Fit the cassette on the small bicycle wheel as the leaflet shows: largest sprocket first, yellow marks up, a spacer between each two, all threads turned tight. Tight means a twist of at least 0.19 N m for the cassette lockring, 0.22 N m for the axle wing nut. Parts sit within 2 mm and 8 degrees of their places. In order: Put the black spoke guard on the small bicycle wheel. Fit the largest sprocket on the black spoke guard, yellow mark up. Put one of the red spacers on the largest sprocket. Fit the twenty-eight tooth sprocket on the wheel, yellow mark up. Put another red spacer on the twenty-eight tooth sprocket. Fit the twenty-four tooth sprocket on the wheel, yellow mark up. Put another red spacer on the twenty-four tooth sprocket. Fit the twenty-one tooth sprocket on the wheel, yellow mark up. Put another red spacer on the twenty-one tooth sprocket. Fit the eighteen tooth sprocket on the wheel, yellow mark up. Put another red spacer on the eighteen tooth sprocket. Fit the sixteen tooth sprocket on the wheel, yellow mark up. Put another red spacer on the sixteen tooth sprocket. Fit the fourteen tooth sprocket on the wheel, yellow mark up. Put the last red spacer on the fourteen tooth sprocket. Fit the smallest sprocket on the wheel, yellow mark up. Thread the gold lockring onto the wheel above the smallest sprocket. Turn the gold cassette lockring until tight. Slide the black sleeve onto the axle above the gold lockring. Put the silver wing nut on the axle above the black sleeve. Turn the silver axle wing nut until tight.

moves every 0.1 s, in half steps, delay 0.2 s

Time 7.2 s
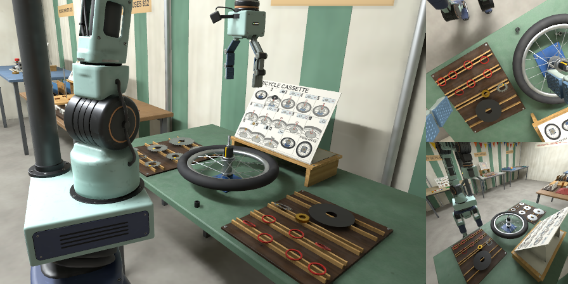C518 R521530472500600500458500591138e456451413

hold
R504494499500502500500
R511486499500504500500
R525500499500512500500
R544528498500520500500
R563554498500528500500
R574574497500534500500
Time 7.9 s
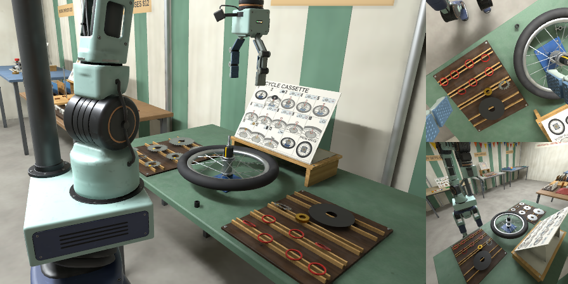C518 R526531471500600500466500594138e459452417

R578586496501536498500
R578590498501534498500
R578592498501536498500
R578592498501536498500
R576592495501534498500
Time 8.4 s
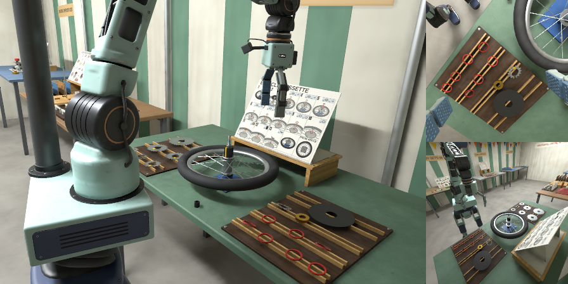C518 R549556471499600499501501600138e473458431

R576590495501534496500
R576590497501534496500
R576590497502534499500
R578592498502534499500
R578592498501536496500
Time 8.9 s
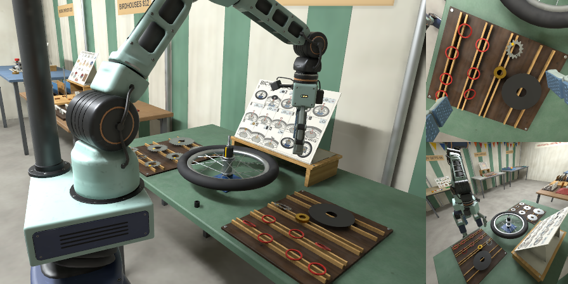C518 R567578469499600499530501595138e492473444

R575590499501534496500
R575590499501534498500
R576594495501534498500
R576594497501534496500
R570592497503532497500
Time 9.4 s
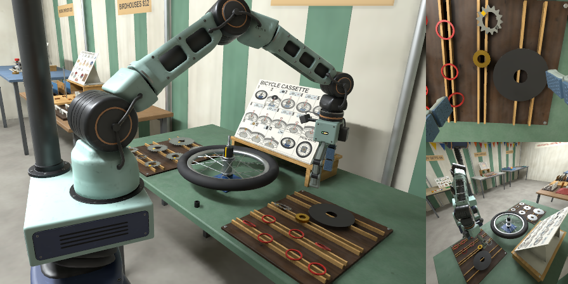C518 R588603468499600499559502581138e511497450

R563588500503528497500
R548574499501522496500
R529556500501514498500
R516532503
R506512502
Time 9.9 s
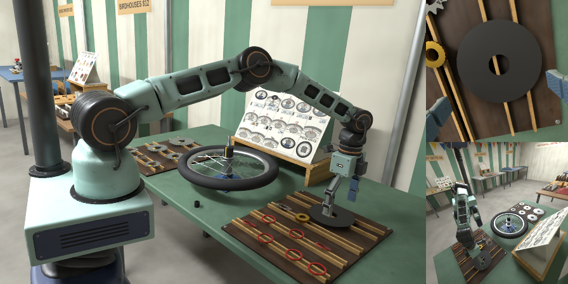C518 R602626468499600499577501564138e524522448

hold
R499498502501500498500
hold
R502510501
R506522502
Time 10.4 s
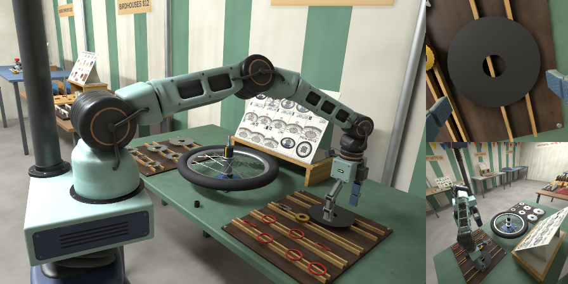C518 R603626468500600500577500564138e524523448

R506530502
R504528501
R501516502
R499506502
hold
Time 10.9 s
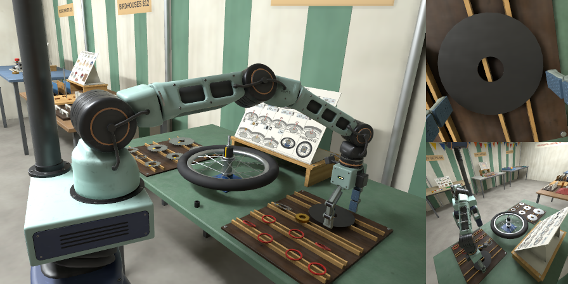C518 R604632468500600500577500564138e526529447

hold
R500500500500500500481
hold
hold
hold
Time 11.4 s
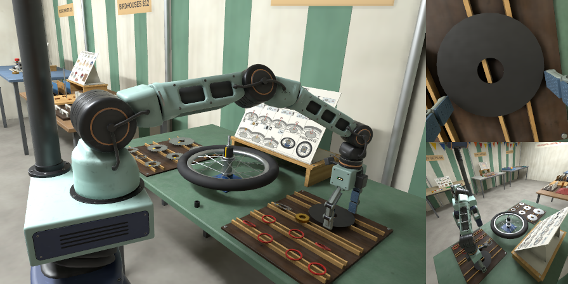C518 R604632468500600500577500564129e525528447

hold
R498488501
R491470508
R472450523e472446525
R446438543e453426540
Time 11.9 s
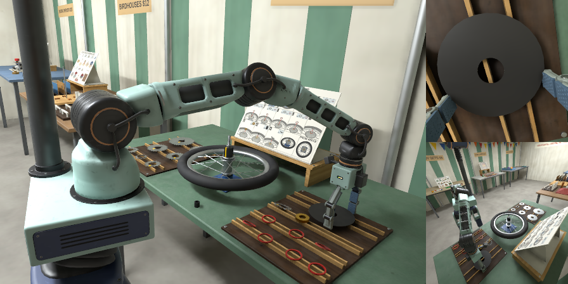C518 R603629469500600500577500564128e524525448

R427432558e441416545
R416434567e433422545
R411440570
R409444569
R408444571499500502500
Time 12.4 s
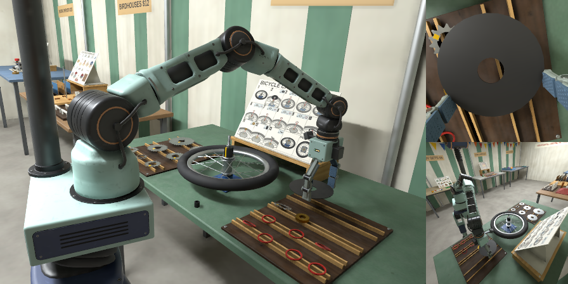C518 R584612484501600500577499564128e508504459

R408444573
R410444572
R410444572
R408446571
R408446571
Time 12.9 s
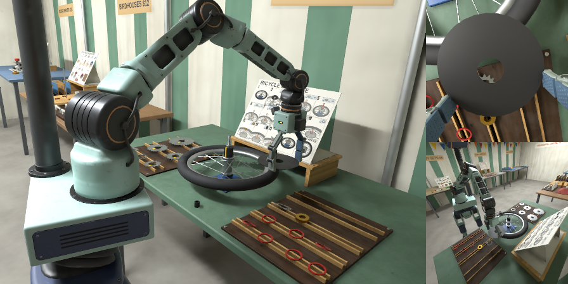C518 R559597504501600500577499564128e489490465

R410446572
R410444572
R413448568
R416450565
R430474553
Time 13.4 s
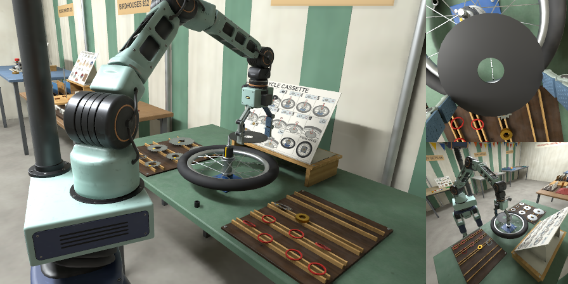C518 R532581524501600500577500564128e473483468

R451506540
R474546524
R491580510e497530524
R498586501
R500568500
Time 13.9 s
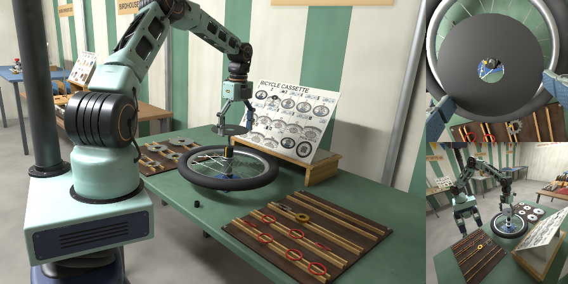C518 R523591532500600499577501564128e467486473

R501538498
hold
R500502500
hold
R500500500
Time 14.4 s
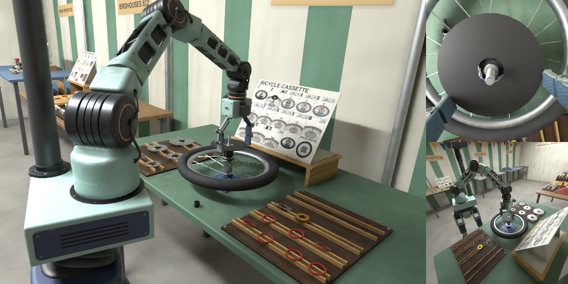C518 R523598532500600500577500564128e468490475

R501502498
R501506498
R501508498
R500510500
R500508500
hold
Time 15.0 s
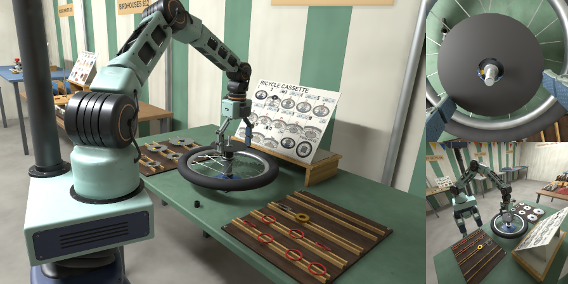C518 R523600532500600500577500564128e469490475

R502502501
R502504501
R502510501
R500514500
R500520500
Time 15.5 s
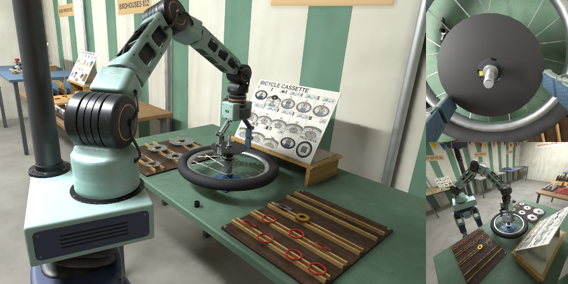C518 R524601532500600500577500564128e469491476

R500524500
R500528500
R500526500
R500520500
R500512500
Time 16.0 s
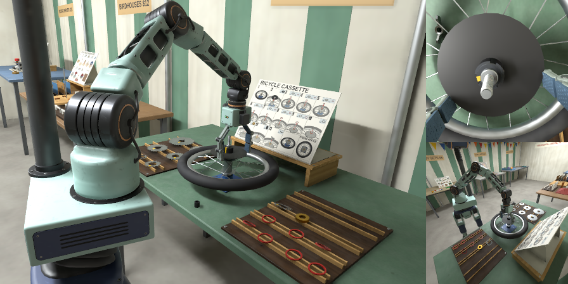C518 R524607532500600499577500564128e470494478

R500506500
R500502500
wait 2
R500502500501500498510
hold
R500502500500500500500
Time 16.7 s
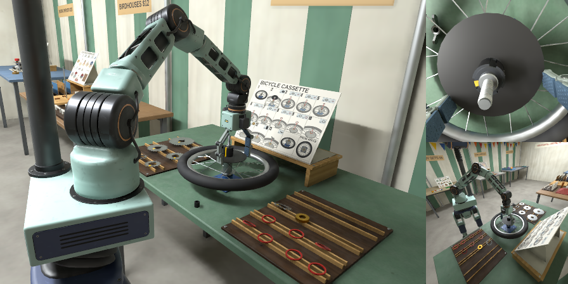C518 R524609532500600500577500564128e470495478

hold
R500496500
R504480499500502500500
R513460500500504500500
R532438499500512500500
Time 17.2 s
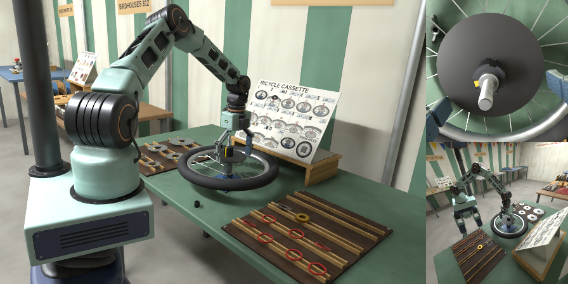C518 R524609532500600500577500564138e470494477

R553422497500522500500
R571418494500528500500
R579422494500530500500
R579434494500530500500
R568452495502526501500
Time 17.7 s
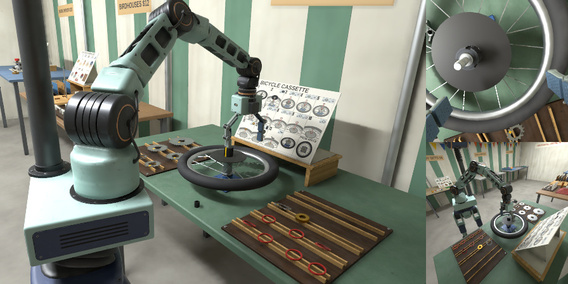C518 R536590531501600500587499550138e476492474

R547480497502518501500
R525502499500510500500
R510508501
R504504501500502500500
hold
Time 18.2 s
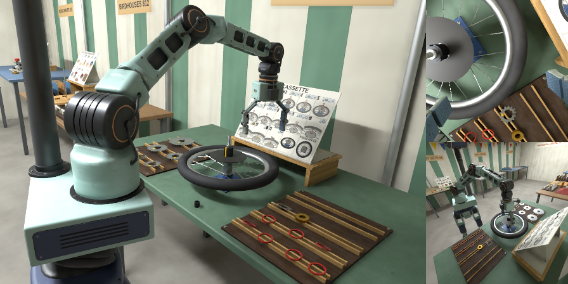C518 R550582530500600500594500533138e484497473

hold
hold
B501502501
B501506503
B502510506
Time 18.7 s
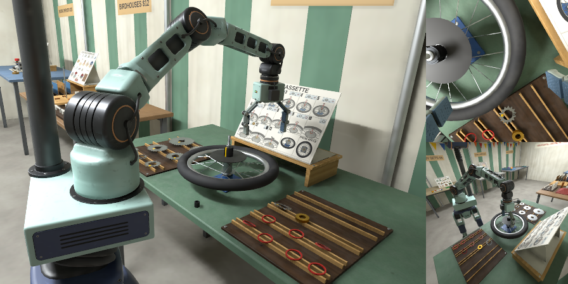C518 R550583530500600500594500533138e484497474

B503513508
B504516509
B505520511
B506523513
B507526515
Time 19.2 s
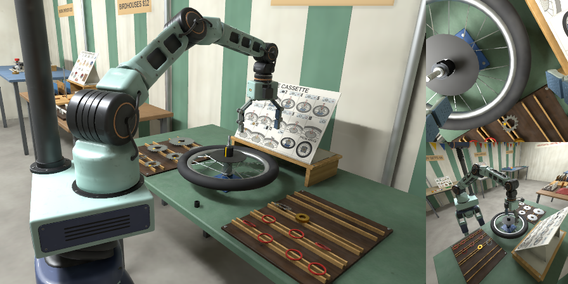C518 R544583541500600500593500536138e480497483

B507529517
B507531518
B508533519
B508535520
B509536521
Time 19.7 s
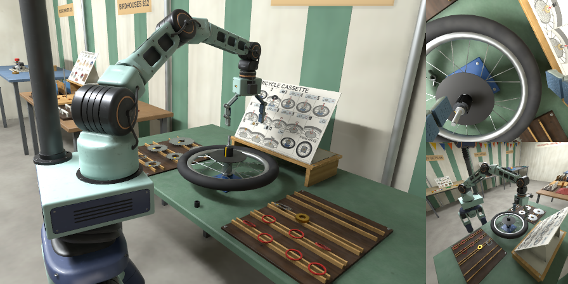C518 R531583564500600500591500542138e471497501

B509537521
B509538522
B509539522
B509539522
B509539522
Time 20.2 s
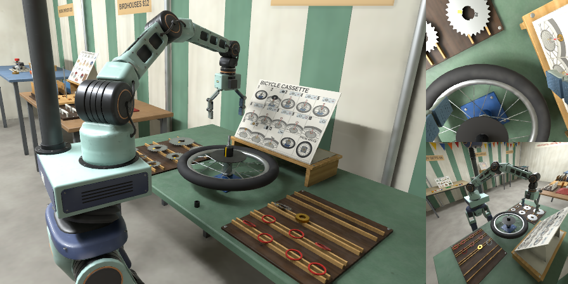C518 R513583591500600500587500549138e458497524

B509538522
B509537522
B508535520
B508534519
B508532518
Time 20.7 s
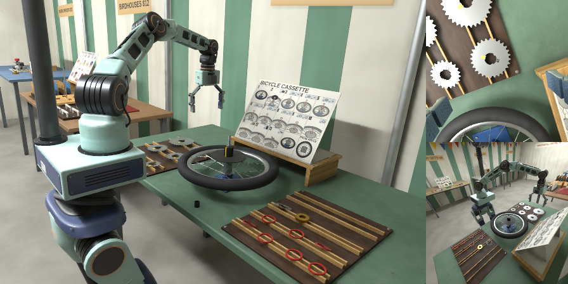C518 R492583617500600500583500556138e443497545

R500500500 B507529517
B506527516
B506524514
B506521512
B505518510
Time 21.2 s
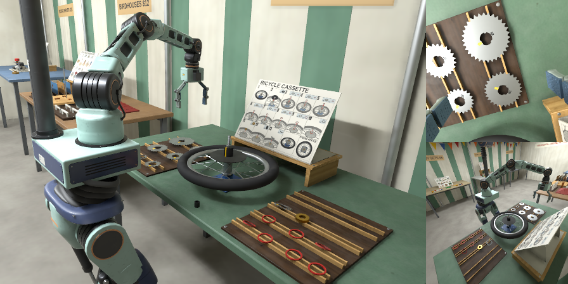C518 R475583635500600500579500561138e430497561

B503514508
B502511506
B502507504
hold
hold
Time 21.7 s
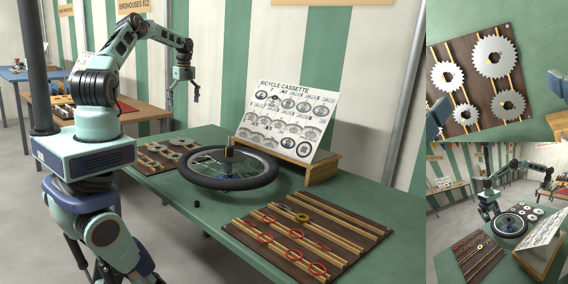C518 R467583643500600500577500563138e424497568

hold
hold
hold
R500518500
R498538501
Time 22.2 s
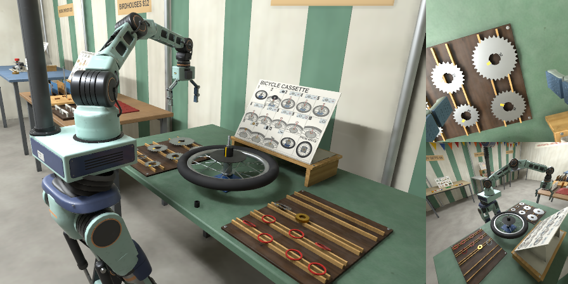C518 R467583643500600500577500563138e424497568

R495566503
R495588503
R496606501
R495608503
R495604503500498500500
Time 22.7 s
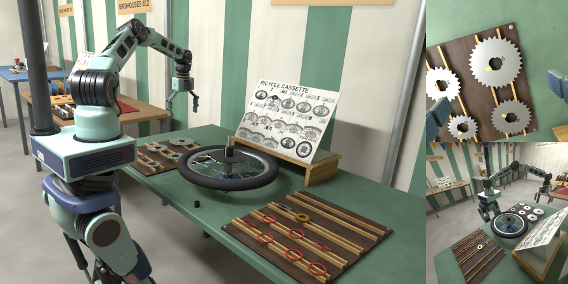C518 R466602644500600500577500563138e424504572

R495596503
R497574503
R498548501
R500522500
hold
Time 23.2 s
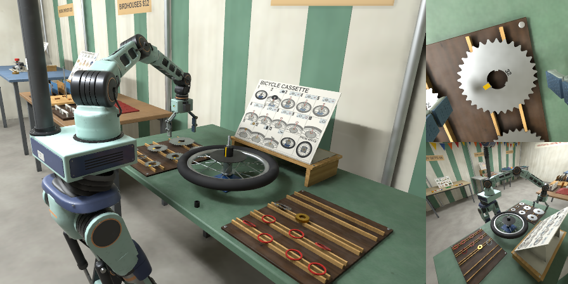C518 R464624644500600499577501564138e426517576

R499500502
hold
R498502499
R499516502
R498530506
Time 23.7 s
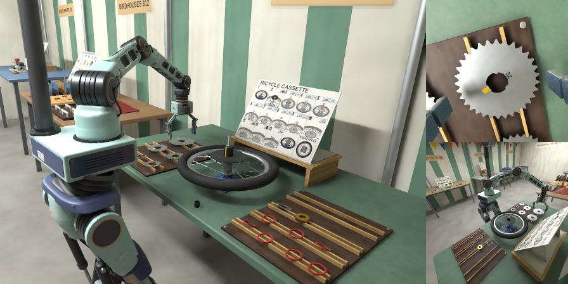C518 R464625645500600500577500564138e426517576

R499534504
R499526502
R499514502
R500506500
hold
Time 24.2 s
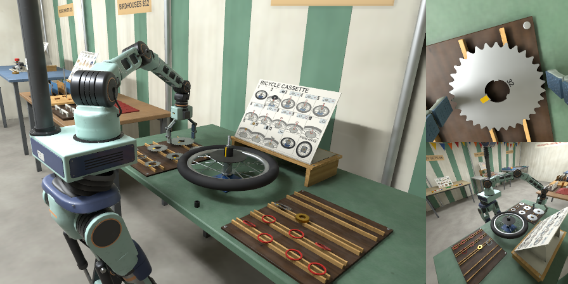C518 R464632645500600500577500564138e427522577

hold
R499500502500500500483
hold
R500500500
hold
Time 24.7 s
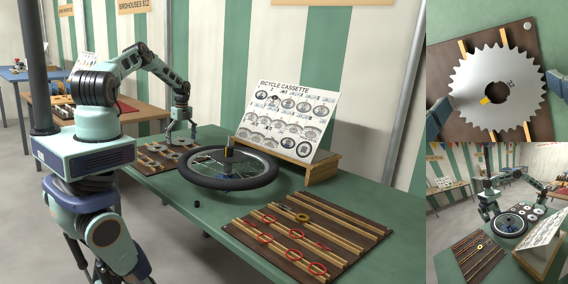C518 R464632646500600500577500564131e427523577

hold
hold
R501498498
R504482493
R509464484500502500500
R520448460500504500500
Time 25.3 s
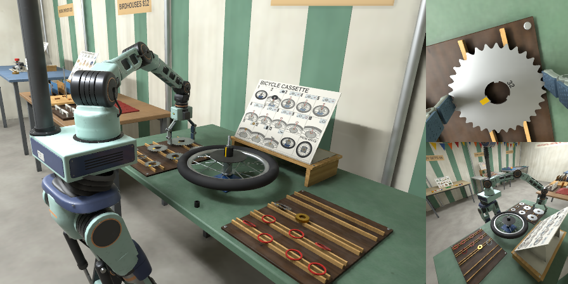C518 R464632645500600500577500564130e426521577

R534440435500506500500
R544438415500508500500e497412468
R549444404498508499500
R549450402498510501500
R552452401498510501500
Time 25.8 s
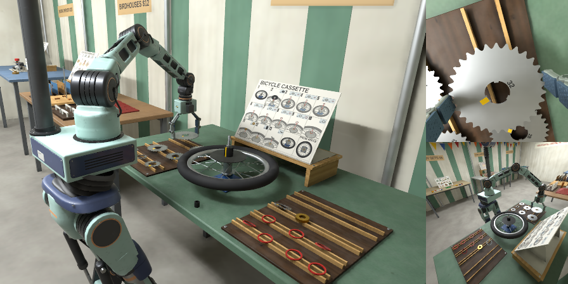C518 R473617627500600501580499560130e426499569

R552454401498510499500
R552452399496510499500
R552454401498510501500
R554454401498508501500
R552454401498508501500
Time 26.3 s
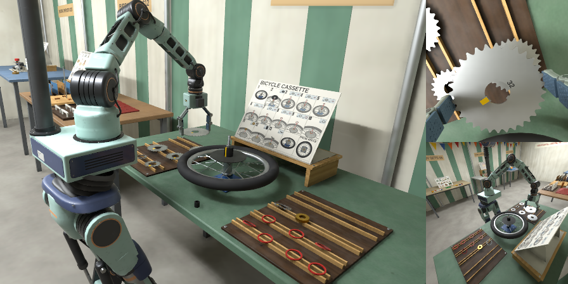C518 R486605602500600501585499553130e430482556

R550452400498510499500
R550454400498510499500
R552454401498510499500
R551454402498510501500
R552454401498508501500
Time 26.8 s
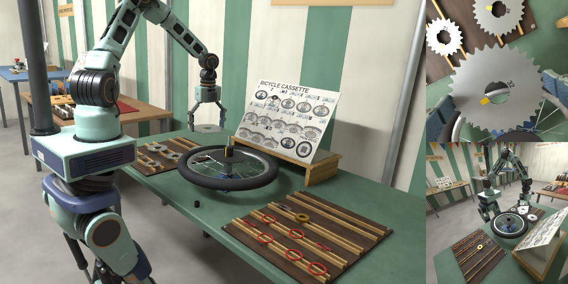C518 R499593575500600501589500545130e436470542

R550454400498508499500
R550454400500510500500
R546458405500510500500
R543470417498508499500e517494478
R532500441498506499500e520506497
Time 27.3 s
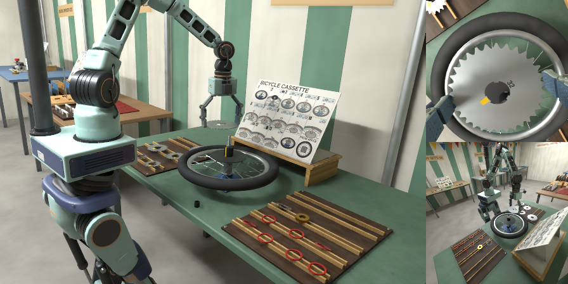C518 R513580548500600501593500537130e441464530

R521532462
R509566482
R502584494
R500574500
R500550500
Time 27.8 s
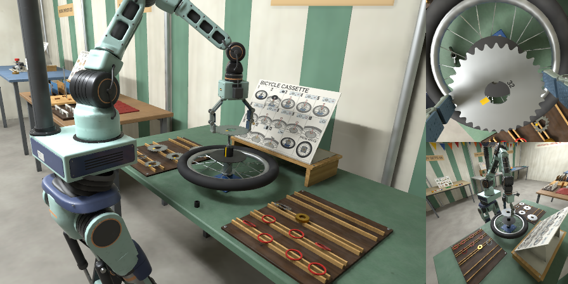C518 R519588536499600500594501534130e448469533

R500524500
hold
hold
hold
R496502507
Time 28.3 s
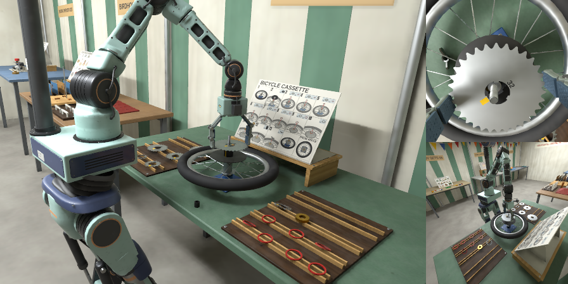C518 R519598536500600500594500534130e451472534

R492508514
R492510512
R497510503
hold
R499504498
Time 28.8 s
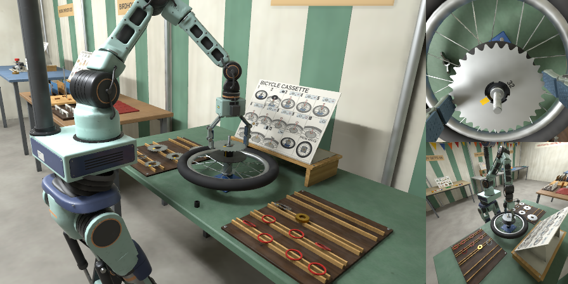C518 R518600539500600500594500534130e451472536

R500502500
R502504501
R500510500
R500518500
R500528500
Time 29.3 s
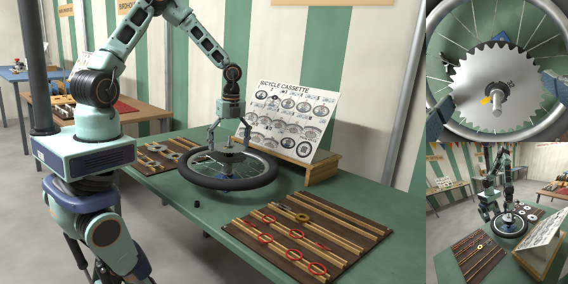C518 R518601538500600500594500534130e452473536

R500532500
R500524500
R500510500
hold
hold
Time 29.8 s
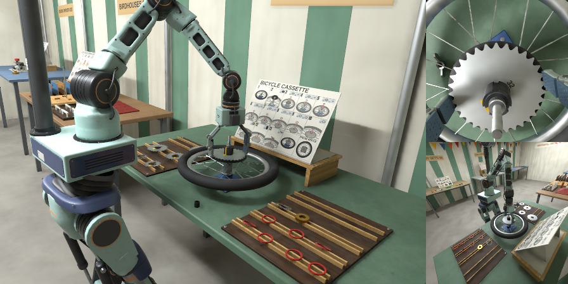C518 R518608538500600500594500534130e455476538

R500500500
hold
R500500500500500500510
hold
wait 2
R500498500
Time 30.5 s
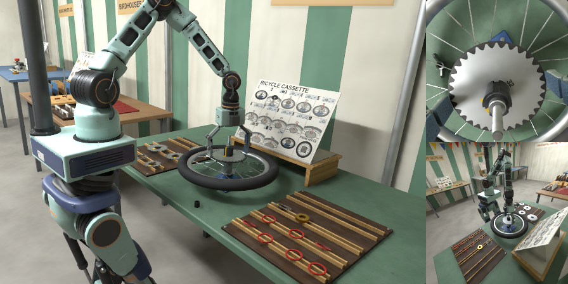C518 R518608538500600500594500534138e455476538

R501482496500498500500
R503464488499492502500
R512458460496470507500
R525462428492446512500
R534476404493428517500
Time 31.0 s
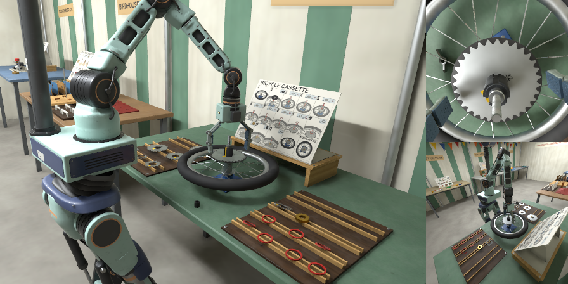C518 R520601532497600498587504549138e455473534

R538492392494418521500
R539506386495416524500
R539514386497416526500
R539516386500416529500
R539516388502418530500
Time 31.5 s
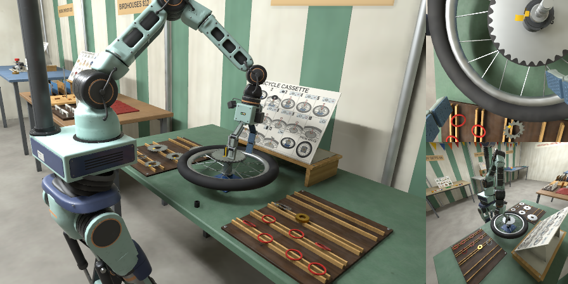C518 R529600506483598487534518592138e471478522

R537518388506418531500
R537520388509420532500
R533522393509426532500
R526526403510436530500
R514526429508454523500
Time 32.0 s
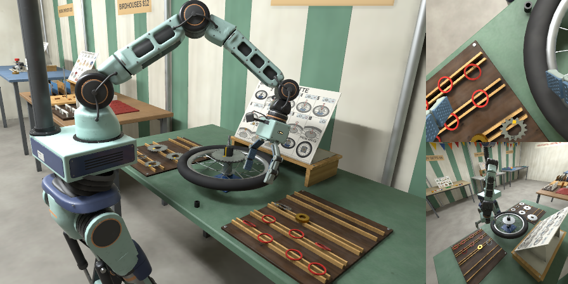C518 R539605476468592475457509590138e489492506

R504524457503474511500
R501516484501488504500
hold
R500500500
hold
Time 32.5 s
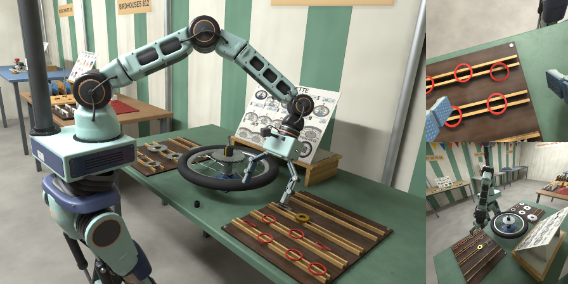C518 R541610465463589471436499577138e494500500

R500500500499500498460
R499508498500500500460
R493516496500500500460
R489522495500500500460
R488522497500500500460
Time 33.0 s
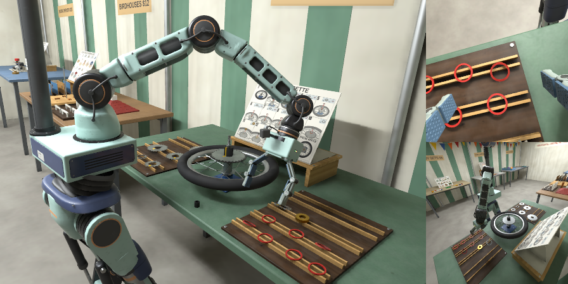C518 R540611464464589471436499577115e494500500

R491522495500500500460
R491522495500500500465e504510507
R491520495
R490520497
R491520495498500499500
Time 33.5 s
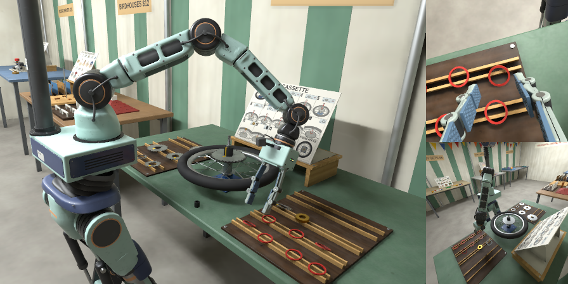C518 R537618463464589471436499577051e495502501

R491522495
R489522495
R490522493
R492522493
R491520495
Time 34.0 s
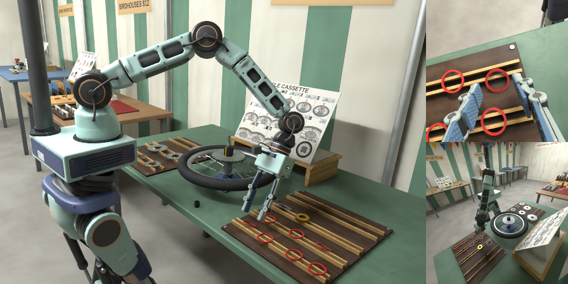C518 R534624461464588470436500577051e496504501

R492520493
R493518494499500502500
R497510497
hold
hold
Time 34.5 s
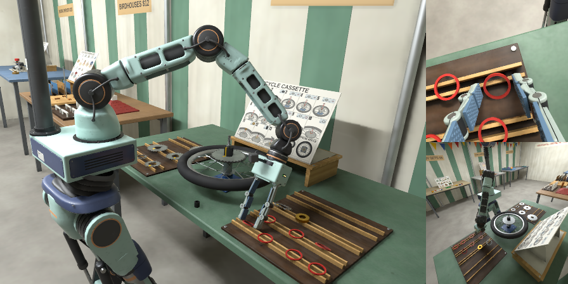C518 R533628460463588470436499577051e497507500

R500500500500500500479
hold
hold
hold
hold
hold
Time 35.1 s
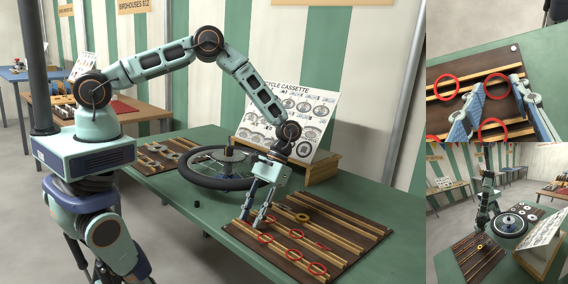C518 R533628460463588470436500577042e497507500

R503490503
R509472511
R515448527503500497500
R515426548504500495500
R507412569506500493500
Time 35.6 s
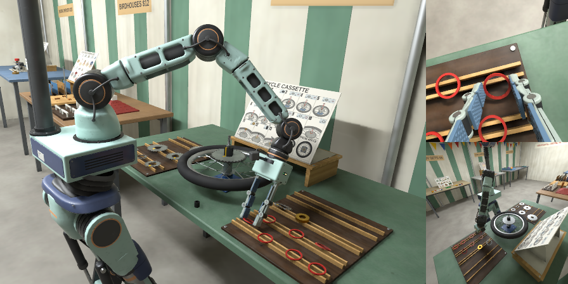C518 R535622463464589471436500577041e495503501

R496412584509502492500
R485416594512502489500
R477424600512500487500
R474428603512500487500
R472432602512500487500
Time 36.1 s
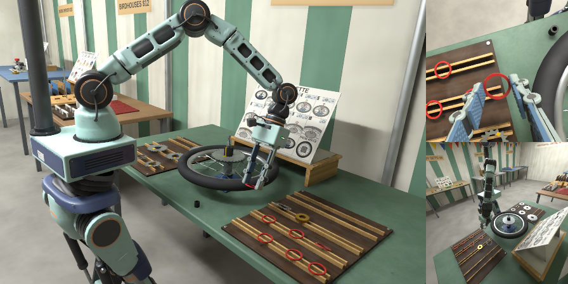C518 R534601483473593477436500577041e480482508

R470432604514500487500
R470432604514500487500
R470432604513502485500
R470432602513502485500
R469438599514500487500
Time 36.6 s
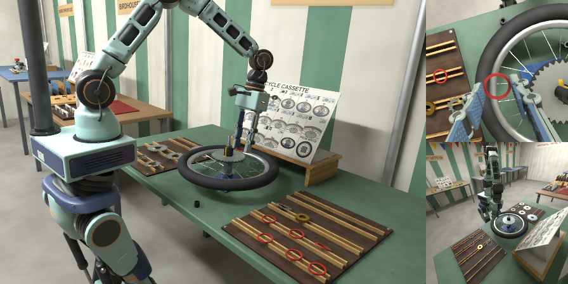C518 R525580514488599489436501577041e460465510

R473450594512500489500
R480480577509500490500
R484524556509500492500
R491566531
R499596510502500499500
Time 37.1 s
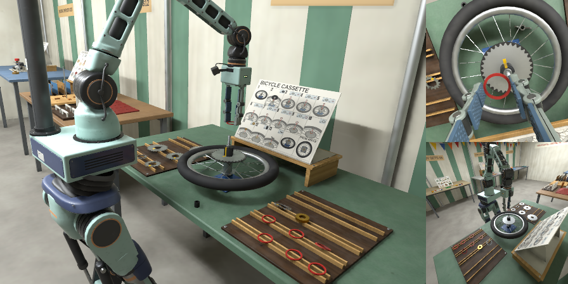C518 R519571536499600498436501577041e448459511

R501596502
R501572498
R499542498
hold
R500502500
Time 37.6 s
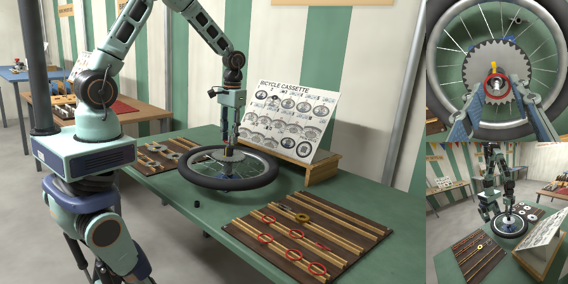C518 R518592538499600500436500577041e456465516

hold
hold
R500502500
R501504498
R499506498
R498506499
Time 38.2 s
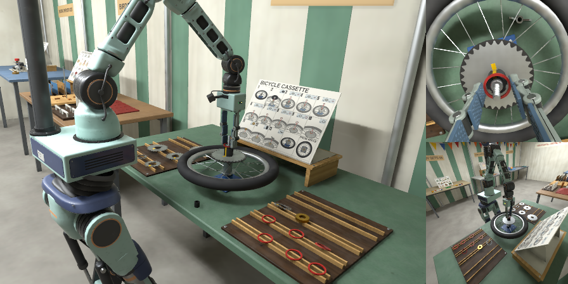C518 R518594538500600500436500577041e456465516

R500504500
R502504501
R502504501
R499506502
R499512502
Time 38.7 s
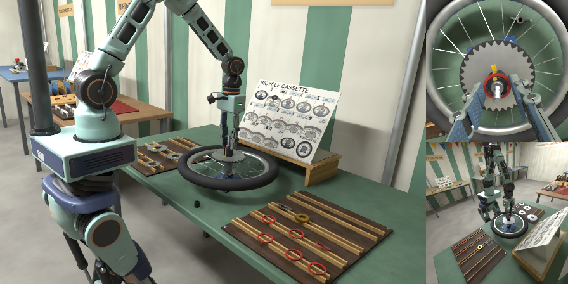C518 R518595538500600500436500577041e457466516

R500520500
R500528500
R498534499
R500526500
R500514500
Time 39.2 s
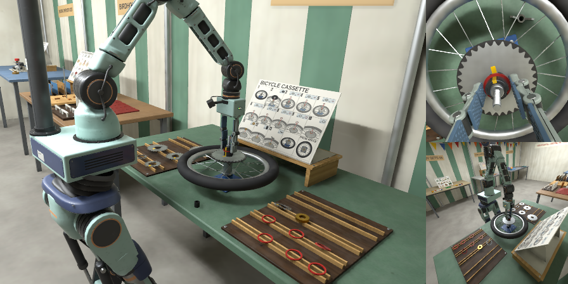C518 R518600538500600500436500577041e460468518

R500504500
hold
hold
R500500500500500500540
R500500500500500500540
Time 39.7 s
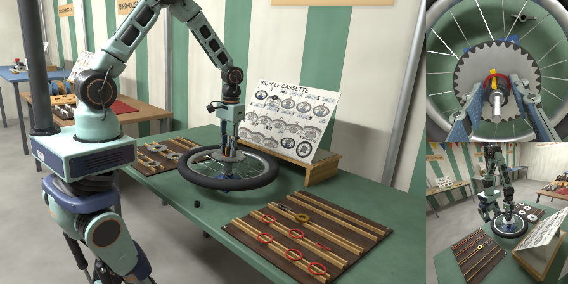C518 R518603538500600500436500577041e461469518

R500500500500500500540
R500500500500500500540
R500500500500500500540
R500500500500500500540
R500500500500500500537
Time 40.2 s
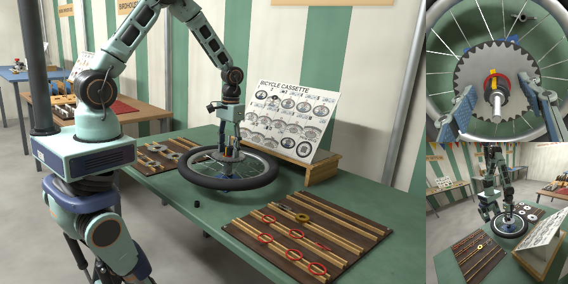C518 R518603538500600500436500577082e461469518

hold
hold
hold
hold
R500498500
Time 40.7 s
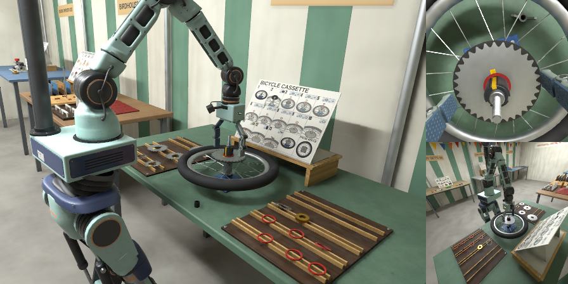C518 R518603538500600500436500577126e461469518

R500488500
R500470500
R499442504500502500500
R495412509500506500500
R490404526500516500500
R482418549500528500500
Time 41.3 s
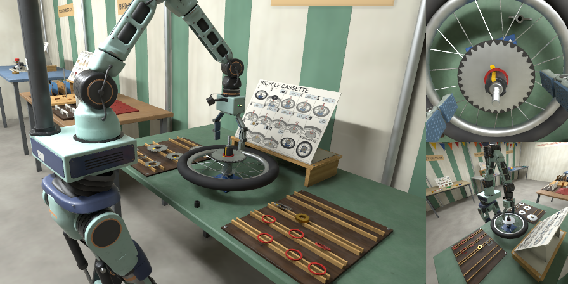C518 R517588539501600500439500579126e454464515

R474454576499542502500
R466498594499556502500
R463536606499562502500
R462556608500562500500
R462566603502560501500
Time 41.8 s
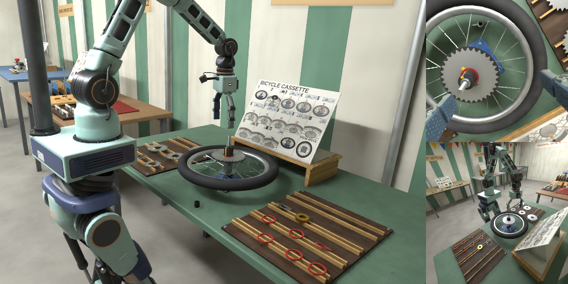C518 R510583559500600499476501597126e447464523

R463566600502558499500e491544581
R465568600502560499500
R462568601502560501500
R465568600502558501500
R465568598502558499500
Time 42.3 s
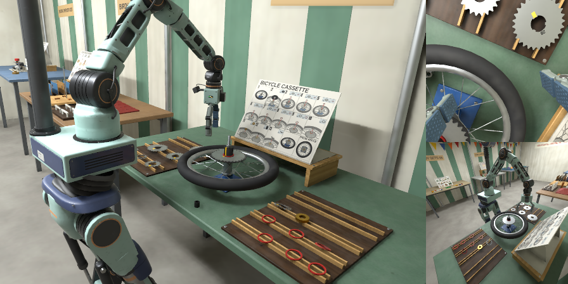C518 R499603590499600499537501593126e445477545

R464570594502556499500
R467570590502552499500
R475564570502540499500
R485552544502526499500
R494532519502514499500
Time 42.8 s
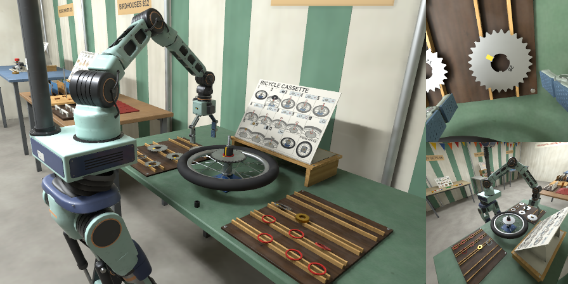C518 R491619611500600499573501568126e440496564

R498514508
hold
hold
hold
hold
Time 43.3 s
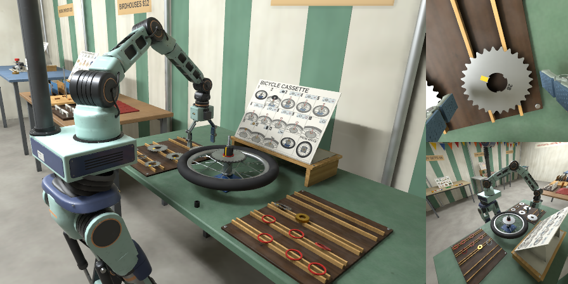C518 R490624614500600500577500564126e440500566

R500516500
R500532500
R500536500
R500526500
R500514500
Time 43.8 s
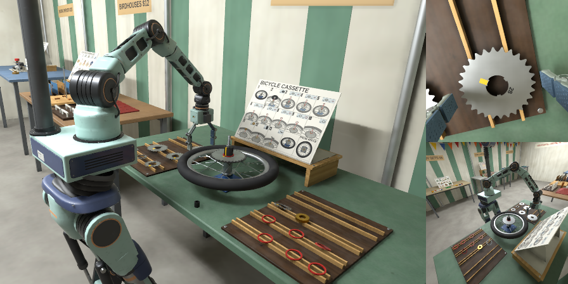C518 R490629614500600500577500564126e441503567

R500504500
hold
hold
R500500500500500500479
hold
hold
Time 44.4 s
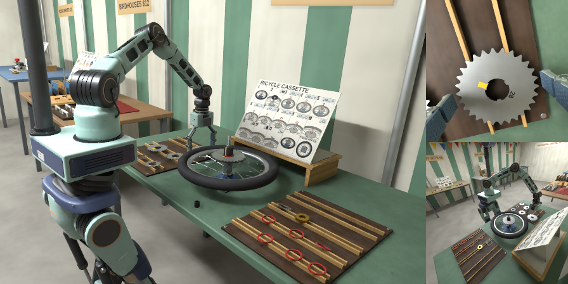C518 R490631614500600500577500564124e441504567

hold
hold
hold
R500496500
R501482498
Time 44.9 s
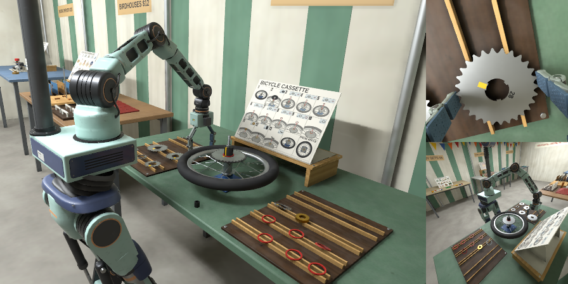C518 R490631614500600500577500564116e441504567

R501460496500498500500
R507434483500496500500
R514416467500492500500
R521410444499488502500
R526414426498484501500
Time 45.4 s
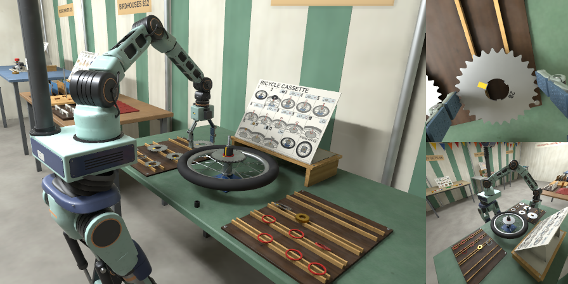C518 R492615608501600501574499567116e440494562

R530424417498482499500
R535430410498480499500
R536438406498478501500
R537442402498478501500
R537442402498478501500
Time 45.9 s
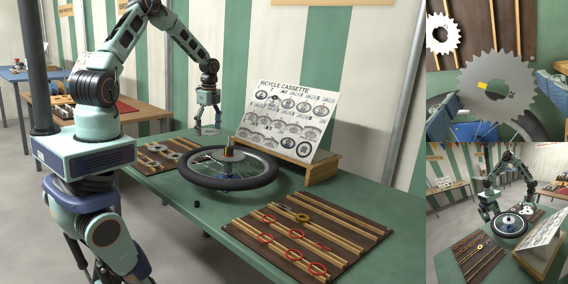C518 R500597587501600501562499579116e442476546

R537442402498478499500
R537442402498478499500
R535442402498478499500
R535442402498478501500
R536446404498480501500
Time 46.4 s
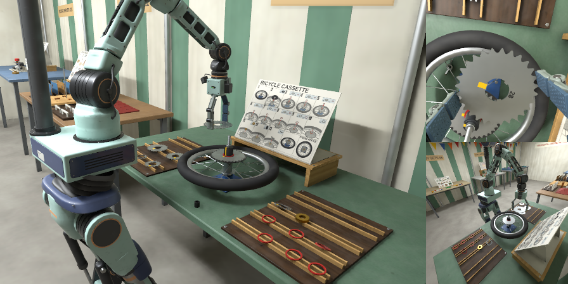C518 R510582561501600501544499590116e443464528

R533460414500482500500
R528484427498484499500
R520522447498488499500
R513560468498492499500
R506586487
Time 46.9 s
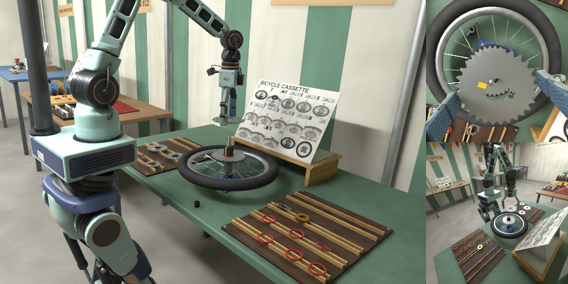C518 R517575540500600500528499596116e445460518

R501592496
R500576500
R500550500
R500524500
R500506500
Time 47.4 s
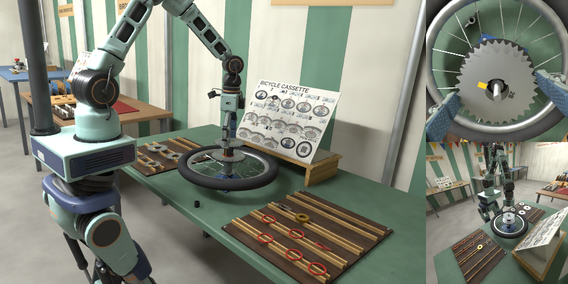C518 R518597538500600500527500596116e454467524

hold
hold
R500502500
R498504499
R498506501
R498504501
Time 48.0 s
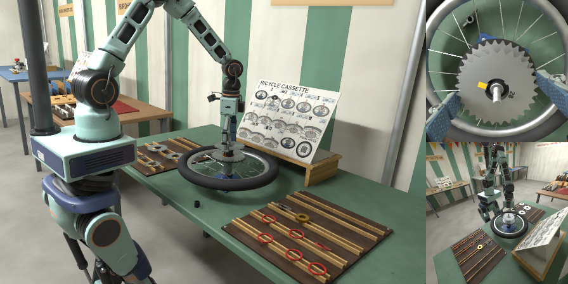C518 R518598538501600500527500596116e455468524

R500504500
R501504498
R502504501
R499504502
R500510500
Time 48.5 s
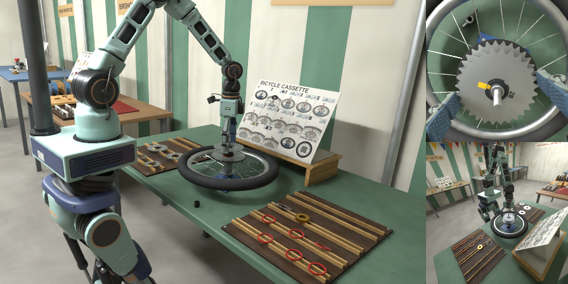C518 R518599538501600500527500596116e456468524

R500518500
R500526500
R498530499
R500522500
R500510500
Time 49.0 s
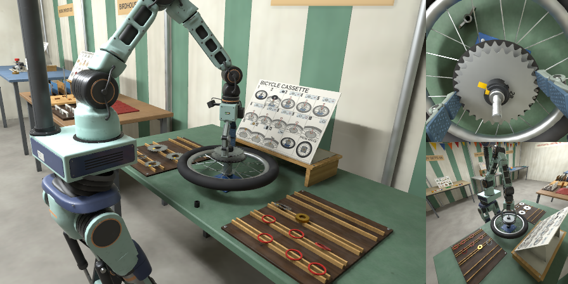C518 R518605538501600500527500596116e458471526

hold
hold
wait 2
R500500500500500500510
hold
hold
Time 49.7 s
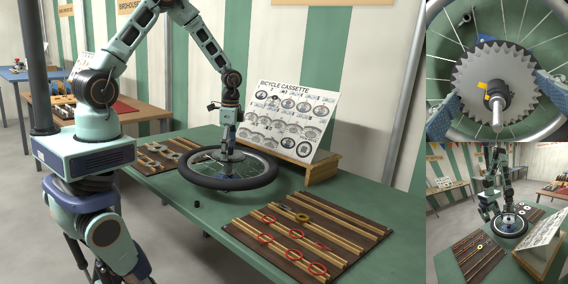C518 R518606538501600500527500596119e459471526

hold
R501490498
R501470498
R506448481500504500500
R516434453500508500500
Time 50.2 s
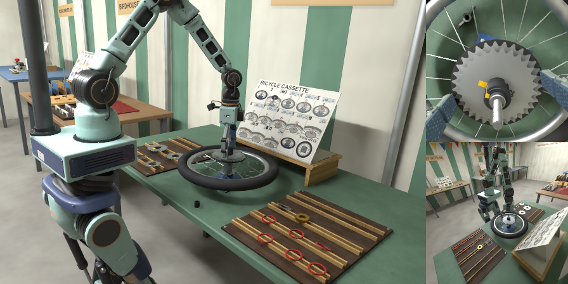C518 R518603538501600500527500596126e458470525

R525442420500512500500e487478465
R535466396500516500500
R538488384499516502500
R542502377499518502500
R542510379500518500500
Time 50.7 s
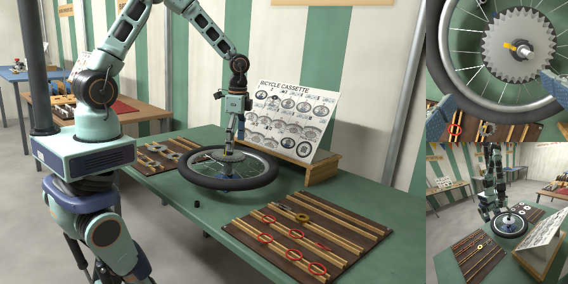C518 R525591516501600500538500593126e457465516

R541514381500518500500
R540514378498518499500
R539514380498518499500
R539514380498518499500
R542514379498518499500
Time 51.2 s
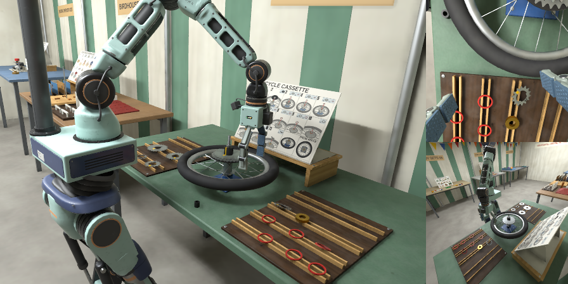C518 R536595483500600500553500585126e470471505

R541514381501518498500
R541512381501518498500
R539514380498518499500
R541516381498518499500
R540518385501518498500
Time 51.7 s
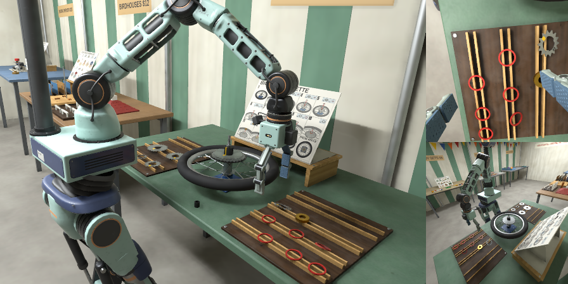C518 R548599447499600500568500573126e484483489

R536522390499518498500
R528528410498514499500
R521530444498508499500
R511524470499504498500
R505512489
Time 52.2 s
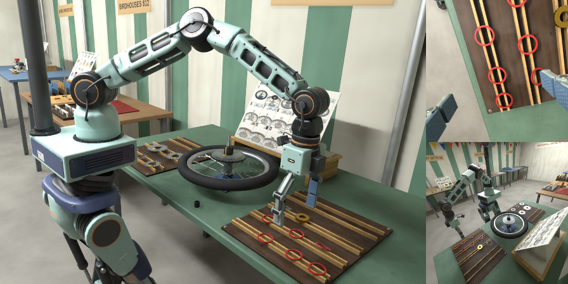C518 R556606423499600500577501564126e493499473

hold
hold
hold
R499512502500500500460
R499526502500500500460
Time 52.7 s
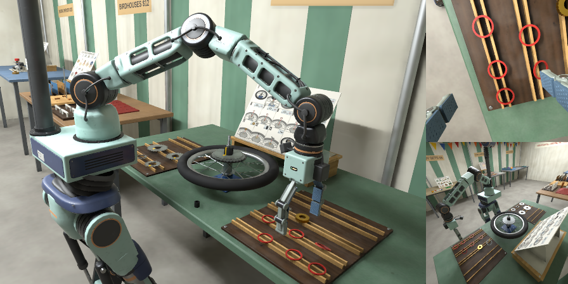C518 R556606423500600500577500564126e493500472

R499532502500500500460
R499532502500500500460
R499534502500500500460
R501534502500500500462
R499534502
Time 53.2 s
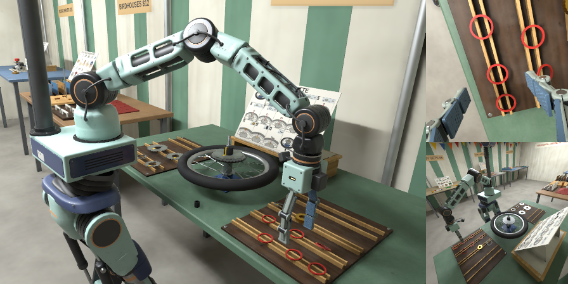C518 R556615423500600500577500564068e495504472

R499534502
R500534500
R500532500
R499530502
R499524502
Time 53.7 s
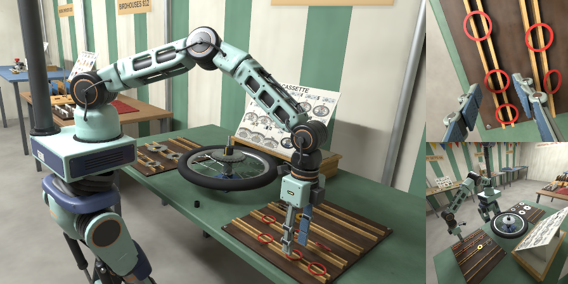C518 R556625424500600500577500564052e497509471

R500514500
hold
R500500500
hold
R500500500500500500479
hold
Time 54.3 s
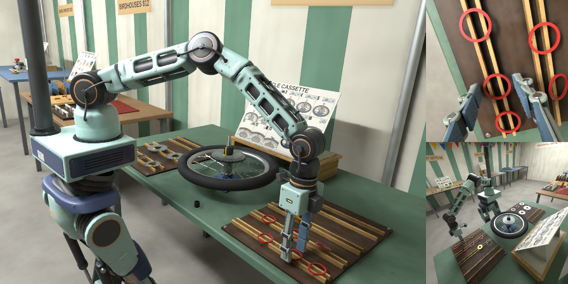C518 R556627424500600500577500564052e497511470

hold
hold
hold
hold
R499496502
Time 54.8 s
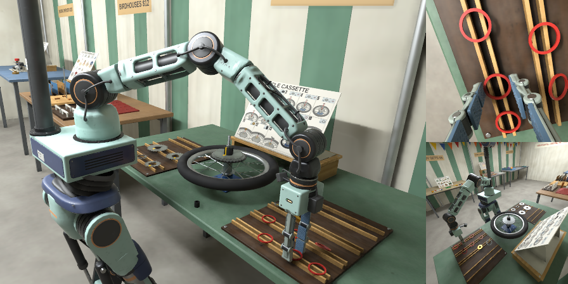C518 R556627424500600500577500564042e497511470

R498482506
R495466517
R486448542e488450540
R478438569
R472438590
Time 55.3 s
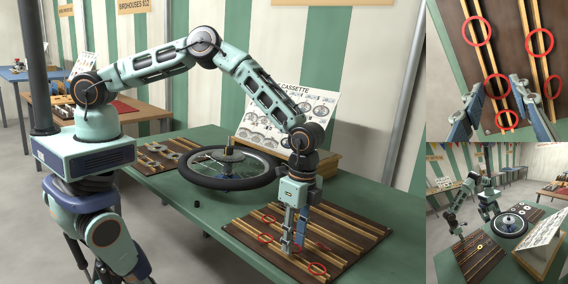C518 R554619430501600500577500564042e496504475

R466442601
R463446604
R465448604
R465450606
R465450606
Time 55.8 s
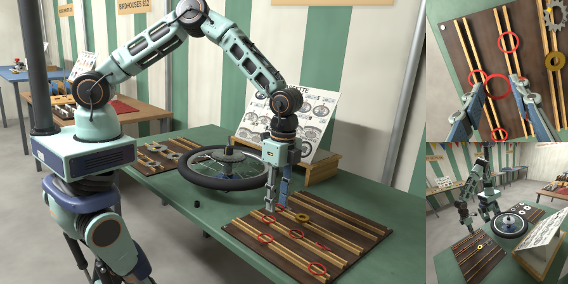C518 R546605455501600500577499564042e485484493

R465450606
R465450606
R465450606
R465450606
R465450604
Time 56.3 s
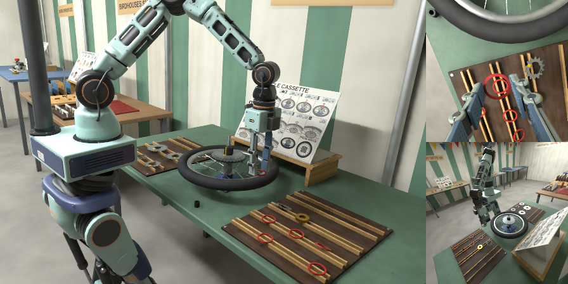C518 R536591483501600500577500564042e468471508

R465450604
R465450604
R465450604
R465452604
R466454603
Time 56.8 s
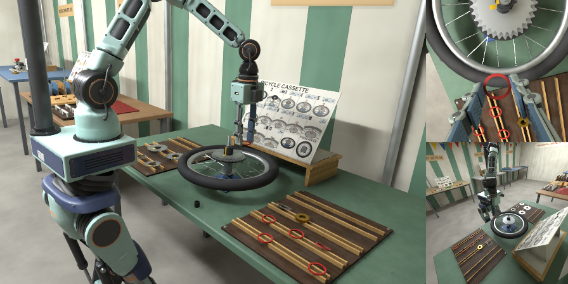C518 R527577512500600499577500564042e451462515

R468464597502500501500
R471482585
R479520565
R486558540
R494588519e526526539
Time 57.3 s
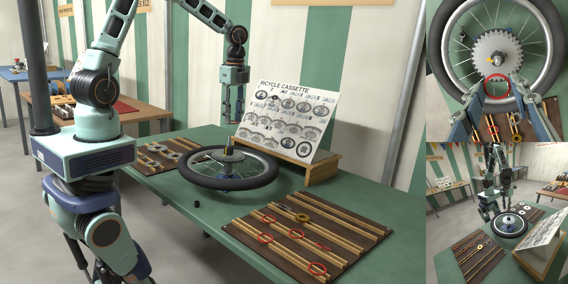C518 R519571536500600499577500564042e443460520

R499598504
R501582498
R501552498
R500524500
hold
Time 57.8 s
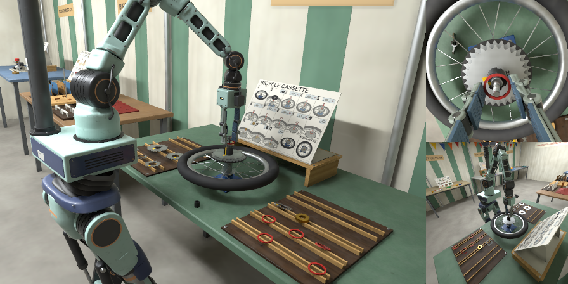C518 R518592538500600500577500564042e451467528

R500500500
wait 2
R500502500
R498504499
R498506501
R499506502
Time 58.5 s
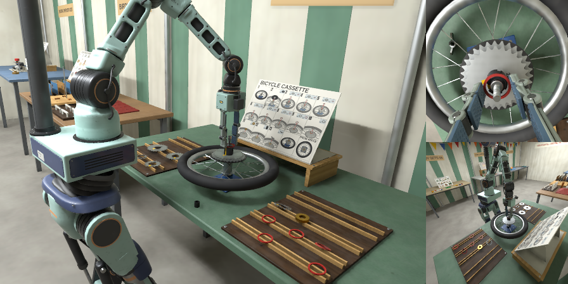C518 R518594538500600500577500564042e451468528

R500506500
R501504498
R501504498
R500506500
R500512500
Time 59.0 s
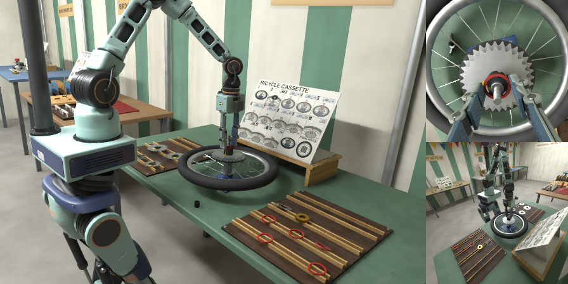C518 R518595538500600500577500564042e452468529

R500518500
R500524500
R500526500
R500520500
R500510500
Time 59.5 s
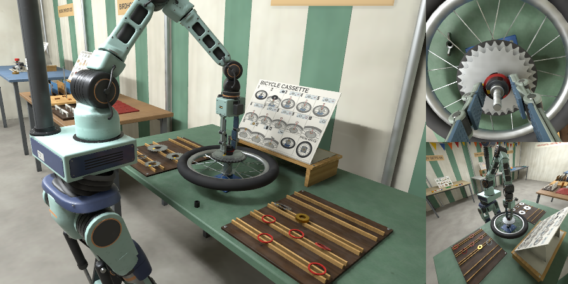C518 R518600538500600500577500564042e454471530

hold
hold
R500500500500500500540
R500500500500500500540
R500500500500500500540
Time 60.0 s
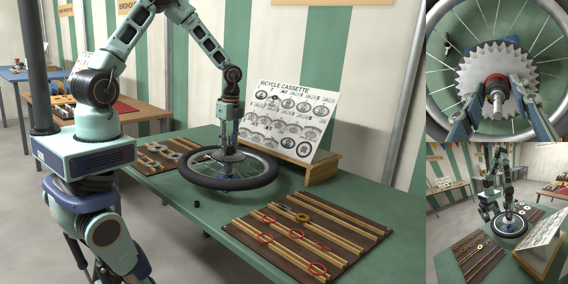C518 R518602538500600500577500564042e455471531

R500500500500500500540
R500500500500500500540
R500500500500500500533
hold
hold
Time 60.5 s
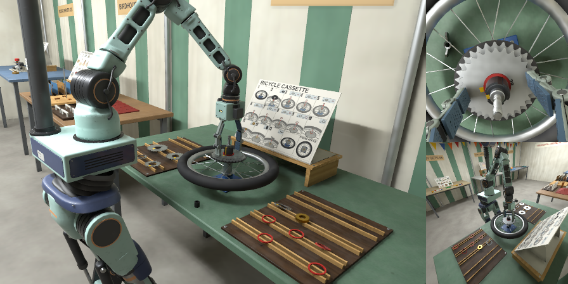C518 R518602538500600500577500564110e455471530

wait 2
R498496501
R491486508
R480476519
R456480545500496500500
R432494570500494500500
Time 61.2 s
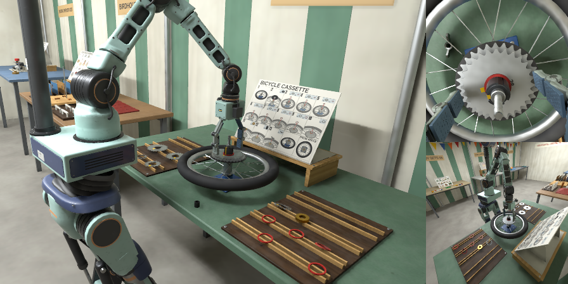C518 R516599540500600500577500564110e452469530

R415508584500494500500
R412518587500494500500
R410522586500492500500
R410526588499492502500
R410526588499494502500
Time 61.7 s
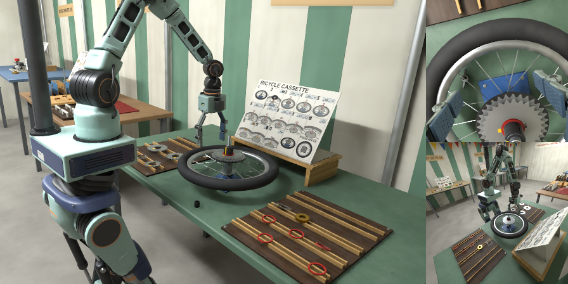C518 R497601559501600500573500568110e439467536

R410526588500494500500
R407524590502492501500
R410526588502492501500
R412526587502494501500
R410526588502494501500
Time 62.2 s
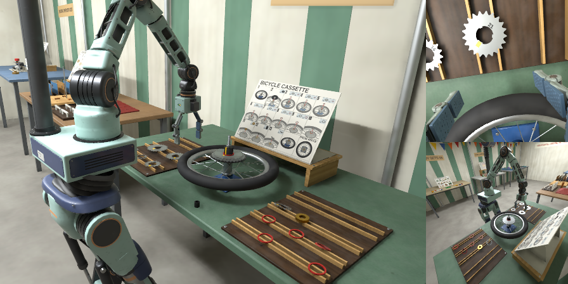C518 R470608586501600499568500573110e426472547

R410526588502494501500
R410528586502492501500
R413532583502492501500
R424534574502494501500
R444536555
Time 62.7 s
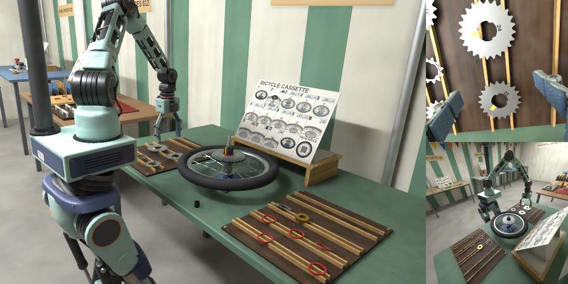C518 R448615607500600500564500577110e413482558

R468534532502498501500
R488520513
R497506503
hold
hold
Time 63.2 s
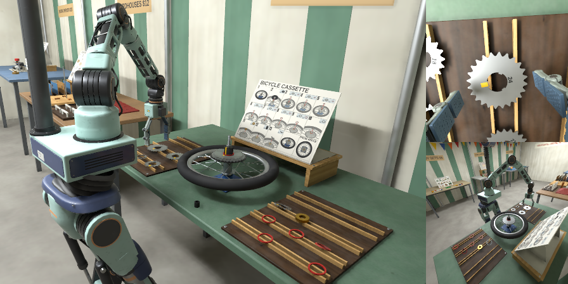C518 R437623617500600500562500578110e409489563

hold
hold
R502516499
R502532499
R501534498
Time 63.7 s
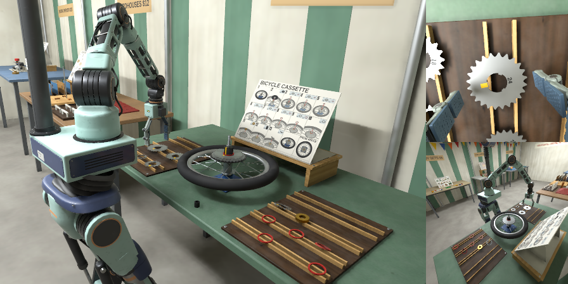C518 R437624617500600500562499578110e410489564

R500526500
R500514500500500500500
hold
hold
hold
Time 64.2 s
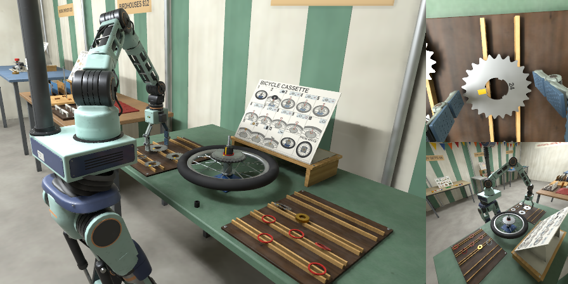C518 R437629617500600500562500579110e411493566

R500500500500500500479
hold
hold
hold
hold
hold
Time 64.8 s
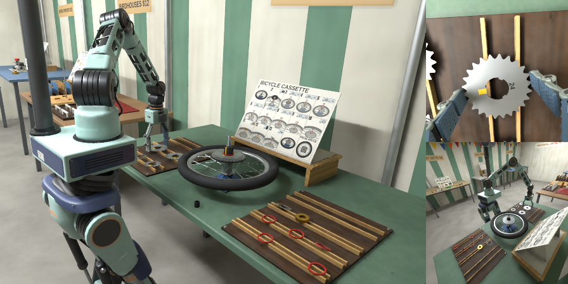C518 R437629617500600500562500579100e411493566

R503492497
R507474492
R521454479
R541440460500502500500
R560436443
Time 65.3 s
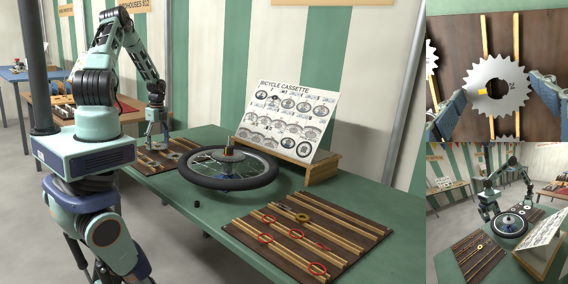C518 R439624615500600500562499578100e411488563

R572436433498504501500
R576442426498506501500
R578446425
R578446425498504499500
R578446425498504499500
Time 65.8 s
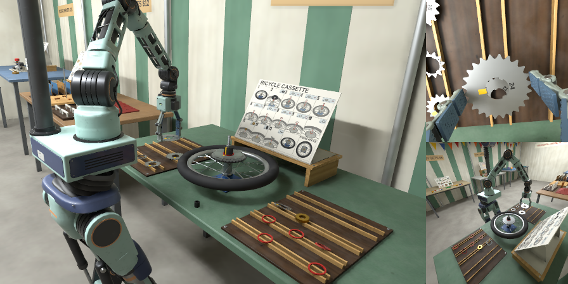C518 R458608597500600501565500576100e421473550

R578448425498504499500
R576448424498504499500
R579448423498504499500
R578448425498506499500e518478459
R579446423e518482461
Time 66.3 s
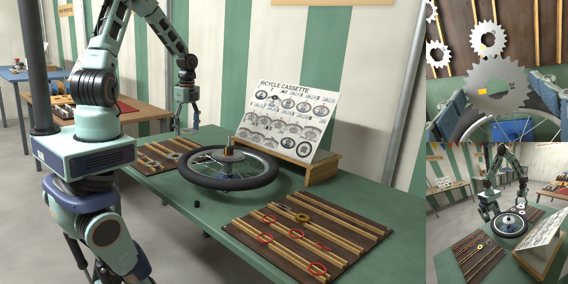C518 R479593576500600500567500574100e428464536

R578446425500504500500e519484462
R578448425500504500500
R578448425498504499500
R577448422498504499500
R576448424498504499500
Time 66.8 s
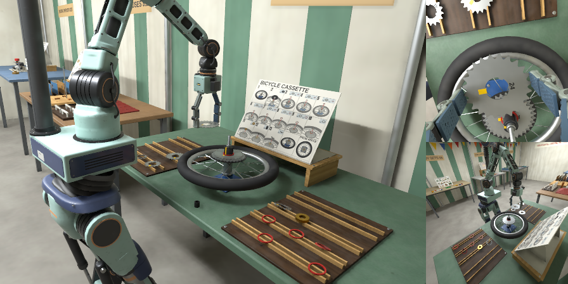C518 R501579555500600500570500571100e434460525

R570460433499504498500
R556478445
R538510463498502499500
R523550480
R510582495
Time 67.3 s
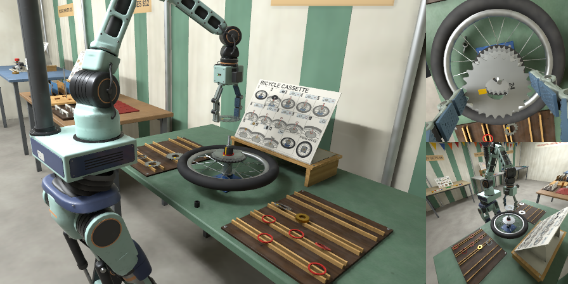C518 R517573538500600500572500569100e441460522

R502598499
R500588500
R500566500
R498538499
R498514499
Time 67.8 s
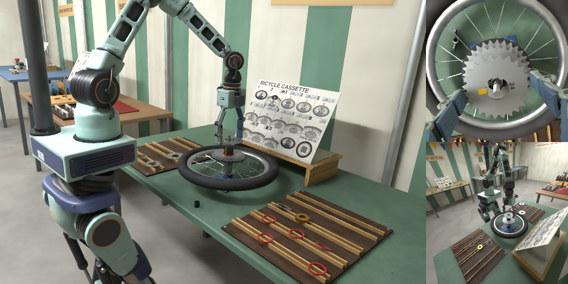C518 R518594538500600499572501569100e451468529

hold
R499500502
hold
hold
R500502500
R500504500
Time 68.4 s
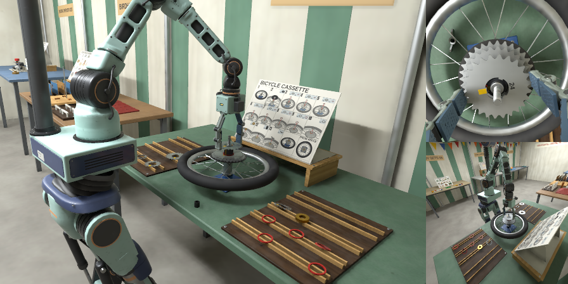C518 R518596538500600500572500569100e452469530

R499506502
R500506500
R501504498
R501504498
R500504500
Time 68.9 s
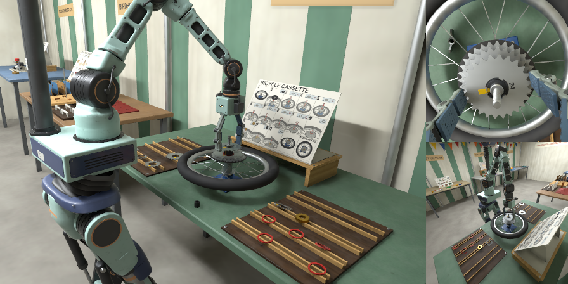C518 R518597538500600500572500569100e452469530

R500508500
R500514500
R500520500
R500522500
R500520500
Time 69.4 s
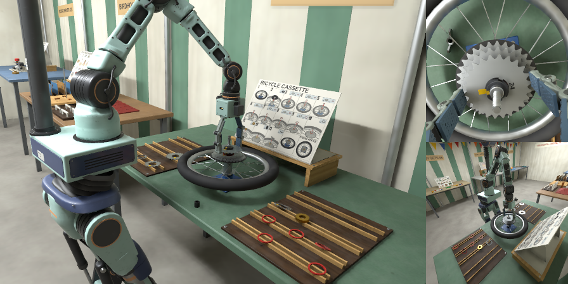C518 R518600538500600499572500569100e454471531

R500512500
R500506500
hold
hold
R500500500500500500510
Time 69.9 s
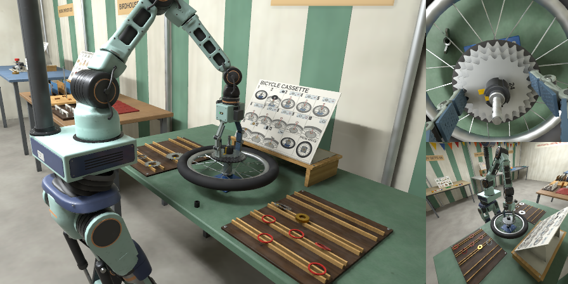C518 R518604538500600500572500569100e455472532

hold
hold
hold
R500498500
R501482496
R503464488
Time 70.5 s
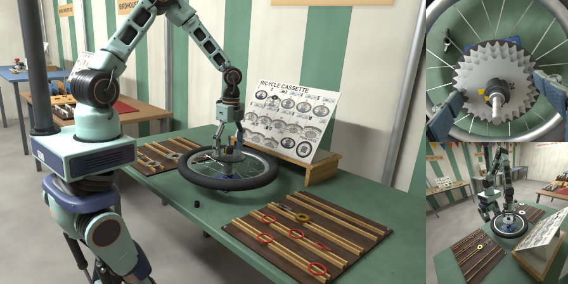C518 R518604538500600500572500569110e455472532

R516458459500502500500
R530464427
R539480401500502500500
R542498391500504500500
R546510386
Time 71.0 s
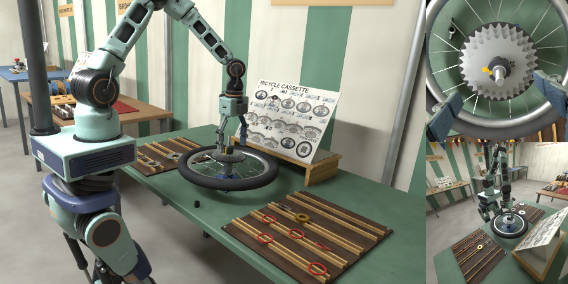C518 R523595527500600500573500568110e456468524

R546516386500502500500
R546518386500502500500
R545520388500504500500e554530464
R545520388
R543522390498502499500
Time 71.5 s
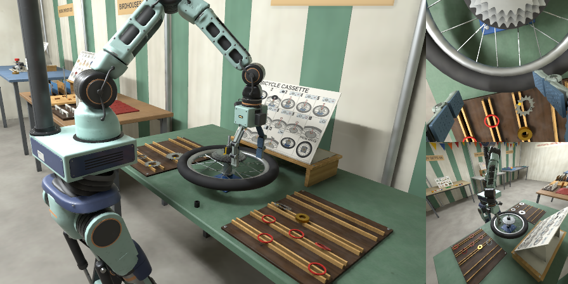C518 R536599493500600501575500566110e471474513

R541526395499502498500
R538530407499504498500
R528532433
R515530463
R506518485
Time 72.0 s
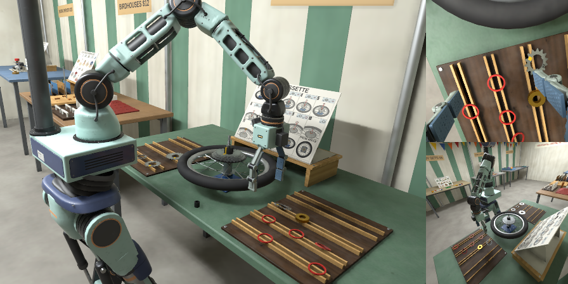C518 R546605468499600500577500564110e484484500

hold
hold
hold
R500512500500500500460
R500526500500500500460
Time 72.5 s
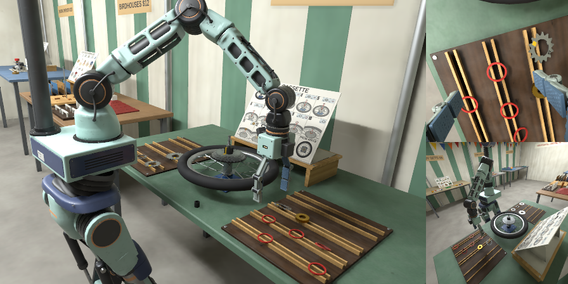C518 R547609465500600500577500564110e485486499

R500536500500500500460
R499538502500500500460
R499538502500500500466
R499538502
R498540499
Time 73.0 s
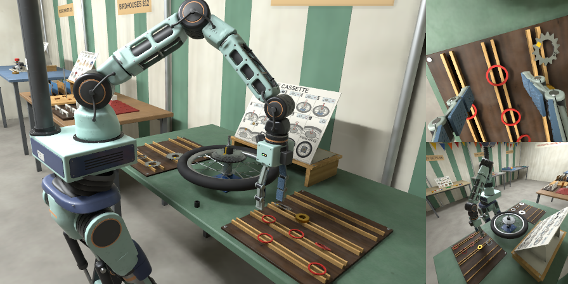C518 R547618465500600500577500564058e489491499

R500536500
R500530500
R499524502
R500514500
hold
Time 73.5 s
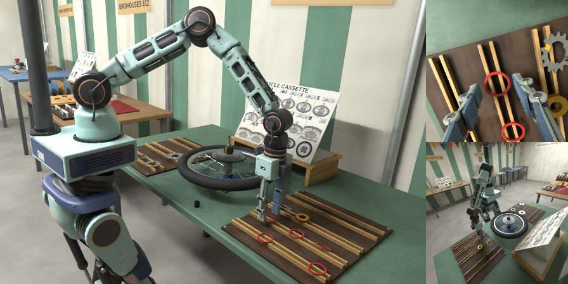C518 R547626465500600500577500564052e492496498

hold
hold
R500500500500500500478
hold
hold
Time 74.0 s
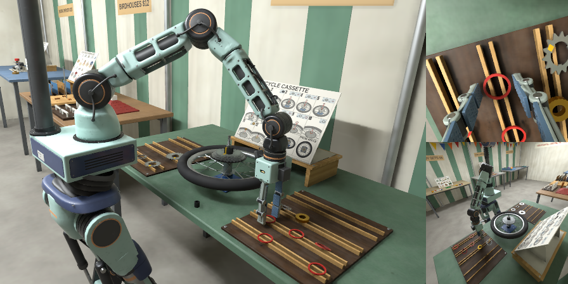C518 R547627465500600500577500564051e492496497

hold
hold
hold
R499488502
R499470504
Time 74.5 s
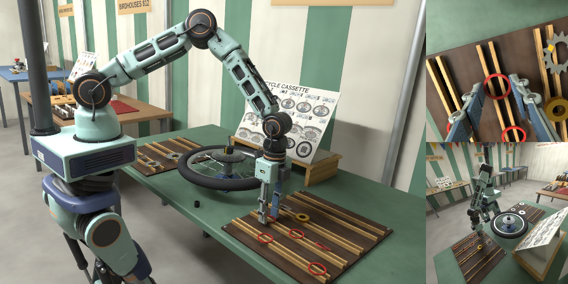C518 R547627465500600500577500564042e492496497

R492448519
R484430541
R475420564
R467422578
R465428590
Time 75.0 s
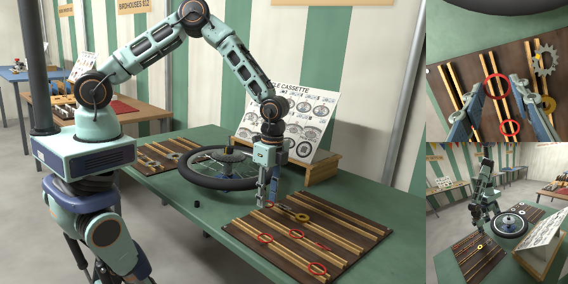C518 R543610476501600500577499564042e484485503

R462434595
R461440599
R461442599
R460442601
R460442601
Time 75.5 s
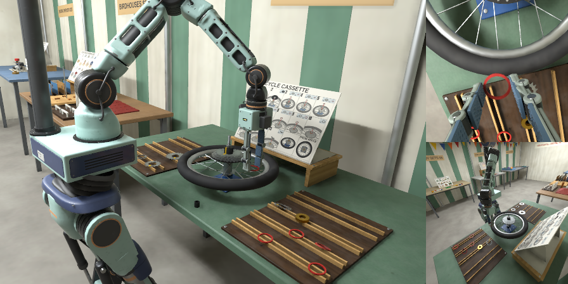C518 R533594499501600500577500564042e465471516

R461442599
R463442600
R464444596
R466452588
R471474571e470494516
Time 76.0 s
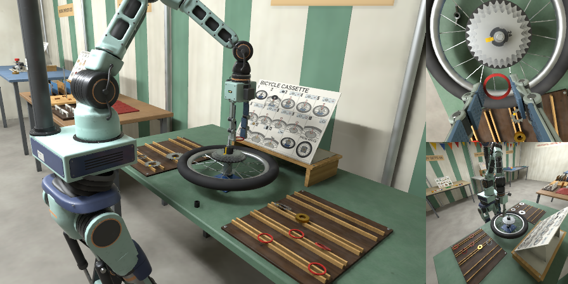C518 R523578526501600499577500564042e448463521

R480510548
R490548528
R497578510
R499582502
R502566501
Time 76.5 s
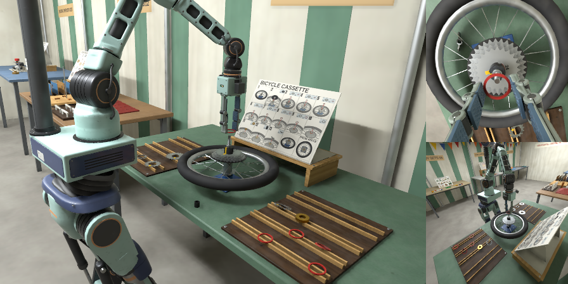C518 R518584538500600499577501564042e447465527

R500540500
hold
hold
hold
hold
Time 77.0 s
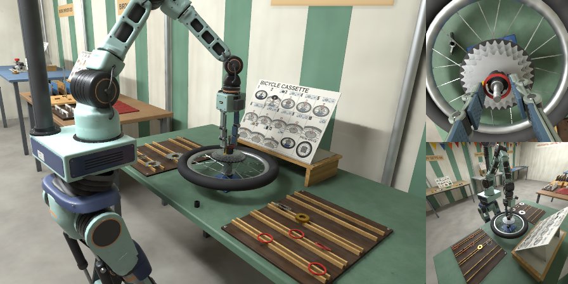C518 R518594538500600500577500564042e451468530

R500502500
R500504500
R499506502
R499506502
R498504499
R499504498
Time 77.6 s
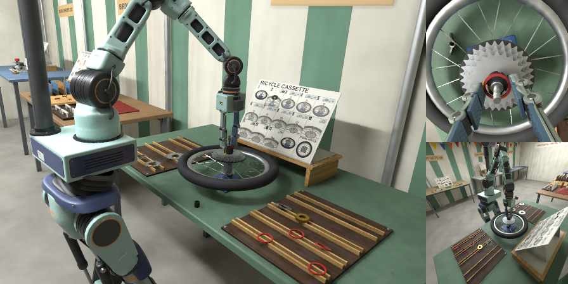C518 R518595538500600500577500564042e451469530

R501504498
R502506501
R500510500
R500516500
R500520500
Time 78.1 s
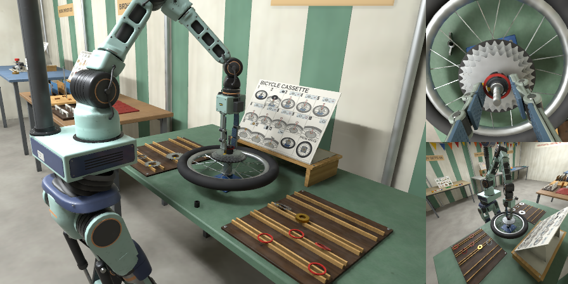C518 R518597538500600499577500564042e452469531

R500518500
R500512500
R500508500
hold
hold
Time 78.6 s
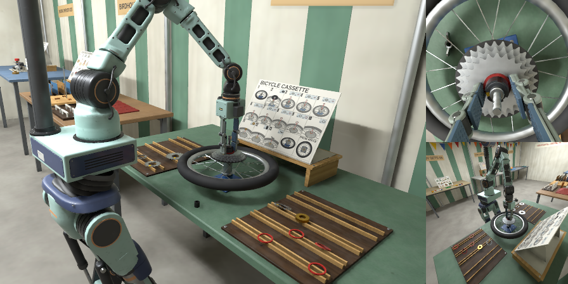C518 R518601538500600500577500564042e454471532

hold
R500500500500500500540
R500500500500500500540
R500500500500500500540
R500500500500500500540
R500500500500500500537
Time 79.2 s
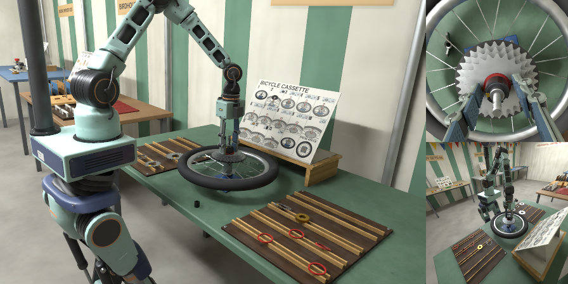C518 R518601538500600500577500564062e454471532

hold
hold
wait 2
R500498500
R495490503
R488478511
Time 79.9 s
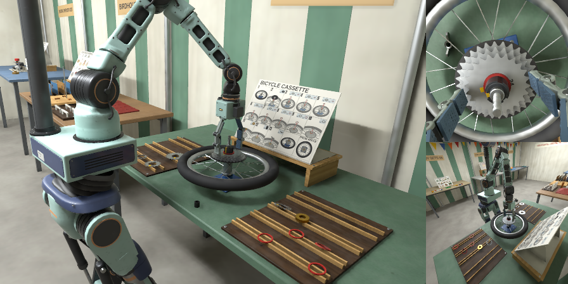C518 R518601538500600500577500564099e454471532

R468478530
R442486556
R422498575
R411508582
R411516584
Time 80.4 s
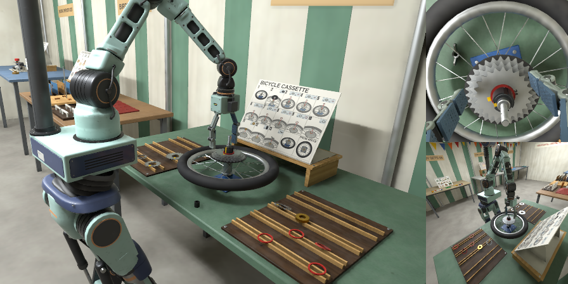C518 R509597547500600500577500564099e444467533

R410520586
R408522586
R408524586502500501500
R413528585
R413536585
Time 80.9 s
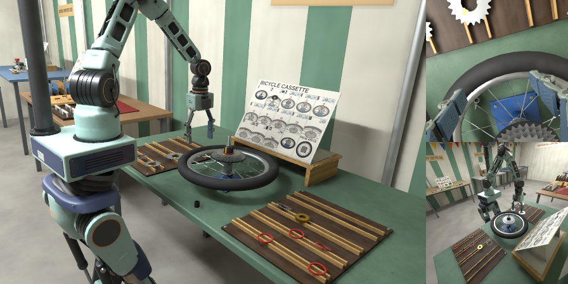C518 R482602572500600499577500564099e430468541

R419550576
R432566563
R454570545
R479560521
R494538505
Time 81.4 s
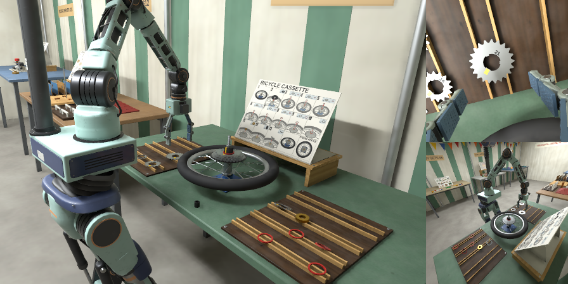C518 R463617591501600499577500564099e422478554

R500516500
hold
hold
hold
R501516498
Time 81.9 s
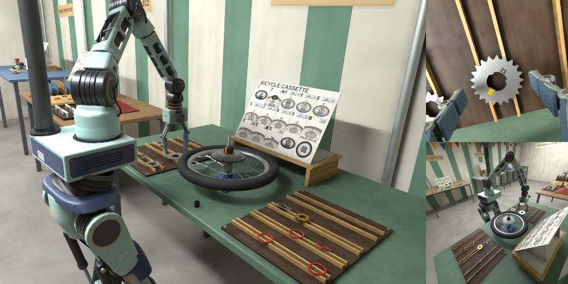C518 R462622591500600500577500564099e424481557

R501532498
R500534500
R502524501
R500514500
hold
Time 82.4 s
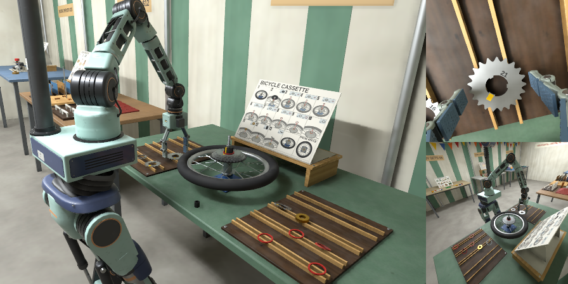C518 R462629591500600500577500564099e426485559

hold
hold
R500500500500500500478
hold
hold
hold
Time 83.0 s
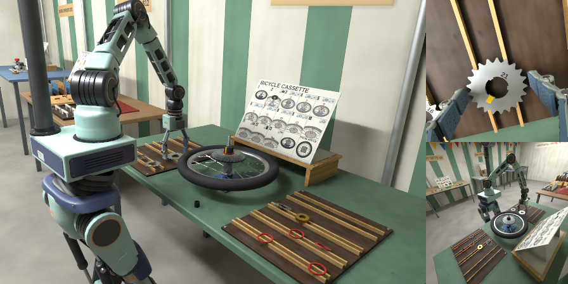C518 R462629591500600500577500564087e426485560

hold
hold
R500488500
R502470499
R509444490500504500500
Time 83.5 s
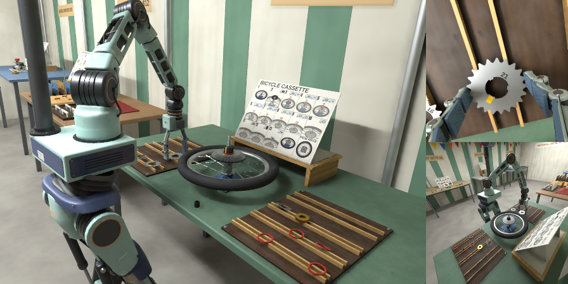C518 R462628591500600500577500564085e426484559

R523420478500510500500
R540410462500516500500
R555414447499522502500e498454449
R569422435498528501500
R575434430498530501500
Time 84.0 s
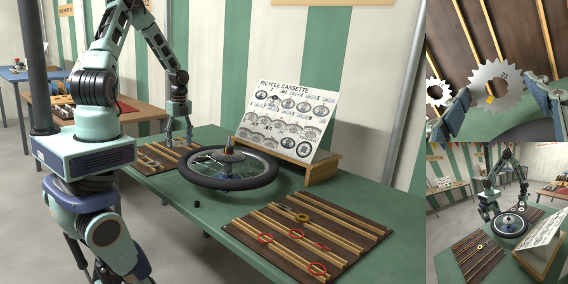C518 R470608583500600501584499555085e424472547

R578440425498530499500
R581444424498532499500
R581446424498532499500
R582446426498532499500
R581446424498532499500
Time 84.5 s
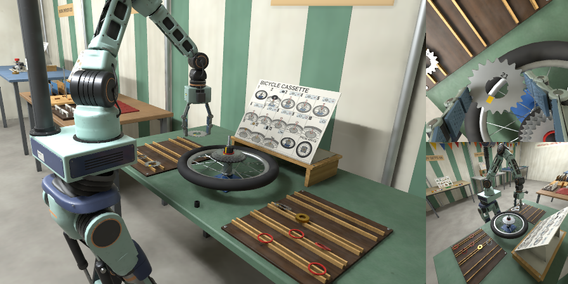C518 R493590561500600500597500525085e429465536

R580446425500532500500
R578448427500530500500
R572454431498528499500
R558476444498524499500
R543510460498516499500
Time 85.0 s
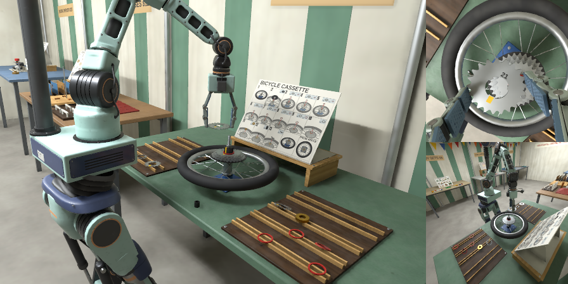C518 R512577543499600500600501499085e437464531

R525546478499510498500
R510578493
R501584498
R500566500
R498540499
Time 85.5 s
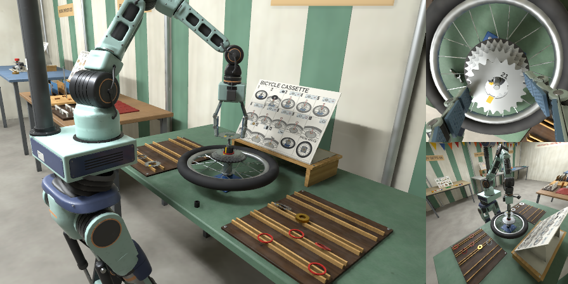C518 R518590538500600499600500490085e446470536

hold
R500502500
hold
hold
R500502500
R499504502
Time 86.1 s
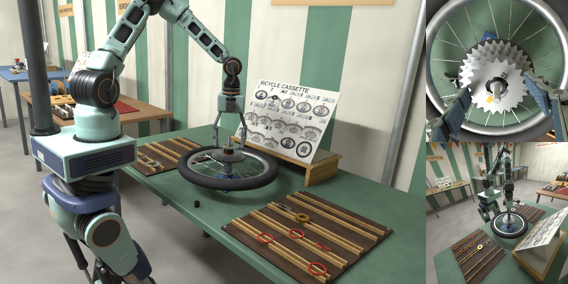C518 R518595538500600500600500490085e448472537

R499506502
R499506502
R500504500
R499502498
R501504498
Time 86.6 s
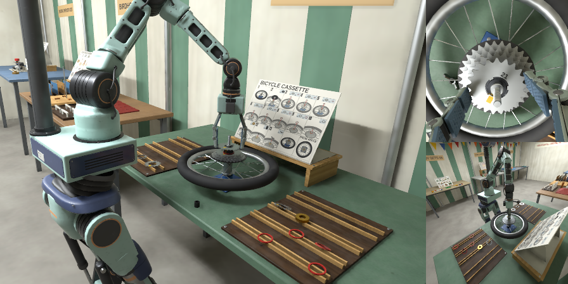C518 R518597538500600499600500490085e449473538

R500506500
R500512500
R500516500
R500516500
R500512500
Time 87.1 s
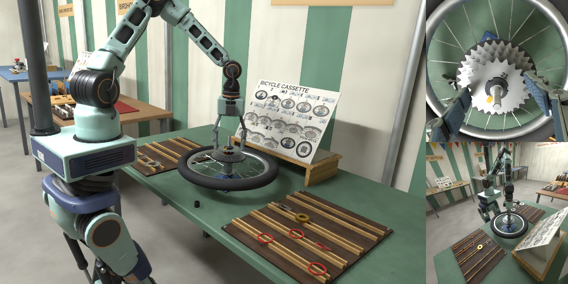C518 R518600538500600499600500491085e450474538

R500508500
R500508500
hold
hold
hold
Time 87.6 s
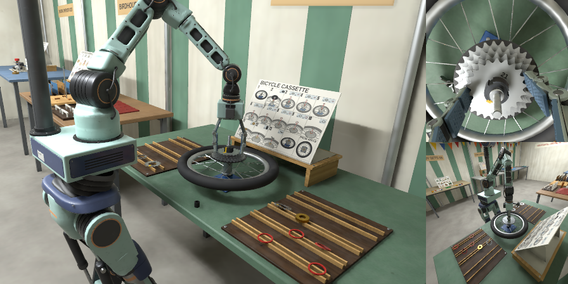C518 R518602538500600500600500490085e451475539

R500500500500500500510
hold
hold
hold
R501490498
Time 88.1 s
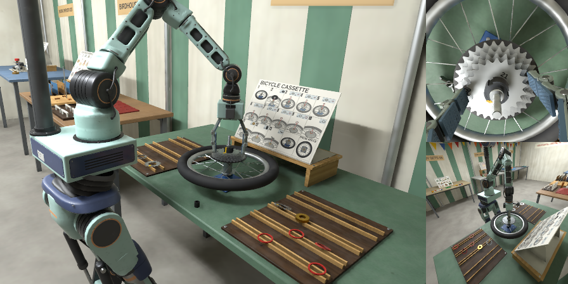C518 R518602538500600500600500490095e451475539

R499474496500498500500
R505462476500494500500
R514460446500488500500
R521472414500480500500
R524490395500476500500
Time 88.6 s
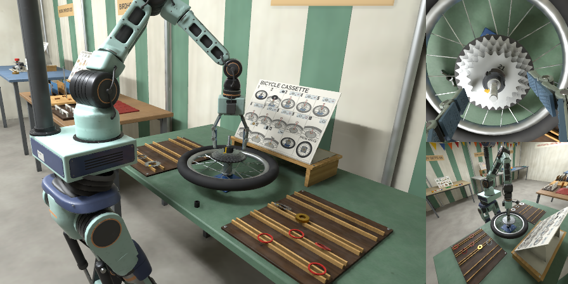C518 R519595532500600500600500495095e450471534

R527506387500474500500
R527514385500474500500
R525518384498474499500
R527520385498474499500e552514459
R527520387498474499500
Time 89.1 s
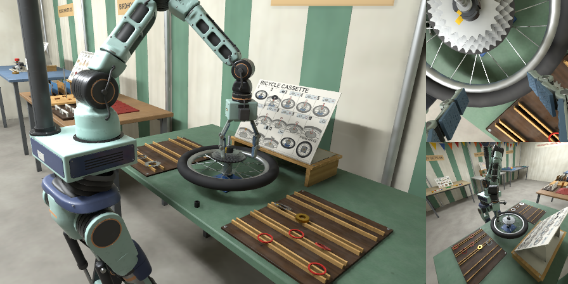C518 R527596499500600500598500522095e461470520

R527522387500474500500
R525522386500474500500
R527520387498474499500
R527520387498474499500
R527522387498474499500
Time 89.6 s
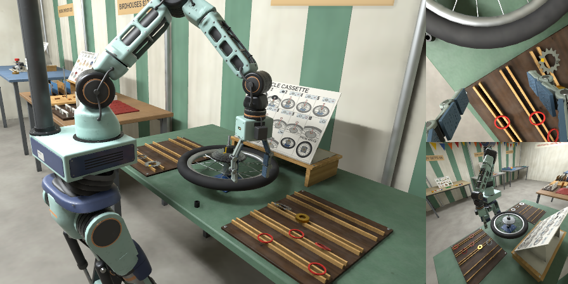C518 R533602471500600500590500543095e475475505

R526528391501474498500
R523530398501476498500
R518532418498482499500
R510532451498488499500
R505524476
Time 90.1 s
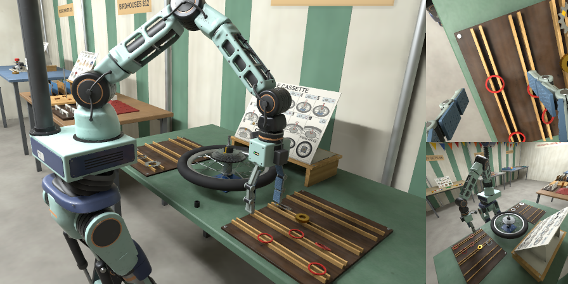C518 R540609444499600501578500562095e486485487

hold
hold
hold
R500500500
R500502500500500500460
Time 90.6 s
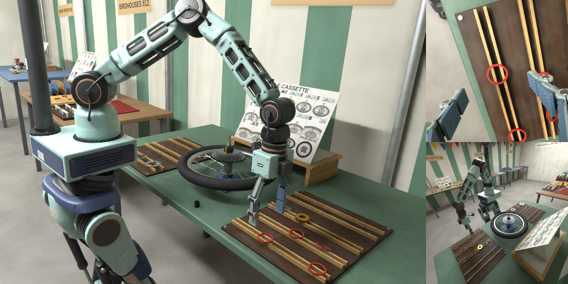C518 R540612441500600500577500564095e487488485

R500512500500500500460
R500522500500500500460
R500528500500500500469
R500528500
R500530500
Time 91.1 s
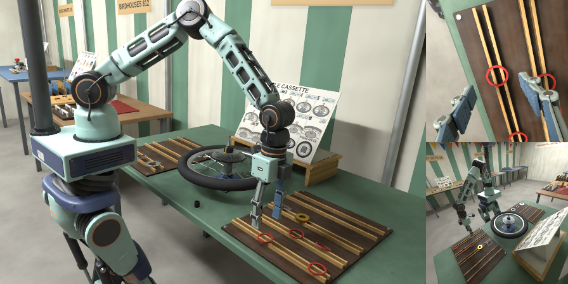C518 R540616441500600500577500564056e489490484

R501530502
R501530502
R500528500
R501524498
R500520500
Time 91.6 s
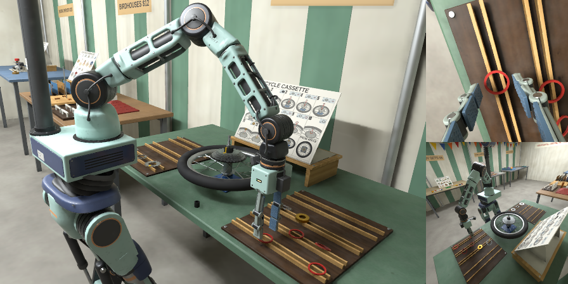C518 R540624441500600500577500564052e492494483

R500512500
R500504500
hold
hold
R500500500500500500478
hold
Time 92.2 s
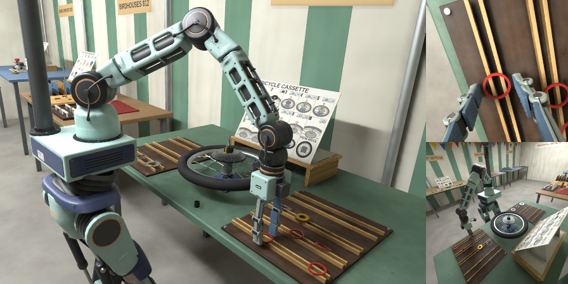C518 R540627441500600500577500564052e493496482

hold
hold
hold
hold
R499490504
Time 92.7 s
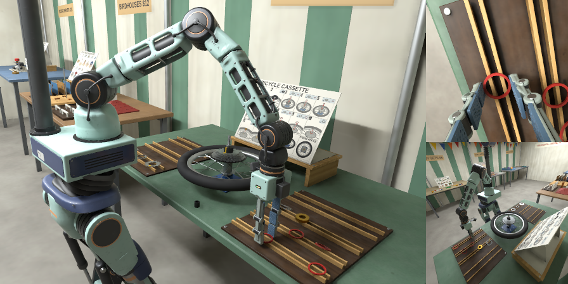C518 R541627441500600500577500564042e493496482

R497472512
R492450533
R486436561
R482428584
R477430600
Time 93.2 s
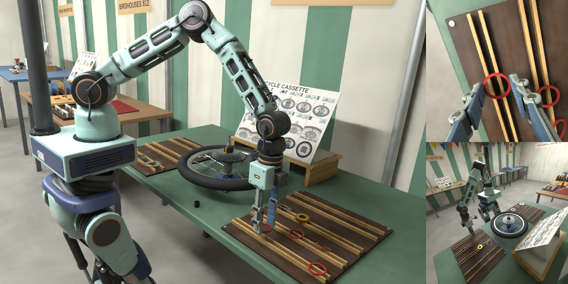C518 R538616450501600500577500564042e488488488

R476434605
R474438609
R474440609
R474440609
R474438609
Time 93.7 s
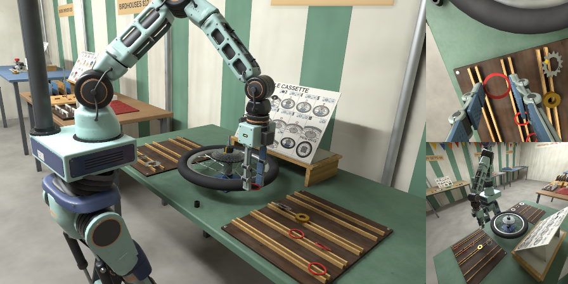C518 R532598479500600500577500564042e472472505

R474438611
R476440610
R476440610
R476440610
R474440609
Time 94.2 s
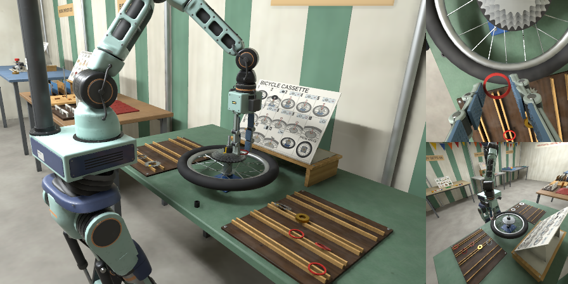C518 R526583506500600499577500564042e454463515

R476444605
R477454600
R482484584e481502524
R486528561502500501500e499514531
R492568535
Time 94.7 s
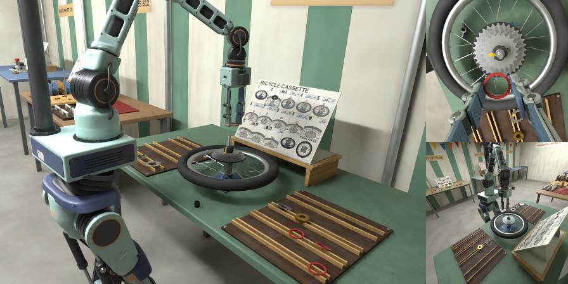C518 R519570533500600499577501564042e443460520

R499596512
R502594501
R501574498
R499542498
R498518499
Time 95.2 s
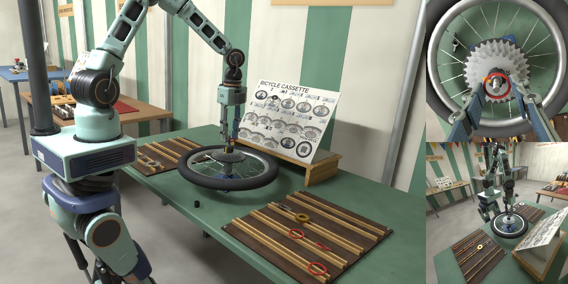C518 R518592538499600500577501564042e450467528

R500504500
hold
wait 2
R500502500
R499504502
R499506502
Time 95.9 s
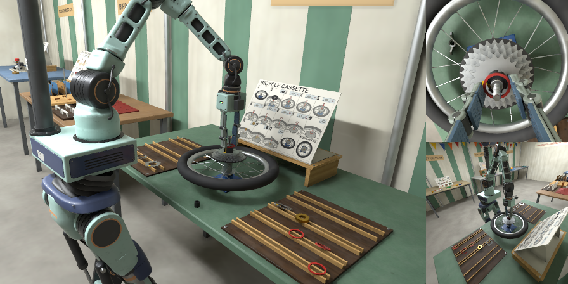C518 R518594538500600500577500564042e451468528

R499506502
R498504499
R499502498
R501504498
R502506501
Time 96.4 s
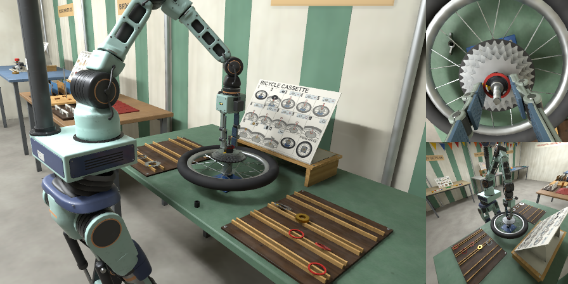C518 R518595538500600500577500564042e452468529

R502512501
R500516500
R500518500
R500516500
hold
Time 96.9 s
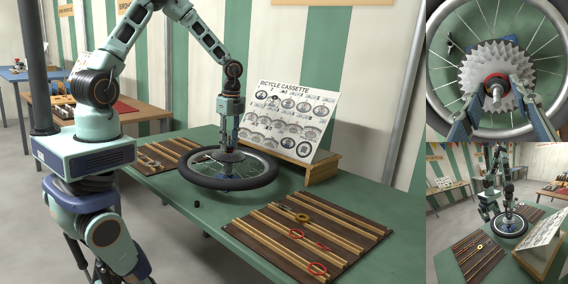C518 R518599538500600500577500564042e453470530

hold
hold
R500500500500500500540
R500500500500500500540
R500500500500500500540
R500500500500500500533
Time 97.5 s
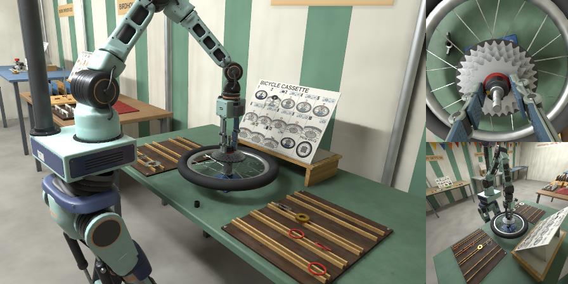C518 R518599538500600500577500564048e454470530

hold
hold
hold
hold
R498496501
R490486505500494500500
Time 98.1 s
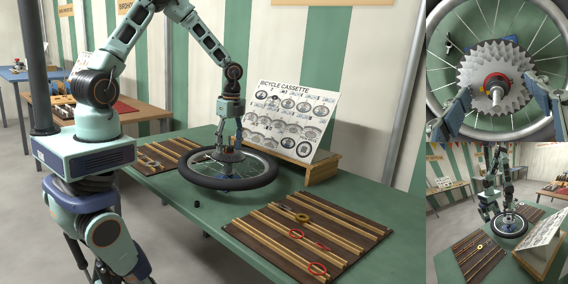C518 R518599538500600500577500564086e454470530

R480476513500482500500
R451478532500460500500
R423486548500438500500
R404498559500424500500
R399508562500418500500
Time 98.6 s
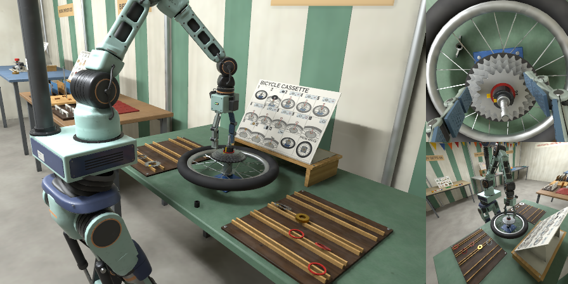C518 R508595544500600500556500583086e446465527

R396516563500416500500
R396518565500416500500
R396518565499418502500
R398516564499418502500
R398516564500418500500
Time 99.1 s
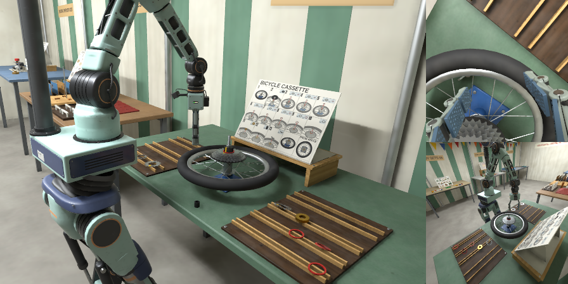C518 R480599562500600500480500598086e436461526

R396518563500418500500
R394518563499418502500
R396518565499418502500
R396518563501416502500
R396518563501418502500
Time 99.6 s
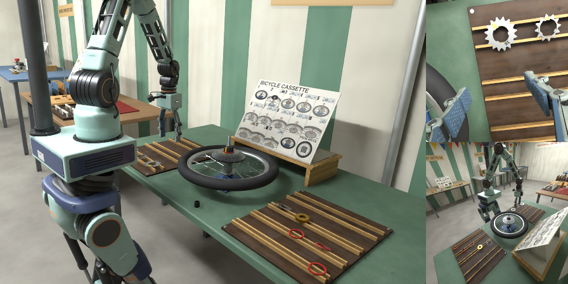C518 R452603579501600499417501555086e430463532

R398518564502418501500
R398518564500418500500
R396522563500418500500
R399528562502420501500
R409538555501426502500
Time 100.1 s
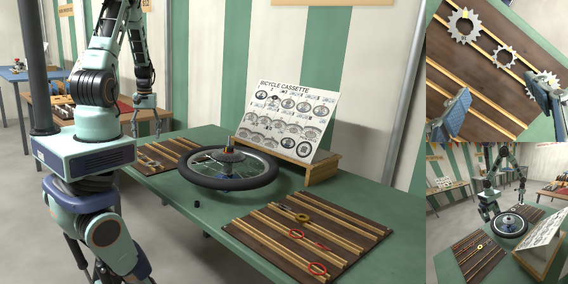C518 R421610598501600499404501472086e424469544

R420548547501436502500
R449550533502460501500
R477542514502482501500
R495524503
hold
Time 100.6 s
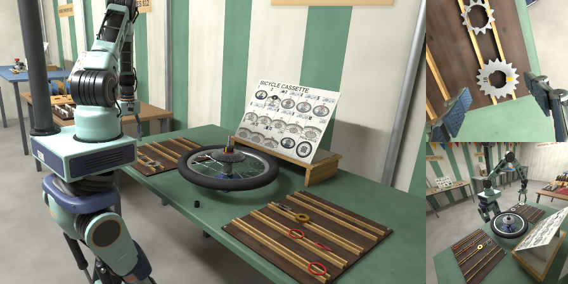C518 R406620607500600499423500436086e420480556

hold
R500498500500500500500
hold
hold
R502516501
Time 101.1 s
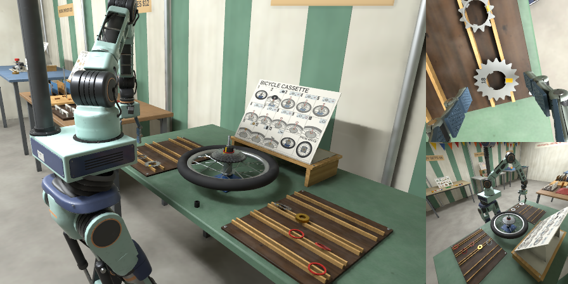C518 R406621607500600500423500436086e420481557

R504532499
R502536499
R502526501
R500514500
hold
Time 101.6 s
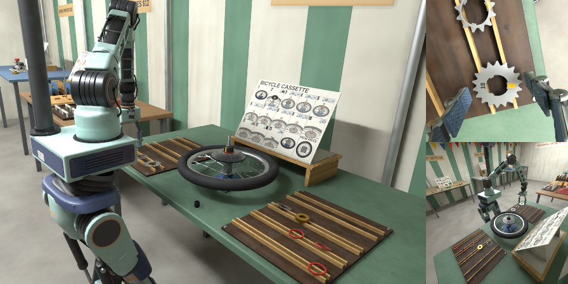C518 R407628607500600500423500436086e420485560

hold
hold
R500500500500500500479
hold
hold
hold
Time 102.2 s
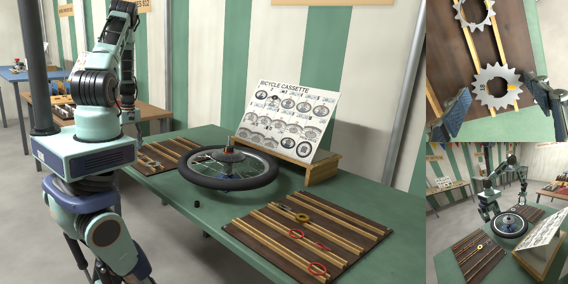C518 R407628607500600500423500436076e420485560

hold
hold
R502498499
R507482496
R515464490e505470476
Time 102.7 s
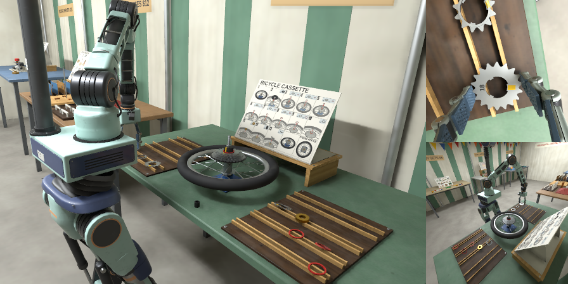C518 R407628607500600500423500436073e420485560

R538448476500498500500
R564442460500494500500
R584442449500494500500
R592446443498494499500
R594448442498494499500
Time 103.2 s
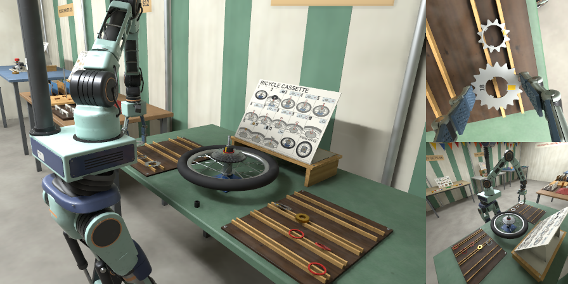C518 R423613597500600501425501433073e427473548

R596452443498494499500
R596452441498494499500
R596454441498494499500
R596454441498494499500
R596454441498494499500
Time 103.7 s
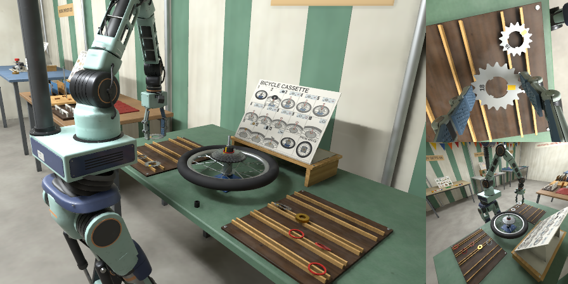C518 R446601583500600501429501429073e438462528

R596452441498494499500
R595454440498494499500
R596454441498494499500
R596454441498494499500
R596452441501494498500
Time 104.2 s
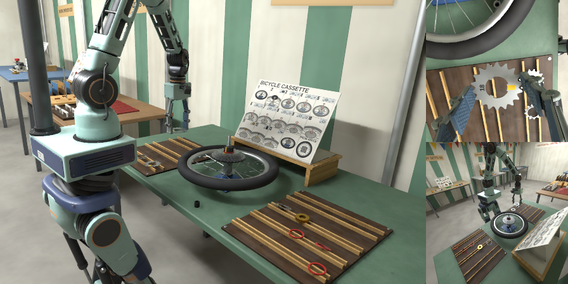C518 R472589566500600500434500425073e441457512

R596452441501494498500
R596454441498494499500
R596454441498492499500
R594454442498494499500
R592456443499494498500
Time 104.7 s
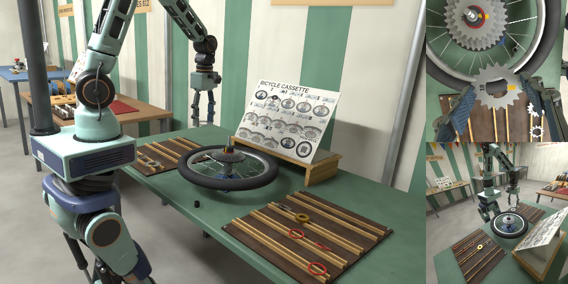C518 R501574549499600500439500421073e443456503

R581470451
R564492460498496499500
R541530474
R520568487
R507594496501500498500
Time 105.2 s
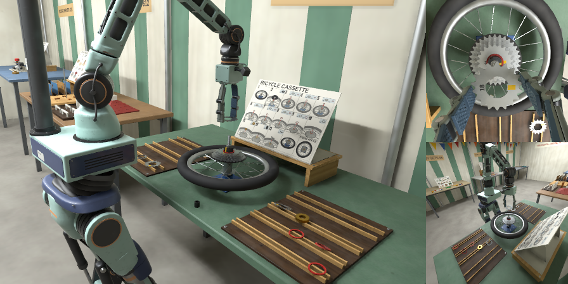C518 R518574538499600500442499419073e452459500

R502600501
R498582499
R498552499
R498524501
R499508502
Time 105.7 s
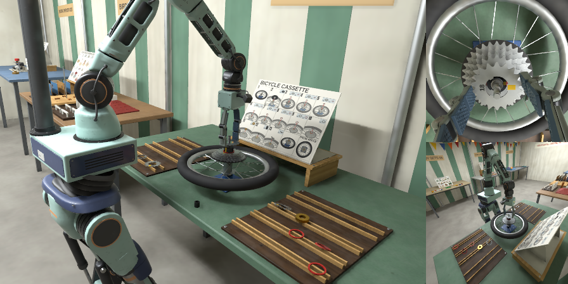C518 R518594538500600500442500419073e462465503

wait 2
R500502500
R500504500
R502506501
R502506501
R499504502
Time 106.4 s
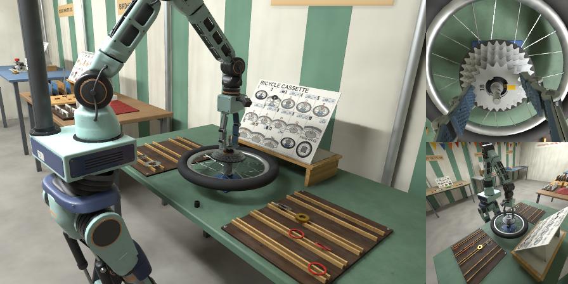C518 R518596538500600500442500419073e463466504

R498504501
hold
R500506500
R500512500
R500518500
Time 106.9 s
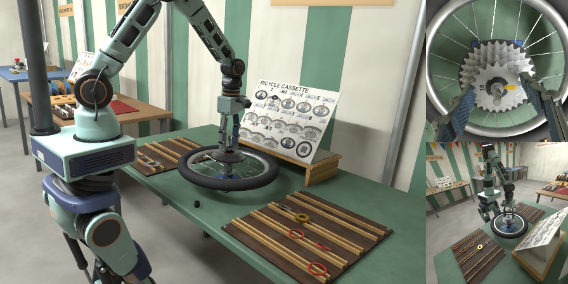C518 R518596538500600500442500419073e464466504

R500516500
R500510500
R500504500
hold
hold
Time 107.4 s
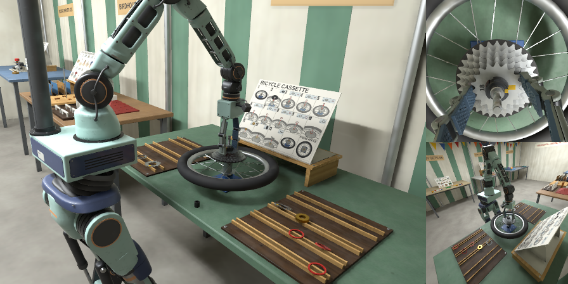C518 R518600538500600500442500419073e466468505

R500502500500500500511
hold
hold
hold
R501488498
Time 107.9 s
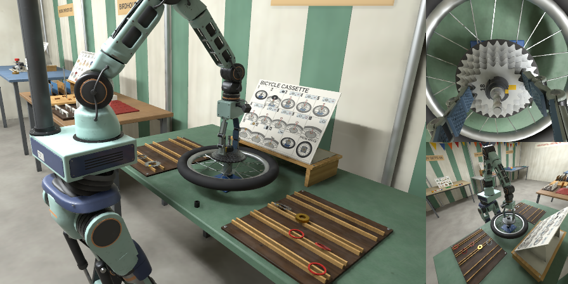C518 R518600538500600500442500419085e466468505

R504470495499504502500
R517460476497520503500
R538462449491542508500
R555478424486562511500
R566498409482574511500
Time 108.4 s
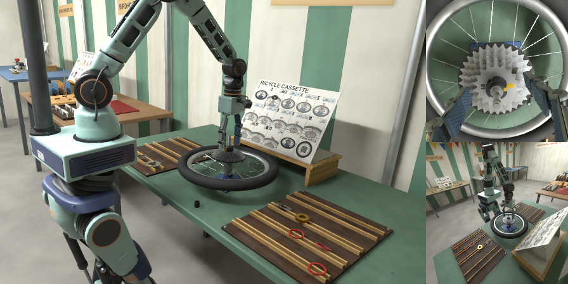C518 R522593532497600497430496429085e465467503

R571514400478580510500
R571522398476580510500
R571526400473580507500
R570526402470578504500
R570526404466576501500
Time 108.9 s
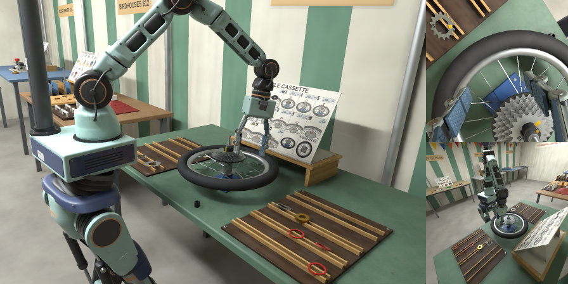C518 R539595509482597486403480489085e481482504

R570526402465574498500
R565526406464568496500
R558526417466560496500
R545530430472550496500
R522548440478536496500
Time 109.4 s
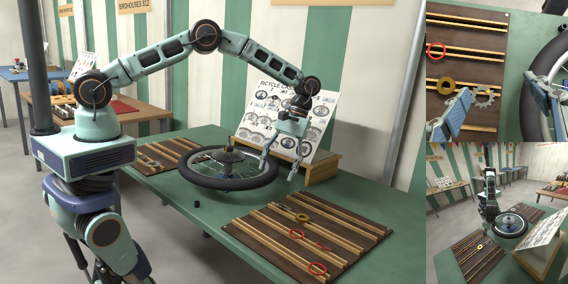C518 R558602481466590473424490564085e499512501

R498566451487520496500
R486560469
R485546479
R492522491499500498500
hold
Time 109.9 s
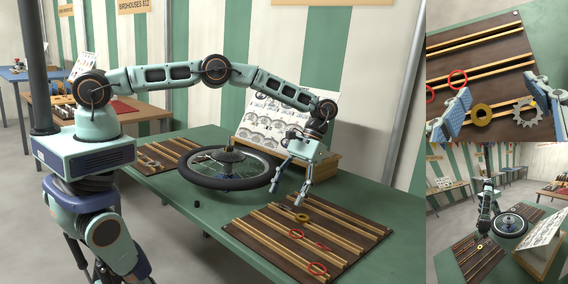C518 R559616469462587470437499577085e503525497

R500500500
hold
R500500500
B500496500
B499491500
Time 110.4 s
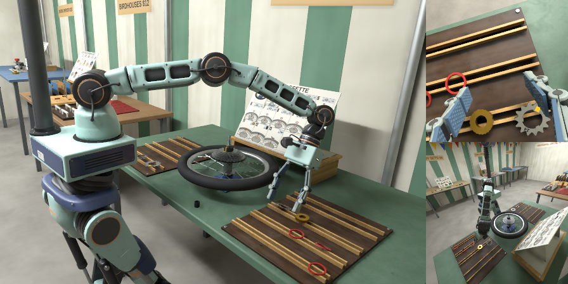C518 R558617469463588470437500578085e503524497

B498484500
B498479500
B498474500
B497470500
B497467500
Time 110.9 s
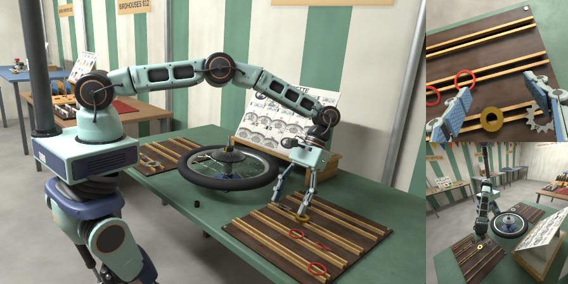C518 R563617463463588469437500577085e509524490

B496465500
B496466500
B497467500
B498469500
B497471500
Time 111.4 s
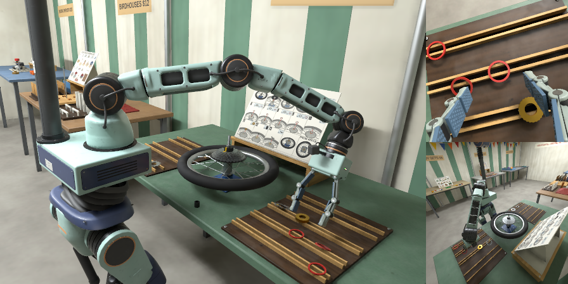C518 R575617449463588470437500578085e520524476

B497476500
B498481500
B499487501
B500494501
hold
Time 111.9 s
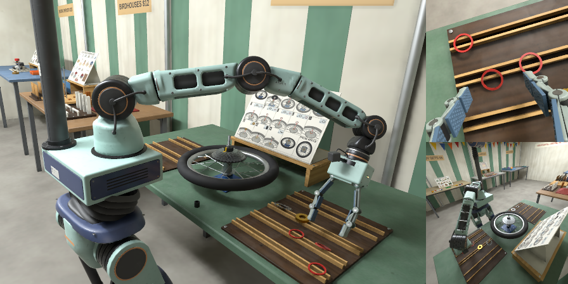C518 R583617439463588470437500578085e528524467

hold
hold
hold
R497510497500500500467
R494522492
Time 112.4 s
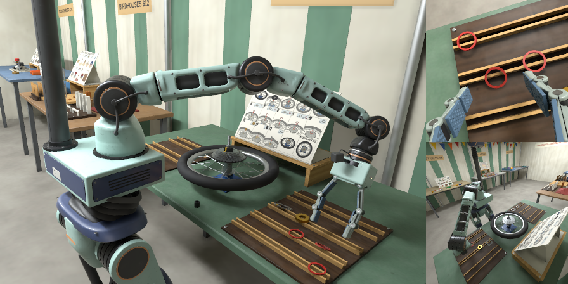C518 R584617439463588470437500577085e528524467

R491528489
R493526490500498500500
R492526491
R490528491
R490524491
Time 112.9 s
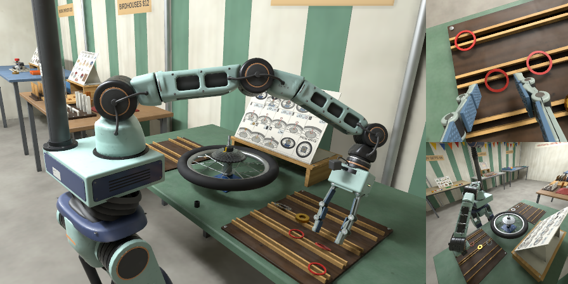C518 R582624436463588469436500577052e529526466

R492518493
R497510497
hold
hold
R500502500499500502490
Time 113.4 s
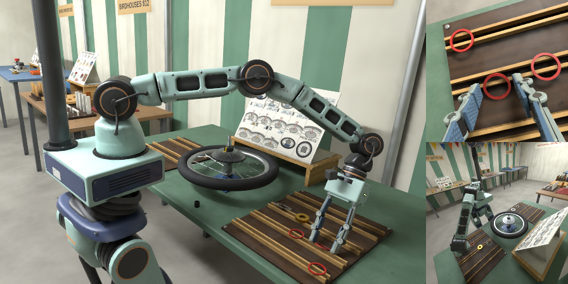C518 R580628435463588469436500577052e529527466

R500502500499500502490
R498502499502500501480
hold
R498502499
hold
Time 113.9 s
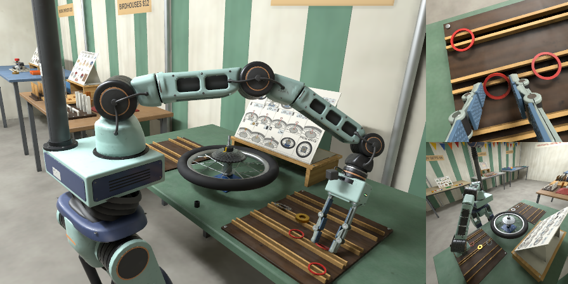C518 R580628435462588470436499577042e529527465

R499498502
R501486511
R500470523501500498500
R488454547504500495500
R472444569506500493500
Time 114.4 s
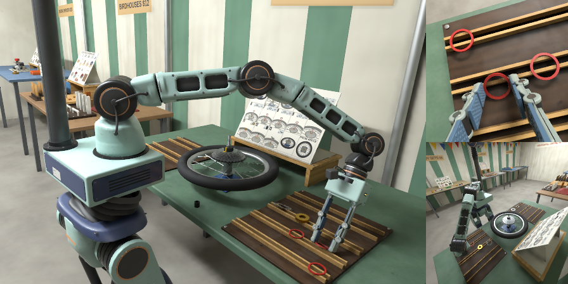C518 R580626436462588470436499577041e528524467

R456440585507500492500
R446444591507500492500
R442448593509502492500
R442452593509502490500
R442452591509500492500
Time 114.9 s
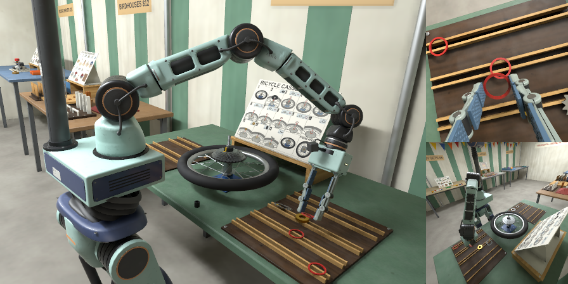C518 R569610459471592476436500577041e516496478

R440452593509500492500
R440452593509500492500
R440452593509500492500
R440454593509500492500
R440454593509500490500
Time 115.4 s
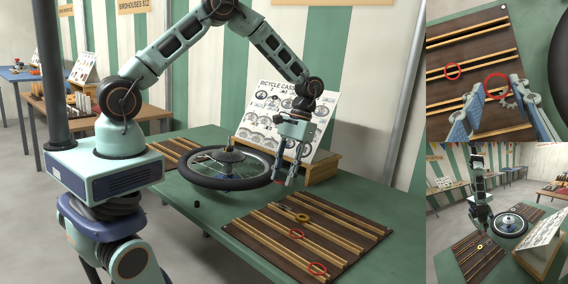C518 R554598482479596482436501577041e497476485

R440452593509500490500
R440452591509502492500
R442452593510502493500
R442454593509500492500
R440454593509500492500
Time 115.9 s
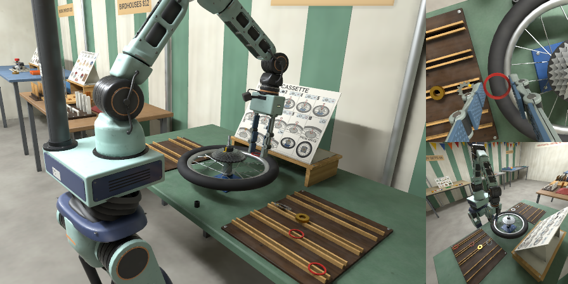C518 R537586507489599490436501577041e478463487

R440454591509500490500
R444458584509500492500
R451468575509500492500
R464500558
R477534535503500497500
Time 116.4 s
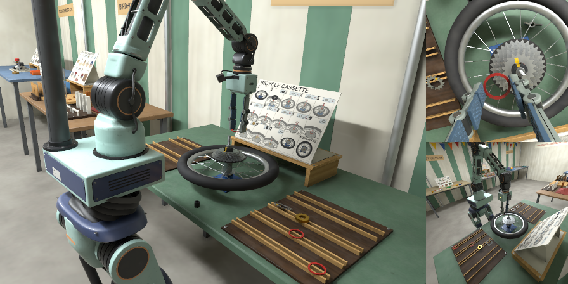C518 R522574532498600498436501577041e464458486

R491568516
R499584504
R500576500
R500550500
R500524500
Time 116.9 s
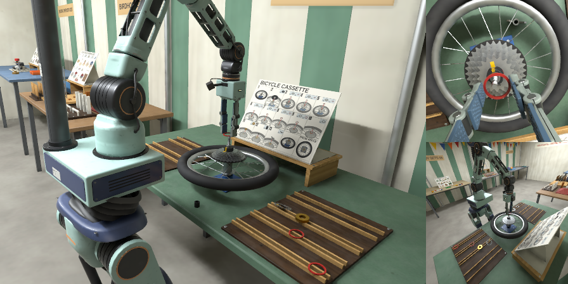C518 R517588538500600499436501577041e469462493

R500508500
hold
hold
R503504497499500502500
R504508493498500506500
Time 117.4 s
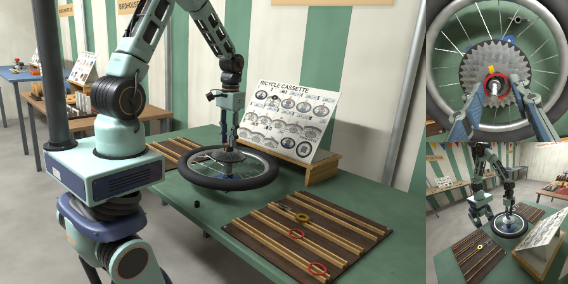C518 R517592538501600500436501577041e470463495

R504510495
R501510498
R501506498
R502504499
R502504501
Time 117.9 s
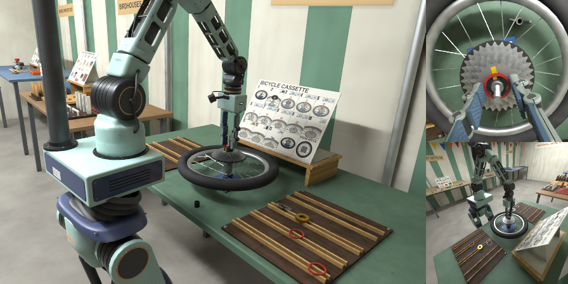C518 R518595537498600499436500577041e472464495

R499506502
R500512500
R500516500
R500514500
R500508500
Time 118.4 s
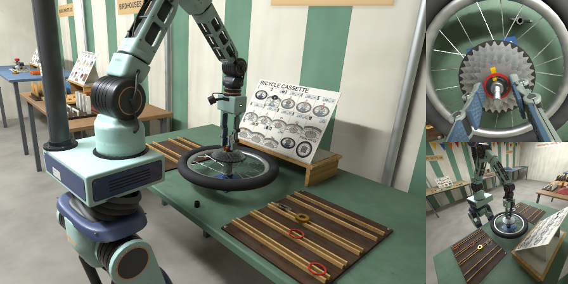C518 R518597538498600499436500577041e473465497

hold
hold
R500500500500500500537
hold
hold
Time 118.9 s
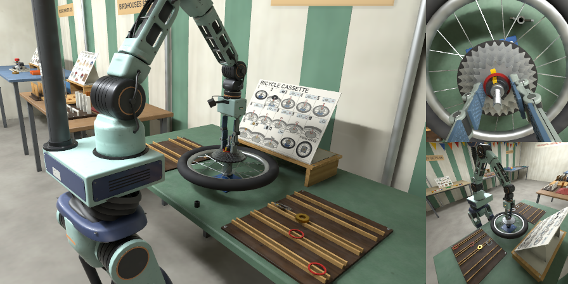C518 R518598538498600499436500577043e473466497

hold
hold
hold
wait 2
R500496500
R500482500
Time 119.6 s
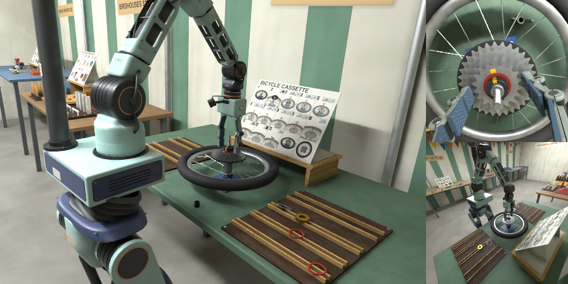C518 R518598538498600499436500577078e473466497

R500462500
R496432501500498500500
R491412504500494500500
R473410513500482500500
R450426521500470500500
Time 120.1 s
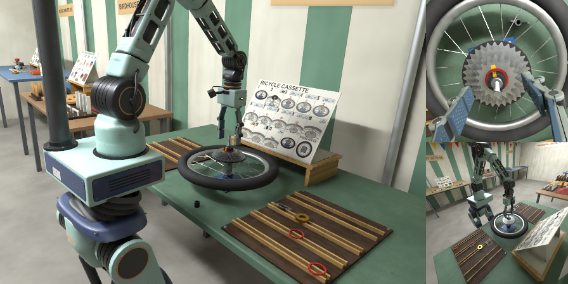C518 R517584538499600499435500576079e468461491

R427464529500458500500
R409500534499448502500
R401532538499444502500
R404552537502446501500
R404560535502446501500
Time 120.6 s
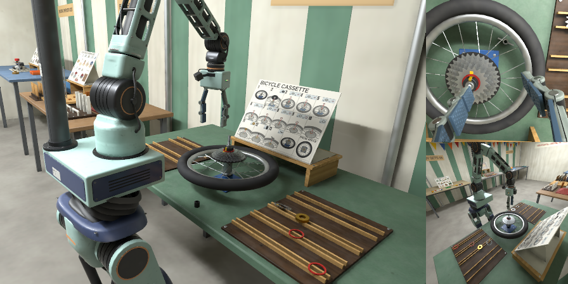C518 R495579547499600499408499539078e459457487

R404562535502446501500
R404562535502446501500
R404562535502448501500
R404562535500448500500
R406562535500446500500
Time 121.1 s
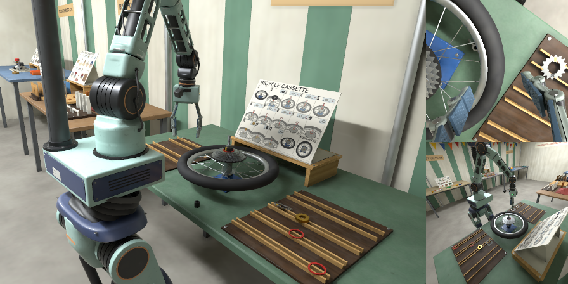C518 R469596556499600499401499490078e457460497

R406564535502446501500
R409564534502448501500
R416564530502454501500e470538560
R426562526502460501500e469540558
R449552518502470501500
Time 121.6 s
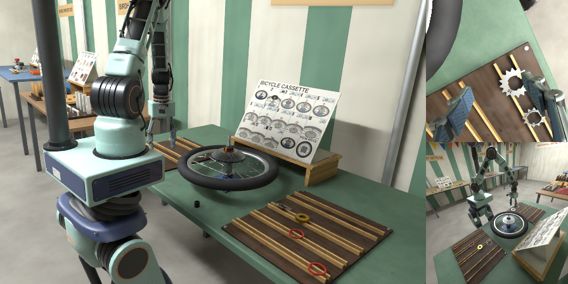C518 R447612564500600499415499448078e452470514

R474538511502484501500
R491520504502494501500
hold
R500500500
hold
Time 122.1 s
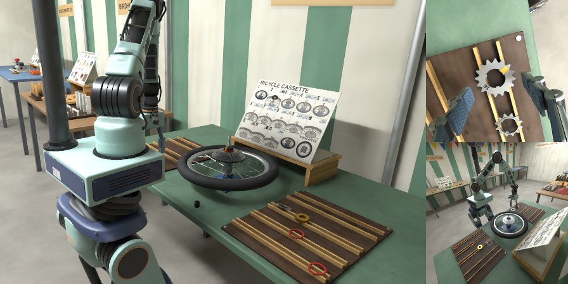C518 R439621567500600500423500436079e449476522

R502502501
R505516497
R507530496
R505534497
R502528499
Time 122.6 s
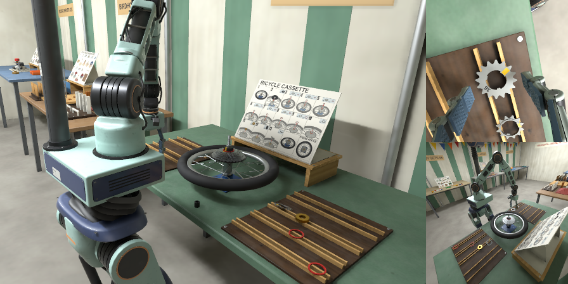C518 R440625567500600500423500436078e449478524

R500514500
R500504500
hold
hold
R500500500500500500478
hold
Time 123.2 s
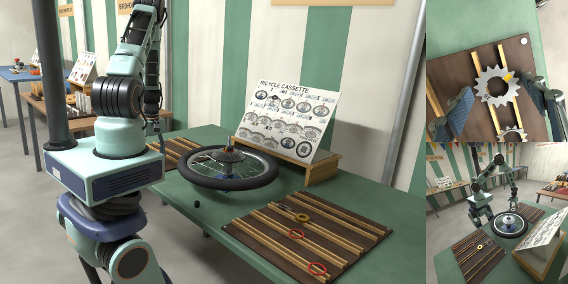C518 R441628567500600500423500436078e449481526

hold
hold
hold
hold
R500490500
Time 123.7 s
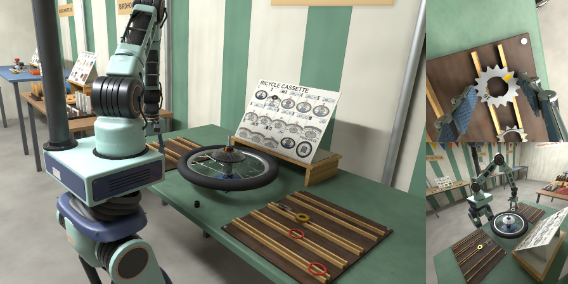C518 R441628567500600500423500436068e449481526

R502472499
R516450494500504500500
R537430486500508500500
R557420477500510500500
R575422472498514499500
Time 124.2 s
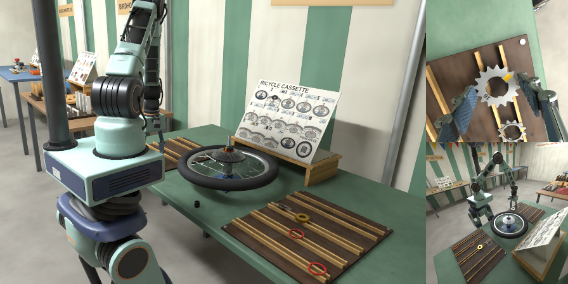C518 R444618565500600501421500438068e452473518

R586428469498516501500
R593434467498518501500
R596436465500518500500
R594440465500518500500
R596440465498518499500
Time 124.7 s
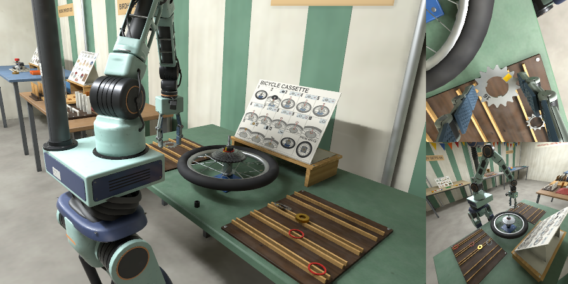C518 R465600557499600500414500449068e460462499

R596440465498518499500
R596438465499520498500
R596440465501520498500
R596440465500518500500
R596440463498518499500
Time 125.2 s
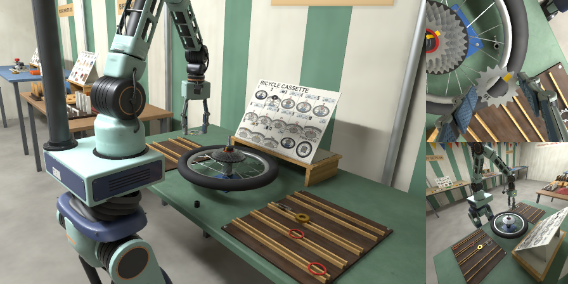C518 R490583548500600501406500465068e462457485

R589450466498518499500
R581468472498516499500
R563502477500512500500
R542542485501508498500
R521574494
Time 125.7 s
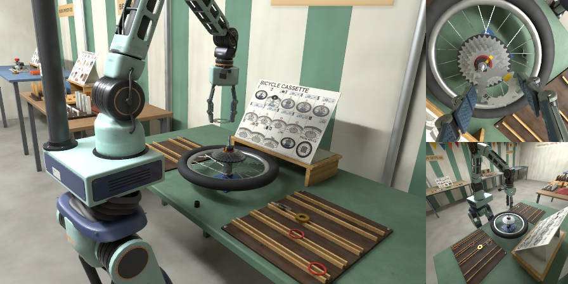C518 R514571539499600500402499481068e466457482

R509594498
R502588501
R498564499500500500500
R498536499
R500516500
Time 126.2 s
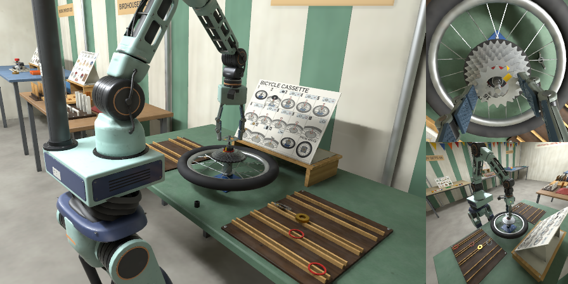C518 R519591538500600500401500483068e476463489

hold
hold
hold
R500502500
R500504500
R498506499
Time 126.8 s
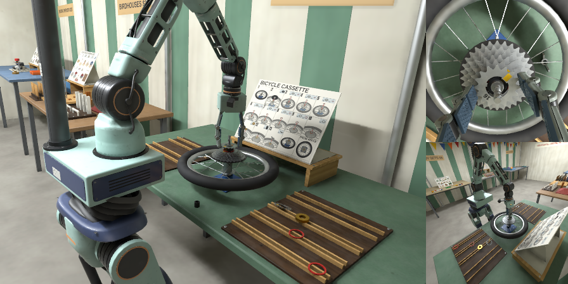C518 R518594538500600500401500483068e477464490

R500506500
hold
R502502501
R500504500
R498506499
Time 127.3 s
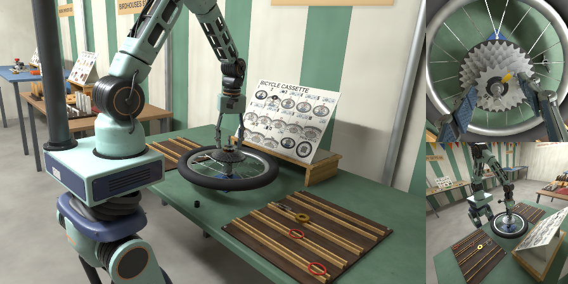C518 R518596538499600500401500483068e477464490

R498510499
R500510500
R500510500
R500508500
hold
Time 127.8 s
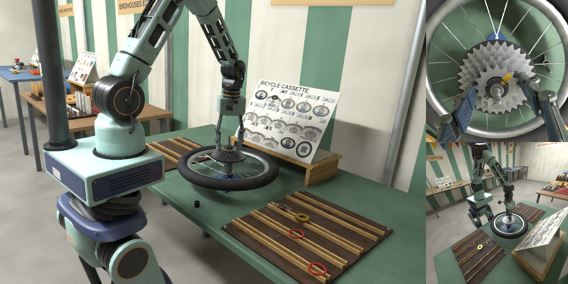C518 R518598538499600500401499483068e478465491

hold
R500500500500500500510
hold
hold
hold
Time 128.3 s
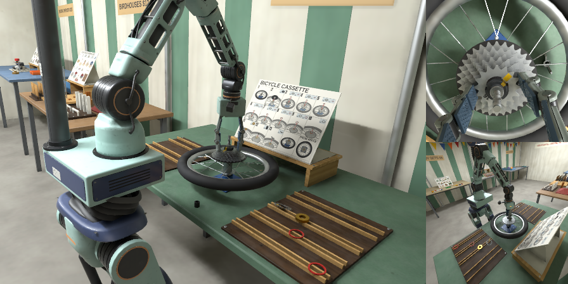C518 R518599538500600500401500483072e478465492

R500498500
R503482497
R506464487
R517458455500494500500
R531466422500490500500
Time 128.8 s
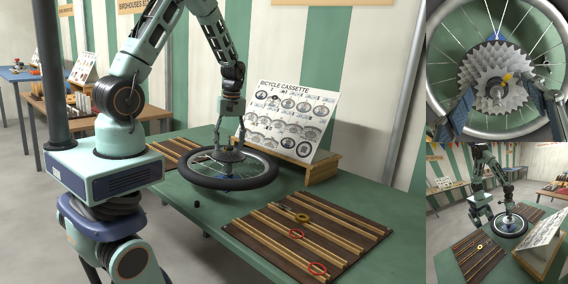C518 R519596537500600500401500483078e477464489

R541484395500488500500
R544502386500486500500
R544516384500486500500
R547522382498486499500
R544524384498488499500
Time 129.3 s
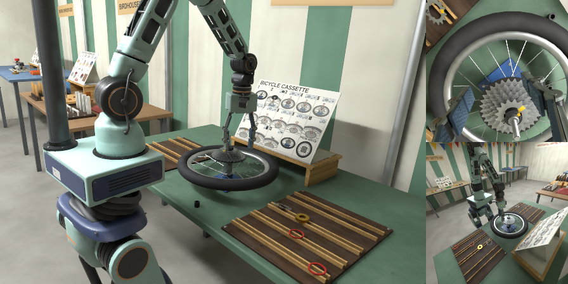C518 R528591513500600501404500473078e477460475

R544524384498488499500
R544524384498486499500
R547522382498486499500
R547522382498486499500
R544524384498486499500
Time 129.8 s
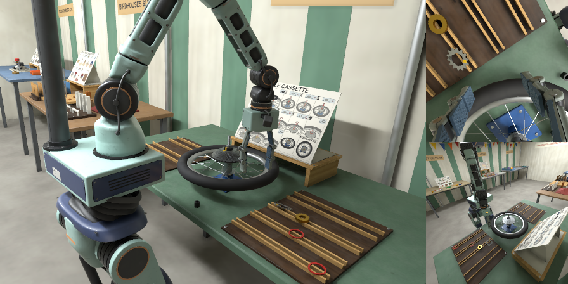C518 R541598478499600501409500460078e485462463

R544524386499486498500
R544522384499486498500
R545522382498486499500e534530449
R544524384498486499500
R546526386499488498500
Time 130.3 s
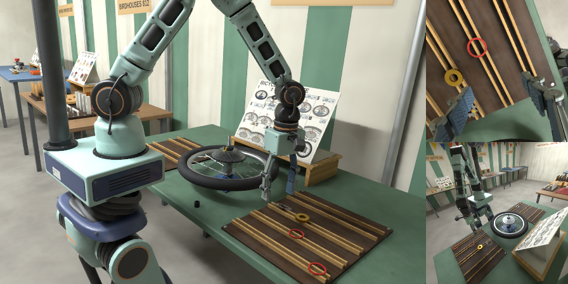C518 R552604449500600501414500449078e495469448

R544526384499488498500
R542530391499488498500
R537532402498488499500
R527534429498490499500
R516532459
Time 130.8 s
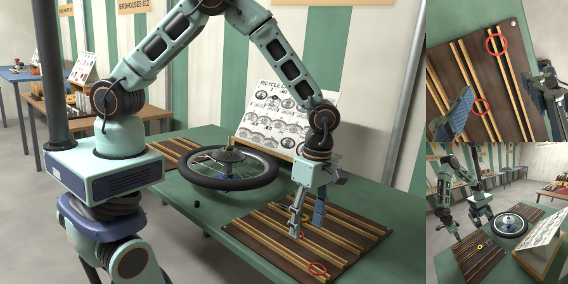C518 R564611419500600501421500439078e503482431

R508518486
R503506497499500498500
hold
hold
R500508500500500500474
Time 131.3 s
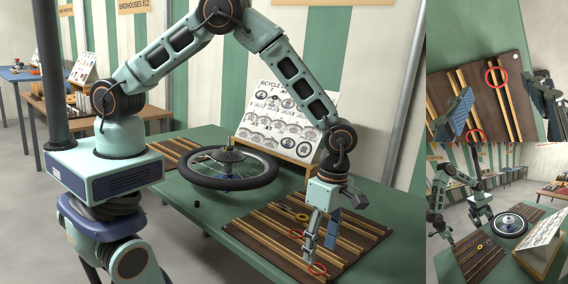C518 R567617411500600500423500436078e506486428

R502520501
R502526501
R502524501
R500524500
R500524500
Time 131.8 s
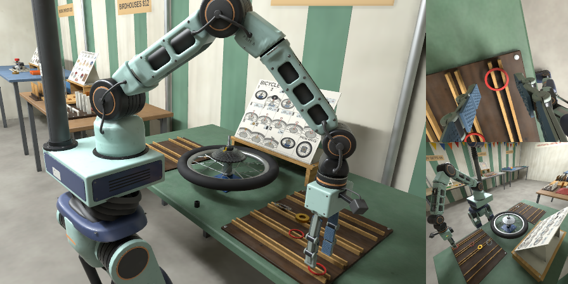C518 R567621411500600500423500436052e508489427

R500524500
R500522500
R500512500
hold
hold
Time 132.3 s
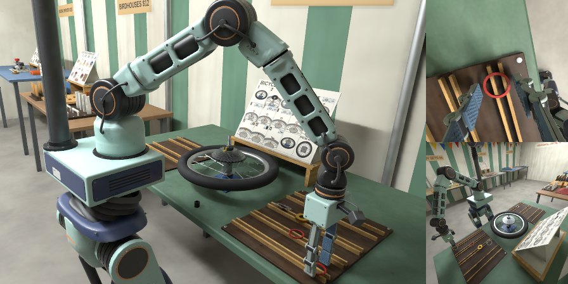C518 R567627411500600500423500436052e510493426

R499500502500500500479
hold
R500500500
hold
hold
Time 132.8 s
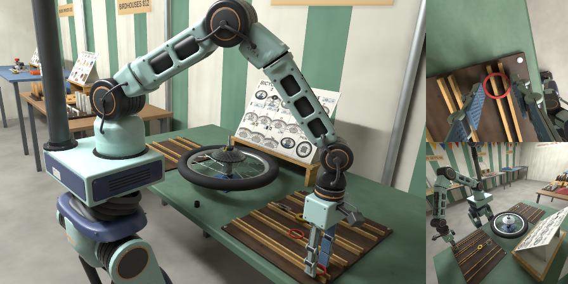C518 R567627411500600500423500436042e510493427

hold
R499498502
R498482508
R493464517
R483450543
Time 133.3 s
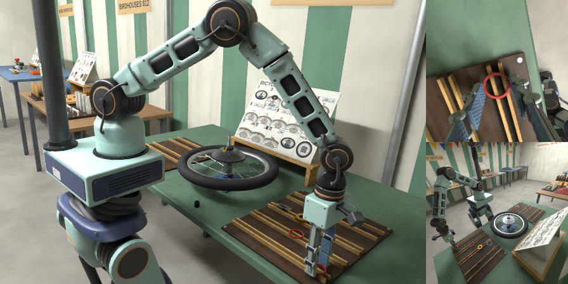C518 R567625412500600500423500436042e509492427

R473442571
R465442592
R463446600
R462452603
R458454607
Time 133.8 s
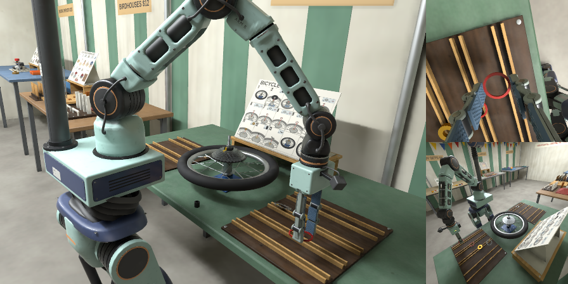C518 R559610433501600500423501436042e501476439

R459456605e459456561
R459456605
R461456605
R461454605
R459454605
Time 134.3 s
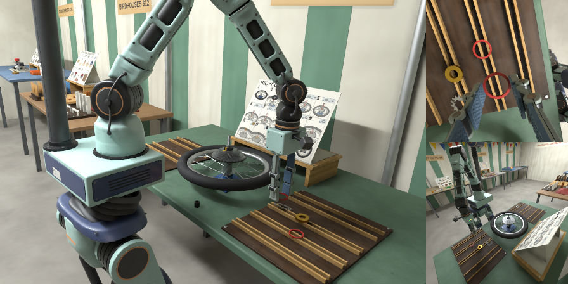C518 R549599459501600500423500436042e489464455

R458456607
R459456605
R459456605
R458456607
R458456607
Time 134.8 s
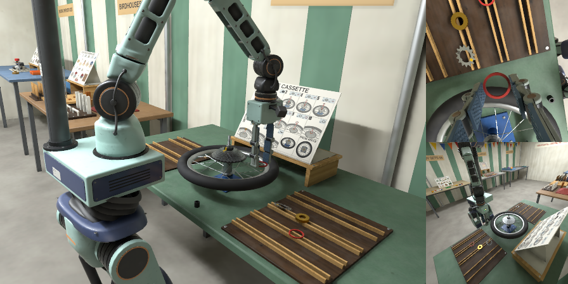C518 R538586488501600499423500436042e476458465

R460454607
R461454605
R459456605
R460458603
R461468599504500501500
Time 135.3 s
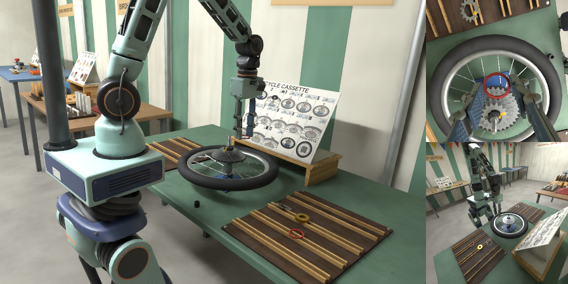C518 R527574517501600499423500436042e469456472

R465486590
R475524566
R486560542
R494588519
R499596504
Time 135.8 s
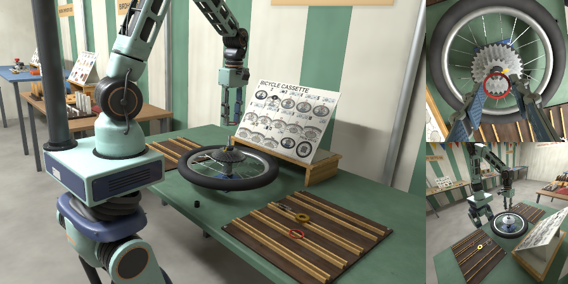C518 R519576537500600500423500436042e472458480

R501580498
R501554498
R500528500
hold
hold
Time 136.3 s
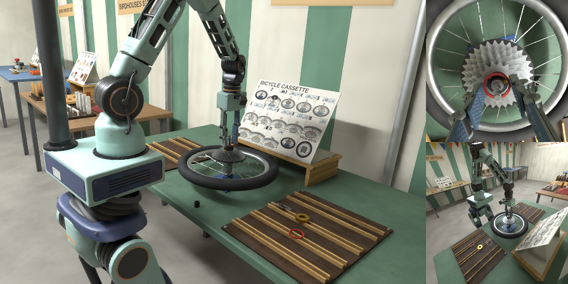C518 R518594538500600501423500436042e480464486

hold
R498502499
hold
R500504500
hold
R500504500
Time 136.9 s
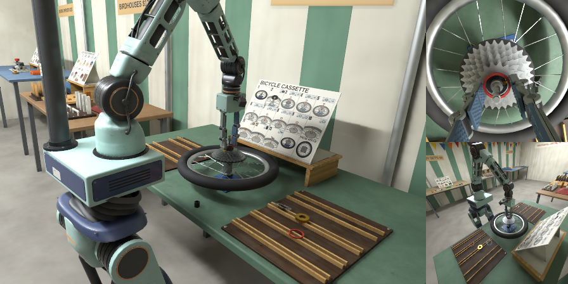C518 R518594538500600501423501436042e480464486

R500504500
R500504500
R498506499
R500508500
R500510500
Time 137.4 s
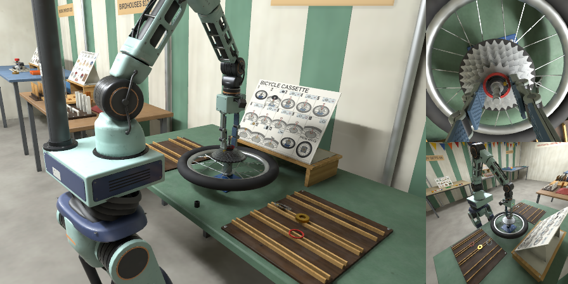C518 R518595538500600501423501436042e480464486

hold
R500502500
hold
hold
R500500500500500500528
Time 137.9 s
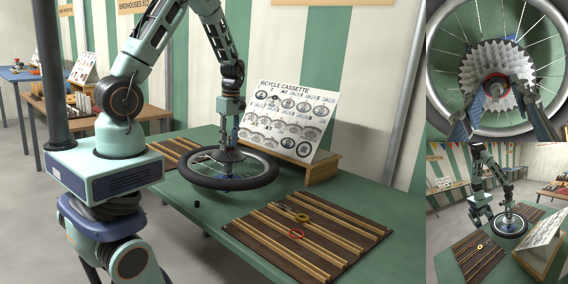C518 R518597538500600501423501436042e481465487

hold
hold
hold
hold
hold
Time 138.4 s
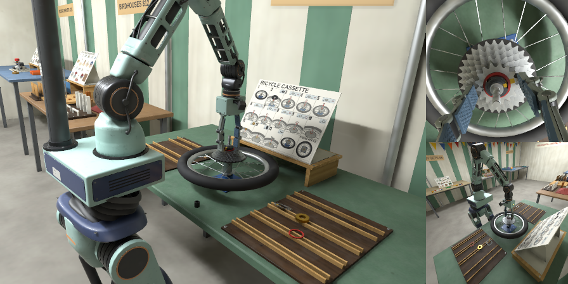C518 R518597538500600501423501436070e481465487

R502490499500502500500
R506474495500504500500
R519464485497516503500
R543464467494536507500
R569478449491554510500
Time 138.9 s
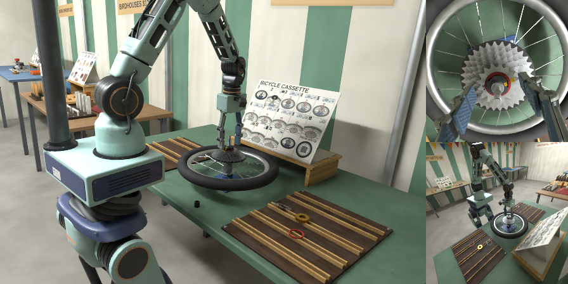C518 R520592536499600500420500440070e480464485

R586498435486568511500
R594514429483574510500
R594524429481574507500
R589528430480574505500
R591530431478574504500
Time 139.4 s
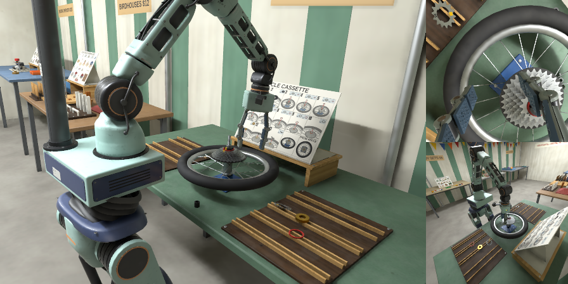C518 R545593518487599490401487506070e492471486

R591530431474572503500
R591530431473570500500
R580540434476564497500
R560560436478554498500
R532578447482538497500
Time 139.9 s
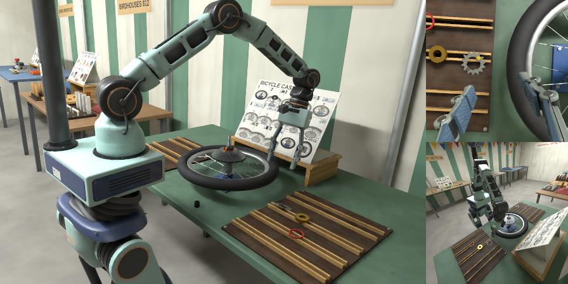C518 R568602499475595480426494567070e510492490

R502590463490520497500
R486580475
R484560485
R490536493
R495514496
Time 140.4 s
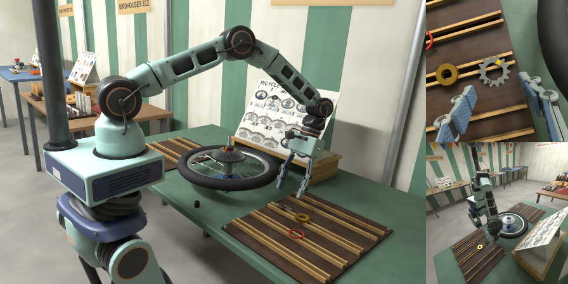C518 R568621491472593478436499577070e517506490

R498502499
hold
hold
hold
R498516493
R495530488
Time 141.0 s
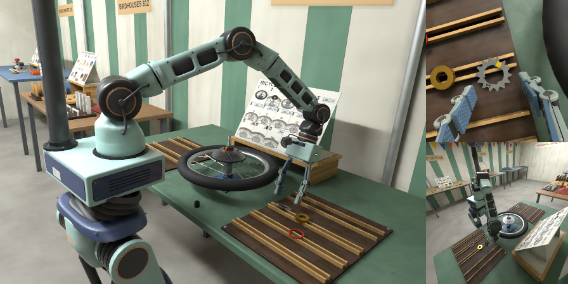C518 R567623491473594478436499577070e517506490

R493534488
R494524492
R495514496
hold
hold
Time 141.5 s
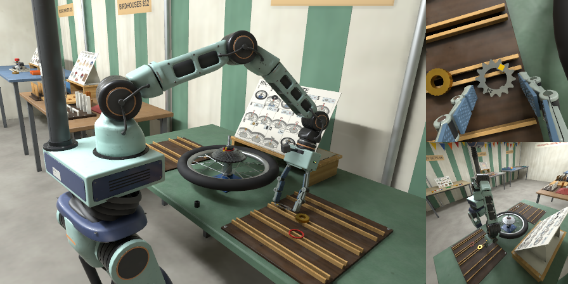C518 R566629488472594478436499577070e518508490

R500500500500500500479
hold
hold
hold
hold
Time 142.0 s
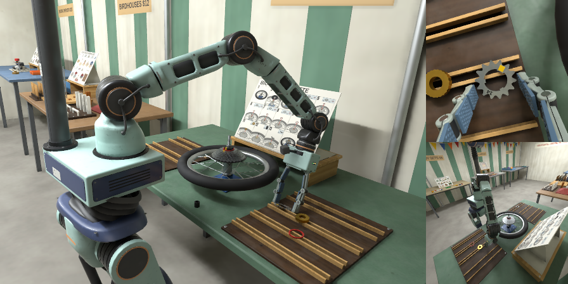C518 R566629488473594478436500577059e518508490

hold
R501498502
R505484506
R512462510
R516430517
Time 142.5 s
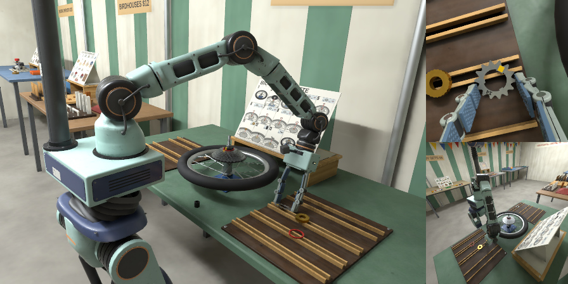C518 R566628489473594478436499577058e518508490

R517406528502498499500
R508394538504492499500
R490394547506488500500
R471400556509484498500
R455406562512480495500
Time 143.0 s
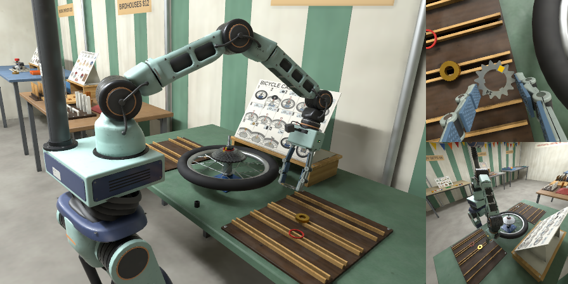C518 R569607496475594479433498574058e512495490

R439420566514476496500
R428434569514472496500
R417444570514470494500
R413448570514470494500
R411450568514468494500
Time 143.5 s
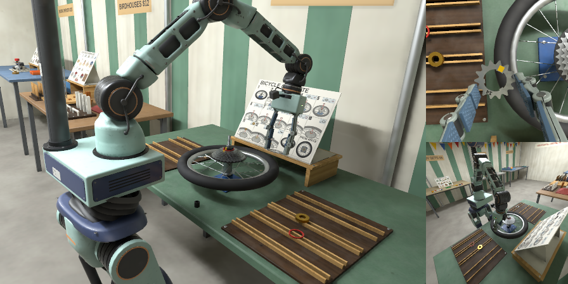C518 R554585513484598486418495557058e492474489

R413450568514468494500
R411450568513470491500
R414454565511470491500
R427470556509474492500
R445492544507480496500
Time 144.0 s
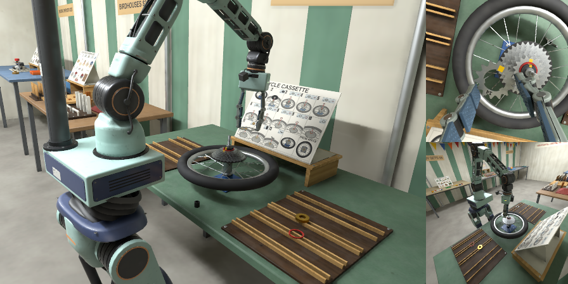C518 R530571532496600495405497530058e472460484

R466530530505488497500
R483566514502494499500
R494594505
R500600500
R500580500
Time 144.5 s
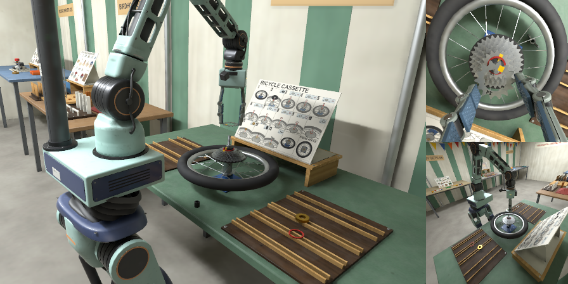C518 R519578541500600499401500517058e471461488

R500554500
R500526500
hold
hold
hold
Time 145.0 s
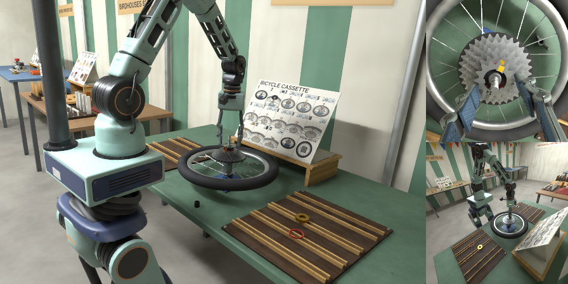C518 R519594541500600500401500516058e476465492

R501502498
R499504496
R499506496
R500504500
R502504501
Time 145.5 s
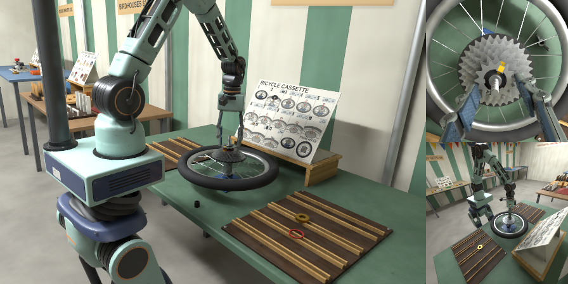C518 R519595540500600500401500517058e476465492

R501504502
R500504500
R498504499
R498508499
R500508500
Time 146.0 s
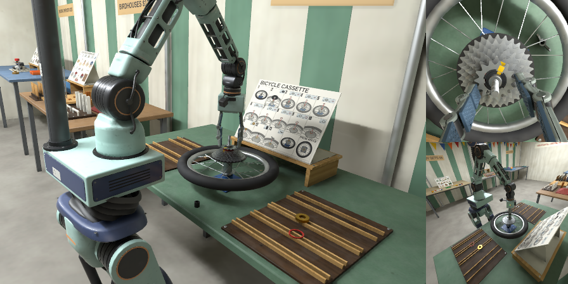C518 R519596540500600500401500517058e477465493

hold
hold
R500500500
hold
R500500500500500500511
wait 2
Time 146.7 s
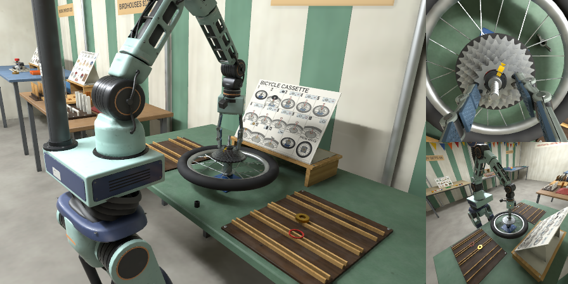C518 R519597540500600500401500517059e477466493

hold
R500498500
R500480500
R501456498500498500500
R506428487500496500500
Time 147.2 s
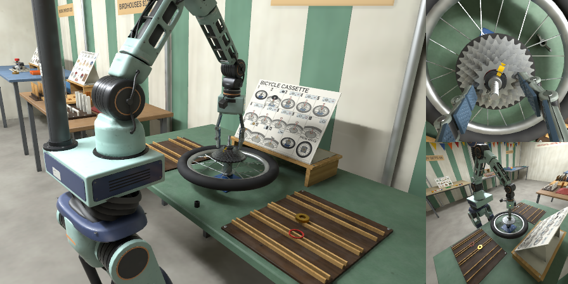C518 R519595540500600500401500517069e477465492

R514412473500492500500
R526426445500486500500
R538456419500480500500
R548496401499474502500
R554524395498472501500
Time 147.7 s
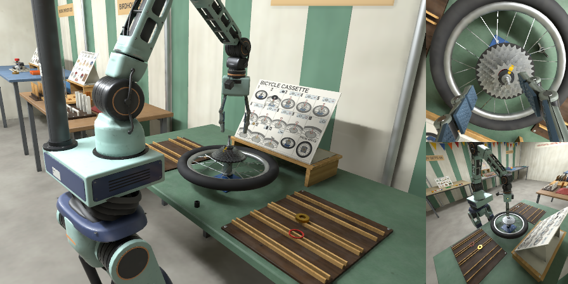C518 R524577529500600500400500506069e470458480

R552542392498472499500
R552548394498472499500
R549550396500474500500
R551552396501474498500
R549550396499472498500
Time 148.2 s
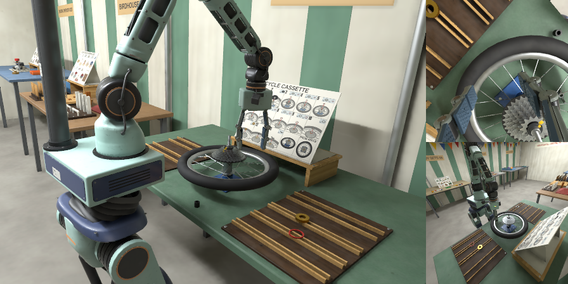C518 R539589498499600501403499478069e479460472

R549550396498472499500
R551550396498472499500
R551550398499474498500
R549550398499474498500
R548552399499474498500
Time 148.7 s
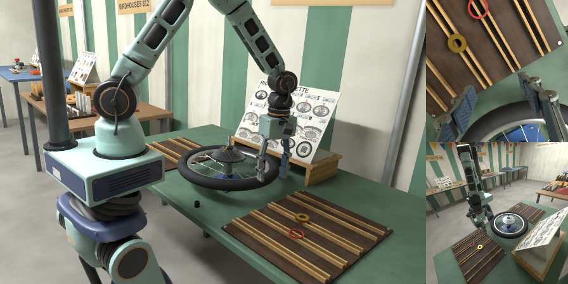C518 R553603469499600500412500453069e493467461

R547554403501474498500
R542556412501476498500
R528550439499484498500
R516538467498492499500
R506520487
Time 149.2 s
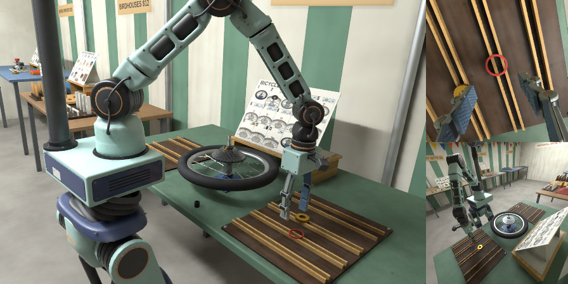C518 R563616448500600501422500437069e506480446

hold
R499500502499500498500
hold
hold
R501510498500500500483
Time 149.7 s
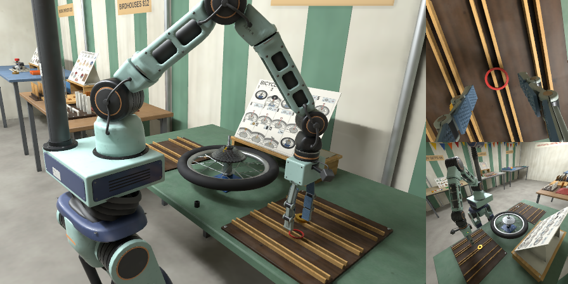C518 R564619447500600500423500436069e507481446

R501522498
R500530500
R502530501
R500526500
R500518500
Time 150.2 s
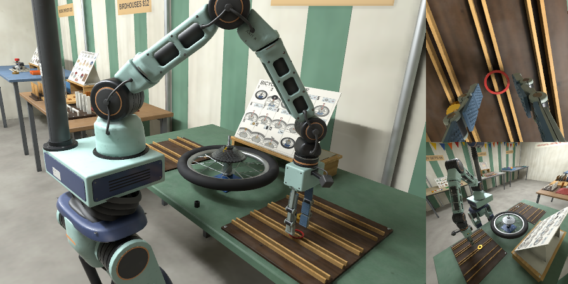C518 R564624447500600500423500436052e510485445

R500510500
hold
hold
hold
R500500500500500500478
hold
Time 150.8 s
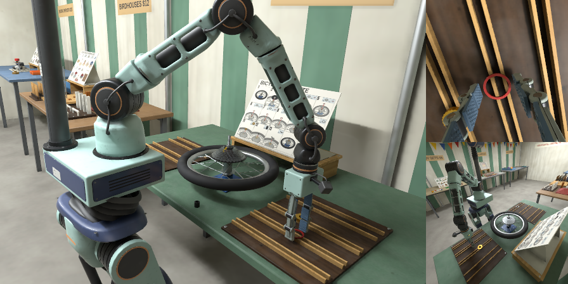C518 R564627447500600500423500436052e511487445

hold
hold
hold
hold
R499490504
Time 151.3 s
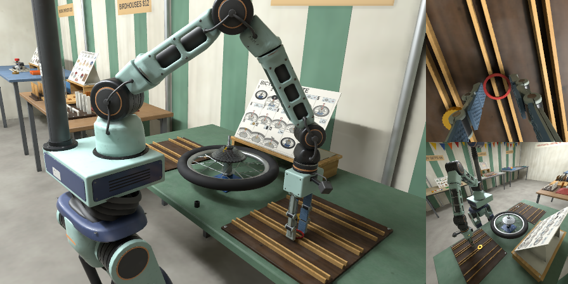C518 R564627447500600500423500436042e511487445

R495474509
R486454525
R475440549
R465436571
R459436584
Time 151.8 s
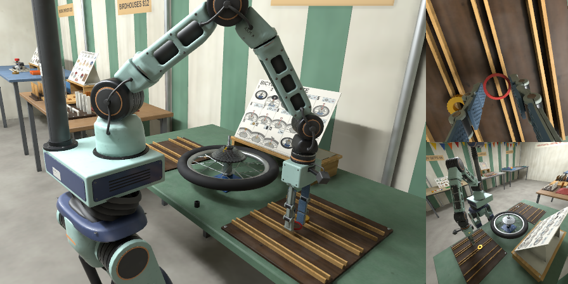C518 R561618452501600500423501436042e506479449

R455438589e449452552
R454442593e448456549
R454444595e448462543
R454444595
R452446592
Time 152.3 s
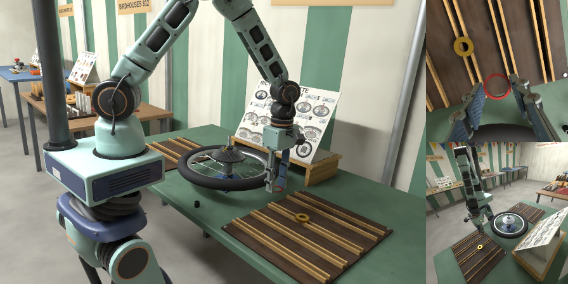C518 R549601477501600500423501436042e491466462

R454444595
R454444595
R454444593501500502500
R454446593
R454446595
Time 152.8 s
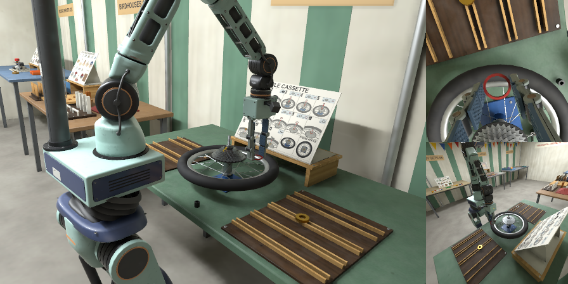C518 R536586502501600500423500436042e477459470

R452444594
R452444594
R455454589
R460470580
R469502562
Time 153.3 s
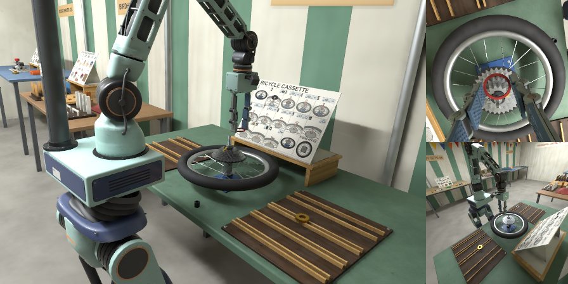C518 R522571530501600500423500436042e469456475

R481542542
R491576524
R497594510
R500588500
R499566498
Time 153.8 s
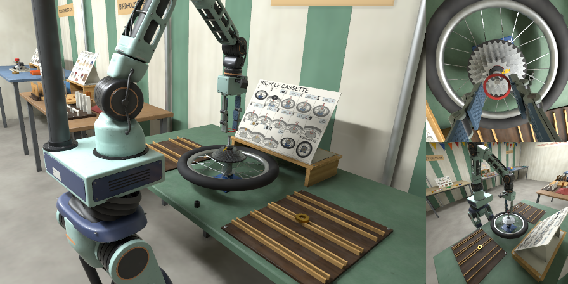C518 R518587538499600499423499436042e476461483

R501538498
R501514498
R500502500
hold
hold
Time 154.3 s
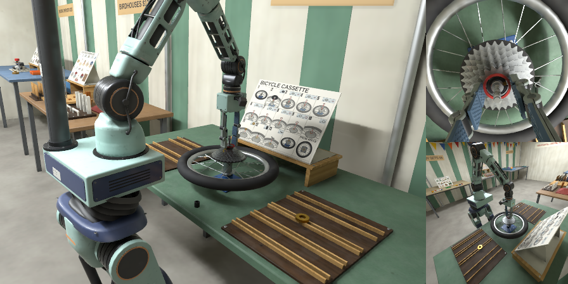C518 R518594538500600500423500436042e480464486

R500502500
hold
R500504500
R500506500
R500506500
R500504500
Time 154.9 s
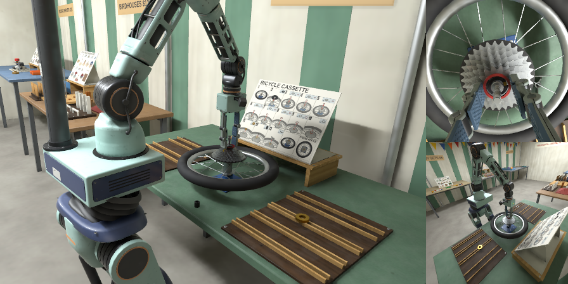C518 R518595538500600500423500436042e480464487

R500504500
R498504499
R498504499
R500502500
hold
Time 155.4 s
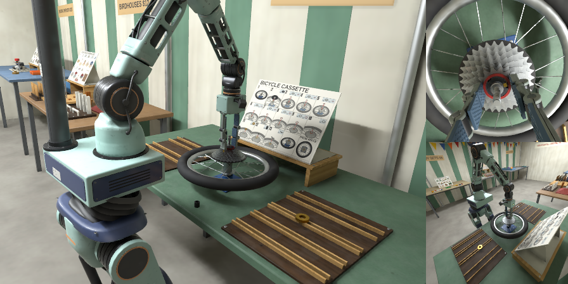C518 R518596537500600500423500436042e480465487

hold
R500500500500500500520
hold
hold
hold
hold
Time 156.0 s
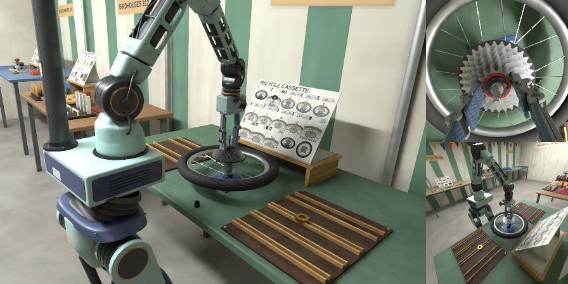C518 R518596537500600500423500436061e480465487

hold
R498490501
R494470505
R473462513
R442468529
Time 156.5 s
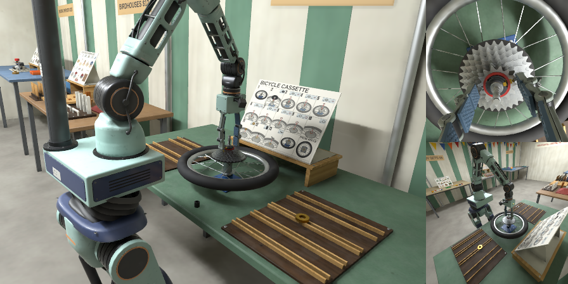C518 R518593538500600500423500436062e479464486

R414488544
R399508554
R392524556
R390532555
R391536554
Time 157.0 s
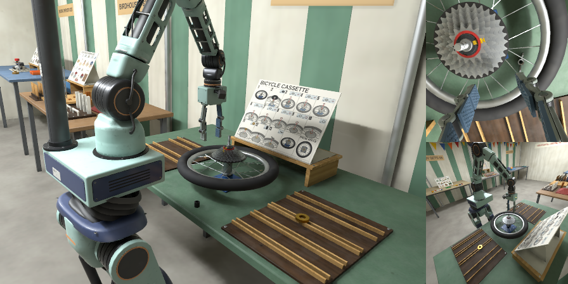C518 R492592551501600500423500436062e470461491

R390538555
R392536556
R391536558
R392536556
R393538554
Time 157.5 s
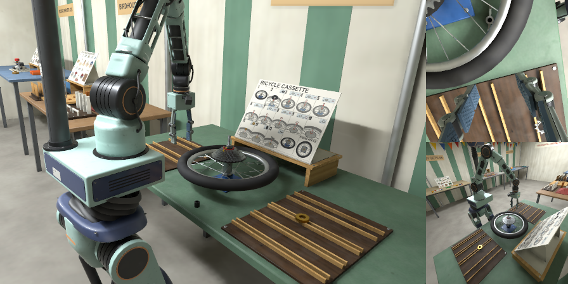C518 R466601565501600499423500436062e462467506

R393538554
R390538555
R395540553
R402544549
R422544540
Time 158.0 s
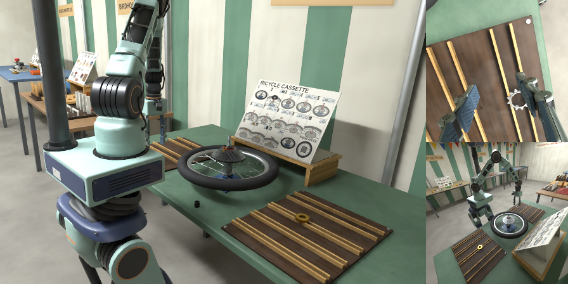C518 R436612580501600499423500436062e449477523

R451540525
R475528514
hold
hold
R501500498
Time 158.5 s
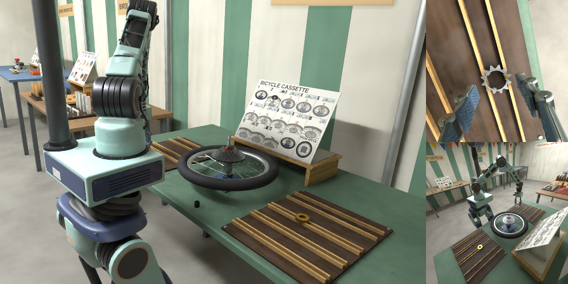C518 R424621586501600500423500436062e442486530

hold
R502510501
R504524499
R502532499
R502530499
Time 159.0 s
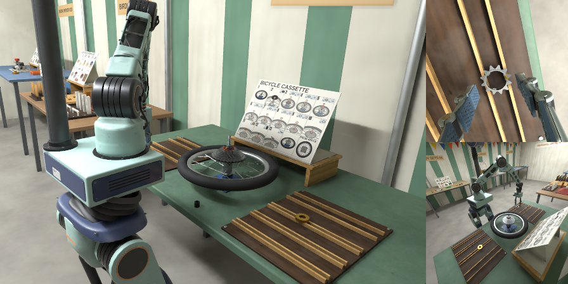C518 R424623586500600500423500436062e442487531

R500522500
R500510500
hold
hold
hold
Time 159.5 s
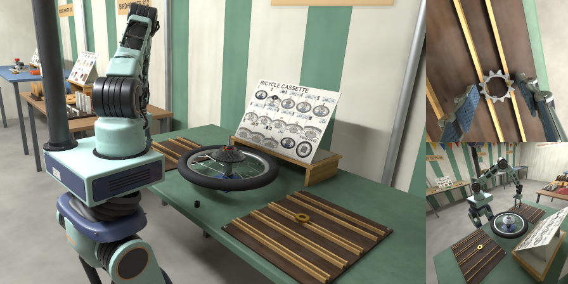C518 R424628586500600500423500436062e442490533

R500500500500500500479
hold
hold
hold
hold
hold
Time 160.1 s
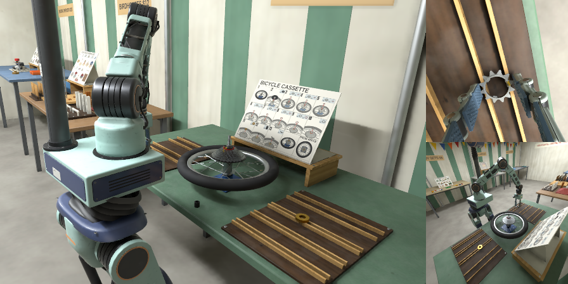C518 R424628586500600500423500436052e442490533

R502490499
R507474496
R527454487
R553440474500502500500
R575434464
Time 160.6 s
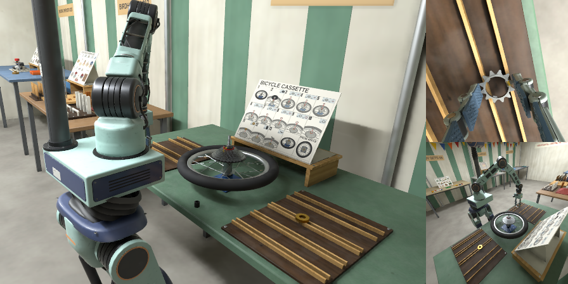C518 R428621584501600500423501436051e444485530

R586436456
R591440452498502501500
R596442451498504499500
R598442451498504499500
R595444453
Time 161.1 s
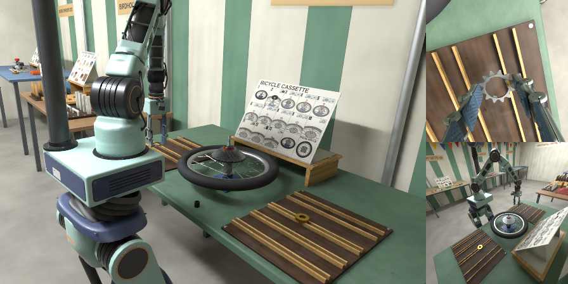C518 R450605573500600501422501438051e456470513

R596446451498502499500
R596446451498504499500
R595444453
R595444453498502499500
R598444451498504499500
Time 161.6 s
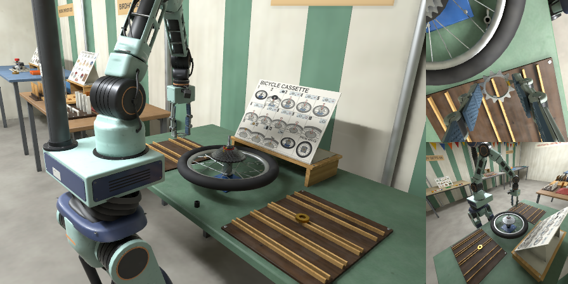C518 R476590559500600501420500440051e463461495

R598444451
R596446451
R596446451499502498500
R593452454501504498500
R585464458
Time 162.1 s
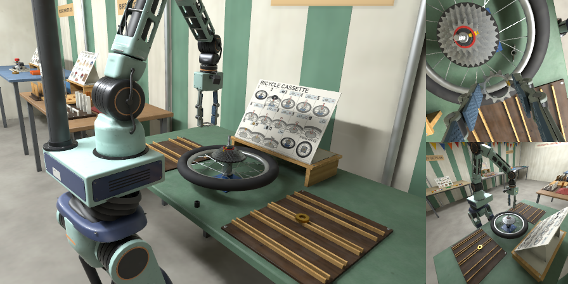C518 R505573545500600500419500442051e465457482

R568498466498502499500
R546538478
R526574489
R510594495
R502590499
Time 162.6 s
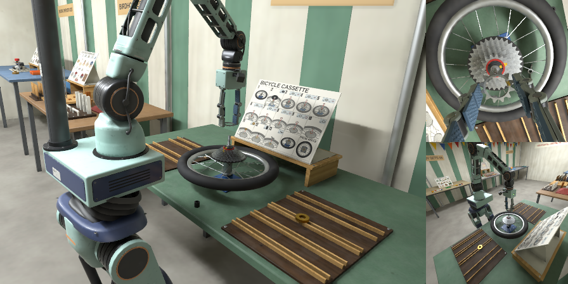C518 R518578538500600499418499443051e472459482

R498568499
R498540499
R498516499
hold
hold
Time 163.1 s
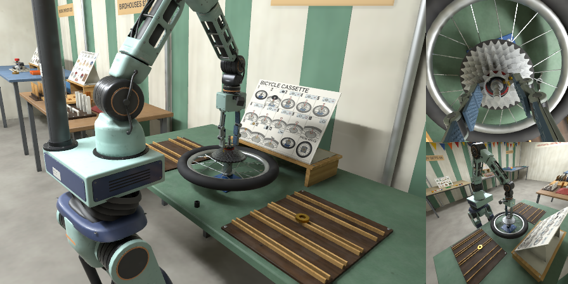C518 R518594538500600500418500443051e479464487

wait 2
R500502500
R502504499
R502506499
R501506498
R500506500
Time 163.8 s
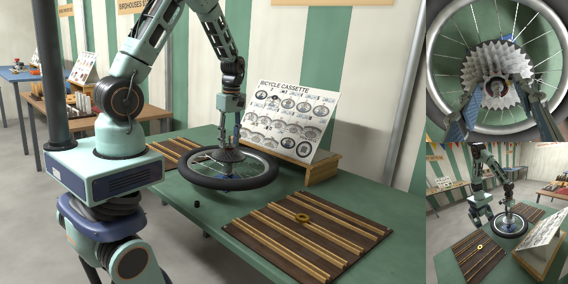C518 R518595538500600500418500443051e479464487

R499506502
R499504502
R500502500
hold
R500502500
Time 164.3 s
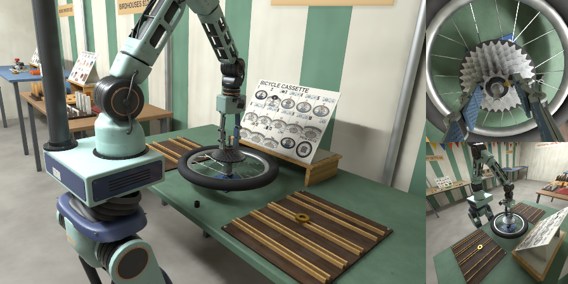C518 R518596538500600500418500443051e480465488

hold
hold
R500500500500500500510
hold
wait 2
R500498500
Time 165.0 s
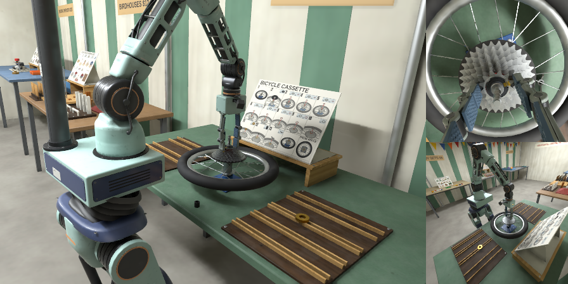C518 R518596538500600500418500443061e480465488

R501482498
R507466492
R524464469
R543472444500498500500
R558490423
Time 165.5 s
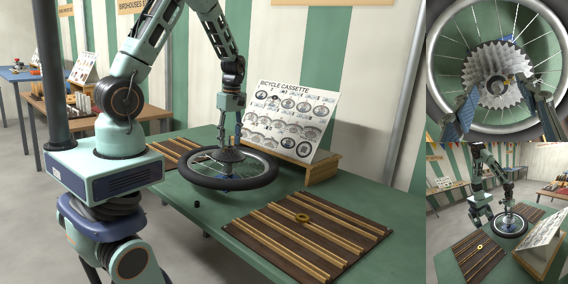C518 R519591536501600500418500443062e478462484

R567508413500498500500
R570524410500496500500e532510476
R569530412
R569532412500498500500
R570532410498496499500
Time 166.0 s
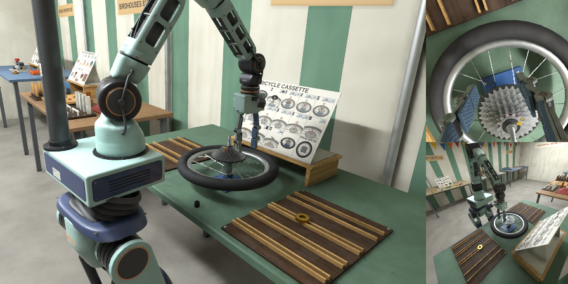C518 R538593512500600500420500441062e484463476

R570532410
R568532409499496498500
R568532411
R569532412501498498500
R569534412500496500500
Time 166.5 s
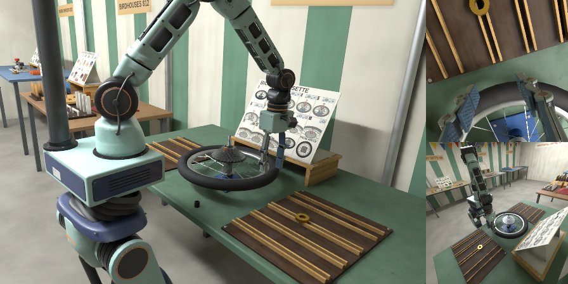C518 R555601490500600500421500438062e497471466

R567536413
R551546432499498498500
R537556452
R519554476
R507544490
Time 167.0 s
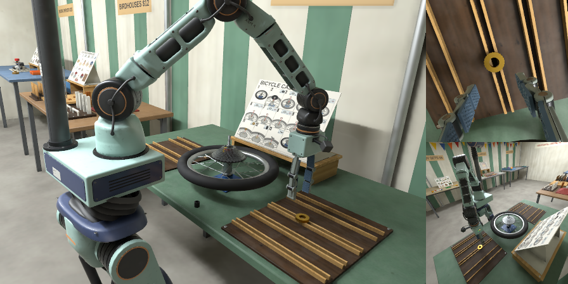C518 R571612469499600500423500436062e510483457

R501524498
hold
hold
hold
hold
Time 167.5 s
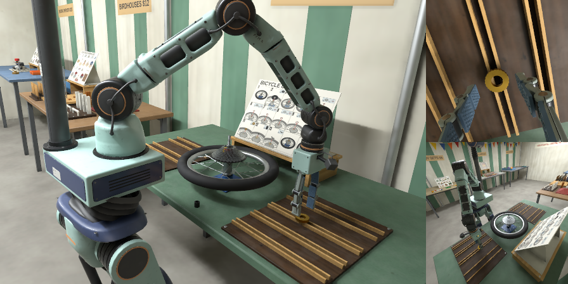C518 R573620467500600500423500436062e512487456

R500508500500500500490
R500518500
R500524500
R500524500
R500522500
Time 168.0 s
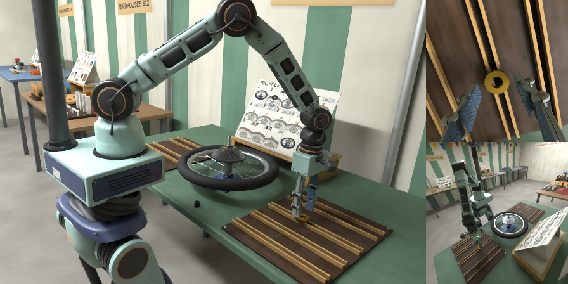C518 R573623467500600500423500436052e514488456

R502518501
hold
hold
hold
hold
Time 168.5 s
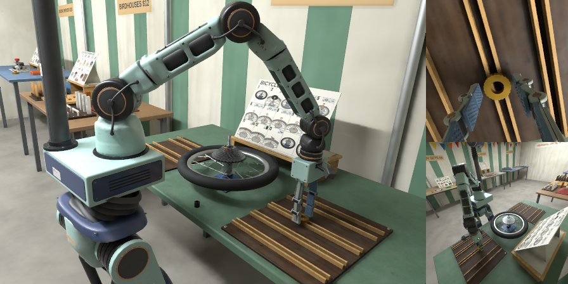C518 R573626467500600500423500436052e515491457

R500500500500500500478
hold
hold
hold
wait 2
R499498502500498500500
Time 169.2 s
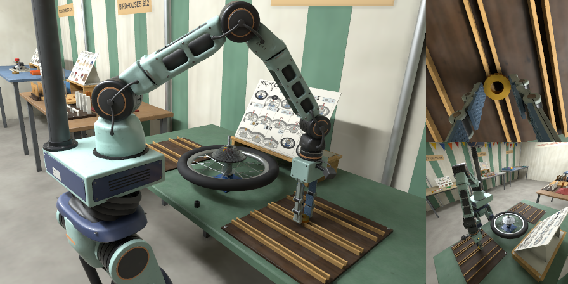C518 R573626467500600500423500436041e515491457

R496482507500494500500
R488460513500490500500
R472438533500474500500
R456426558500458500500
R443424573499446502500
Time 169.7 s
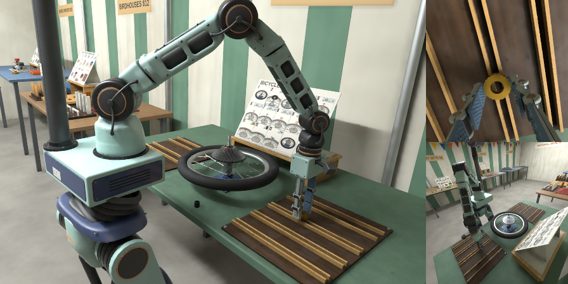C518 R571621469501600500427500431041e511485457

R437426582499438502500
R436428585499436502500
R436430585499436502500e446454520
R436432585501436502500e449460518
R433432587501436502500e450466513
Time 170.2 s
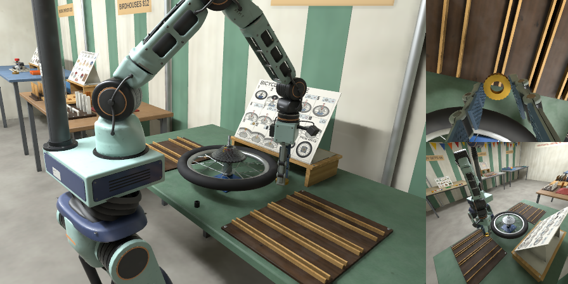C518 R555600490501600500473500404041e496469462

R434432585499436502500
R433432587499436502500
R433432587499436502500
R433432587501434502500
R436432585501436502500
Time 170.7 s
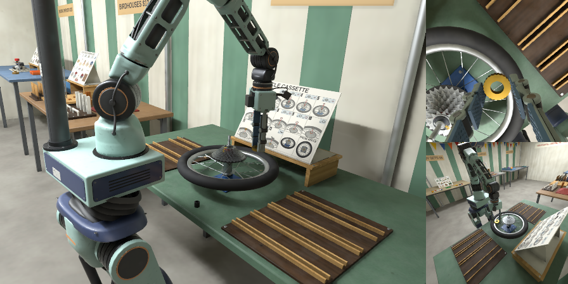C518 R536580515501600500539499408041e482461466

R437436582501438502500
R445450574500446500500e498498501
R456474558500458500500e526512489
R475518536501474502500e550524487
R488558519501486502500e565534490
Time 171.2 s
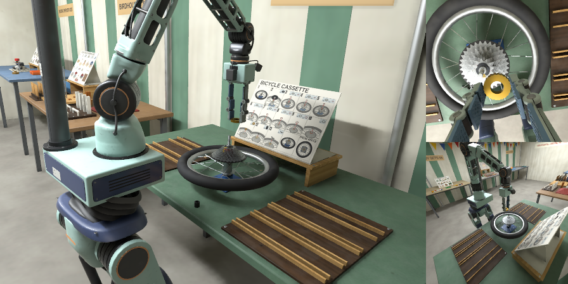C518 R521566534501600500578499438041e479459467

R496590507e569540499
R499602502e559540511
R499586502
R498560499
R498528499
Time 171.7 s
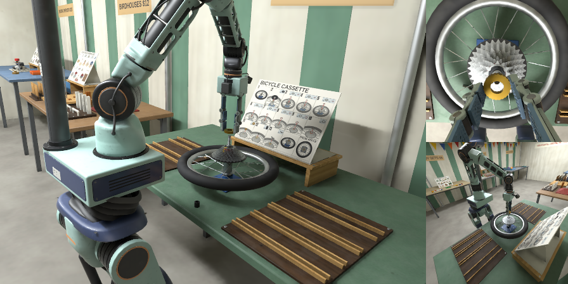C518 R518585538500600500584500446041e495469468

R501508498
hold
hold
R500502500
R500506500
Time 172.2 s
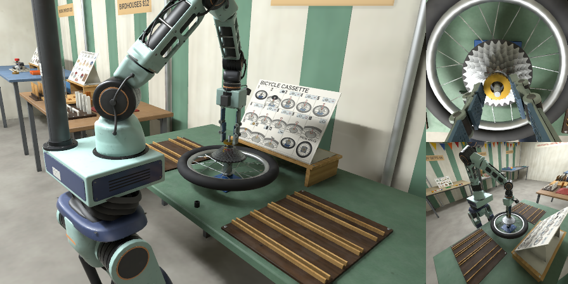C518 R518590538500600500584500446041e496470469

R500508500
R500506500
R500506500
R498504499
R499504498
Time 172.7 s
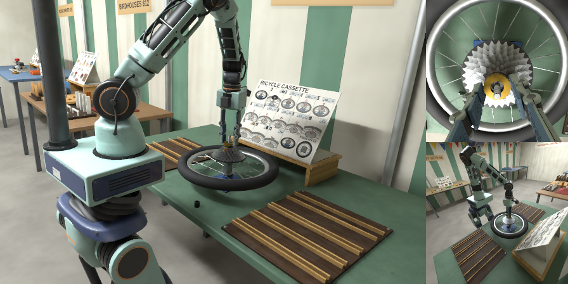C518 R518592538500600500584500446041e497471470

R501504498
hold
R500502500500508500500
R500502500500548500500
R500504500500592500500
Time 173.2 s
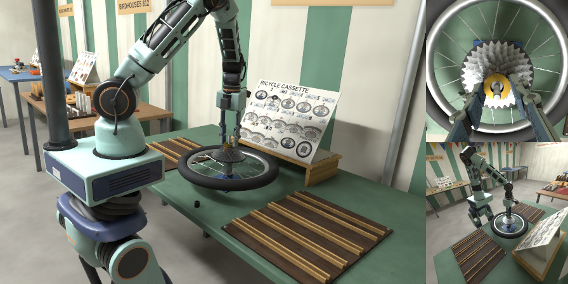C518 R518593538500600500583500444041e497471470

R500504500502612501500
R500502500502616501500
R500502500500614500500
R500502500500614500500
R500502500502616501500
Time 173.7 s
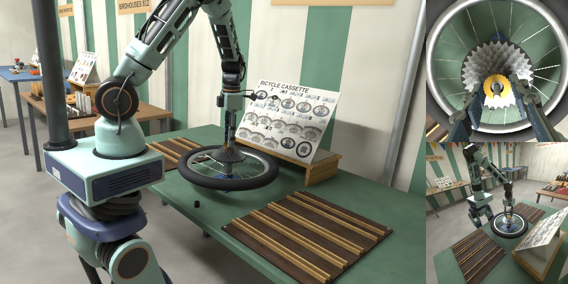C518 R518593538501600500500500400041e489467476

R500502500502616501500
R500502500502614501500
R500502500500614500500
R500502500500616500500
R500502500500616500500
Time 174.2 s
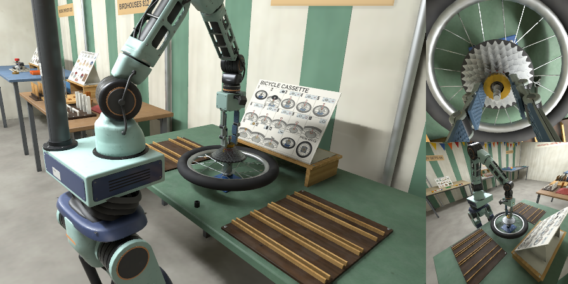C518 R518593538501600500407501463041e482464483

R500502500500614500500
R500502500500614500500
R500502500500614500500
R500502500501614498500
R500502500502614499500
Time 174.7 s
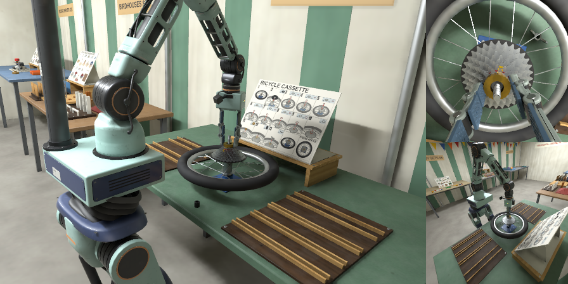C518 R518593538501600499417501556041e476463489

R500502500502614501500
R502502501500614500500
R502502501502614501500
R502502501502616501500
R502502501502614501500
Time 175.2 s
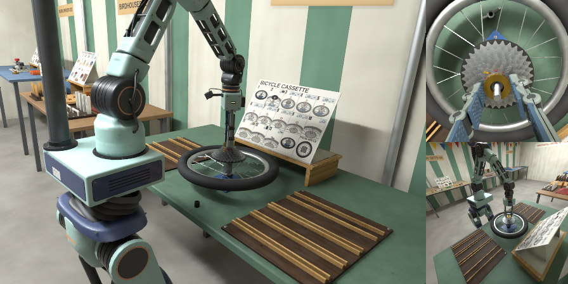C518 R518593538500600499521501598041e470463495

R502502501501614498500
R502502501501614498500
R502502501501616498500
R502502501502616499500
R502502501502616499500e483504516
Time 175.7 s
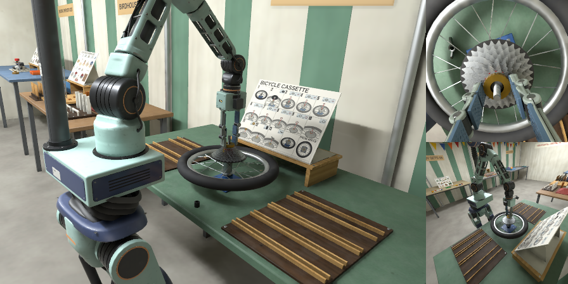C518 R518593538499600500596501527041e465464501

R502502501500614500500
R502502501500614500500
R502502501501608498500
R502502501500568500500
R502502501500524500500
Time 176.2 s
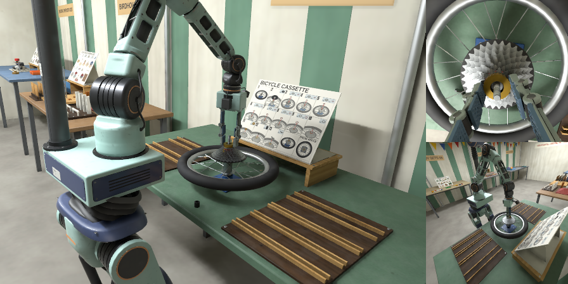C518 R518593538500600501574500432041e460466506

hold
hold
R500502500500498500510
hold
hold
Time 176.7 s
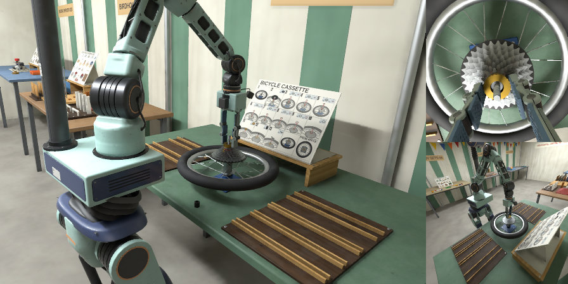C518 R518593538500600500571500429044e459466507

hold
R500500500500474500500
R500500500500426500500
R502500501498392499500
R500500500498382499500
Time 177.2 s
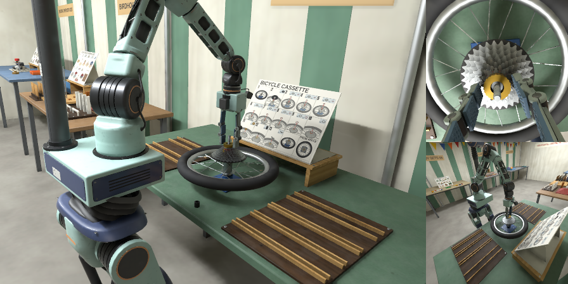C518 R518593538500600500586500450051e461466505

R500500500500380500500
R498498499500380500500
R498500499500382500500
R500500500500382500500
R500500500500380500500
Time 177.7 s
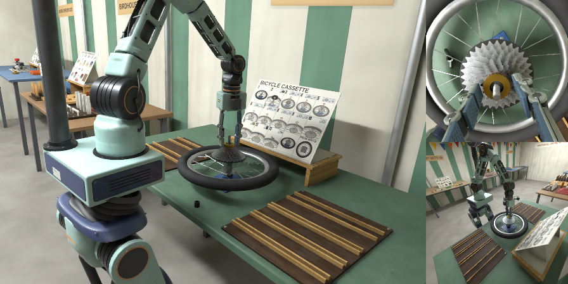C518 R518593538500600500583500556051e466464499

R500500500498382499500
R500500500498380499500
R500500500500382500500
R501500498500380500500
R501500498498382499500
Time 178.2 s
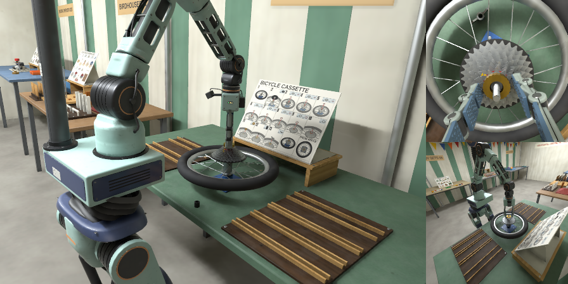C518 R518593538501600500485501599051e472463493

R500500500498382499500
R500500500498382501500
R500500500498382501500
R500500500500382500500
R500502500500380500500
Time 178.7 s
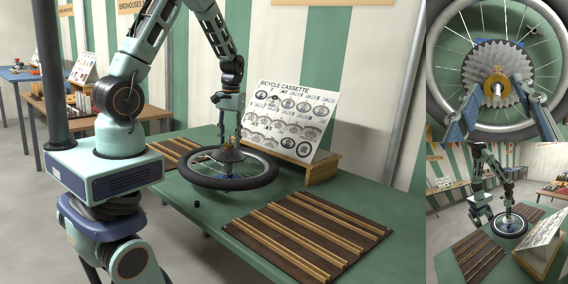C518 R518593538501600499402501519051e477463488

R501500498500382500500
R502500501500382500500
R500500500500380500500
R500500500498380499500e531510472
R500500500498382499500
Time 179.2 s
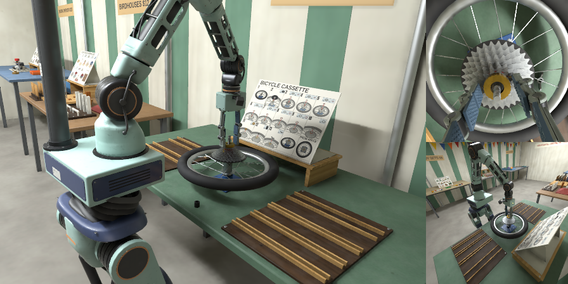C518 R518593538501600500441501419051e484465481

R500500500500382500500
R499502502500382500500
R500502500500382500500
R500500500500382500500
R500500500500408500500
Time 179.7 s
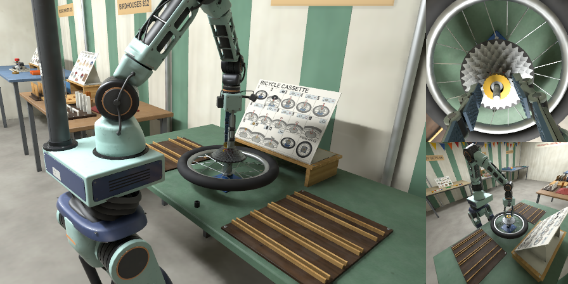C518 R518593538500600501547500411051e492468474

R500500500500456500500
hold
hold
R500500500500500500479
hold
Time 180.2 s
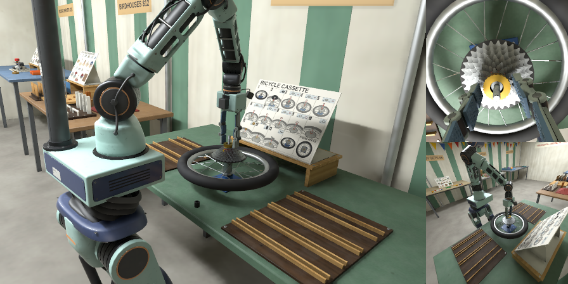C518 R518593538500600501571500430051e496470471

hold
hold
hold
hold
R500500500500510500500
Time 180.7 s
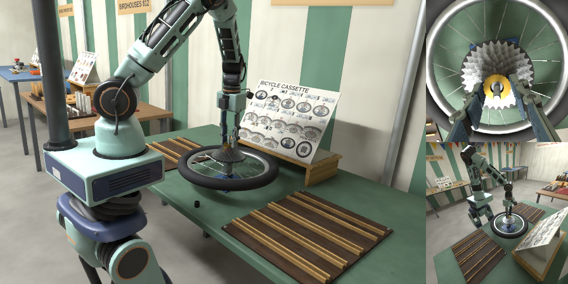C518 R518593538500600501571500430041e496470471

R500500500500550500500
R500500500500594500500
R500500500500616500500
R500500500500620500500
R500500500502618501500
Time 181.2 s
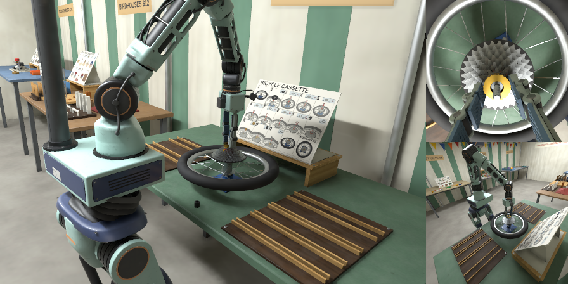C518 R518593538501600500520500402041e491467475

R500500500502618501500
R500500500502620501500
R500500500500620500500
R500500500501618498500
R500500500501618498500
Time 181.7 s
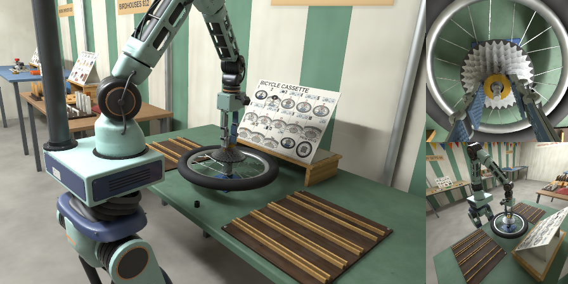C518 R518593538500600500420500440041e483465482

R500500500502620501500
R500500500502620501500
R500500500500620500500
R500500500500618500500
R500500500500618500500
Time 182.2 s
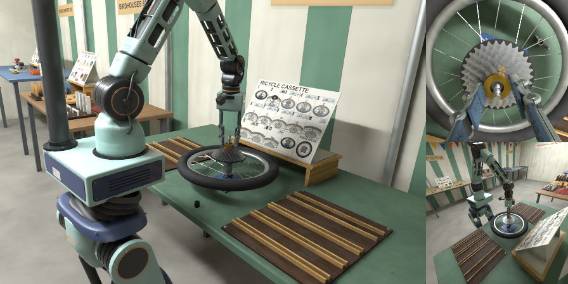C518 R518593538501600500416501555041e477463488

R500500500500620500500
R500500500500618500500
R500500500502618501500
R500500500502618501500
R500500500502620501500
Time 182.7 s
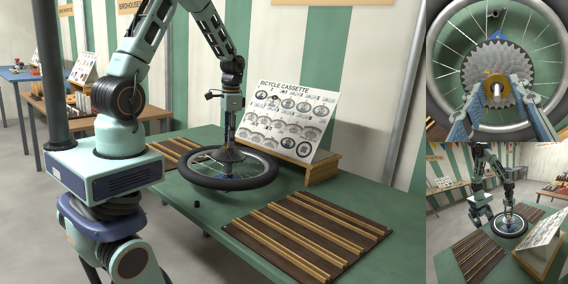C518 R518593538500600499513501599041e471463495

R500500500501620498500
R500500500501618498500
R502500501502618499500
R502500501502620499500
R502500501501618498500e480504517
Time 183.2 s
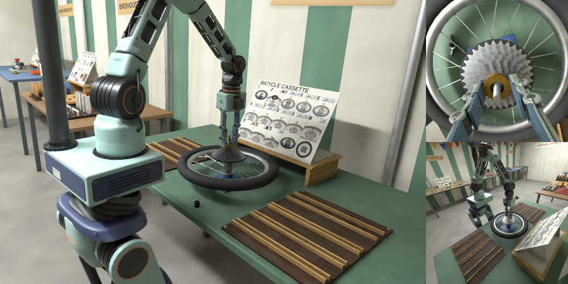C518 R518594538499600500595501531041e466464501

R502500501501618498500
R502500501501620498500
R502500501501612498500
R502500501500568500500
R502500501500524500500
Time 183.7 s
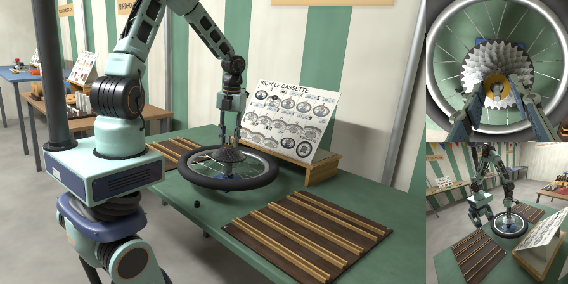C518 R518594538500600501574501433041e460466506

hold
hold
R502500501501500498510
hold
hold
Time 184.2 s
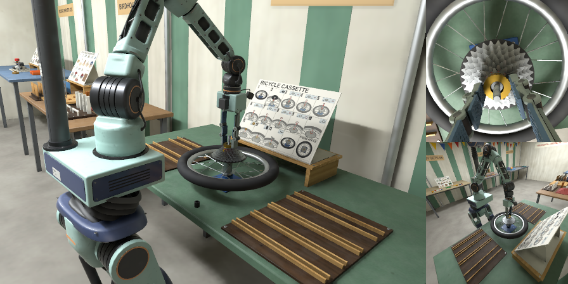C518 R519594538500600501571500429044e459466507

hold
R498500499500490500500
R498500499498450499500
R500500500498406499500
R500500500498384501500
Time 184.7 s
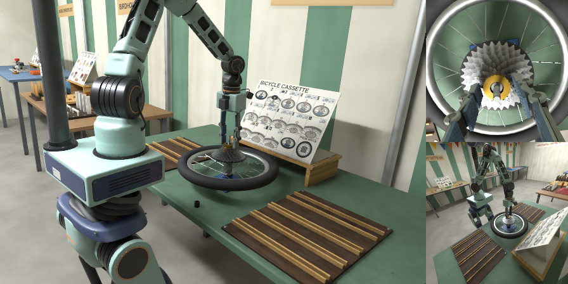C518 R518594538501600500581500441051e460466506

R500500500499380502500
R500500500500380500500
R500500500500382500500
R498500499498382499500
R500500500498382499500
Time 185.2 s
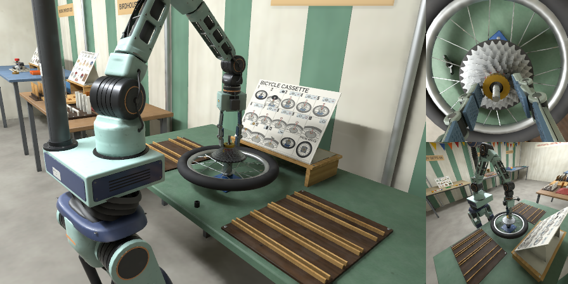C518 R518594538500600500583500556051e466464500

R498500499500380500500
R500500500500382500500
R501500498498382499500
R500500500498382501500
R500500500499380502500
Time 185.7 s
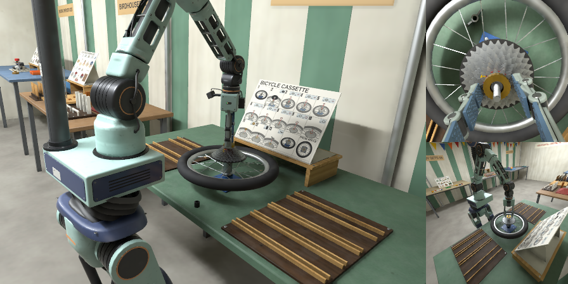C518 R518594538501600499497501600051e471463494

R501500498500382500500
R499500498500382500500
R500500500498382499500
R502500501498380499500
R500500500500380500500
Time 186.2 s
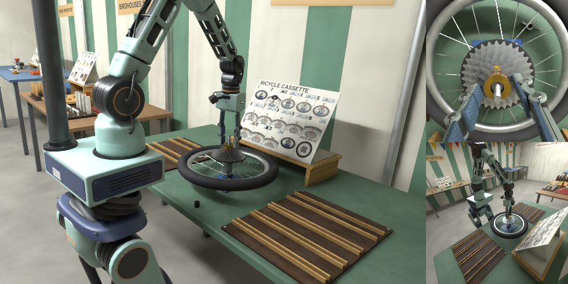C518 R518594537501600500409501541051e477463488

R500500500500382500500
R500500500498382499500
R500500500498380499500
R500500500500382500500
R500500500500382500500e534512470
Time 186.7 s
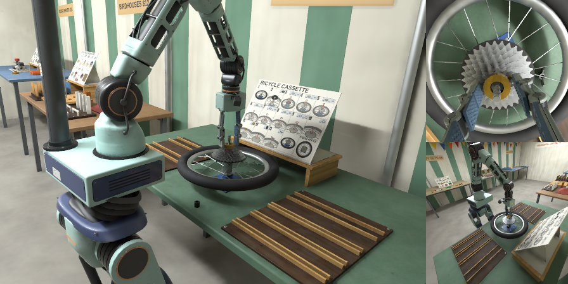C518 R518593538501600500424501435051e483465482

R500500500500384500500
R502500501500382500500
R499500502498380499500
R500502500498382499500
R500502500500390500500
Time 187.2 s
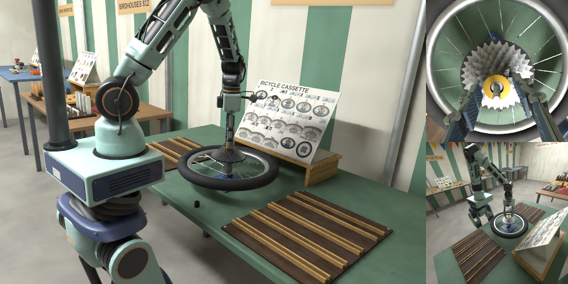C518 R518593538501600500536500407051e492468475

R500500500500432500500
R500500500500476500500
hold
hold
R500500500500502500479
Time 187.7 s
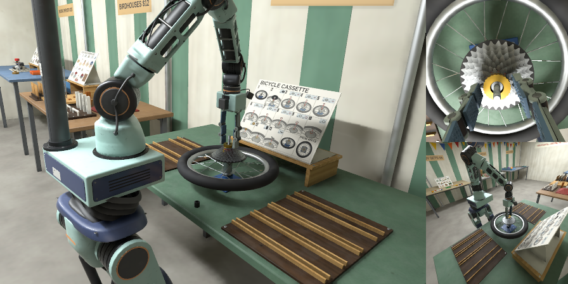C518 R518594538500600500572500430051e496470471

hold
hold
hold
hold
hold
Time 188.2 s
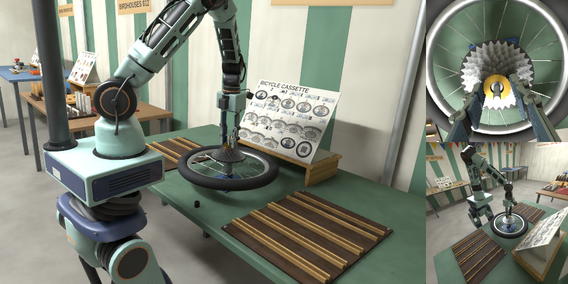C518 R518594538500600500571500430041e496470471

R500500500500508500500
R500500500500550500500
R500500500500594500500
R500500500502614501500
R500500500502618501500
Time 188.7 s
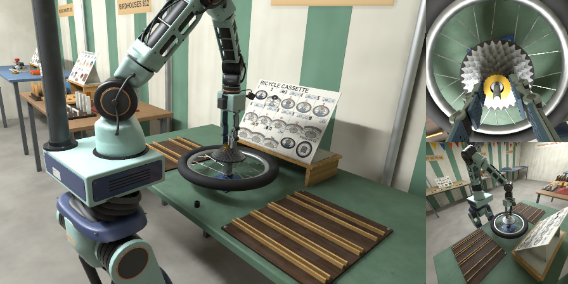C518 R518594538501600500541500409041e493469474

R500500500502620501500
R500500500502618501500
R500500500502618501500
R500500500500618500500
R500500500501618498500
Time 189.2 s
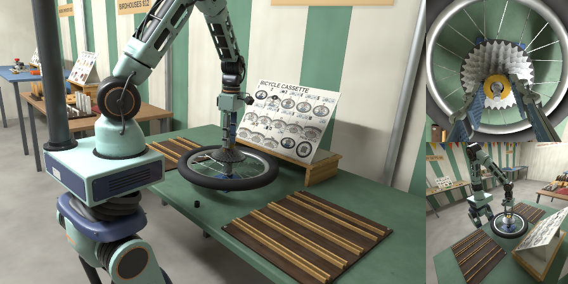C518 R518594538500600500428500431041e485465481

R500500500501618498500
R500500500500618500500
R500500500500616500500
R500500500501618498500
R500500500501618498500
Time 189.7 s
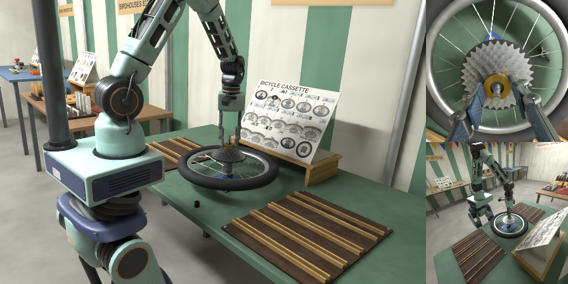C518 R518594538501600499403501523041e478464487

R500500500502620501500
R500500500502620501500
R500500500500618500500
R500500500500618500500
R500500500502618499500
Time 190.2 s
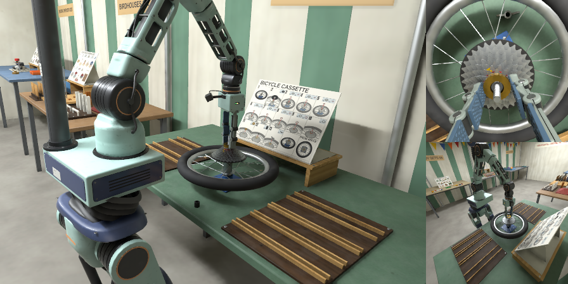C518 R518594538500600499478501598041e472464494

R500500500502618499500
R500500500502616501500
R502500501502618501500
R502498501501620498500
R502498501501618498500
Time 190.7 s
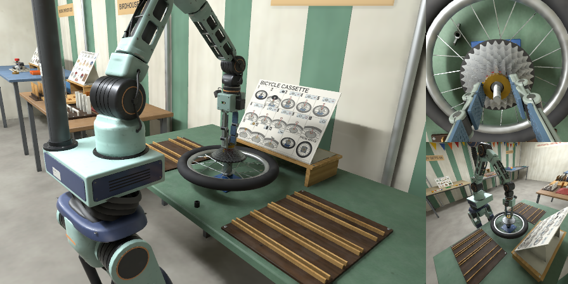C518 R518594538499600500578501562041e467464499

R502498501501618498500e480504517
R502498501501618498500
R502498501501618498500
R502498501501614498500
R502498501501594498500
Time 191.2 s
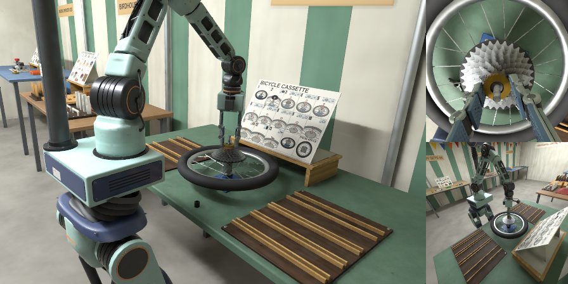C518 R518594538499600500591500458041e461466505

R501500498500568500500
R501500498500536500500e485506514
hold
hold
hold
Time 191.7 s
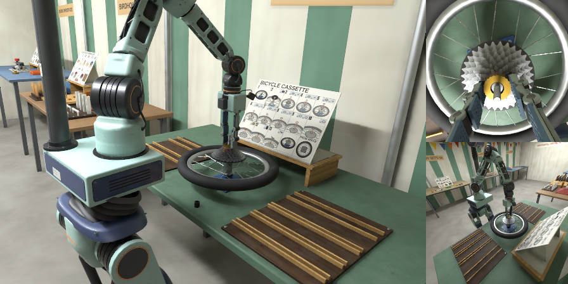C518 R519594538500600501559500419040e457467509

R500500500500504500510
hold
hold
R498500499
R498490499
R500470500e480494496
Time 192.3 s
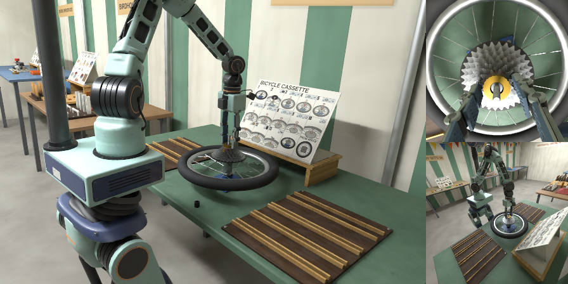C518 R518594538500600501557501418051e457467509

R501446498500490500500e475484486
R502428494502474501500
R506430487502454499500
R508448481505430497500
R509474478507412496500
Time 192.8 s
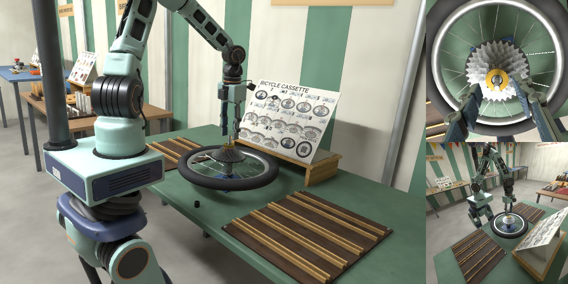C518 R519581537500600502568501427050e453462501

R510496474508404494500
R510510474507398492500
R509516476507398490500
R510520474508398488500
R510522472508398486500
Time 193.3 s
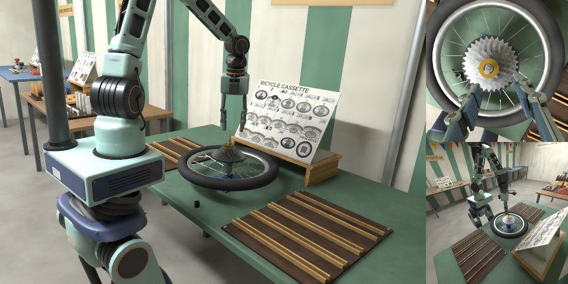C518 R521578530501599510599497513050e458457489

R510522474509398484500
R509522476508398481500
R510522474506398479500
R510520474506400479500
R510520474507400477500
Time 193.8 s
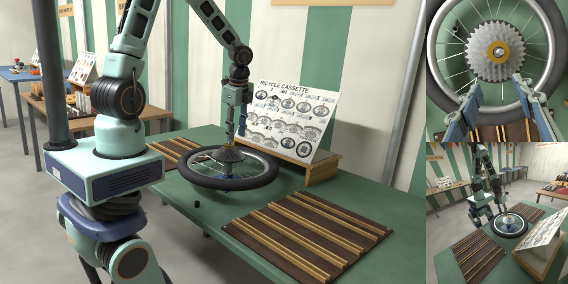C518 R524584523502598520545481587050e464456482

R512522474507400475500
R510522474506398473500
R510522474506400471500
R510522474505402468500
R510524474506402466500
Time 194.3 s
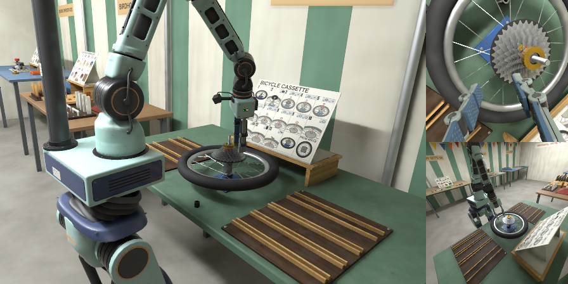C518 R526589517503596528461475589050e471457474

R509526478506406466500
R510528480505414468500
R508530488503432474500
R505530497501456482500
R503524503501476490500
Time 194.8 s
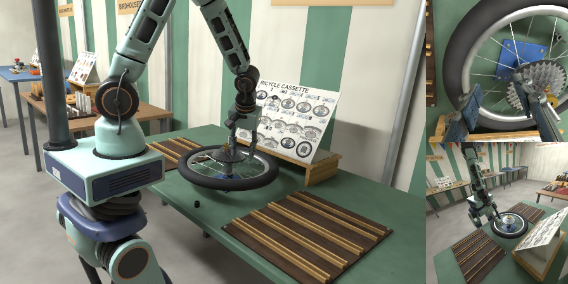C518 R529597510503593537402496520050e481460465

hold
R500502500
R498500499500500500500
hold
hold
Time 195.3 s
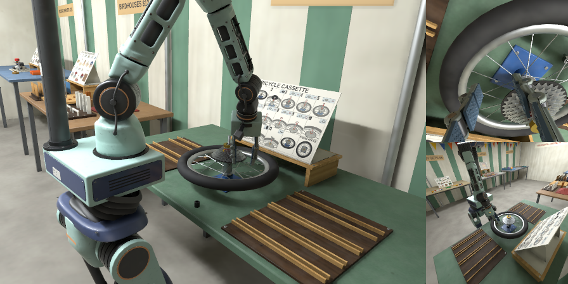C518 R529600511504593537400500510050e484462464

B497501500
B487503500
B472506500
B458508500
B449510500
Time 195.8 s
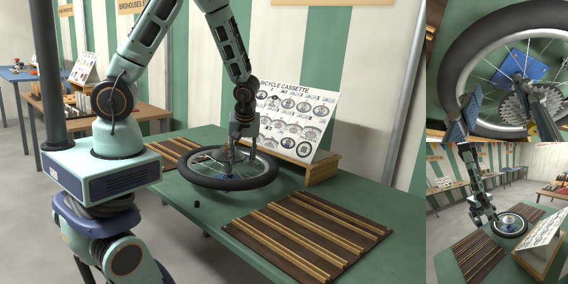C518 R523601506503593537400500510050e479462461

R501498498 B444512500
B443512500
B445511500
B453509500
B464507500
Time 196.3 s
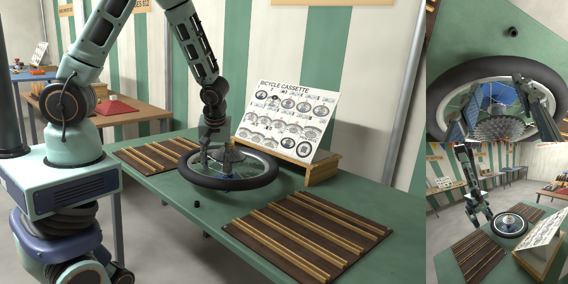C518 R500600490504593537400500510050e454462444

R501502502 B478505500
hold
hold
hold
hold
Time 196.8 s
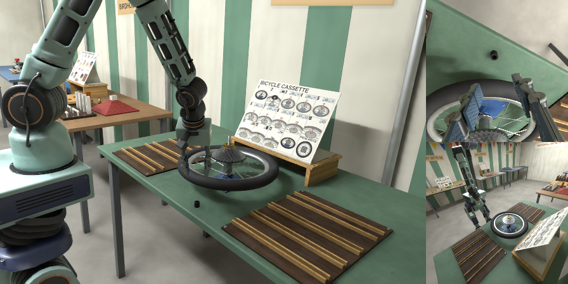C518 R491600485504593538400500510050e445462438

hold
hold
R501502498
R498510491
R498522485
R498540487500498500500
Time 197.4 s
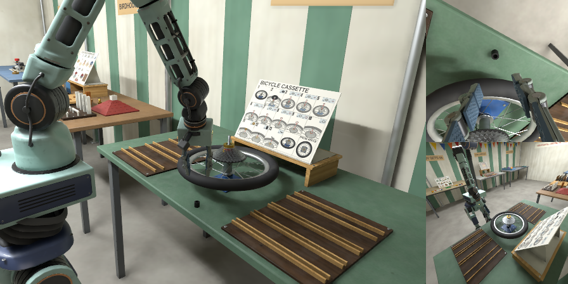C518 R491601484504593537400500510050e446462437

R498552493
R501562504
R502564515
R501554517
R500536513
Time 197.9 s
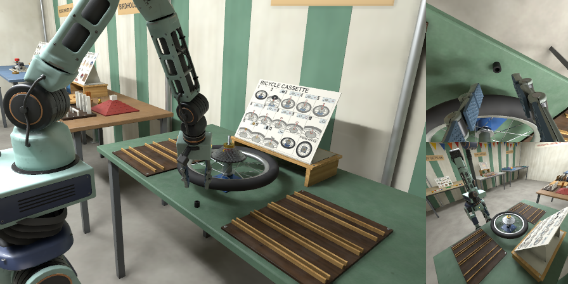C518 R490616484503593538400500509050e460471434

R500516506
hold
hold
hold
R499510504500500500480
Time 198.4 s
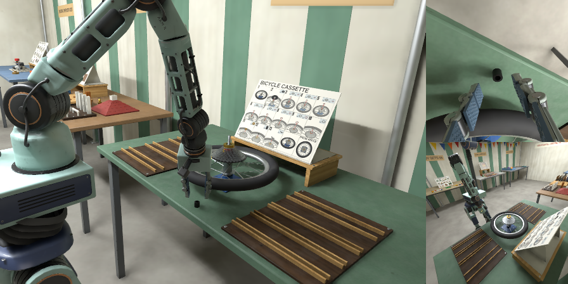C518 R491620486503593538400500509050e464475433

R498518506
R500524508
R500524508
R500524508
R500522508
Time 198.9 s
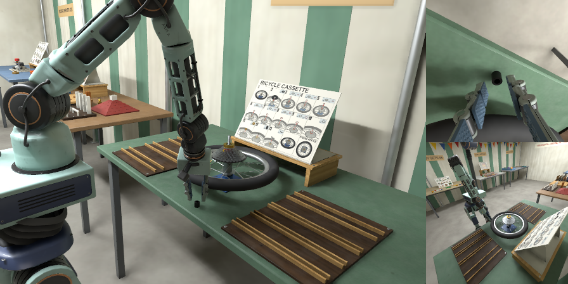C518 R490626487503593537400500509030e468480432

R500522508
R500520508
hold
hold
R500500500
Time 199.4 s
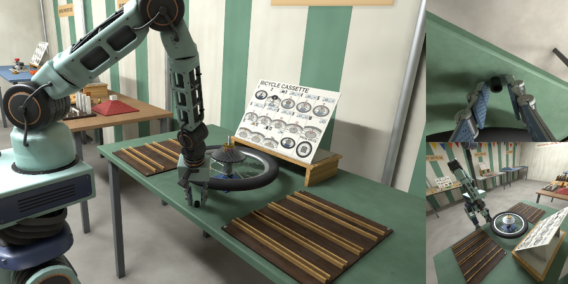C518 R490630489503593537400500509030e473485431

hold
hold
hold
R500500500500500500478
hold
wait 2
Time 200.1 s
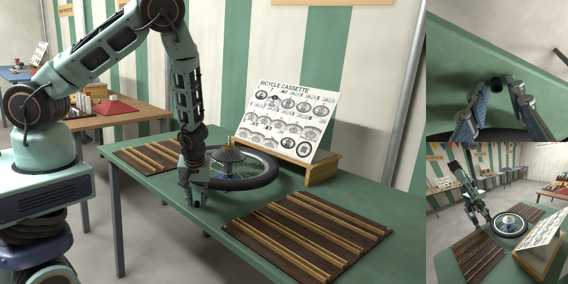C518 R490630489503593538400500509019e473485431

hold
hold
R499490496
R499472489
R498448479
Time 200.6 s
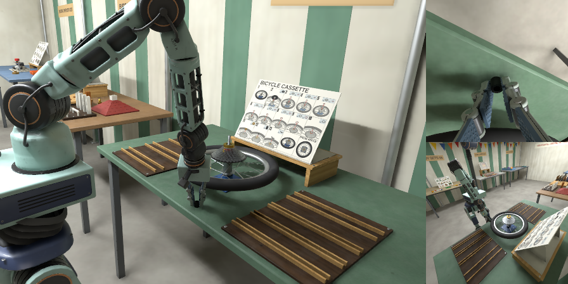C518 R490630489503593538400500509016e472484431

R497422468
R501402467e406414529
R505388476500496500500e393416538
R513386498499492502500e402434536
R524390519498490501500
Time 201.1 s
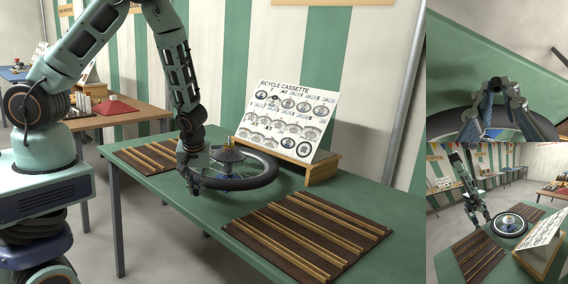C518 R490611482504592538400501509016e452465435

R536404548498488501500
R545422574499484502500
R551440590500482500500
R554454601500482500500
R553462605502484501500
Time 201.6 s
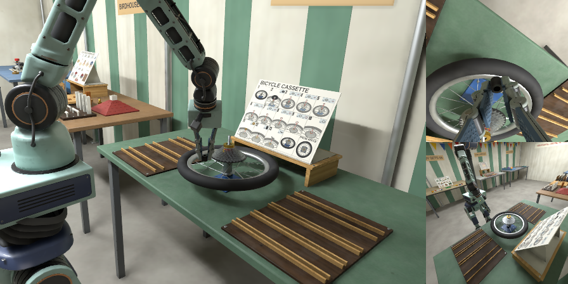C518 R499585493499593537400500497016e442460443

R553466605502484499500
R551466602502484499500
R549466602502484499500
R543480594502486499500
R531506578502490499500
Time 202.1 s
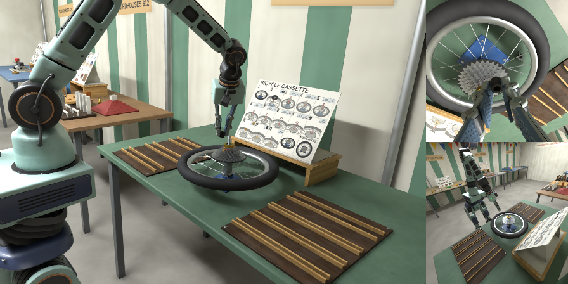C518 R513575521492593536402499481016e453470456

R519526558502494499500
R506536537
R499530518502500499500
hold
hold
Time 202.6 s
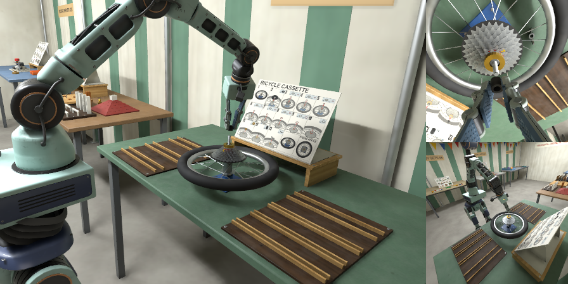C518 R519579537490593536403500474016e461480464

hold
R500500500
R498504499
R497506497
R499508498
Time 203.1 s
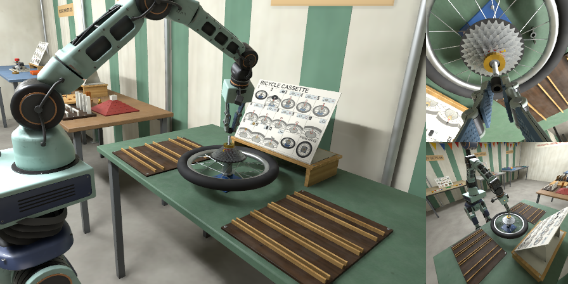C518 R519580537490593536403500475016e461480464

R501508498
R501510498
R500506500
R500504500
R498504501
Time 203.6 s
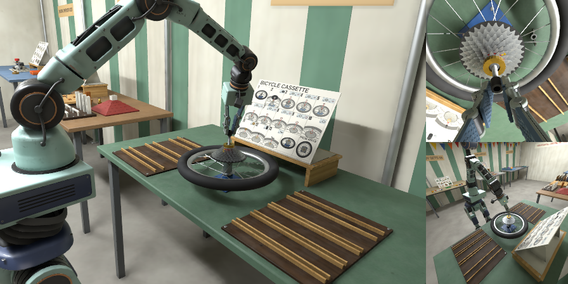C518 R519582537490593536403500475016e461480464

R498508499
R500514500
R500522500
R500526500
R501526498
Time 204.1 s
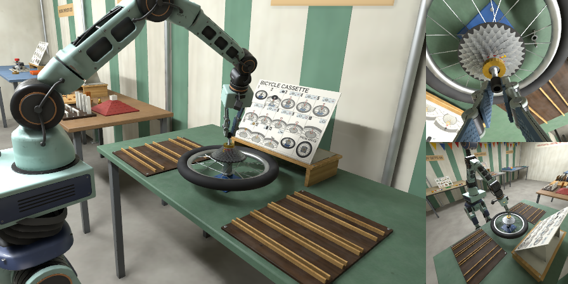C518 R518585537490593536403500475016e462481464

R500526500
R500522500
R500514500
hold
R500502500
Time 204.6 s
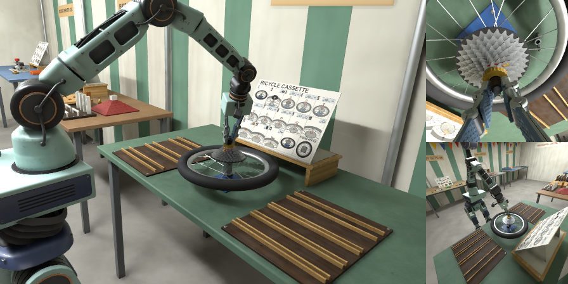C518 R518591537490593536403500475016e464484465

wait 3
R500502500500500500540
R500500500500500500540
R500500500500500500540
R500500500500500500540
R500500500500500500533
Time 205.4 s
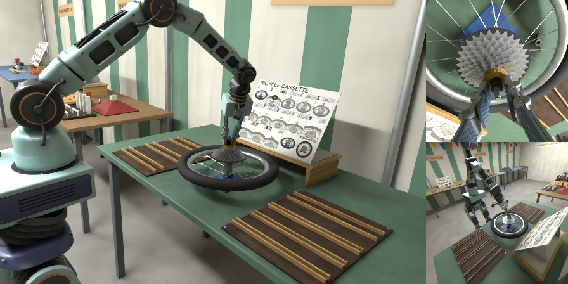C518 R518591537490593536403500475035e464484465

R500500500
hold
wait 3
R501496498
R502482492494500498500
R500468487488498492500
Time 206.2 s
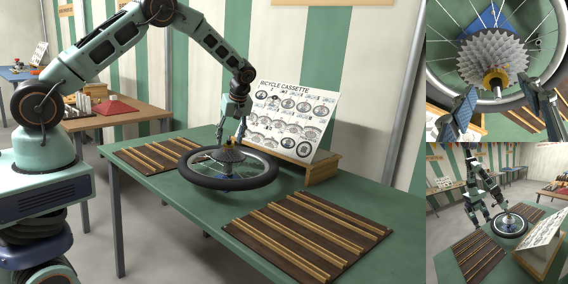C518 R518591537490593536403500475068e464483465

R484452485482494482500
R465446484479486471500
R439458495480476461500
R417480507482468455500
R404504516482464453500
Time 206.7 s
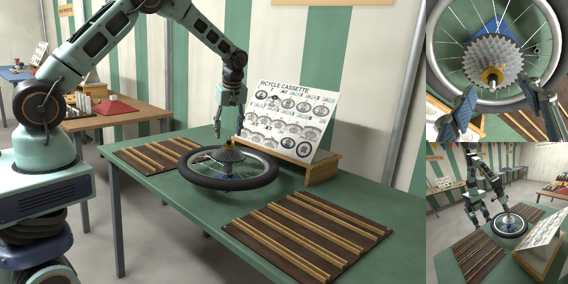C518 R514581533504597524406512467068e447470467

R398516520482462453500
R398526522482460455500
R402532521481462457500e403492538
R412536516481464459500e412504543
R420540510481464459500e410516551
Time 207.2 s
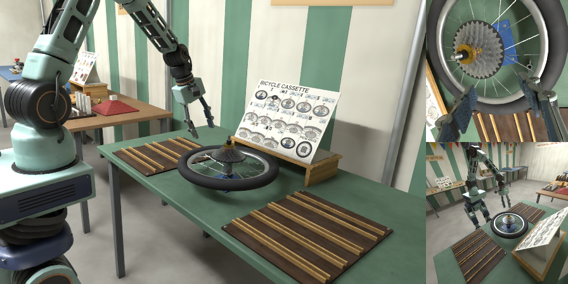C518 R485585538542589516440541431068e419462474

R427544506481464459500e402528559
R434552497477464456500e393546567
R442556491476464453500e392562571
R448560485476464453500e400578573
R456566479476466453500
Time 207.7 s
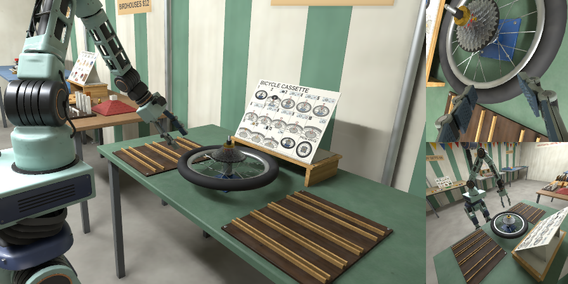C518 R466597538568570519484539409068e392472491

R464572473474468453500
R469572470472472452500
R474568467472476454500
R477558470476480462500
R485542479483488472500
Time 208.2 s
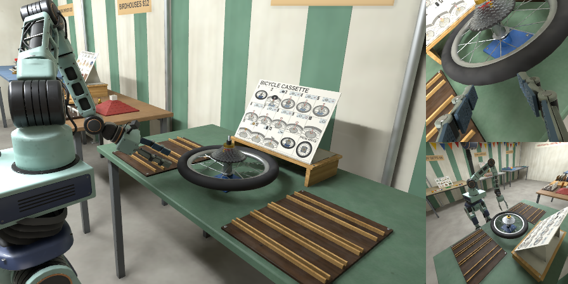C518 R457616531587541527524513404068e367504508

R492528485489494482500
R495512494
hold
R500500500
hold
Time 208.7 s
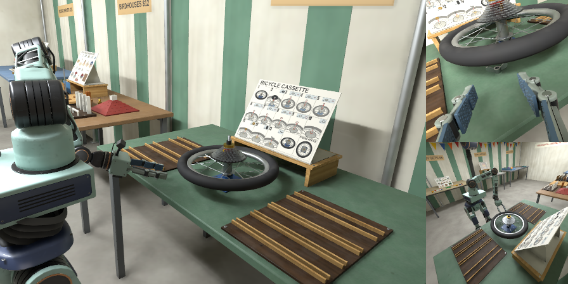C518 R454622528590530530531500405068e360519510

hold
hold
R502500501
hold
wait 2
R519506508
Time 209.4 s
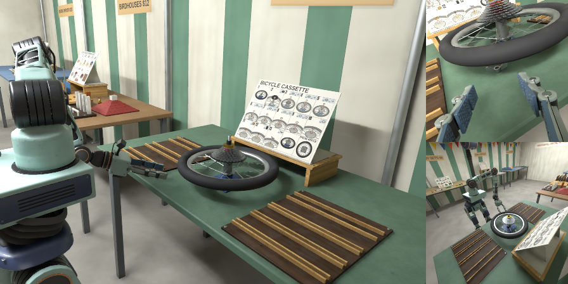C518 R455622528590531530531500405068e360519510

R540512514501500498500
R557520519
R567522522e531540522
R572524525501500498500e537542523
R570524525e543540523
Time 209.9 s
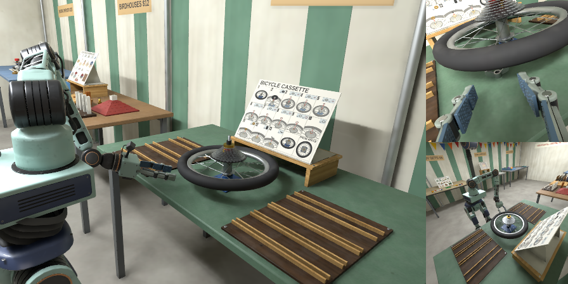C518 R466626531591530529531500405068e366525515

R563520520e544534519
R554516516e535524514
R538512513
R526508510
R513504504
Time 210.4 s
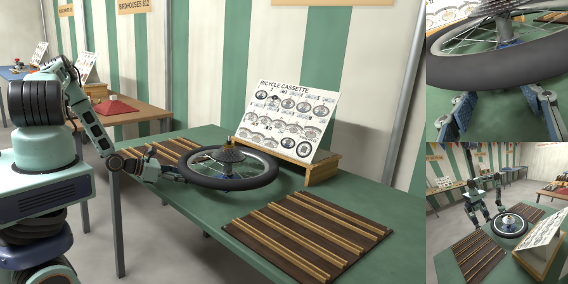C518 R482632537591529529531500405068e376534519

hold
hold
hold
R499500502500500500476
hold
R500500500
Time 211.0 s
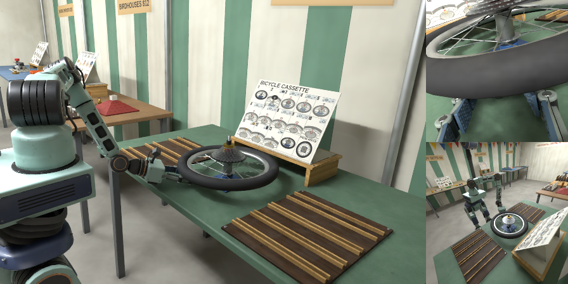C518 R483632537591529529531500405065e377535520

hold
hold
hold
hold
hold
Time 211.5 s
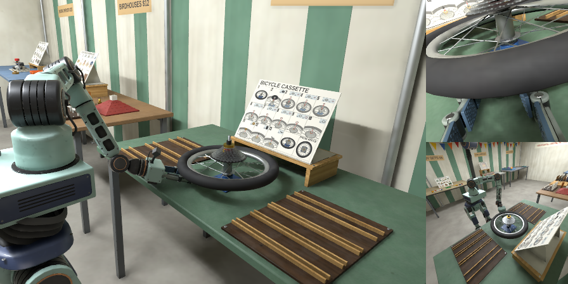C518 R483632537591529529531500405054e377535520

R496498499
R481494494
R460488486
R433478478
R410470472
R396464465
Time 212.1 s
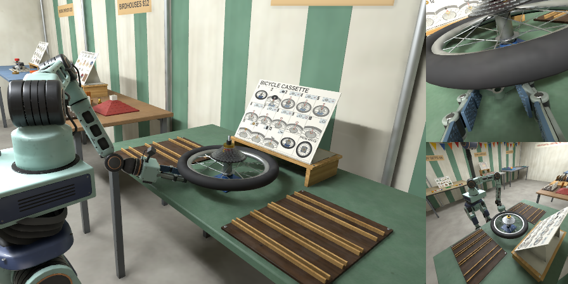C518 R475629535591529530531500405054e372530518

R394458463
R411448468500506500500
R436436477500510500500
R482424491499512502500e507410469
R526418503499516502500e532412476
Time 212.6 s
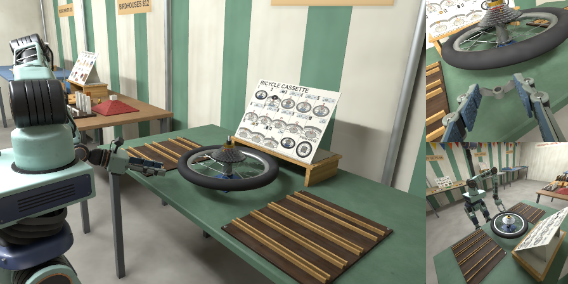C518 R450616526591530527528500404054e359512507

R568420516499518502500
R590424526500518500500
R600428529501516498500
R600432527501516498500
R598432527501516498500
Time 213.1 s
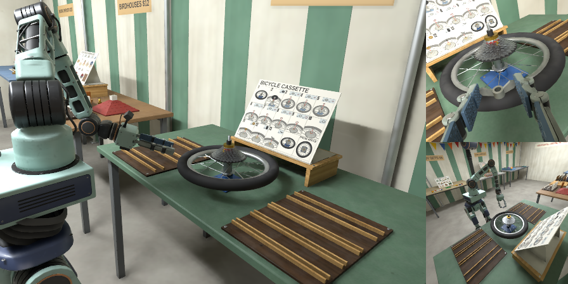C518 R468595531594531512513500401054e373492504

R602432528501516498500
R605442526501514496500
R608454521501512496500
R609478513501506498500
R605502506501502498500
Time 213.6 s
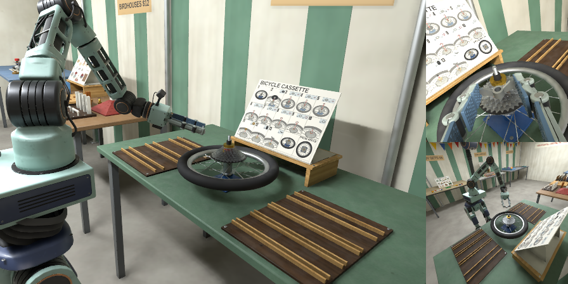C518 R496579537595530498498500400054e391487505

R581514501501500498500
R552516501
R523510500
hold
hold
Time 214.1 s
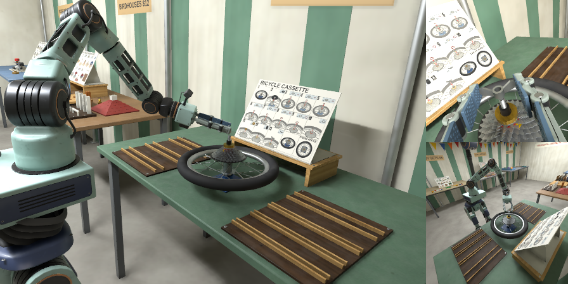C518 R515581538596529497497500400054e401493510

hold
R500504500
R500508500
R500510500
R500508500
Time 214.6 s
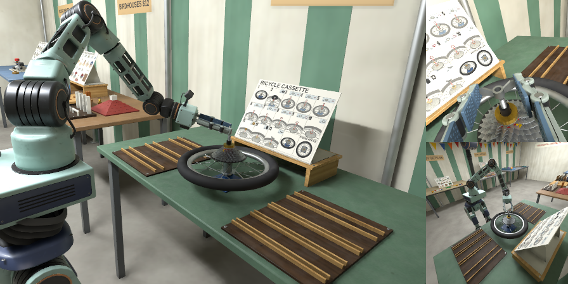C518 R515582538596529497497500400054e401493510

R500506500
R498506499
R498506499
R499506498
R500512500
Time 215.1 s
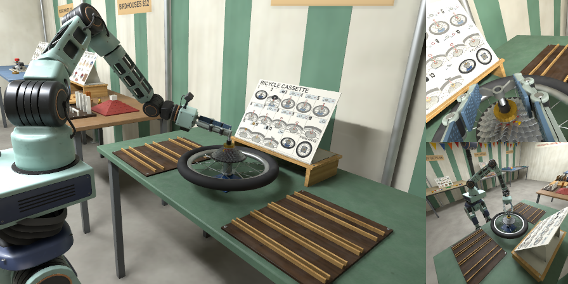C518 R515584538596529497497500400054e401495511

R500516500
R500516500
R500512500
R500508500
hold
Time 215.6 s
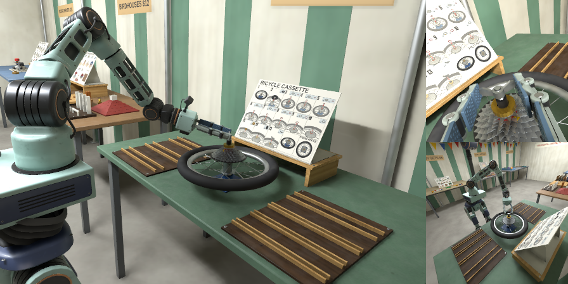C518 R515587538596529497497500400054e402497512

hold
R500502500500500500514
hold
hold
hold
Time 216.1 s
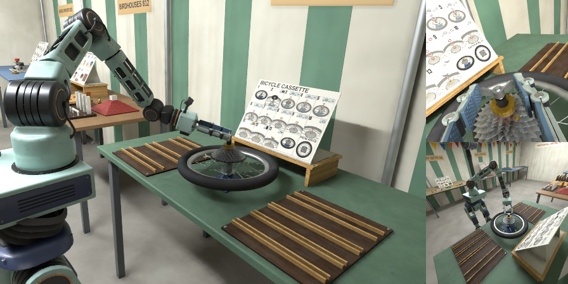C518 R515587538596529497497500400061e402498513

hold
hold
R494494500
R481482501
R473474500501500504500
R475472501501500511500
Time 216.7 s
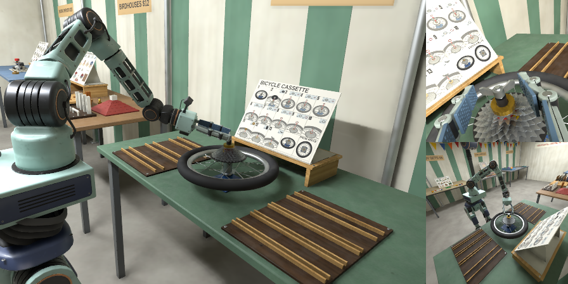C518 R513586538596529497497500400068e400496512

R487480500501500519500
R502490499500500529500
R511496499500500537500
R513498500502500544500
R513498500501500546500
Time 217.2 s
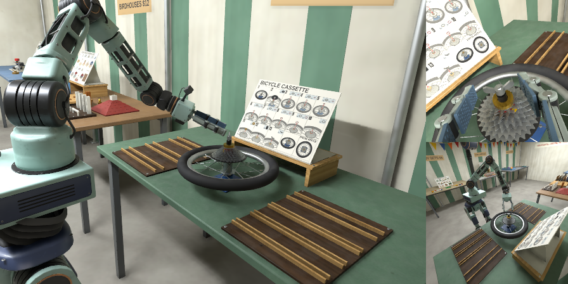C518 R511581538587548497497500400068e406481501

R515496500501500546500
R515496500501500546500
R515496500501500546500
R513496500501500546500
R511496499503498547500
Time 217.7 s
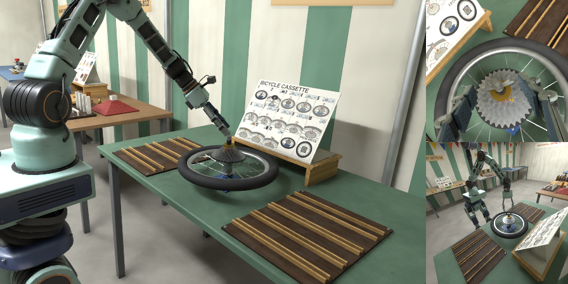C518 R514580538556583497496499400068e429472485

R511498499503498547500
R513500498501500546500
R511500499501500546500
R509500498502498544500
R507500498502500536500
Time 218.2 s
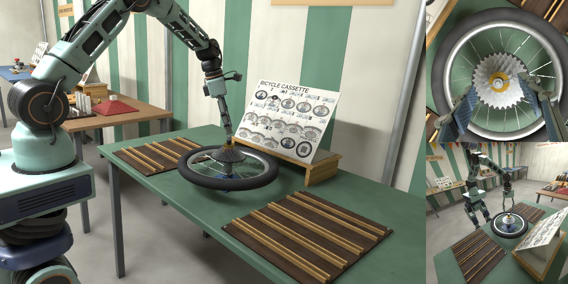C518 R517579538517598499497500400068e450478476

R506500500500500527500
R502500501499500516500
hold
hold
hold
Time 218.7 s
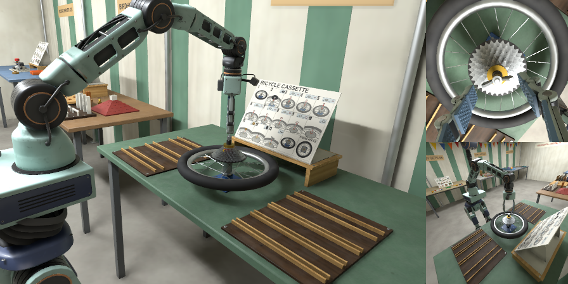C518 R518579538500600500497500400069e460487476

hold
R500512500500498500500
R500524500
R500530500
R502528501
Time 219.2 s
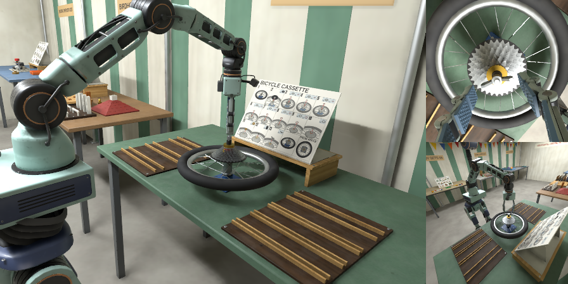C518 R518581538500600500498500400068e461488476

R500518500
hold
hold
R500498500
R500500500500500500475
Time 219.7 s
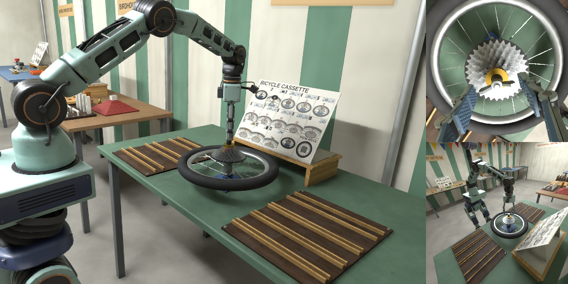C518 R518585538500600500497500400068e461489476

hold
hold
hold
hold
hold
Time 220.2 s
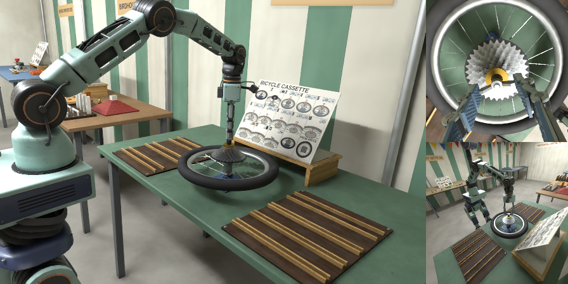C518 R518585538500600500497500400054e461489476

R500500500500508500500
R500500500500548500500
R500500500500592500500
R500500500501612498500
R500500500501616498500
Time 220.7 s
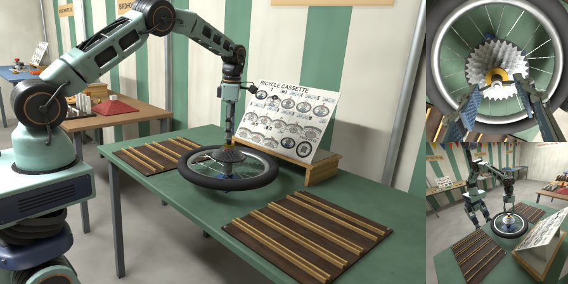C518 R518585538500600500463500407054e460489478

R500500500501618498500
R500500500501618498500
R500500500501616498500
R500500500501616498500
R500500500501616498500
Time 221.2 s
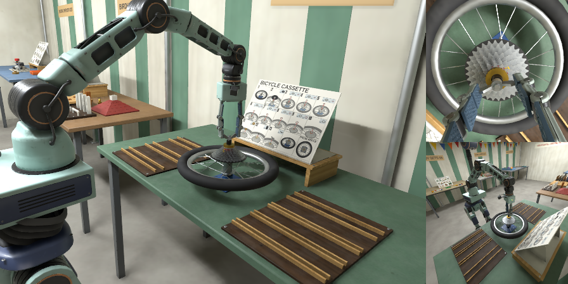C518 R518585538500600499400500491054e455488483

R500500500499616498500
R500500500499616498500e476504526
R500500500499616498500
R500500500499616498500
R500500500499616498500
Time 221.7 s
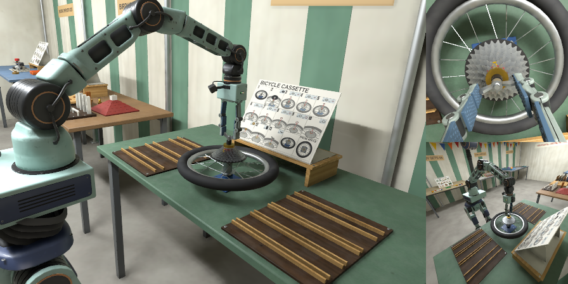C518 R518585538500600499457501590054e451490489

R500500500499616498500
R499500502499616498500
R499500502498616499500
R499500502500608500500
R499500502500568500500
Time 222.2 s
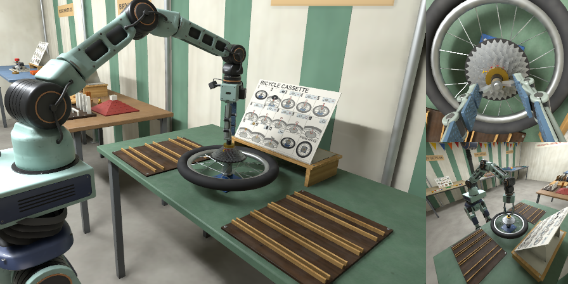C518 R518585538500600499551501586054e447492494

hold
hold
hold
R499498502500500500514
hold
hold
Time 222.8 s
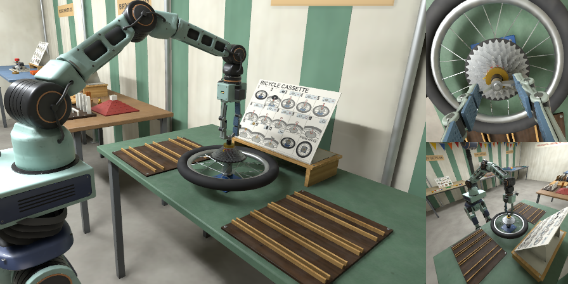C518 R518585538500600499575501566054e446492495

hold
R501502498
hold
R500500500500472500500
R500500500498426499500
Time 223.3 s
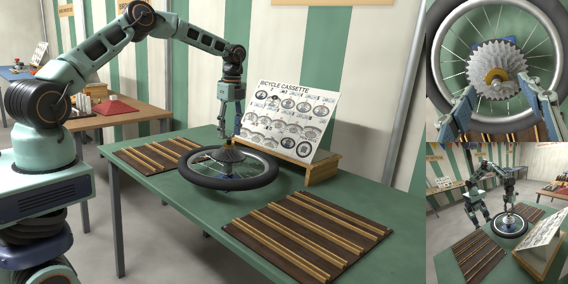C518 R518585538500600499575501567068e446492495

R500500500498392499500
R500500500499382502500
R500500500499380502500e513494485
R502500499500382500500
R500500500500382500500
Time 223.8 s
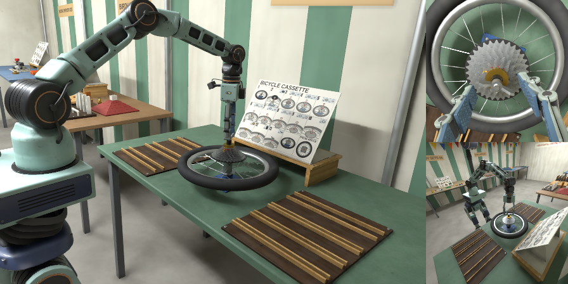C518 R518585538500600498491502600068e449490491

R499500498499380502500
R501500498498382501500
R500498500500382500500
R499498502500382500500
R501500498499382502500
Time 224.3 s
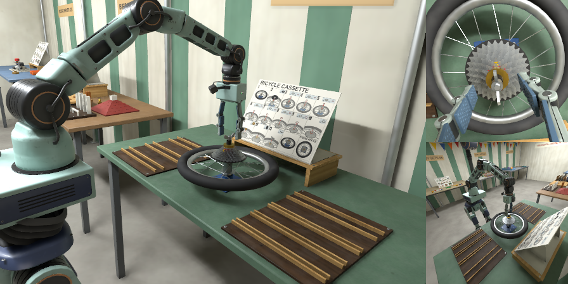C518 R518585538501600499411502545068e453488485

R500502500499380502500
R500502500500382500500
R500500500500408500500
R500498500500456500500
R500500500
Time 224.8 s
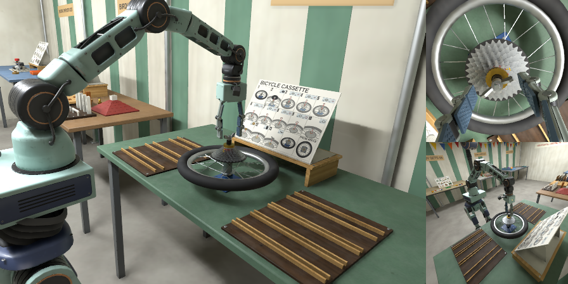C518 R518585538501600500419501441068e458488480

R500500500500500500500
hold
hold
R500500500500500500475
hold
hold
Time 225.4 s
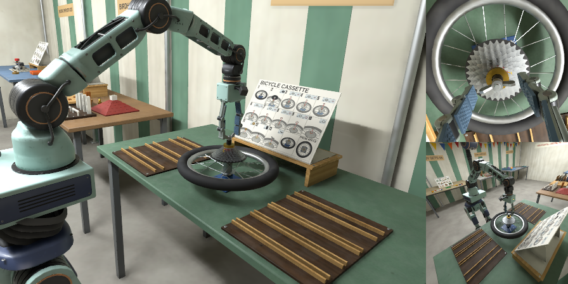C518 R518585538501600500426500433068e458488480

hold
hold
hold
R500500500500526500500
R500500500500572500500
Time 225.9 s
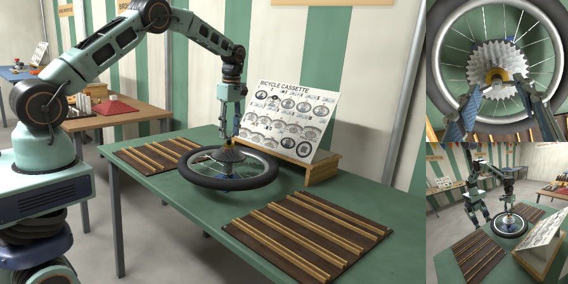C518 R518585538501600500426500433054e458488480

R500500500500602500500
R500500500501612498500
R500500500501614498500e478502527
R500500500501612498500
R500500500501612498500
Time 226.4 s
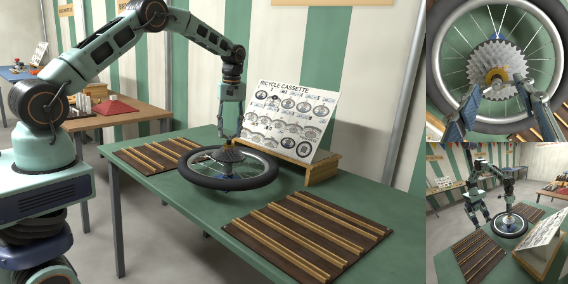C518 R518585538501600499401501515054e454488484

R500500500501614498500
R500500500498614499500
R500500500498614499500
R500500500501612498500
R500500500501614498500
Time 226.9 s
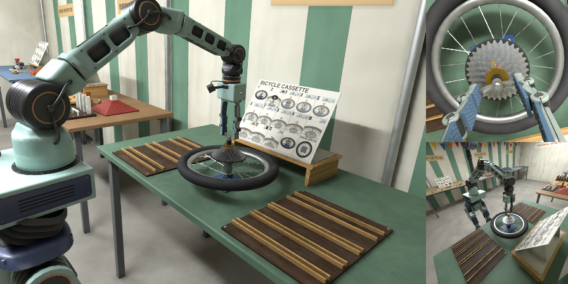C518 R518585538500600499456501590054e450490490

R500500500498612499500
R500500500500612500500
R500500500501614498500
R500500500499614498500
R500500500501614498500e485512523
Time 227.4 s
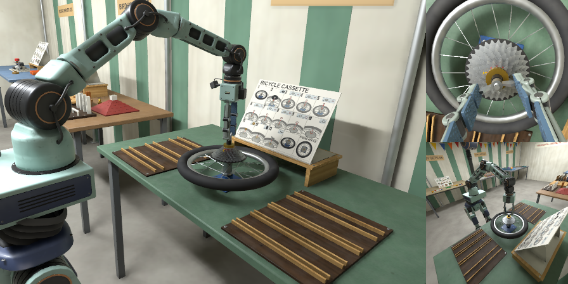C518 R518585538499600499558501582054e446492494

R500500500501614498500
R500500500501612498500
R500500500501614498500
R499500502501614498500
R499500502499612498500
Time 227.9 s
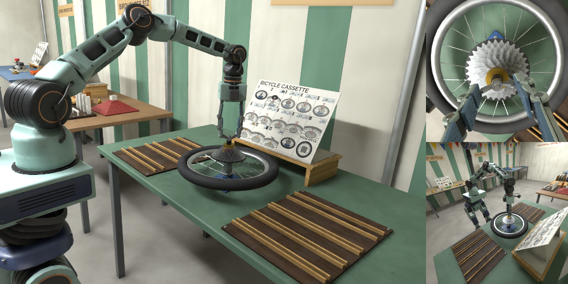C518 R518585538499600499599501489054e443495499

R499500502499588498500
R499500502499544498500
hold
hold
R500500500498498499514
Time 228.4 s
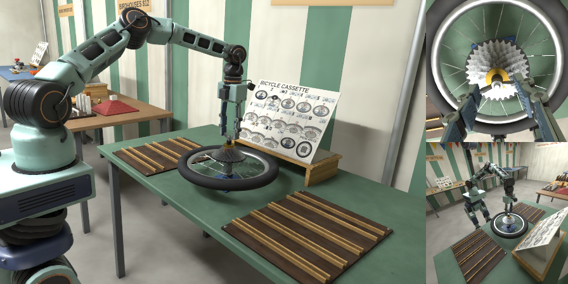C518 R518585538499600500566501425054e441497501

hold
hold
hold
R500500500501492498500
R500500500500450500500
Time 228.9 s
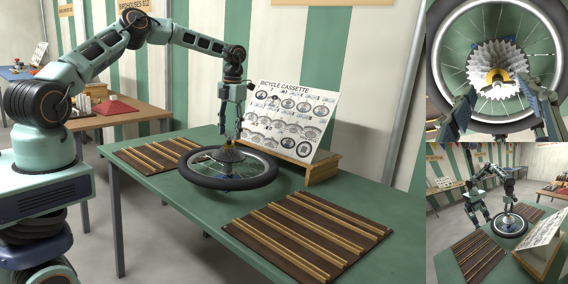C518 R518585538499600499567500426068e441497502

R500500500500406500500e509494492
R502500499499386502500
R498500501499382502500
R500500500500380500500
R500500500500382500500
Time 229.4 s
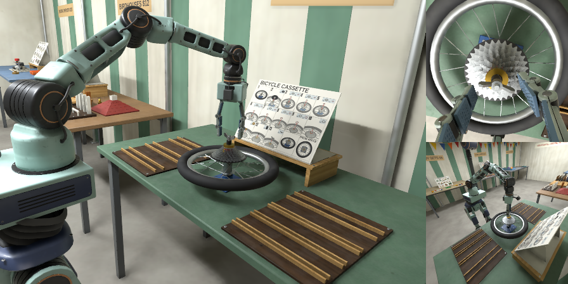C518 R518585538499600499599501486068e443495499

R500500500500382500500
R500500500499380502500
R500498500499382502500
R500500500500382500500
R500500500500382500500
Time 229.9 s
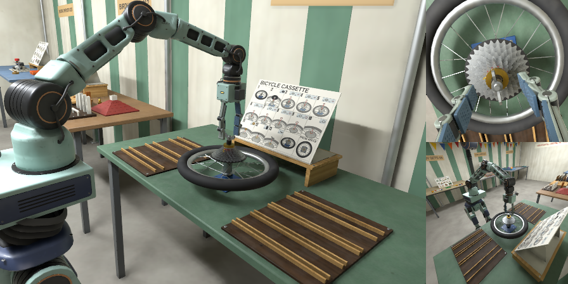C518 R518585538500600498555502583068e447492494

R500500500499382502500
R500500500498380501500
R501500498500380500500e510492486
R500500500500382500500
R500500500500382500500
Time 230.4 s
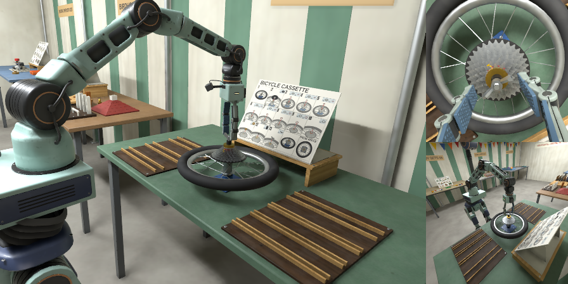C518 R518585538501600498449502586068e451489489

R500500500499382502500
R501500498499380502500
R500500500500382500500
R500500500500382500500
R500500500500382500500
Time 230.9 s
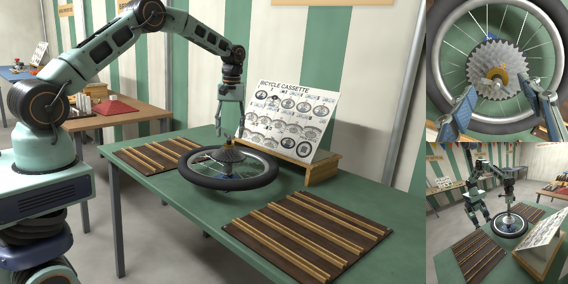C518 R518585538501600500400501491068e455488483

R500500500498380499500
R500500500498380501500
R500500500499382502500
R501502498499382502500
R500500500500382500500
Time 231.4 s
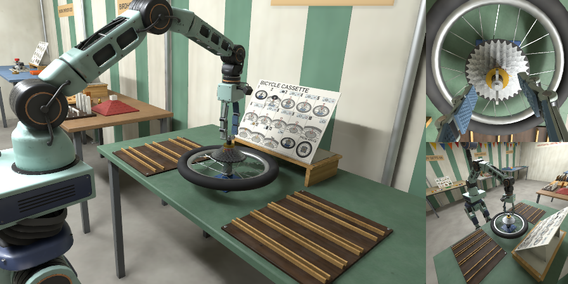C518 R518585538500600499465499406068e461489477

R499500502500382500500
R500500500499390502500
R501500498499430502500
hold
hold
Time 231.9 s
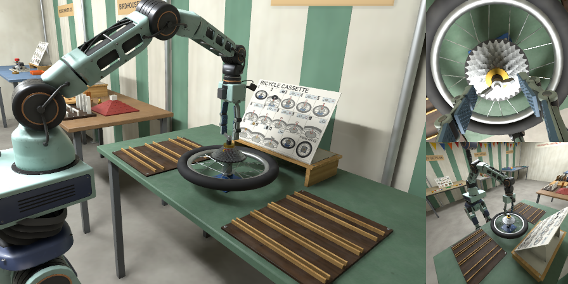C518 R518585538499600499566500425068e465491473

hold
R500500500502500501475
hold
hold
hold
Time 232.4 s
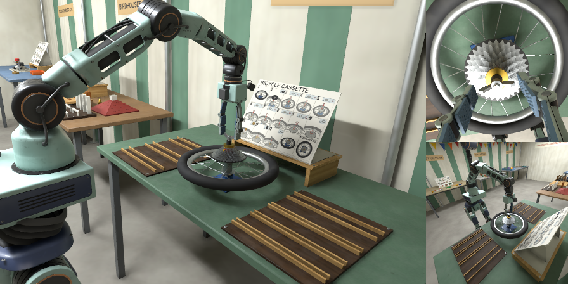C518 R518585538499600500567500426058e465491473

hold
hold
R500502500498508499500
R500502500498550499500
R500502500501596498500
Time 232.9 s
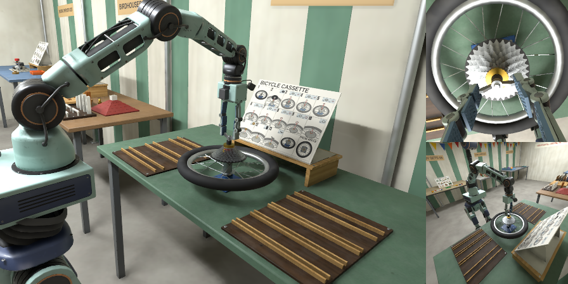C518 R518585538499600500565500424054e465491473

R500502500501616498500
R500502500498616499500
R500502500500618500500
R500502500500620500500e476494524
R500502500500620500500
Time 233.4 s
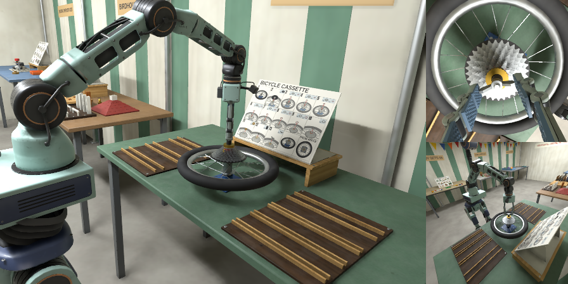C518 R518585538500600500470500405054e460488477

R500502500501618498500
R500502500500618500500
R500502500500618500500
R500502500499620498500
R500502500499620498500
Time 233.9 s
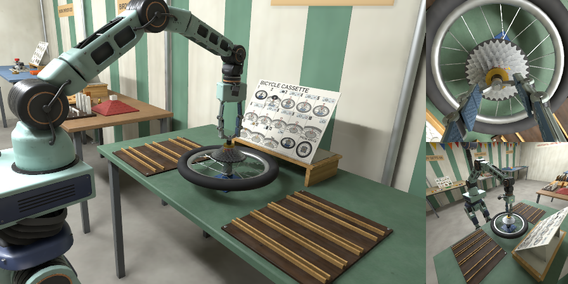C518 R518585538500600500401500485054e455488483

R500502500501618498500
R500500500501618498500
R500500500501620498500
R500500500498618499500
R500500500498618499500
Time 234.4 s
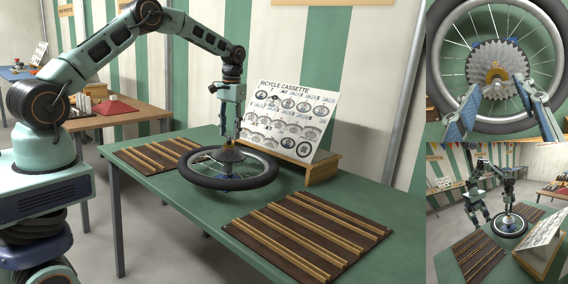C518 R518585538500600499444501583054e451489488

R500500500501618498500
R500500500499618498500
R500500500501618498500e482512526
R499500502501618498500
R499500502501620498500
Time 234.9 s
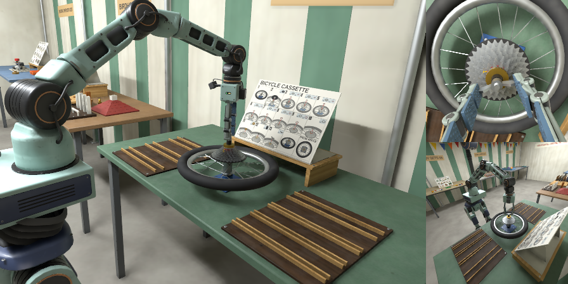C518 R518585538499600498560502580054e447492494

R499500502501618498500
R499500502501618498500
R499500502501618498500
R499500502501620498500
R499500502501620498500
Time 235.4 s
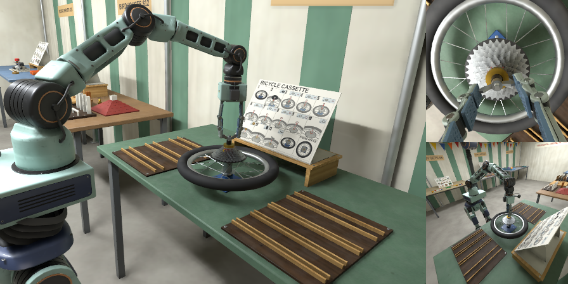C518 R518585538498600499598501481054e444495499

R499500502501612498500
R499500502499568498500
R499500502499524498500
hold
hold
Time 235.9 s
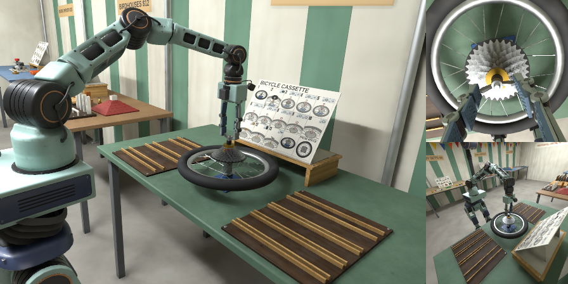C518 R518585538499600500567501425054e441497501

R499500502499500498514
hold
hold
R501500498498498499500
hold
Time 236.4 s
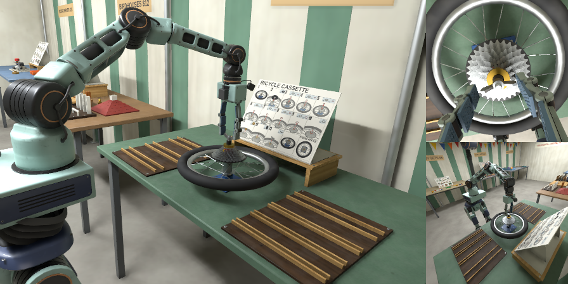C518 R518585538500600500566500425068e441497502

hold
R501502498500474500500
R501502498500426500500e506494493
R502500501499392502500
R500498500499382502500
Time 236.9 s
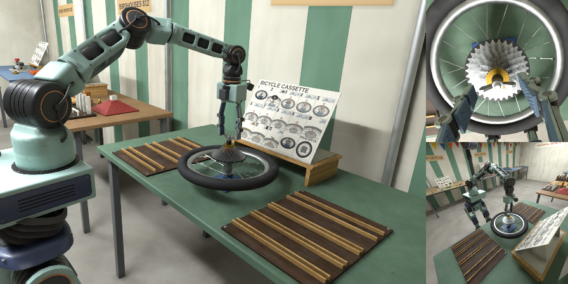C518 R518586538499600499589500454068e441497501

R500498500500380500500
R500500500500380500500
R499500502499380502500
R500500500499382502500
R500500500500382500500
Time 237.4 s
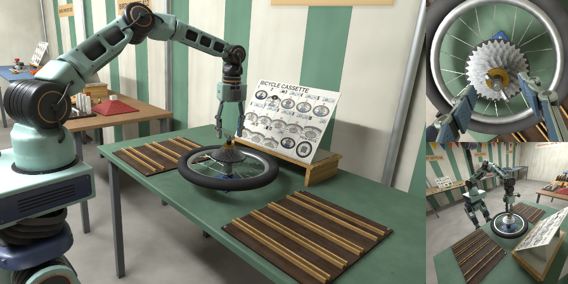C518 R518586538499600498580502561068e445493496

R500500500500382500500e508490486
R501500498499382502500
R500500500499382502500
R500498500500380500500
R500500500500382500500
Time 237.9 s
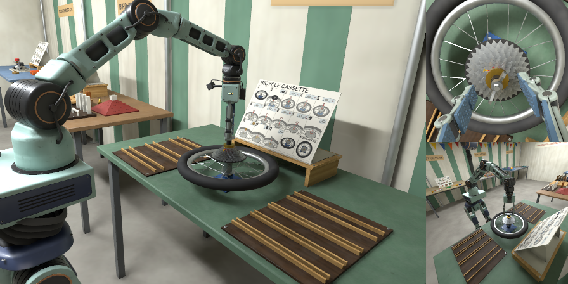C518 R518585538500600498491502600068e449491491

R500502500498382501500
R501500498499380502500
R500498500499380502500
R500498500500382500500
R500502500500382500500
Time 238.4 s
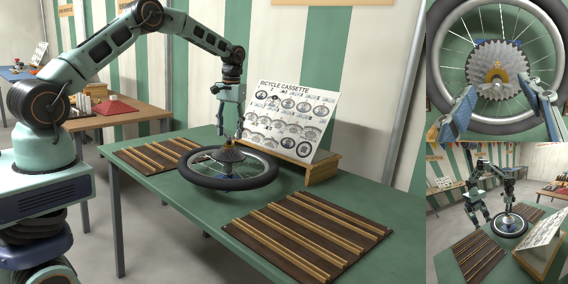C518 R518585538501600499403501525068e453489486

R500502500499382502500
R500500500499380502500
R500500500500382500500e513500485
R501500498500382500500
R500500500500382500500
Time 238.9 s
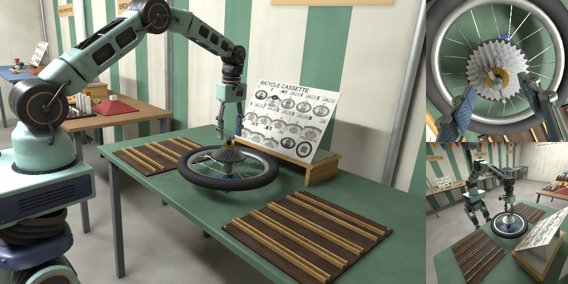C518 R518585538501600500427500431068e458488480

R501500498499382502500
R500500500499382502500
R500500500500380500500
R500500500500380500500
R500500500500408500500
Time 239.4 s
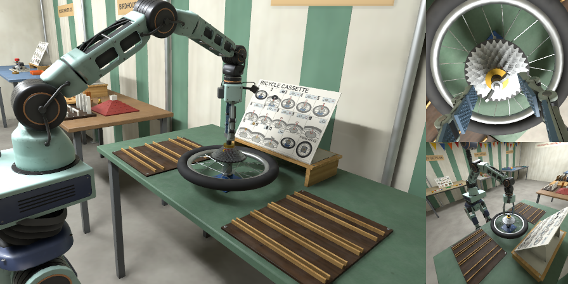C518 R518585538500600500541500409068e463490475

R500502500500456500500
hold
hold
hold
R500500500500500500475
hold
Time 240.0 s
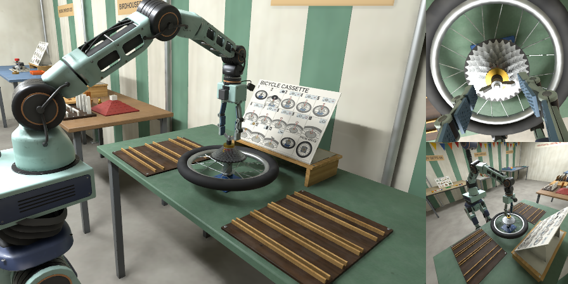C518 R518585538500600500567500426068e465491473

hold
hold
hold
hold
R500500500500528500500
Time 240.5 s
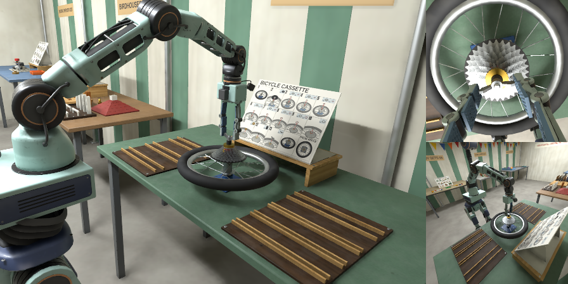C518 R518585538500600500567500426054e465491473

R500500500500576500500
R500500500500608500500
R500500500500618500500
R500500500501618498500
R500500500501618498500
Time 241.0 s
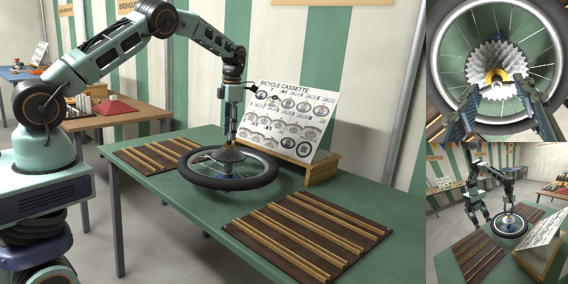C518 R518585538500600500492500400054e462490476

R500500500501618498500
R500500500502618499500
R500500500501618498500
R500500500501620498500
R500500500501620498500e474496526
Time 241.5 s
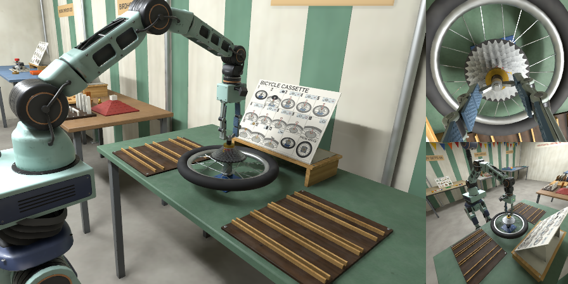C518 R518586538500600499411500453054e457489481

R500500500501618498500
R500500500499620498500
R500500500499618498500
R500500500499618498500
R500500500499620498500
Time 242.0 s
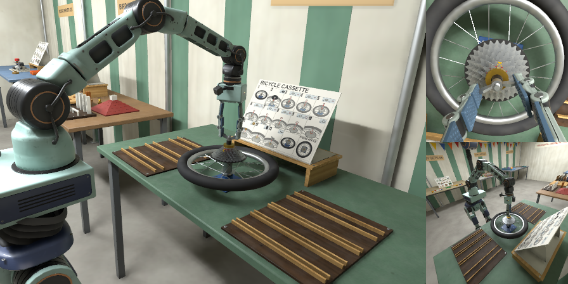C518 R518586538500600499420500559054e452489487

R500500500499620498500
R500500500499618498500
R499500502499618498500
R499500502498618499500
R499500502498618499500
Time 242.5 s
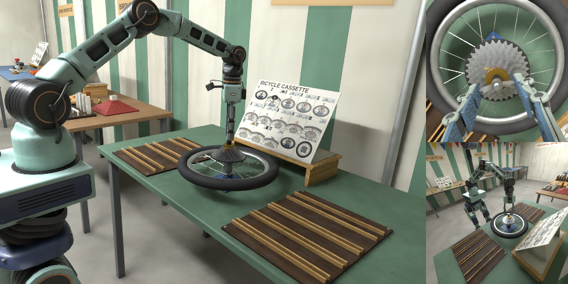C518 R518586538500600499520501598054e448491492

R499500502498618499500
R499500502498618499500
R499500502500620500500
R499500502500620500500e484516520
R499500502500620500500
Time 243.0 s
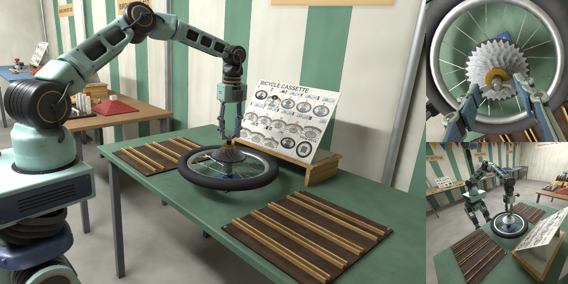C518 R518586538499600499597501525054e444494497

R499500502501618498500
R499500502501618498500
R499498502501592498500
R499498502500544500500
hold
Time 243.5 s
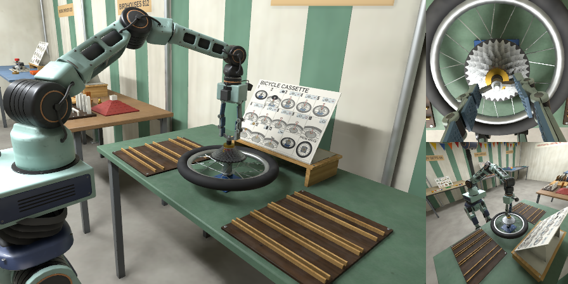C518 R518586538499600500568501426054e441497502

hold
R499498502501500498514
hold
hold
R501502498
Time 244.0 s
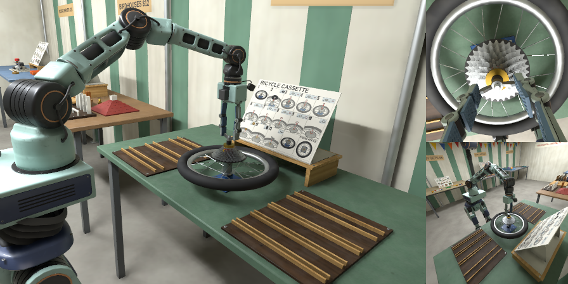C518 R518585538500600500566500425064e440497502

R501502498499490502500
R501500498498450501500
R501500498498406499500
R500500500500386500500e508490488
R500500500499382502500
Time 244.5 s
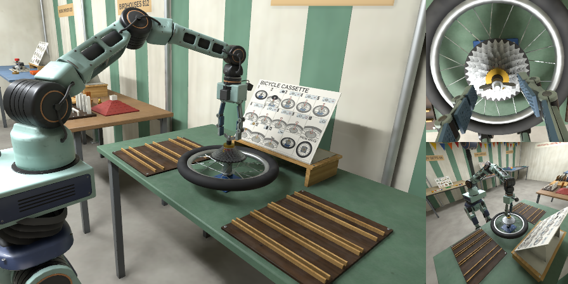C518 R518586538499600499593500464068e442496500

R500500500499380502500
R502500501500380500500
R500498500500382500500
R500500500499382502500
R500500500499382502500
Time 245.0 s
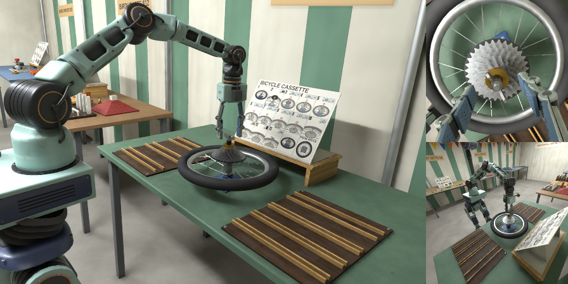C518 R518586538500600498572501569068e445493496

R500500500499380502500
R498500499499380502500
R500500500500382500500
R500500500500382500500
R500500500499382502500e511494484
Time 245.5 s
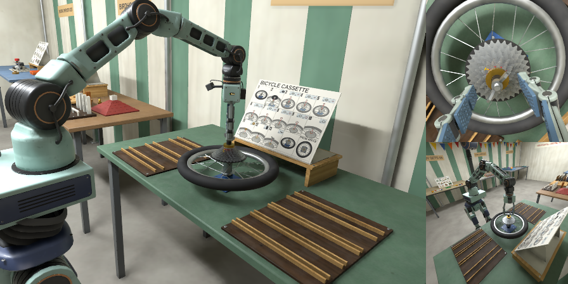C518 R518586538501600498469502595068e449490491

R500500500499382502500
R500500500500380500500
R501500498500382500500
R500500500499382502500
R500500500499382502500
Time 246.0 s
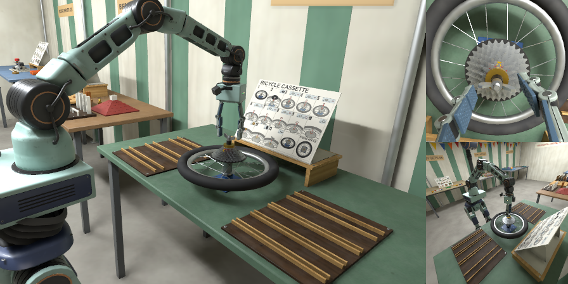C518 R518586538501600499401501513068e453488485

R500500500500382500500
R500500500500382500500
R500500500500382500500
R501500498500380500500
R500500500500380500500
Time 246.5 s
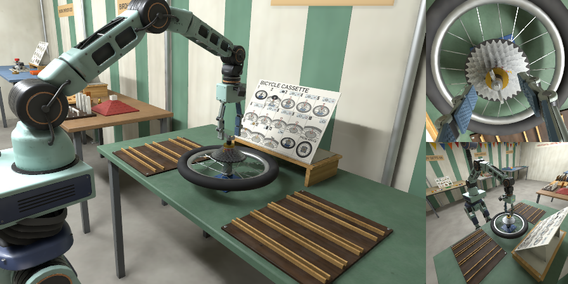C518 R518586538501600500436500424068e458488479

R500500500499382502500
R500502500498382501500
R500500500500382500500
R500500500500390500500
R501500498500432500500
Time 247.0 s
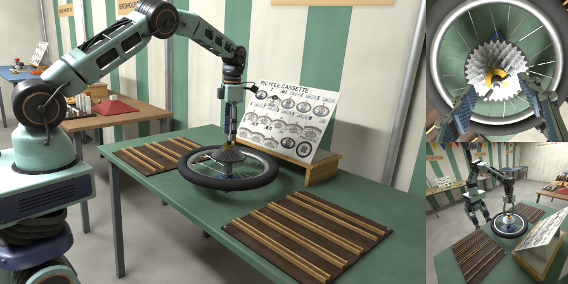C518 R518585538500600500550500414068e464490474

R500502500500476500500
hold
hold
R500500500500500500475
hold
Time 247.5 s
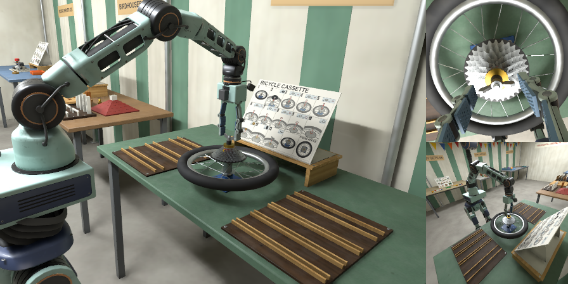C518 R518586538500600500567500426068e465491473

hold
hold
hold
hold
R500500500500526500500
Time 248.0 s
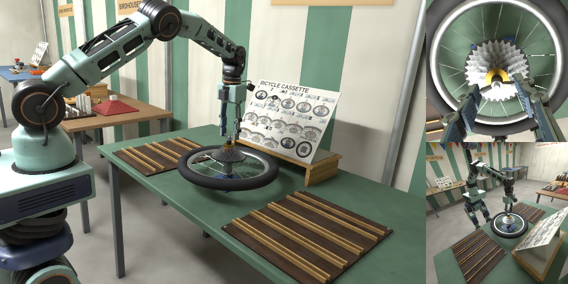C518 R518586538500600500567500426054e465491473

R500500500500572500500
R500500500500602500500e480492519
R500500500500612500500
R500500500501612498500
R500500500501614498500
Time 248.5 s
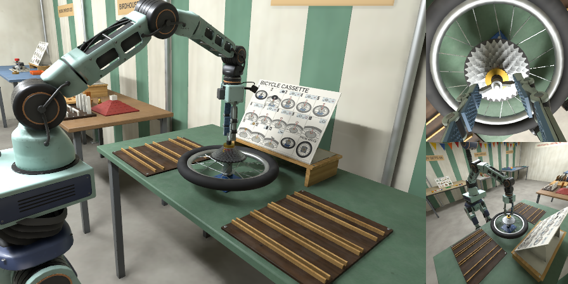C518 R518586538500600500506500400054e462490476

R500500500501614498500
R500500500502614499500
R500500500502614499500
R500498500501614498500
R500498500501614498500
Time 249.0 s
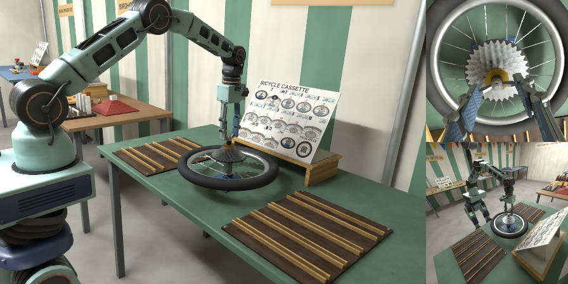C518 R518586538500600500416500446054e457489481

R500498500501612498500
R500498500501612498500
R500498500499614498500
R500498500499612498500
R500498500499614498500e476504526
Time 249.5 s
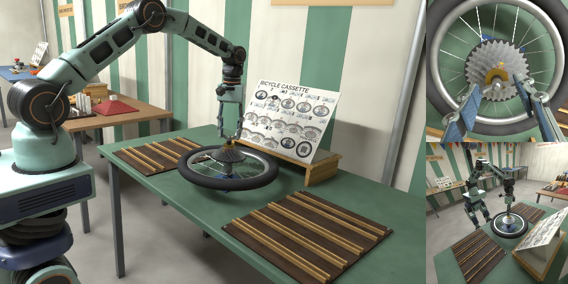C518 R518586538500600499418500557054e453489486

R500498500499614498500
R500498500499614498500
R500498500499614498500
R500498500499614498500
R499498502498602499500
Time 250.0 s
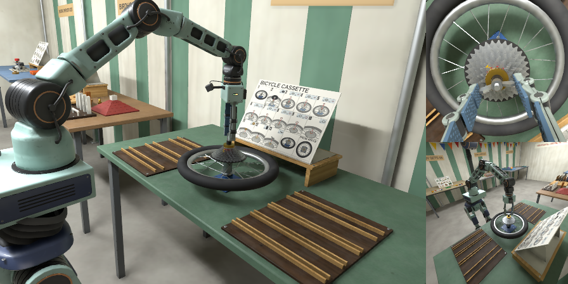C518 R518586538500600499500501600054e448491492

R499498502498578499500
R499498502498548499500
R499498502500522500500
R500500500500508500500
hold
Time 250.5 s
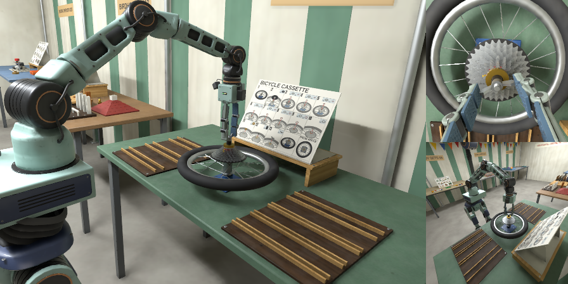C518 R518586538500600498556502583054e446492495

hold
R502500501500502500521
hold
hold
R499500498500502500500
hold
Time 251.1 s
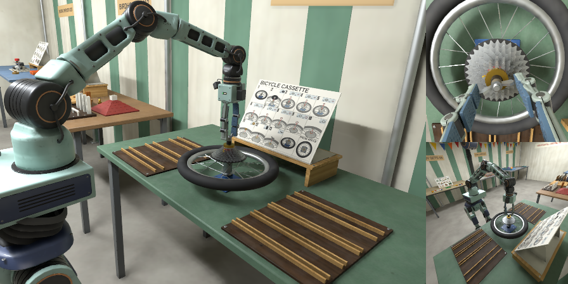C518 R518586538500600498557502582068e447493495

hold
R500492500
R500476500
R497452497
R492428493
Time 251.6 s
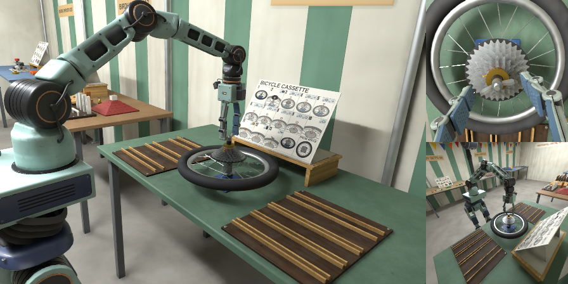C518 R518584538500600498558502582075e446491494

R475416480
R454420464502500501500
R443428452
R442438450
R450452456
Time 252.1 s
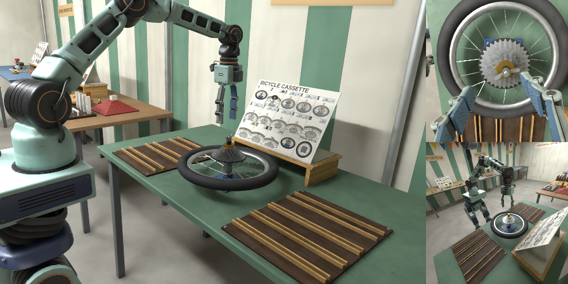C518 R510563531500600500558500582075e436476486

R463468468499500502500
R478482481
R492494493
R498500499
hold
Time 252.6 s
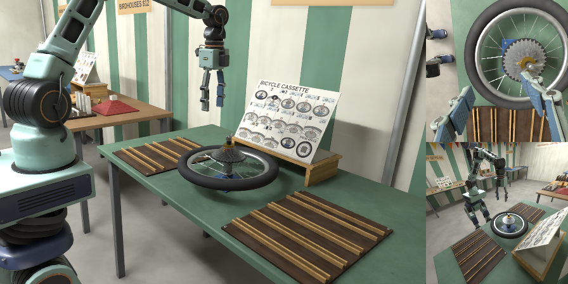C518 R501555523500600500558500582075e428467478

R500500500500500500500
hold
hold
hold
hold
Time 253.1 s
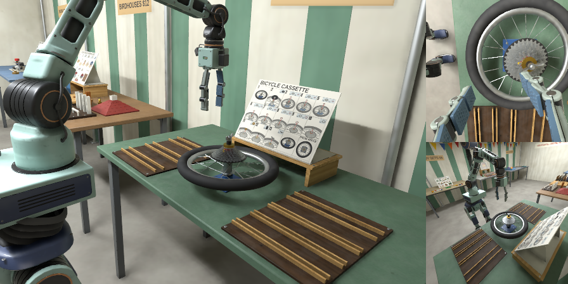C518 R501555523500600500558500582075e428467478

hold
hold
hold
hold
hold
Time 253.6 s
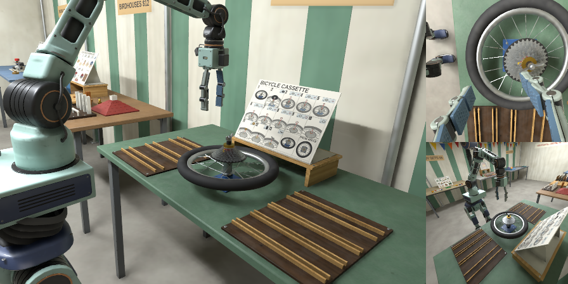C518 R501555523500600500558500582075e428467478

done
